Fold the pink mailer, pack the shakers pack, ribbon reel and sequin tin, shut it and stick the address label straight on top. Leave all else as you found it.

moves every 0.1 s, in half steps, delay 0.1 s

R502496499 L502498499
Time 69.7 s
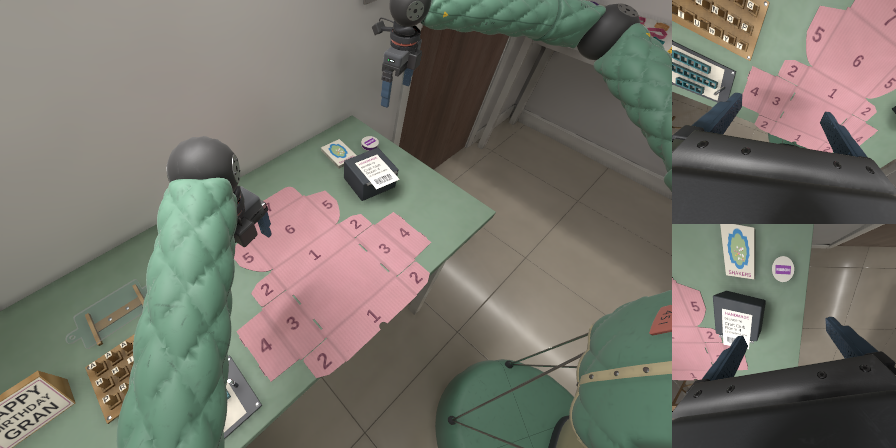C553 R540628456500600500558500581110e666591461 L455631333500600500558500581110e477592209

R502492499 L502492499
R502484499e484492500 L502484499e496492514
R503470497e484476500 L500470497e498478513
R503456497e486462499 L502456496e498464513
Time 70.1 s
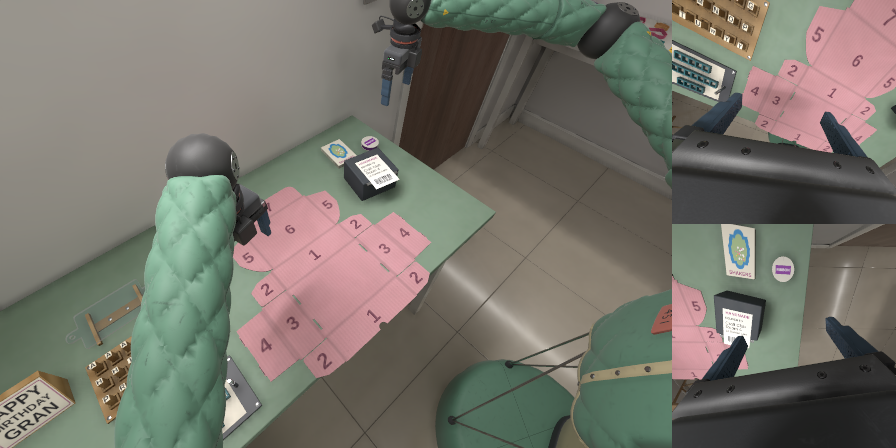C553 R540626456500600500558500581110e666590461 L455629333500600499558500581110e477591209

R503448497e483460499 L503448497e497462515
R500438497e480456498 L502438499e499456517
R500448497e482460497 L502448499e497460515
R502460499e483466499 L502460499e497468515
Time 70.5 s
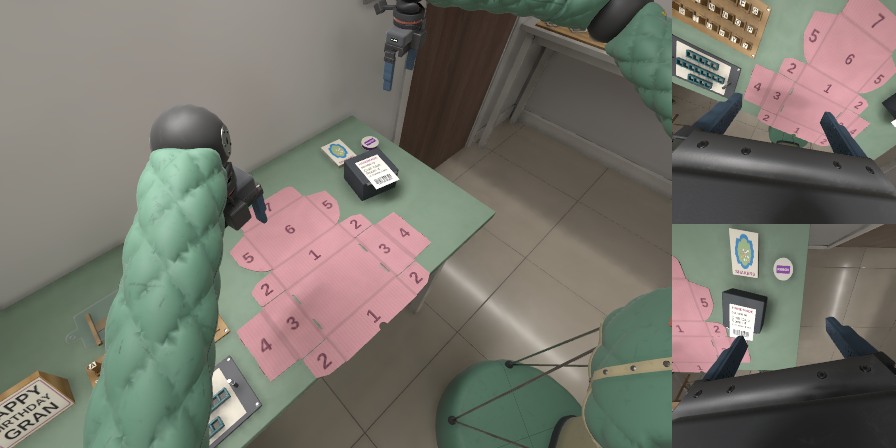C553 R540615456500600500558500581110e666581460 L455617333500600500558500581110e477581209

R502462499e484468500 L502464499e496470514
R502454499e483464499 L502456499e496464514
R502456499e483462499 L503456497e496464514
R503452497e483460499 L503452497e497462515
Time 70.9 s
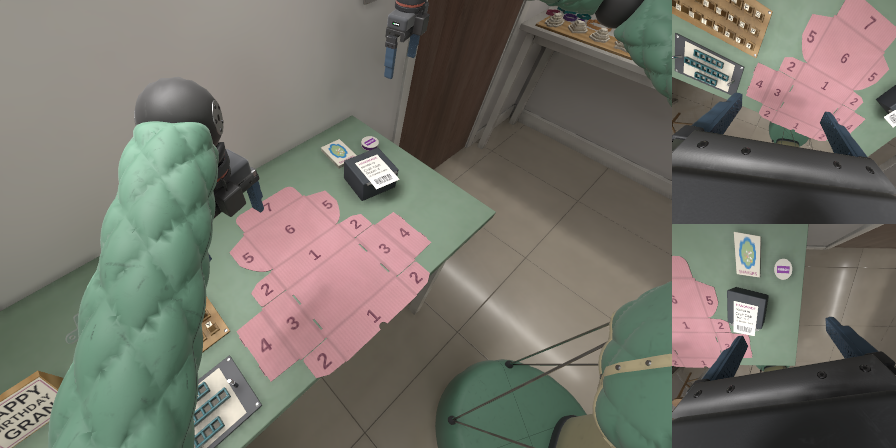C553 R540607456500600500558500581110e666573460 L455610333500600500558500581110e477573209

R502458496e483466499 L500458497e497466515
R500460497e482468500 L500460497e497468515
R502458499e482466500 L502458499e497466515
R502456499e483462499 L502458499e497464515
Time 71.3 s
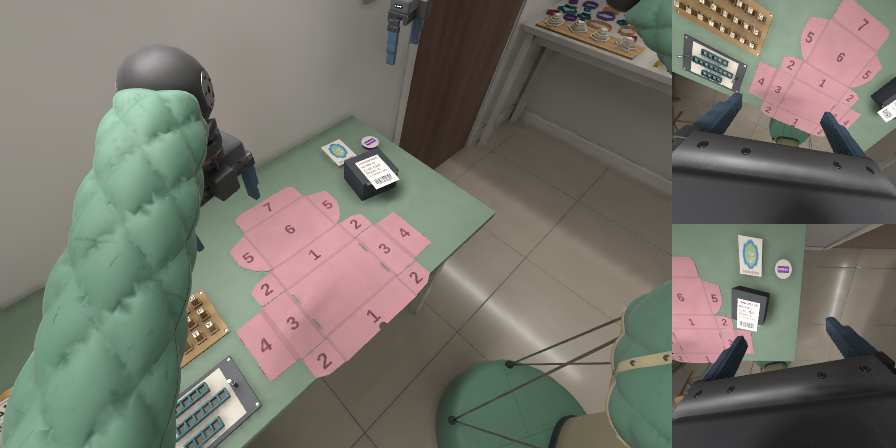C553 R540598456500600500558500581110e666564460 L455601333500600499558500581110e477565209

R503460497e483466499 L502460499e497468515
R502464496e482470500 L503464497e496472514
R500472497e483472501 L503472497e496472514
hold
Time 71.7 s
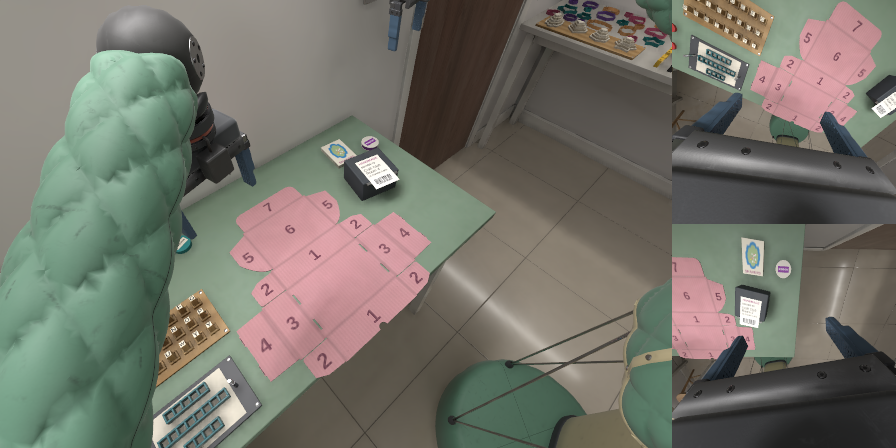C553 R540591456500600500558500581110e666556460 L456593333500600500558500581110e477557209

hold
hold
R502494499
hold
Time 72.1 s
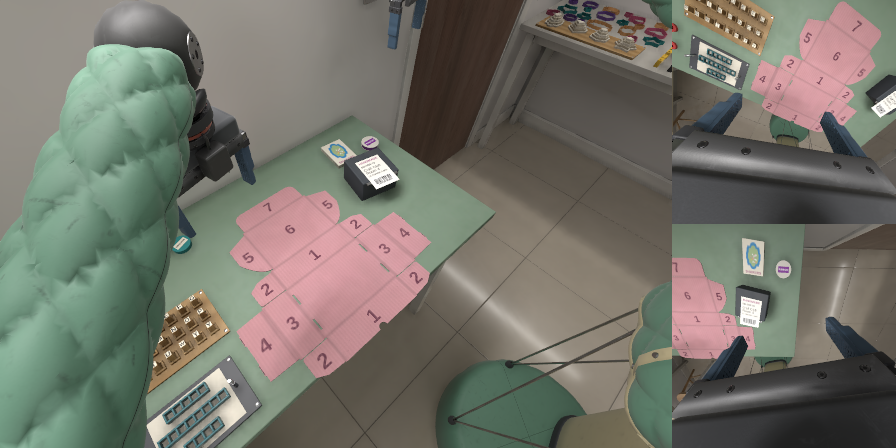C553 R540590456500600500558500581110e666554461 L455593333500600499558500581110e477554209

hold
B497505498
L500496497 B493513494
B488523489
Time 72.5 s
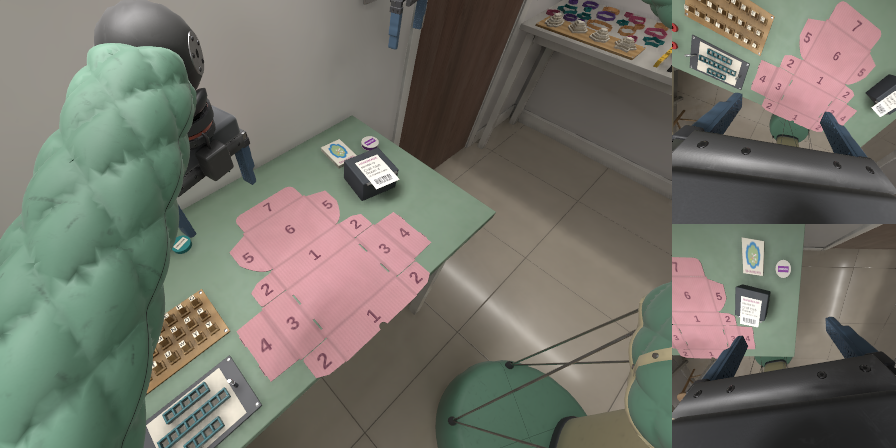C553 R541591456500600500558500581110e667554460 L456593333500600499559501581110e477554208

B483532486
B478540483
B474547480
B471553476
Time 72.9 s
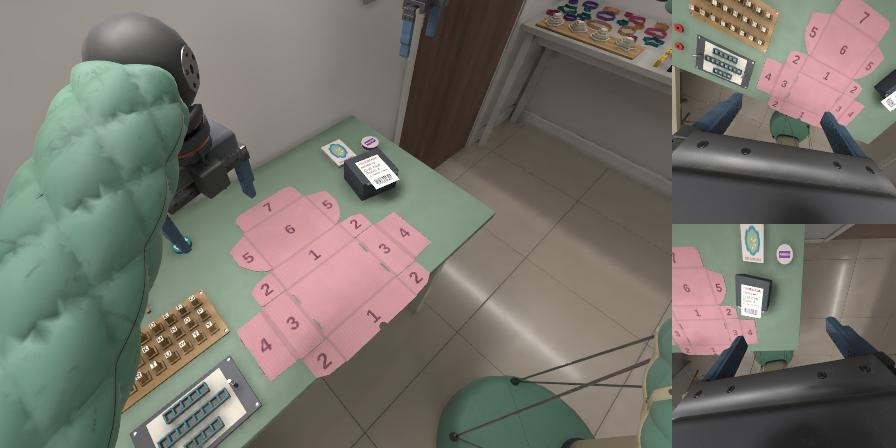C553 R547590444500600500562500578110e672553445 L456593325500600500562500578110e473554200

B470556475
B468561473
B467562473
B467562473
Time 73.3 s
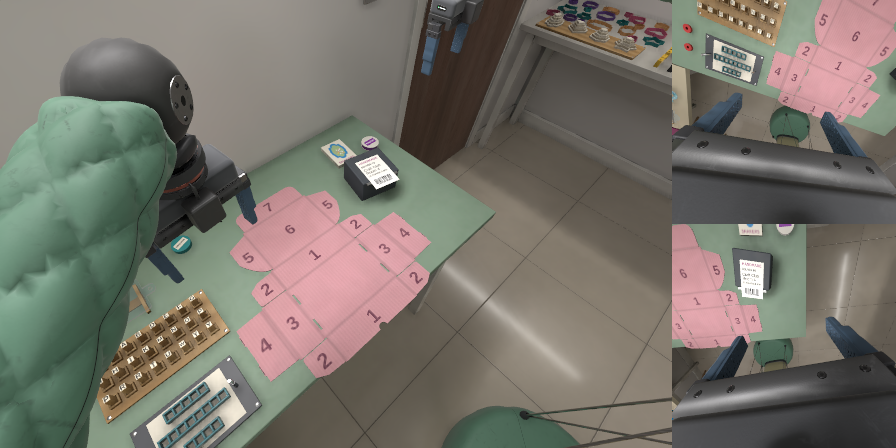C553 R557590425500600500568500573110e681554417 L457593313500600499568501573110e465554188

B469559474
B470556475
B473550478
B476545480
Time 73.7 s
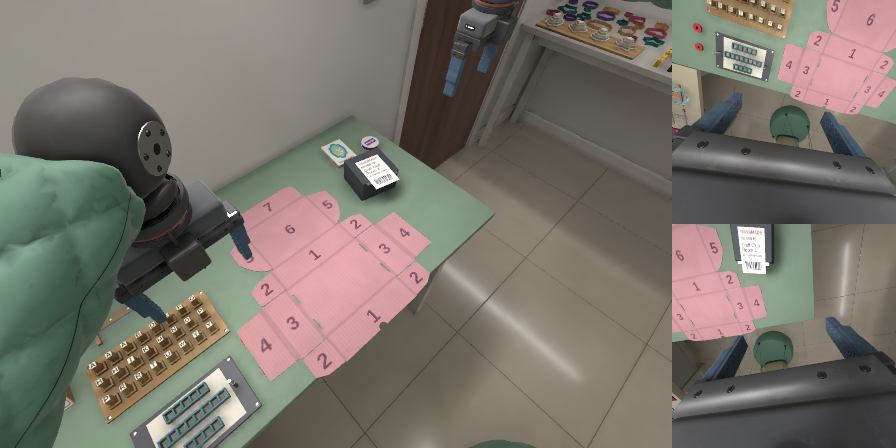C553 R564590404500600500573500568110e688554388 L457593300500600500573500568110e455554176

B481536484
B485528488
B490518492
B495508496
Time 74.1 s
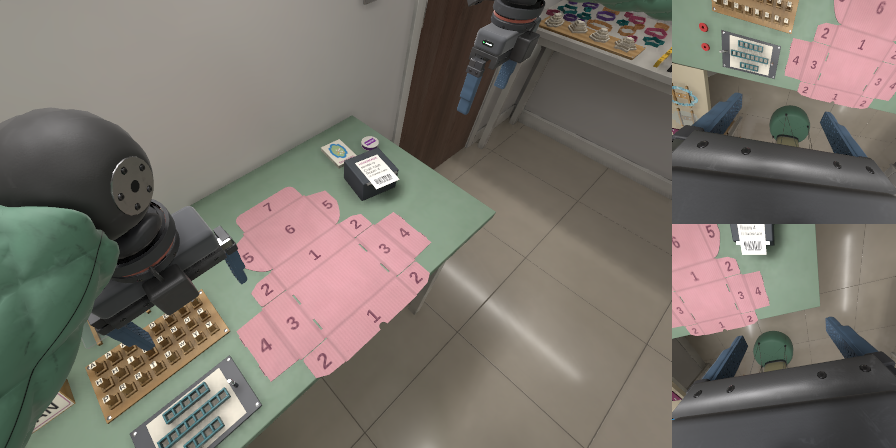C553 R568590392500600500576500565110e691554368 L456593293500600500576500565110e448554168

hold
hold
hold
hold
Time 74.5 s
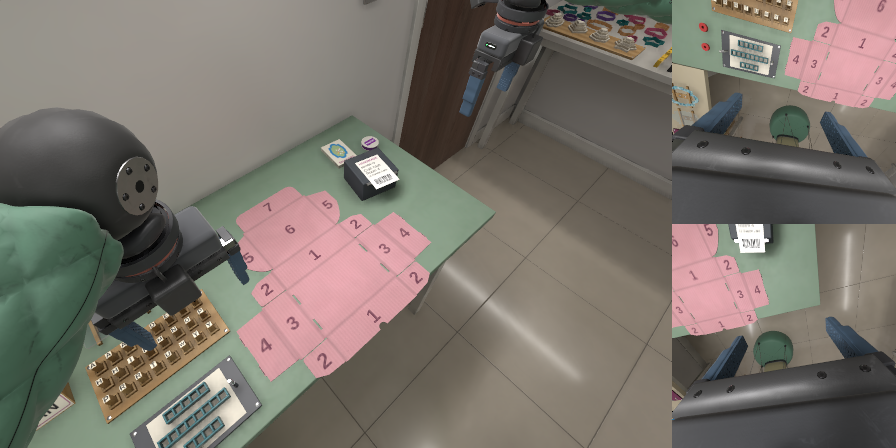C553 R569591392500600500576500565110e692554365 L457593293500600499576501564110e447554167

hold
hold
hold
hold
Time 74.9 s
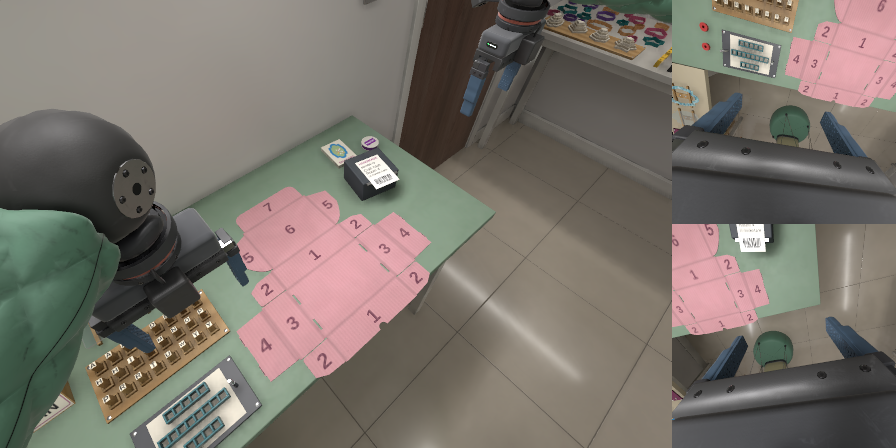C553 R569590391500600500576500565110e692554365 L456593293500600500576500564110e447554167

R483538501501500502460 L496536514499478496460
R463576503504500505460 L490572529499456490460
R451600504505500503460 L485596539498446488460
R450594506505500503460e451536510 L485594539499446490460e501542544
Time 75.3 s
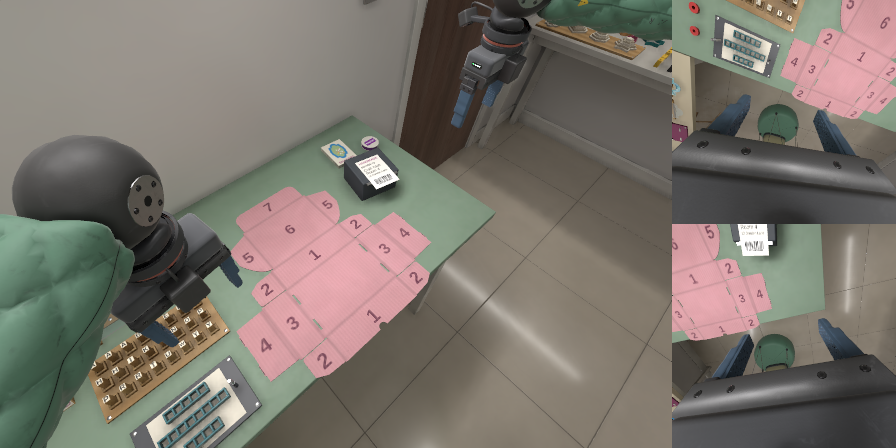C553 R564601392498600502576500565080e690557366 L455603297504600499562498579078e447558170

R453590503504500505460e452536509 L487590534499448490460e502540540
R459588501505500506460e452542509 L487584532501448489460e503544537
R457592499507500505460e447546508 L489588533501446489460e504554541
R456590503507500505500e443540507 L488588536499448490471e506552545
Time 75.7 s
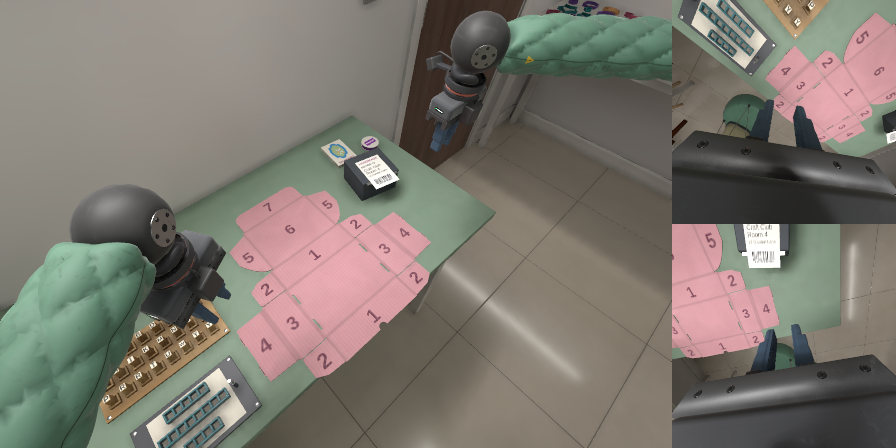C553 R554621393496600505576500565012e683564368 L452623305512599502527495596019e447566176

R454594505504500505500 L488590536499448490500e506552545
R454594505504500505500 L487590537501446489500e506554545
R454592505507500505500 L486588536501448489500
R454594502507500505500 L487590534499448490500
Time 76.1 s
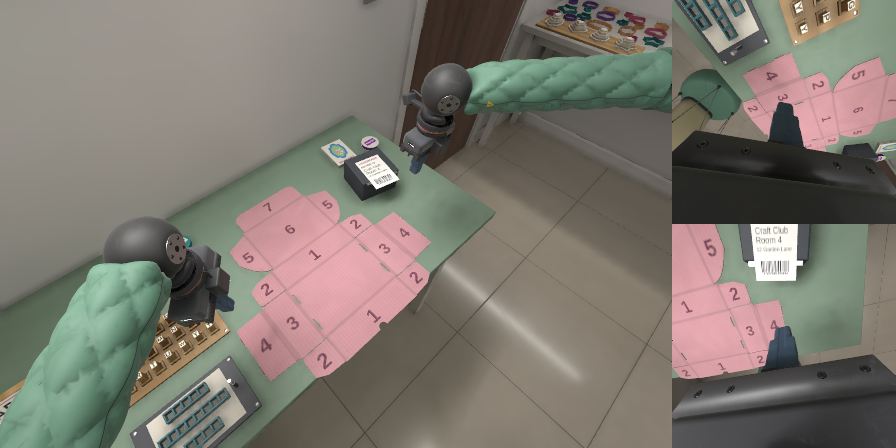C553 R544641395493599508576500564000e674572369 L449642313519598507488495599000e447575181

R456592503505500506500 L488588536499448490500e513554549
R456590503504500505500 L490586537501446492500e514552551
R457592505505500503500 L486588536501446492500e516558547
R456588503507500505500 L489586533501450492500e517560545
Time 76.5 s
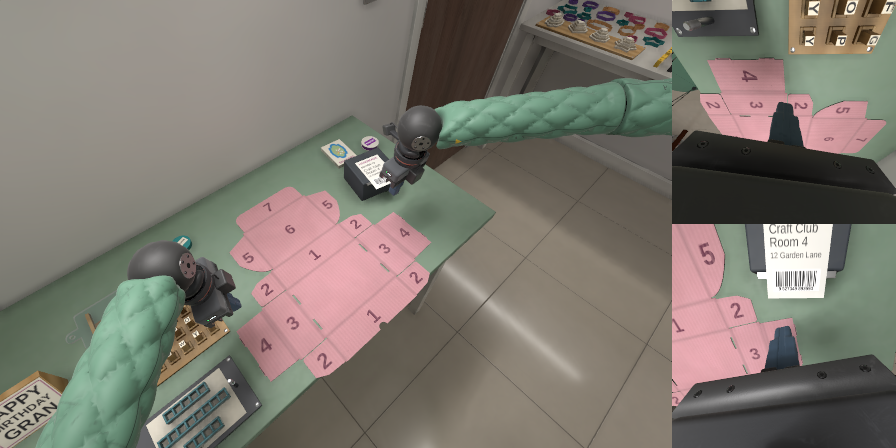C553 R534661396491599511576500565000e665581368 L446661321522597514451498587000e449585187

R473556502 L492554522502468493500e514542538
R492518499 L498516507
hold
hold
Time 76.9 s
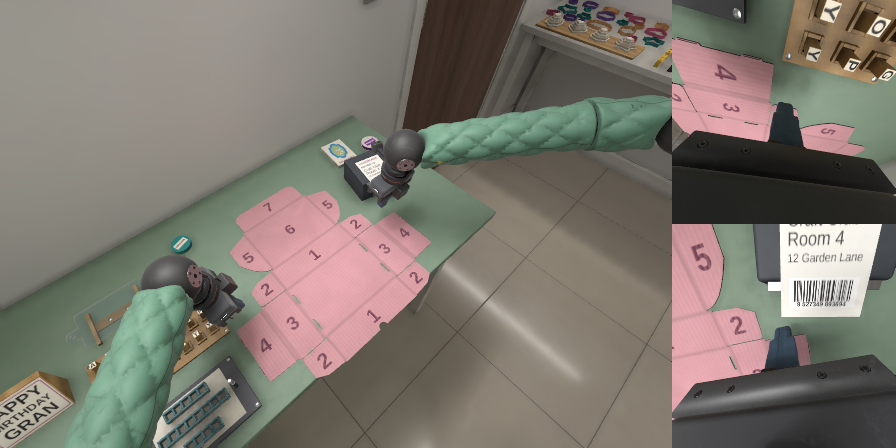C553 R529672397489598513576500564000e658587368 L444672325523596519435500576000e450591191

hold
R500498500
hold
R500496500
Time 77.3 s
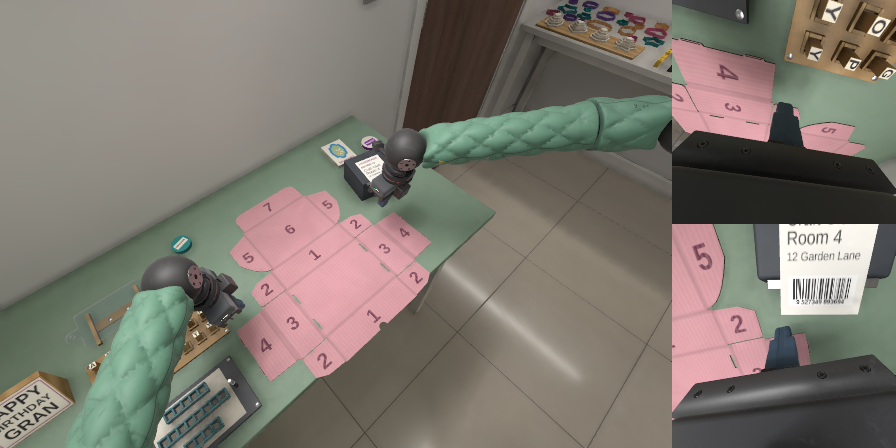C553 R530672397489598514576500564000e658587368 L444671325522596519436500577000e450591190

R502494499
hold
hold
hold
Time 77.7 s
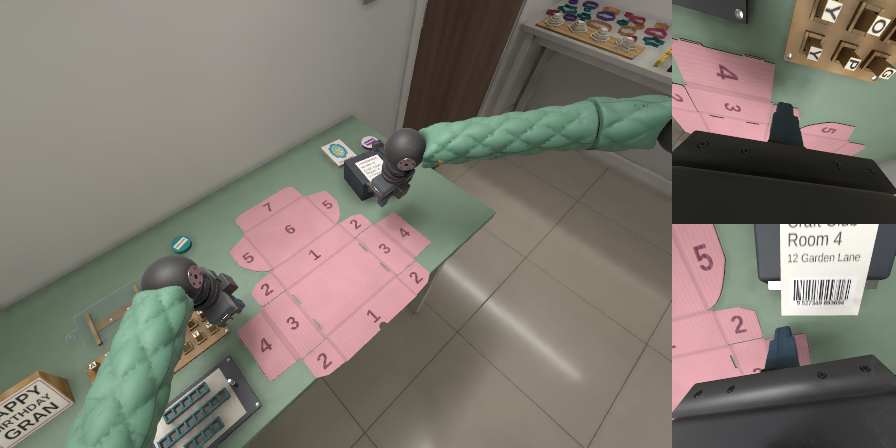C553 R529671397489598514576500564000e658587368 L445671325522596519436500577000e450591190

R503526497 L503528497
R505554496 L507554496
R505558496 L507558496
R506536495 L508534494500498500500
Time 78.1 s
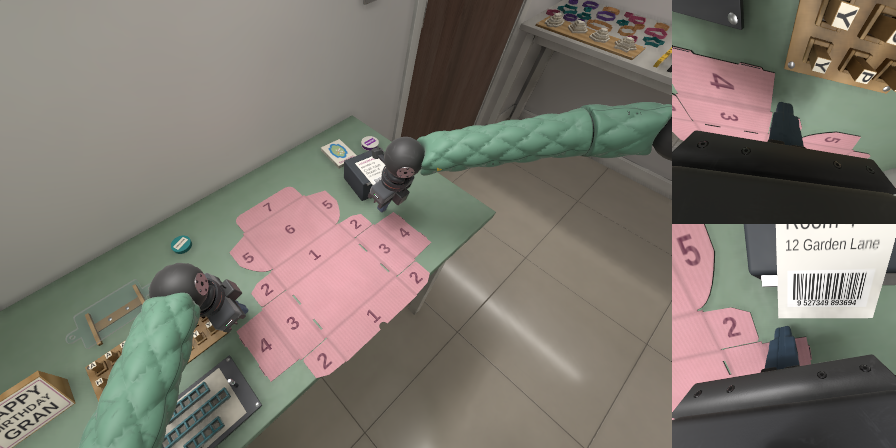C553 R530679396489598514576500564000e658590367 L445679325522596519436500577000e451595191

R517514480 L518514477
R530502464500498500500 L530500461e496502485
R538498455 L540498451
R539498456 L541498452
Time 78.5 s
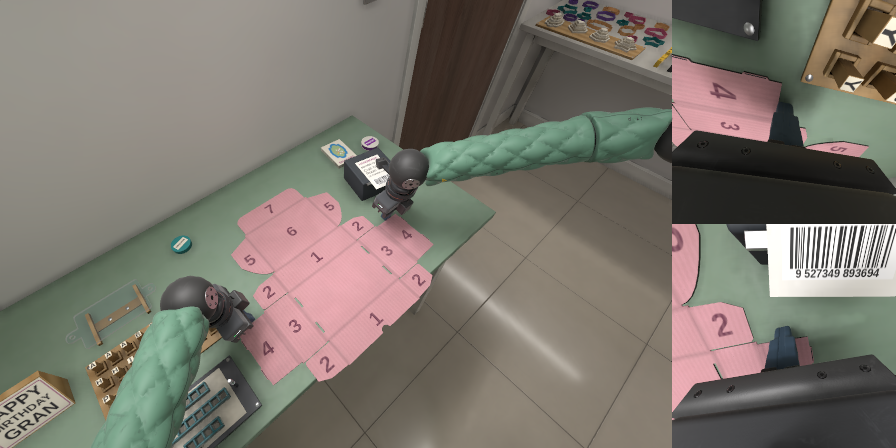C553 R534682392489598514576500565000e661592367 L449682320522596519435500576000e450596187

R535498458 L538498455500498500500
R533500459 L536500456
R533500459500498500500 L538498455e496502477
R533498462 L538498458499500498500e497500481
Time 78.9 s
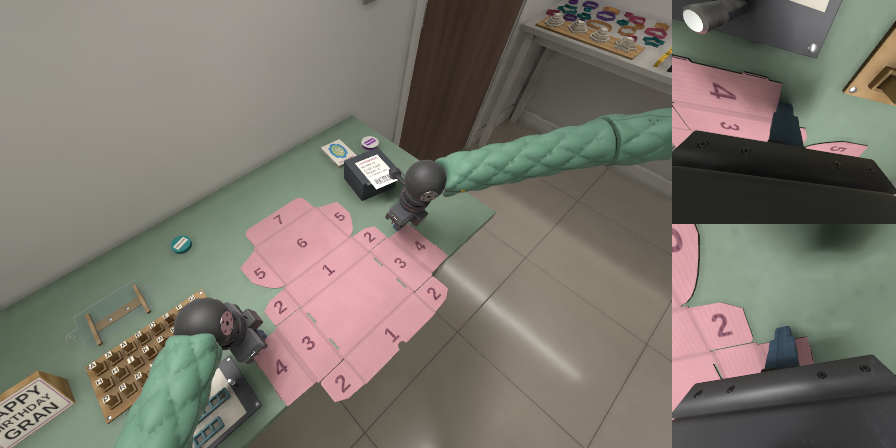C553 R541682383489598514576500565000e668592368 L457682310521596520434499575000e448595177

R525498474 L525498471
L511498488
hold
hold
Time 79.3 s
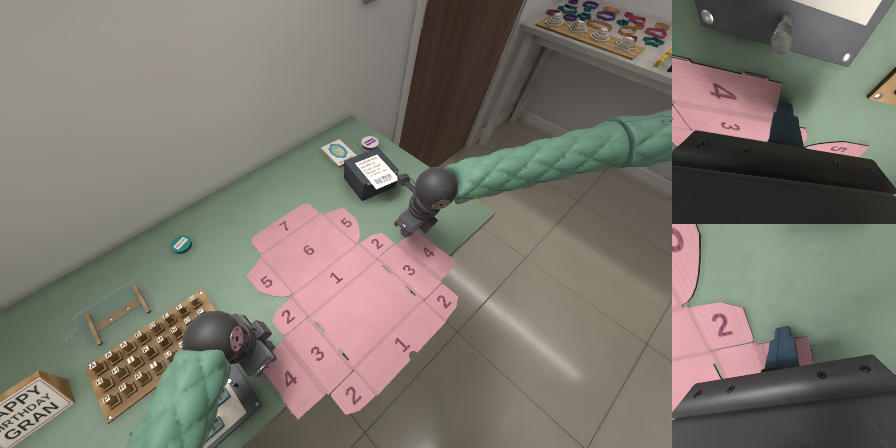C553 R545682379488598514575500566000e673591368 L461682306522596520434500575000e447594172

R494470484501500502540 L495478507
R487444463505500506540 L489460515
R482450426512500511540 L484460524506500495500
R481474393517500514540 L483474533512500487500
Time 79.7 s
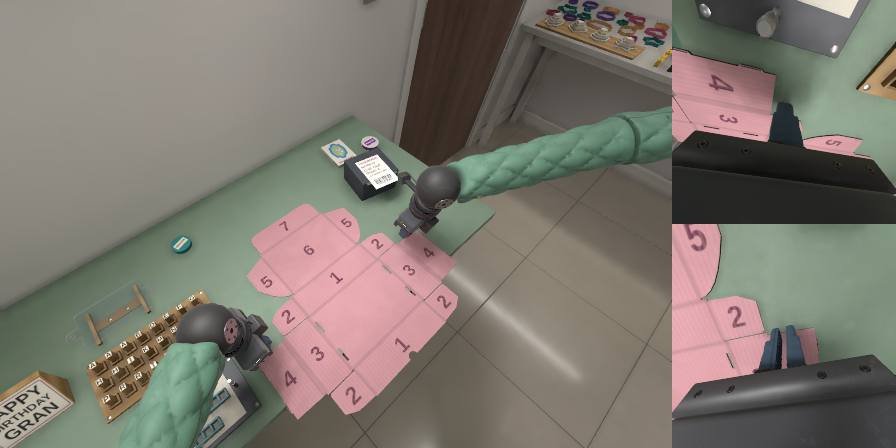C553 R543676374486598516575500566019e673589368 L459678308523595520434500575000e447593173

R481492378520500517540e473510499 L480490538514500483500
R481494375521500519540 L476498543516500481500
R479494376521500519540 L475500545517500483500e512538539
R479494373520500517522 L475500545517500483500
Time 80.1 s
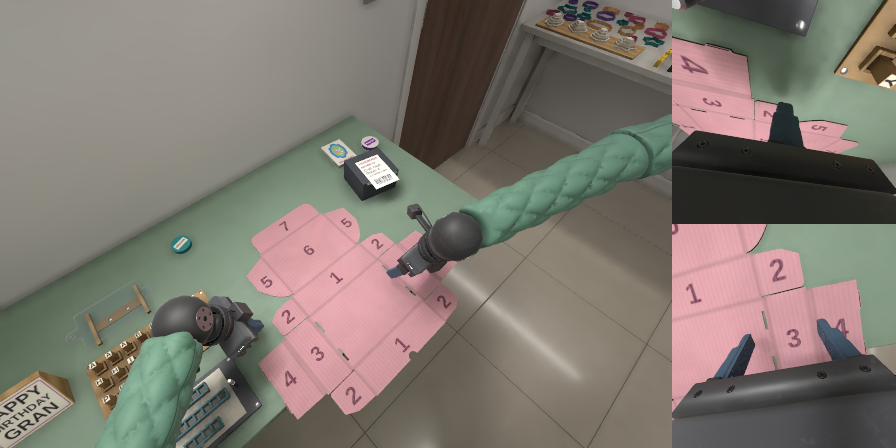C553 R538674349474592530575500566098e670589368 L455676316534589529434501576000e448597176

R481492375521500519500 L478494545517500483500
R481494375521500519500 L479498544517500483500
R480502383516500516500 L478498545516498484500
R477514402512500511500 L481502542514498486500
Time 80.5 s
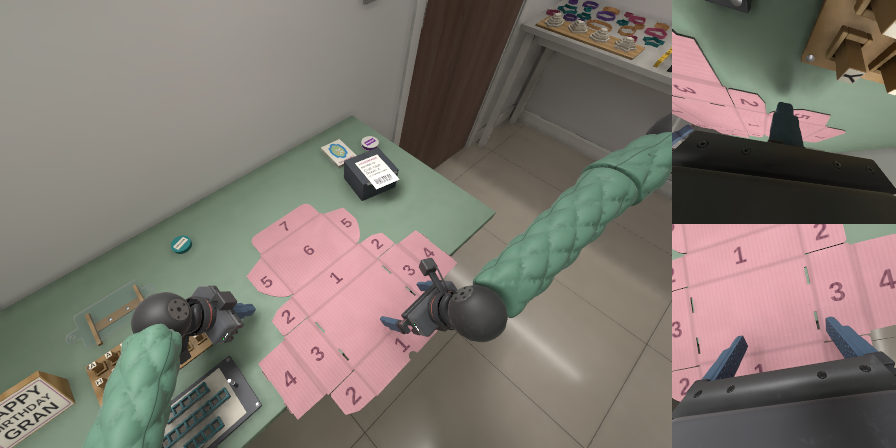C553 R534673323463582543576500565110e658596367 L449676326545580539435500576000e450605181

R482530429 L485504539508500491500
R486540459503500503500 L492504533
R496542483 L496504532e519510560
R500534494 L499506530503500500500e520514554
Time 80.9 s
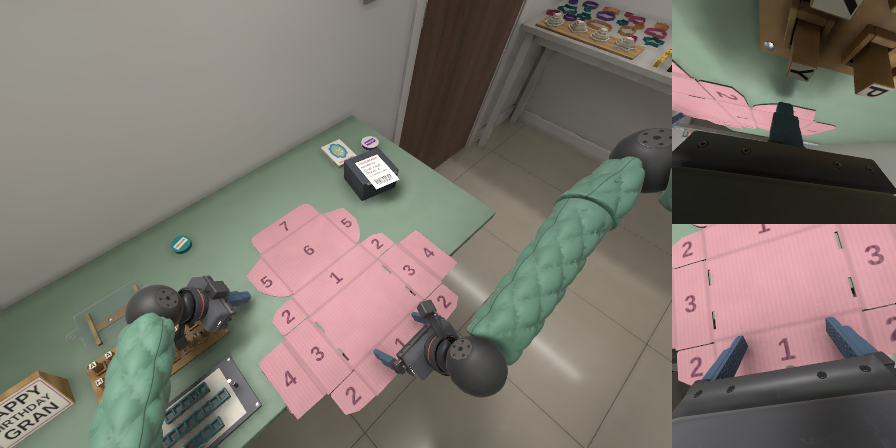C553 R529680310460579547576500565110e645604363 L446678334550576542435501576000e453610189

R503520497 L514504532508498494500e522524547
L533504533511498488500
L540502532514500486500
R501494502 L540500532514500486500
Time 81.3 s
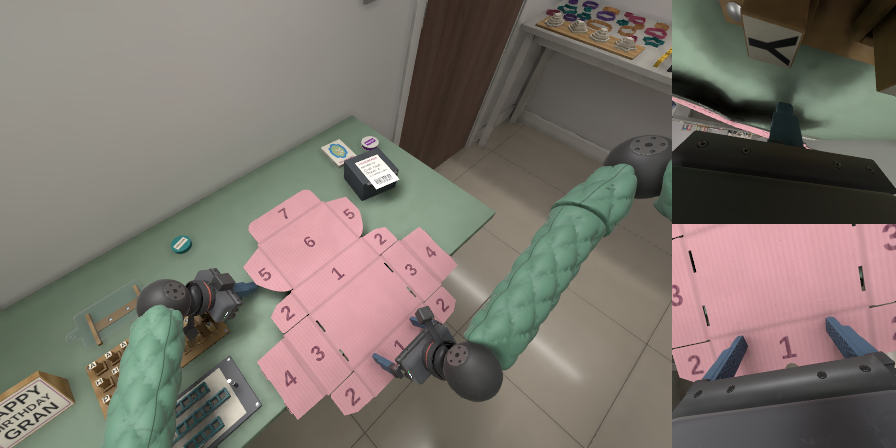C553 R530684310460579547576500565110e644607362 L450679341554570547434500575000e456613195

R496476508 L528500521508500491500
R490456522 L512496508
R480456548
R472470569
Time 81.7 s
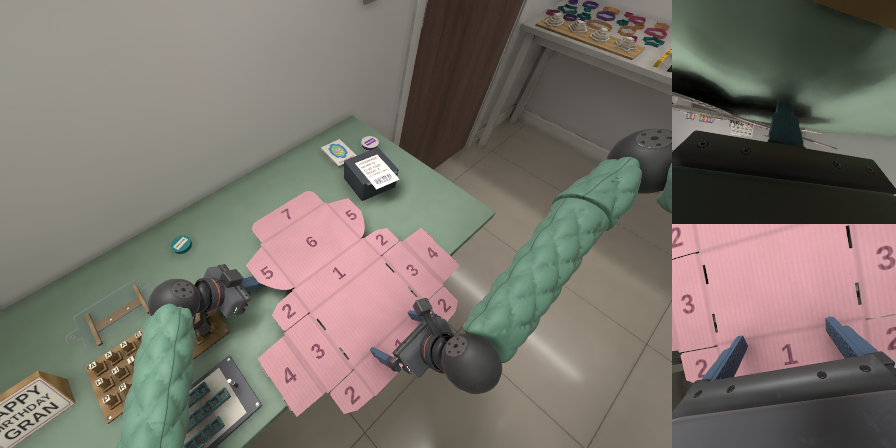C553 R528678313460579547576500565110e644604363 L454680344558565550434500575000e458618197

R471488574
R473500564
R483514538
R493524516
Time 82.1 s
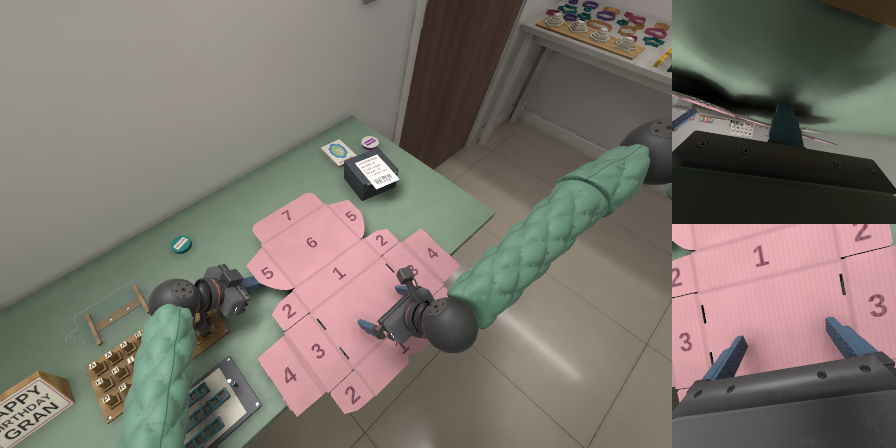C553 R521677327460579547576500565110e647600364 L454680344558565550434500575000e458618197

R501528502
R503524497
R505520496
L505496503
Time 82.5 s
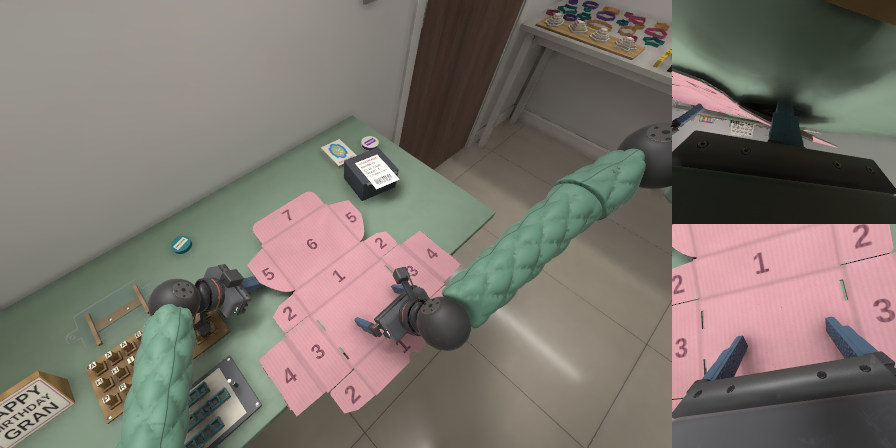C553 R521680328459578547576500565110e647602364 L454679344558565550434500575000e458618197

L526494512
L548488522
L560476525
L561462517e501488523
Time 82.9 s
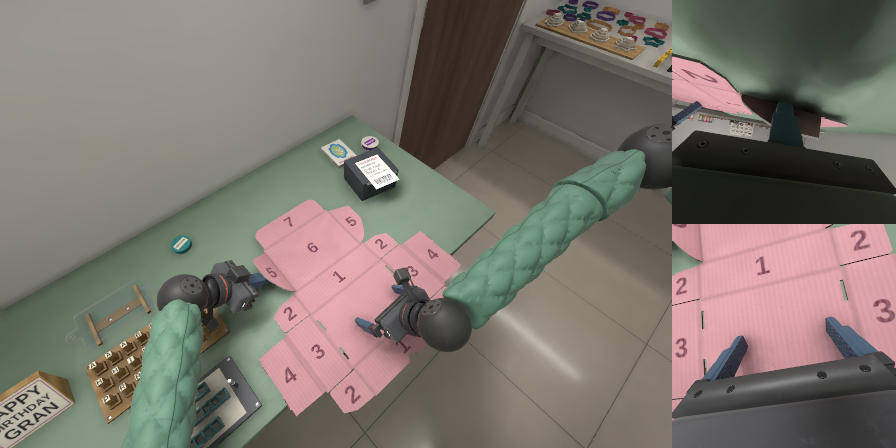C553 R521680328459578548576500565110e647602364 L459678347557565550434500575000e458618198

L551434499497502497500e492474506
L547414481494506492500e489466496
L548410464491508489500e487466488
L556416455488510486500
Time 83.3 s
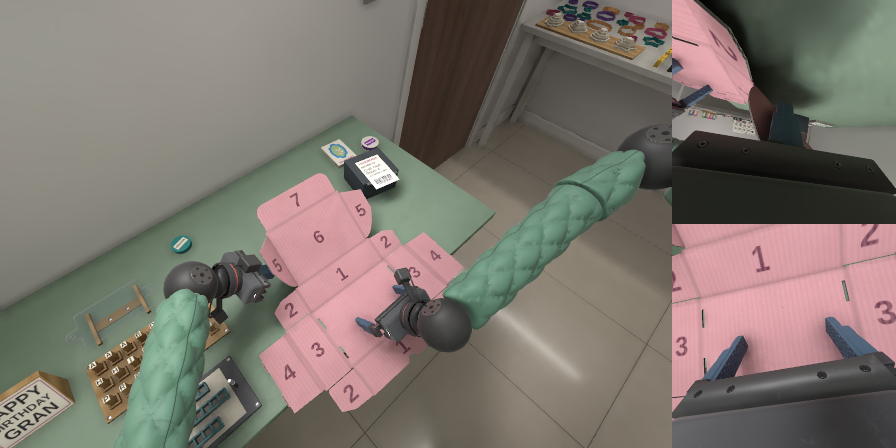C553 R521680328460578548577500564109e647602364 L467665345560565547435504576000e455612195

L563428444484510484500
L569442439484510484500
R500522497497494497500 L574460432488510486500e490492467
L578476429490508488500
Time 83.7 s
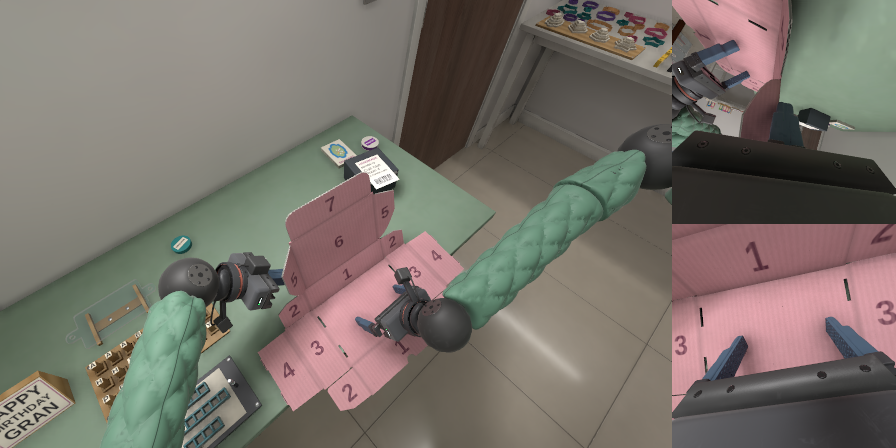C553 R521680328460578549577500564110e647602364 L478652332568563537441517579000e452606187

L580492427
L573508425
L561520433e496514451
L547526447e499512467
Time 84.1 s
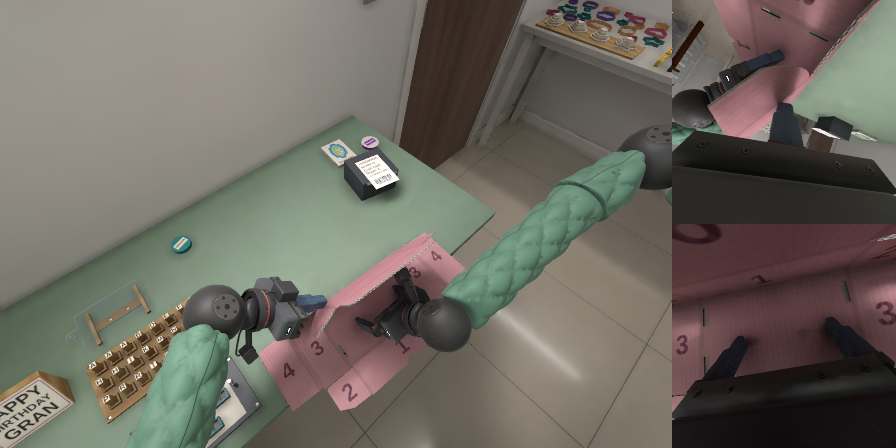C553 R521680328460578548577500564110e647602364 L493652317571562533444522580000e449605174

L530516470
L512504490499502498500
hold
hold
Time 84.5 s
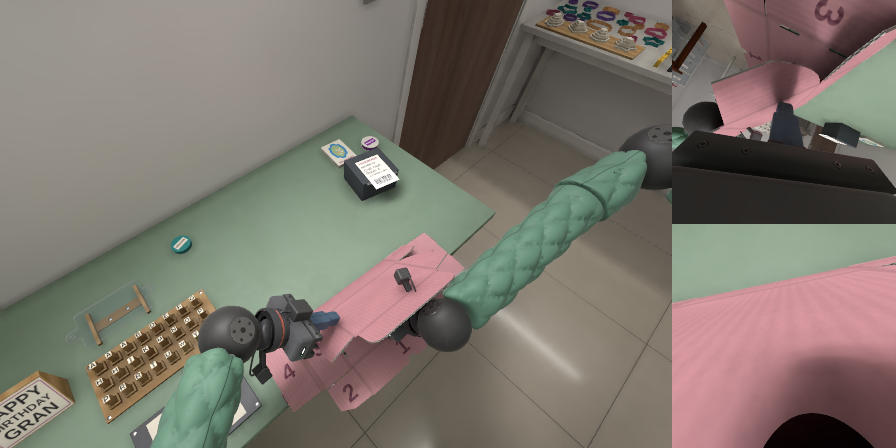C553 R521680328460578548577500564110e647602364 L497655312572561533444522580000e448606168

L482482534500508500500
L462468566500514500500
L444470579
L433482567501504502500e515494579
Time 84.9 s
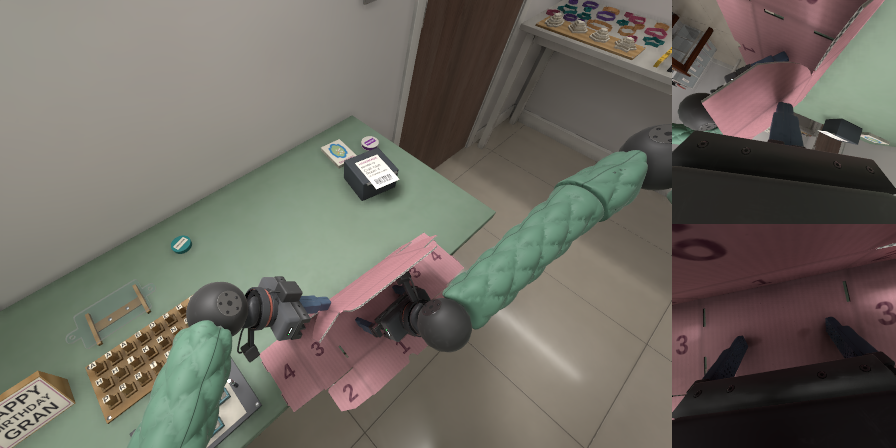C553 R521680328460578548576500564110e647602364 L492652320574561528450523583000e449606176

R500518497 L422492545504498505500
L414502528507496505500
L408514512508494506500
L405526499508494509500
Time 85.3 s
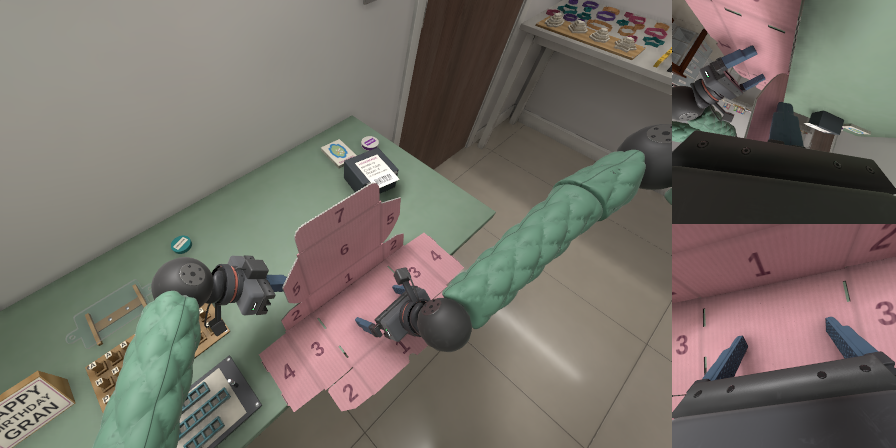C553 R521680328460578548576500564110e647602364 L475652329572562531448519583000e451605186

L423556484502496512500e505514509
L447586471493500514500e508518512
L466600466489502515500e509522514
L480598470489502515500e512528514
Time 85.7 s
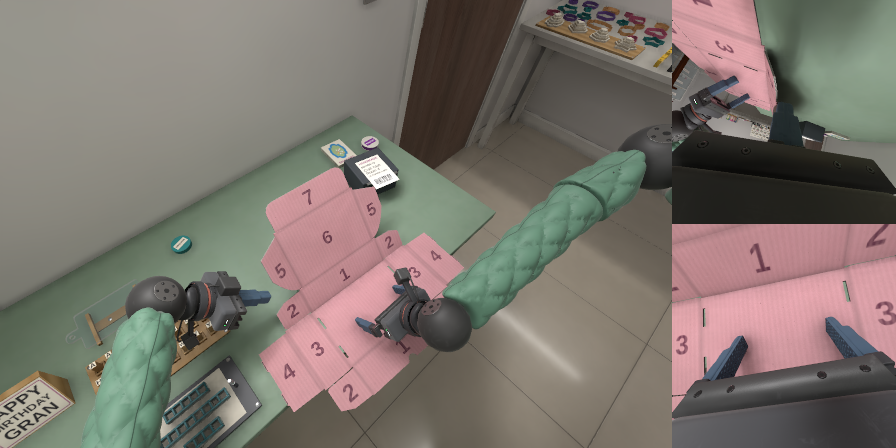C553 R521680328460578548576500564110e647602364 L460665326567568531446516583000e452607186

L519576495493500511500e512526527
L555550516498500507500
L562508505508496509500
L544474478519490516500
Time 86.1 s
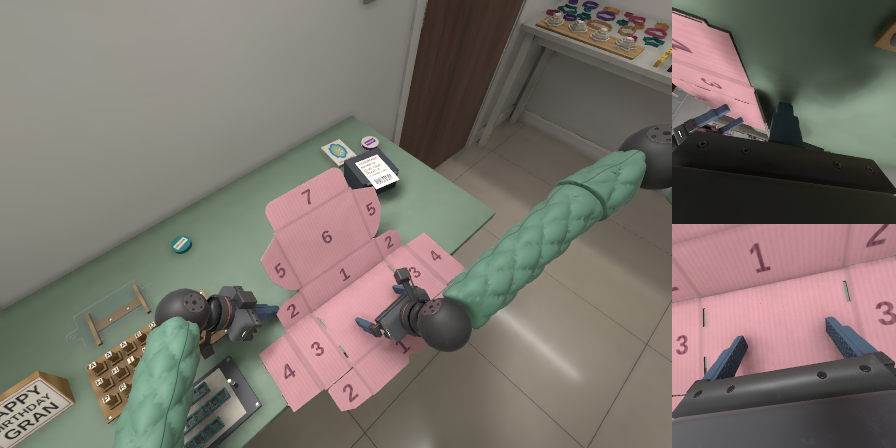C553 R521680328460578548576500564110e647602364 L466680325562573528445515582000e453611187

L537458466529484525500
L546458471536482533500
L555468488535482536500
L558478503532482538500e488456471
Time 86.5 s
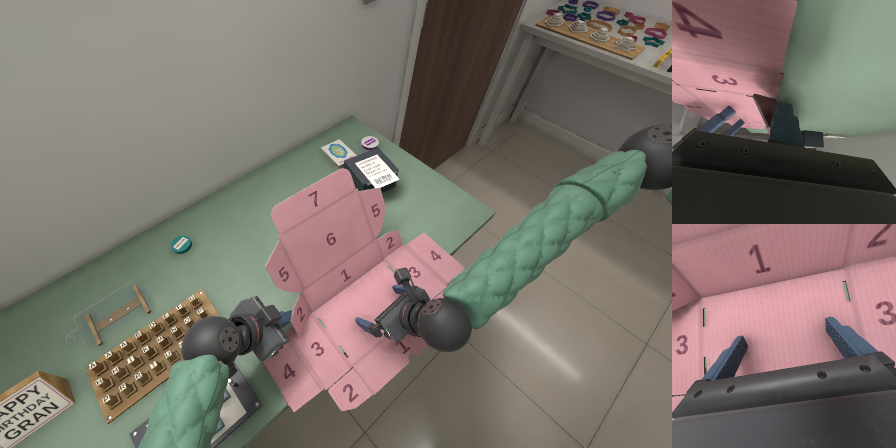C553 R521680328460578548576500564110e647602364 L474673320543575551436485576000e449607169

L557490518527484535500e492454509
L549498524520486530500e498476525
L543506526513488525500
L534510531508492519500
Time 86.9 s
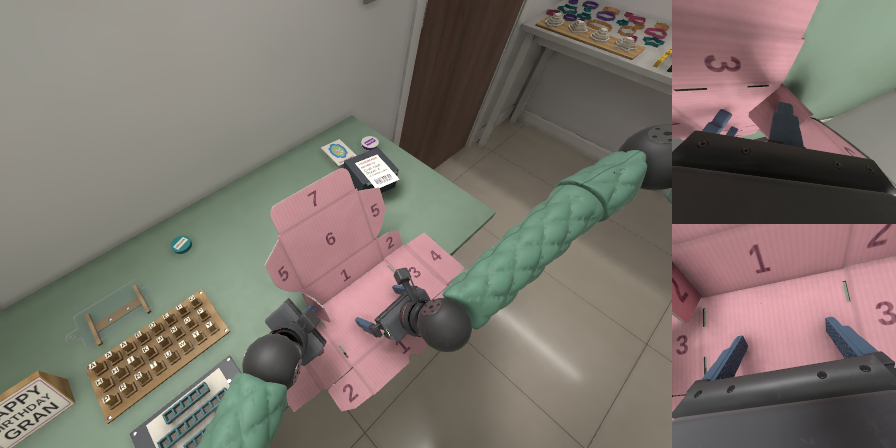C553 R521680328460578548576500564110e647602364 L485672323518572567435457563000e447599166

L525516536502496512500
L515520537500498506500
L509520532e509514545
L504512517
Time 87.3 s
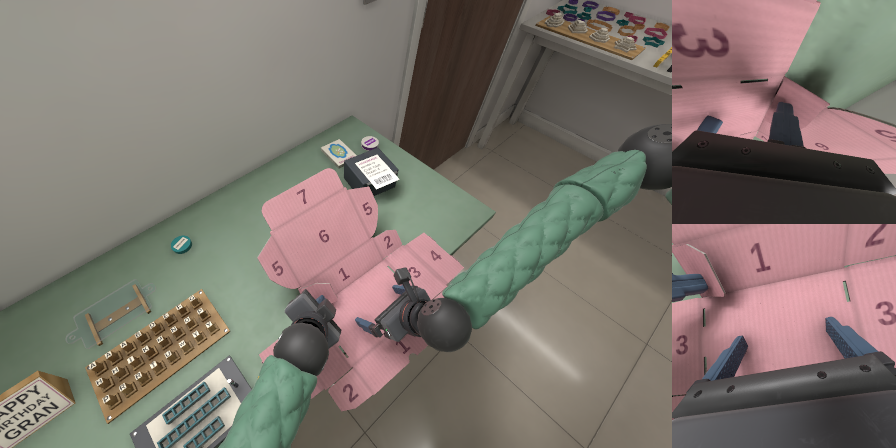C553 R521680328460578548576500564110e647602364 L490676330511571569437451560000e449604174

hold
hold
hold
L503498500
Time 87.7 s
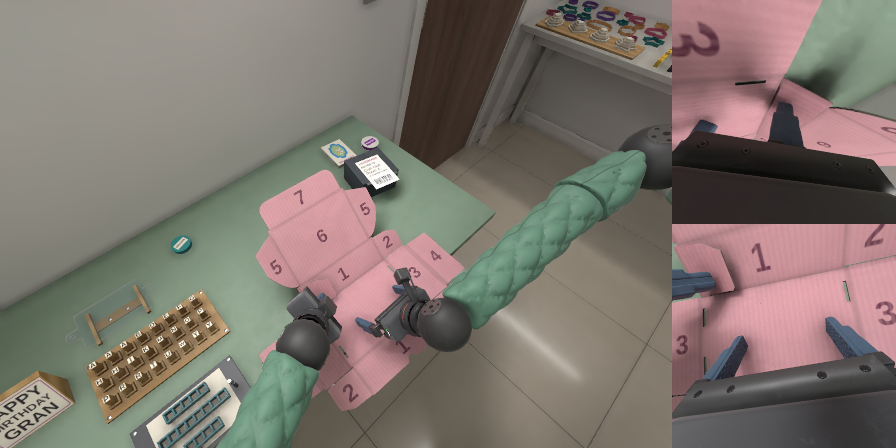C553 R521680328460578548576500564110e647602364 L490676332511571569437451560000e449604176

hold
L506496500
hold
hold
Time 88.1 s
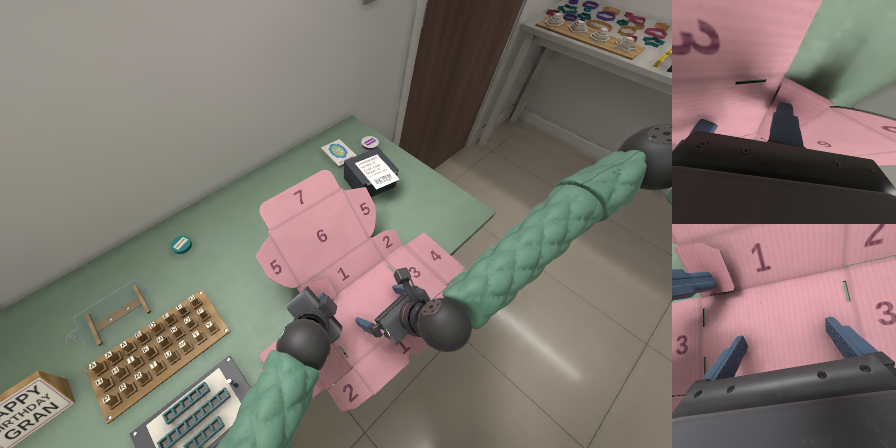C553 R521680328460578548576500564110e647602364 L490676332511571569437451560000e449604176

hold
L498478473502500499500
L496460443502502499500
L505462420496508501500e487462441
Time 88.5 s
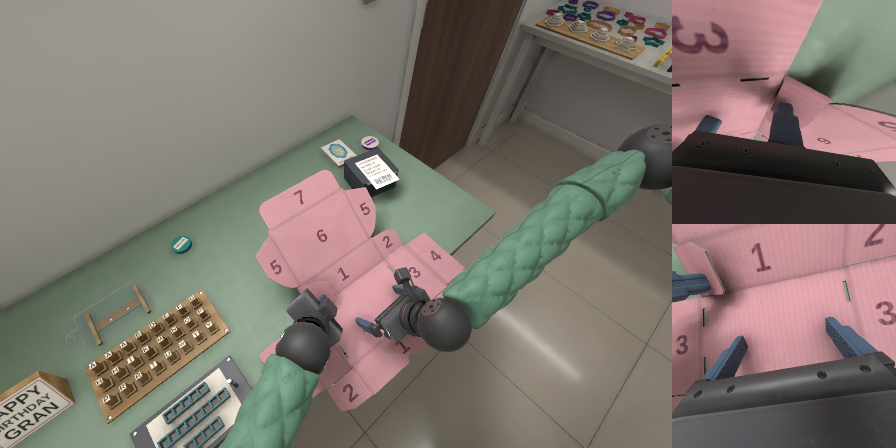C553 R521680328460578548576500564110e647602364 L489674328511571570436451560000e449604174

R500516497 L525476408488516505500e490458454
R500498497 L541486406488520510500e491468450
R502482499495498497500 L554494402493518511500e496484446
R503482503480500483500 L568496401508516509500e499502425
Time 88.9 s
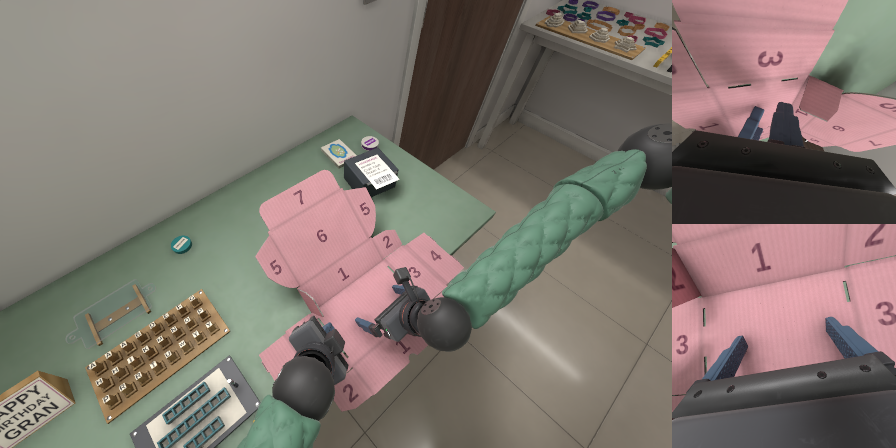C553 R521680328460579547576500565110e647602364 L495669309515576564446452569000e446597160

R506488508464502470500 L577502399519512507500e507528413
R506496508455504465500 L585512402524512506500e514548415
R506498510452506462500 L588520412524512506500e519560424
R505502509453506463500 L586536441524510506500e522572452
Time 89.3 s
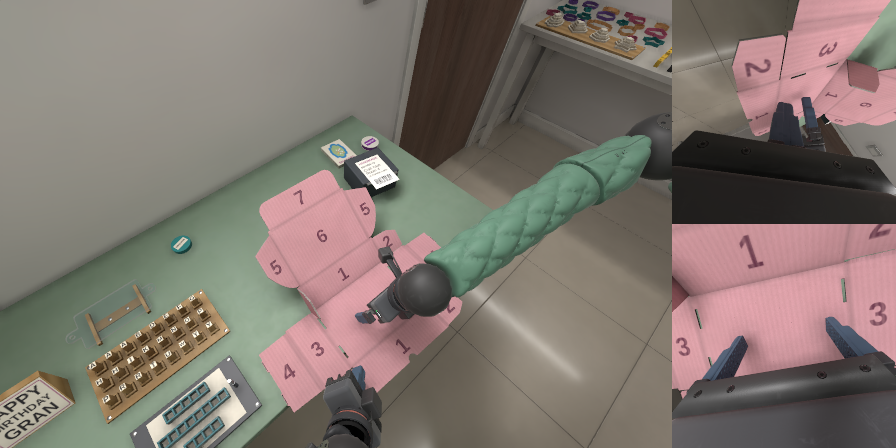C553 R522679330479594525578500563110e646597365 L511671288517567572455440566000e447601141

R505502509459506467500 L581552466521510506500e520574480
R505510506469504476500 L567562493517508504500e523584502
R504522502 L547566518510504502500e529598515
R503528500 L521548534506502500500e527584522
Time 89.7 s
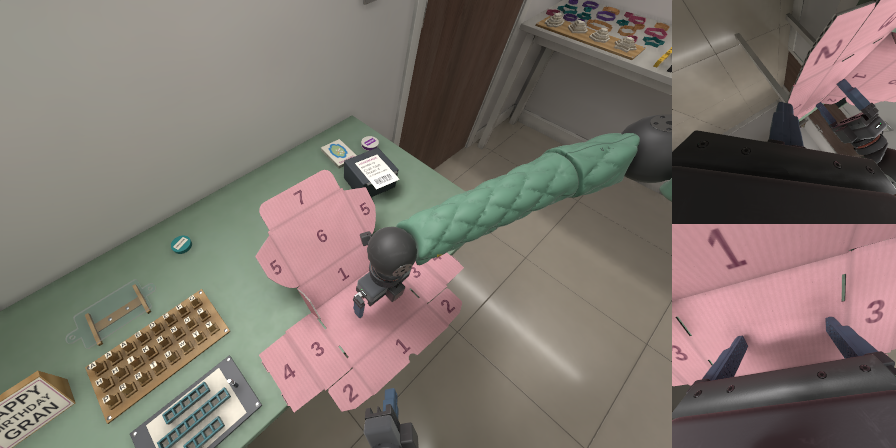C553 R522680332500600500580500560110e642597364 L525682283519558579461430560000e452617134

R504526499 L492520541e515548527
R503524500 L477482538e504518520
R502524499500500500500 L480456530e502510512
R498498501 L509506492e498496507
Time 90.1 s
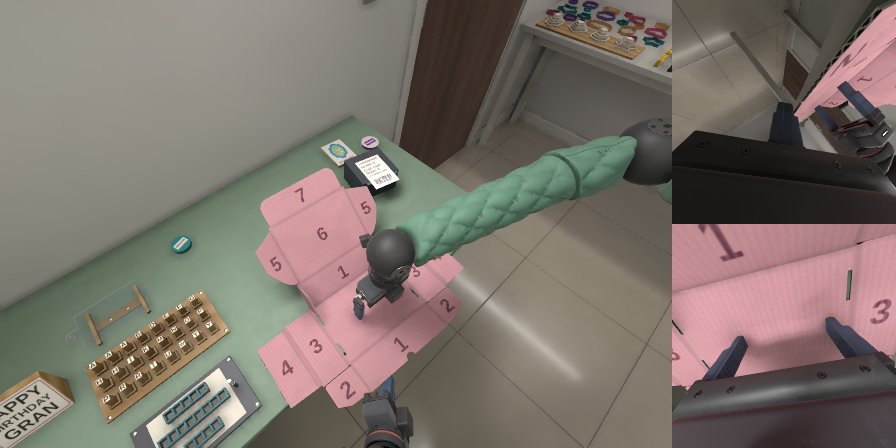C553 R522682331500600500580500560110e641598363 L524684290520557580462429559000e456628137

hold
hold
L503494500
hold
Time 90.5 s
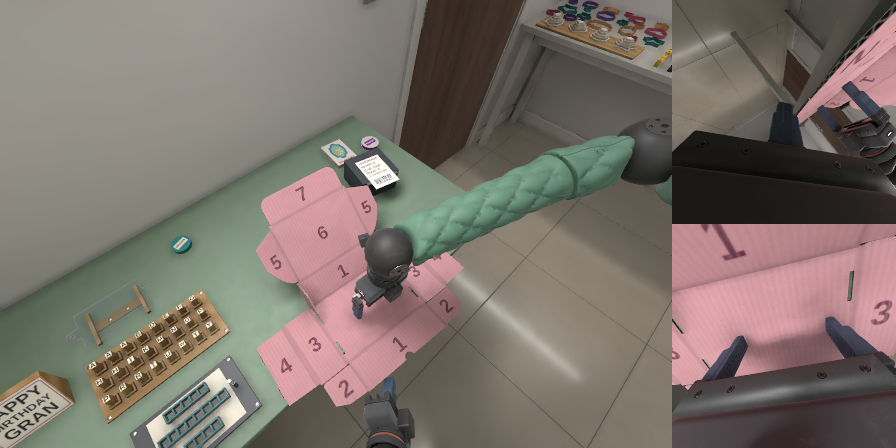C553 R522682332500600500580500560110e641598363 L525687289519556580462429559000e456628137

R503500500 L506498498
R503502500500504500500 L515500493500496500500e510522499
R503506500500506500500 L523502491500494500500e517538496
R503508500 L527504488498494501500e520544496
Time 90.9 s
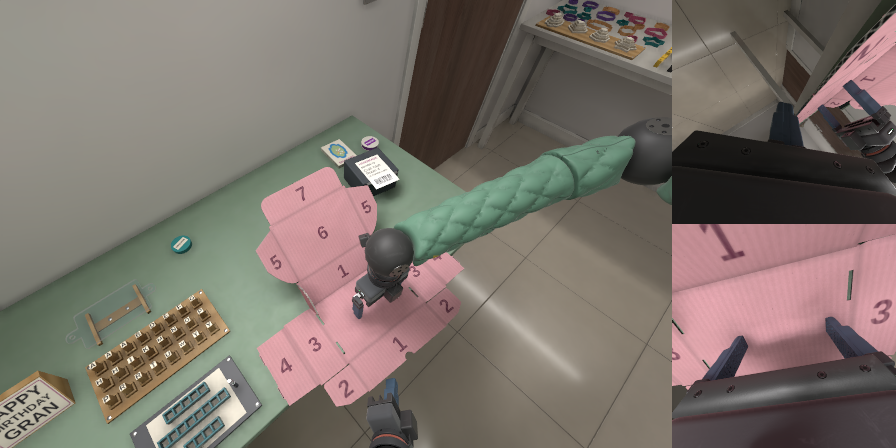C553 R522682332500600500581500559110e641598363 L527687288518556580460429559000e457629136

R503510500 L521504490498494501500e516534497
R504512499500496500500 L512502495e508520501
R504510499500492500500
R506512498500490500500
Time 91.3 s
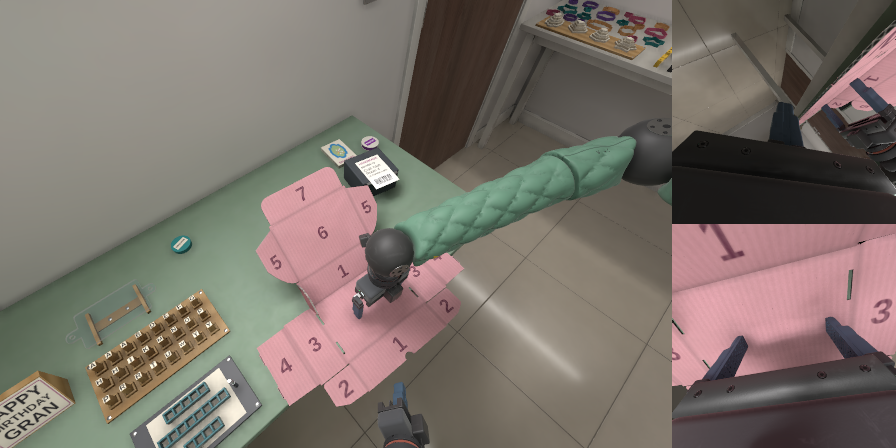C553 R522682331500600500580500560109e641599363 L530687287515557581459429558000e460636134

R506512498501490502500
R506512498500488500500
R506512498500488500500
R504516499500494500500
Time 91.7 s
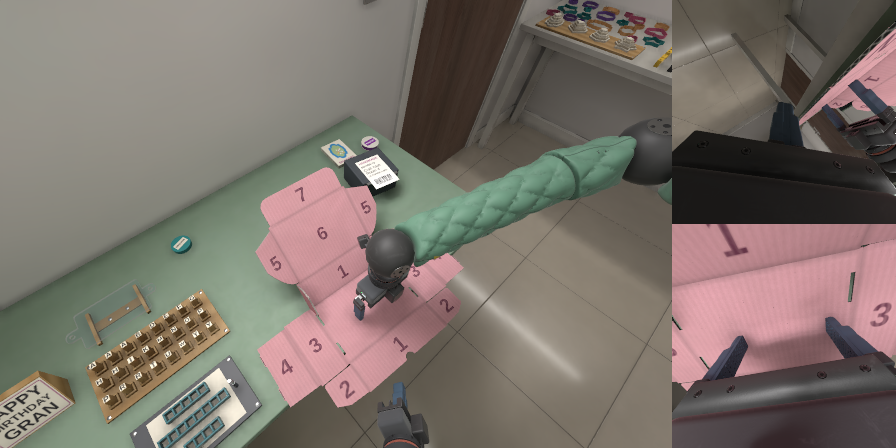C553 R522682331500600500577500564109e641598363 L530688287515557581459429558000e460637134

R503518500500500500500
R503522500
R503524500
hold
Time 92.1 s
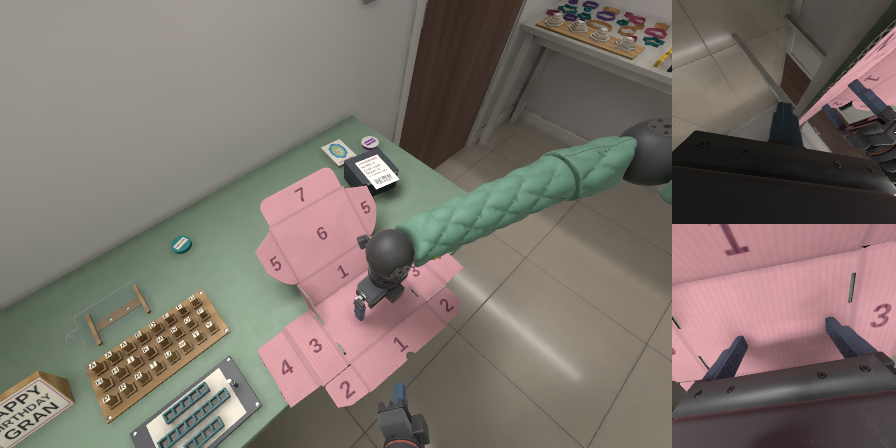C553 R522682331500600500576500564109e641599363 L530687286515557581459429558000e460637134

hold
L479500510500508500500e496492501
L461498519500514500500e487474506
L459482526500510500500e480462520
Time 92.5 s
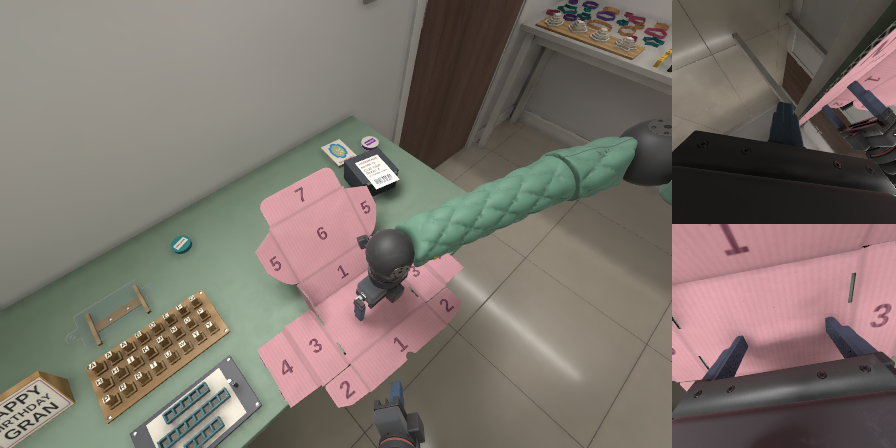C553 R522682331500600500576500564109e641599363 L527688288518557580461429559000e460636134

L472464529
L484450524
L485438526
L485438531
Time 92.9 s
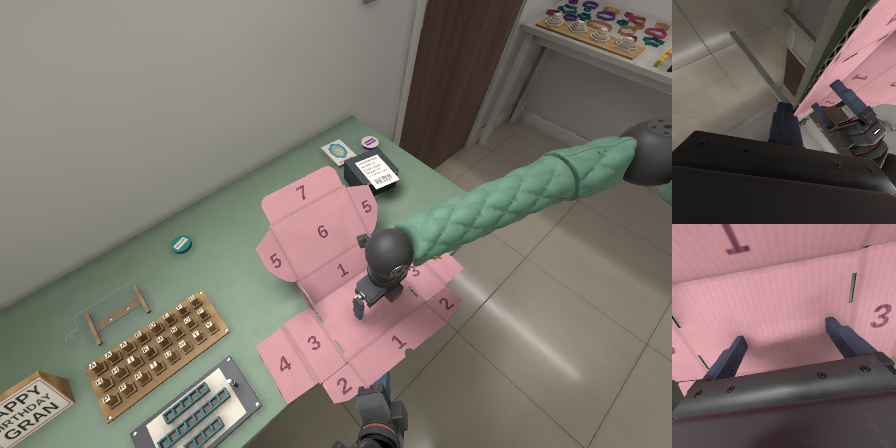C553 R522682332500600500577500563109e641599363 L522680292521557579463430561000e456629137

R506524495500496500500 L480444538500502500500e480460538
L475454545496504498500e478452548
L470466549493504495500e480452554
R507524496 L469482550493502495500e484462553
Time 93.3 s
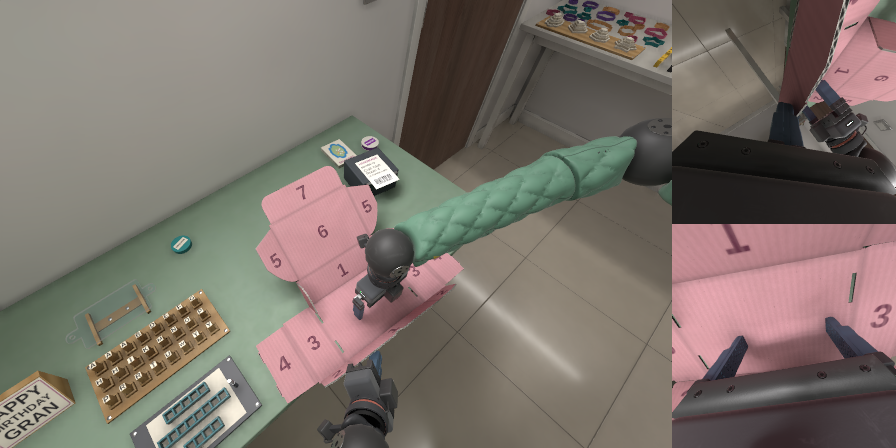C553 R522682332500600501577500563109e641599363 L517671299523559577463432563000e453621143

L469492547495502497500
L472502542495502497500
L476510533496502498500
L485506523499502498500
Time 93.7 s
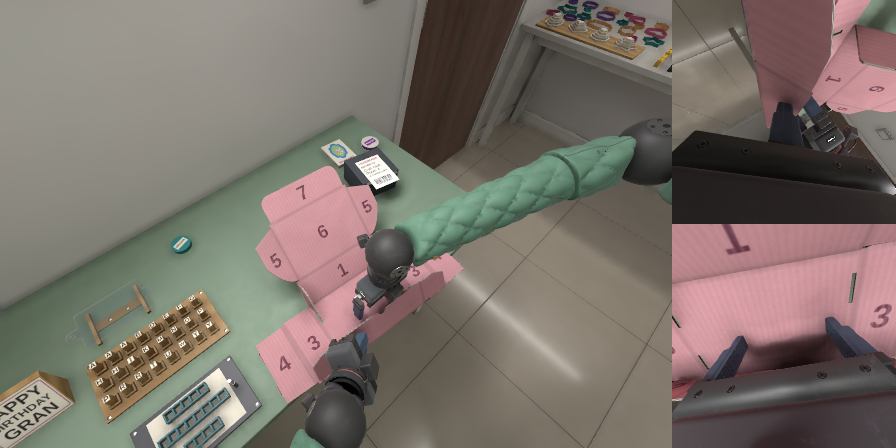C553 R522682332499600501577500563109e641598363 L510671308526562574462436567000e450615152

L496502508500500500500
L500498503
hold
L503496497
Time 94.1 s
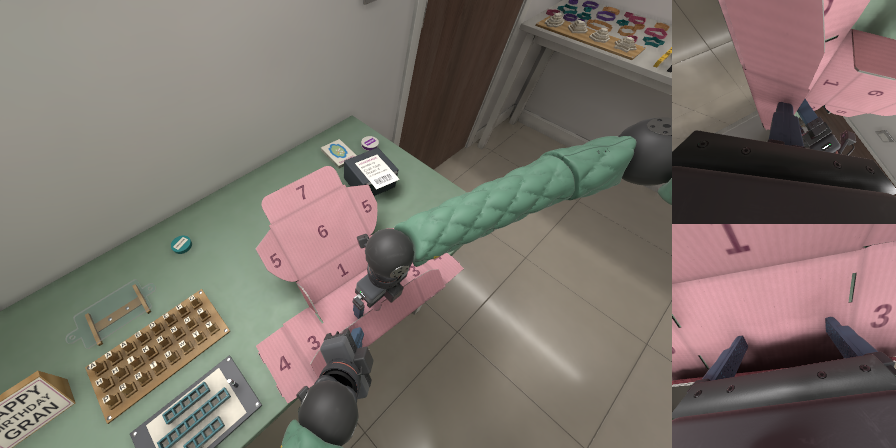C553 R522682332499600501577500563109e641598363 L509672310527562574462437567000e450614154

L514488480503500503500
L528482458508500506500
L540498442511498507500e509526448
L544520437509496508500
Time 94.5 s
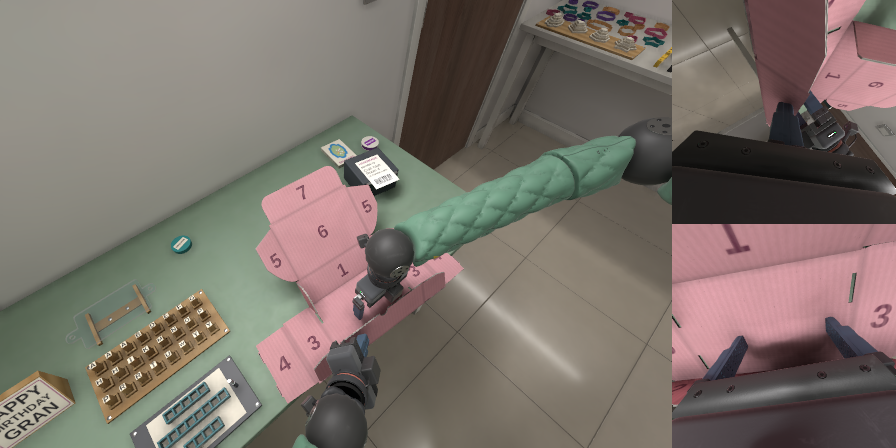C553 R522682332499600501577500563109e641598363 L512669305526560576464433565000e450615150

L529534441501492517500
L508536451495488528500
L491536458488484539500
L475530464485482541500
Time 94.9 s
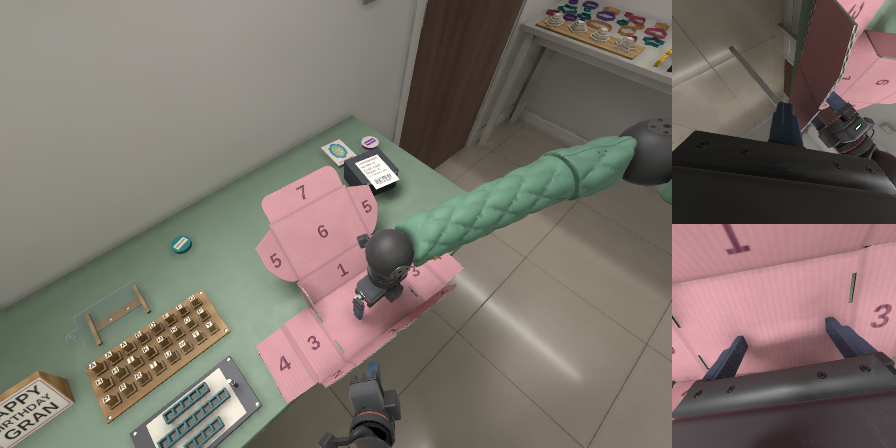C553 R522682332499600501577500563109e641598363 L516677293512563577470428563000e454624140

L456522461487482534500e502502493
L441512458492488525500e497480474
L437492472495494512500
L441478492494498502500
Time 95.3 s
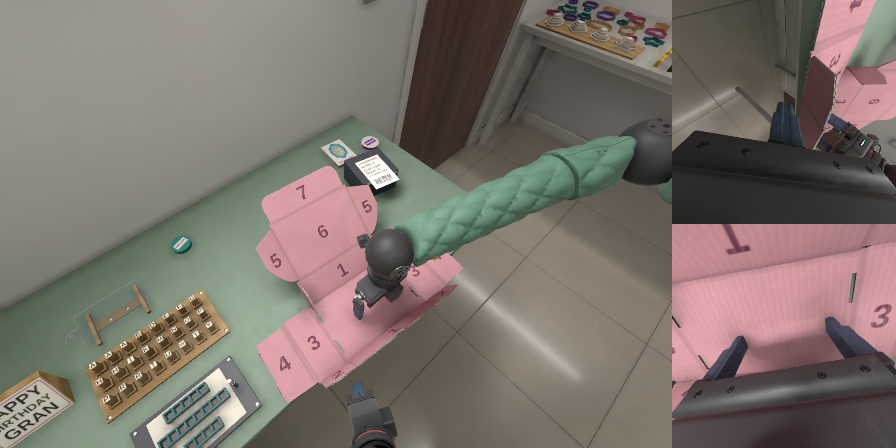C553 R522682332499600501577500563109e641598363 L506681285489568572480427566000e455624136

L457474511487500488500
L471476519477500472500
L482478523468500462500
L488480523464500460500
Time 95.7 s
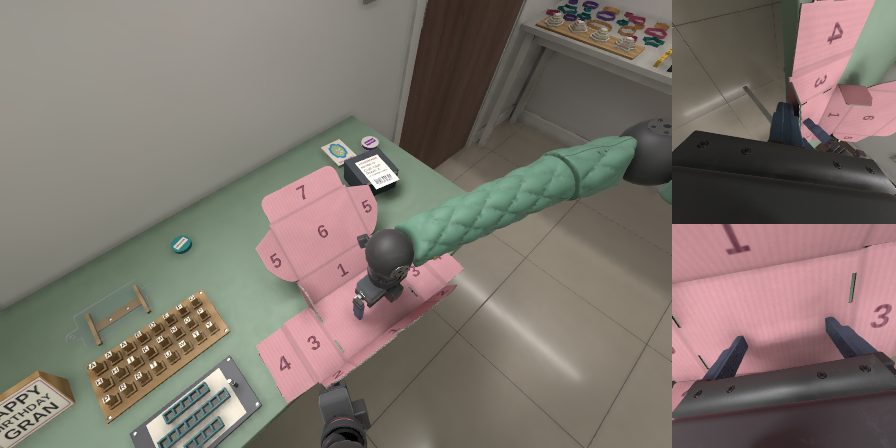C553 R522682332499600501577500563109e641598363 L497676287498577563471439574000e452616136

L495482525464500460500e485466565
L498484525464500460500
L503482529462498461500
L508486528463498463500
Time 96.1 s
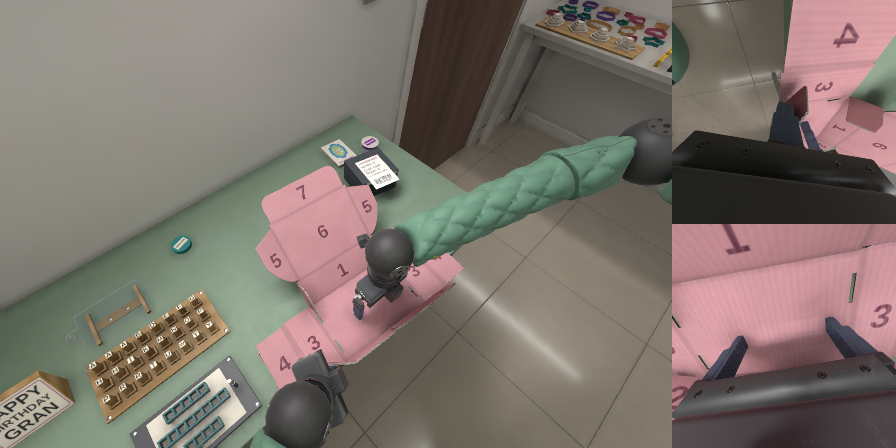C553 R522682332499600501577500563109e641598363 L495673292522589541457471586000e449609148

L515488530463498463500
L519490531461498463500
L525494529461500463500e511516593
L526498525460500465500
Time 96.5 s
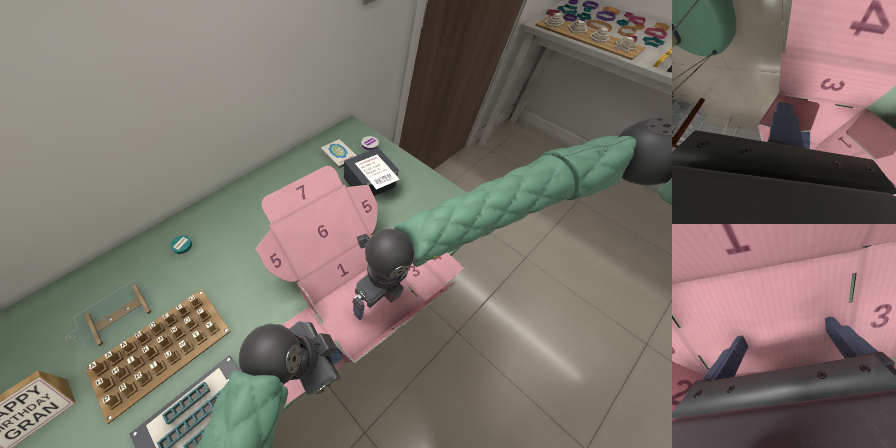C553 R522682332499600501577500563109e641598363 L498671298546587516454509588000e449610164

L528502521460500465500
L531506518462500467500
L536510512476500481500
L541514508492500494500
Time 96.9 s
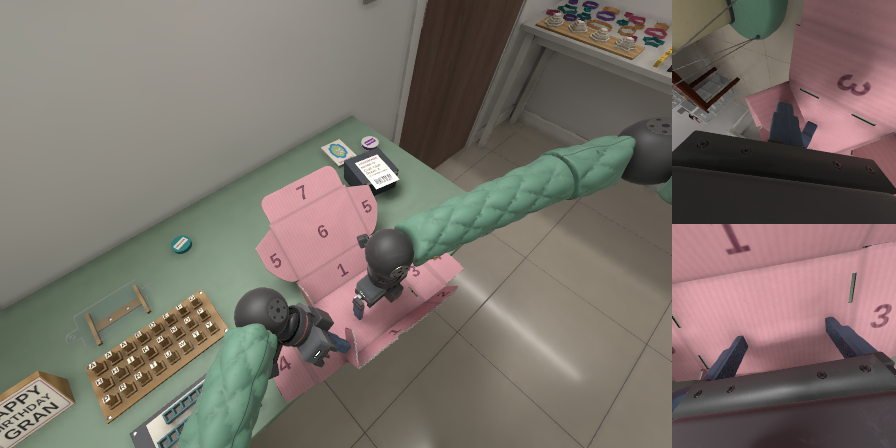C553 R522682332499600501577500563109e641598363 L503672303566575493460543581000e452614180

L544518499
L540520495
L525512495
hold
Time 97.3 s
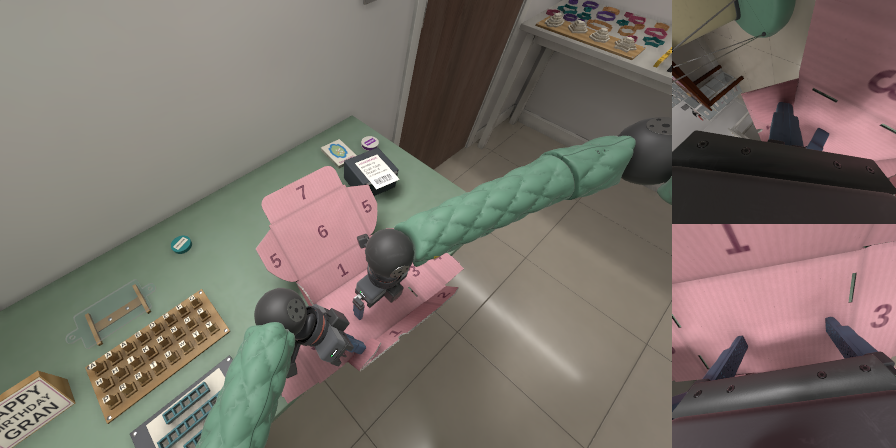C553 R522682332499600501577500563109e641598363 L511676302567574492460544580000e454617183

hold
L478478505500500500540
L455458512500500500540e496476514
L448448513504498507540
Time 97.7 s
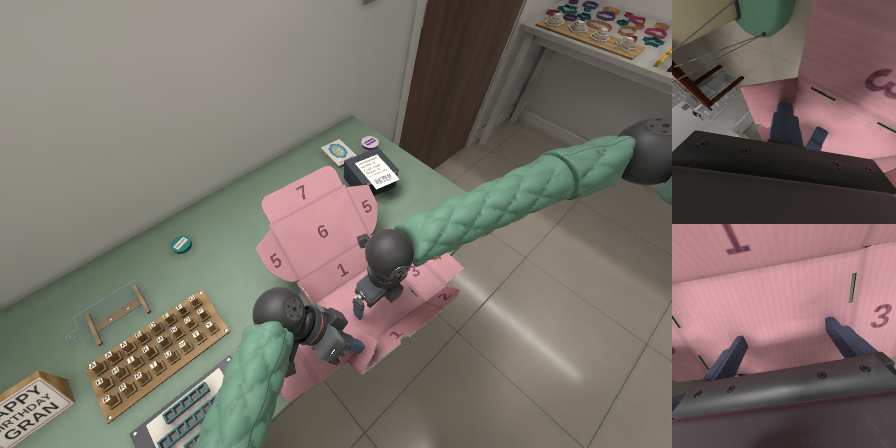C553 R522682332499600501577500563109e641598363 L508674303567574492460544580000e454617183

L460454508507498515540
L470458505512496524540
L476460502516494528540
L477462501517494530540
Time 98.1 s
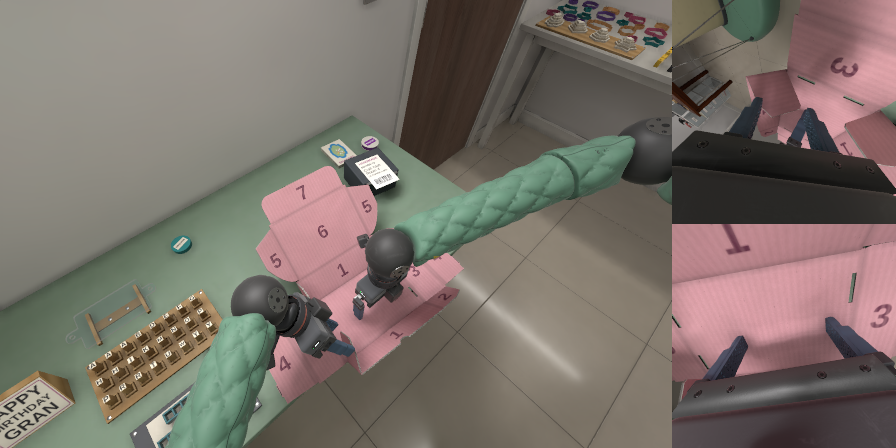C553 R522682332499600501577500563109e641598363 L500665305557582499454533582069e451609181

L477464507515496530531
L469468529501500526500
L461470554488502520500
L456474569480504517500e520466611
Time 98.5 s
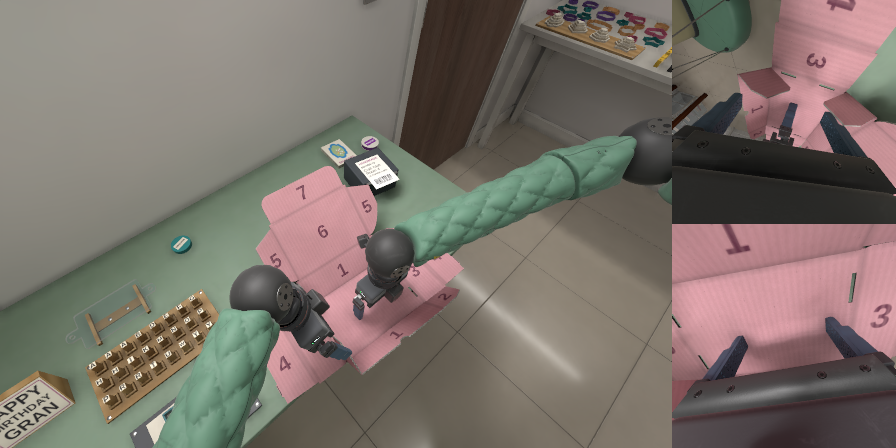C553 R522682332499600501577500563109e641598363 L493658309541591505447519583110e449601180

L456478569477504517500e526466611
L467498554485502513500e525482589
L480524532492502506500
L492536509
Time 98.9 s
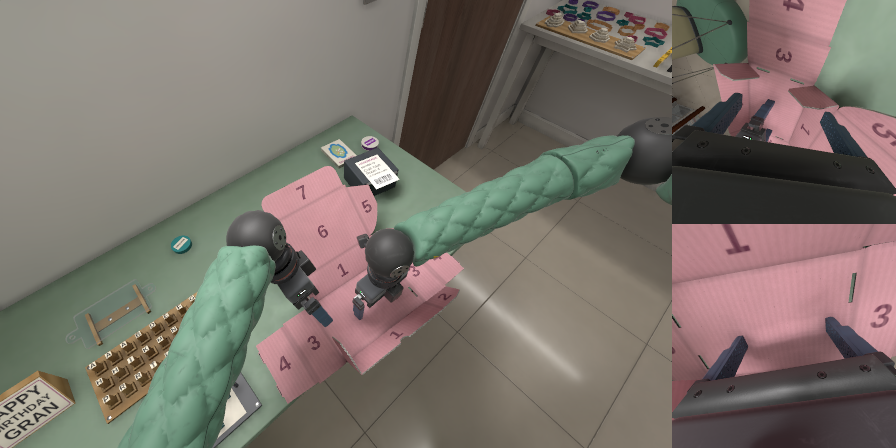C553 R522682332499600501577500563109e641598363 L485656321532595492447525581110e453594198

L505532490500500503500
L518518472
L527504461500500500500
L534504456
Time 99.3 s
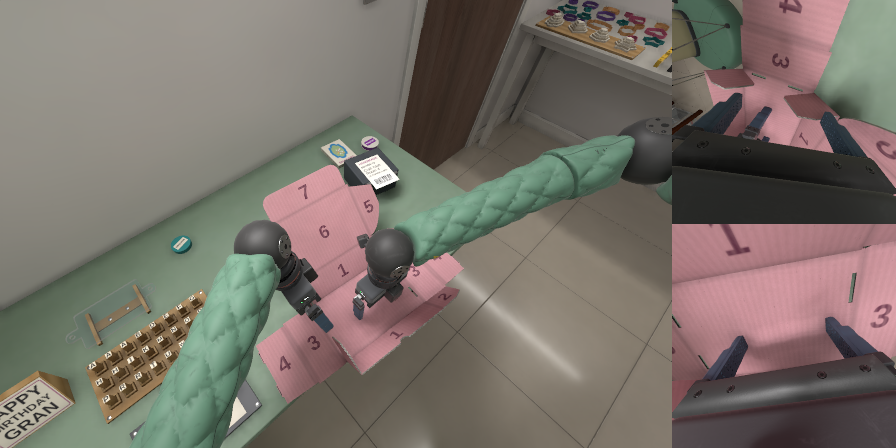C553 R522682332499600501577500563109e641598363 L486661319530595492447524581110e454597199

L535508455496500498500
L534512456497500500500e495508478
L530516461503500503500e494506474
L519518473513498510500
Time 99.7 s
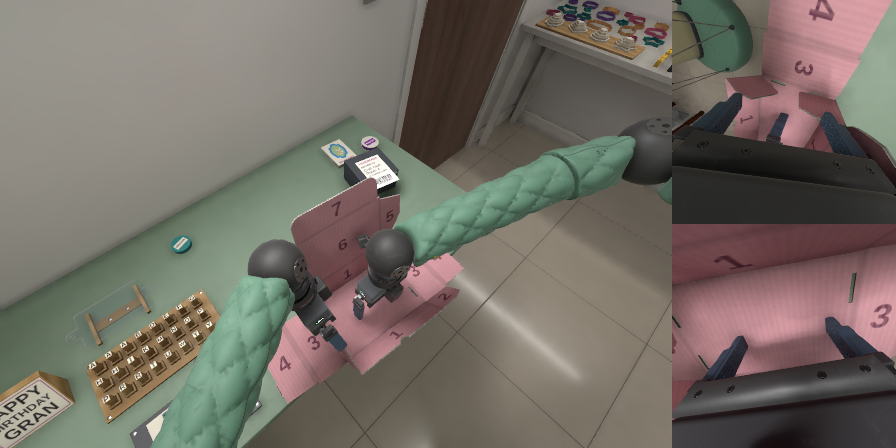C553 R522682332499600501577500563109e641598363 L493662310530595493447523581110e451597192

L512518487519496513500
L506510495513498510500
hold
hold
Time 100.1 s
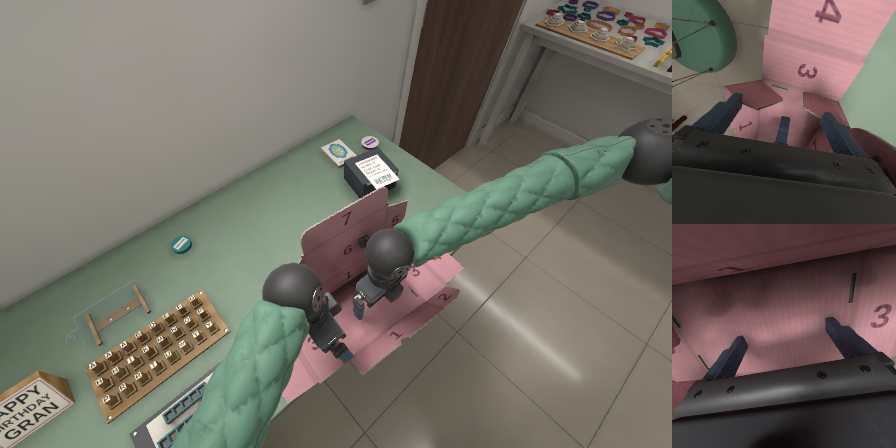C553 R522682332499600501577500563109e641598363 L494664308523597504444510582110e449598184

hold
L492506515504500505460
L482510528508498506460
L485516526508498506460
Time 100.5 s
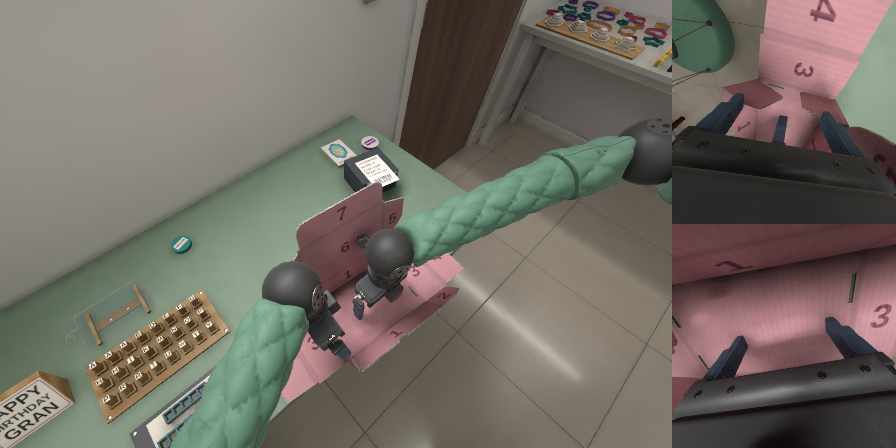C553 R522682332499600501577500563109e641598363 L493664309521598505444508583095e450597185

L494518515508500506460
L500516506507500505475
L503512500507498505500
L503510497
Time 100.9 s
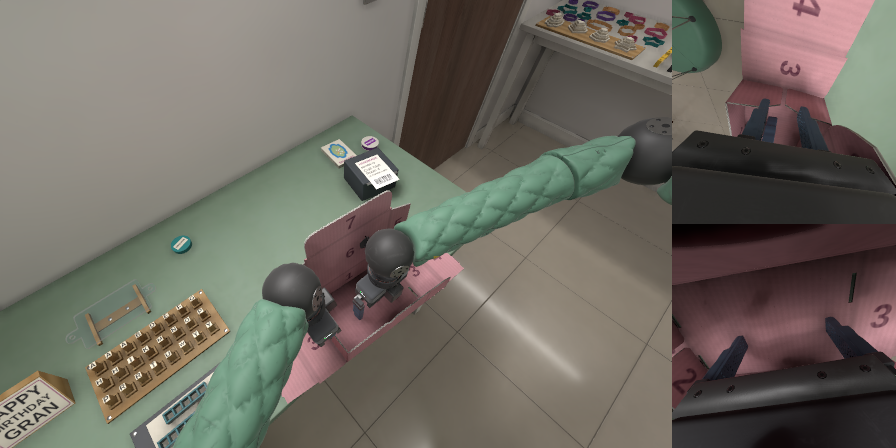C553 R522682332499600501577500563109e641598363 L491667313518598511443501582040e450599185

L503510497
hold
hold
R512496498499496498460
R521470506498500501460
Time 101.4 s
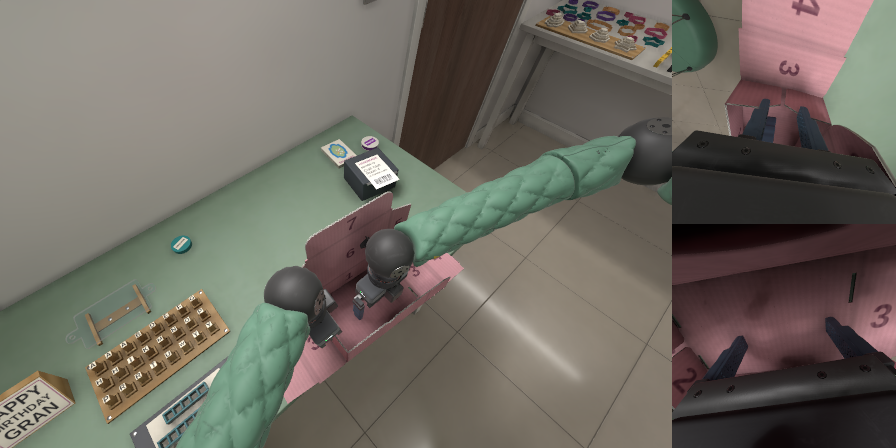C553 R522682332499600501577500563109e641598363 L491667313517598513443499582039e450599184

R544454528492518512460
R570456548484536524460
R590470566479548531460
R593476573477556532460
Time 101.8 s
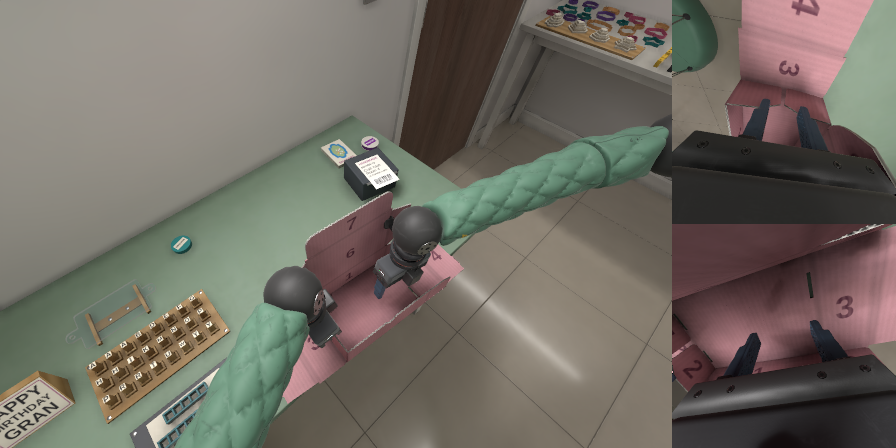C553 R532675339488599494586513549066e656597366 L491667313517598512443499582039e450599184

R582482572475556529460e650520494
R567486569470558523466e622516489
R542492562462556514500e576520488
R522498557453556506500e541526489 L502510496
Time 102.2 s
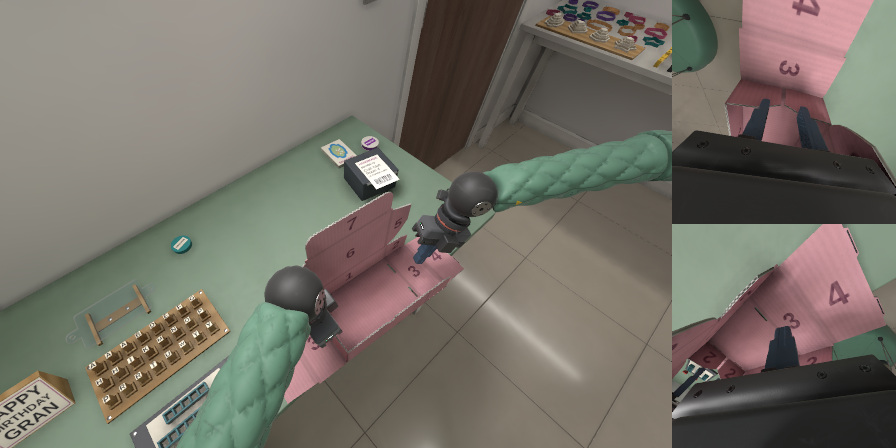C553 R548671354465593485593536506000e689600366 L491667313516598512443499582040e450599184

R511500556447556503500e523528491
R509502558446556501500e518530490
R501502560448556500500e502530493
R485500557451556494500
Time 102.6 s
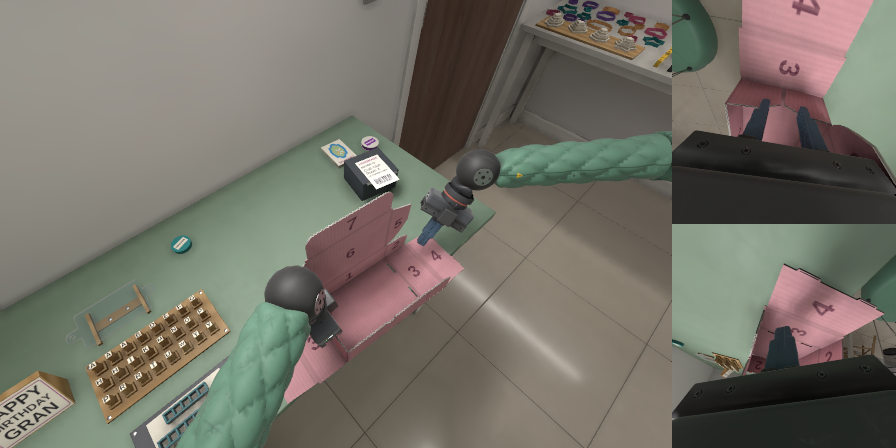C553 R551672366454583468584530455000e699604363 L491667313517598512443499582039e450599184

R467500557453556488500
R452500548455554483500
R435502510468536487500
R431504472488516495500
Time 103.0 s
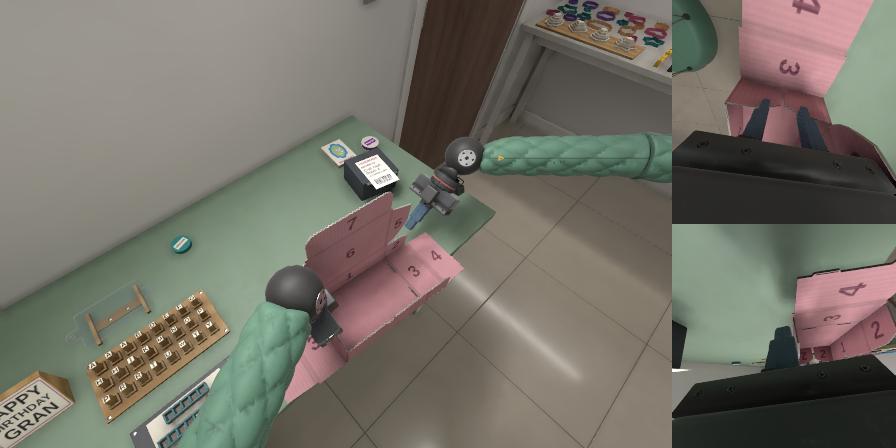C553 R543673378447575460561501421000e694608363 L492667313517598512443499582039e450599184

R465502449503508503500
R510502444513508510500e527496498
R532506442526512515500e556490495
R522506439534514518500e546488495
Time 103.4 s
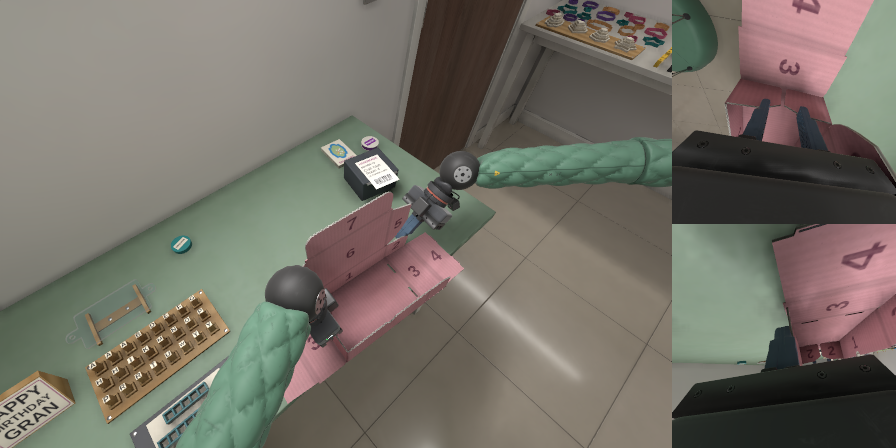C553 R539674368441574467554506416000e692609364 L492667313517598512443499582039e450599184

R503508442534514516500e517480501
R489506447532512513500e495486504
R477506451532510510500e477502504
R468508459532512507500e467534499
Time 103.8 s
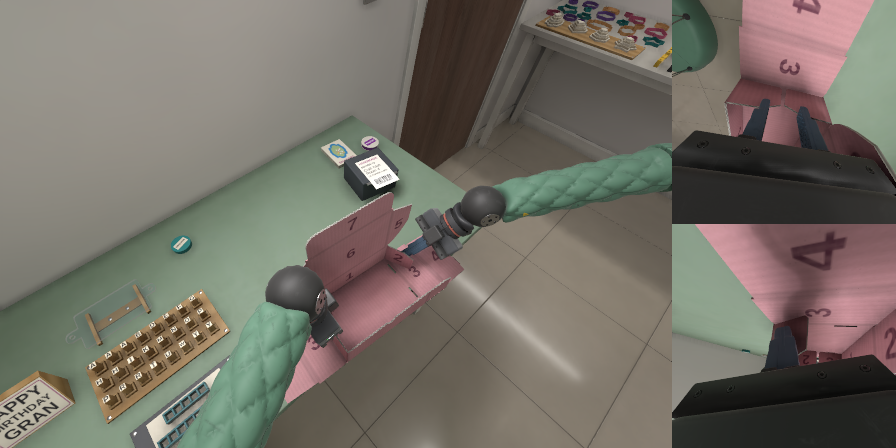C553 R539675357431572491544532416000e699604363 L492667313517598512443499582039e450599184

R459506464532512504500e455560493
R455504475524510501500e449552496
R454500489514506498500
R455498499
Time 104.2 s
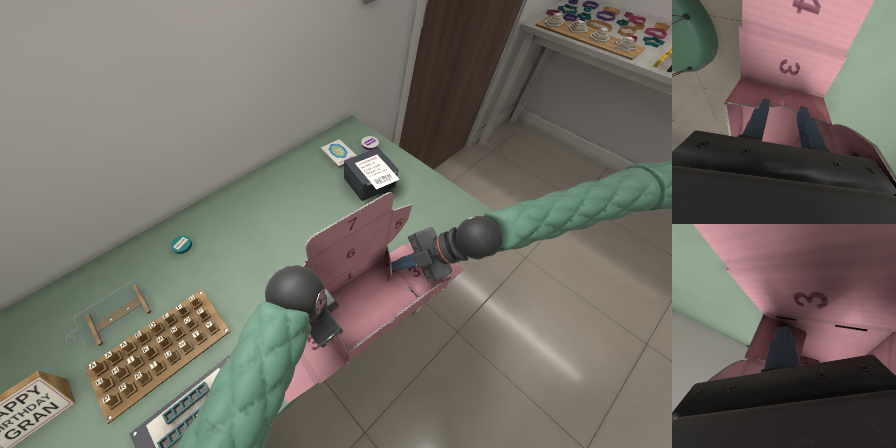C553 R531677351430571510537548421000e693612363 L492667313517598512443499582039e450599184

R457496505
R491492502
R542488491498500501500
R576474478500492494500
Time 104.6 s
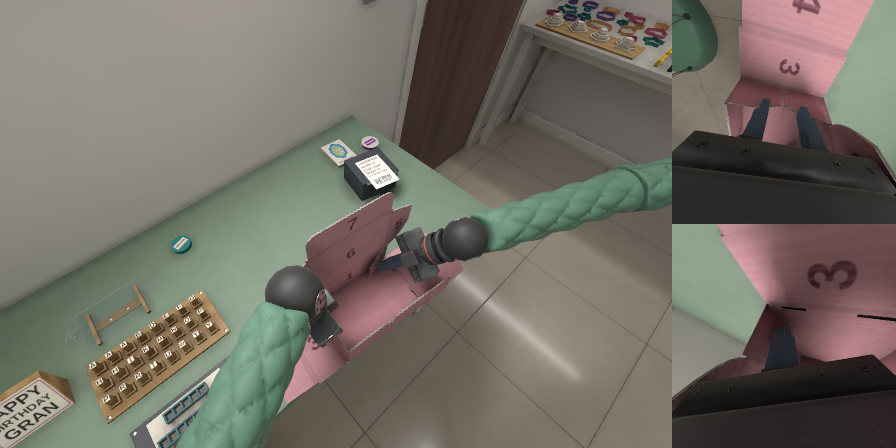C553 R526677351430571511537549421000e686614363 L492667313517598512443499582039e450599184

R581458466504480483500e545436509
R589462469506478476500
R607478481508484478500
R624494492509488479500
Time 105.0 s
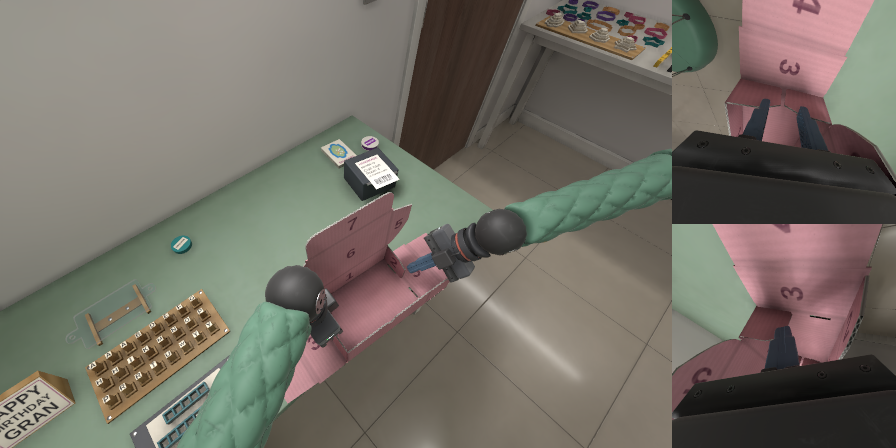C553 R544670346438578506551546428000e698604364 L492667313517598512443499582039e450599184

R631502497510490481500
R605510472516486481500e557476486
R566516436523478481500
R504512421520482486500
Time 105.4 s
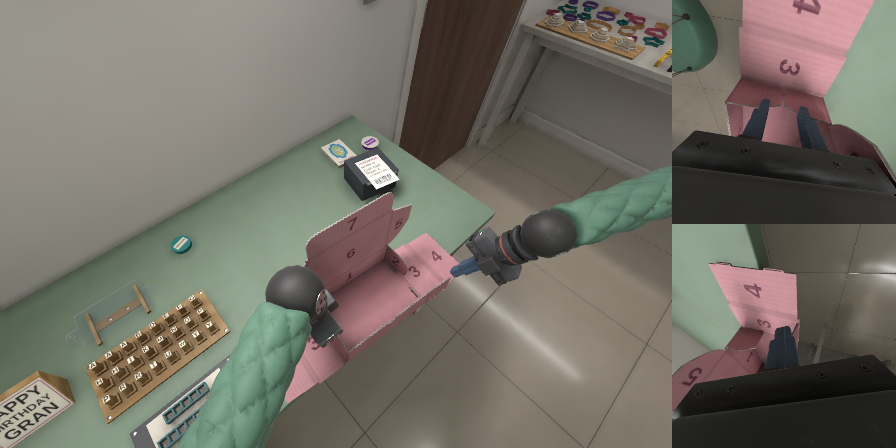C553 R568671341447585509564546438000e717597360 L492667313516598512443499582040e450599184

R449508428509492492500
R436506468496500495500
R454504520483504496500e451498513
R472504547469508495500e472488508
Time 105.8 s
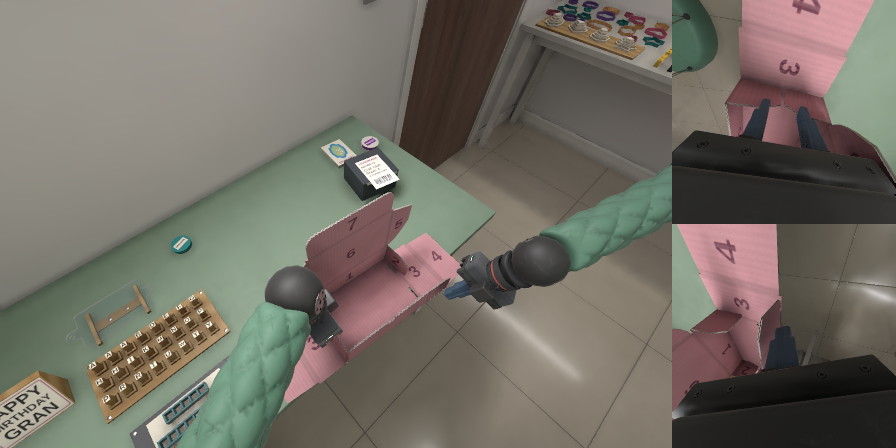C553 R560674332452587509569544443000e705600363 L492667313517598512443499582039e450599184

R466504544457510492500e465496508
R454508529448514489500e444504511
R442508512447514487500e427520509
R441506495449514486500e424530506
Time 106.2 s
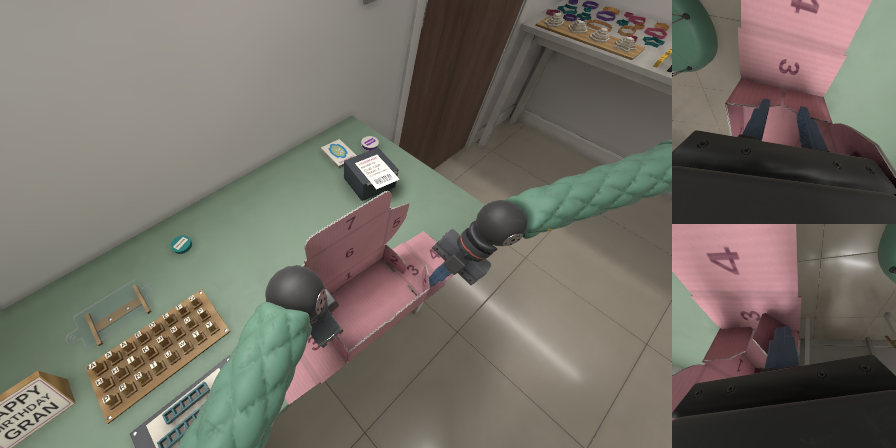C553 R552676340458589484566518427000e699598365 L492667313517598512443499582039e450599184

R446506480449514486500e426538502
R457504468461510488500e438534500
R469500461482504494500e450522500
R480498454495502497500e464510501
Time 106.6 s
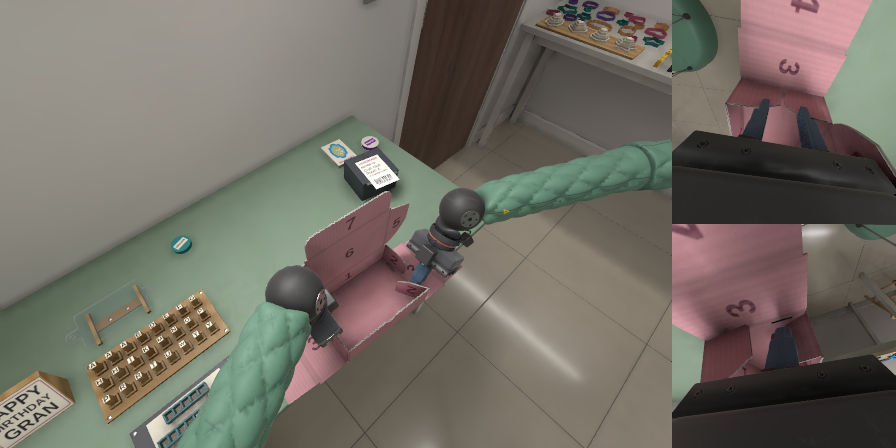C553 R542677336464584460560488421000e686604365 L492667313517598512443500582039e450599184

R490498451
R497498466
R500498482
hold
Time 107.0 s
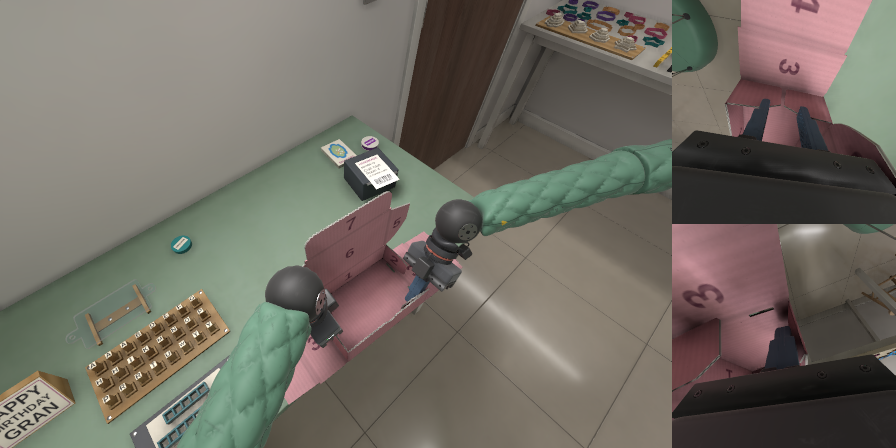C553 R539677329464584459559487421000e682604366 L492667313517598512443499582039e450599184

R500498497
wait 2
R509484526497498500500
R518470553497496500500
R525456560516492513500
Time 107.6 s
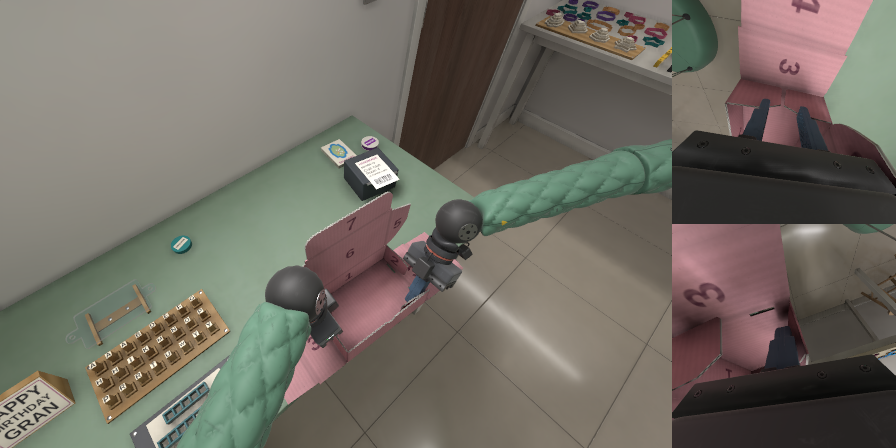C553 R540676330465584458560486421000e683604366 L492667313517598512443499582039e450599184

R527454551539486527500
R536464540552474534500
R544482531556464532500e562482492
R553498526554454527500e562486490
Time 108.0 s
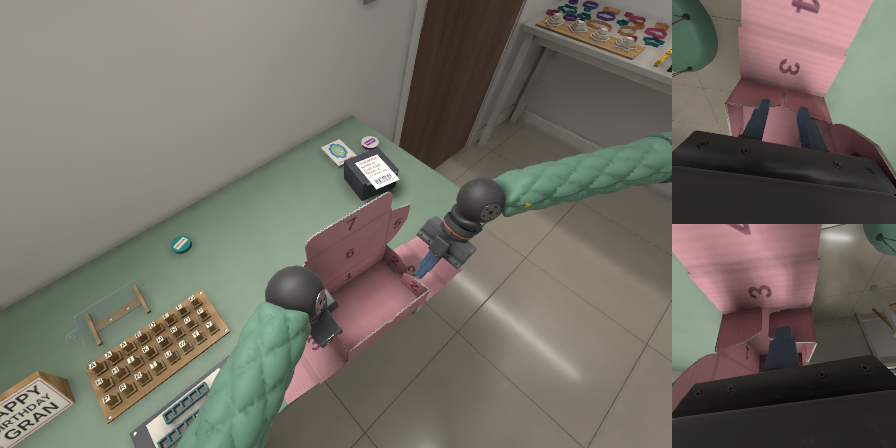C553 R546668342455585473568513428000e695599365 L492667313517598512443499582039e450599184

R558506522552450521500e561488488
R564512520552446519500
R565512521554446517500
R566514523554446517500
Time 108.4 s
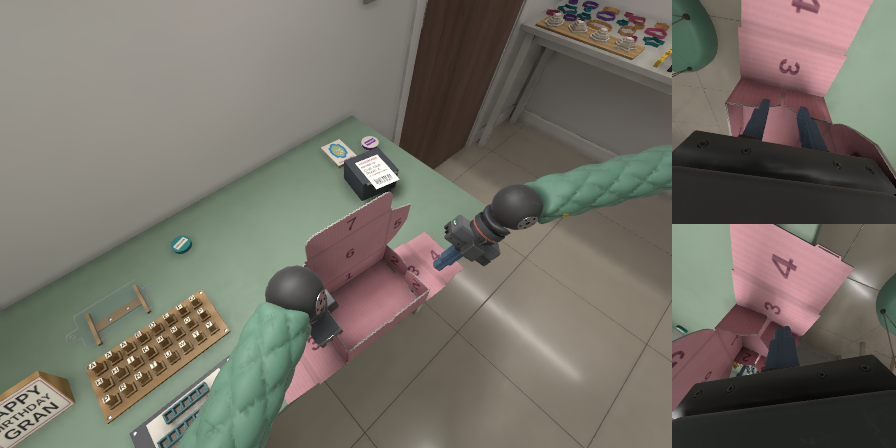C553 R558669347447584489582548468000e711596362 L492667313517598512443499582039e450599184

R562512521551446517500
R562512521551446517500
R562514521552446519500
R555524519548452517500
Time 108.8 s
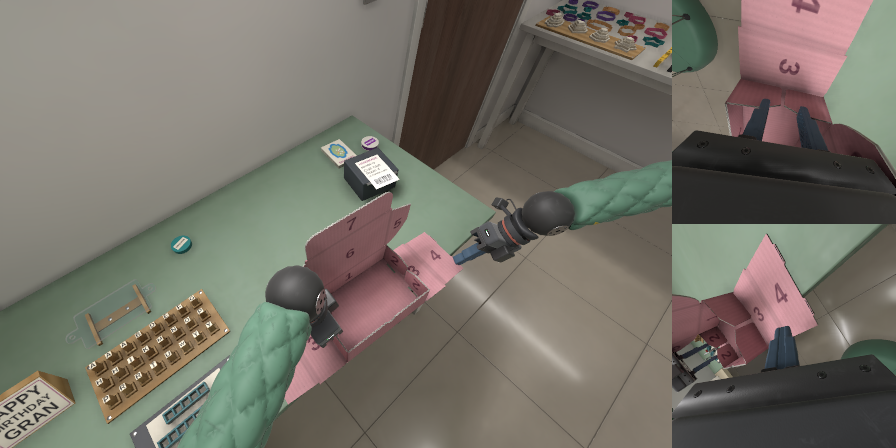C553 R572673352439579498577560522000e727594356 L492667313517598512443499582039e450599184

R543538514540462513500e530496485
R517560504522478508500e497514500
R493570498e468530511
R476556487
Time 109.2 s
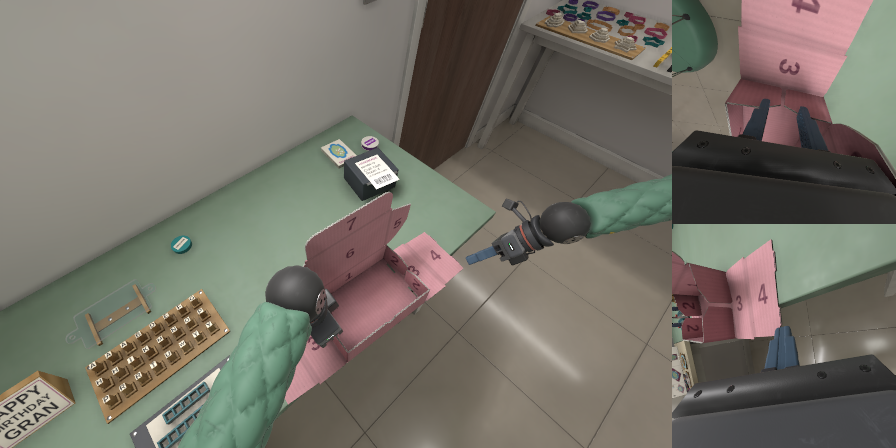C553 R580681355431573501560556557000e736594352 L492667313517598512443499582039e450599184

R467524483
R473492484
R484472487
R492458494
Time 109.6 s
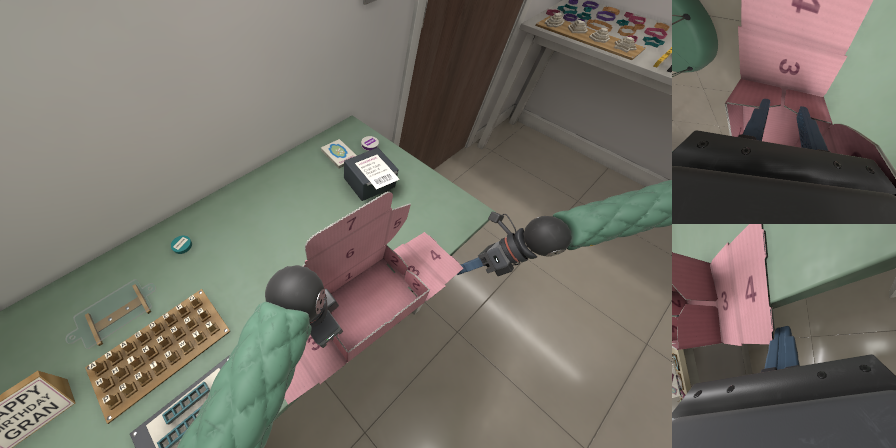C553 R575688353431573501560556558000e730599354 L492667313517598512443500582039e450599184

R492452494
R488442495500498503500
R482430491497498505500
R474422485494498508500
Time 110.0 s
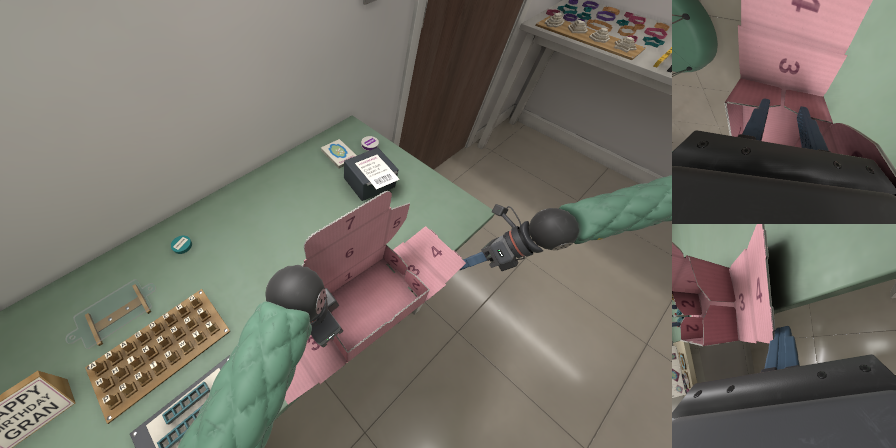C553 R574679353431572500559556558000e731596354 L492667313516598512443499582040e450599184

R467418476493498511500e485480510
R456422469496498508500
R446430467
R433444486503502503500
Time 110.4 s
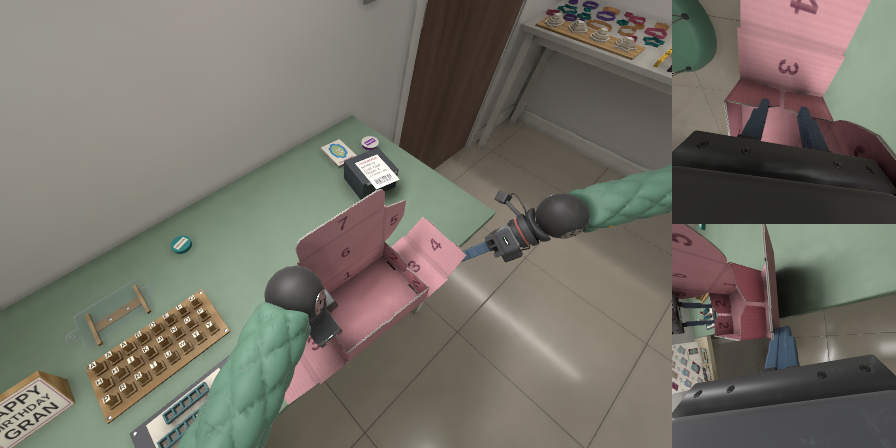C553 R567663349427568497555562556000e729592356 L491667313516598513442499582041e450599184

R422458510510504505500
R418472530515506503500
R421480540518508500500e417512526
R423482539520510496500e408508525
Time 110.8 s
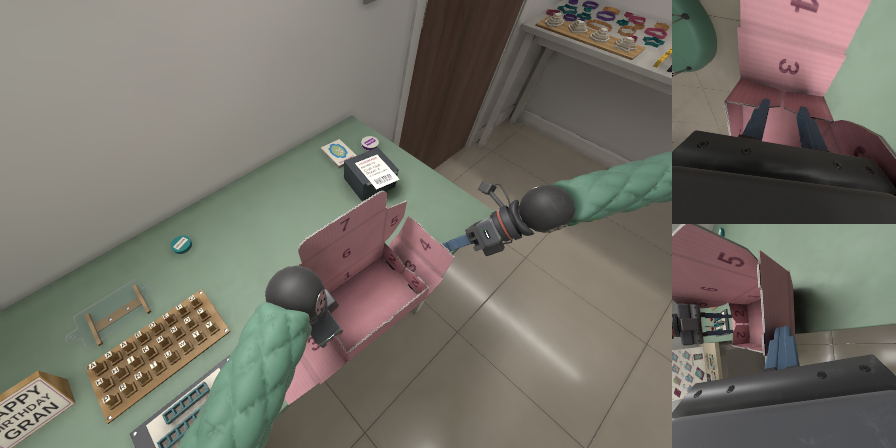C553 R552655350425567502555559559000e717594360 L492667313516598513443499582039e450599184

R425484532523512493500e404508523
R452488517516508494500
R481492505
hold
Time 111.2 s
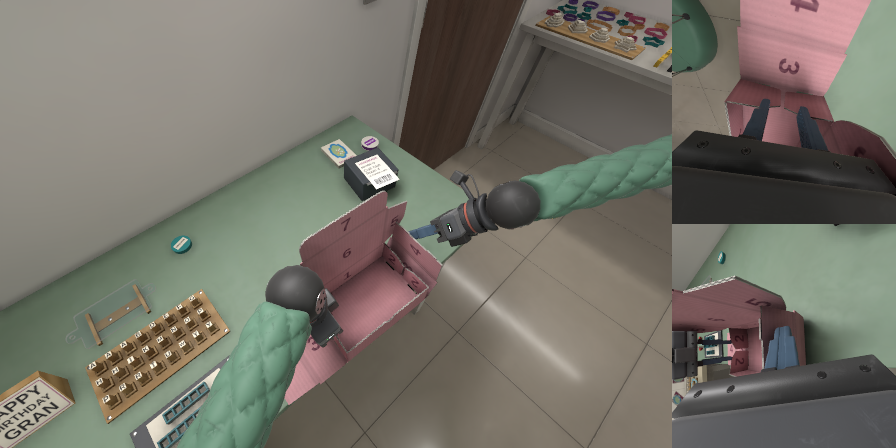C553 R538652357429568516561549562000e701594365 L492667313517598512443499582039e450599184

hold
hold
R499498496
R499498493
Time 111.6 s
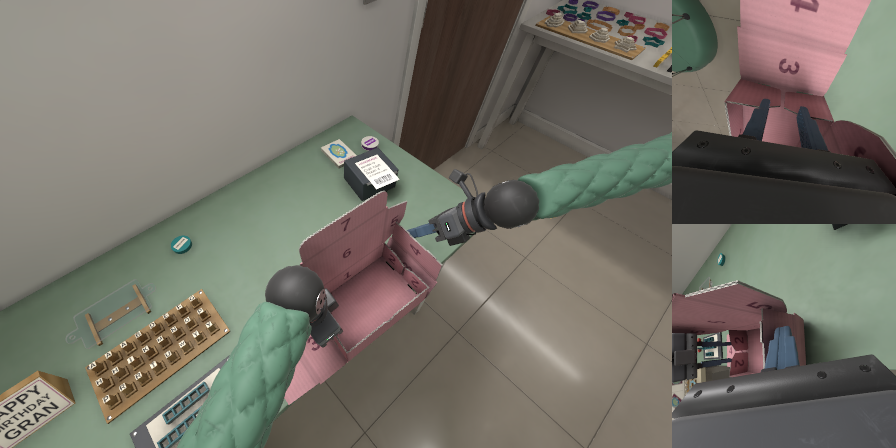C553 R538652358429568517561549562000e701594365 L492667313517598512443499582039e450599184

hold
hold
hold
R489514493500498503540
R475530489500496506540
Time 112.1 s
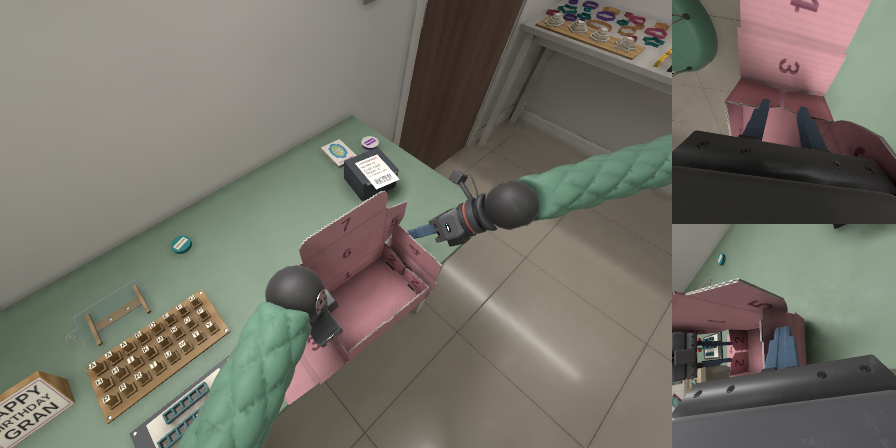C553 R538652357429568517561549562000e701595365 L492667313517598512443499582039e450599184

R463540481501498507540
R458540475504500505540
R462550467511504491530
R470556468518510477500
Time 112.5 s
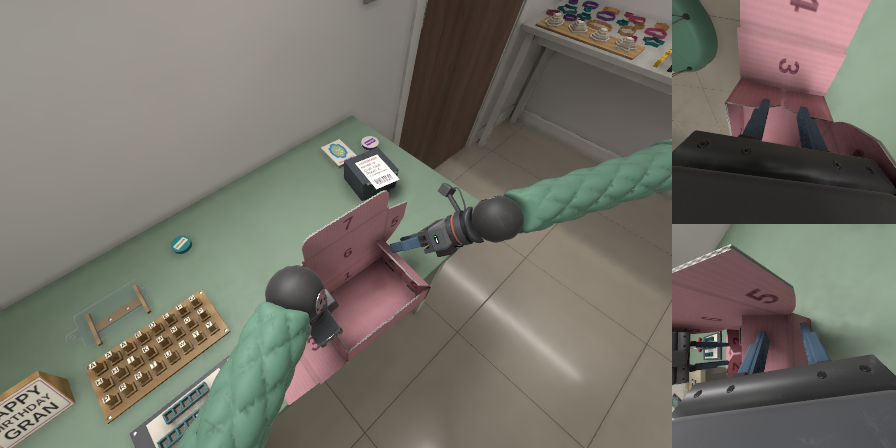C553 R532660354426565516559550563052e695601365 L492667313517598512443499582040e450599184

R486548480525514468500e407508508
R503536497529516463500e411496507
R516530507532518460500e419490506
R521532509530518461500
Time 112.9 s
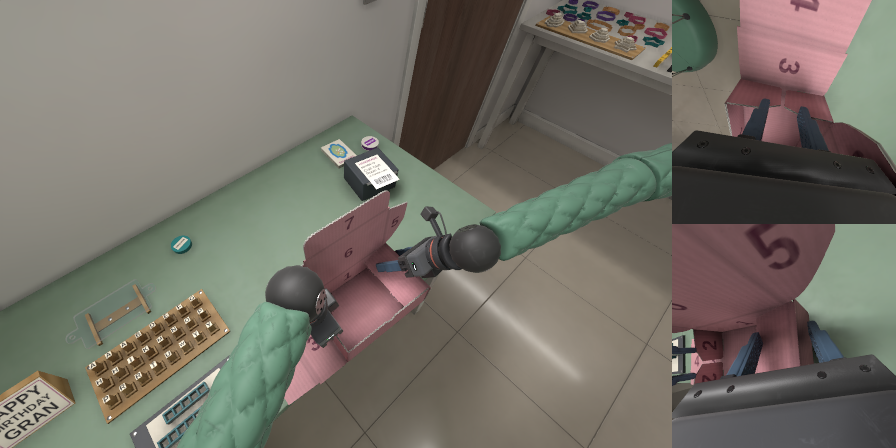C553 R529670351442574533572528564064e680604366 L492667313517598512443499582040e450599184

R521530509524514472500
R518528509514508483500
R512516505505504490500
R504504502502502496500
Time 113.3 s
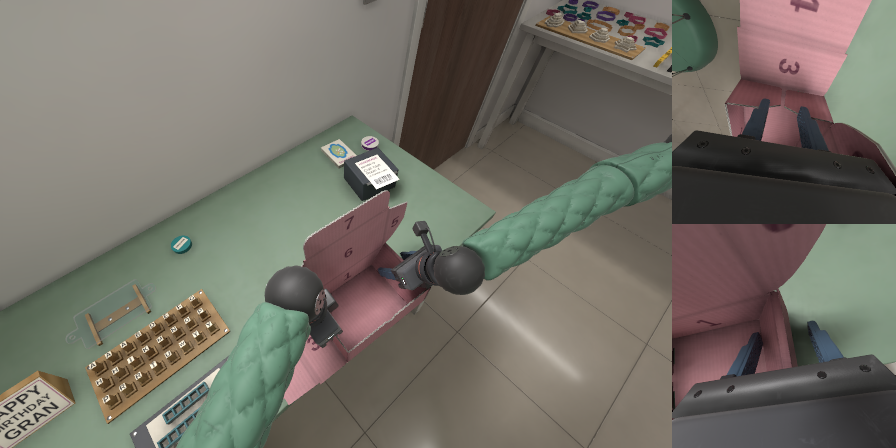C553 R532676353461577550581502559064e669604366 L492667313517598512443499582040e450599184

hold
R502498499
R502498499500500500460
R502498499500500500460
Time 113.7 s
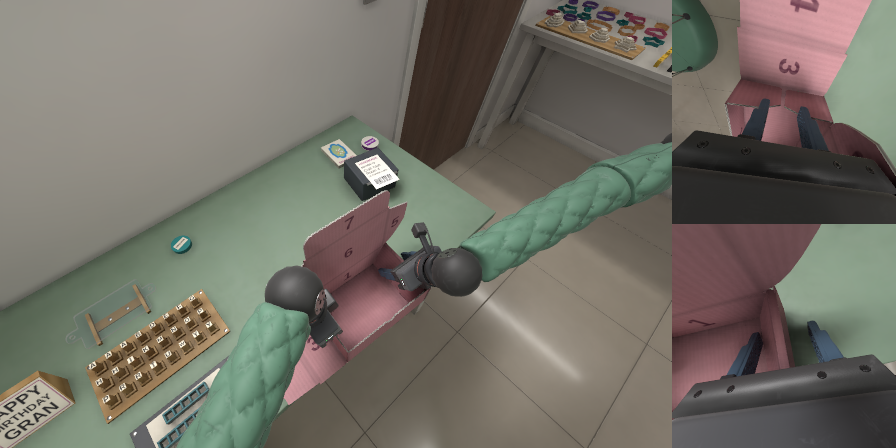C553 R532677353463577551581500559064e668604366 L492667313517598512443499582040e450599184

R502498499500500500460
R502498499502500499461
hold
hold
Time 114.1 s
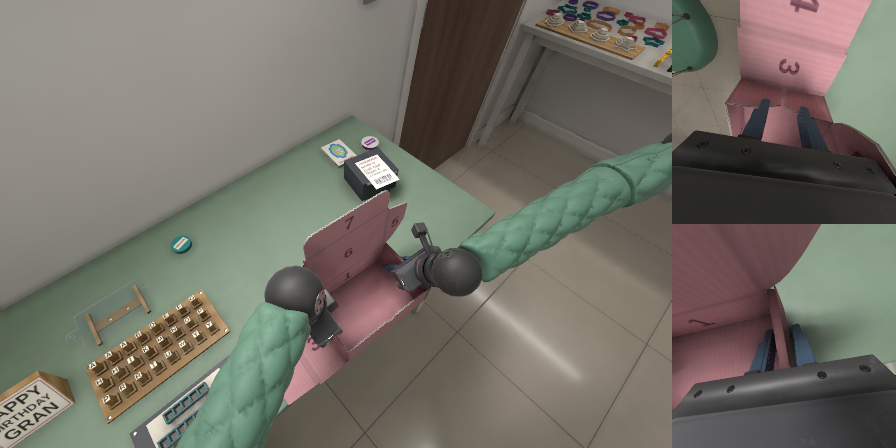C553 R532677353463578551581500559024e668604366 L492667313517598512443499582040e450599184

hold
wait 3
R502504499500500500507
R502510499
R502518499
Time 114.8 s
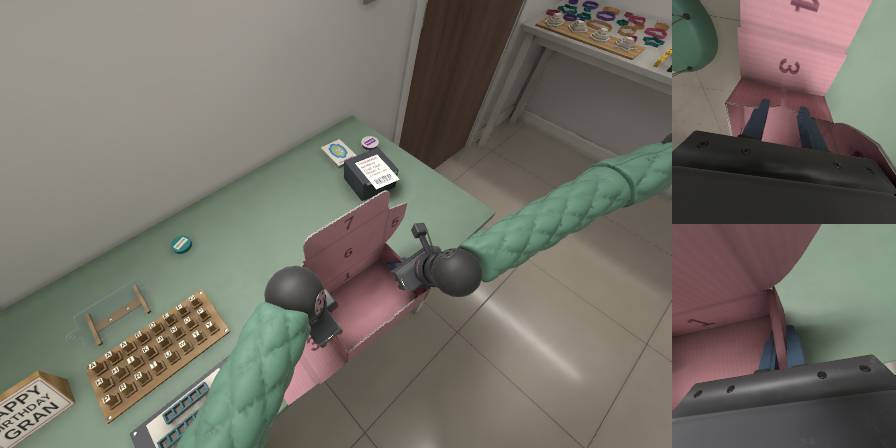C553 R533677353463578551581500559009e668604366 L492667313517598512443499582040e450599184

R502524499
R502528499500500500507
R501532502
R501536502
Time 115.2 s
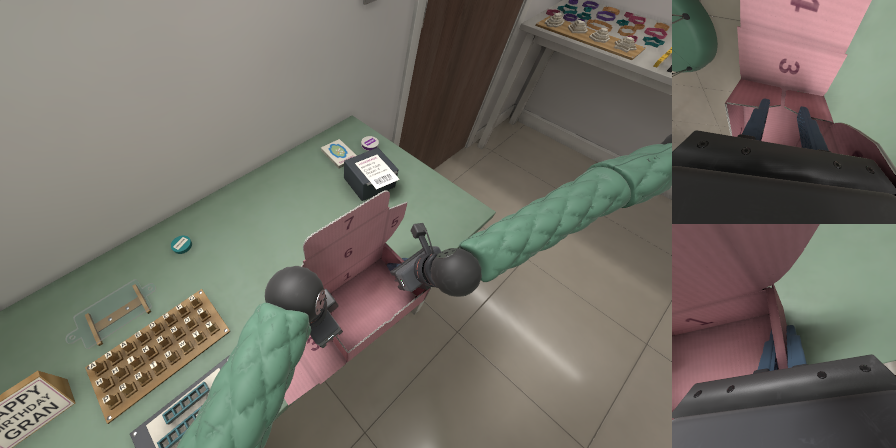C553 R533678353463578550581500559009e668604366 L492667313517598513443499582040e450599184

R501540502
hold
R500536503
R500526503
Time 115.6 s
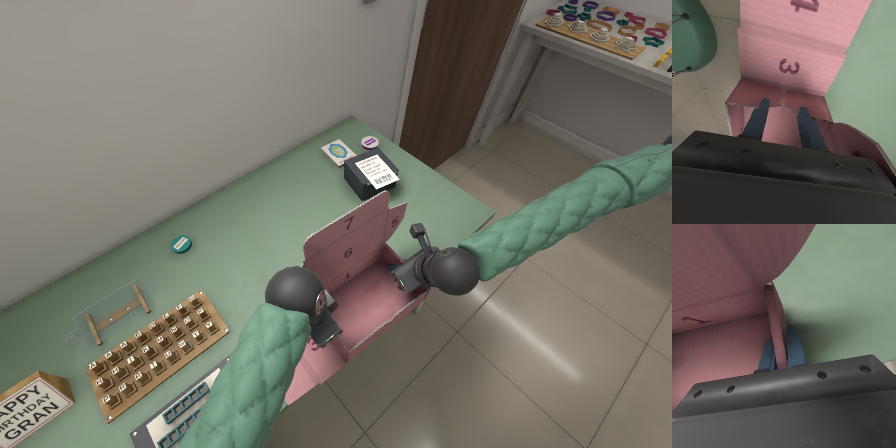C553 R533679352464580549581500559009e668604366 L492667313517598513443499582040e450599185

R500514503
R500504503
R500494503
hold
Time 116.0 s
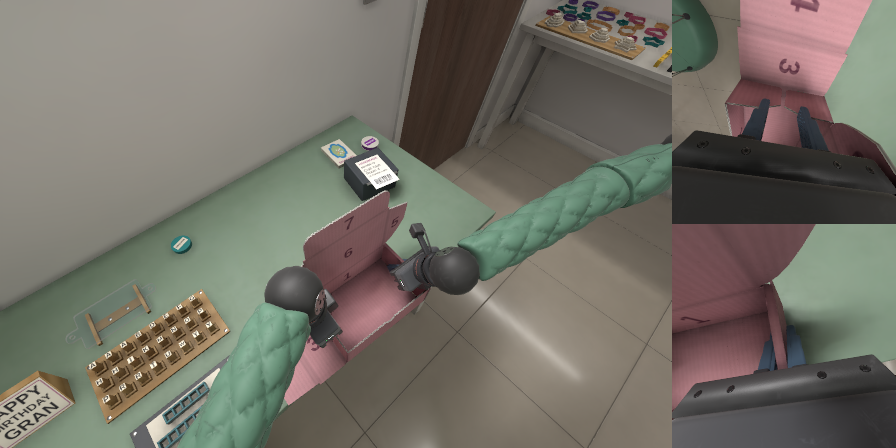C553 R533679352465580548581500559009e668604366 L492667313517598512443500582040e450599184

R500494503
hold
hold
R498504501
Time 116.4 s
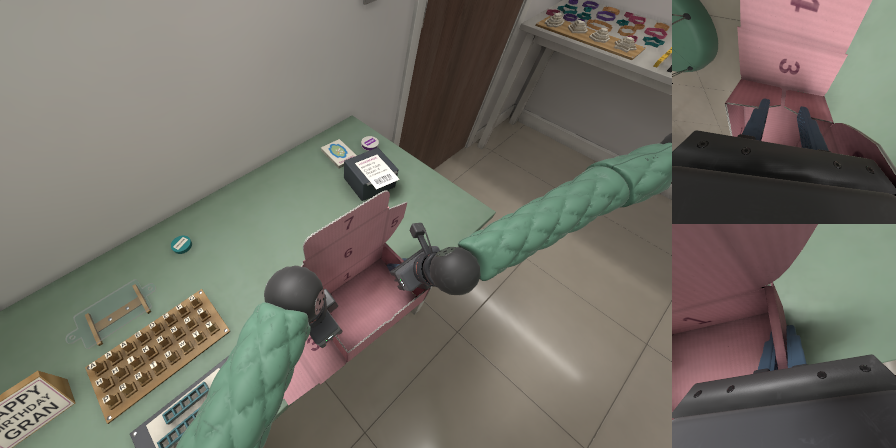C553 R533678353464579549581500559009e668604366 L491667313517598512443500582040e450599184

R498512501
R500518503
R501524502
R501530502
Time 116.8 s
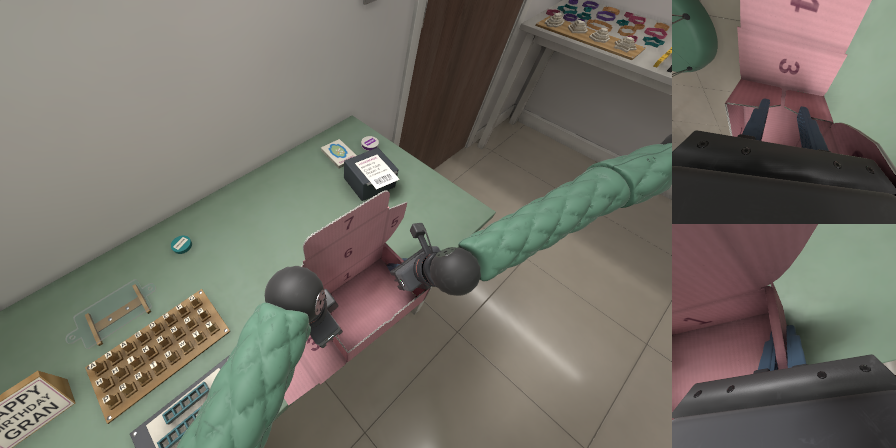C553 R533678353464579549581500559009e668604366 L491667313517598513443499582040e450599184

R501538502
R500542503
R500546503
R500546503
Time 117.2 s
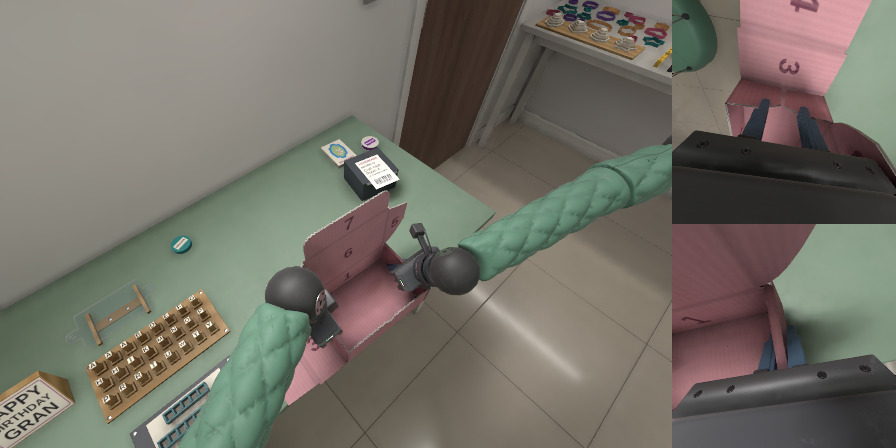C553 R533679352464580549581500559009e668604366 L492667313517598513443499582040e450599185

R500544503508502506507
R500536503
R498526504
R500516506
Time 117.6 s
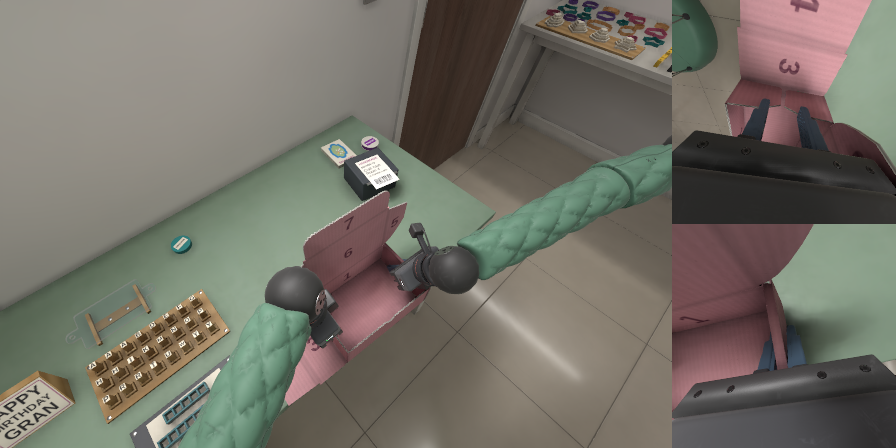C553 R533679352465581547581501559009e668604366 L492667313517598512443499582040e450600185

R498508504
R498500504511500507500
R498492504
hold
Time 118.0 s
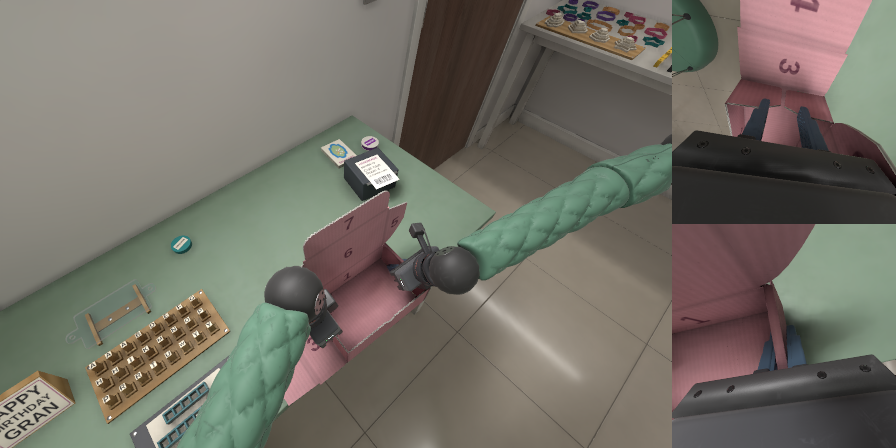C553 R533679352465580548581500559009e668604366 L492667313517598512443500582040e450599184

hold
R500498500
hold
hold
R495498507505498503500
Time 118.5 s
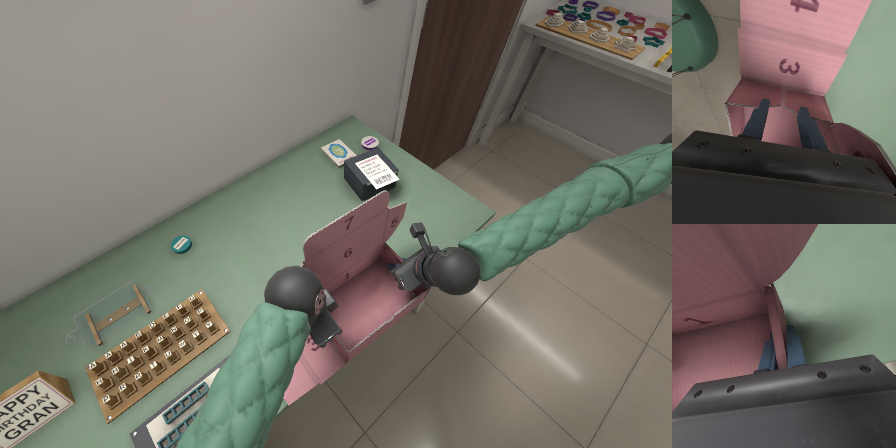C553 R533678353464579549581500559009e668604366 L491667313517598512443500582040e450599184

R489498512505492503500
R486498517504490505500
R487498516503490503500
R492504509
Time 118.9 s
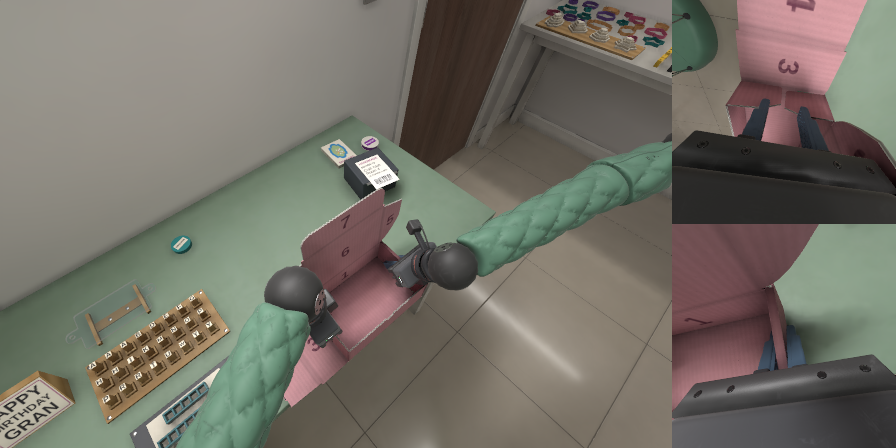C553 R530678355461579548577500563009e668603366 L491667313517598512442499582040e450599184

R495510504
R498518501
R498524501
R500530503
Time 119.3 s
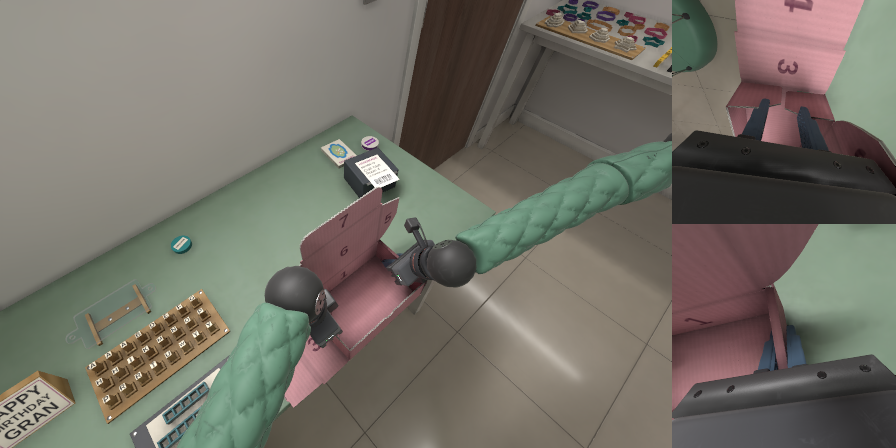C553 R530678356460579547577500564009e668603366 L491667313517598513442499582040e450599184

R500534503
R500534503
hold
hold
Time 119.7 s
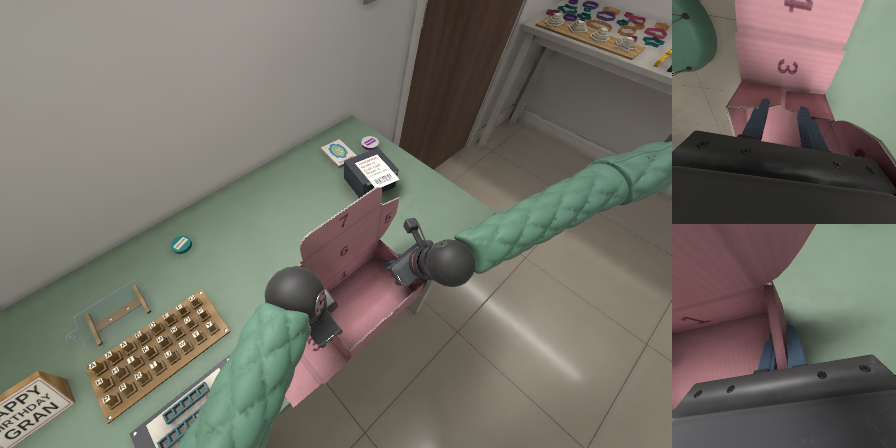C553 R530679355461580546577500564009e668603366 L491667313517598513443499582040e450599185

hold
R498530504507498505500
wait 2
R498534504
R498538504
R498542504
R498544504
hold
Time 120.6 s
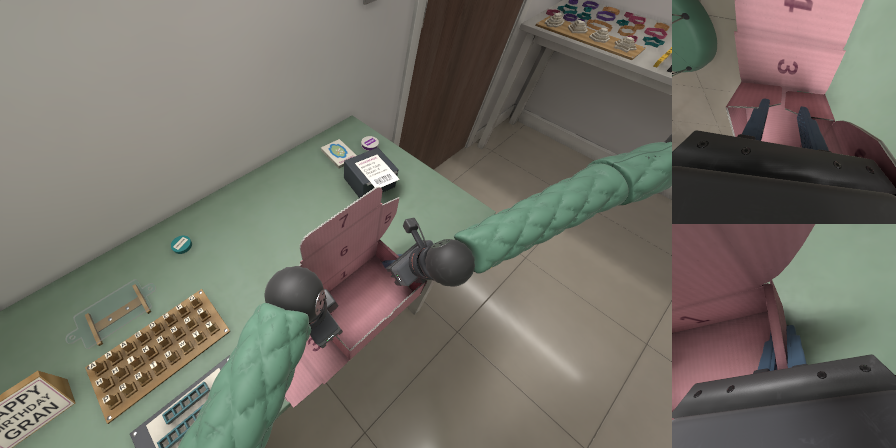C553 R530679355462580546577500564009e668603366 L491667313517598513443499582040e450599185

hold
R497542505
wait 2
R497526505509500508510
R497510505509500508506
R497494505
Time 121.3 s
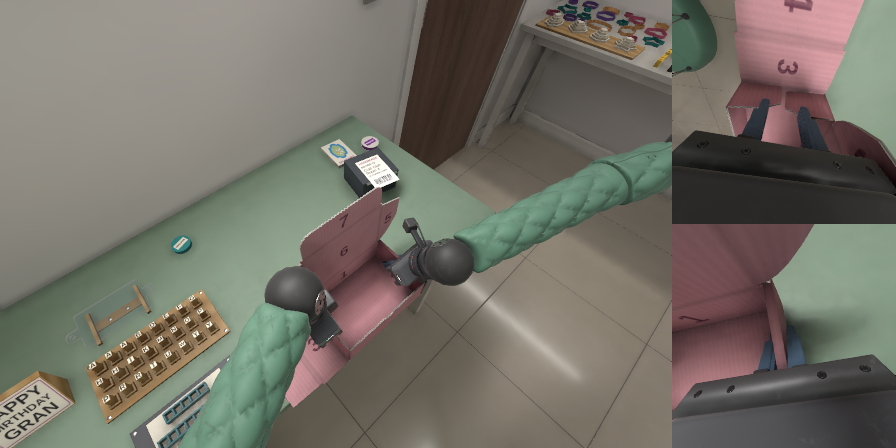C553 R530679355462581545577500564009e668603366 L491667313517598513443499582040e450600185

R497480505
R498482504
hold
R502498499
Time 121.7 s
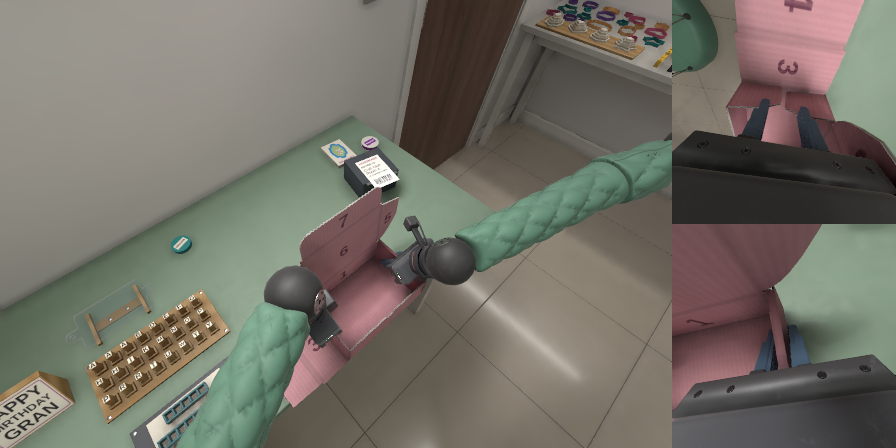C553 R530677356460579547576500564015e668603366 L491667313517598512443500582040e450599184

R502504499
R502510499
R502512499e489504499
hold
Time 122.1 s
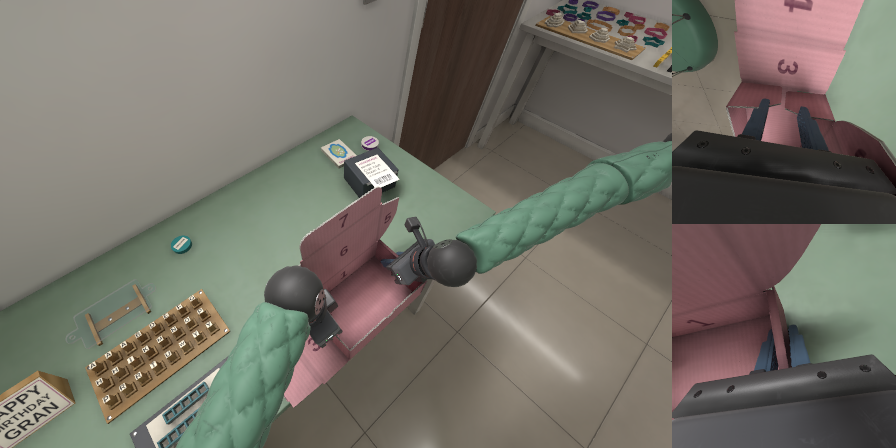C553 R530677356459578548577500564015e669603366 L491667313517598512443499582040e450599184

hold
hold
R503508500503500500496
hold
hold
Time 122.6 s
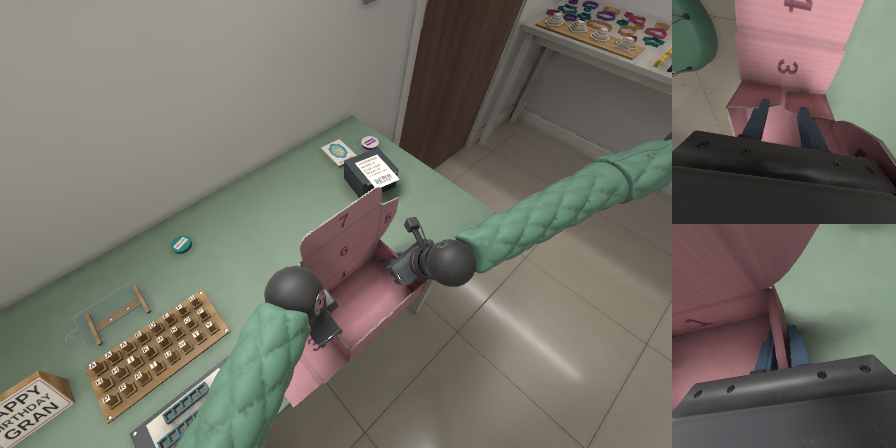C553 R530678356460578547577500564015e668602366 L491667313517598512443499582040e450599184

R503508500503500503497
hold
R503508500503500500497
hold
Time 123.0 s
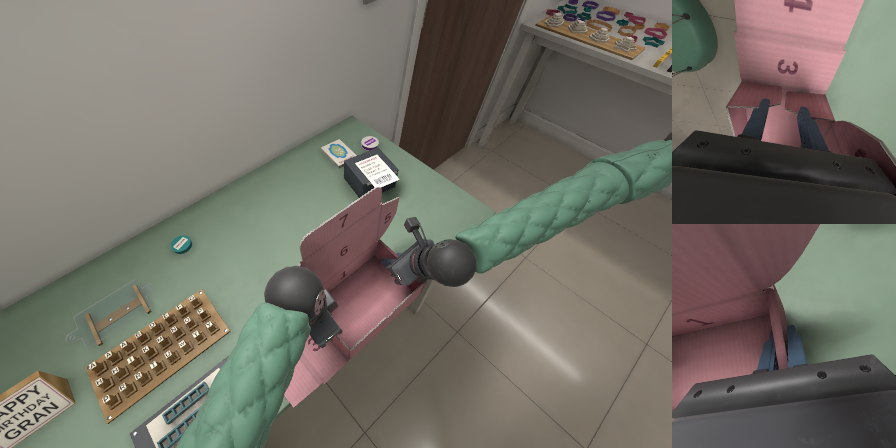C553 R529678356459578547576501564010e669603366 L491667313517598513443499582040e450599184

hold
hold
hold
hold
hold
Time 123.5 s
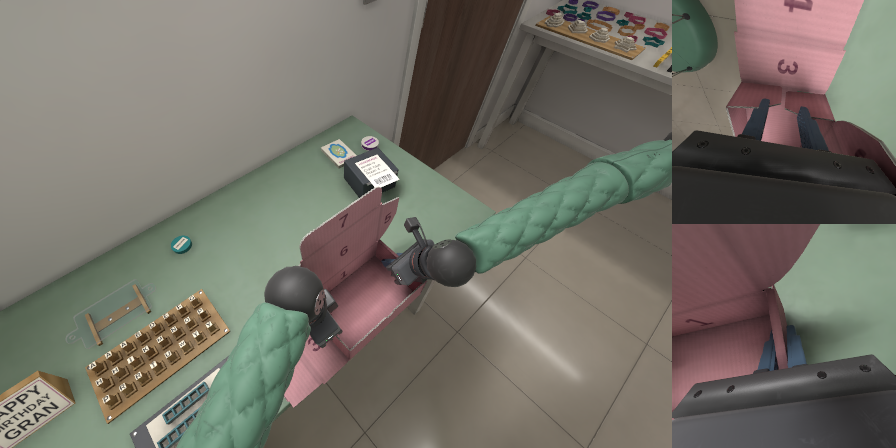C553 R530678356460578547577501564009e668603366 L491667313517598513443499582040e450599184

R503508500503498500497
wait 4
R502514499
R502520499
R502526499
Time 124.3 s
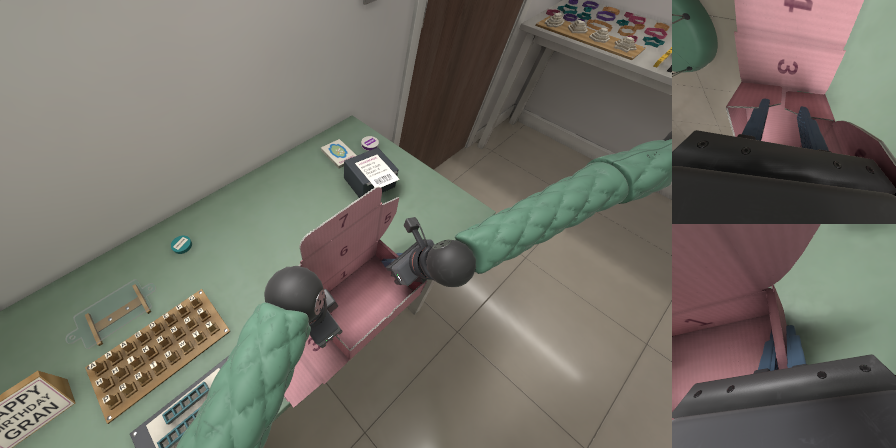C553 R530678356460578548577500564009e668602366 L491667313517598513443499582040e450599184

R503532500
R503538500
R503544500
R503550500503500503509
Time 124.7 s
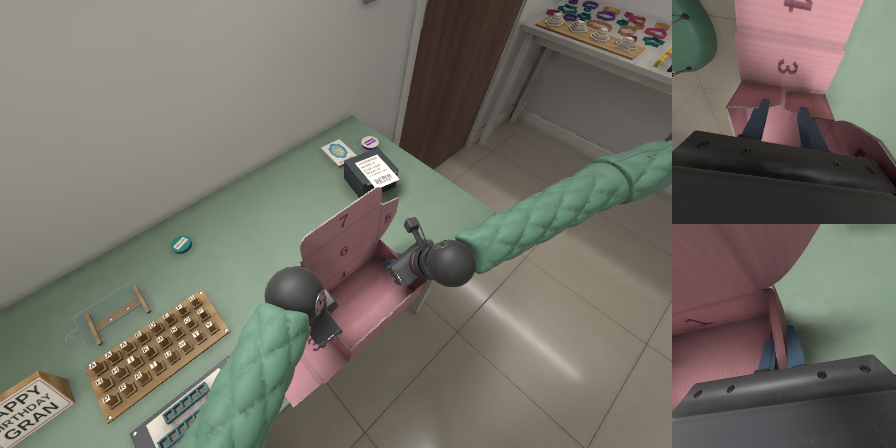C553 R530678356460578548577500564009e668603366 L491667313516598513443499582040e450599184

R503554500
R501554502
R501552502
R500546503509500508509
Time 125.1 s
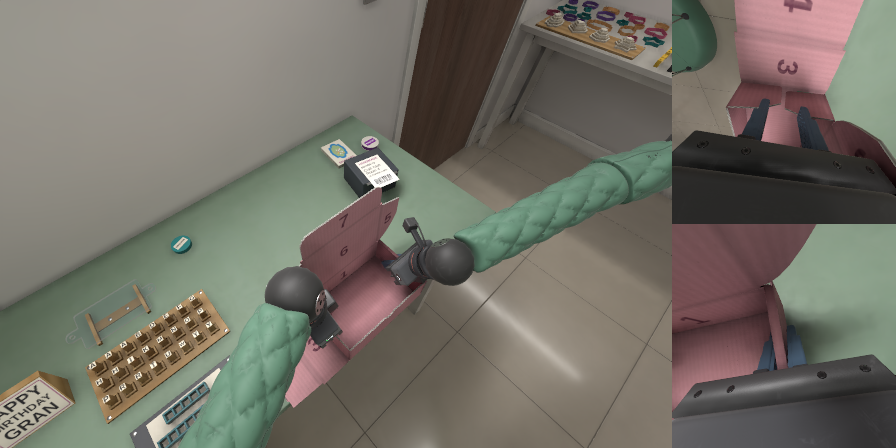C553 R530679355462581545577500564010e667603366 L491667313516598513443499582040e450600185

hold
hold
R500544506512500508500
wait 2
R500544506512500508490
hold
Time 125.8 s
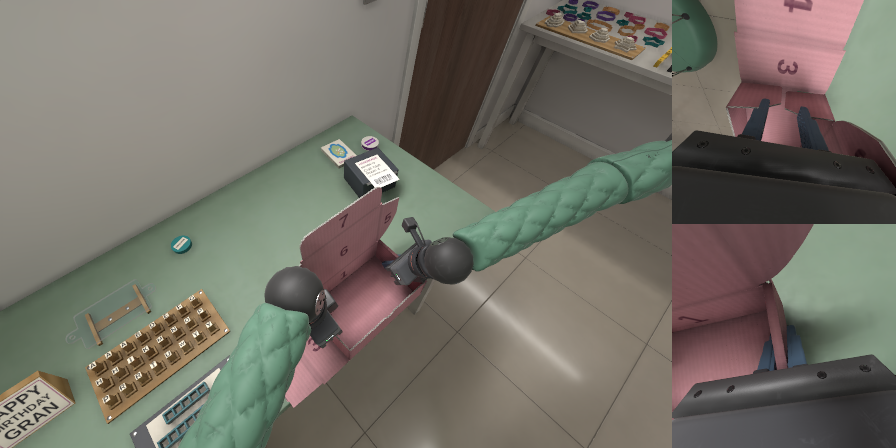C553 R530680355462582544576501564010e667603366 L491667313517598513443499582040e450600185

hold
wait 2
R498544504513500510508
R498546504
hold
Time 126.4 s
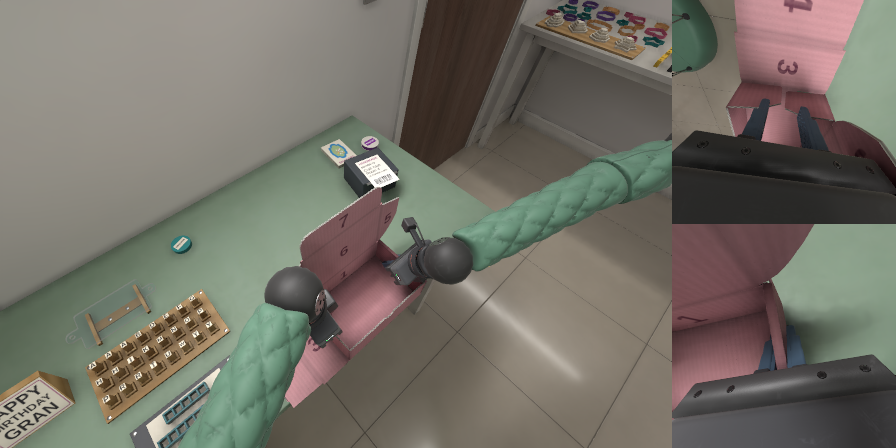C553 R530680355463582544576500564009e667603366 L491667313517598513443499582040e450600185

R498548504
R498548504513500510508
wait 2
L503508497497502500506
L503506497
L503504497
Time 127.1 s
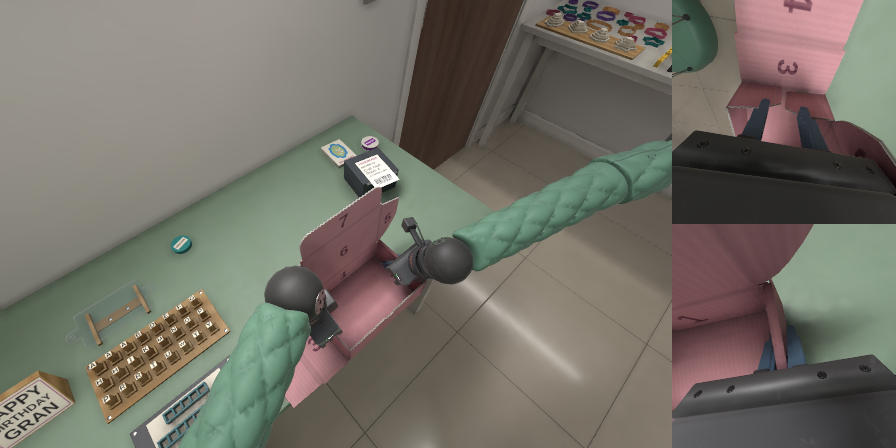C553 R530680355462582544576501565009e667603366 L491667312517598512443500582040e450600185

L503504497500500500500
Le501498504
L502504499
hold
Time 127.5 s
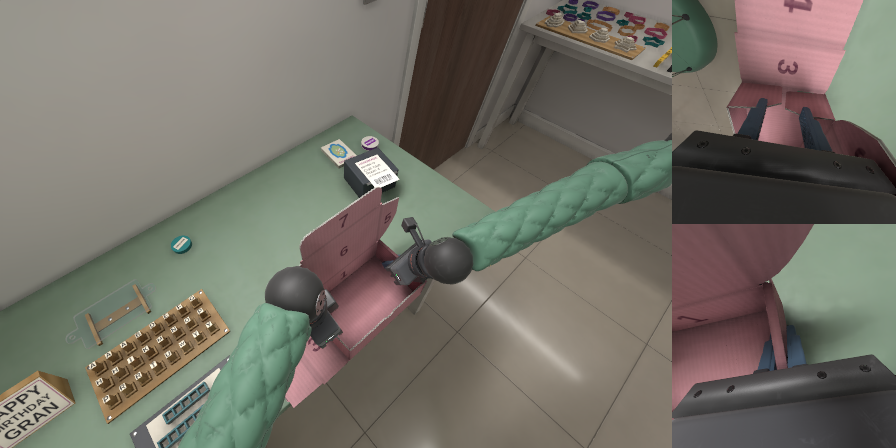C553 R530680355462582544576501565009e667603366 L491667312516598513443499582046e450599185

hold
R500546506513500510516
R500544506
R500542506
R498540504
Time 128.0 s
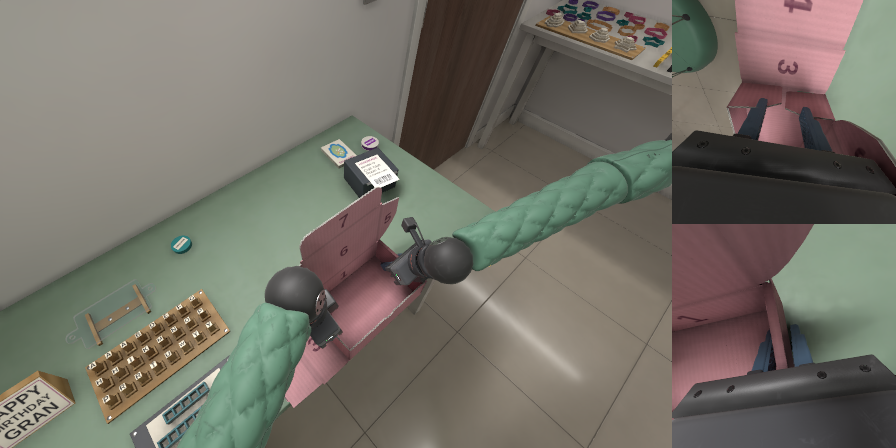C553 R530680355462582543576501565025e667602366 L491667312517598512443499582046e450599185

hold
hold
R500528506518500506495
R501518507521502500500
R501508507523502499495
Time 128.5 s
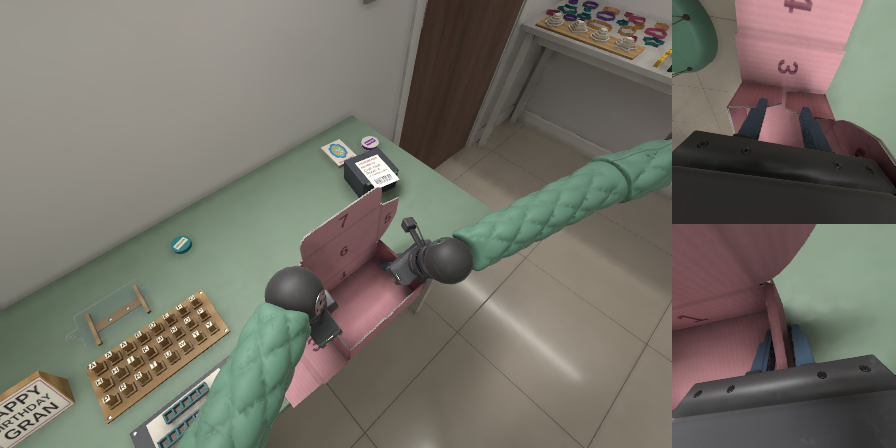C553 R530679355463582544576499565020e667602366 L491667312517598512443499582046e450598185

R500500506521502498495
R500500503517502499495
hold
R501506502508504504496
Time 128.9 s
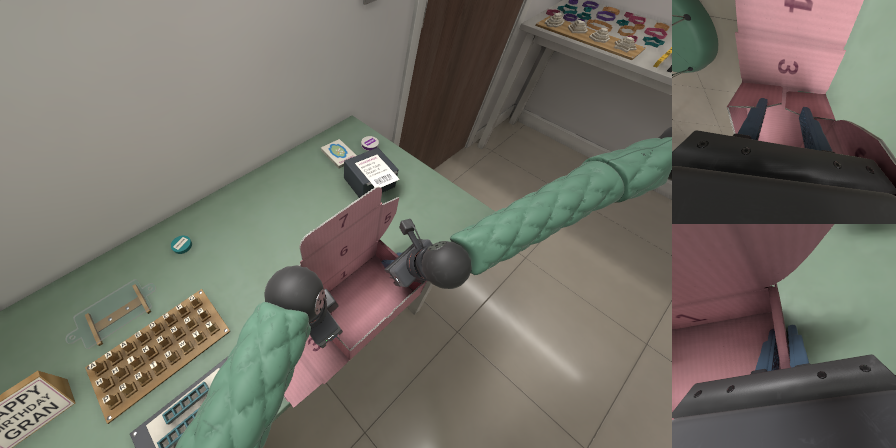C553 R530678356466580550575492565013e665601366 L492667312517598512443500582046e450598184

R501508502
R501512502507504502496
R501518502508502501500
R501526502508502501504
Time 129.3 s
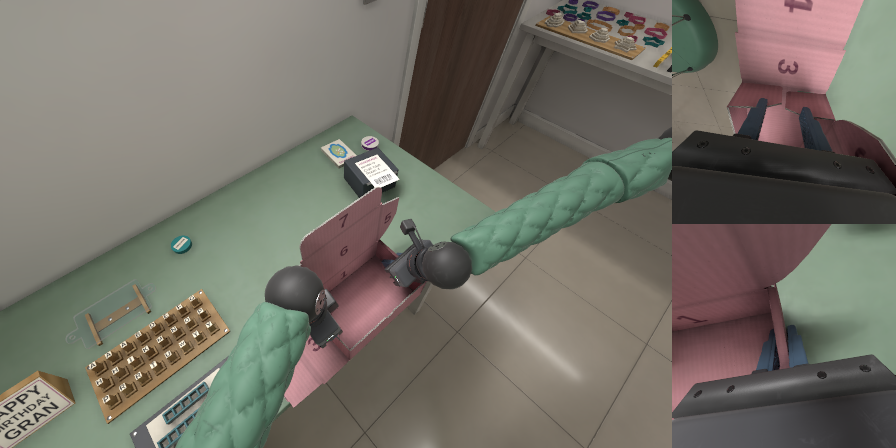C553 R530678356465579550576493565012e665601366 L492667312517598512443499582046e450598184

R503532503
R503538503
R503542503
R503544503
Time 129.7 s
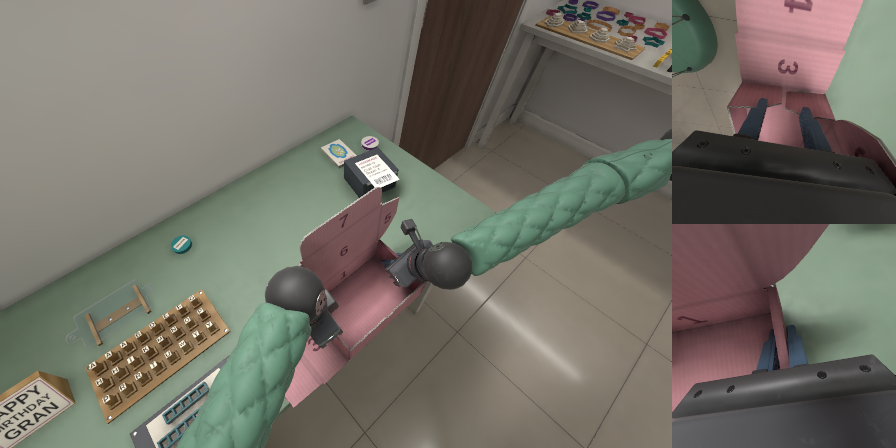C553 R530678356464579550576494565012e665602366 L491667312516598513443499582046e450598184

hold
hold
hold
R502536506519500495532
R505532509528500492500
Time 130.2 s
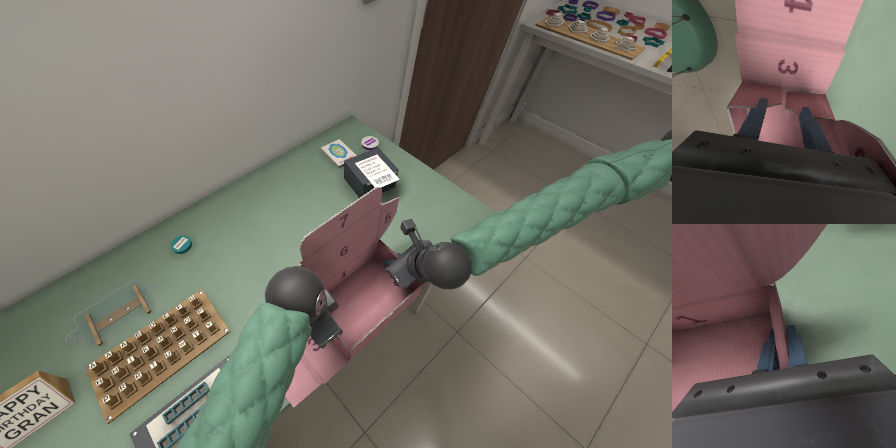C553 R530679356465579550576494565012e665602366 L491667312516598513443499582046e450598185

R505530512532500491500
R503526513536500493500
R503524513537500495500
R503524513536500496500
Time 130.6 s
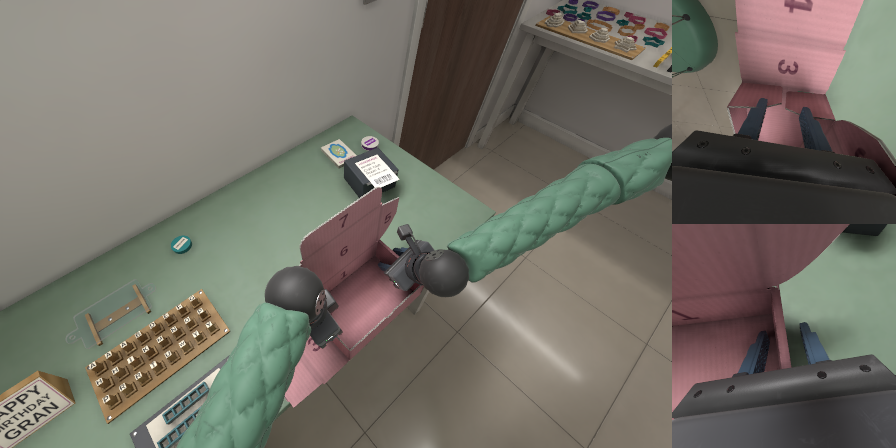C553 R531678357469575559573479565043e661600366 L491667312517598512443499582046e450598185

R503524513534500497500
R503524513534500497500
R503528510527502501500
R502530509
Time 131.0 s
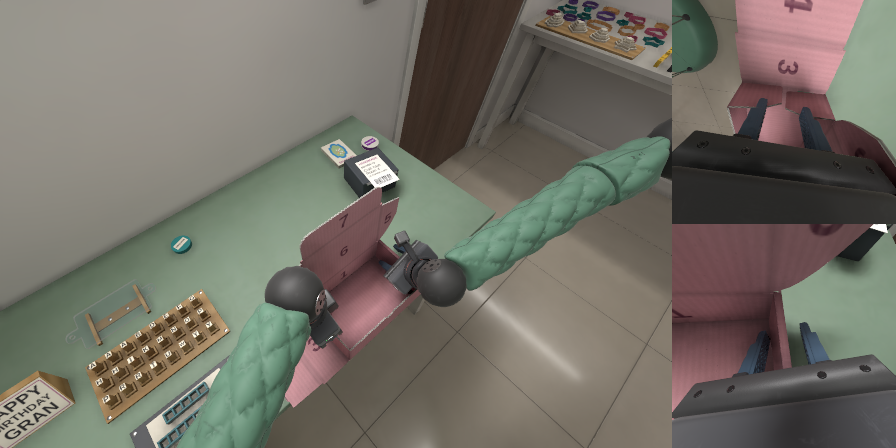C553 R531676359472568568569465563043e657598366 L491667312517598512443499582046e450598185

hold
hold
R502530506516504507497
hold
hold
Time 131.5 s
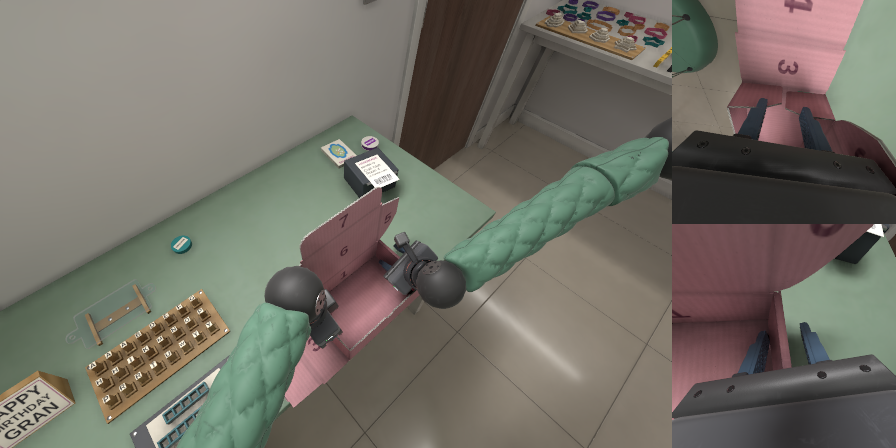C553 R531676359472567569570465563043e657598366 L491667312517598512443499582046e450598185

R504530507516504507497
hold
R505532509515504506497
hold
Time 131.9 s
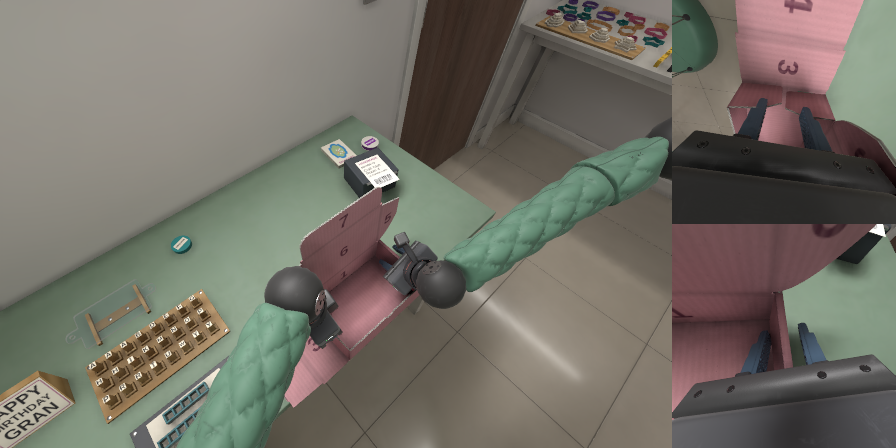C553 R531676358472568568569465563038e657598366 L491667312517598512443499582046e450598185

R505532509518504506497
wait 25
R506530510516506507497
hold
hold
hold
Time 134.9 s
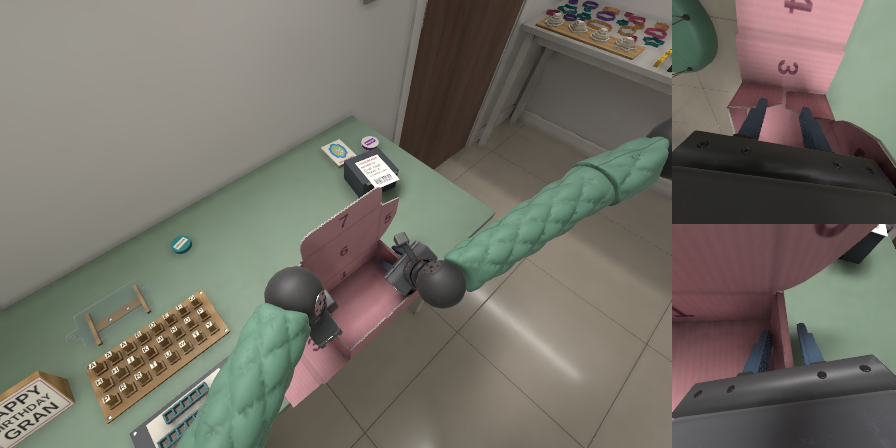C553 R530676358471568568569466564035e657598366 L491667312517598512443499582046e450598185

hold
hold
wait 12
R506530510518504506497
R506532510
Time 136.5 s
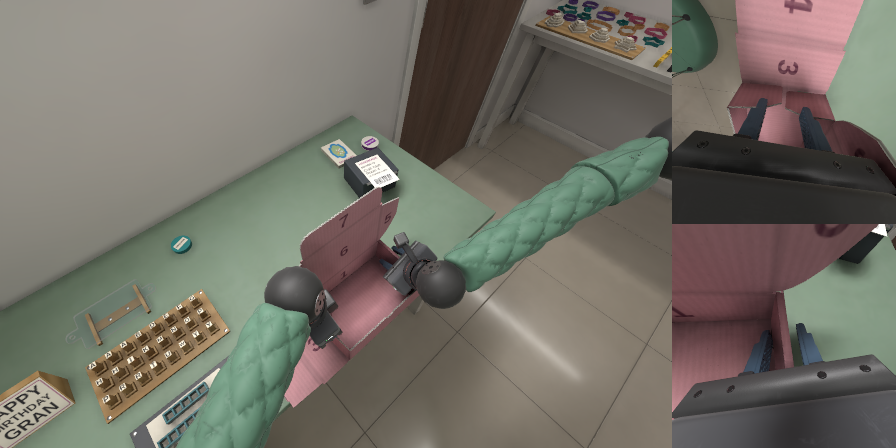C553 R531676358472568568569465563034e657598366 L491667312517598512443499582046e450598185

R505536512
R506538513521504506500
R506542513521504506497
R507540515521504506500
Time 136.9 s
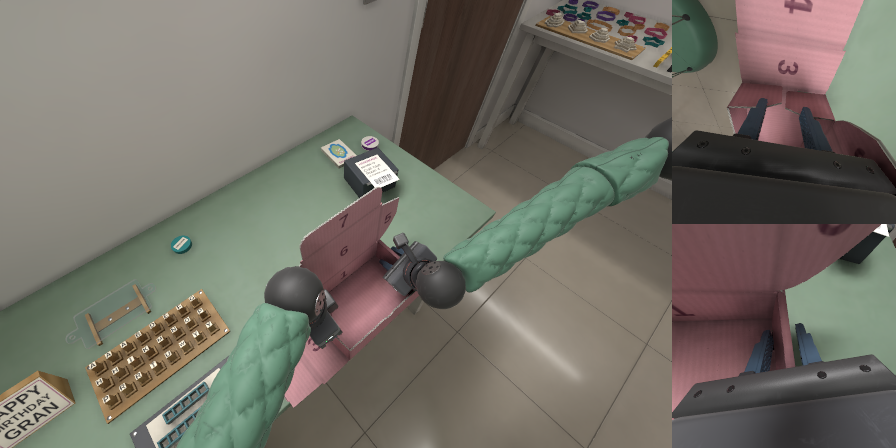C553 R530677358472567568569465564032e656599366 L491667312517598513443499582046e450598185

hold
hold
hold
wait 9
R508524509509508511497
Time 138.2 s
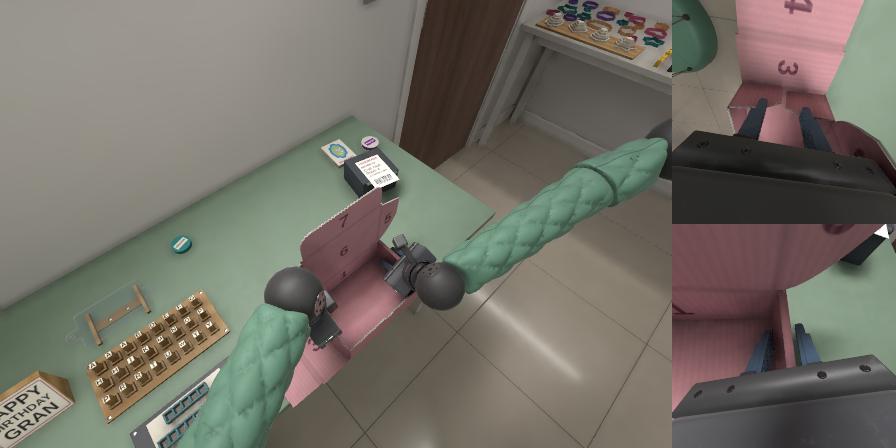C553 R530677358471567568568464564031e656598366 L491667312517598513443499582046e450598185

R507510505497510515500
R506506500489510517497
R503504500487508519497
R500504497483504520497
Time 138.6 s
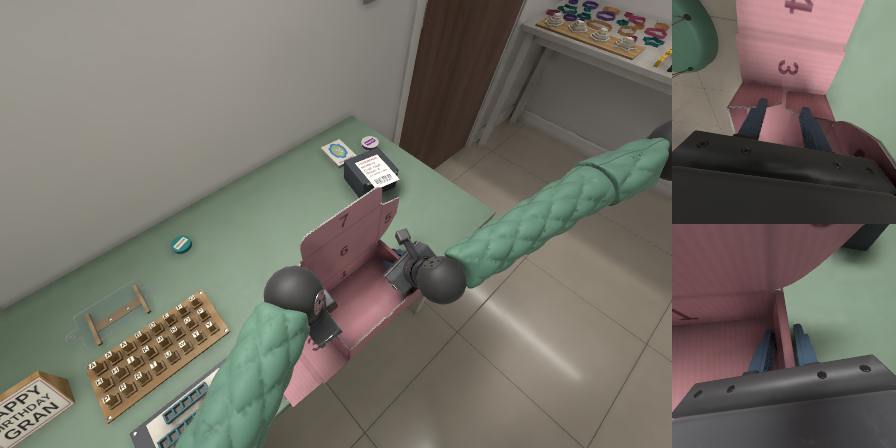C553 R530677358470572562573475563025e659600366 L491667312517598512443500582046e450598184

R499504496480502520497
R499504496479502518497
R499504496479500518497
R500502497486500512497
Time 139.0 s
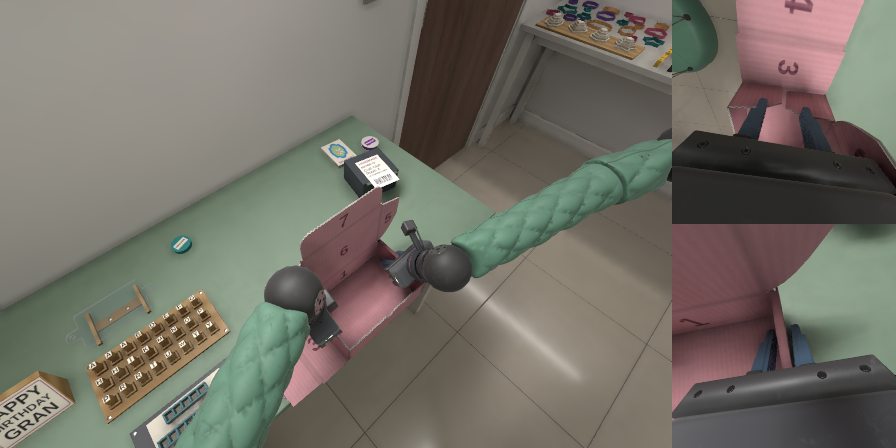C553 R529678357463577552577494564019e665602366 L491667313517598512443499582046e450598184

R502502499495500507497
R499500498500500503497
R502500499501498502497
R502500499501498502497
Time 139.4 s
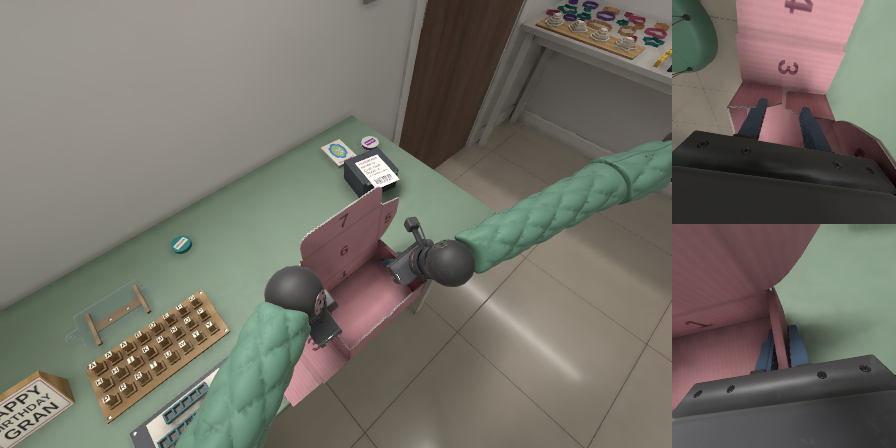C553 R529678356460578548577500564013e668603366 L491667313517598512443499582046e450598184

R502500499500500500497
R502500499500500500497
hold
R500500500501500502495 L503500497499500498460
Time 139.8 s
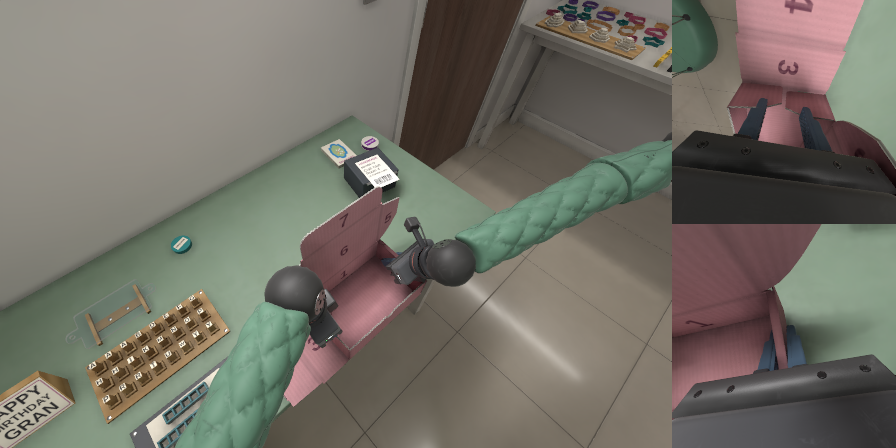C553 R529678356460578548577500564009e669603366 L491667313517598512443499582046e450598184

R500500500501500502495 L499480496500504500460
R500500500501500502495 L493458495504510505460
L486452496514524517500
L484462500523542525475
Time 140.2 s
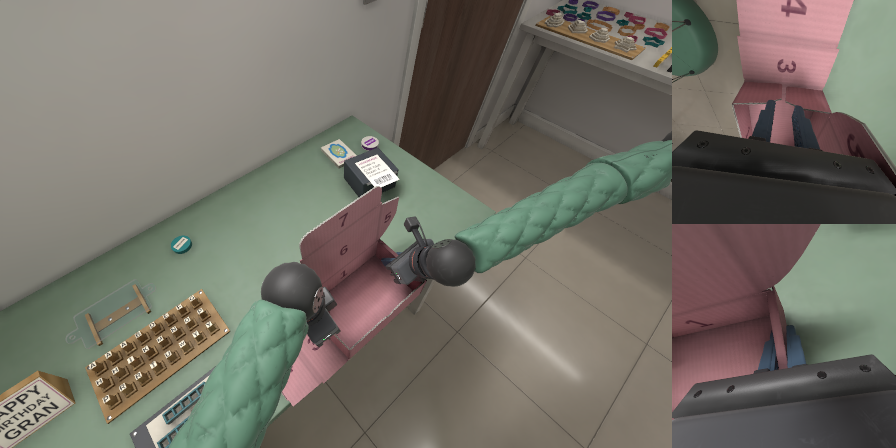C553 R529678357460578548577500564009e669603366 L490662312515598514447496585015e449596183

L481468503527550529500e495486481
L480468504529552531500e494488474
L480470504530552530500e494492468
L480472504530552530500e494494465
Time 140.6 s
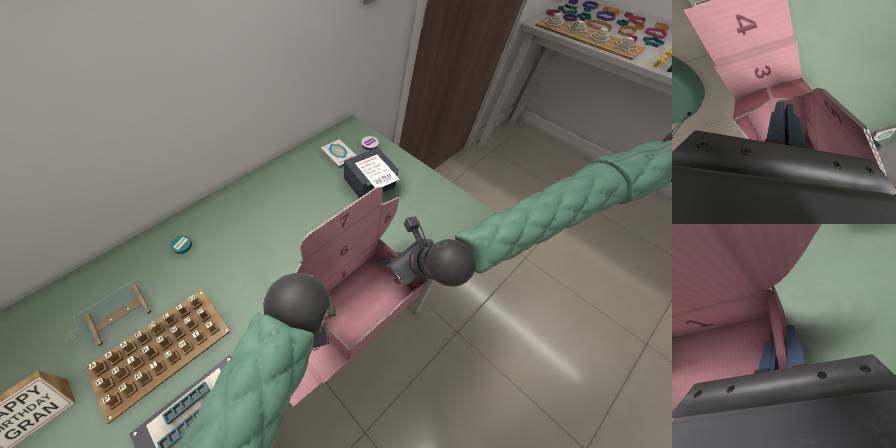C553 R529678357460578548577500564009e669603366 L486655313502595530484470594000e447592177

L480470504531552531500
L481470503529550531500
L478472508527548529500
L475476513523542525500
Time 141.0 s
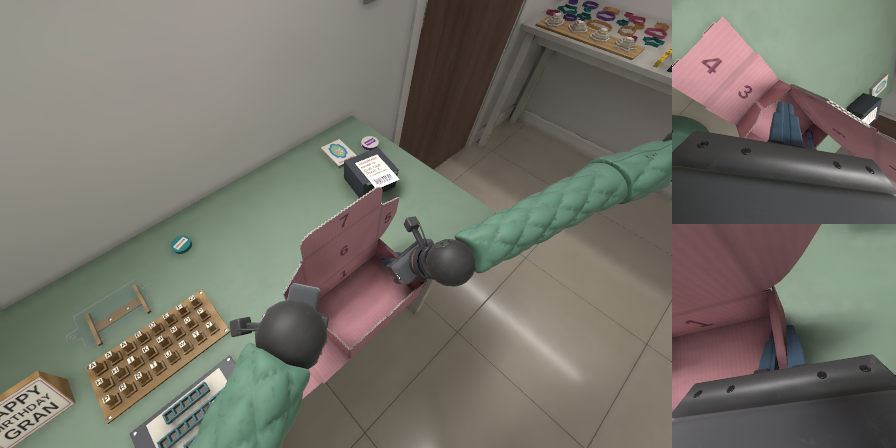C553 R529678356460578548577500564009e669603366 L482650314497586550527452584000e446590167

L469486529514524514500e501502507
L462494542e503502534
L462496551501502502500e504504549
L463498547e505504546
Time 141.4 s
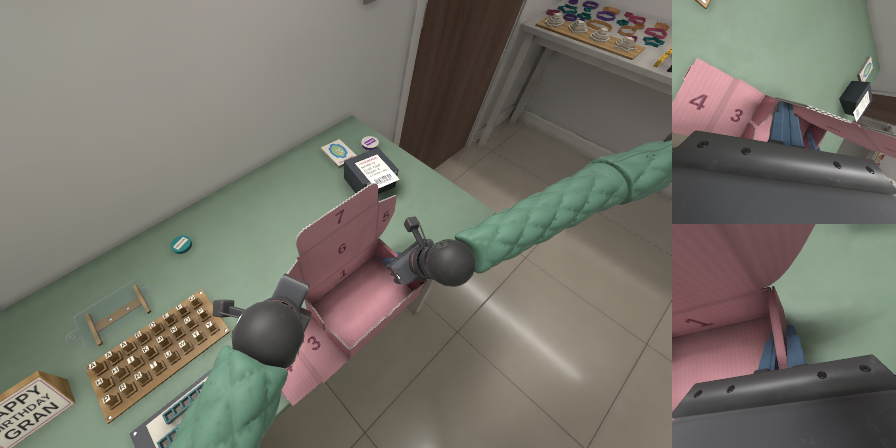C553 R529678357460578548577500564009e669603366 L474648321498581558543448574000e446590165

L478500521
L497504487
L520508449
R502500496 L535514423
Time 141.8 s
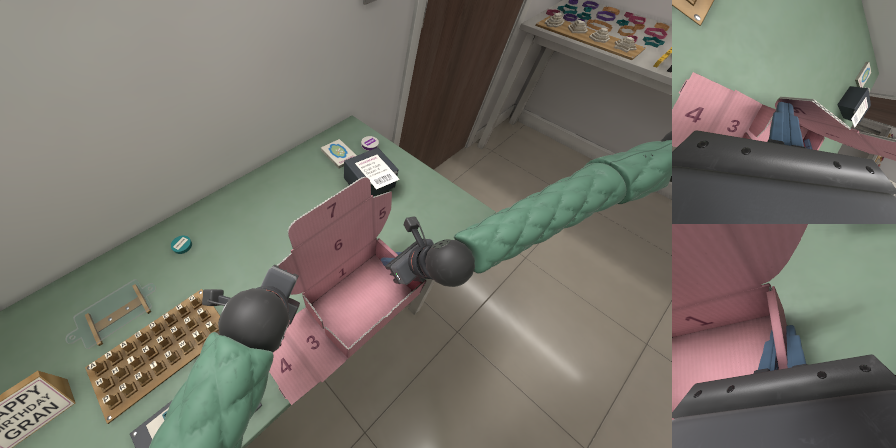C553 R529678357460578548577500564009e668603366 L471649323498581558543448574000e446590168

R506500492 L529528407504510502500e499518425
R509500489501496502500 L514546399508520504500e502518407
R511502488 L505558394510526505500e506516398
R511502488500496500500 L505558394510526505500
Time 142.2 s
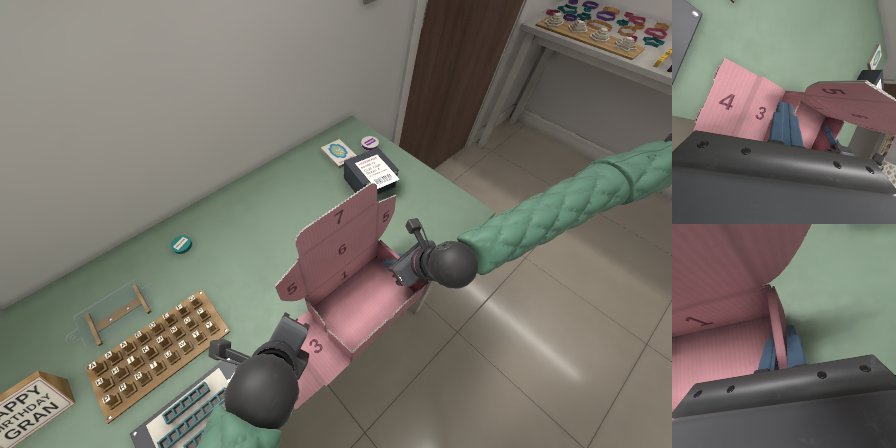C553 R530678355459578548576500565009e669603366 L475656303502579561551447567000e446592151

R509502492 L503556395508526506500
L504556397508526506500
L504558397510526505500
L504554402508524504500
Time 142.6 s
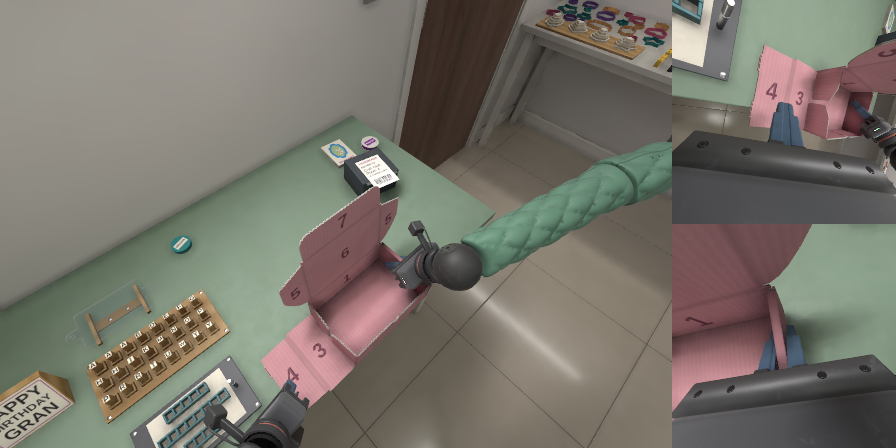C553 R531678354458578547575500566009e671603366 L476668281510575565565445553000e449595128

L502532438505516503500
L503510476
hold
hold
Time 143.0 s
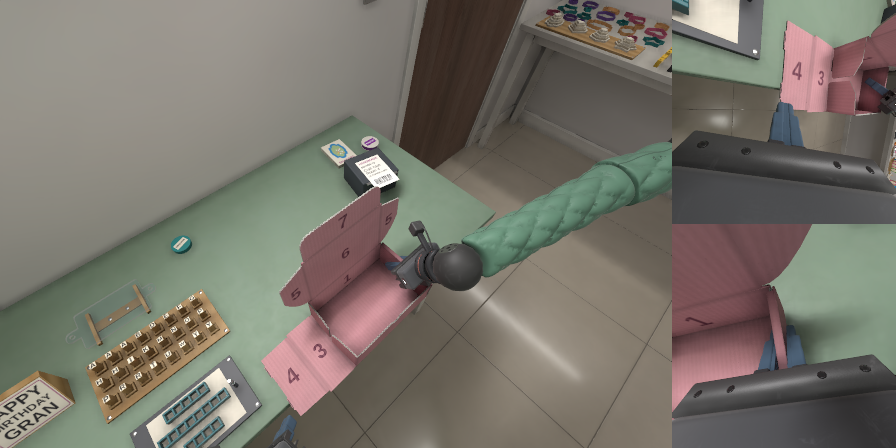C553 R531678354458578547575500566009e671603366 L476674271515573567570445544000e452595115

hold
hold
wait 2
L504534505e494512524
L506570508e493526538
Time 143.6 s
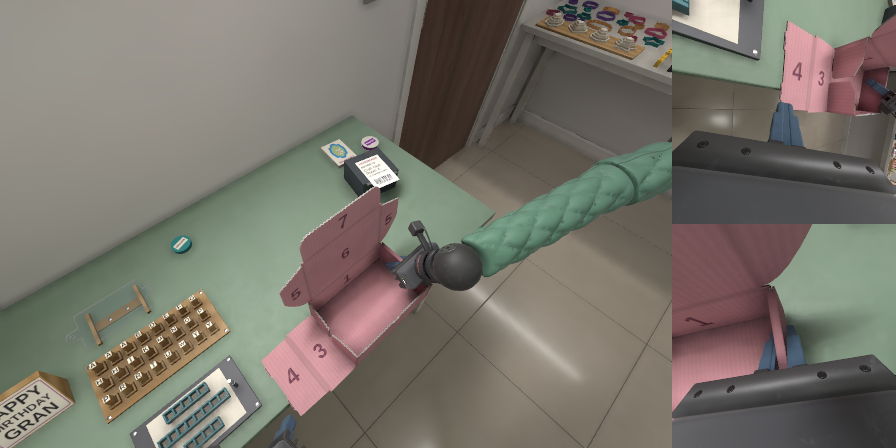C553 R531678354458578547575500566009e671603366 L475674271515573566570445545000e452595115

L516574516
L519546523
L522512523
L518484519
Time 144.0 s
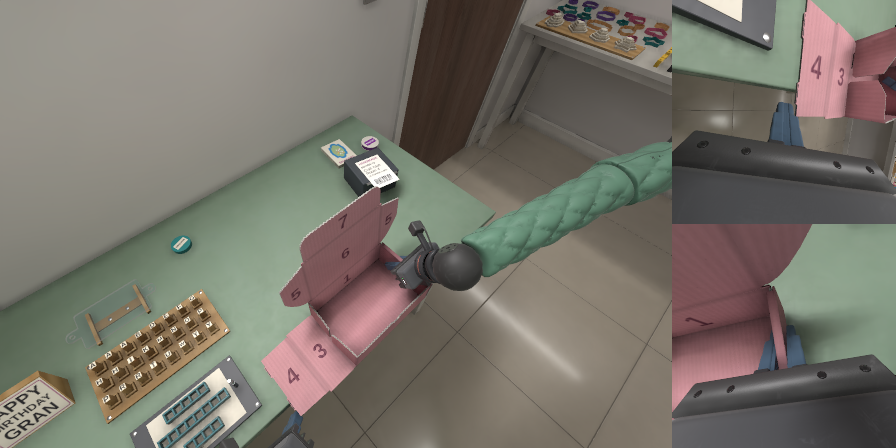C553 R531678354458578547575500566009e671603366 L478688274516573566570445545000e451600121

L512462511
L511454509
L511446509502502499500
L512436514505502496500e495480510
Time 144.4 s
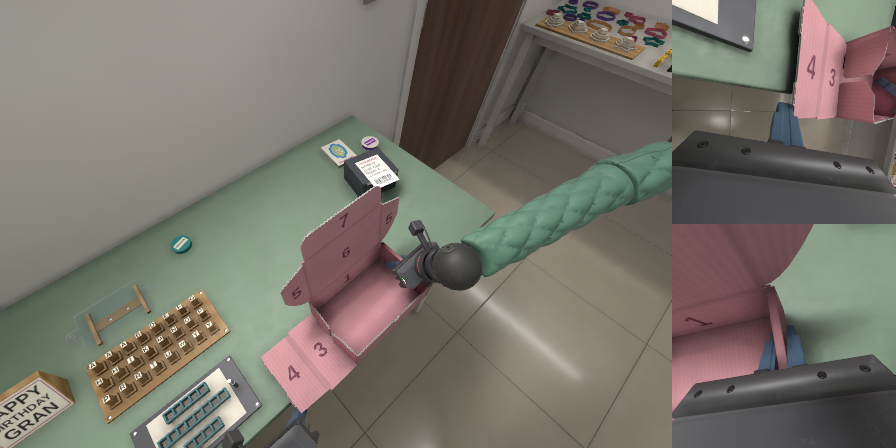C553 R532678354459578548575500566009e671603366 L479682276515573566570445545000e451599122

L518422519506502492500e495480510
L528416526508504491500e493482514
L540420535508502494500e492490531
L543424545e488490544
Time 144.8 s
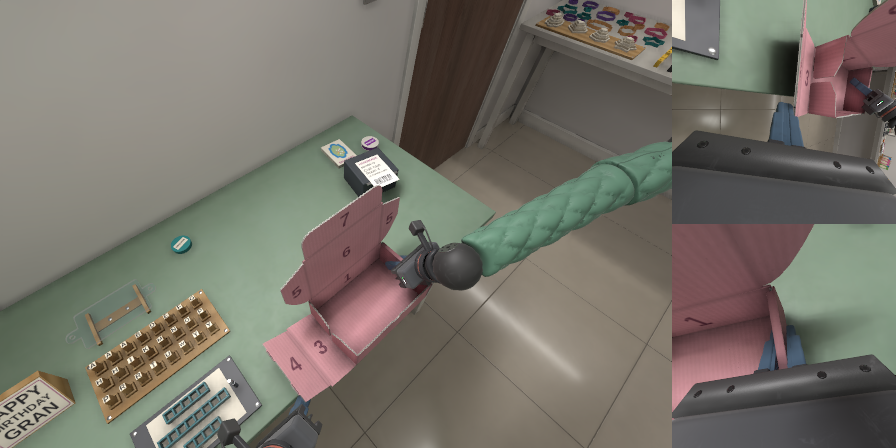C553 R532678354458578547575501566009e671603366 L483668280520570569568440542000e450595122

L533440561504498502500
L512456576506498508500
L493472582506494513500
L480478588505492519500
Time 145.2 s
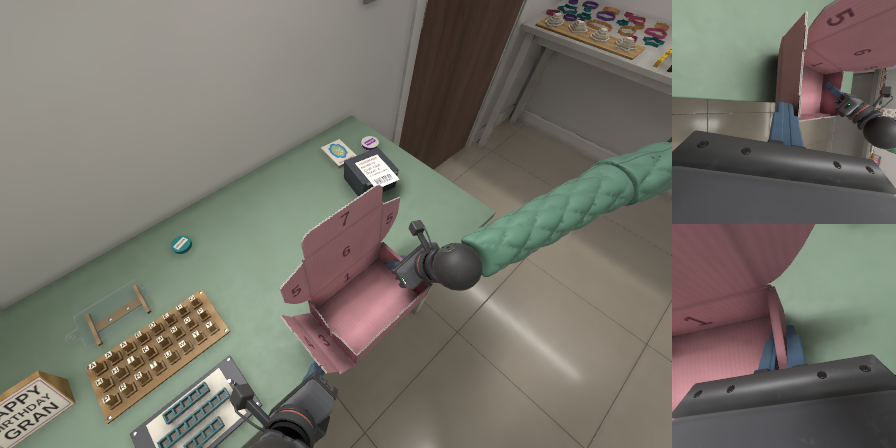C553 R531678354459578547576501565009e670603366 L488656292518567572568439540000e448594132

L477484587501490523500e492510596
L484486584498490525500e494506602
L494486555497492518500
L500494518
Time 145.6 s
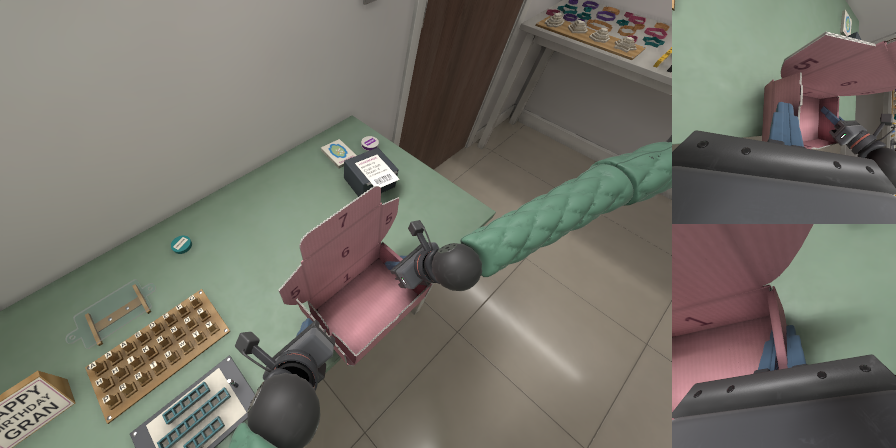C553 R531678354459578547576500565009e670603366 L484652310504568573575449544000e446596151

L503496500501498502500
R500500497
L502498499
hold
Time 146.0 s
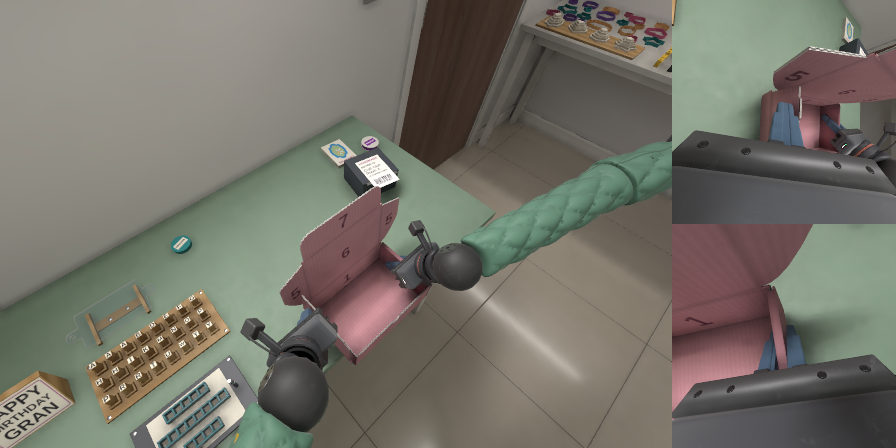C553 R531678354459578547575500566009e670603366 L484652313500569573575452545000e446596153

hold
hold
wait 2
L505514509503500497540
L512530521506502498540
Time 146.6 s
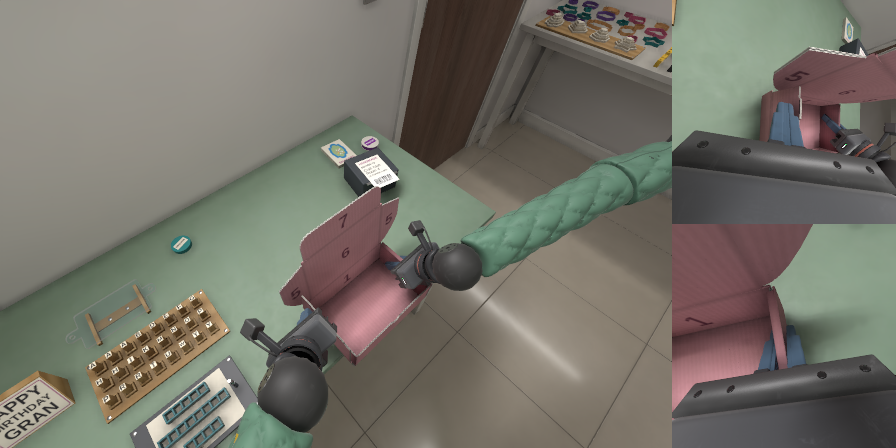C553 R531678354459578547575500566009e670603366 L484652313500568573575452545000e446596153

L525542529507502499540
L534544534505498503540
L539550530492494512540
L537554522481490521525e510524583
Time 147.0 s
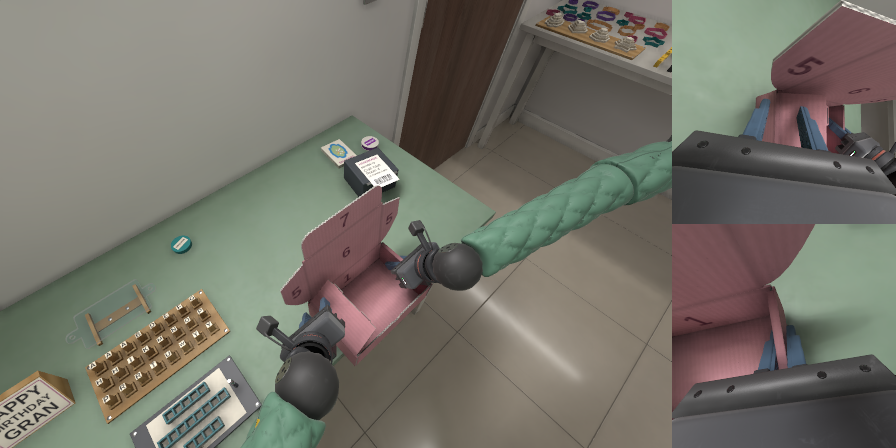C553 R531678354458578547575500566009e671603366 L488662319499566575575451544049e447604158

L522546508475486532500
L505536493471484537500
L491530484468482540500
L486530480471484537500e513494578
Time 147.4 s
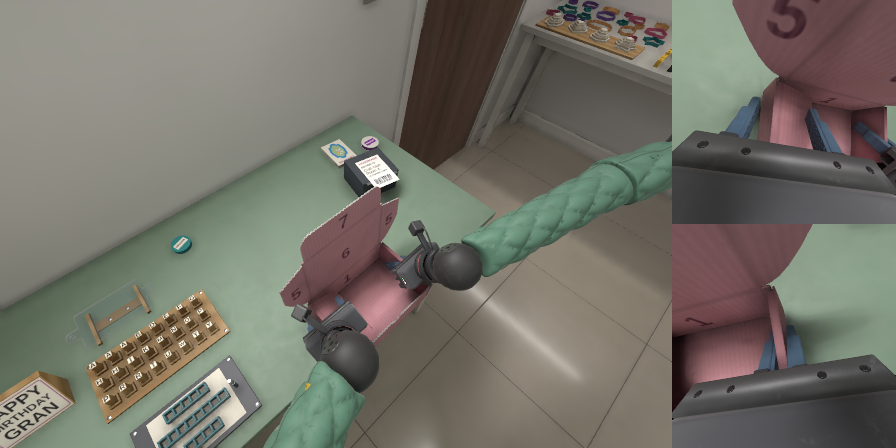C553 R531678354458578547575500566009e670603366 L491671320477576561578477558064e449607173

L487530482476488528500
L490526485486492517500
L492516491
L496506495497498503500
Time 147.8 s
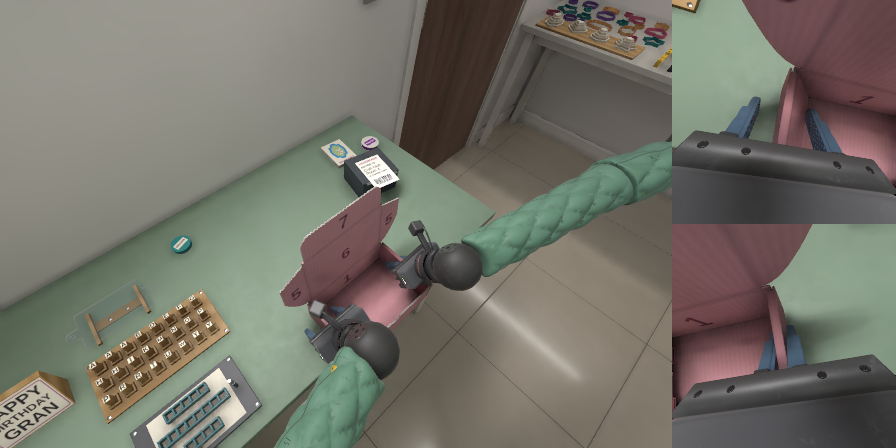C553 R531678354458578547575500566009e670603366 L489677317459577548576499566064e451606183

hold
hold
hold
L503498497500500500460
L502498496500500500460
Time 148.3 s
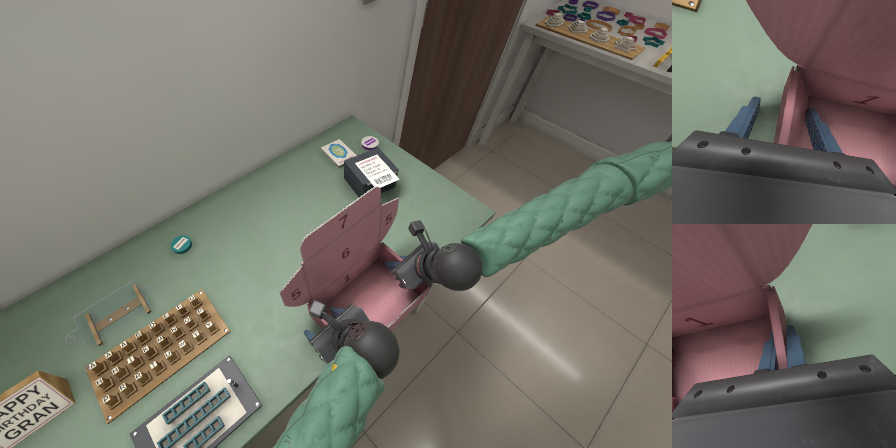C553 R531678354458578547575500566009e670603366 L489677317459578547575500566064e451606184

L502498496500500500460
L502498496498500501460
L495506494500498503473
L496514495
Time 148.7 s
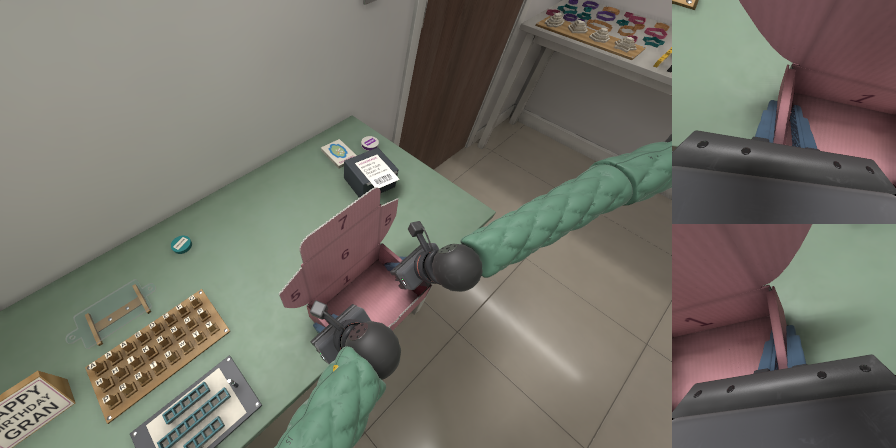C553 R531678353458578547575500566009e670603366 L489677317459578548575499566016e451607184

L499522498498500504500
L497528500500500506500
L497536500
L497542500501500504500e508520512
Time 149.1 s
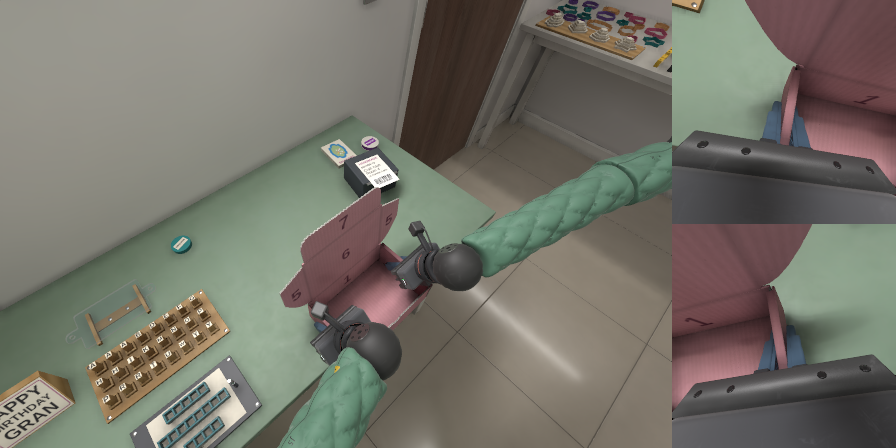C553 R531678353458578547575500566009e670603366 L489677317457577548575501566010e451607184

hold
L497540500
hold
L497538500
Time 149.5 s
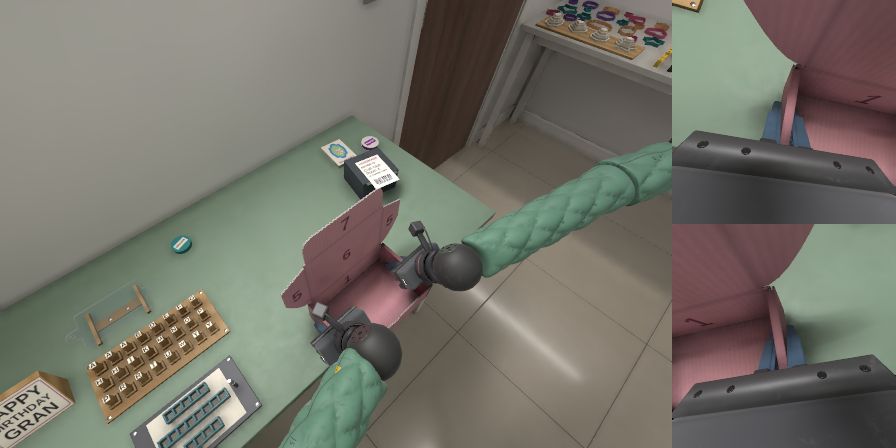C553 R531678353458578547575500566009e670603366 L489678317457577548575501566009e451607184

L497536500
L499530498
L499520498500500500500
L502512499
L502504499500500497500
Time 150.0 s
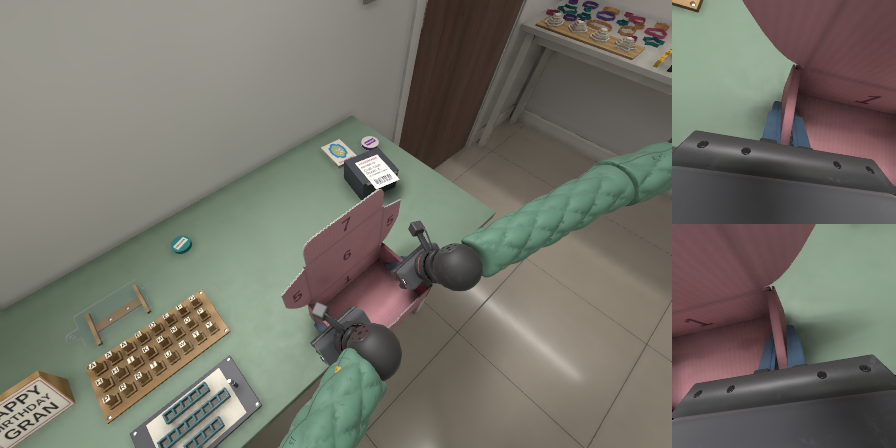C553 R531678354458578547575500566009e670603366 L489678317457577548575501566009e451607184

L502502499
hold
hold
B501500500
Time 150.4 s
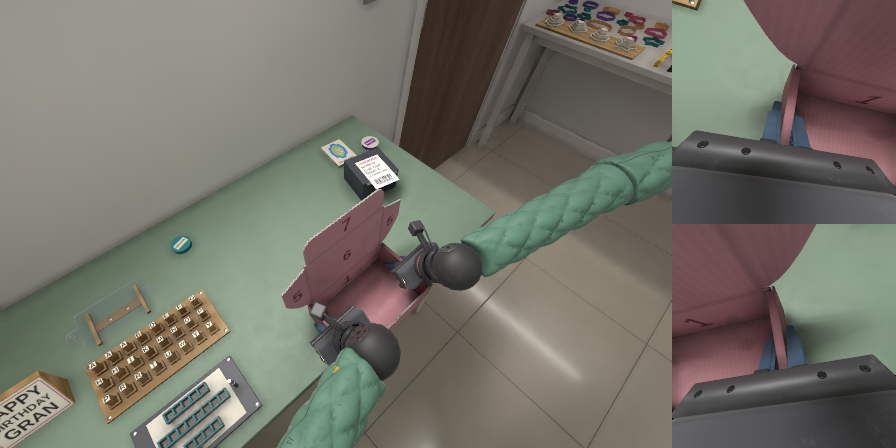C553 R531678354458578547575500566009e670603366 L489678317458577548575500566009e451607184

R503500500 B504499501
B508497502
B512496502
B516495502
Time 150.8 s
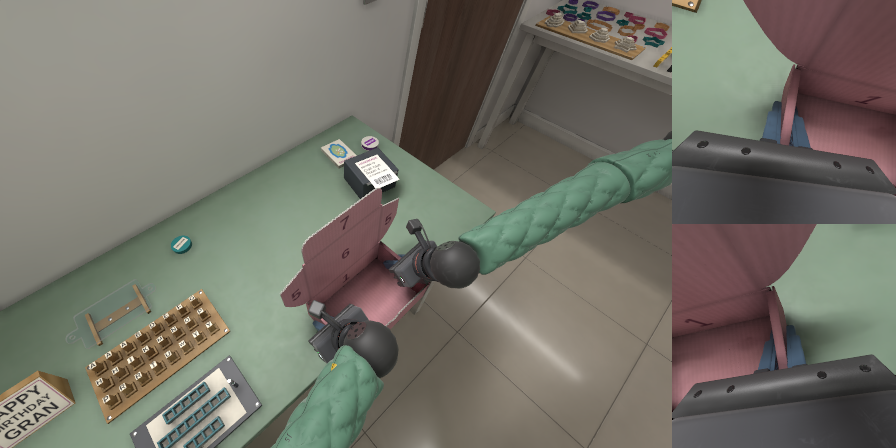C553 R530678355458578547575500566009e669603368 L488678318458577548575500566009e451607185

B520493503
B523492504
B525492504
B528491504
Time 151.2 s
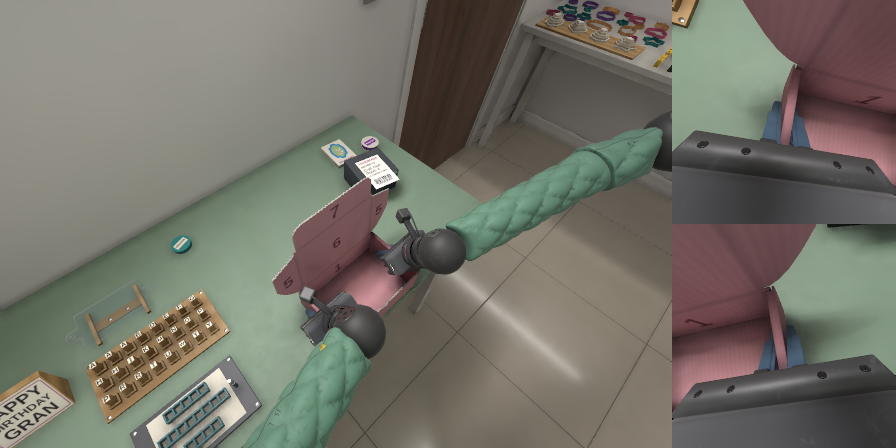C553 R525678363458578546574500567009e664603376 L483678326458577547574500567009e447607191

B530490505
B532490506
B532490505
B532489505
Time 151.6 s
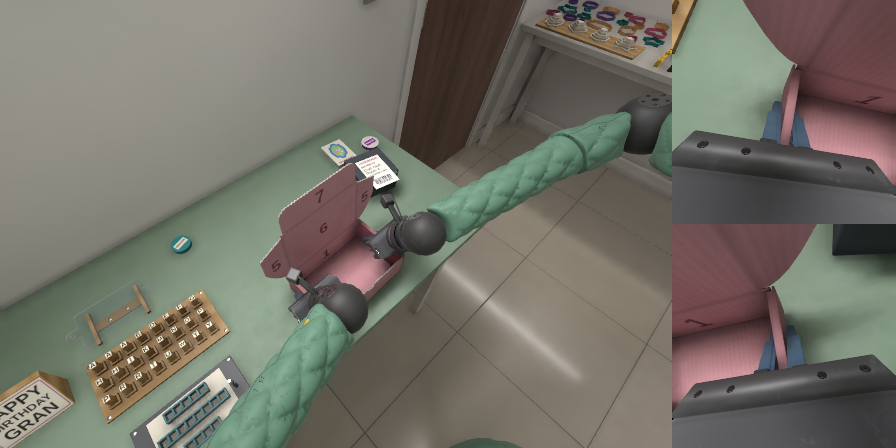C553 R517678374457578546573500568009e657603388 L476678336457577546573500568009e442607200

B531489505
B530490505
B528491504
B526492504
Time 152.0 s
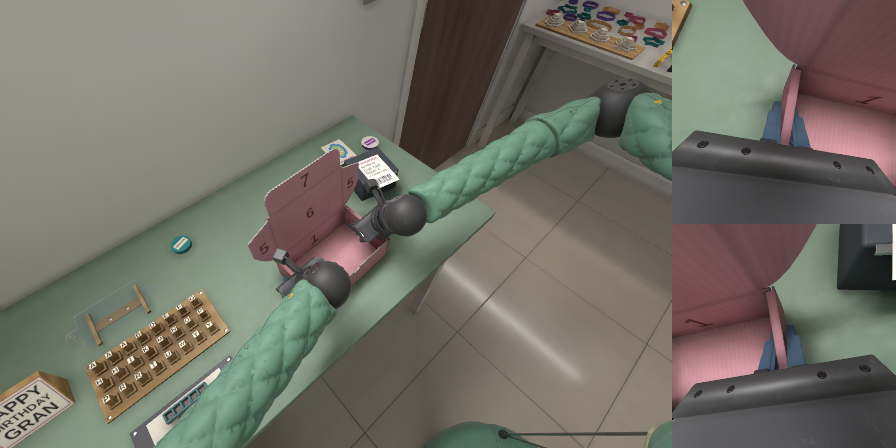C553 R509678385456578545572500569009e649603402 L469678346456577546572500569009e437607210

B524492504
B520493504
B516494503
B513496502
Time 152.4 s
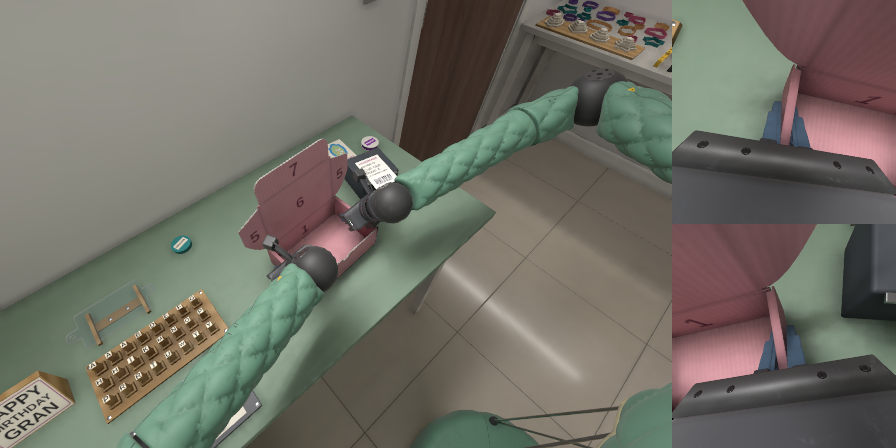C553 R503678392456578545571500570009e642603411 L463678353456577545571500570009e433607218

B509497501
L499500498
hold
hold
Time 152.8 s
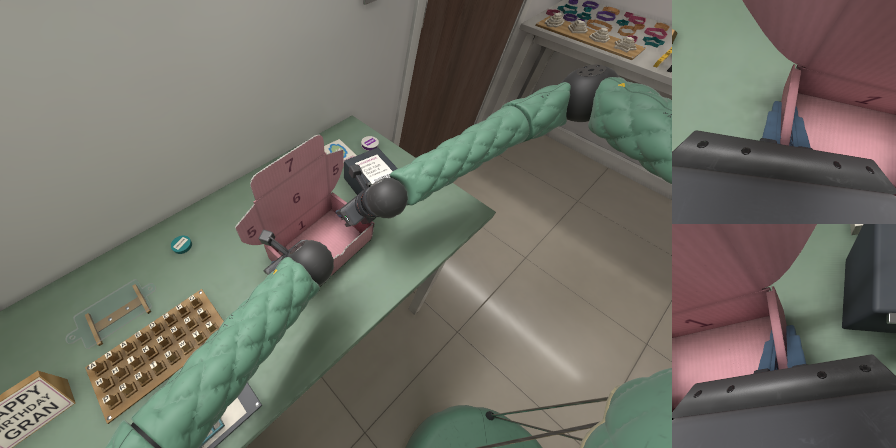C553 R502678395456578545571500570009e640603415 L461678356456577545571500570009e431607221

R502496499 L500496497
hold
hold
R502496499
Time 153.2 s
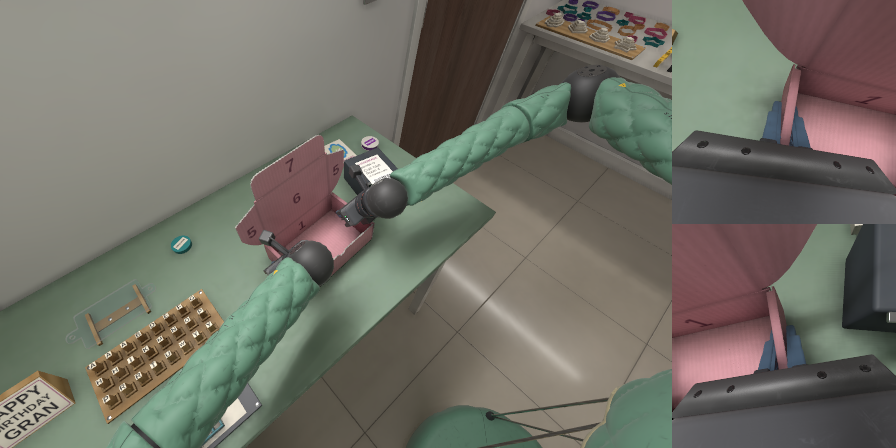C553 R502678395456578544571500570009e640603415 L461678356456577545571500570009e431607221

hold
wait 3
R502498499500500500540 L502498499500500500540
R502498499500500500540 L502498499500500500540
R502498499500500500540 L502498499500500500540
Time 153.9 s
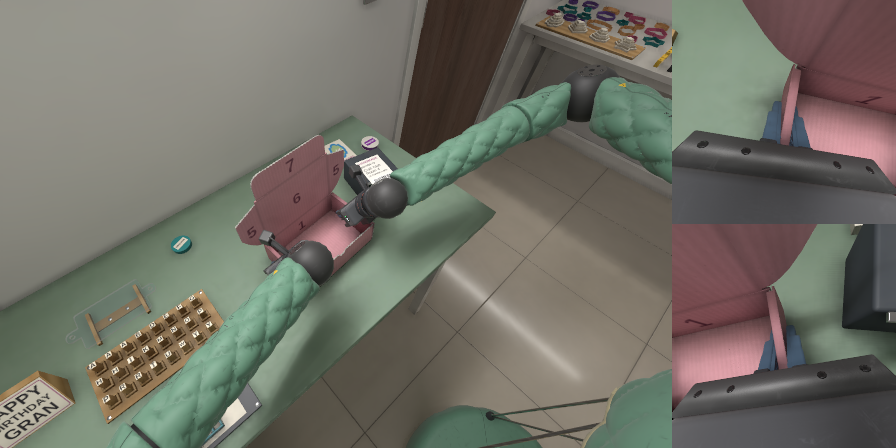C553 R502678395456578545571500570011e640603415 L461678356456577545571500570015e431607220

R502498499500500500540 L502498499500500500540
R502498499500500500540 L502498499500500500529
R500498497500500500540
R500498497500500500524
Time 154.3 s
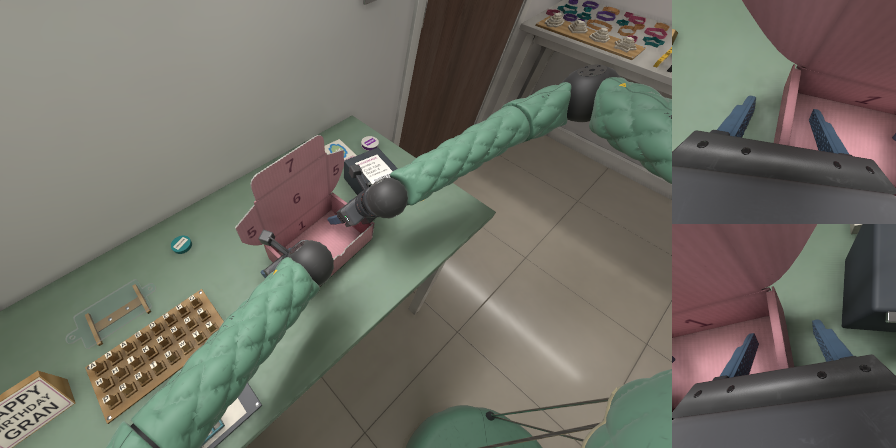C553 R502678395456578544571500570087e640603415 L461678356456578545571500570077e431607221

hold
R502496499 L503496497
R512474487501500502500 L516474484
R528448471 L531444469
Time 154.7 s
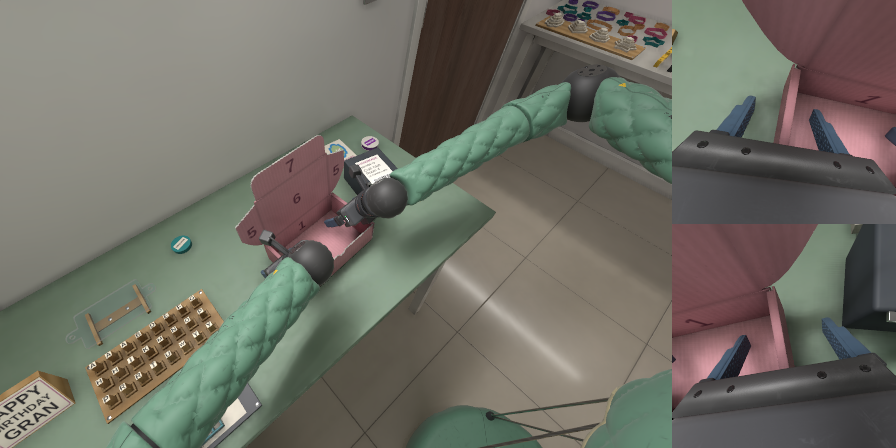C553 R502678395456578544571500570100e640603415 L462677355456578545571500570077e431607221

R540430461 L539424456e491472484
R543428461 L537422453e491466484
R546430477495500494500 L516426447489500491500
R550434500486500486500 L485432442477500475500
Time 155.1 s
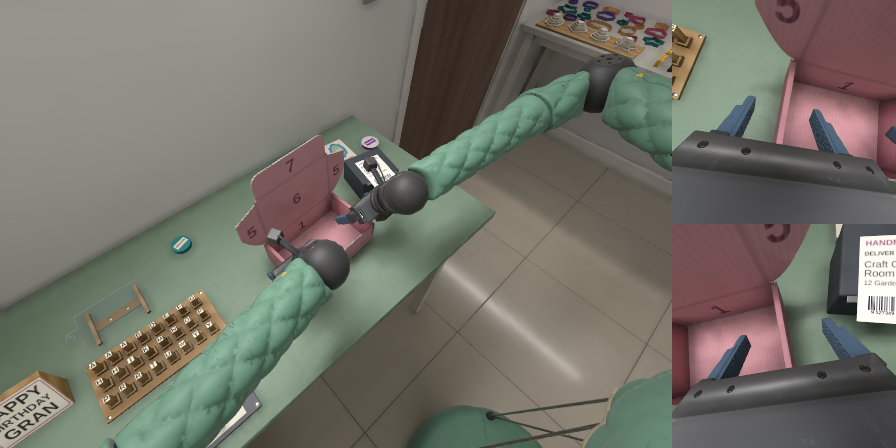C553 R510664387456578544571500570100e645598416 L469663347456578545572500570077e429601216

R557444536473500471500e547474503 L444446440463500463500e492474447
R561454569460500458500e545480501 L410456440453500453500e494484450
R552466595458502460500 L386472455461500460500e497486466
R535472612467504470500 L371478481478500477500e497482481
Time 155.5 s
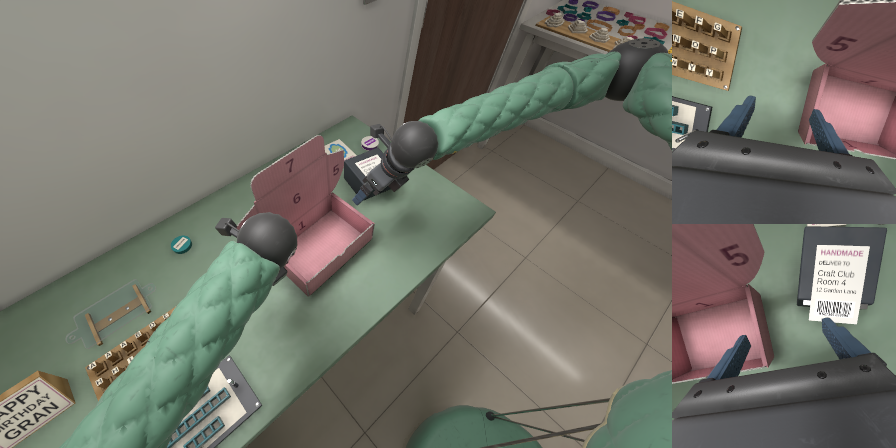C553 R522653397475593526571500570100e655591417 L456652335479596521572500570077e427594205

R513482620482508481500 L366490511e500494506
R494490626492510491500 L368492538e501502536
R467496619499512498500 L384496564500500500500e503504566
R449498614501516502500 L395498586e508506596
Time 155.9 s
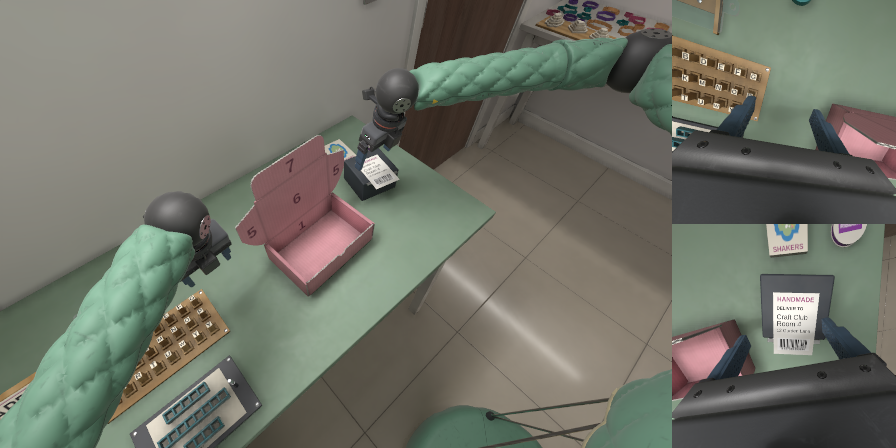C553 R523651422487598515575500566100e657587417 L428651339486598515572500570077e427591203

R436504607503518500500 L402502598e512506613
R433514601503518500500 L407508597e517508619
R442538583503512500500 L419530584
R454558563 L436554567
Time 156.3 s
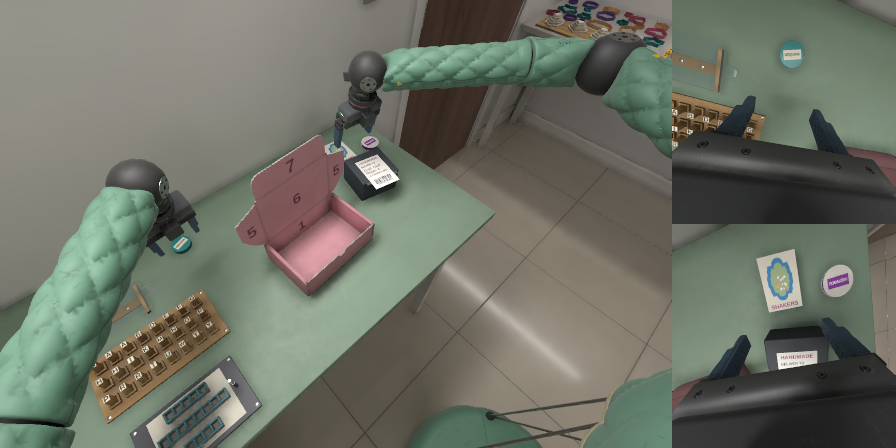C553 R510654445489598516583500556100e644588417 L407653359487598514572499570077e428591222

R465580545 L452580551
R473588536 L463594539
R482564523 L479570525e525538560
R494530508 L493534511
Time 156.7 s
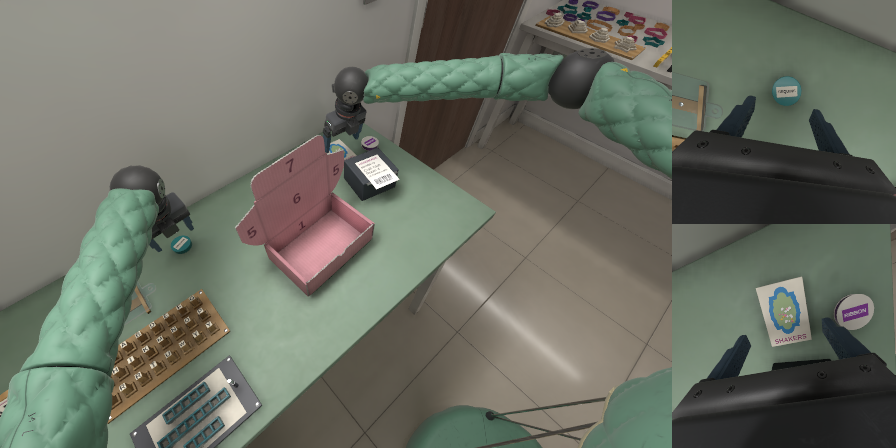C553 R503670455489598517583500556100e633595416 L397670369487598515572499570077e433599236

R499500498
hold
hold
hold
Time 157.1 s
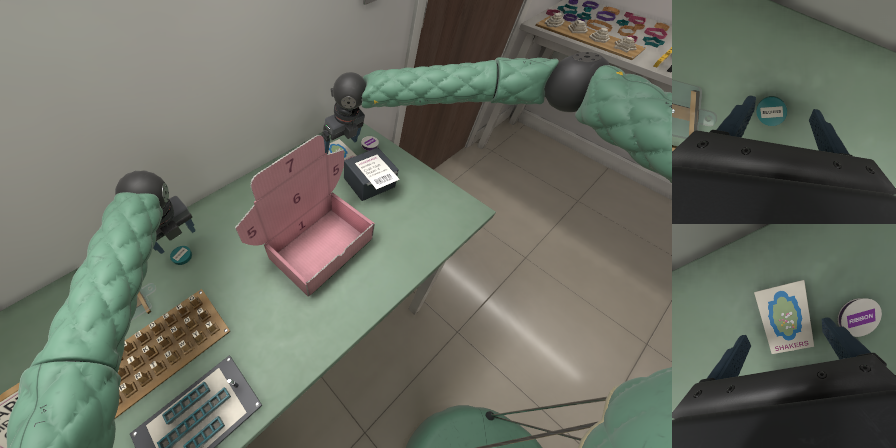C553 R502672455488598517583500556100e631596415 L397671370486598515572500570077e433600238

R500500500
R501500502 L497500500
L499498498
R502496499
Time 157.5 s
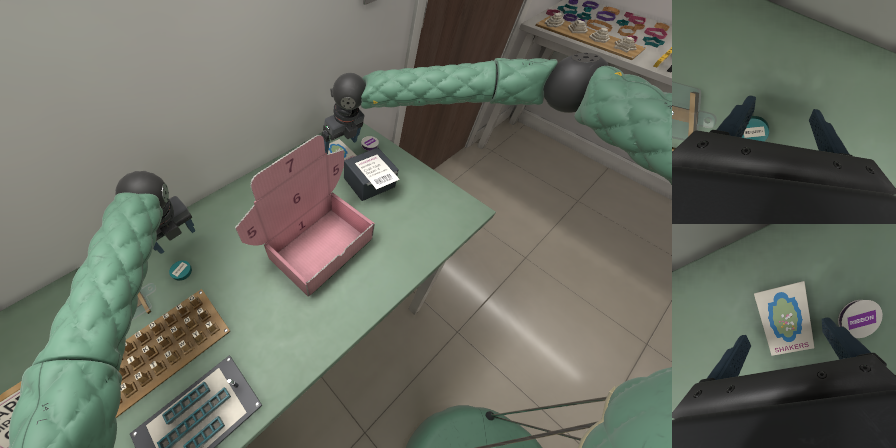C553 R502672456489598517583500556100e631596415 L396672370486598515572500570077e434600238

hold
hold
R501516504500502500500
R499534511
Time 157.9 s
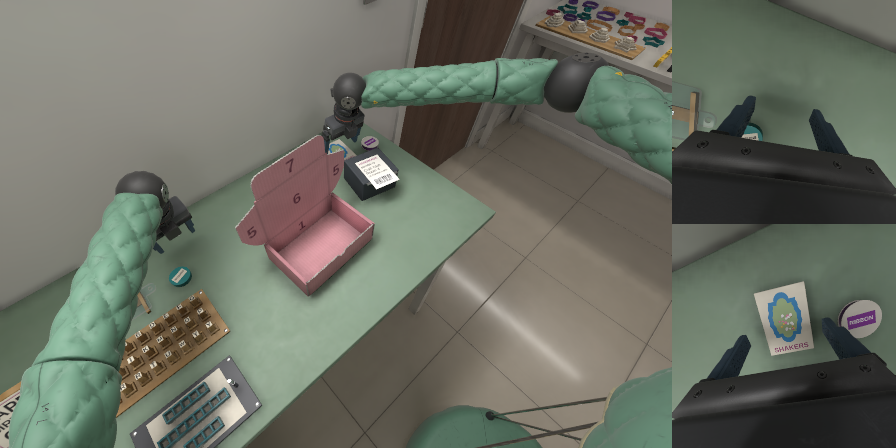C553 R502672456488598517583500556100e631596415 L397672370486598515572500570077e434600238

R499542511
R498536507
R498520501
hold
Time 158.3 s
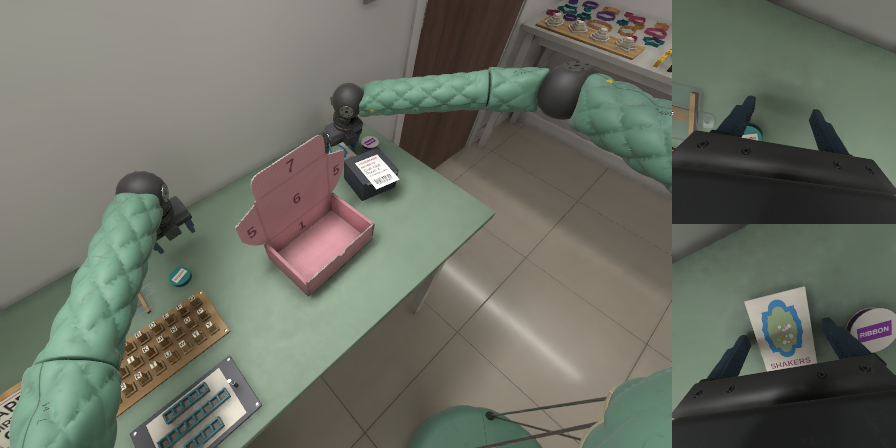C553 R501681458489598517584500555100e628600414 L397672370486598515572500570077e434600238

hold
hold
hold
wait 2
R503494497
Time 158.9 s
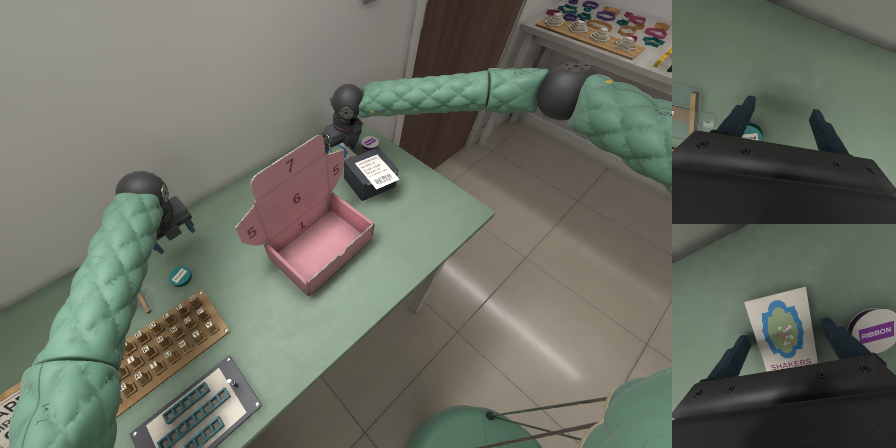C553 R501681458489598517584500555100e628601414 L397672370486598515572500570077e434600238

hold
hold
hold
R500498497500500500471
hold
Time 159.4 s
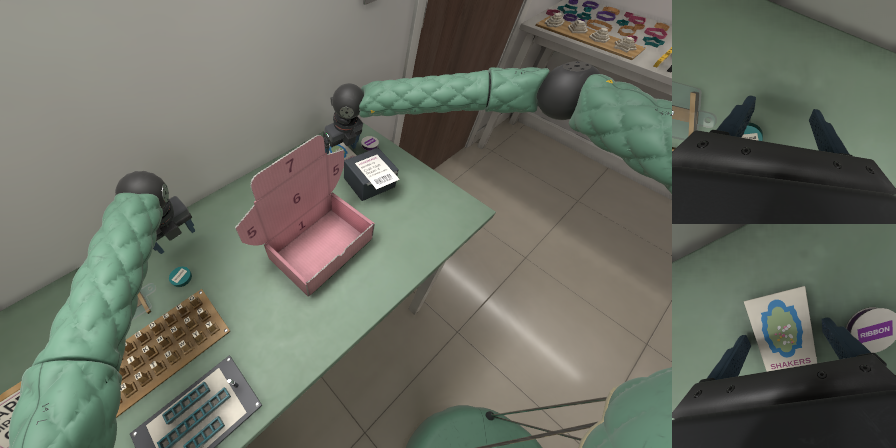C553 R502681458489598517584500555100e628600414 L397672370486598515572500570077e434600238

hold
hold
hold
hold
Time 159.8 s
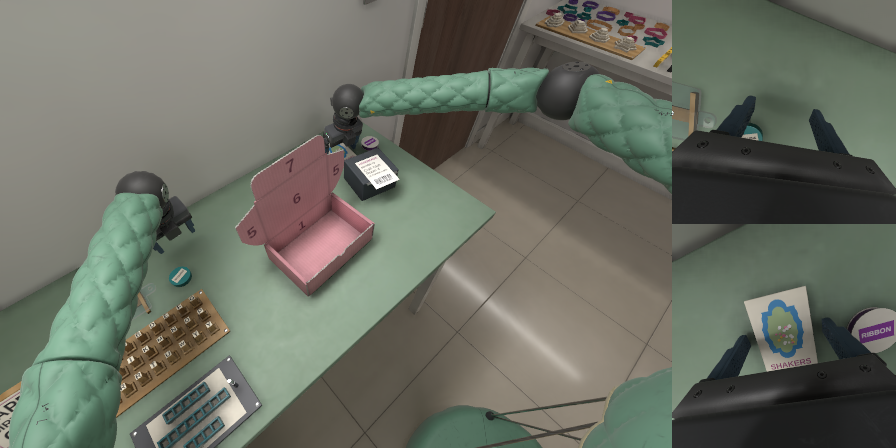C553 R501681458489598517584500555099e628601414 L397672370486598515572500570077e434600238

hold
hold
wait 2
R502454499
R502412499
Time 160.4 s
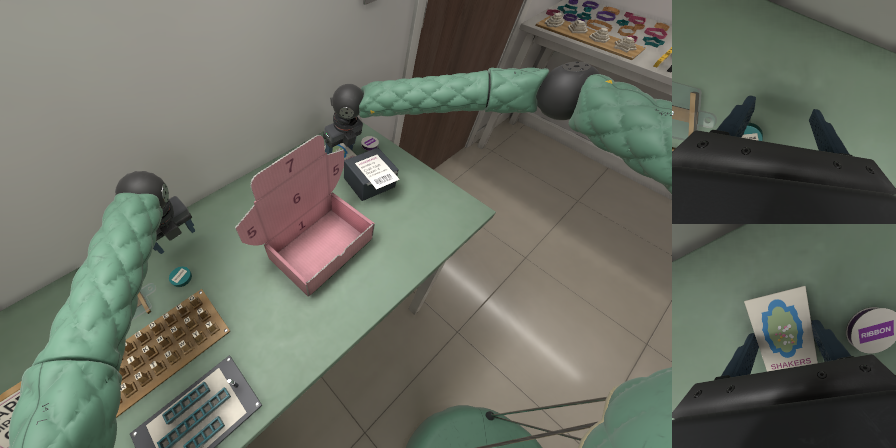C553 R502681458489598517584500555074e628601414 L397672370486598515572500570077e434600238

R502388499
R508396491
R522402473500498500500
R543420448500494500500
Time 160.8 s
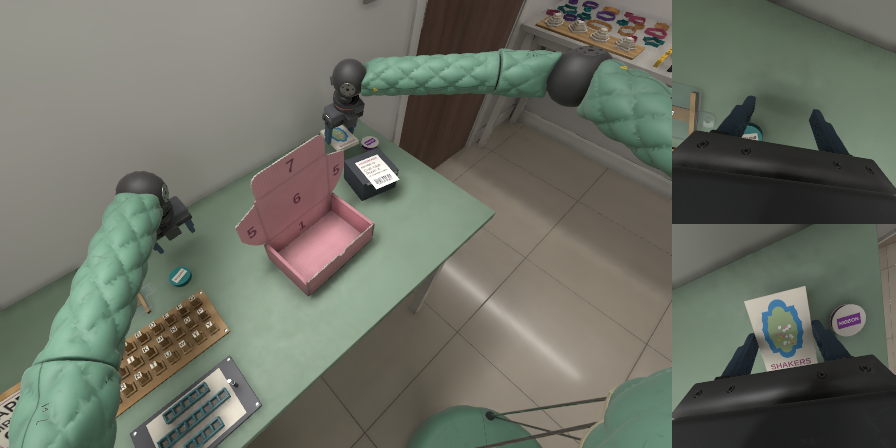C553 R502662458489598518584500555074e631592416 L397672370486598515572500570077e434600238

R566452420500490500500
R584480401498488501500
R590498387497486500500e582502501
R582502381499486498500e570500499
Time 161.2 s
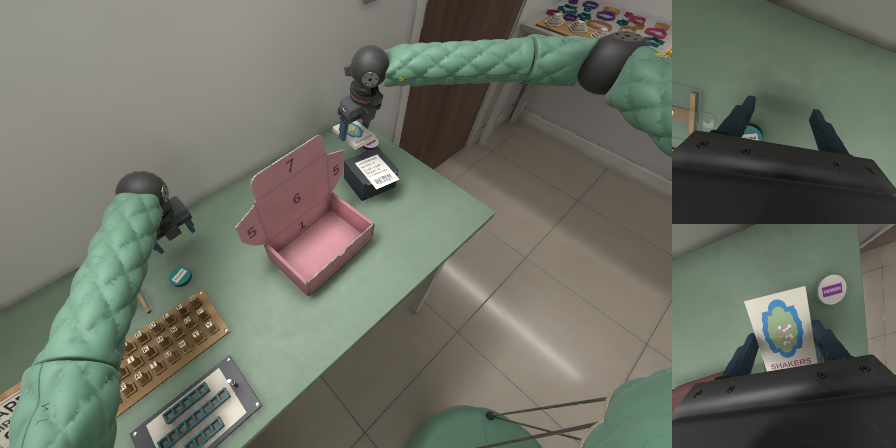C553 R514651443487598517580500560074e648587418 L397672370486598515572500570077e434600238

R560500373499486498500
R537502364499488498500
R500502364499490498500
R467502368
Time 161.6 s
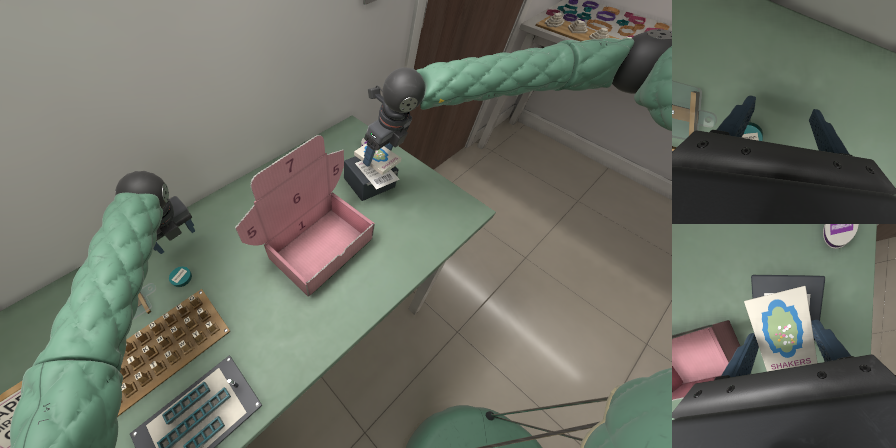C553 R527651418485598516574500567074e661587417 L397672370486598515571500570077e434600238

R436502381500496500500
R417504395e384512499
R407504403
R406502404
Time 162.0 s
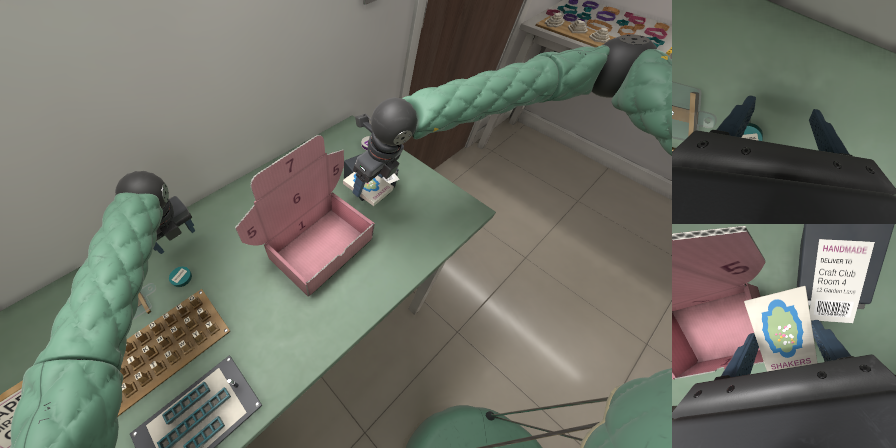C553 R516652394485598515572500570074e646589417 L397672370486598515572500570077e434600239

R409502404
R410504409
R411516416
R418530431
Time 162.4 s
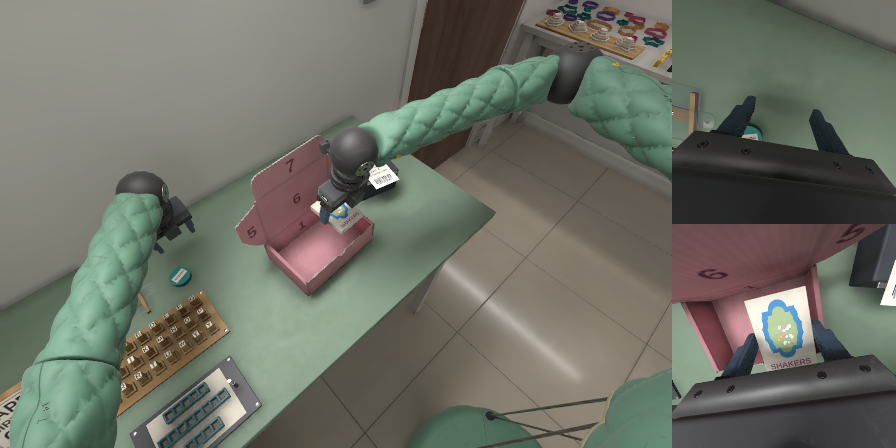C553 R496653374485598515572500570074e621591414 L397672370486598515572500570077e434600238

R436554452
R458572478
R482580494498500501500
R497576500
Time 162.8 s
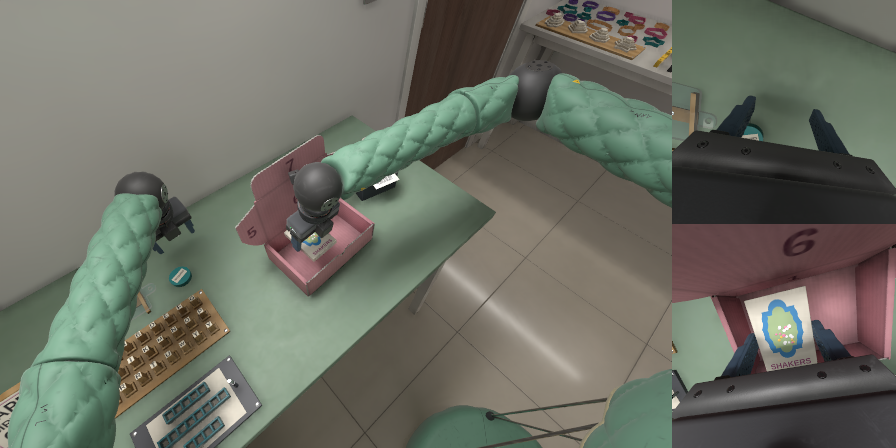C553 R481664364486598515572500570074e604598408 L396672370486598515572500570077e434600238

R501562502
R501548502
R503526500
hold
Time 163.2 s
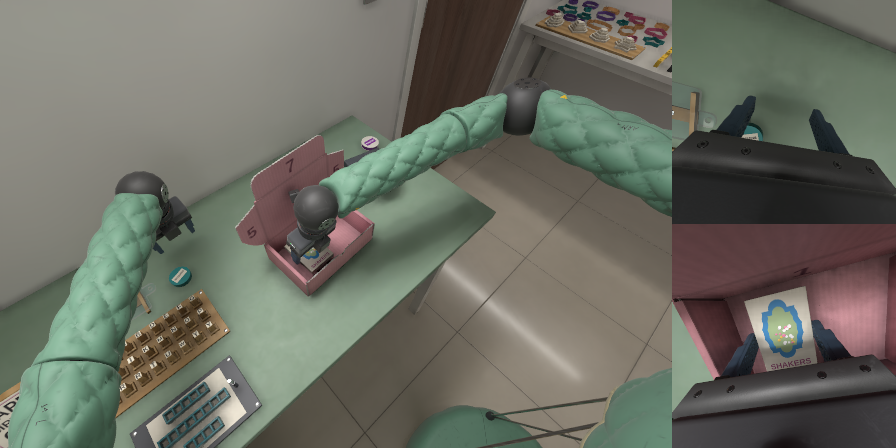C553 R480679364485598515572500570074e603605406 L396672370486598515572500570077e434600238

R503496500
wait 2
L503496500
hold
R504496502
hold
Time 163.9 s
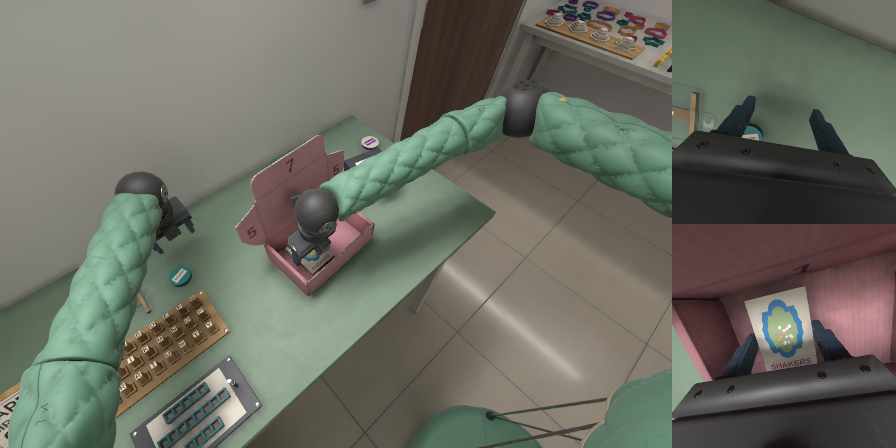C553 R481680364485598515572500570074e603606406 L396672370486598515572500570077e434600238

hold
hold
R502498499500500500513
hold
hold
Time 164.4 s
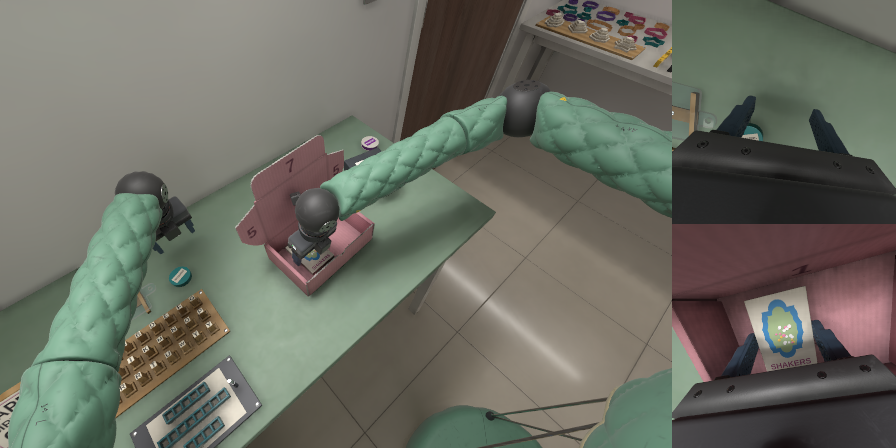C553 R481680364485598515572500570074e603606406 L396672370486598515572500570077e434600238

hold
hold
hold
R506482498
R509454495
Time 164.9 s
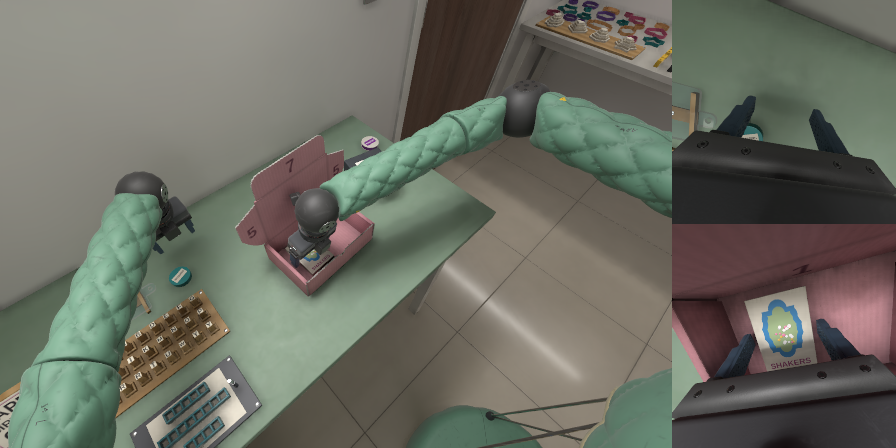C553 R481680364485598515572500570087e603606406 L396672370486598515572500570077e434600238

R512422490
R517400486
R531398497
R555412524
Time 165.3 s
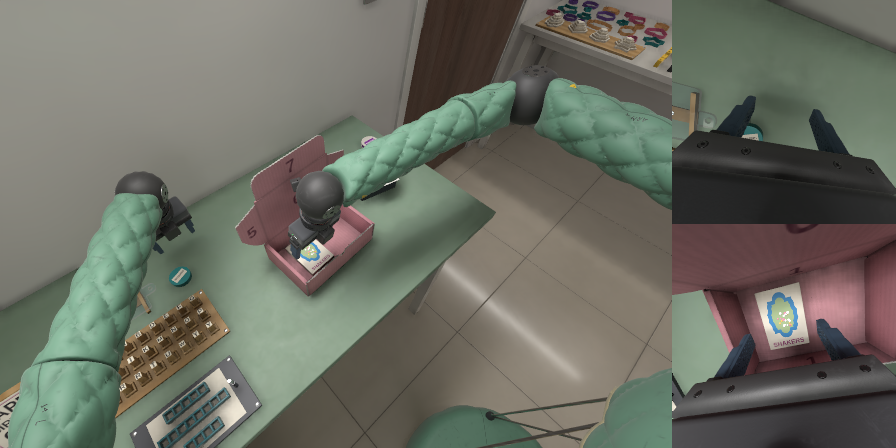C553 R483663362485598515572500570087e604599408 L396672370486598515572500570077e434600238

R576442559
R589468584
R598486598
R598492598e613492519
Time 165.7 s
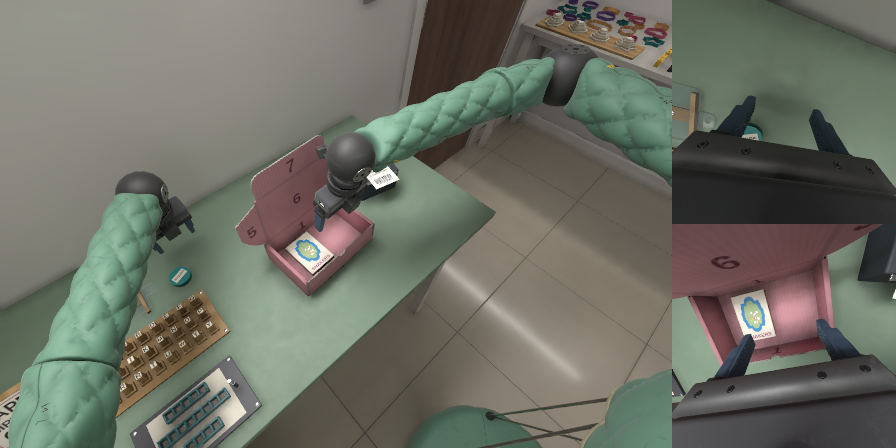C553 R499653375485598515572501570087e621592414 L397672370486598515572500570077e434600239

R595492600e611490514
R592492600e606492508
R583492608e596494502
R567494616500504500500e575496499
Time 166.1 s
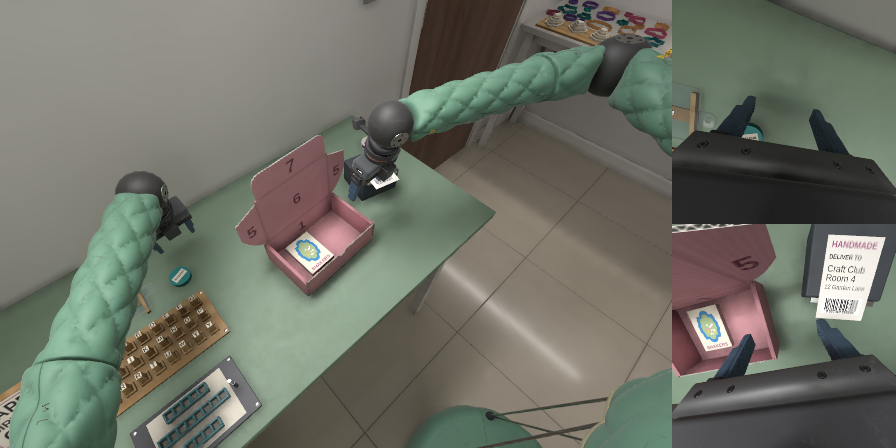C553 R519652396485598515572501570087e647589417 L397672370486598515572500570077e434600238

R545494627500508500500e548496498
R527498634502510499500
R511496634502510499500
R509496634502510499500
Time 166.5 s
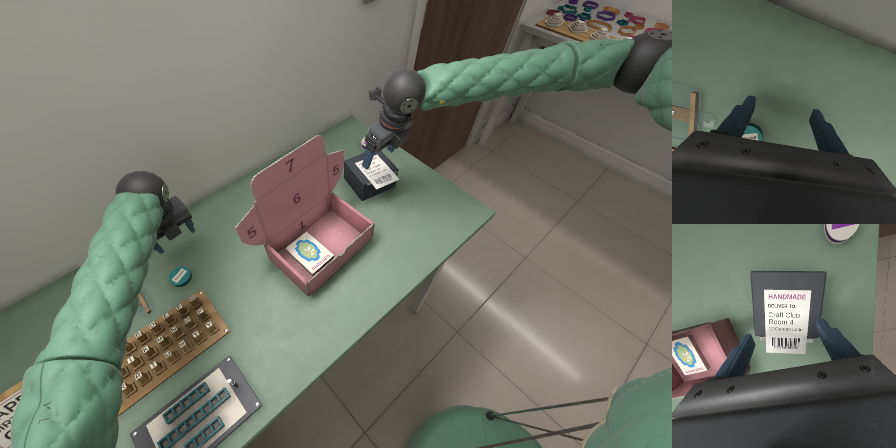C553 R527652424486598515575501566087e661587417 L397672370486598515571500570077e434600239

R507498633501510502500 L504498481
R507502630501510502500 L514502452
R506522618503508500500 L519504429500498500500
R502550595 L519506421500496500500
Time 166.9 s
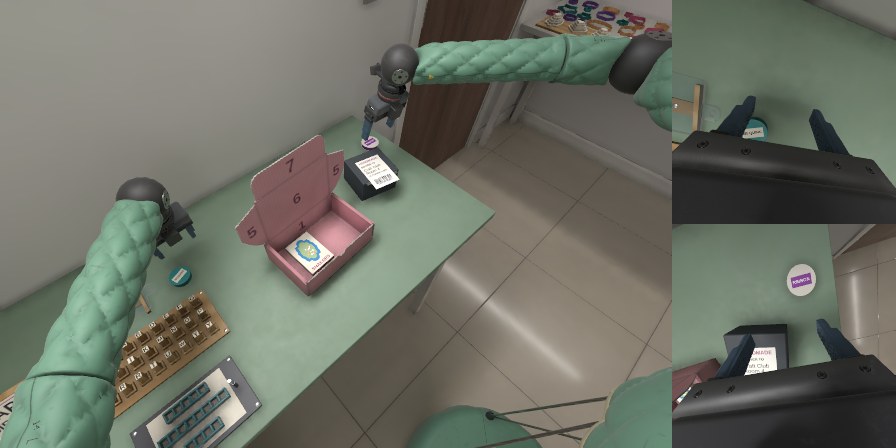C553 R529653453487598516580501560087e661587417 L398673364485598515571500570077e433600234

R499576567502502499500 L517510428
R497594555e451542497 L516516432500498500500e494510453
R497578537e455536496 L511524451e496508477
R497538515e467522499 L502534477e505522503
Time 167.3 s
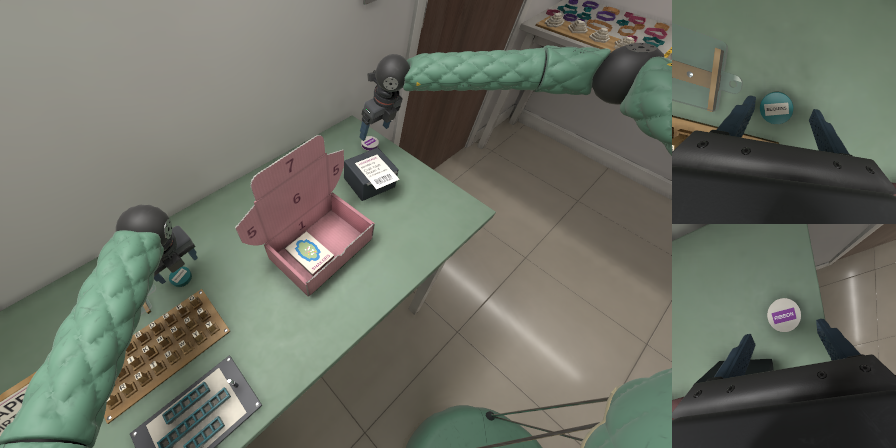C553 R530670467488598516581500559087e656593417 L402676350484598515570500571077e430601218

L500530497e508526525
R499498496501500502500 L500516500
L499500498500498500500
L500496497
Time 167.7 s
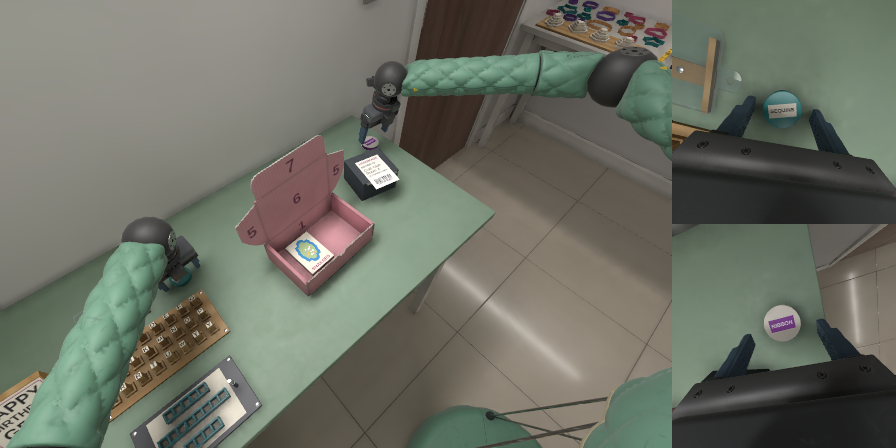C553 R529672468487598516581500559087e655595417 L402681349485598515570500572077e430604217

L502496499500500500500
hold
hold
R499496496
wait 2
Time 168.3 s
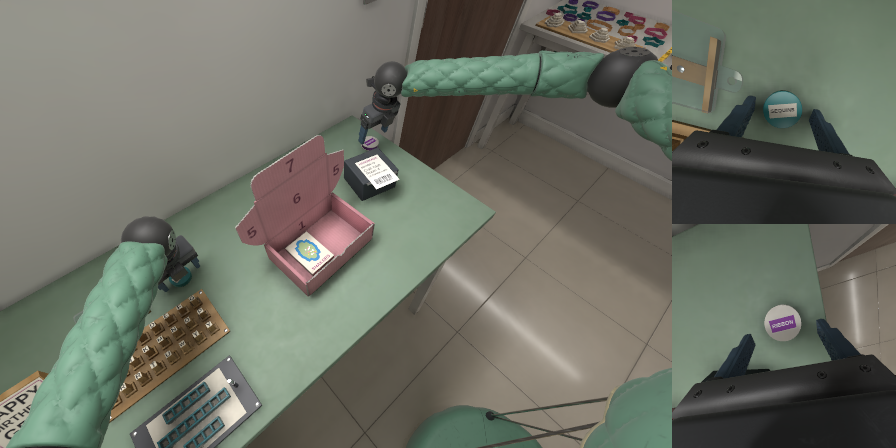C553 R529672468487598517581500559087e655595417 L402681349485598514570500572077e430604217

hold
L500498497500500500471
hold
hold
hold
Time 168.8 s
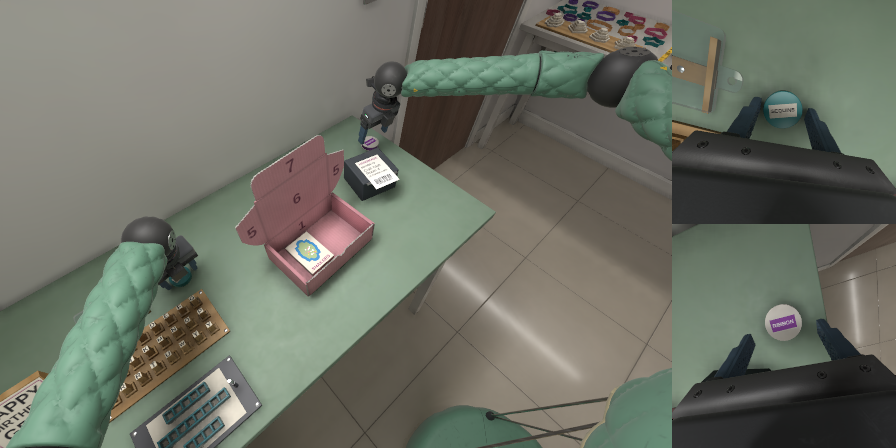C553 R529672468487598517581500559087e655595417 L402681349485598514570500572052e430604217

hold
hold
L500496497500500500496
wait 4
L502494496
hold
hold
hold
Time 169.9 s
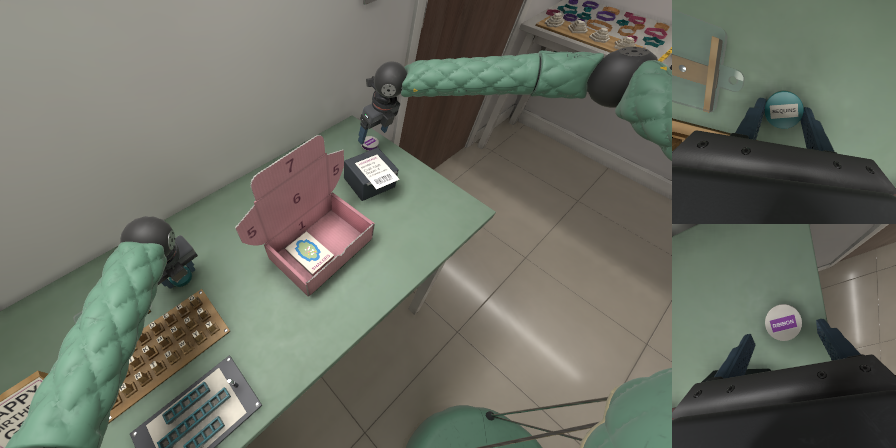C553 R529672468487598517581500559087e655595417 L402681349485598514570500572050e430603217

L502456499
L502414499
L502390499e495460510
L508394494e495462510
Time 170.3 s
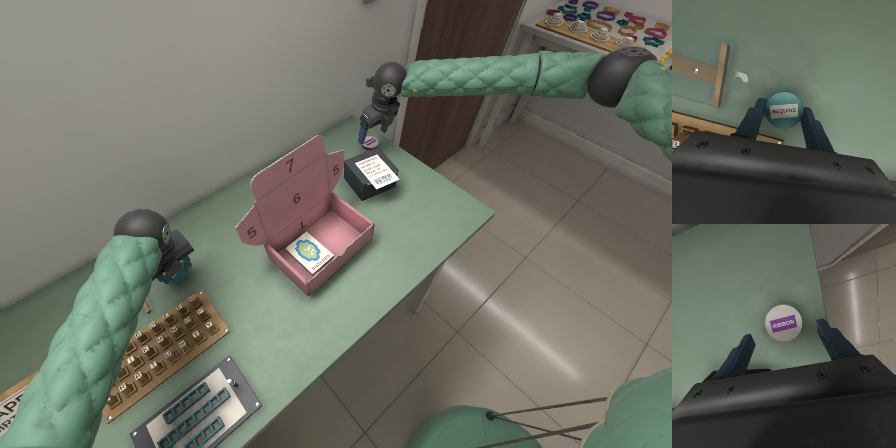C553 R529672468487598517581500559087e655595417 L402673349485598514570500572050e429600216

L531406484e495464497
L559420471
L589452456500502500500
L614482446
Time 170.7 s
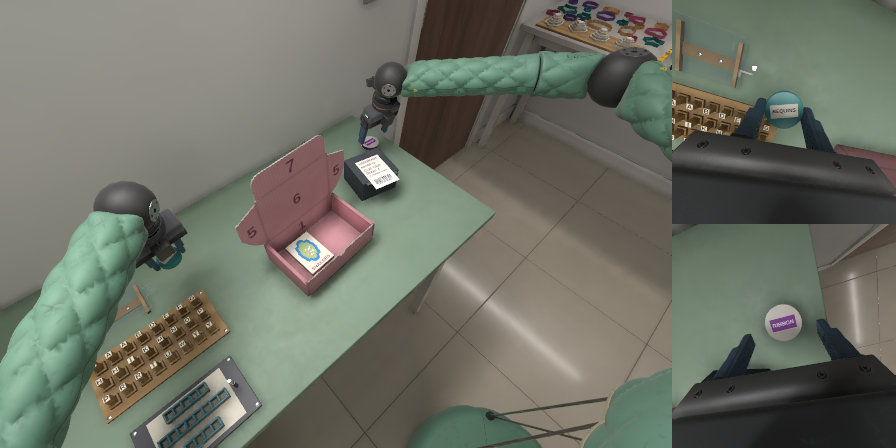C553 R529672468487598517581500559087e655595417 L408653346484598514569500572050e427591211

L628496444499502498500e500508469
L636498450499504498500e500508479
L636500469e500506500
L639504488
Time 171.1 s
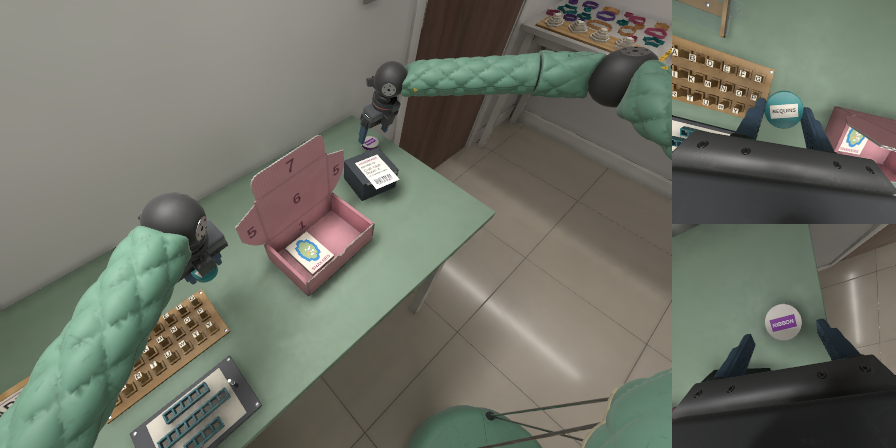C553 R529672468487598517581500559087e655595417 L433650335484598515571501570050e427591201

L629502522
L619504554
L606504576e514516619
L599504586e519512625
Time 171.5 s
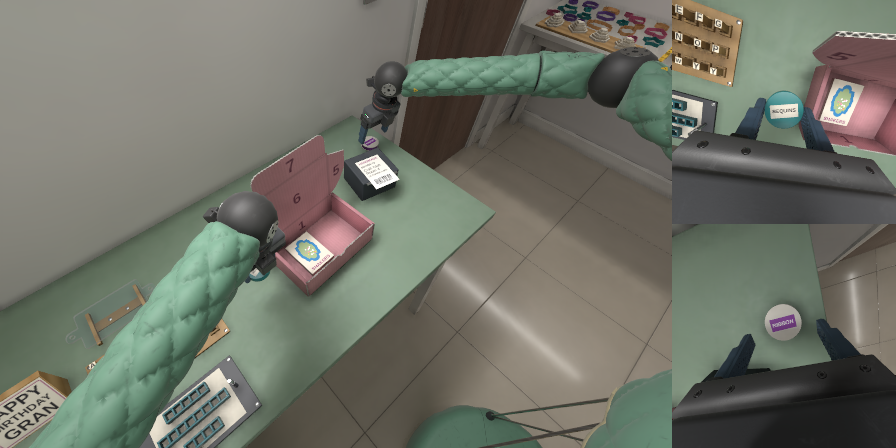C553 R529672468487598517581500559087e654595417 L460651339485598514571501570050e427594211

L596502589e526514627
L593502589e533520626
L595502590e540518628
L585506588e543518616
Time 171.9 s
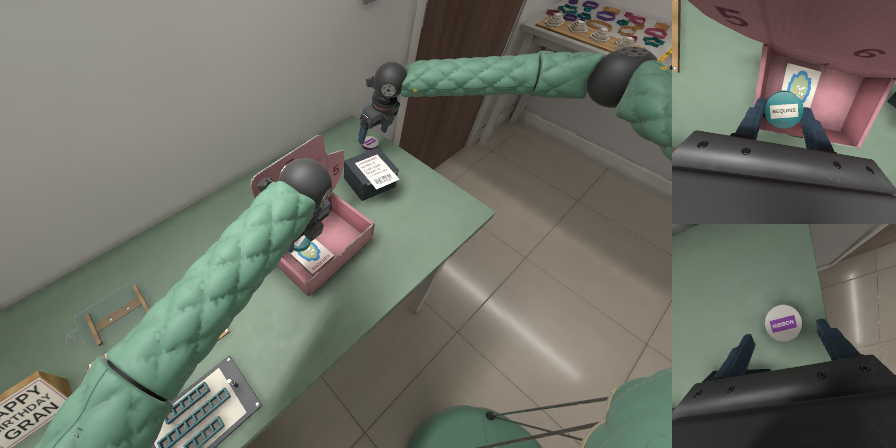C553 R529672468487598517581501559087e654595417 L480653358485598514571501570050e432595236

L562520589e546522608
L527538585502500499500e543528584
L504558570e537538563
L493570550e530544542
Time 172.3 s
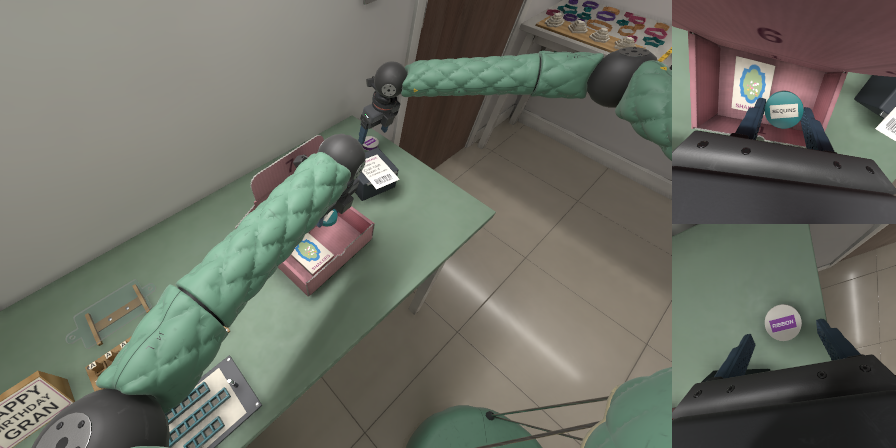C553 R529672468487598517581501559087e654595417 L493657377485598514571501570050e441599257

L492576525e523546525
L495574507e516544510
L497564497
L499548496
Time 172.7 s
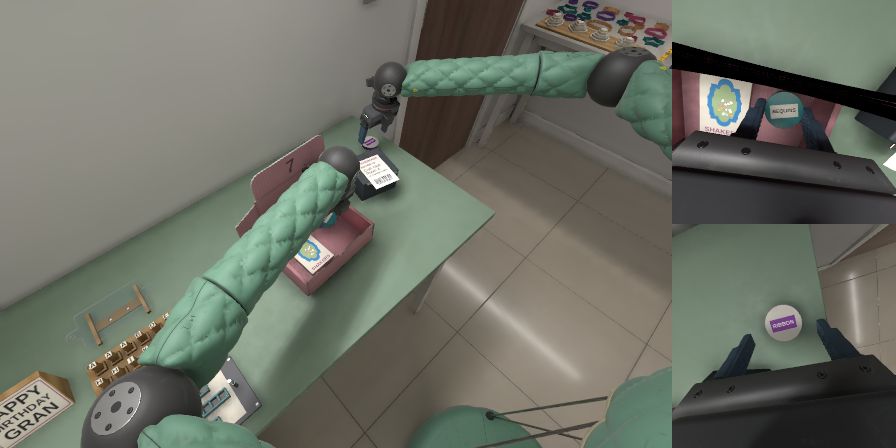C553 R529672468487598517581500559087e654595417 L492673384486598514571500570050e445606262

L499524498
hold
L500496497
hold
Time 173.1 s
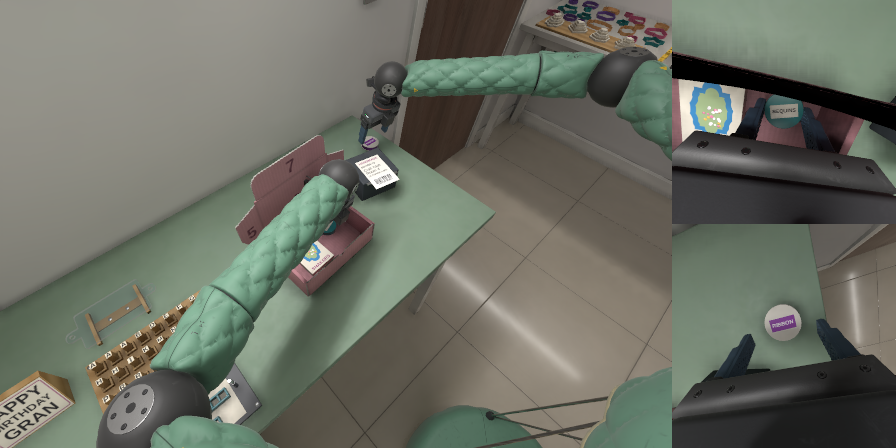C553 R529672468487598517581500559087e654595417 L492680384485598514571500570050e446610262

hold
hold
R500496497500500500497 L499496498500500500513
hold
hold
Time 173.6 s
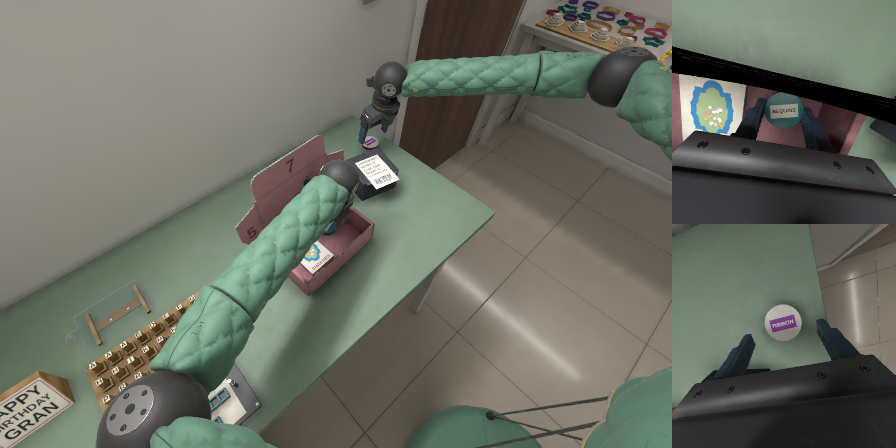C553 R529672468487598516581501559087e654595417 L492680384485598514571500570050e446610262

hold
hold
hold
L502484496
L505460493
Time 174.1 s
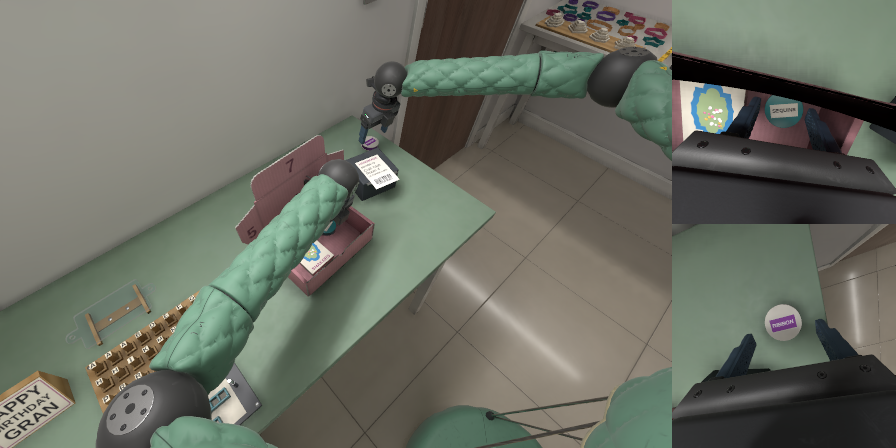C553 R529672468487598516581501559084e654595417 L492680384485598514571500570063e446610262

L511432485e494474502
L525414474e493464504
L530408459e487464490
L526412444e483468480
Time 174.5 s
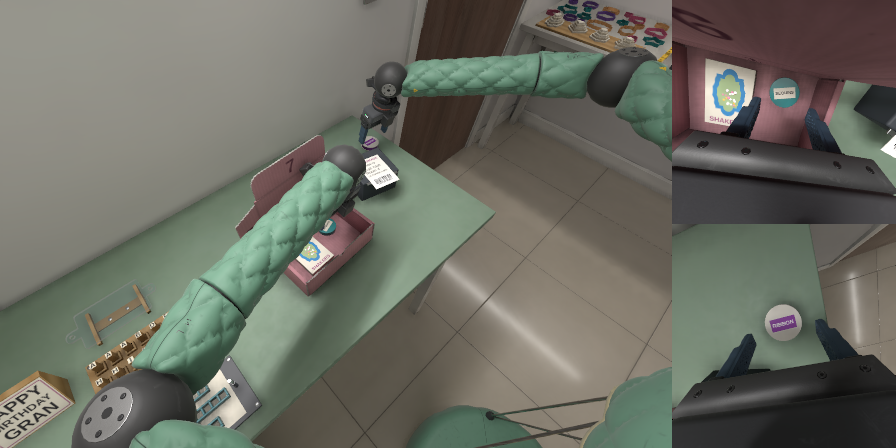C553 R529672468487598516581501559084e654595417 L496665381485598515571500570063e444604261

L499428428502494499500e475474458
L463450413502488499500e465484428
L434472404500486497500e460496403
L423482403502486496500e465496399
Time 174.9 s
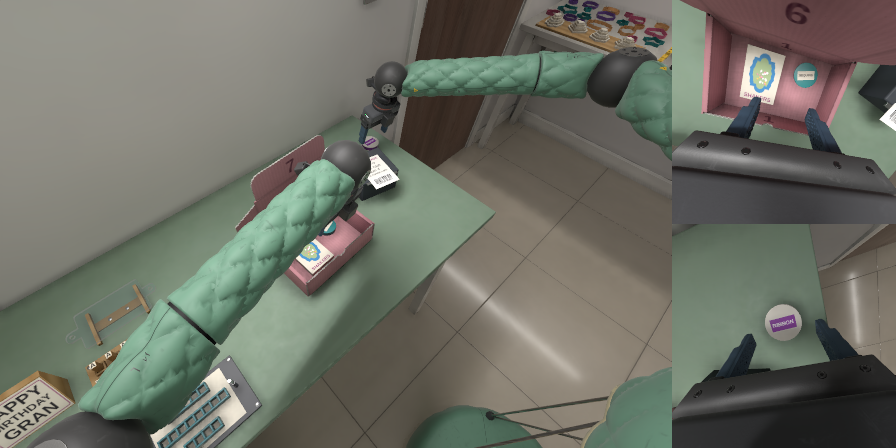C553 R529672468487598516581501559084e654595417 L492653365485598515568499574063e438597250

L422486404502484496500
L423486405502484499500
R500506500 L424486407502486499500
R495526504502500499500 L424486407502486499500e482490392
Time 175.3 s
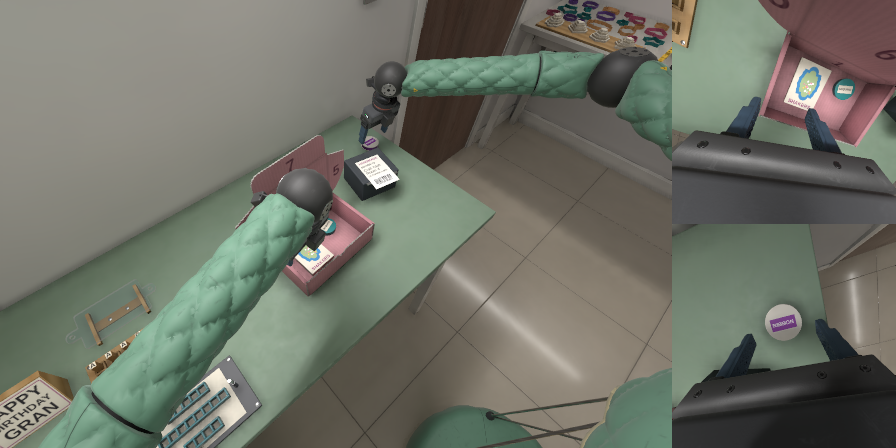C553 R529672468487598516581501559084e654595417 L476650346485598515559497581063e430596226

R493540504 L422486404500484497500
R493540504 L423486405500484497500
R495526504 L423486405503484497500
R500510500 L423486405503486497500e503490392
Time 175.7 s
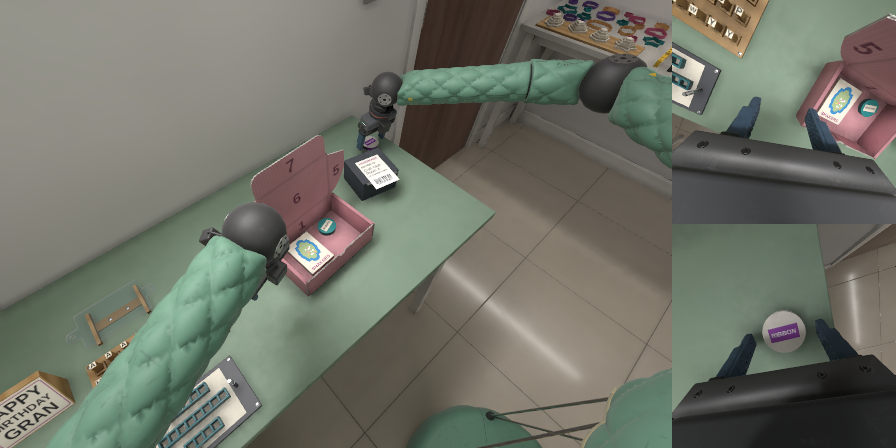C553 R528681470488598517581500559084e651598416 L460647326485598515550494587063e427593201

R500498497 L440488425502488499500e504488418
L469492461
L496498493
hold
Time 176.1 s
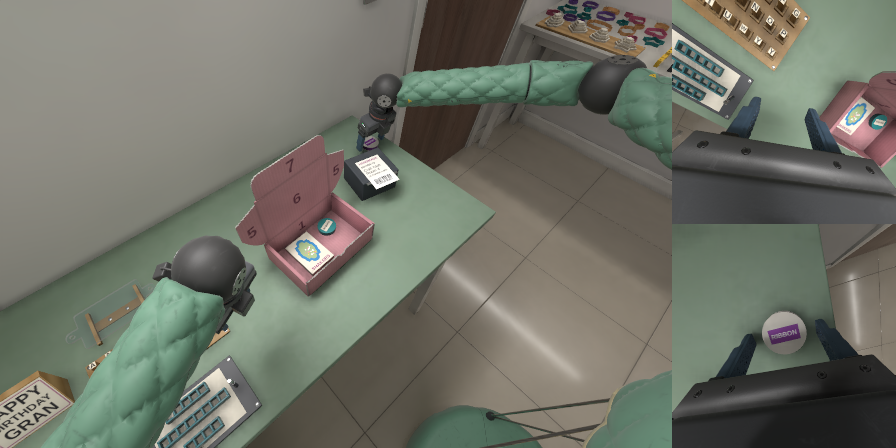C553 R528681469488598517581500559084e651599416 L449646314485598515544493590063e428591183

hold
hold
hold
R503492497
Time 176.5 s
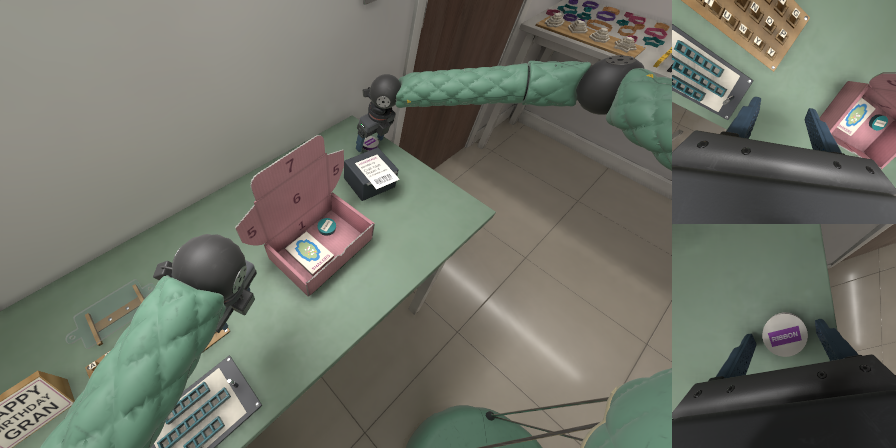C553 R527681470488598517581500559084e650599416 L449646314485598515544493590063e428591183

R503494497 L503496497
hold
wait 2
R502496499500500500471
hold
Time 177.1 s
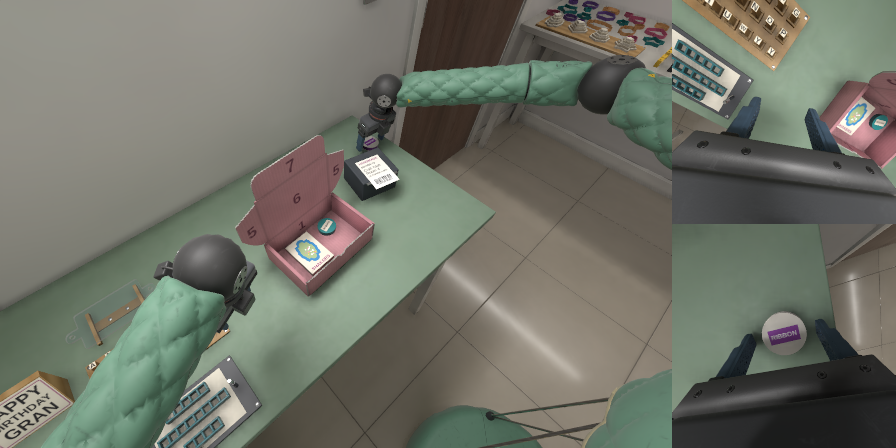C553 R528681470488598517581500559084e651599416 L450646314485598515544493590063e428591183

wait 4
R500496497500500500497
hold
R500498497
hold
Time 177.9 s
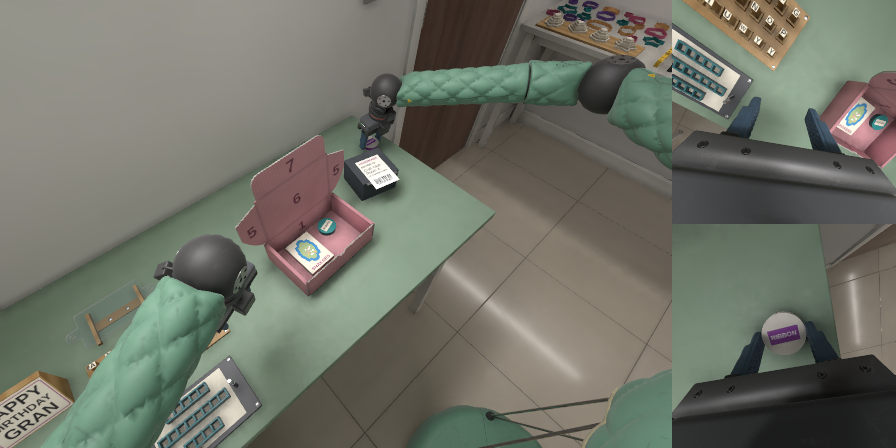C553 R527681469488598517581500559057e651599416 L450646314485598515544493590063e428591183

hold
R500456497
R500414497
R502390499
R502396493
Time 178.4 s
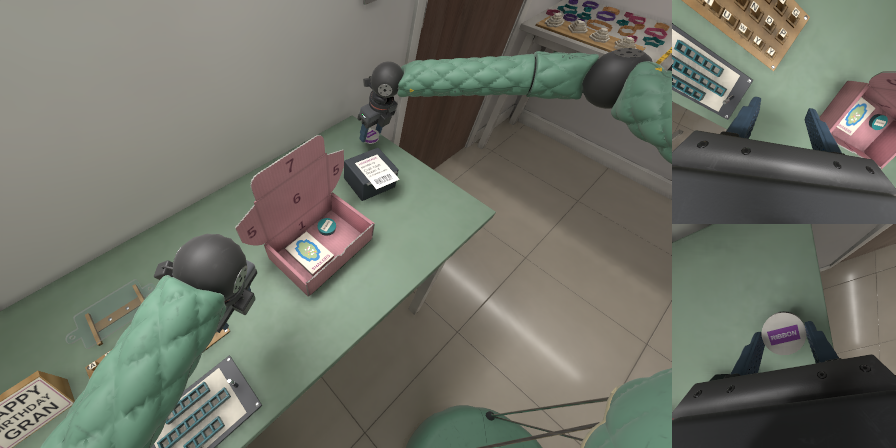C553 R527670469488598517581500559057e652595417 L450646314485598515544493590063e428591183

R500404466500498500500
R499420433500496500500
R499448399500494500500
R499480375499492498500e506494500
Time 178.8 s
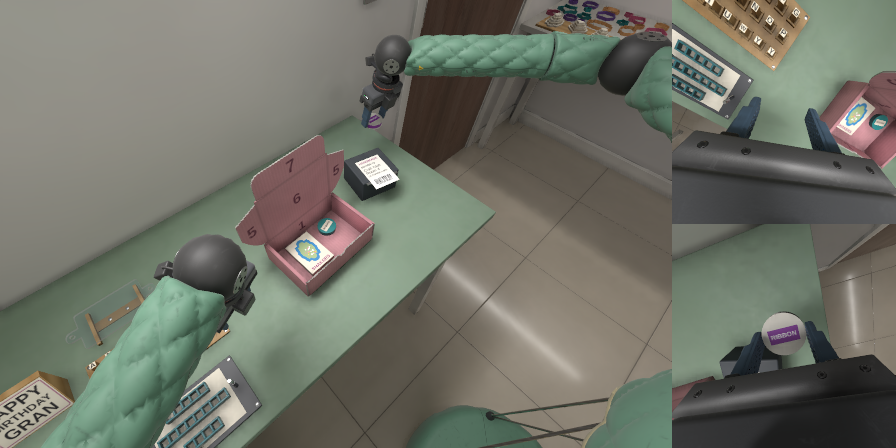C553 R527652460487598517580500561057e656588417 L450646314485598515544493590063e428591183

R498498361499492498500e500500500
R498498358498492501500
R499498359498490501500
R498500361497490500500
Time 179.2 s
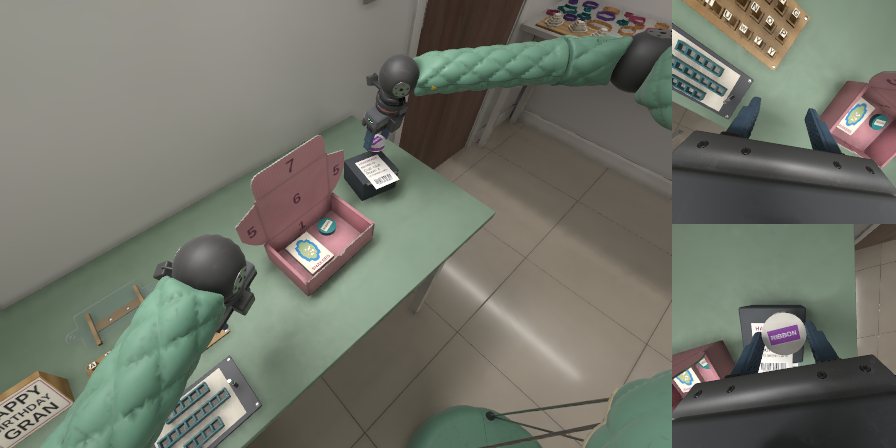C553 R527651432486598516576500565057e660586417 L450646314485598515544493590063e428591183

R489500357499492498500
R480500362500492500500
R460502372e432510503
R442506382e406510501
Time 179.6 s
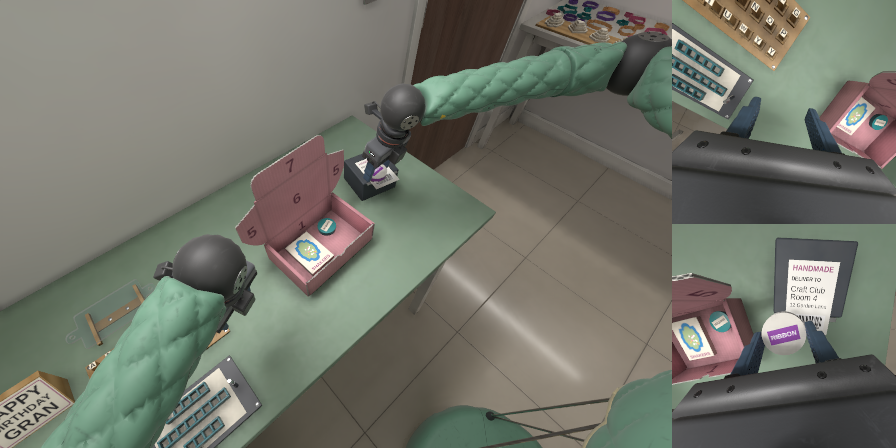C553 R523651403485598515572500570057e657588417 L450646314485598515544493590063e428591183

R426506390
R424506397
R430516405
R442530418
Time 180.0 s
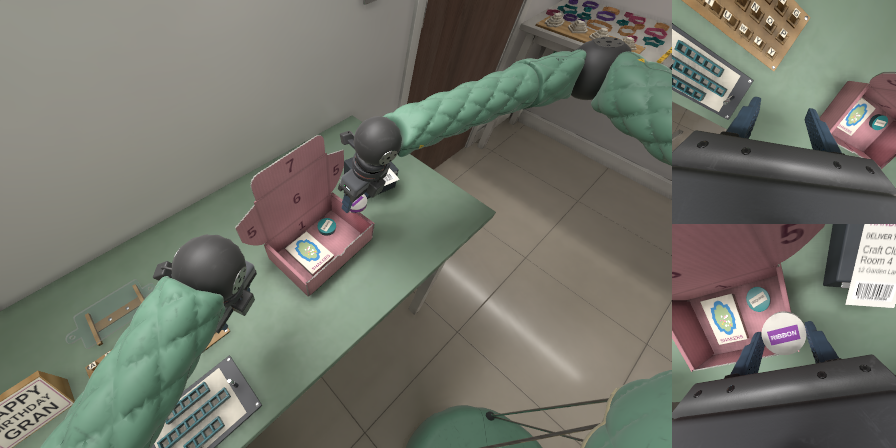C553 R508653380486598515572500570057e637590417 L449646314485598515544493590063e428591183

R471556456498500501500
R497578490
R509584508
R508580504
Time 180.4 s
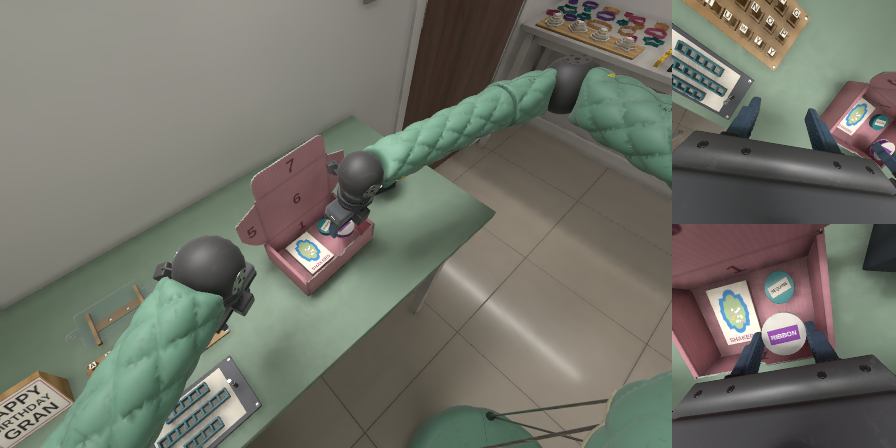C553 R502667373486598514572500570057e626597414 L450646314485598515544493590063e428591183

R504564502
R500546500
R502526499
hold
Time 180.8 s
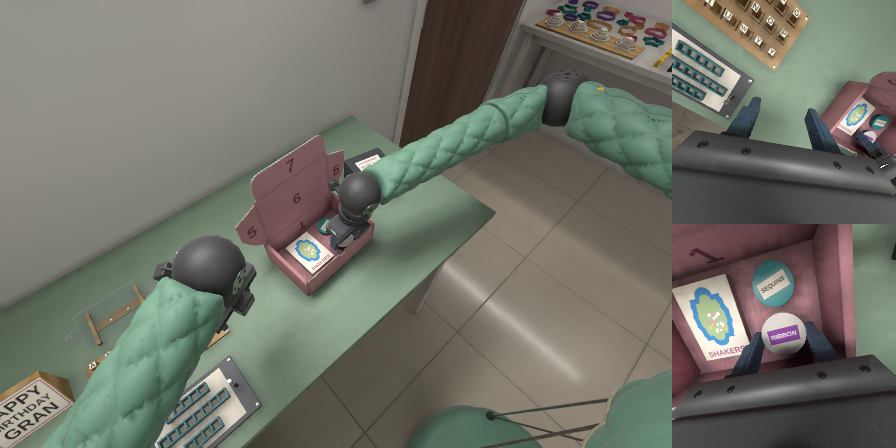C553 R502680373486598514571500570057e626604413 L449646314485598515544493590063e428591183

hold
hold
hold
R504498502
hold
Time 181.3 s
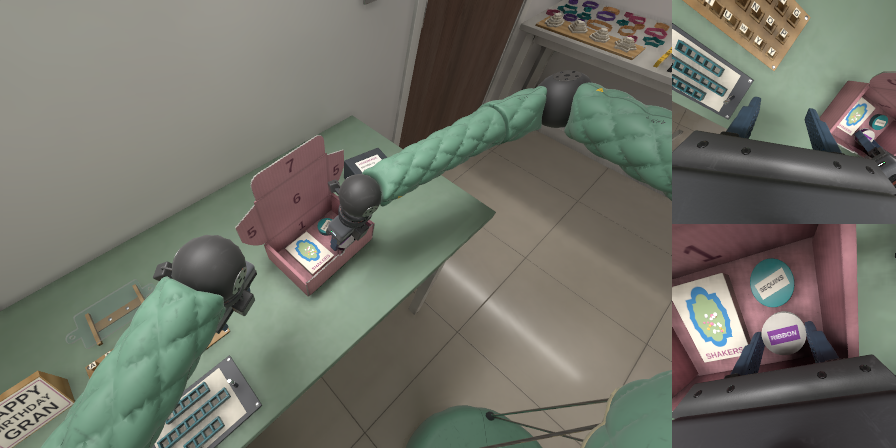C553 R502680373485598514571500570057e626605413 L450646314485598515544493590063e428591183

R504496502
hold
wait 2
R503498500500500500513 L503496500500500500481
hold
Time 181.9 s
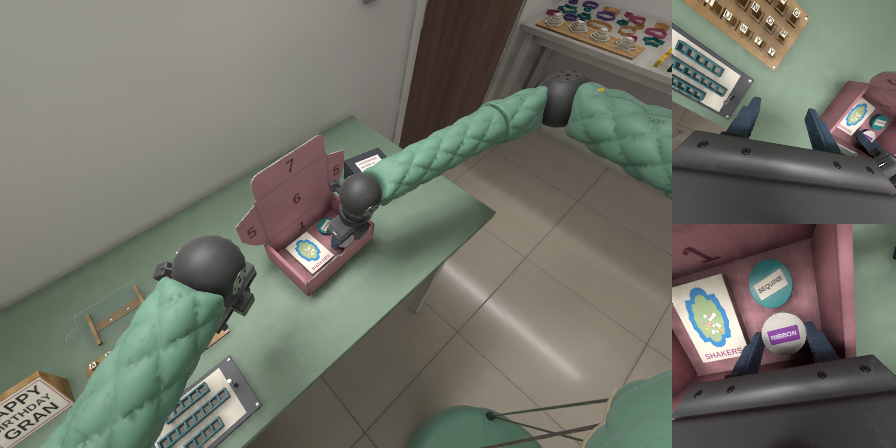C553 R503680374485598514571500570057e626605413 L450646314485598515544493590063e428591183

hold
hold
hold
hold
R503484497
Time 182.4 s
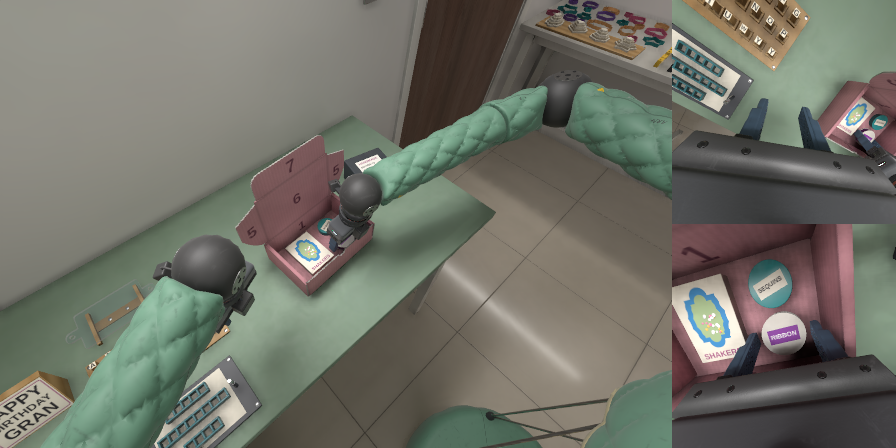C553 R503680374486598514571500570070e626605413 L450646314486598515544493590044e428591183

R505462496
R508436494e497468505
R512416492
R519408497 L498496510501490492500
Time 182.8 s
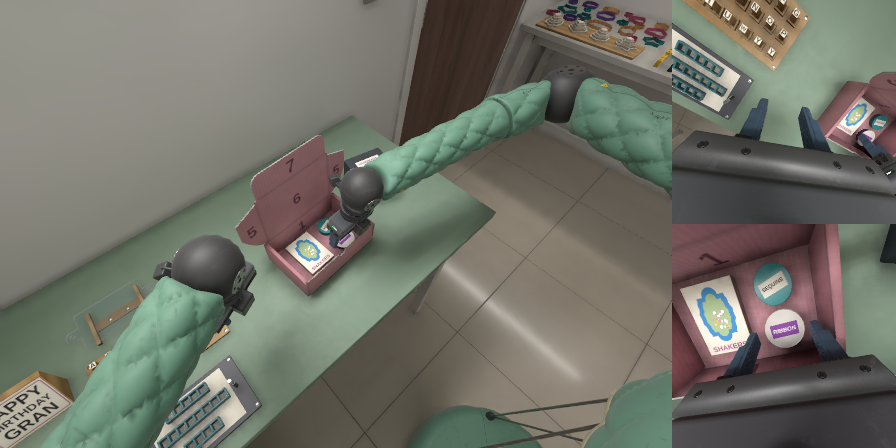C553 R503673373485598514571500570070e627601414 L449646314486598515544493590044e428591183

R529410507499500498500 L489494530502474475500
R543434526497500497500 L482492547502462462500
R561476551496500495500 L480490554502458459500
R557500549 L480492554502456459500
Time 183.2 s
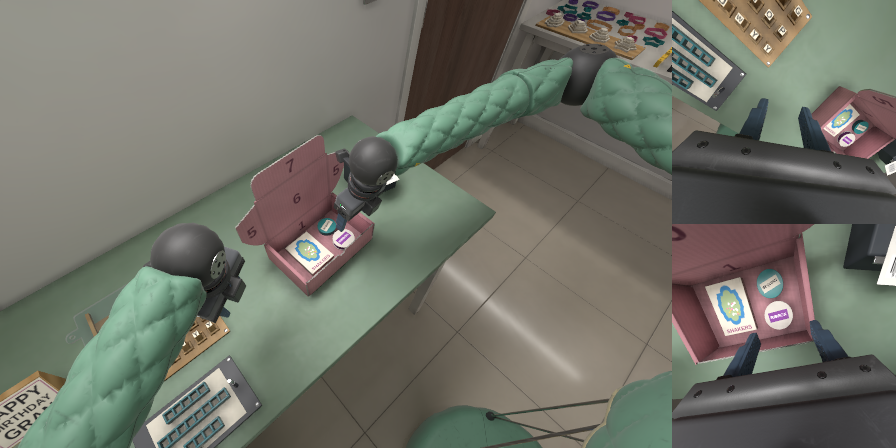C553 R509656375486598514571500570070e633592416 L447645319499599514527487595044e427593187

R532502525499500498500 L480492551504456458500e501522538
R510498505499500498500 L479490549504456458500e501522536
L478490548504456458500e503526537
L479492549504458458500e504532539
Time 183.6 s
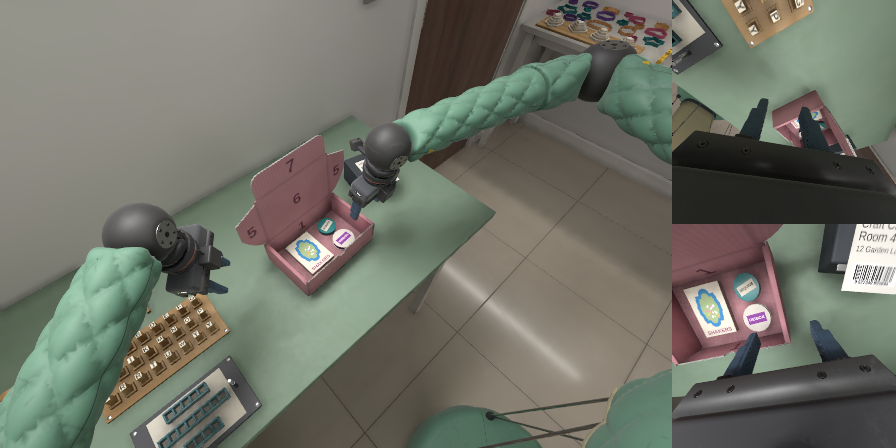C553 R516656381488598512571500570070e641591417 L442644330524595519491483598044e427597193

R502496499 L480492551504458458500e504530536
L480492551504458458500
L482490550502456459500
L480490551502456459500
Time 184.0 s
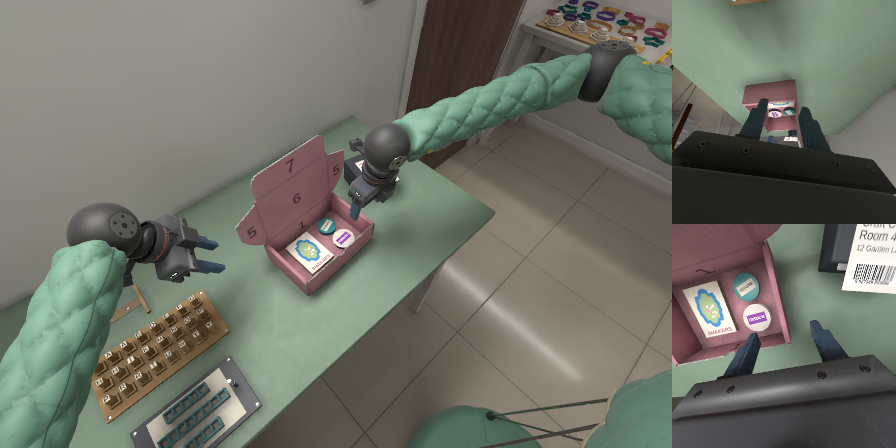C553 R516657381488599512571500570070e641591417 L437643341544584531457489590044e428602198

L480492548503458461500
L484492540504466468500
L494494518501482483500
L501494504
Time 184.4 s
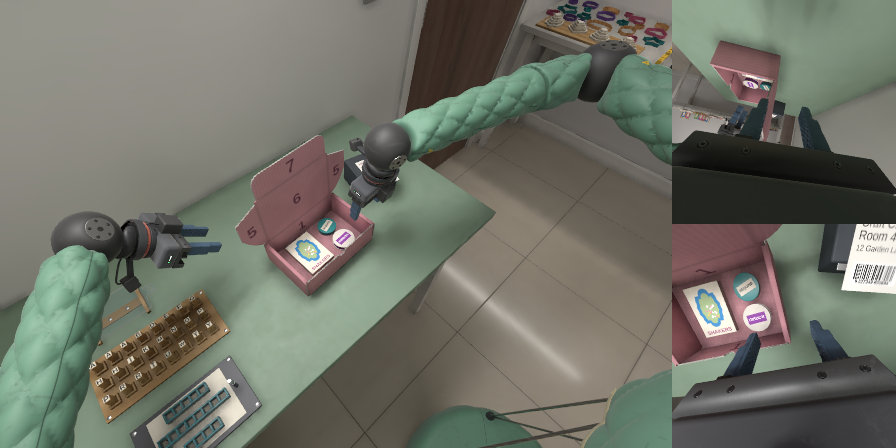C553 R516657381488599512571500570070e641591417 L433642351554569547432504573044e429608201

hold
hold
hold
L503498500
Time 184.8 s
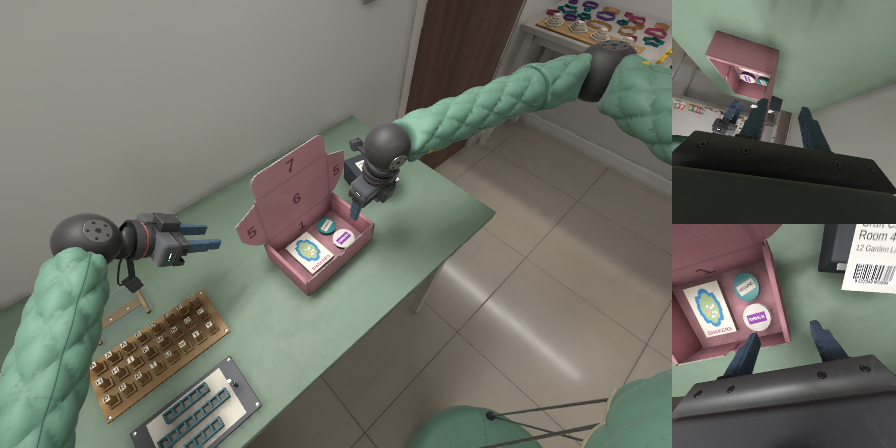C553 R516656381488599512571500570070e641591417 L433642352555568548430506571044e430609201

hold
L504498502
hold
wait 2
R497520505500500500468 L506504526
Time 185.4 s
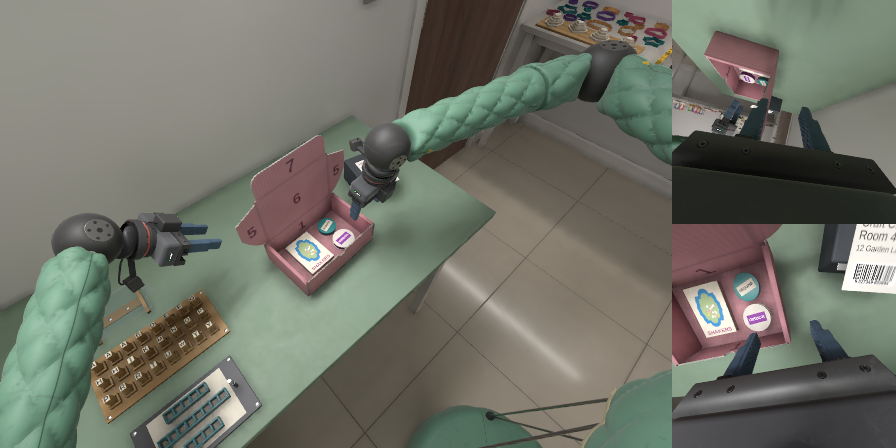C553 R516657381488599512571500570070e641591417 L433642352555568548430506571044e430609201

R491544511500498500500 L512512555
R490556513 L533514567
R493554511 L545508559e507506564
R497552505 L536500533e505502543
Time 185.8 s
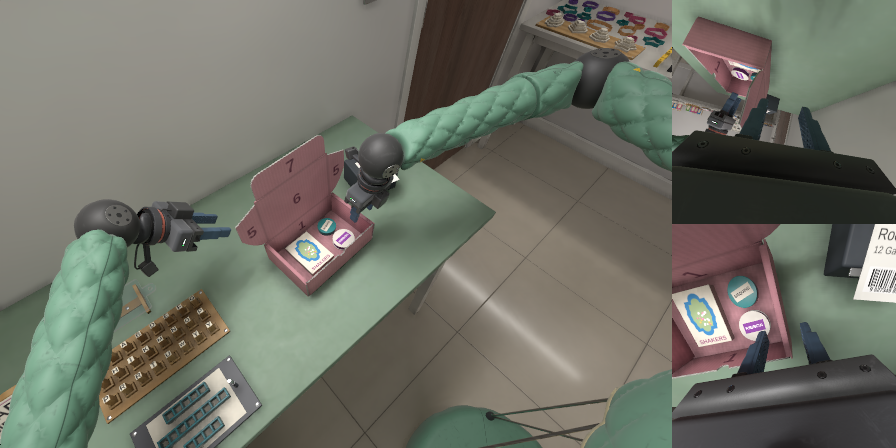C553 R514666383488599512571500571038e640595416 L437645363555568548430506571044e431611210

R498544501 L515494508
R500526500
hold
hold
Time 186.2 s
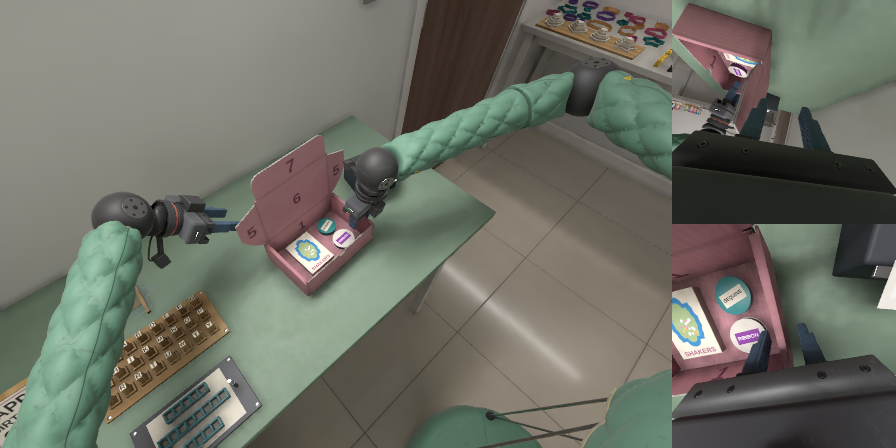C553 R513674384488599512571500571038e639599416 L440645365555568548430506571044e431610213

hold
R500498500500500500468
R502498499
hold
hold
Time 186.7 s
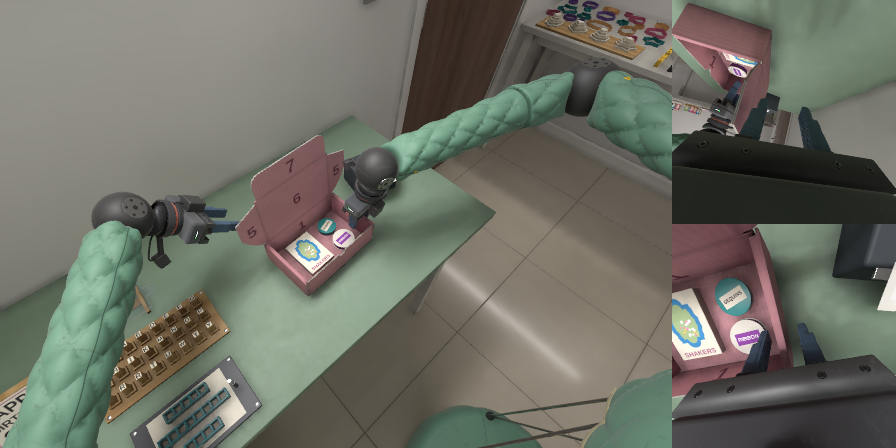C553 R513674384488599512571500571038e639600416 L440645365555568548430506571044e431610213

hold
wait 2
R503496500500500500496
L505496496
L520494478503500503500
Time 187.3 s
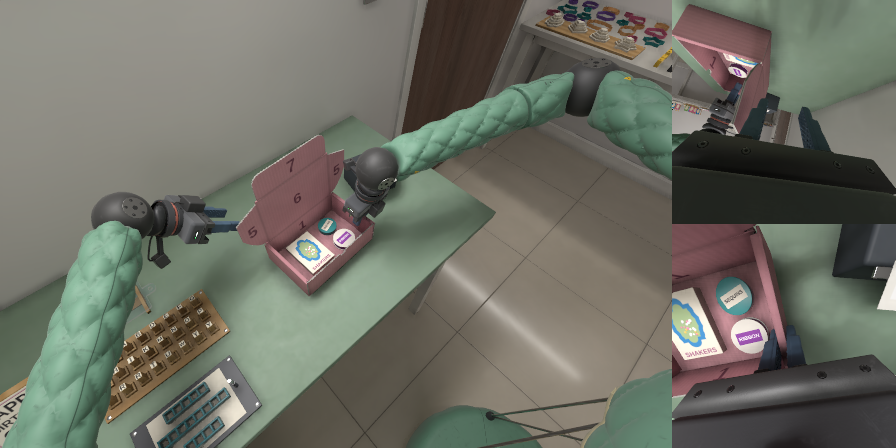C553 R513674384488599512571500571009e639600416 L440645365555568548430506571044e431610213

R502498499 L539494462505500506500
L553492458511500509500
L560494465513500512500
L565498484511500509500
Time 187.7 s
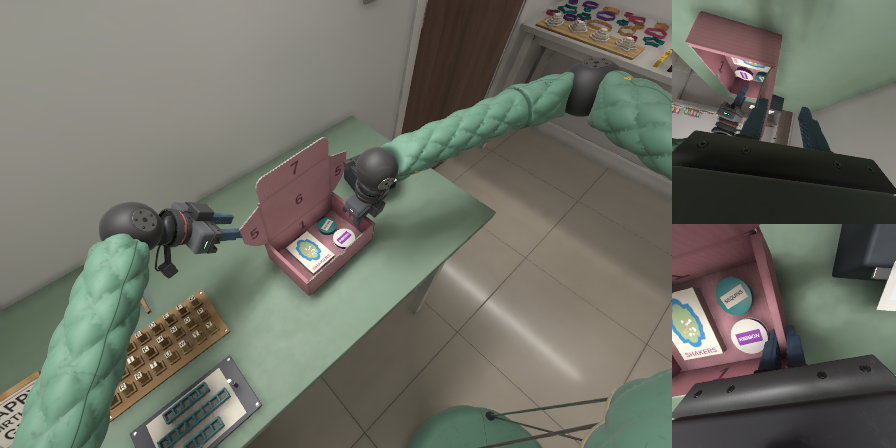C553 R513674384488599512571500571009e639600416 L446644359552568551430500571044e430611204

L565500505507500505500
L560500528500500500500e502506540
L553498544497500497500
L538494551496500495500
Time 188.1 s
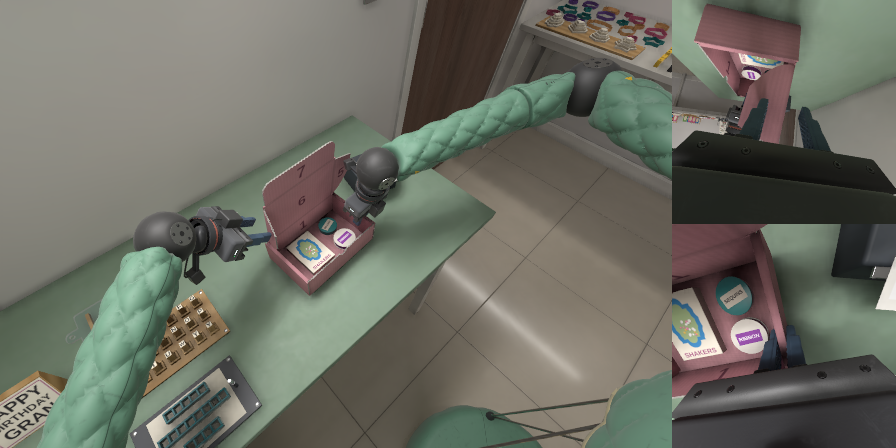C553 R513674384488599512571500571009e639600416 L458645359549568555430493571044e430611202

L526494549496500495500
L512492529
hold
hold
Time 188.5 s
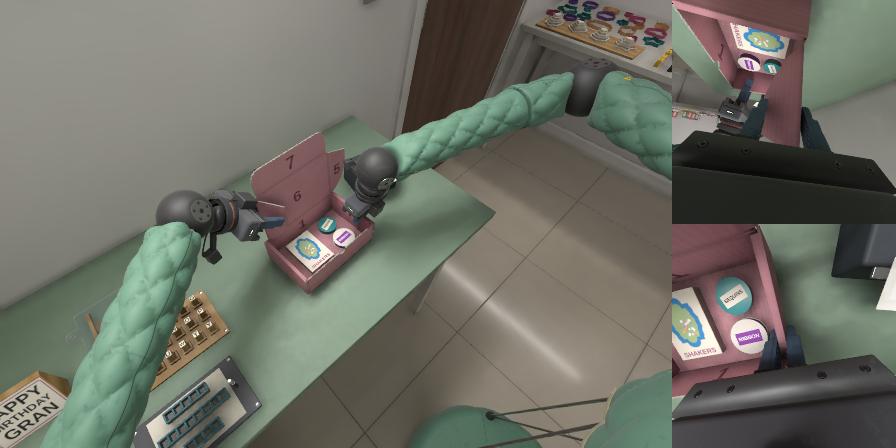C553 R513674384488599512571500570009e639600416 L464644368551568553430497571044e431612212

L502496499
L501496502500500500460
L501496502500500500460
L503496500500498500460
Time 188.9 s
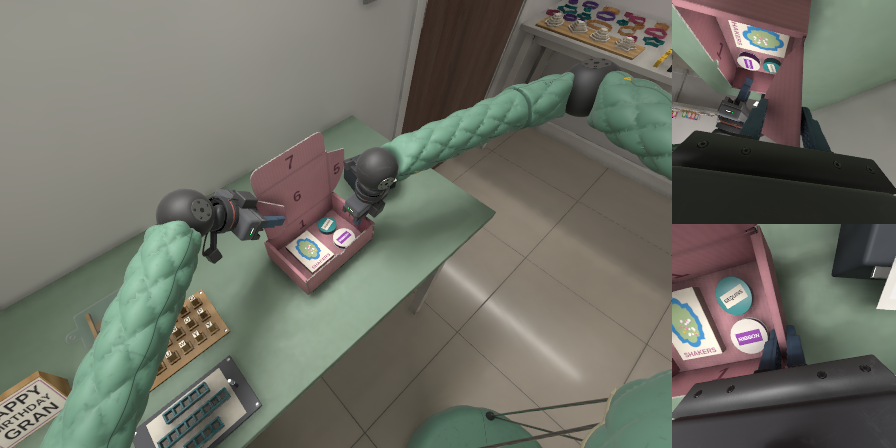C553 R513674384488599512571500570009e639600416 L464644368551568553430497571044e431612212

hold
L502498499500500500477
hold
hold
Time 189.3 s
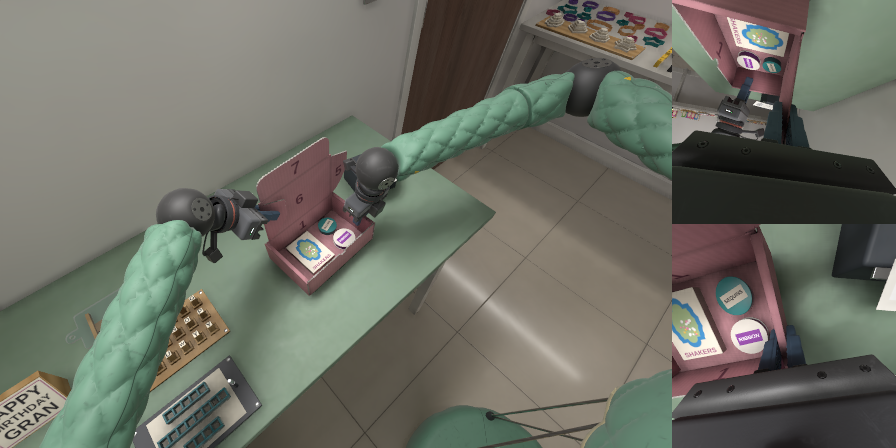C553 R513674384488599512571500571009e639600416 L464644368551568553430497571007e431612212

hold
hold
hold
R502496499500500500523
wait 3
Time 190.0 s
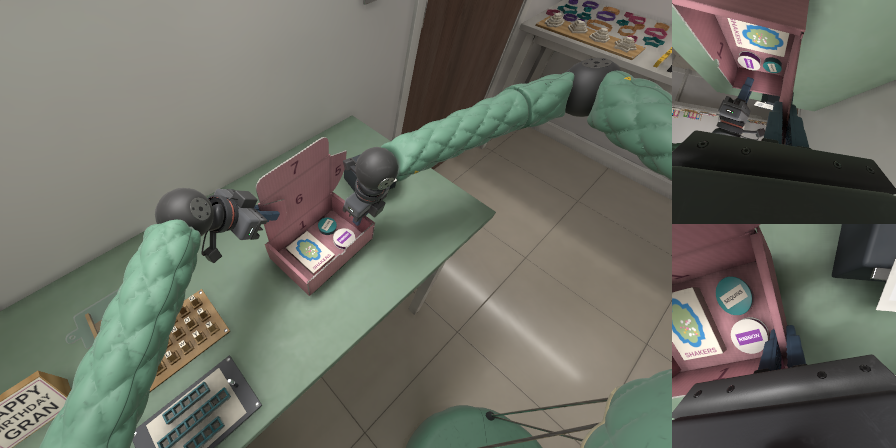C553 R513674384488599512571500571010e639600416 L464644368551568552430497572007e431612212

hold
R502498499
R505480496
R508448494 L503496497501498502500
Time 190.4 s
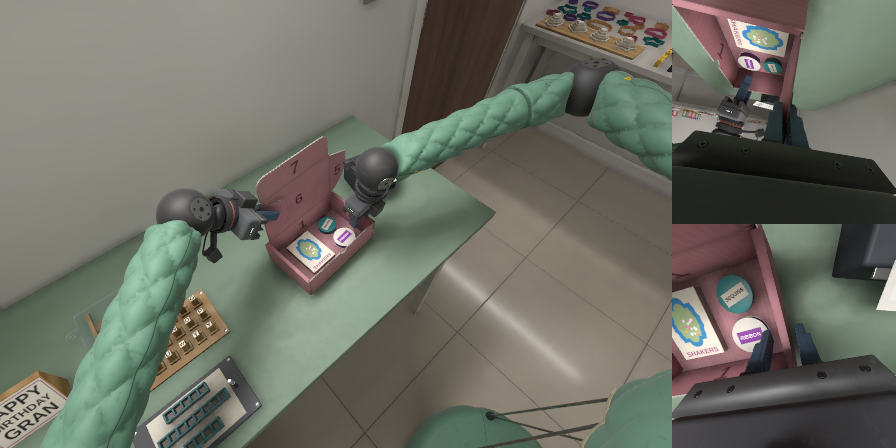C553 R513674384488599512571500571032e639600416 L464644368551568553430497571007e431612212

R512424495498504501500 L503496497503498503500
R516420500494508502500e512466505 L503496497503500503500
R520432514486520502500 L503498497503500503500
R521444532473536502500 L504498499503500503500
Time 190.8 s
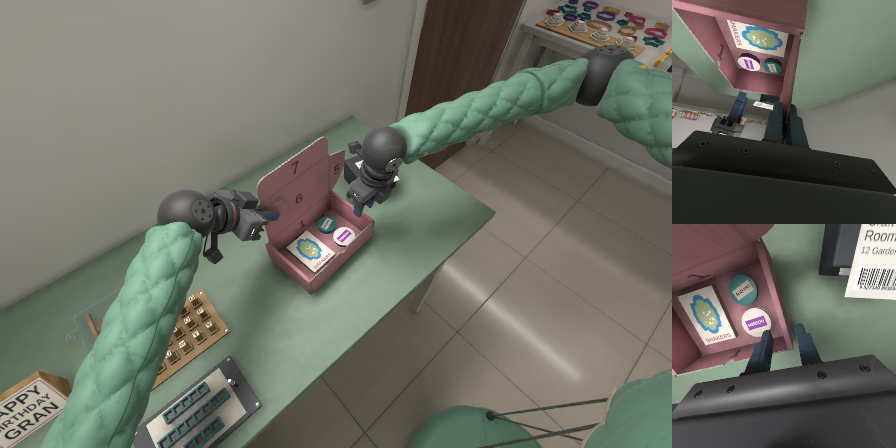C553 R516659384488599510574503568032e642594417 L464644368550568554430495571007e431612212

R525456545463548503500 L504498499503500503500
R527458551459554504500 L504496499503500503500
R530460554459554504500 L505496496503500503500
R527460551460552502500
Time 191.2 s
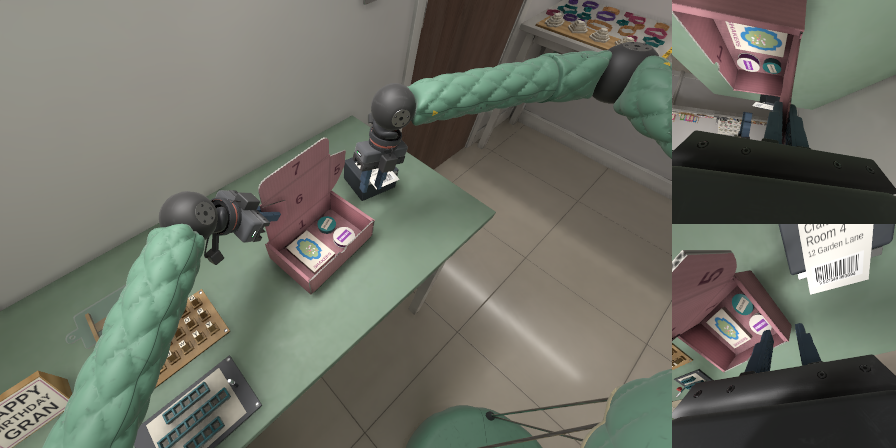C553 R521650393485598488592518535032e653592417 L464644368549568555430493571007e431612211

R521468540469542503500 L503498497501500502500
R510484518
R503494503 L500498497
R497496497500500500500
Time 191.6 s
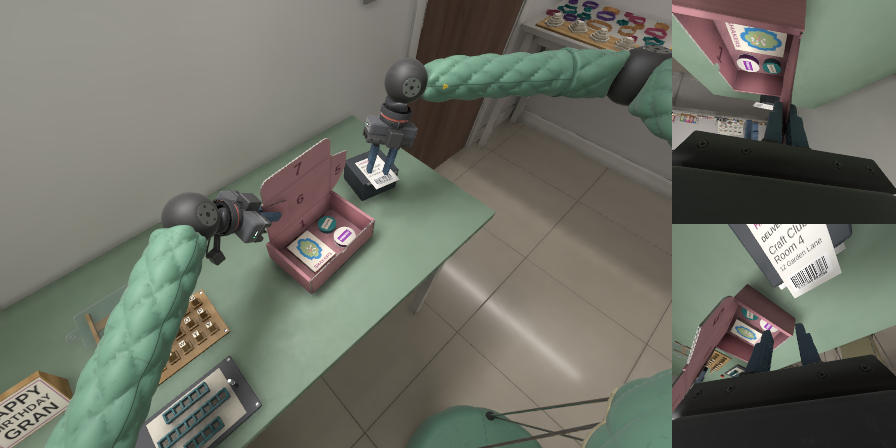C553 R524645400479594475597524509032e662594416 L465644368548568555430492571007e431612210

hold
hold
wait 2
R500498494 L499496496
hold
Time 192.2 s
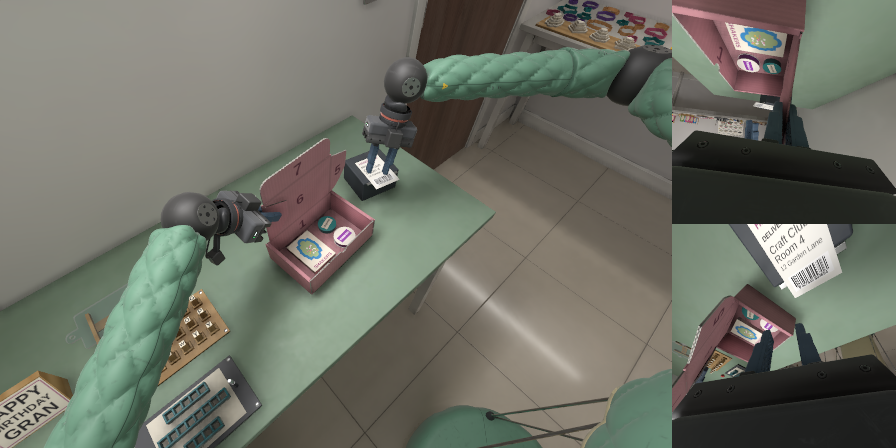C553 R524645400479594475597524509032e662594416 L465644368548568555430492571007e431612210

hold
hold
R489494515483522501468
R477490532466544503500
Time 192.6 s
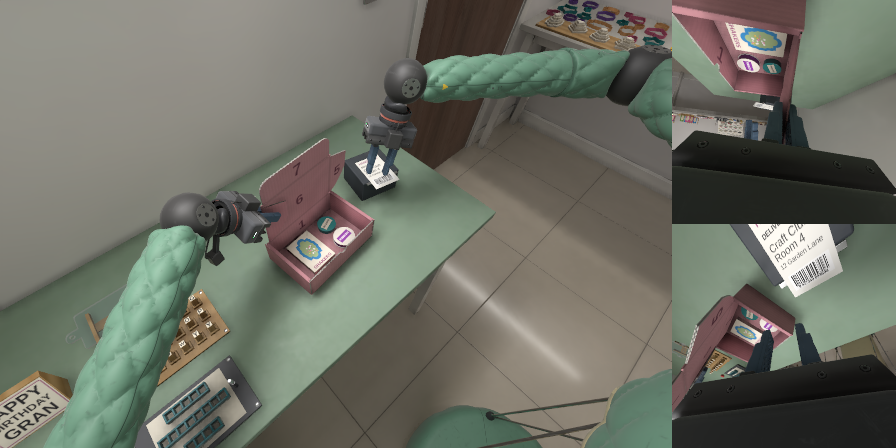C553 R524645400479594474597524508032e662594416 L465644367548568555430492571007e431612210

R474488543457554502500e493522498
R475488542457554502500
R474486540459554504500
R471488540459554504500
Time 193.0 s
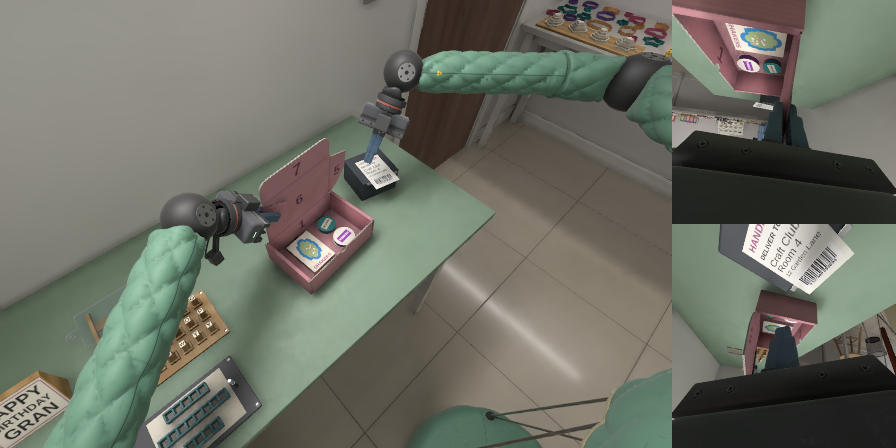C553 R518643409464583458591521464000e663597416 L464644367548568555430492571007e431612210

R465490542461548504500
R455490543469538503500
R436496530483522501500
R422498510
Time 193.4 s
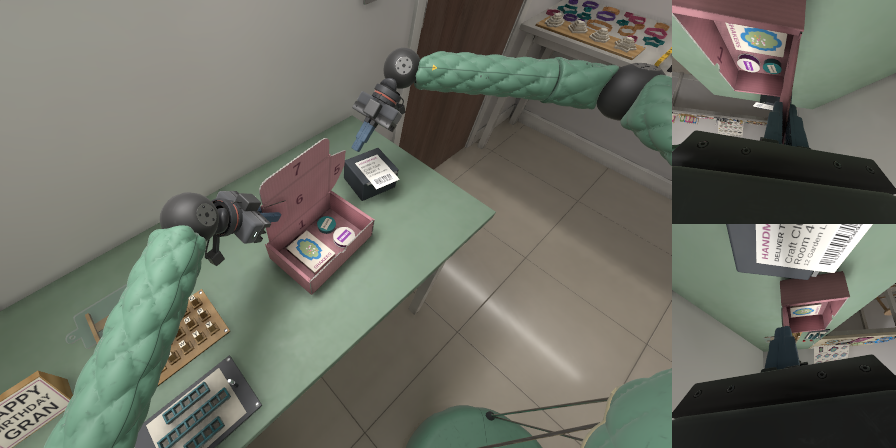C553 R510642419448571451574508433000e663602415 L465644367548568555430492571007e431612210

R434502472e428506501
R461502441
R502500438
R529502444
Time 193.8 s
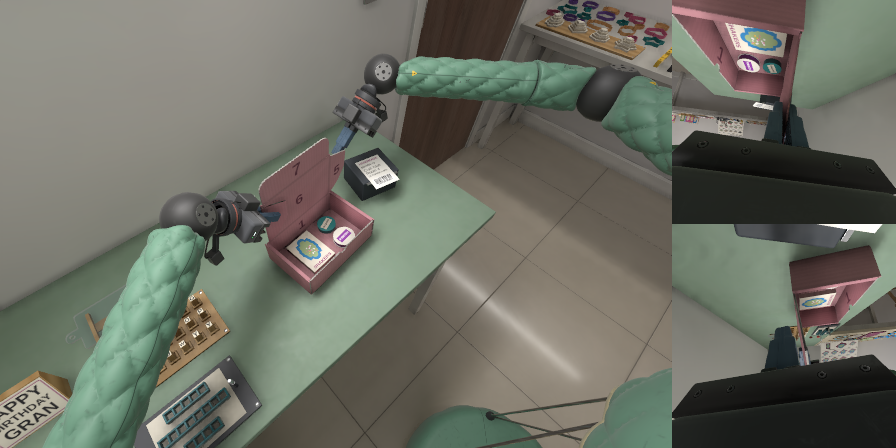C553 R498643412448570452573508432000e652603415 L464644367548568555430492571007e431612210

R532502444
R515502440
R490502438
R474502441501500502500 L501498502503496503500
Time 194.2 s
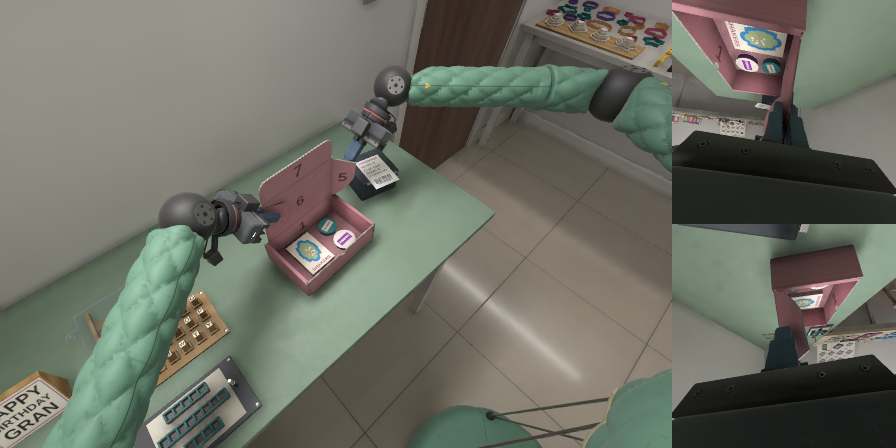C553 R503644401447570452573509432000e658603415 L464644367549568554431492572007e431612210

R481504453508500509500 L509498495509498508500
R503506469515500518500 L515500490516498516500
R515508477521500524500e530512495 L522502486520500520500
R517510480522498526500e530510495 L524502485521500524500
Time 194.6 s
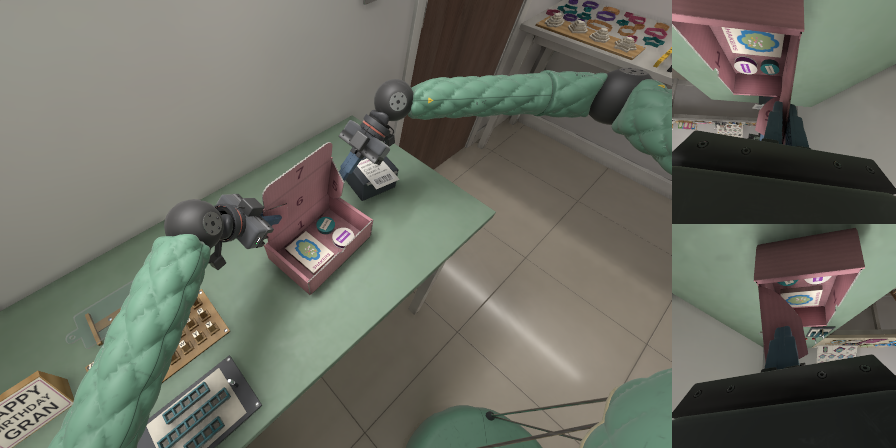C553 R501645394442569458572520433000e659605415 L466644366543567560431482570007e431612207

R514512483522498523500e525512495 L520504486522500523500
R513516484522500523500e528520492 L517508486522500523500
R511518483523500525500 L517510486522500523500
R513518484522498523500 L520510486523500525500e503512479
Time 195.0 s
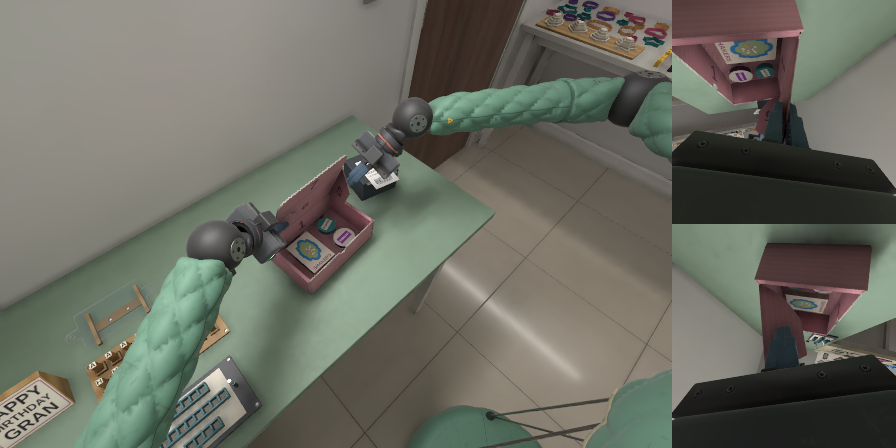C553 R504648391430564469566542438000e668606414 L469646362532564570436460566007e431612200

R511518485522498523500 L520512486522500523500e504514481
R510520487521500524500 L518512487522500523500
R510520487521500524500 L517514489522500523500
R514518491521500522500 L517514489521500522500
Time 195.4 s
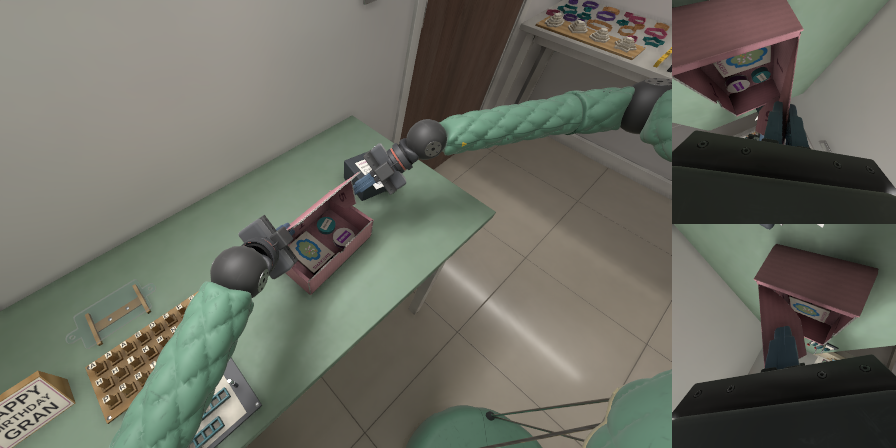C553 R507653388419555478557562446000e676609412 L472648360521556580445439557007e431615193

R530498511514500514500 L512508492513500512500
R546474532507498505500
R544456539504492492500
R529448531506486479500
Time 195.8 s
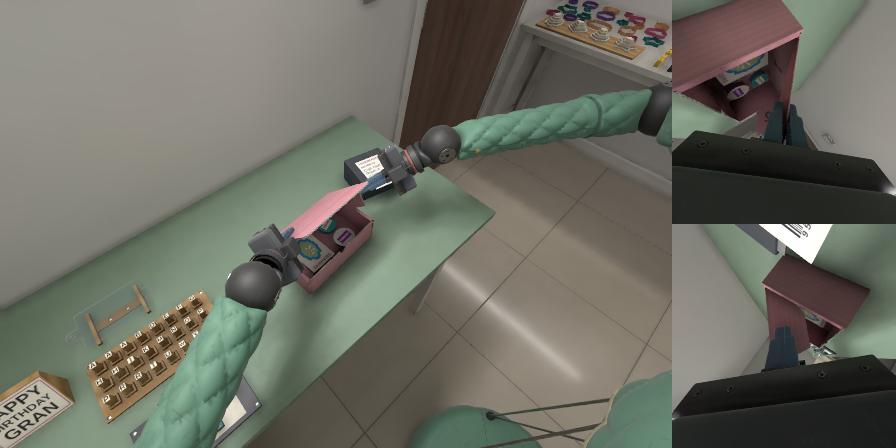C553 R514651392416551482553570452000e684609409 L474650359517552584450431553007e433619190

R506442513510478468500
R487436498509474461500e424452528
R468430472505476459500
R455430447498482460500
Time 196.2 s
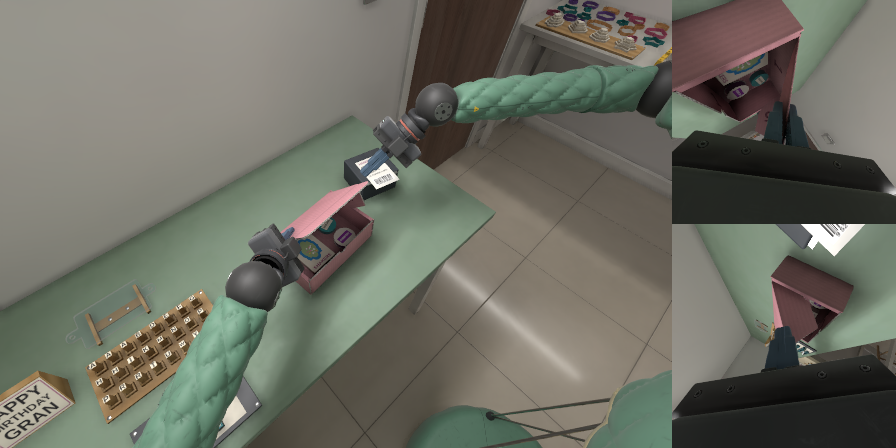C553 R514639395433569473574558466000e679599413 L474650359517552584450431553007e433619190

R444436427495488463500
R440446420494492468500
R437466410493494477500e375476506
R438488408496496485500e384488499
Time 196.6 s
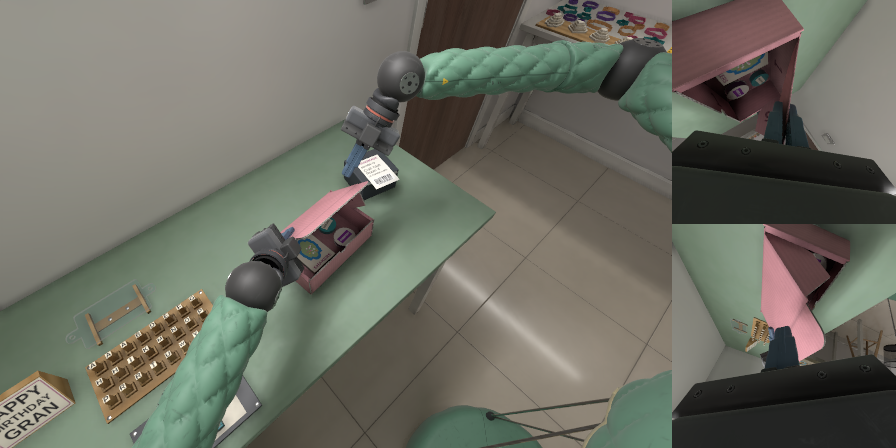C553 R502627380455582465589536471000e655591417 L474650359517552584450431553007e433619190

R437498404497496490500e387500493
R441500406495498491500e394502490
R467506418496498493500
R499514433500498497500
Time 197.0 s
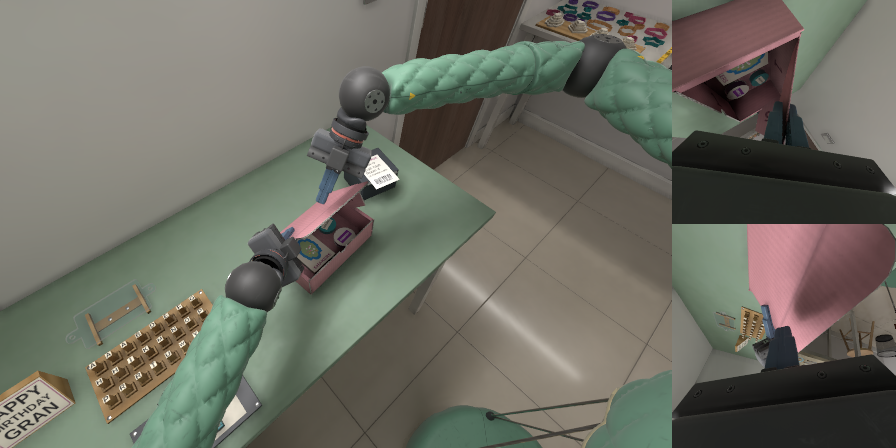C553 R489627360463584461592528472000e633588417 L474650359517551584450431552007e433619190

R521526448514498507500
R533538462527498516500
R529548475538496520500
R520560486544494521500
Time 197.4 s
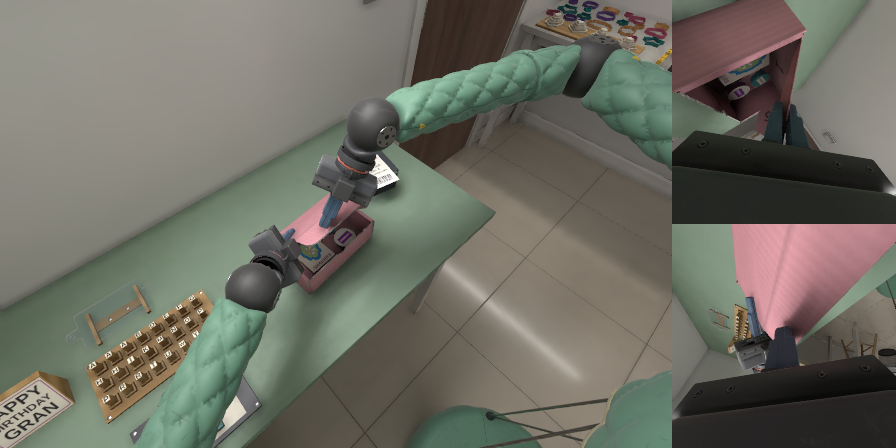C553 R492634351458586472590537477000e631588416 L474650358518552584451431553007e433619190

R504566499546494521500
R493564511546494521500
R484554519546494521500
R480544522544496518500e472526492 L501492502502498499500
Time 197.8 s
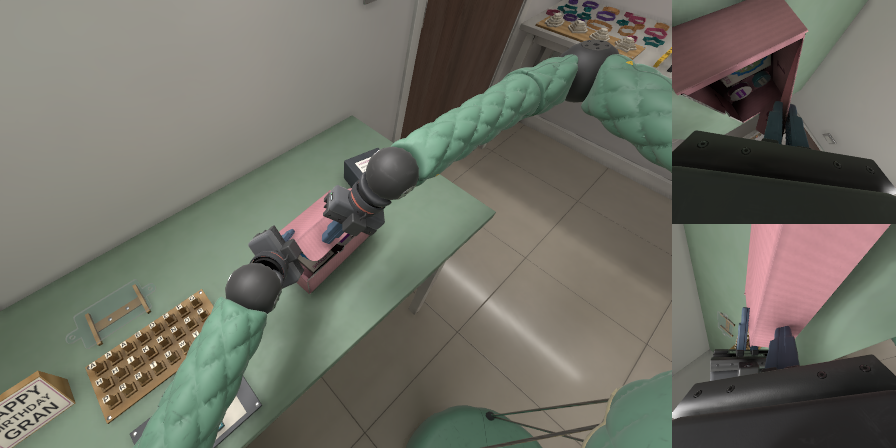C553 R492646351445583499583555497000e631591416 L474651358517552584451431553007e433620190

R488538513530498511500e481522496 L507496496508500506500
R501532502e489518496 L512502492515500511500
R509532495 L515508490519500516500
R510532494 L517510489518502519500
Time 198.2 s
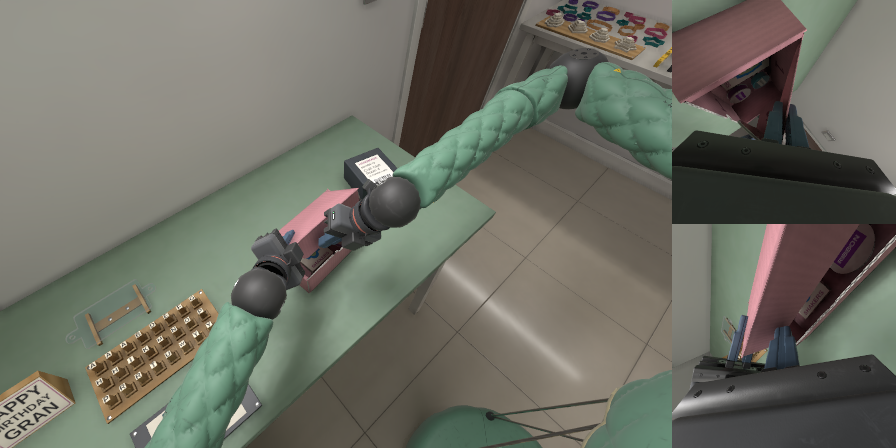C553 R490653353439578512579561508000e628594415 L474652358513547587455425548007e434623188

R510532494 L517514489520502520500e521546485
R509528495 L515516490520502520500e524550485
R509522495 L514518491520502520500e528556484
R510514494 L515518493520502520500e530558485
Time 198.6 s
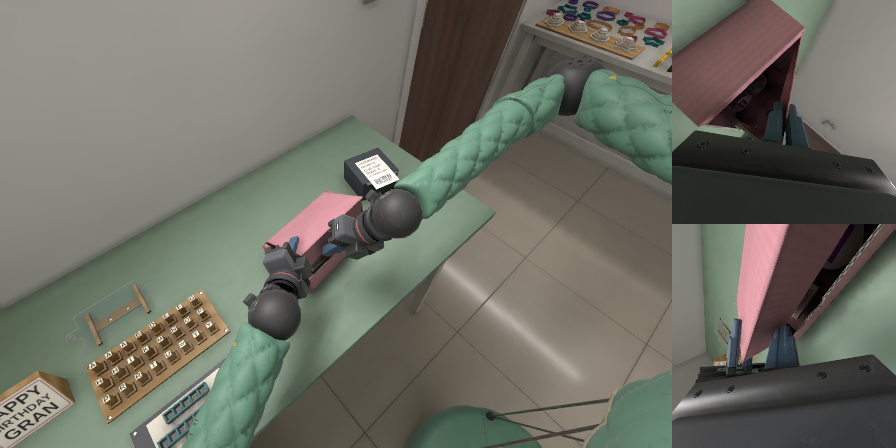C553 R492659351439578512579560508000e629598415 L476655356507536593467413536007e439633184

R512506492 L513518494520502520500e532558489
R512498492 L513518494518502519500e532554489
R510492494 L509514495512502514500e525540495
R509488495 L509508495e513522500
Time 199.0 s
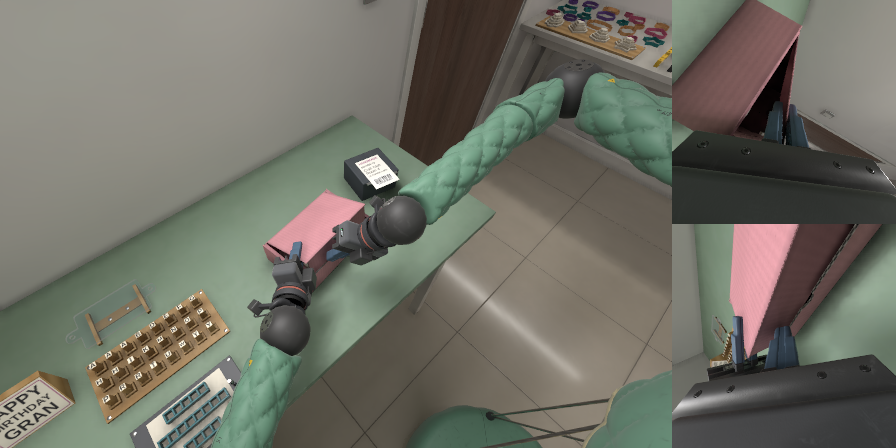C553 R494661349439579512580560508000e629600415 L477658355503525597479405525007e446645180

R517472499496500501500 L506504498501500502500e504508505
R522452505493498501500
R515438524487496500500
R499438543483494499500
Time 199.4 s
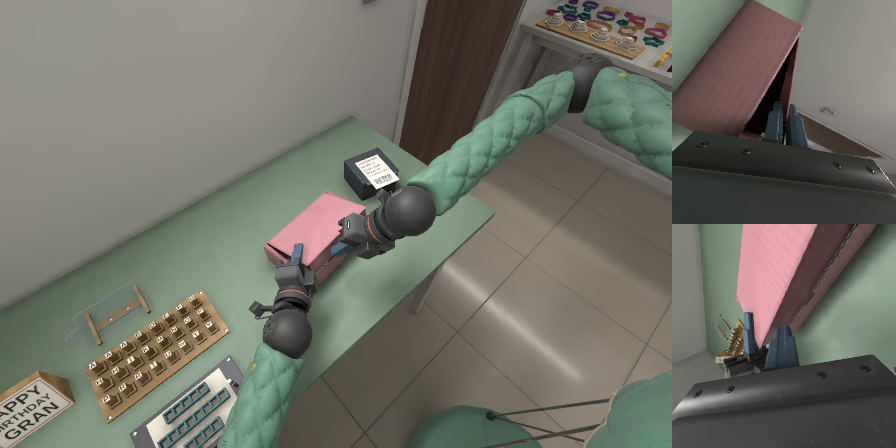C553 R497654349439579509579561507000e633597415 L477659355503523597481405523007e448648179

R485468560480492498500
R476504562479492500500
R484530543e510514499
R494534515496498501500e496512498
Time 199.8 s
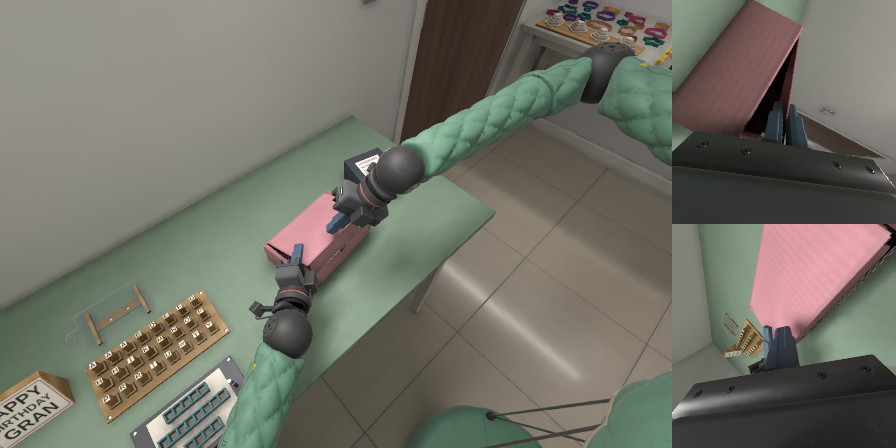C553 R494650361439579495579561502000e640592417 L477659355503523597481405523007e448648179

R500522500e493512498
R502506499500500500500
hold
hold
hold
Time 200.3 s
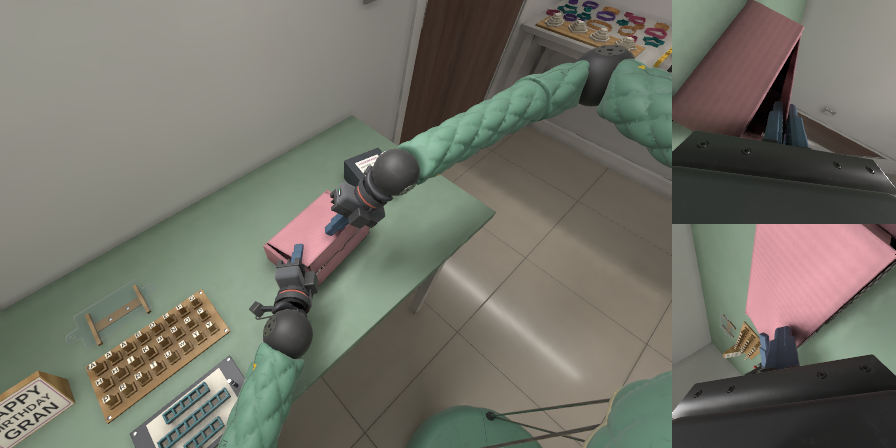C553 R493654362439579494579561502000e641594417 L477659355503523597481405523007e448648179

L504498499500500500512
hold
hold
hold
L502494496
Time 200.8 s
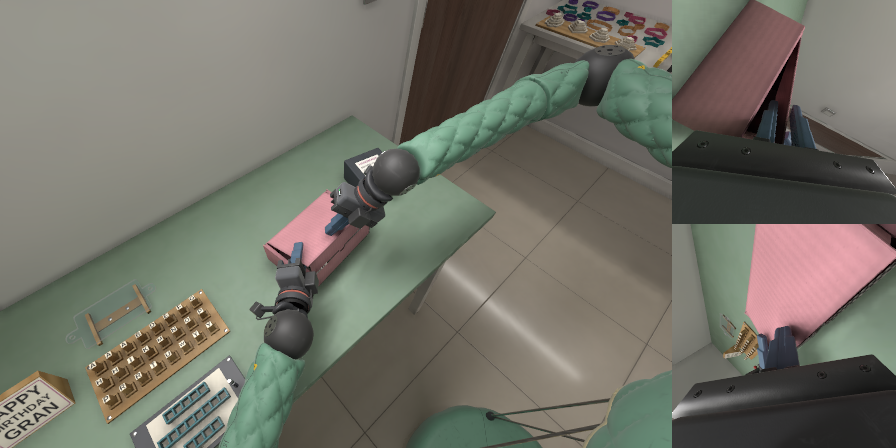C553 R493654362439579494579561502000e641594417 L478660355503523597481405523019e448648178

L501490473
L500484448
L500482432
R503502497 L497476432
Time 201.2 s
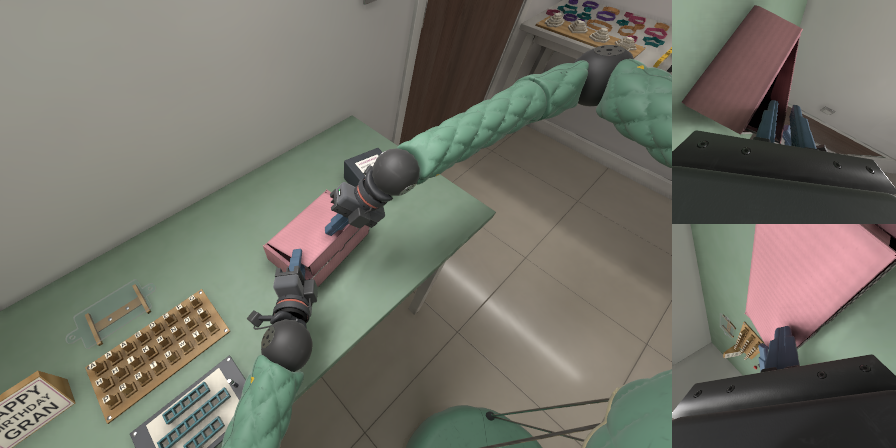C553 R493654362439579494579561502000e641594417 L477658348503524597481405524019e448646173

R505512496 L486460443e484448450
R506522495 L475446461499500498500e473434471
R507528496 L473458484482494491500e466436503
R507526496 L479484502465488483500e463446537
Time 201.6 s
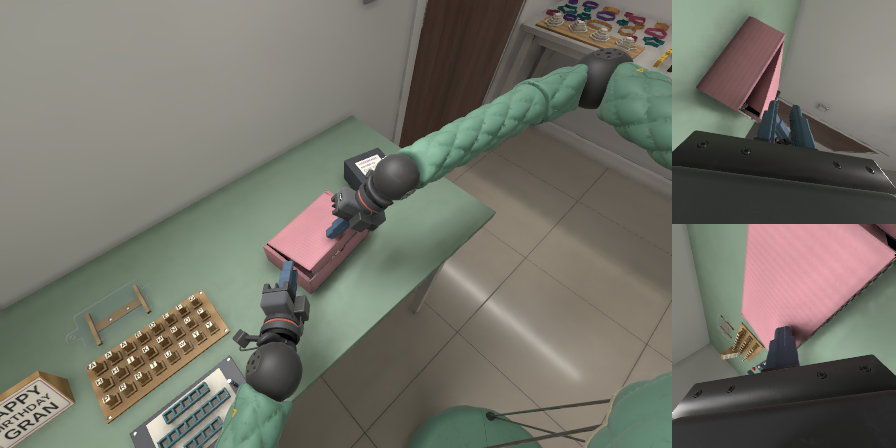C553 R494657361439579494579561502000e641595416 L473650337502525597480405525019e445636161

R507524496 L482494513455486478500
R506522498 L483496514454486476500
R505518496 L485494513454486476500
R503514497 L483494511452486478500
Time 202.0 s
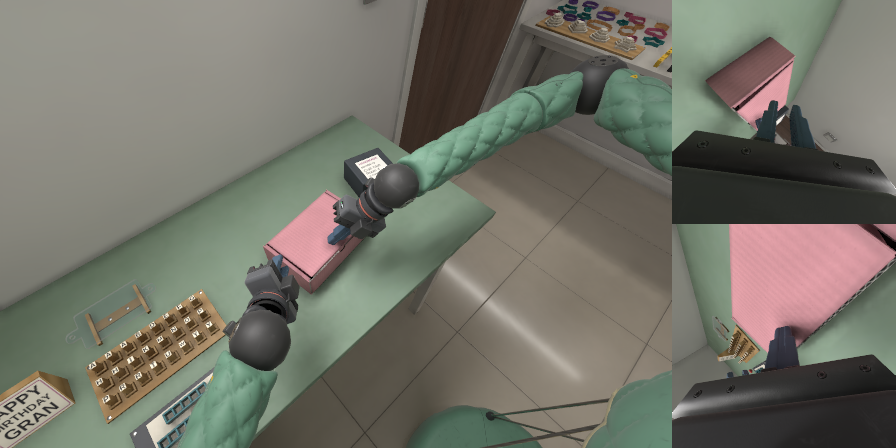C553 R495663361439579494579561502000e641599416 L469649340499553585462422549019e438625170

L482494510452484478500
L483496511455484478500e480472585
L483496511455484478500
L482494513452486478500
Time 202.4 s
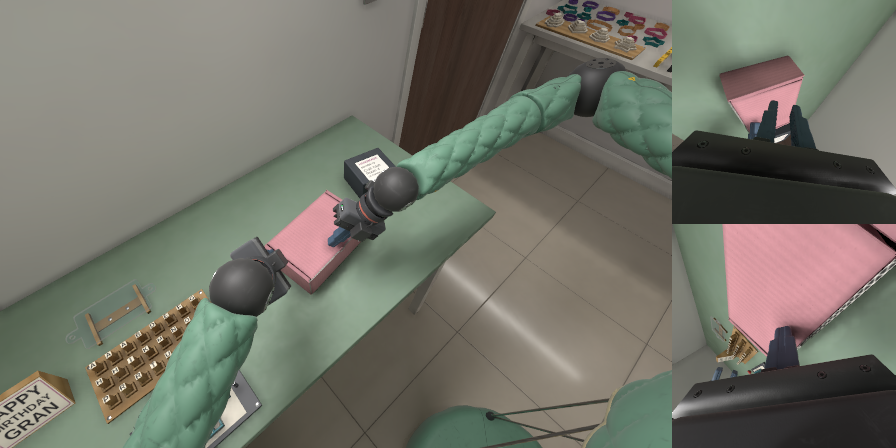C553 R495664361439579494579561502000e641600416 L464649342502578562444449566019e433618184

L483494511454486476500
R504498499 L482494513455484478500
L482496513454484479500
L483494511456486479500
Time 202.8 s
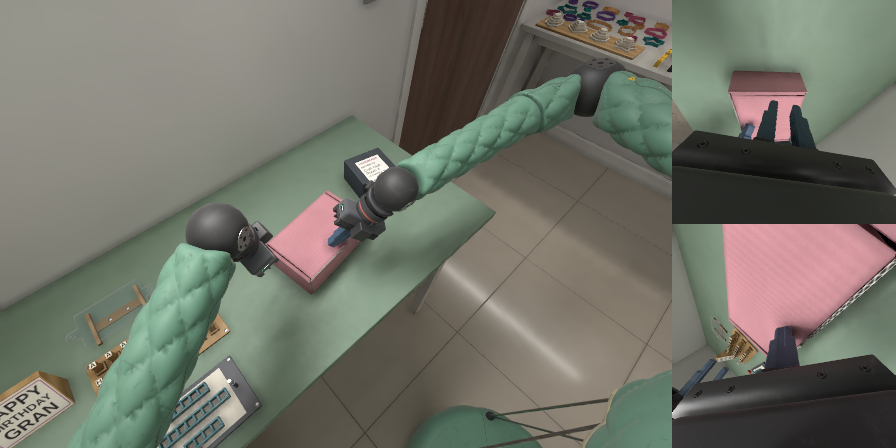C553 R495664361439579494579561502000e641600416 L460648345511593534431483570019e431613201

L491494508473492486500e501488560
hold
hold
L502496496
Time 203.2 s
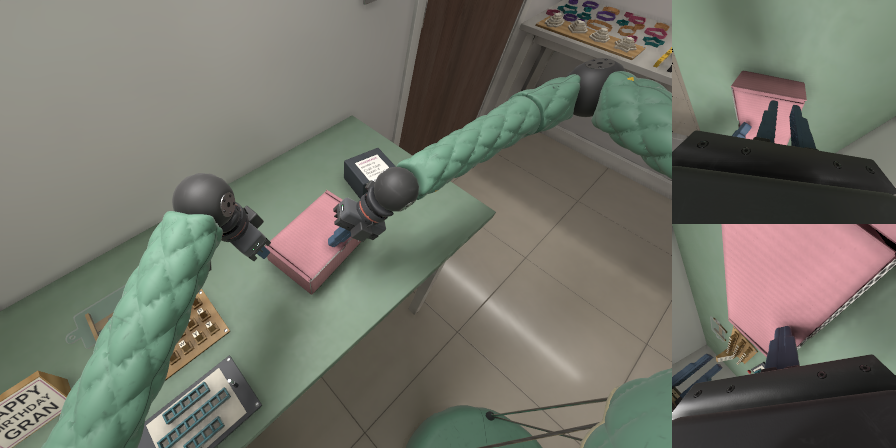C553 R495664361439579494579561502000e641600416 L458648346518597519427500568019e431610211

hold
hold
L501500502
R500498500
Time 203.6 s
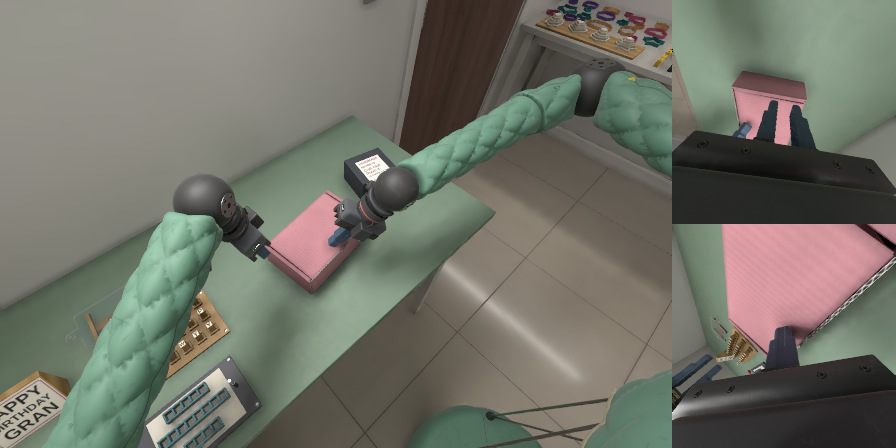C553 R495664361439579494579561502000e642600416 L458648346518597519427500568019e430610211

hold
hold
hold
R502478499500500500532
R502460499
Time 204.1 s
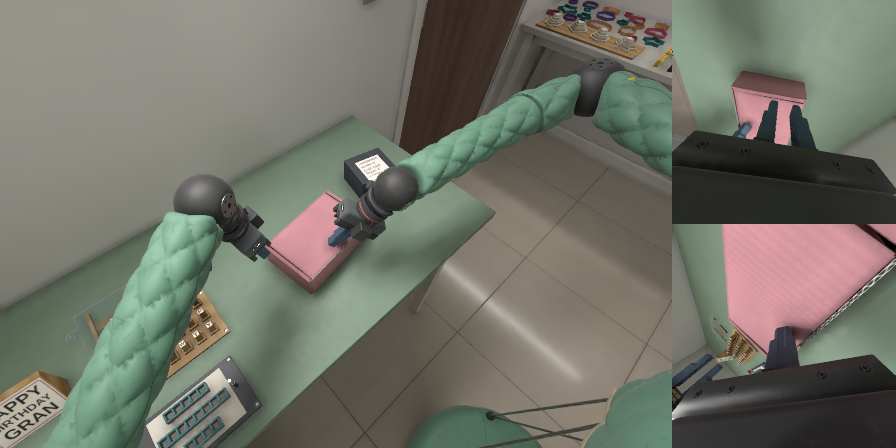C553 R495664361439579494579561502000e641600416 L458648346518597519427500568019e431610211

R502448499e495474504
R502450490496500501500e498476504
R501456455472502508500e506502500
R500464419448504513500
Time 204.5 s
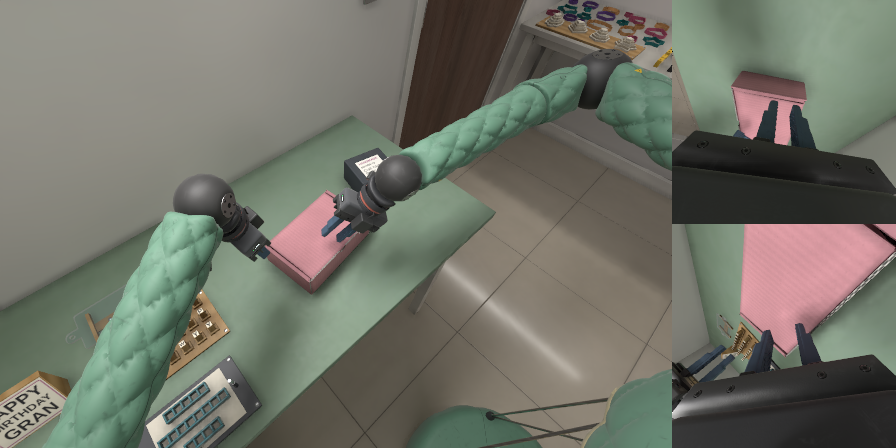C553 R495656360439579493579561501032e642595417 L458648346518597519427500568019e431610211

R500464403435504516500
R499458406433504517500
R500448413432508516500
R499440425431510514500
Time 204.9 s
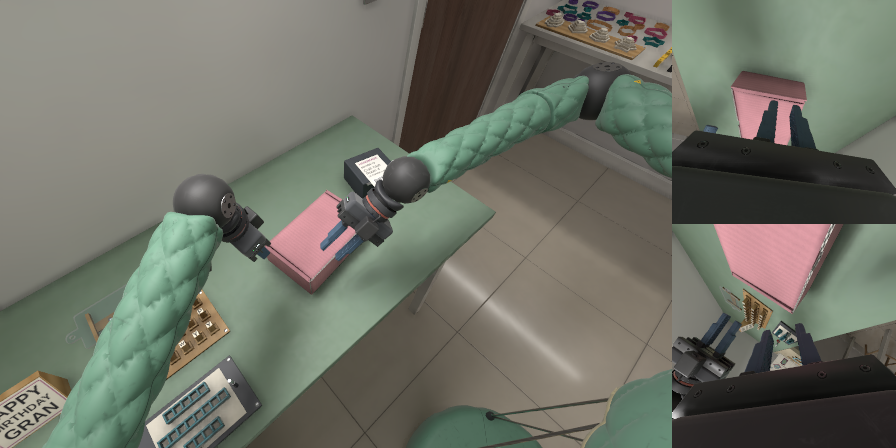C553 R494648343431564465573563473032e646603415 L458648346518597519427500568019e431610211

R501436439431510514500e518552487
R503432451431512514500
R502428465432514513500
R502426475432516513500
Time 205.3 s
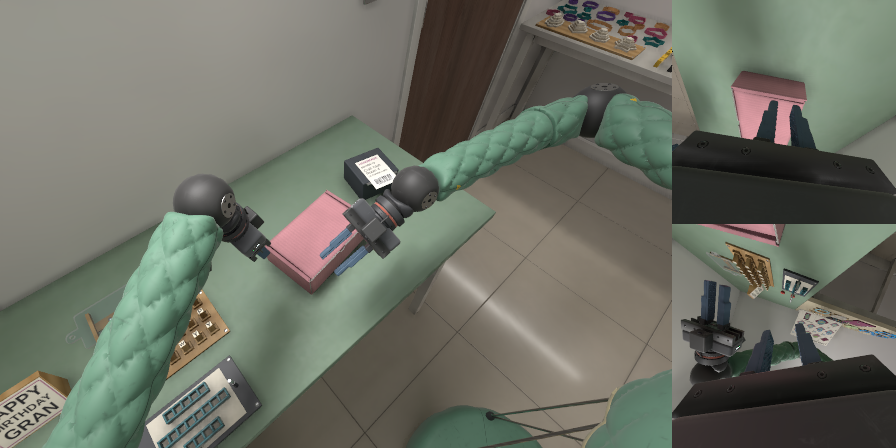C553 R494635330423534446564548439032e650614413 L458648346518597519427500568019e431610211

R502428487432518510500
R503432495437518509500e511534488
R504444505445516507500e504506499
R503456510454516505500e501496502
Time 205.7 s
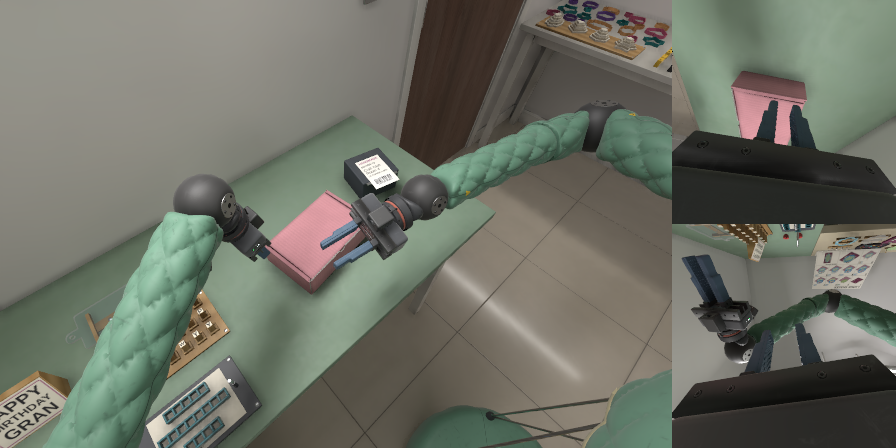C553 R494621328415503447553517417032e655621410 L458648346518597519427500568019e431610211

R503460513461516504500e502512496
R505464519457516505500e508544485
R508460535444520505500e514550483
R510460549436524505500e516548481
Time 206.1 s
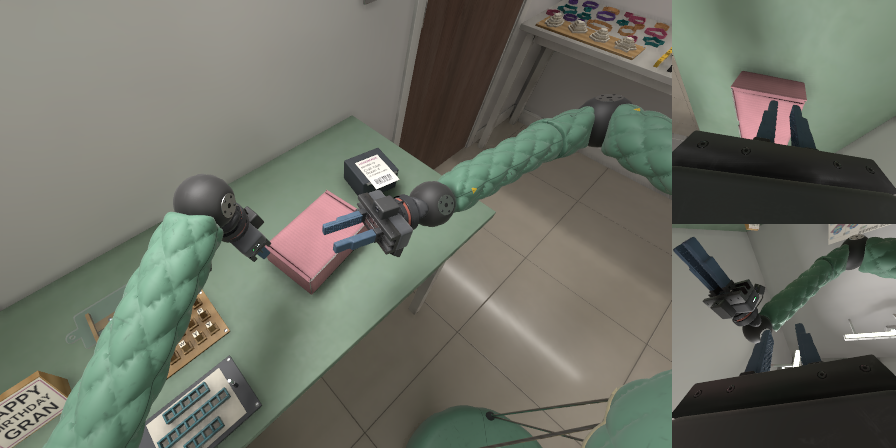C553 R495613332410485459542491410032e657619411 L458648346518597519427500568019e431610211

R515468558436526505500
R517480564437528503500
R520492570439530502500
R524502572439530502500
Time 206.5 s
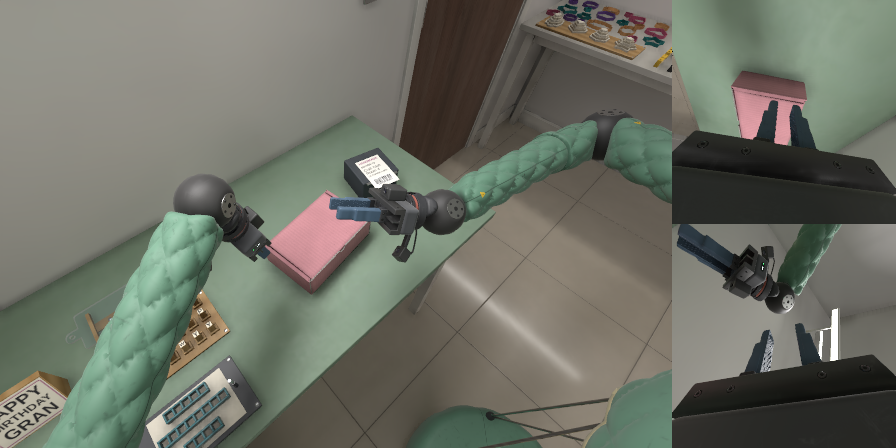C553 R497607344405470487527451417032e662627408 L458648346518597519427500568019e431610211

R529514578440534501500e517536483
R536526580441536498500e517528486
R542536577442538497500e517528486
R549548574442538497500e519534482
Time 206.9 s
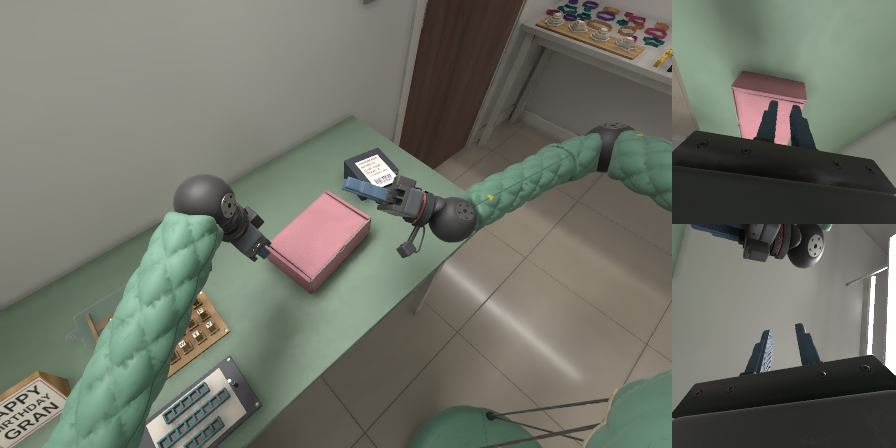C553 R503610360407472523510419442032e666633405 L458648346518597519427500568019e431610211

R557558570442540494500e517532480
R566568562445542491500e517530480
R574576553447544490500e517532480
R583582545450546487500e519534479
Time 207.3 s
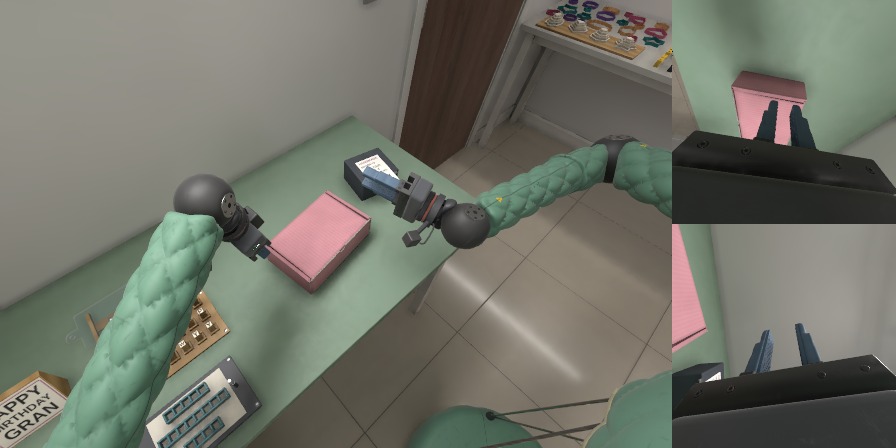C553 R515622375417493556494402479032e672639401 L458648346518597519427500568019e431610211

R589584537453546485500e518530477
R593582529455546483500e516528479
R595580519459546482500e512528480
R573576525467538483500e510522484 L502498499
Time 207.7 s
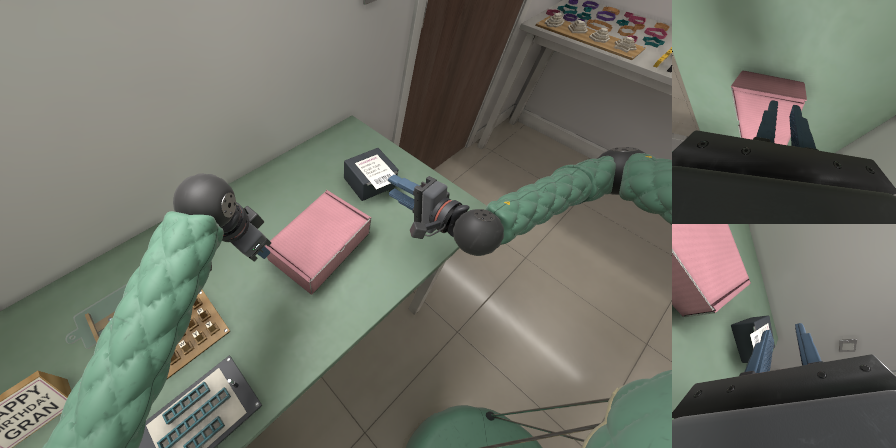C553 R533640384440523576484403517032e677645396 L458648346518597519427500568019e431610212

R529562546481524490500
R492552565490512495500
R472544569
R473532554
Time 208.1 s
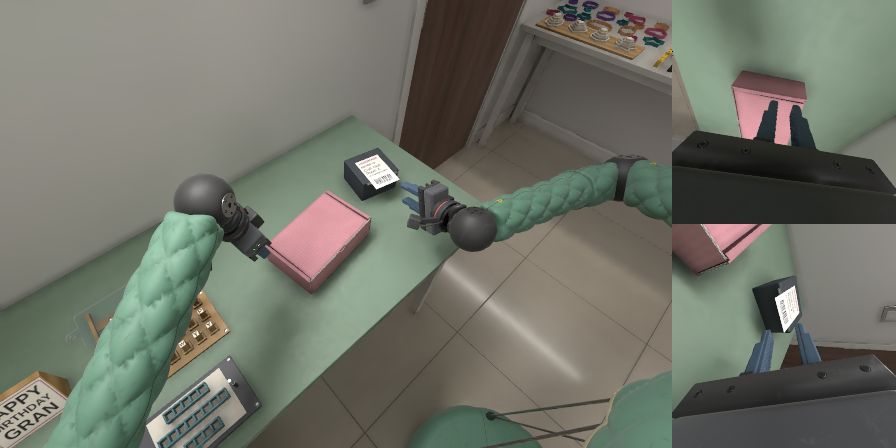C553 R541654393457541581481409536032e680648394 L458648346518597519427500568019e431610212

R487512524
hold
hold
hold
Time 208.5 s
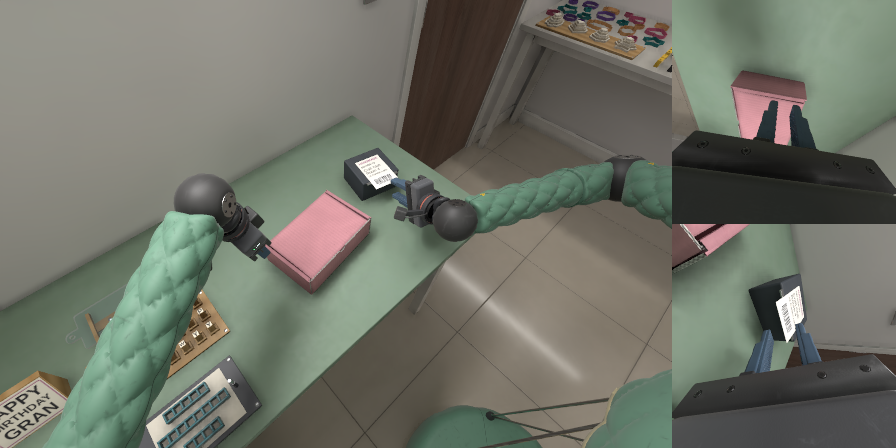C553 R537659400458541581481409537032e680648394 L458648346518597519427500568019e431610212

hold
R496508517
R493516532500498500500
R491514536
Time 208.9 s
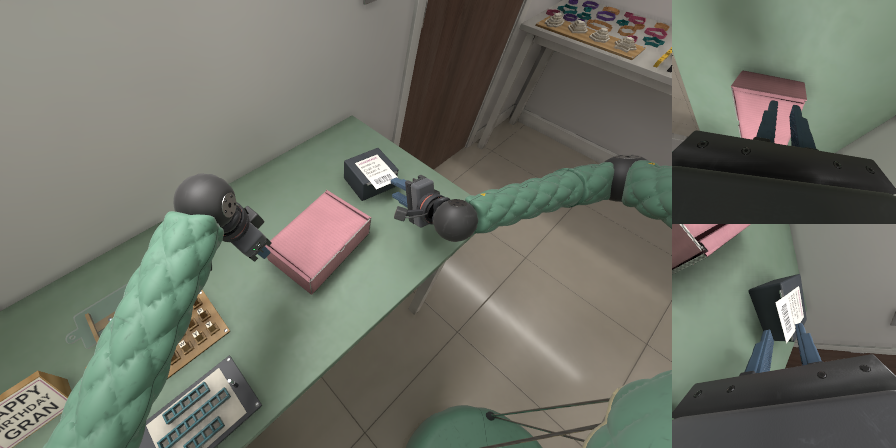C553 R537660401458541581481409536032e680648394 L458648346518597519427500568019e431610212

R489504530e492494506
R486500527e485494507
R488500523
R493500514
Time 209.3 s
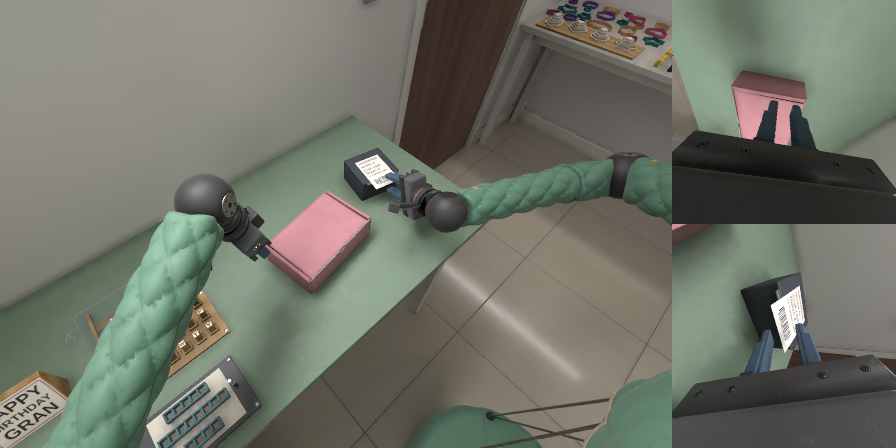C553 R534662408457541580481409536032e680646395 L458648346518597519427500568019e431610212

hold
R500496497
hold
hold
hold
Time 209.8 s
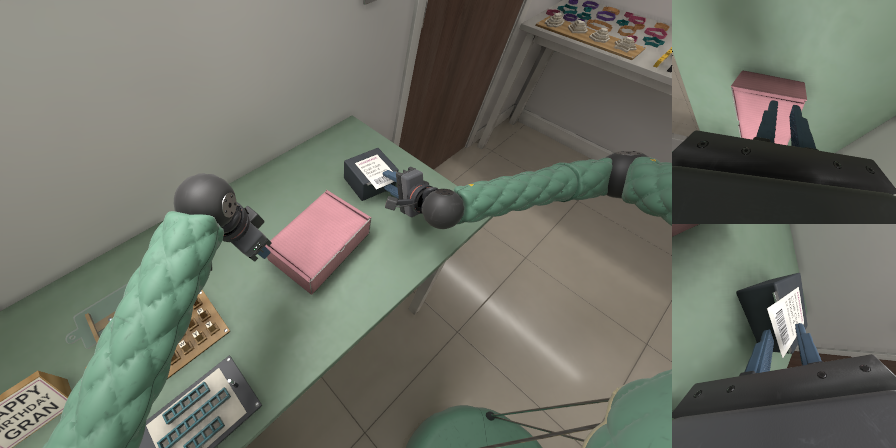C553 R533663410457541580481409536032e679646395 L458648346518597519427500568019e431610212

R502498499500500500468
hold
R500496497
hold
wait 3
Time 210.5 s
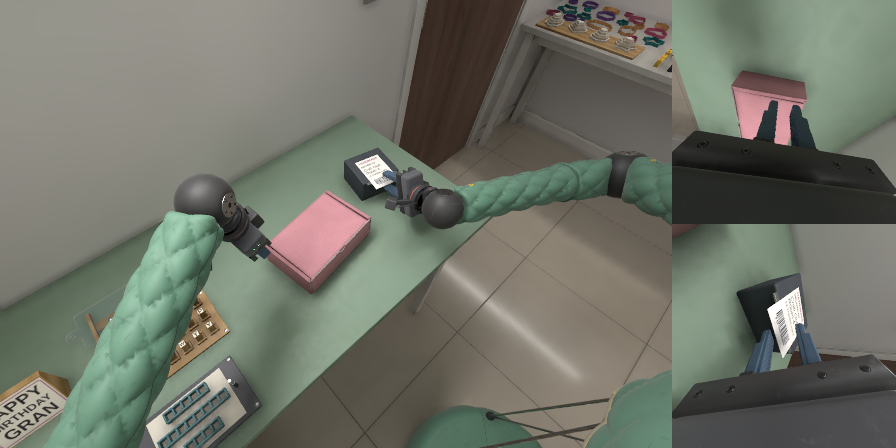C553 R533662410457541580481409536028e679646395 L458648346518597519427500568019e431610212

hold
hold
hold
hold
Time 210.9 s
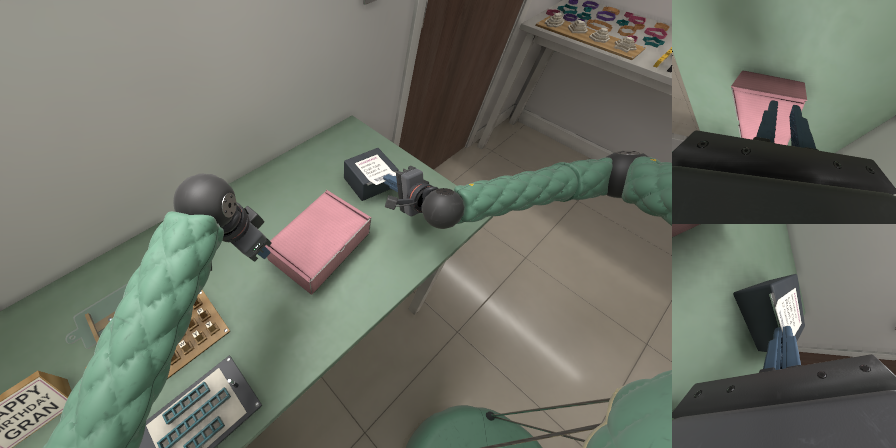C553 R533661411457540581482408535000e679646395 L458648346518597519427500568019e431610212

hold
R500484500
R498464504
R495444510
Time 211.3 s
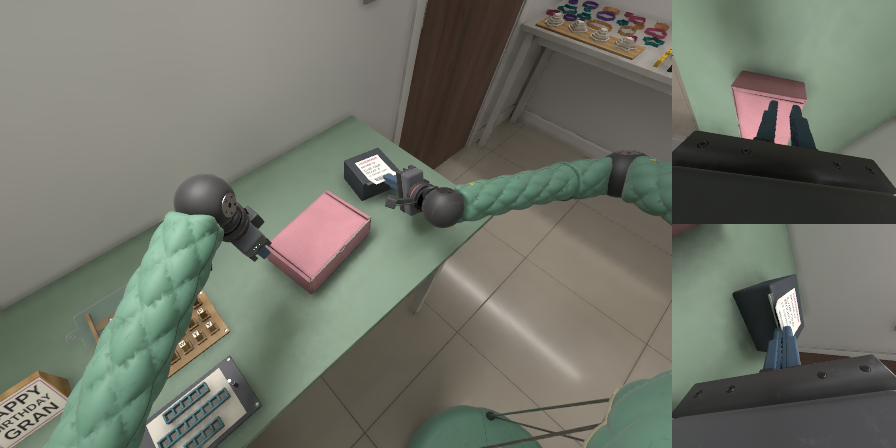C553 R533660411457540581481409536000e679646395 L458648346518597519427500568019e431610212

R493440514
R493436514
R491432511e477476519
R481432490501496502500
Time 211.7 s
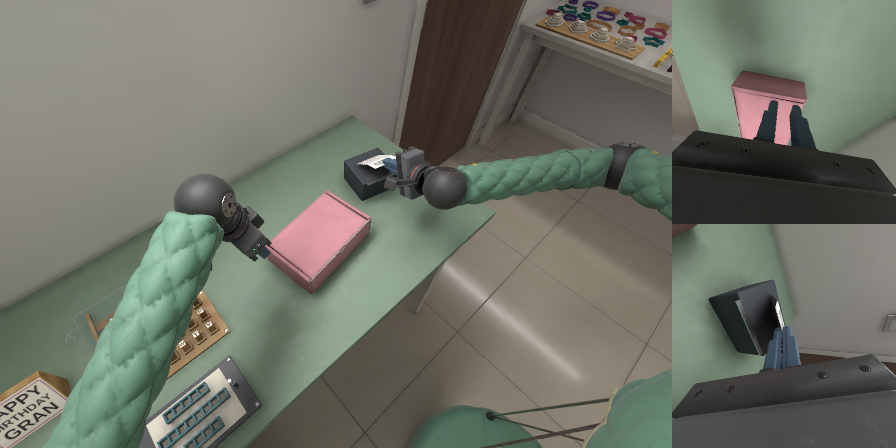C553 R531647414457541580481409536000e677642398 L458648346518597519427500568019e431610212

R468442462501492502500
R446468430501486502500
R425494409503480500500
R414508398503476500500e414534491
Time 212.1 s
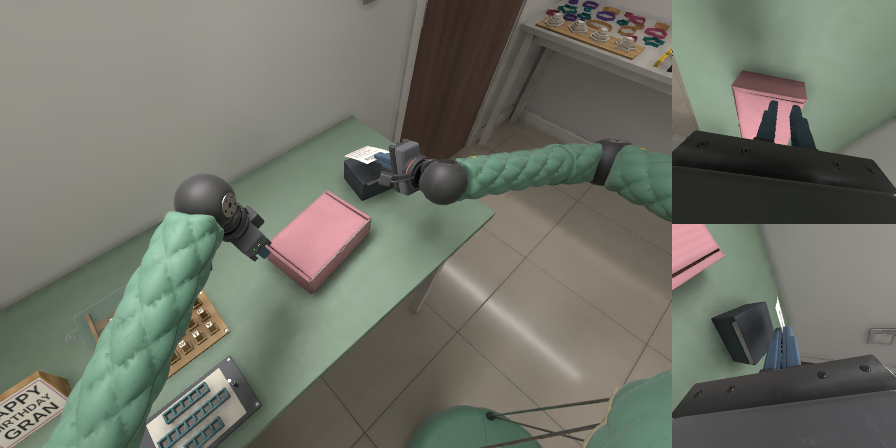C553 R522638404451540577479409534000e668641401 L458648346518597519427500568019e431610212

R412508396501476502500e412532488
R416506401501476502500e415530486
R415508396501476502500e411532481
R416508398503476503500e414528479
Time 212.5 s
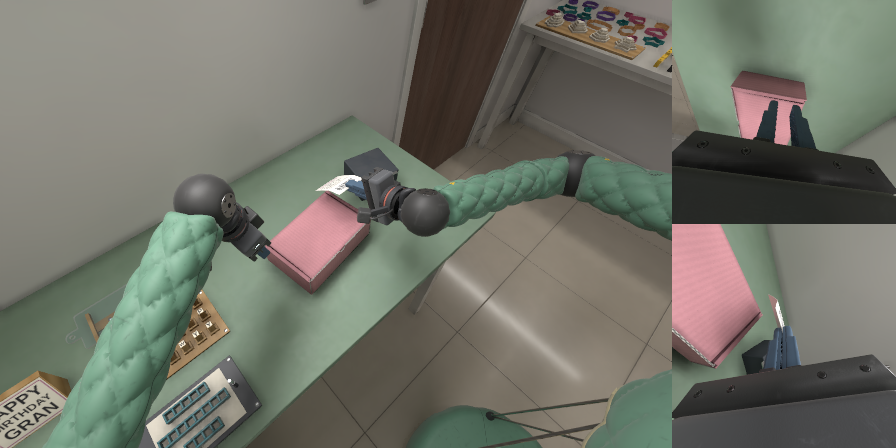C553 R504641383438539568474408529000e651648398 L458648346518597519427500568019e431610212

R423506405503478503500e421522478
R451504439501486502500
R485500479
hold
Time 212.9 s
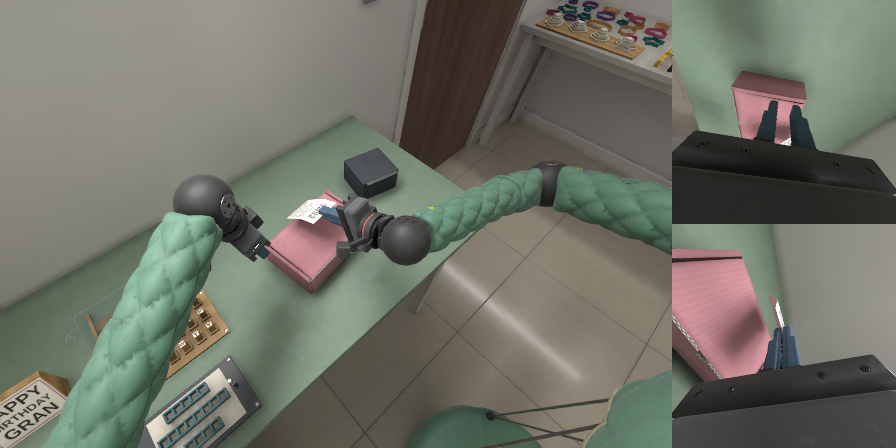C553 R490642367430537561472407524000e635652394 L458648346518597519427500568019e431610212

hold
hold
hold
hold
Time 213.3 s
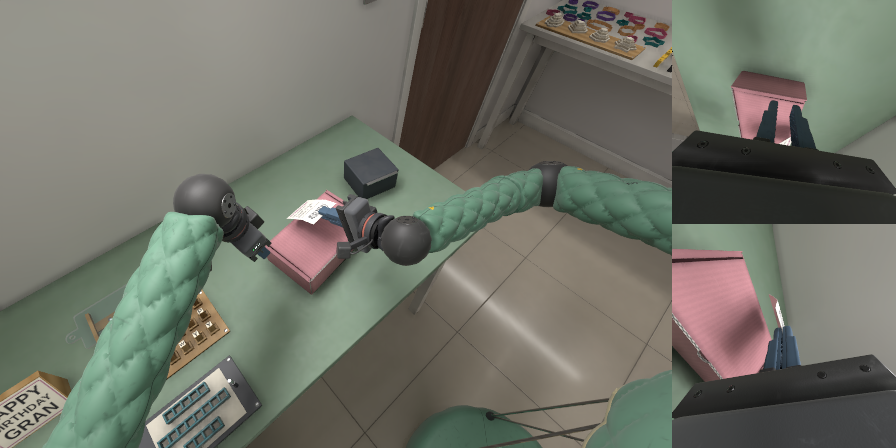C553 R490642368430537560472407524000e635652394 L458648346518597519427500568019e431610211

R504496502
R504496502
hold
hold
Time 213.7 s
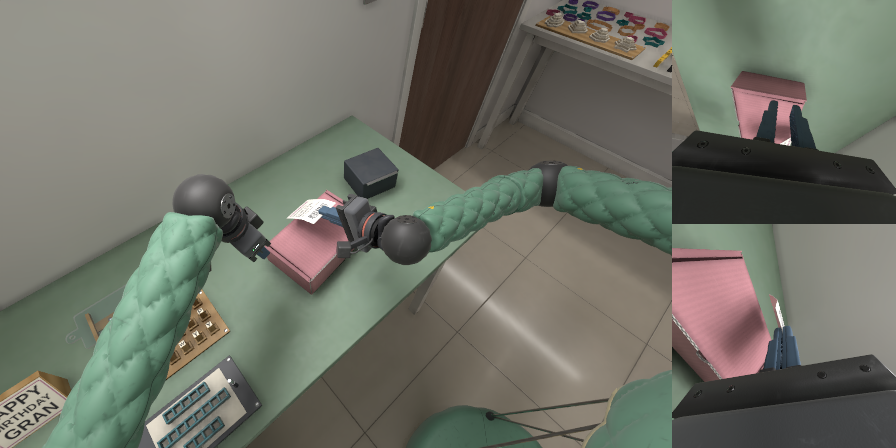C553 R490642368430537560472407524000e635652394 L458648346518597519427500568019e431610211

R507520496
R512540492
R515542490
R517532489
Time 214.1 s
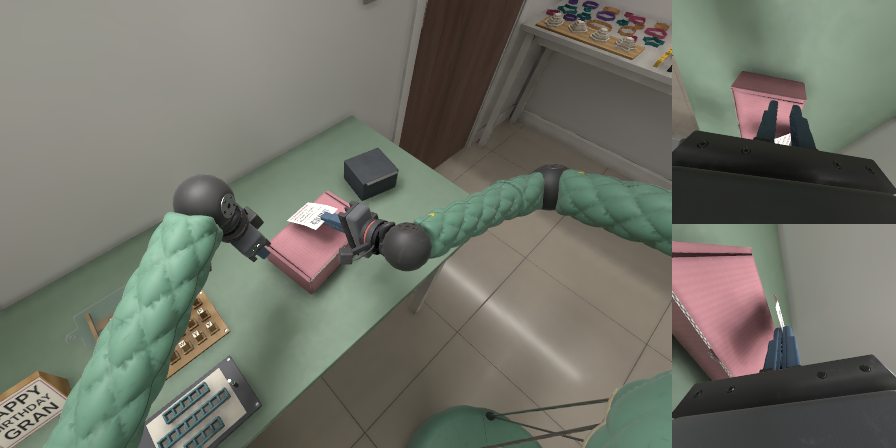C553 R492648367430538560471407524000e637654393 L458648346518597519427500568019e431610211

R518530487
R517528489 L507498505
R514530488 L525508529500498500500
R512530490 L545518553500496500500
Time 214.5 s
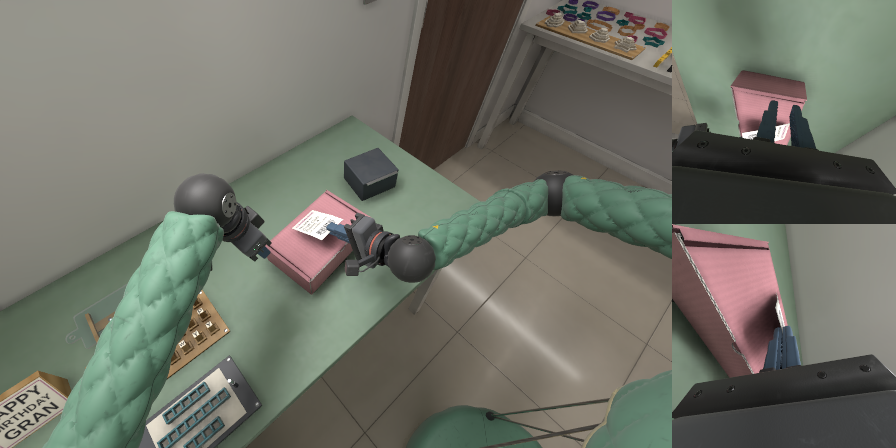C553 R495655364430537560472407524000e641658391 L459648347518597519427500568019e431610212

R510532494 L557524567498496501500
R509532495e507506496 L559524570498496501500
R507518496e503502500 L558522572500496500500
R503502497 L555522566
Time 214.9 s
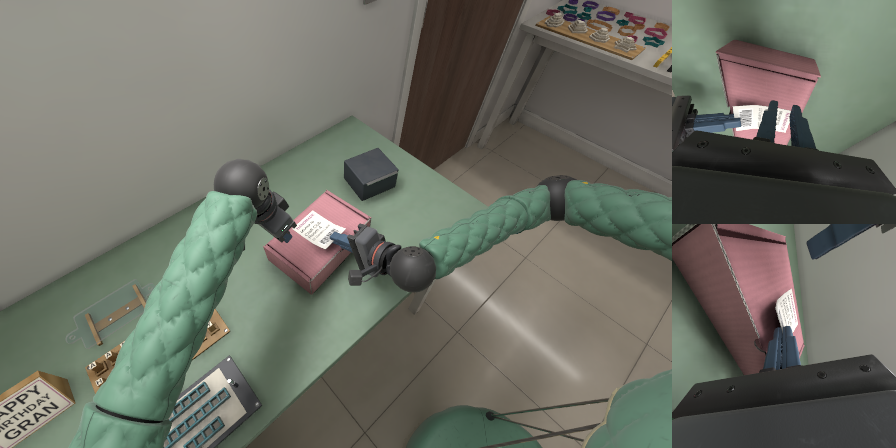C553 R496662363430537560472407524000e644660389 L470654361517597519425501566019e434614226

L554524554e524518569
L548528541501498502500e521516553
L536528527
L528528518
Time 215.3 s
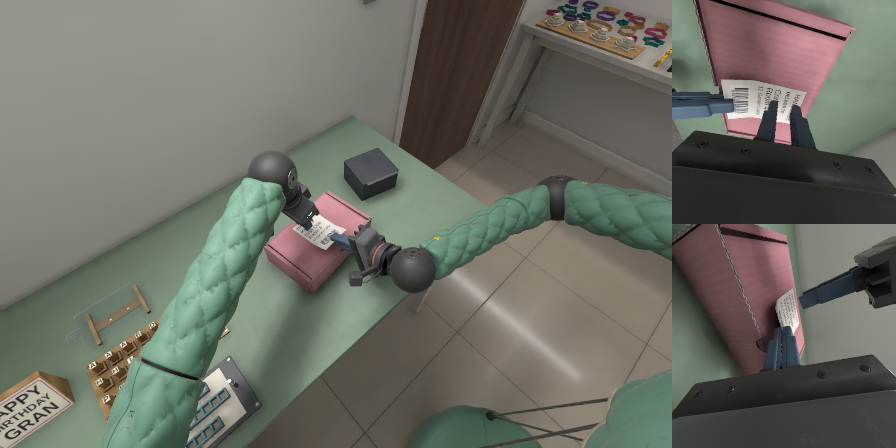C553 R496662363430537560472407524000e644660389 L480660372516597519424500565019e438617239

L516526507
L507524502
L500512497
hold
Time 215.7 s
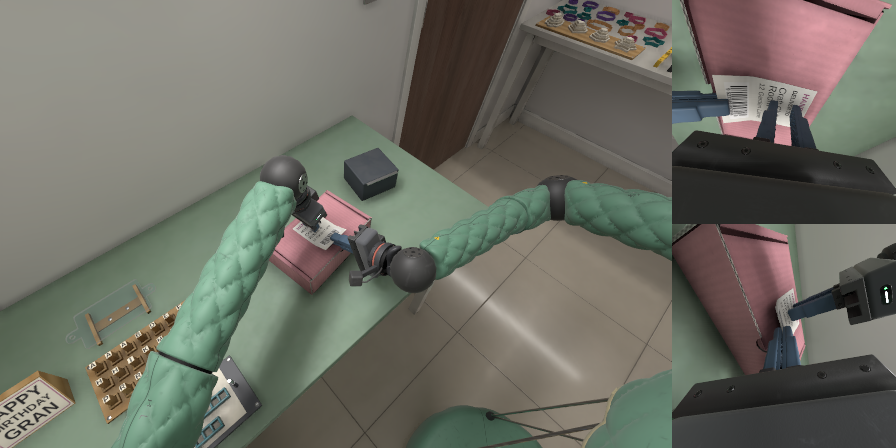C553 R496662363430538560471407524000e644660389 L483664374517597520424500565019e440621242

hold
R502494499500500500510
hold
R502492499
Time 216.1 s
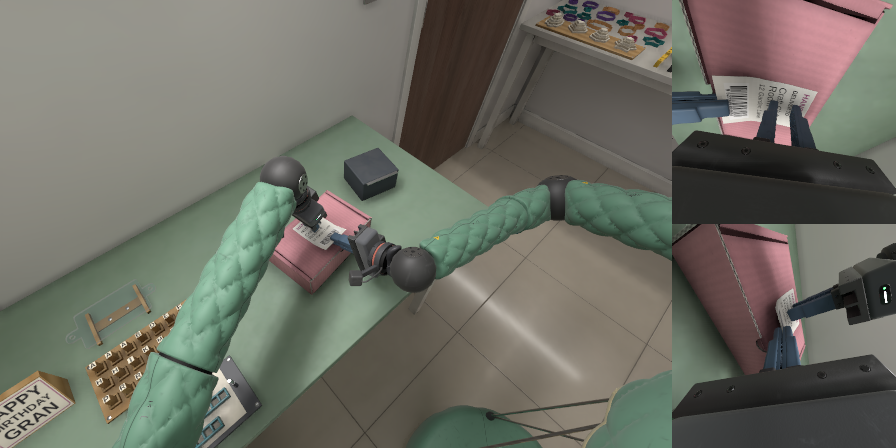C553 R496662363430538560471407525000e644660389 L483664374517597520424500565019e440621242

R505492496
R514494488
R526496478
R532496479
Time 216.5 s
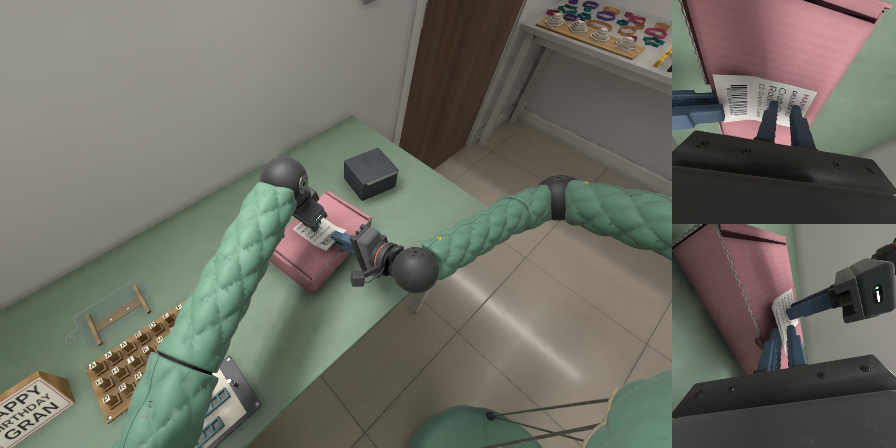C553 R498661362430538560471407525010e644660389 L483665374516597520424499565019e440621242

R535492483 L500504497
R550480494 L503492495
R568466506 L508480491
R577458514e568464524 L524480479
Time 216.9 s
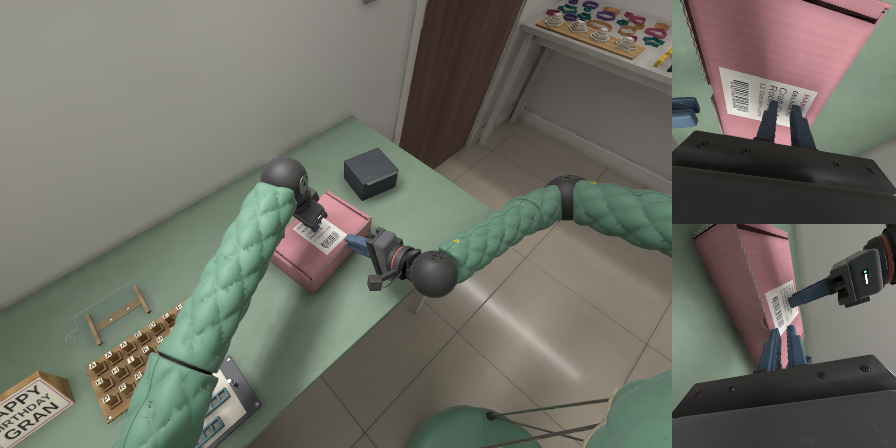C553 R507658360430538560471407525010e650661389 L483664374516597520424500565019e440621242

R573460515e565460524 L540488466
R543472508 L540500464
R514490501 L531506471
R499498498 L517514483
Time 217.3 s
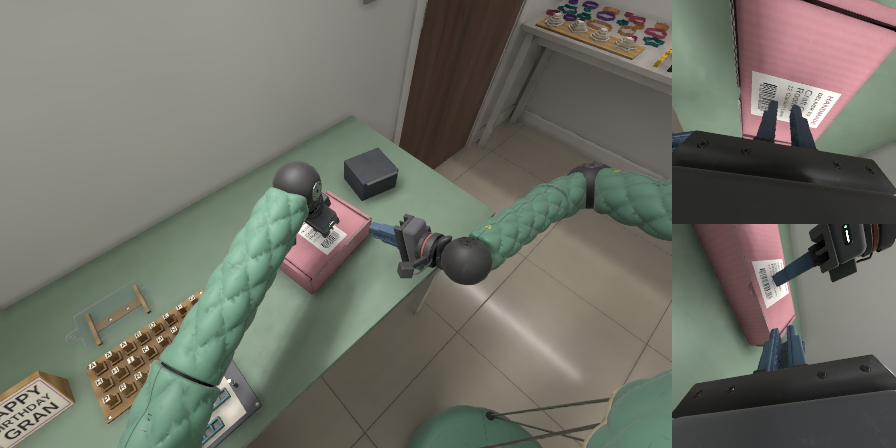C553 R519652362429538560472407525010e662654394 L490663368516597520424499565019e439621238

L506520492
hold
hold
L502504499505500506500
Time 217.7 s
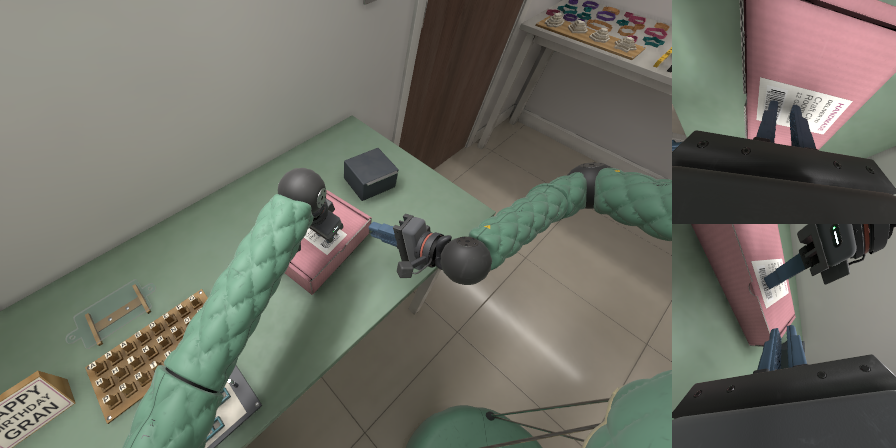C553 R519652362430538560471407525010e663654394 L492665366516597520424499565019e440623237

L502504499509500511500e497496497
L502504499508500509500
hold
hold
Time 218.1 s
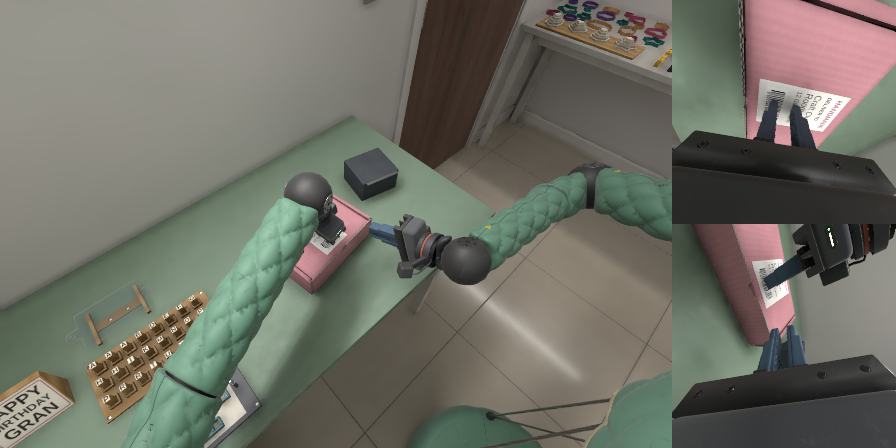C553 R519652362430538560471407525010e662654393 L492665366511596524424492565018e439622236

hold
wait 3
R499498496
hold
hold
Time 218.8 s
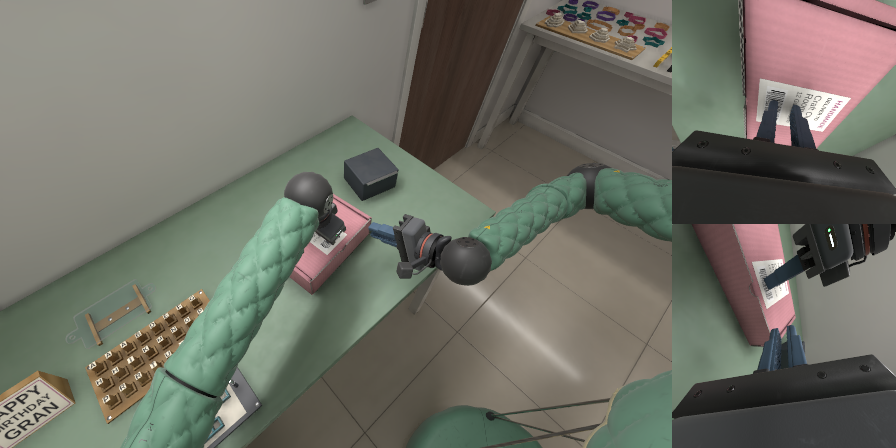C553 R518652362430538560471407525010e662654393 L492665366511596524424492565019e439622236

hold
R502496499500500500540 L500478497502500499540
R502496499500500500540 L498452494502500499540
R502496499500500500540 L485436473500500500540
R500496497500500500535 L470438446500500500523
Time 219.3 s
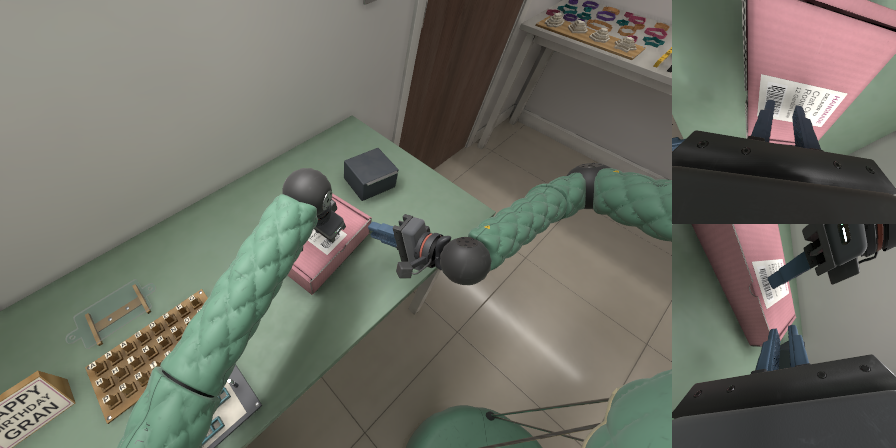C553 R518652362430538560471407525024e662654393 L492661366511596525424492565038e438620236

L455444422
L447454409e475472414
L443458404e477470407
L445460407e481472406
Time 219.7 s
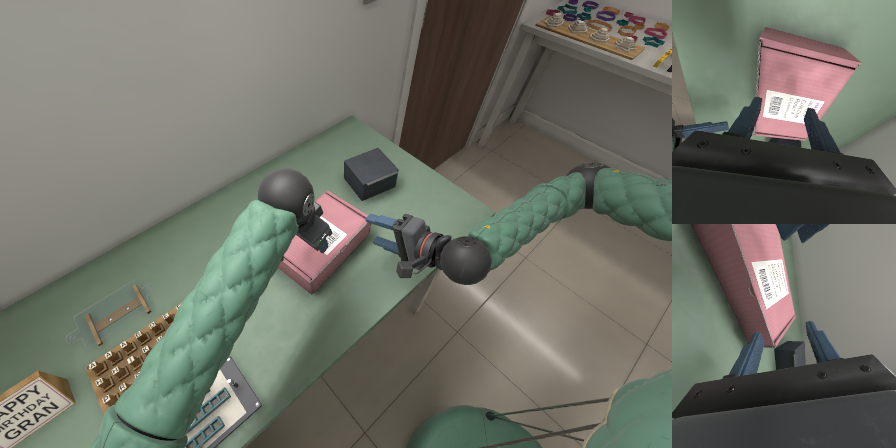C553 R518652362430538560471407525059e662654393 L483650352511596525424492564061e433614221

L447460409
L449460415
L468474443
hold
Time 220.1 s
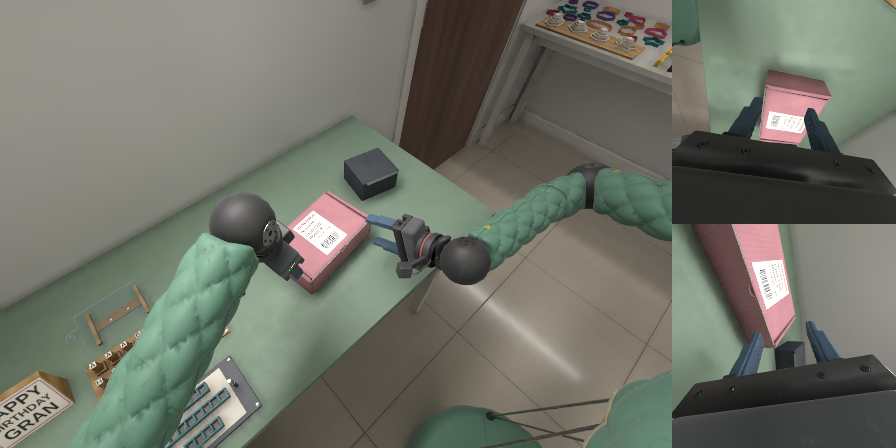C553 R518652362430538560471407525059e662654393 L471642333511596525424492565061e429608200

L503498500
hold
hold
hold
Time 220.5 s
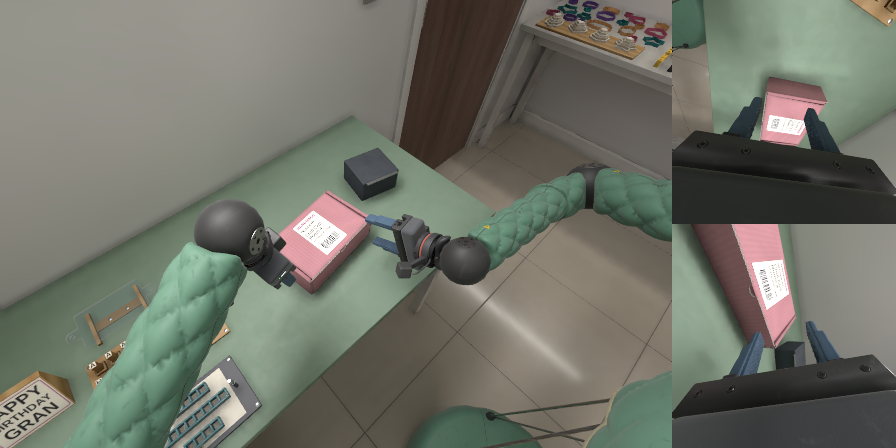C553 R518652362430538560471407525059e662654393 L470641330511596525424493565061e429607197

L504496499
R504498499 L504496499
R504498499 L504496499
hold
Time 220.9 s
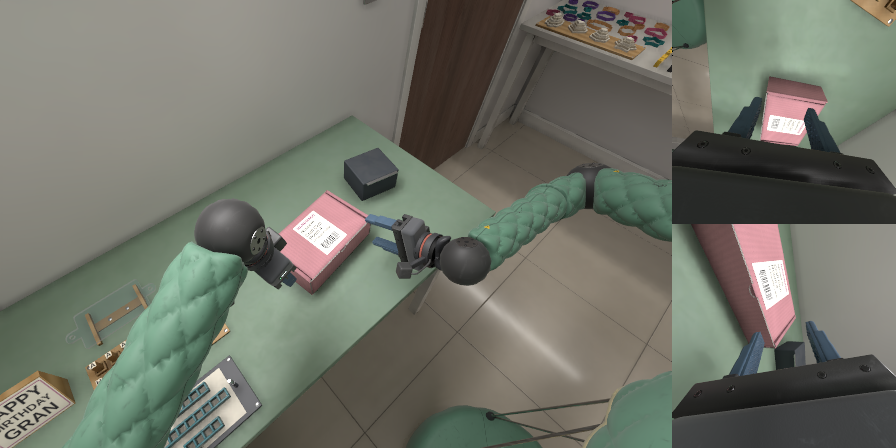C553 R518652362430538560471407525059e662654393 L470640330511596524424493565061e429607197

hold
hold
hold
hold
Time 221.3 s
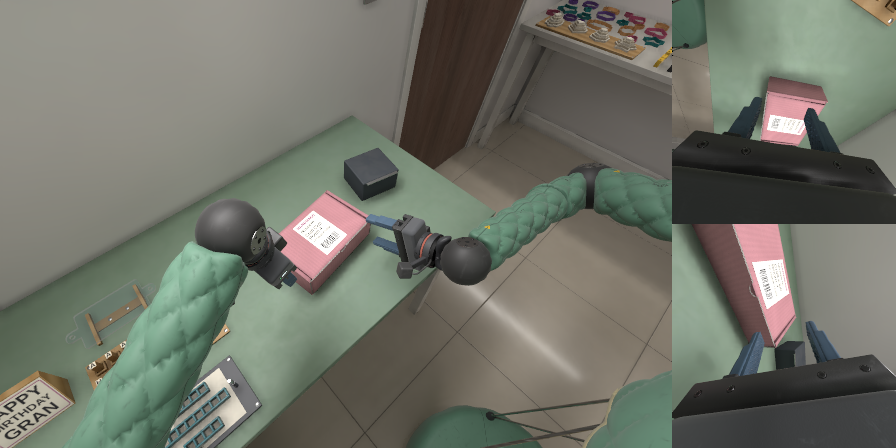C553 R519652362430538560471407525059e662654393 L470640330511596524424493565061e429607197

hold
hold
hold
hold
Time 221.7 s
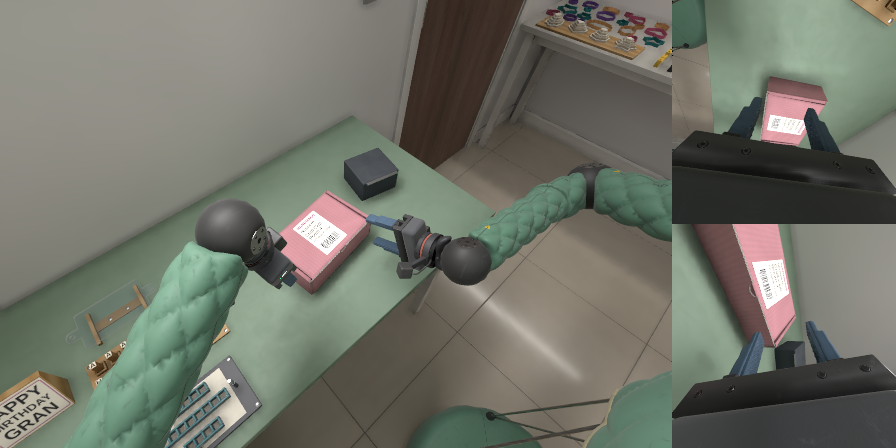C553 R519652362430538560471407525059e662654393 L470640330511596524424493565061e429607197

done
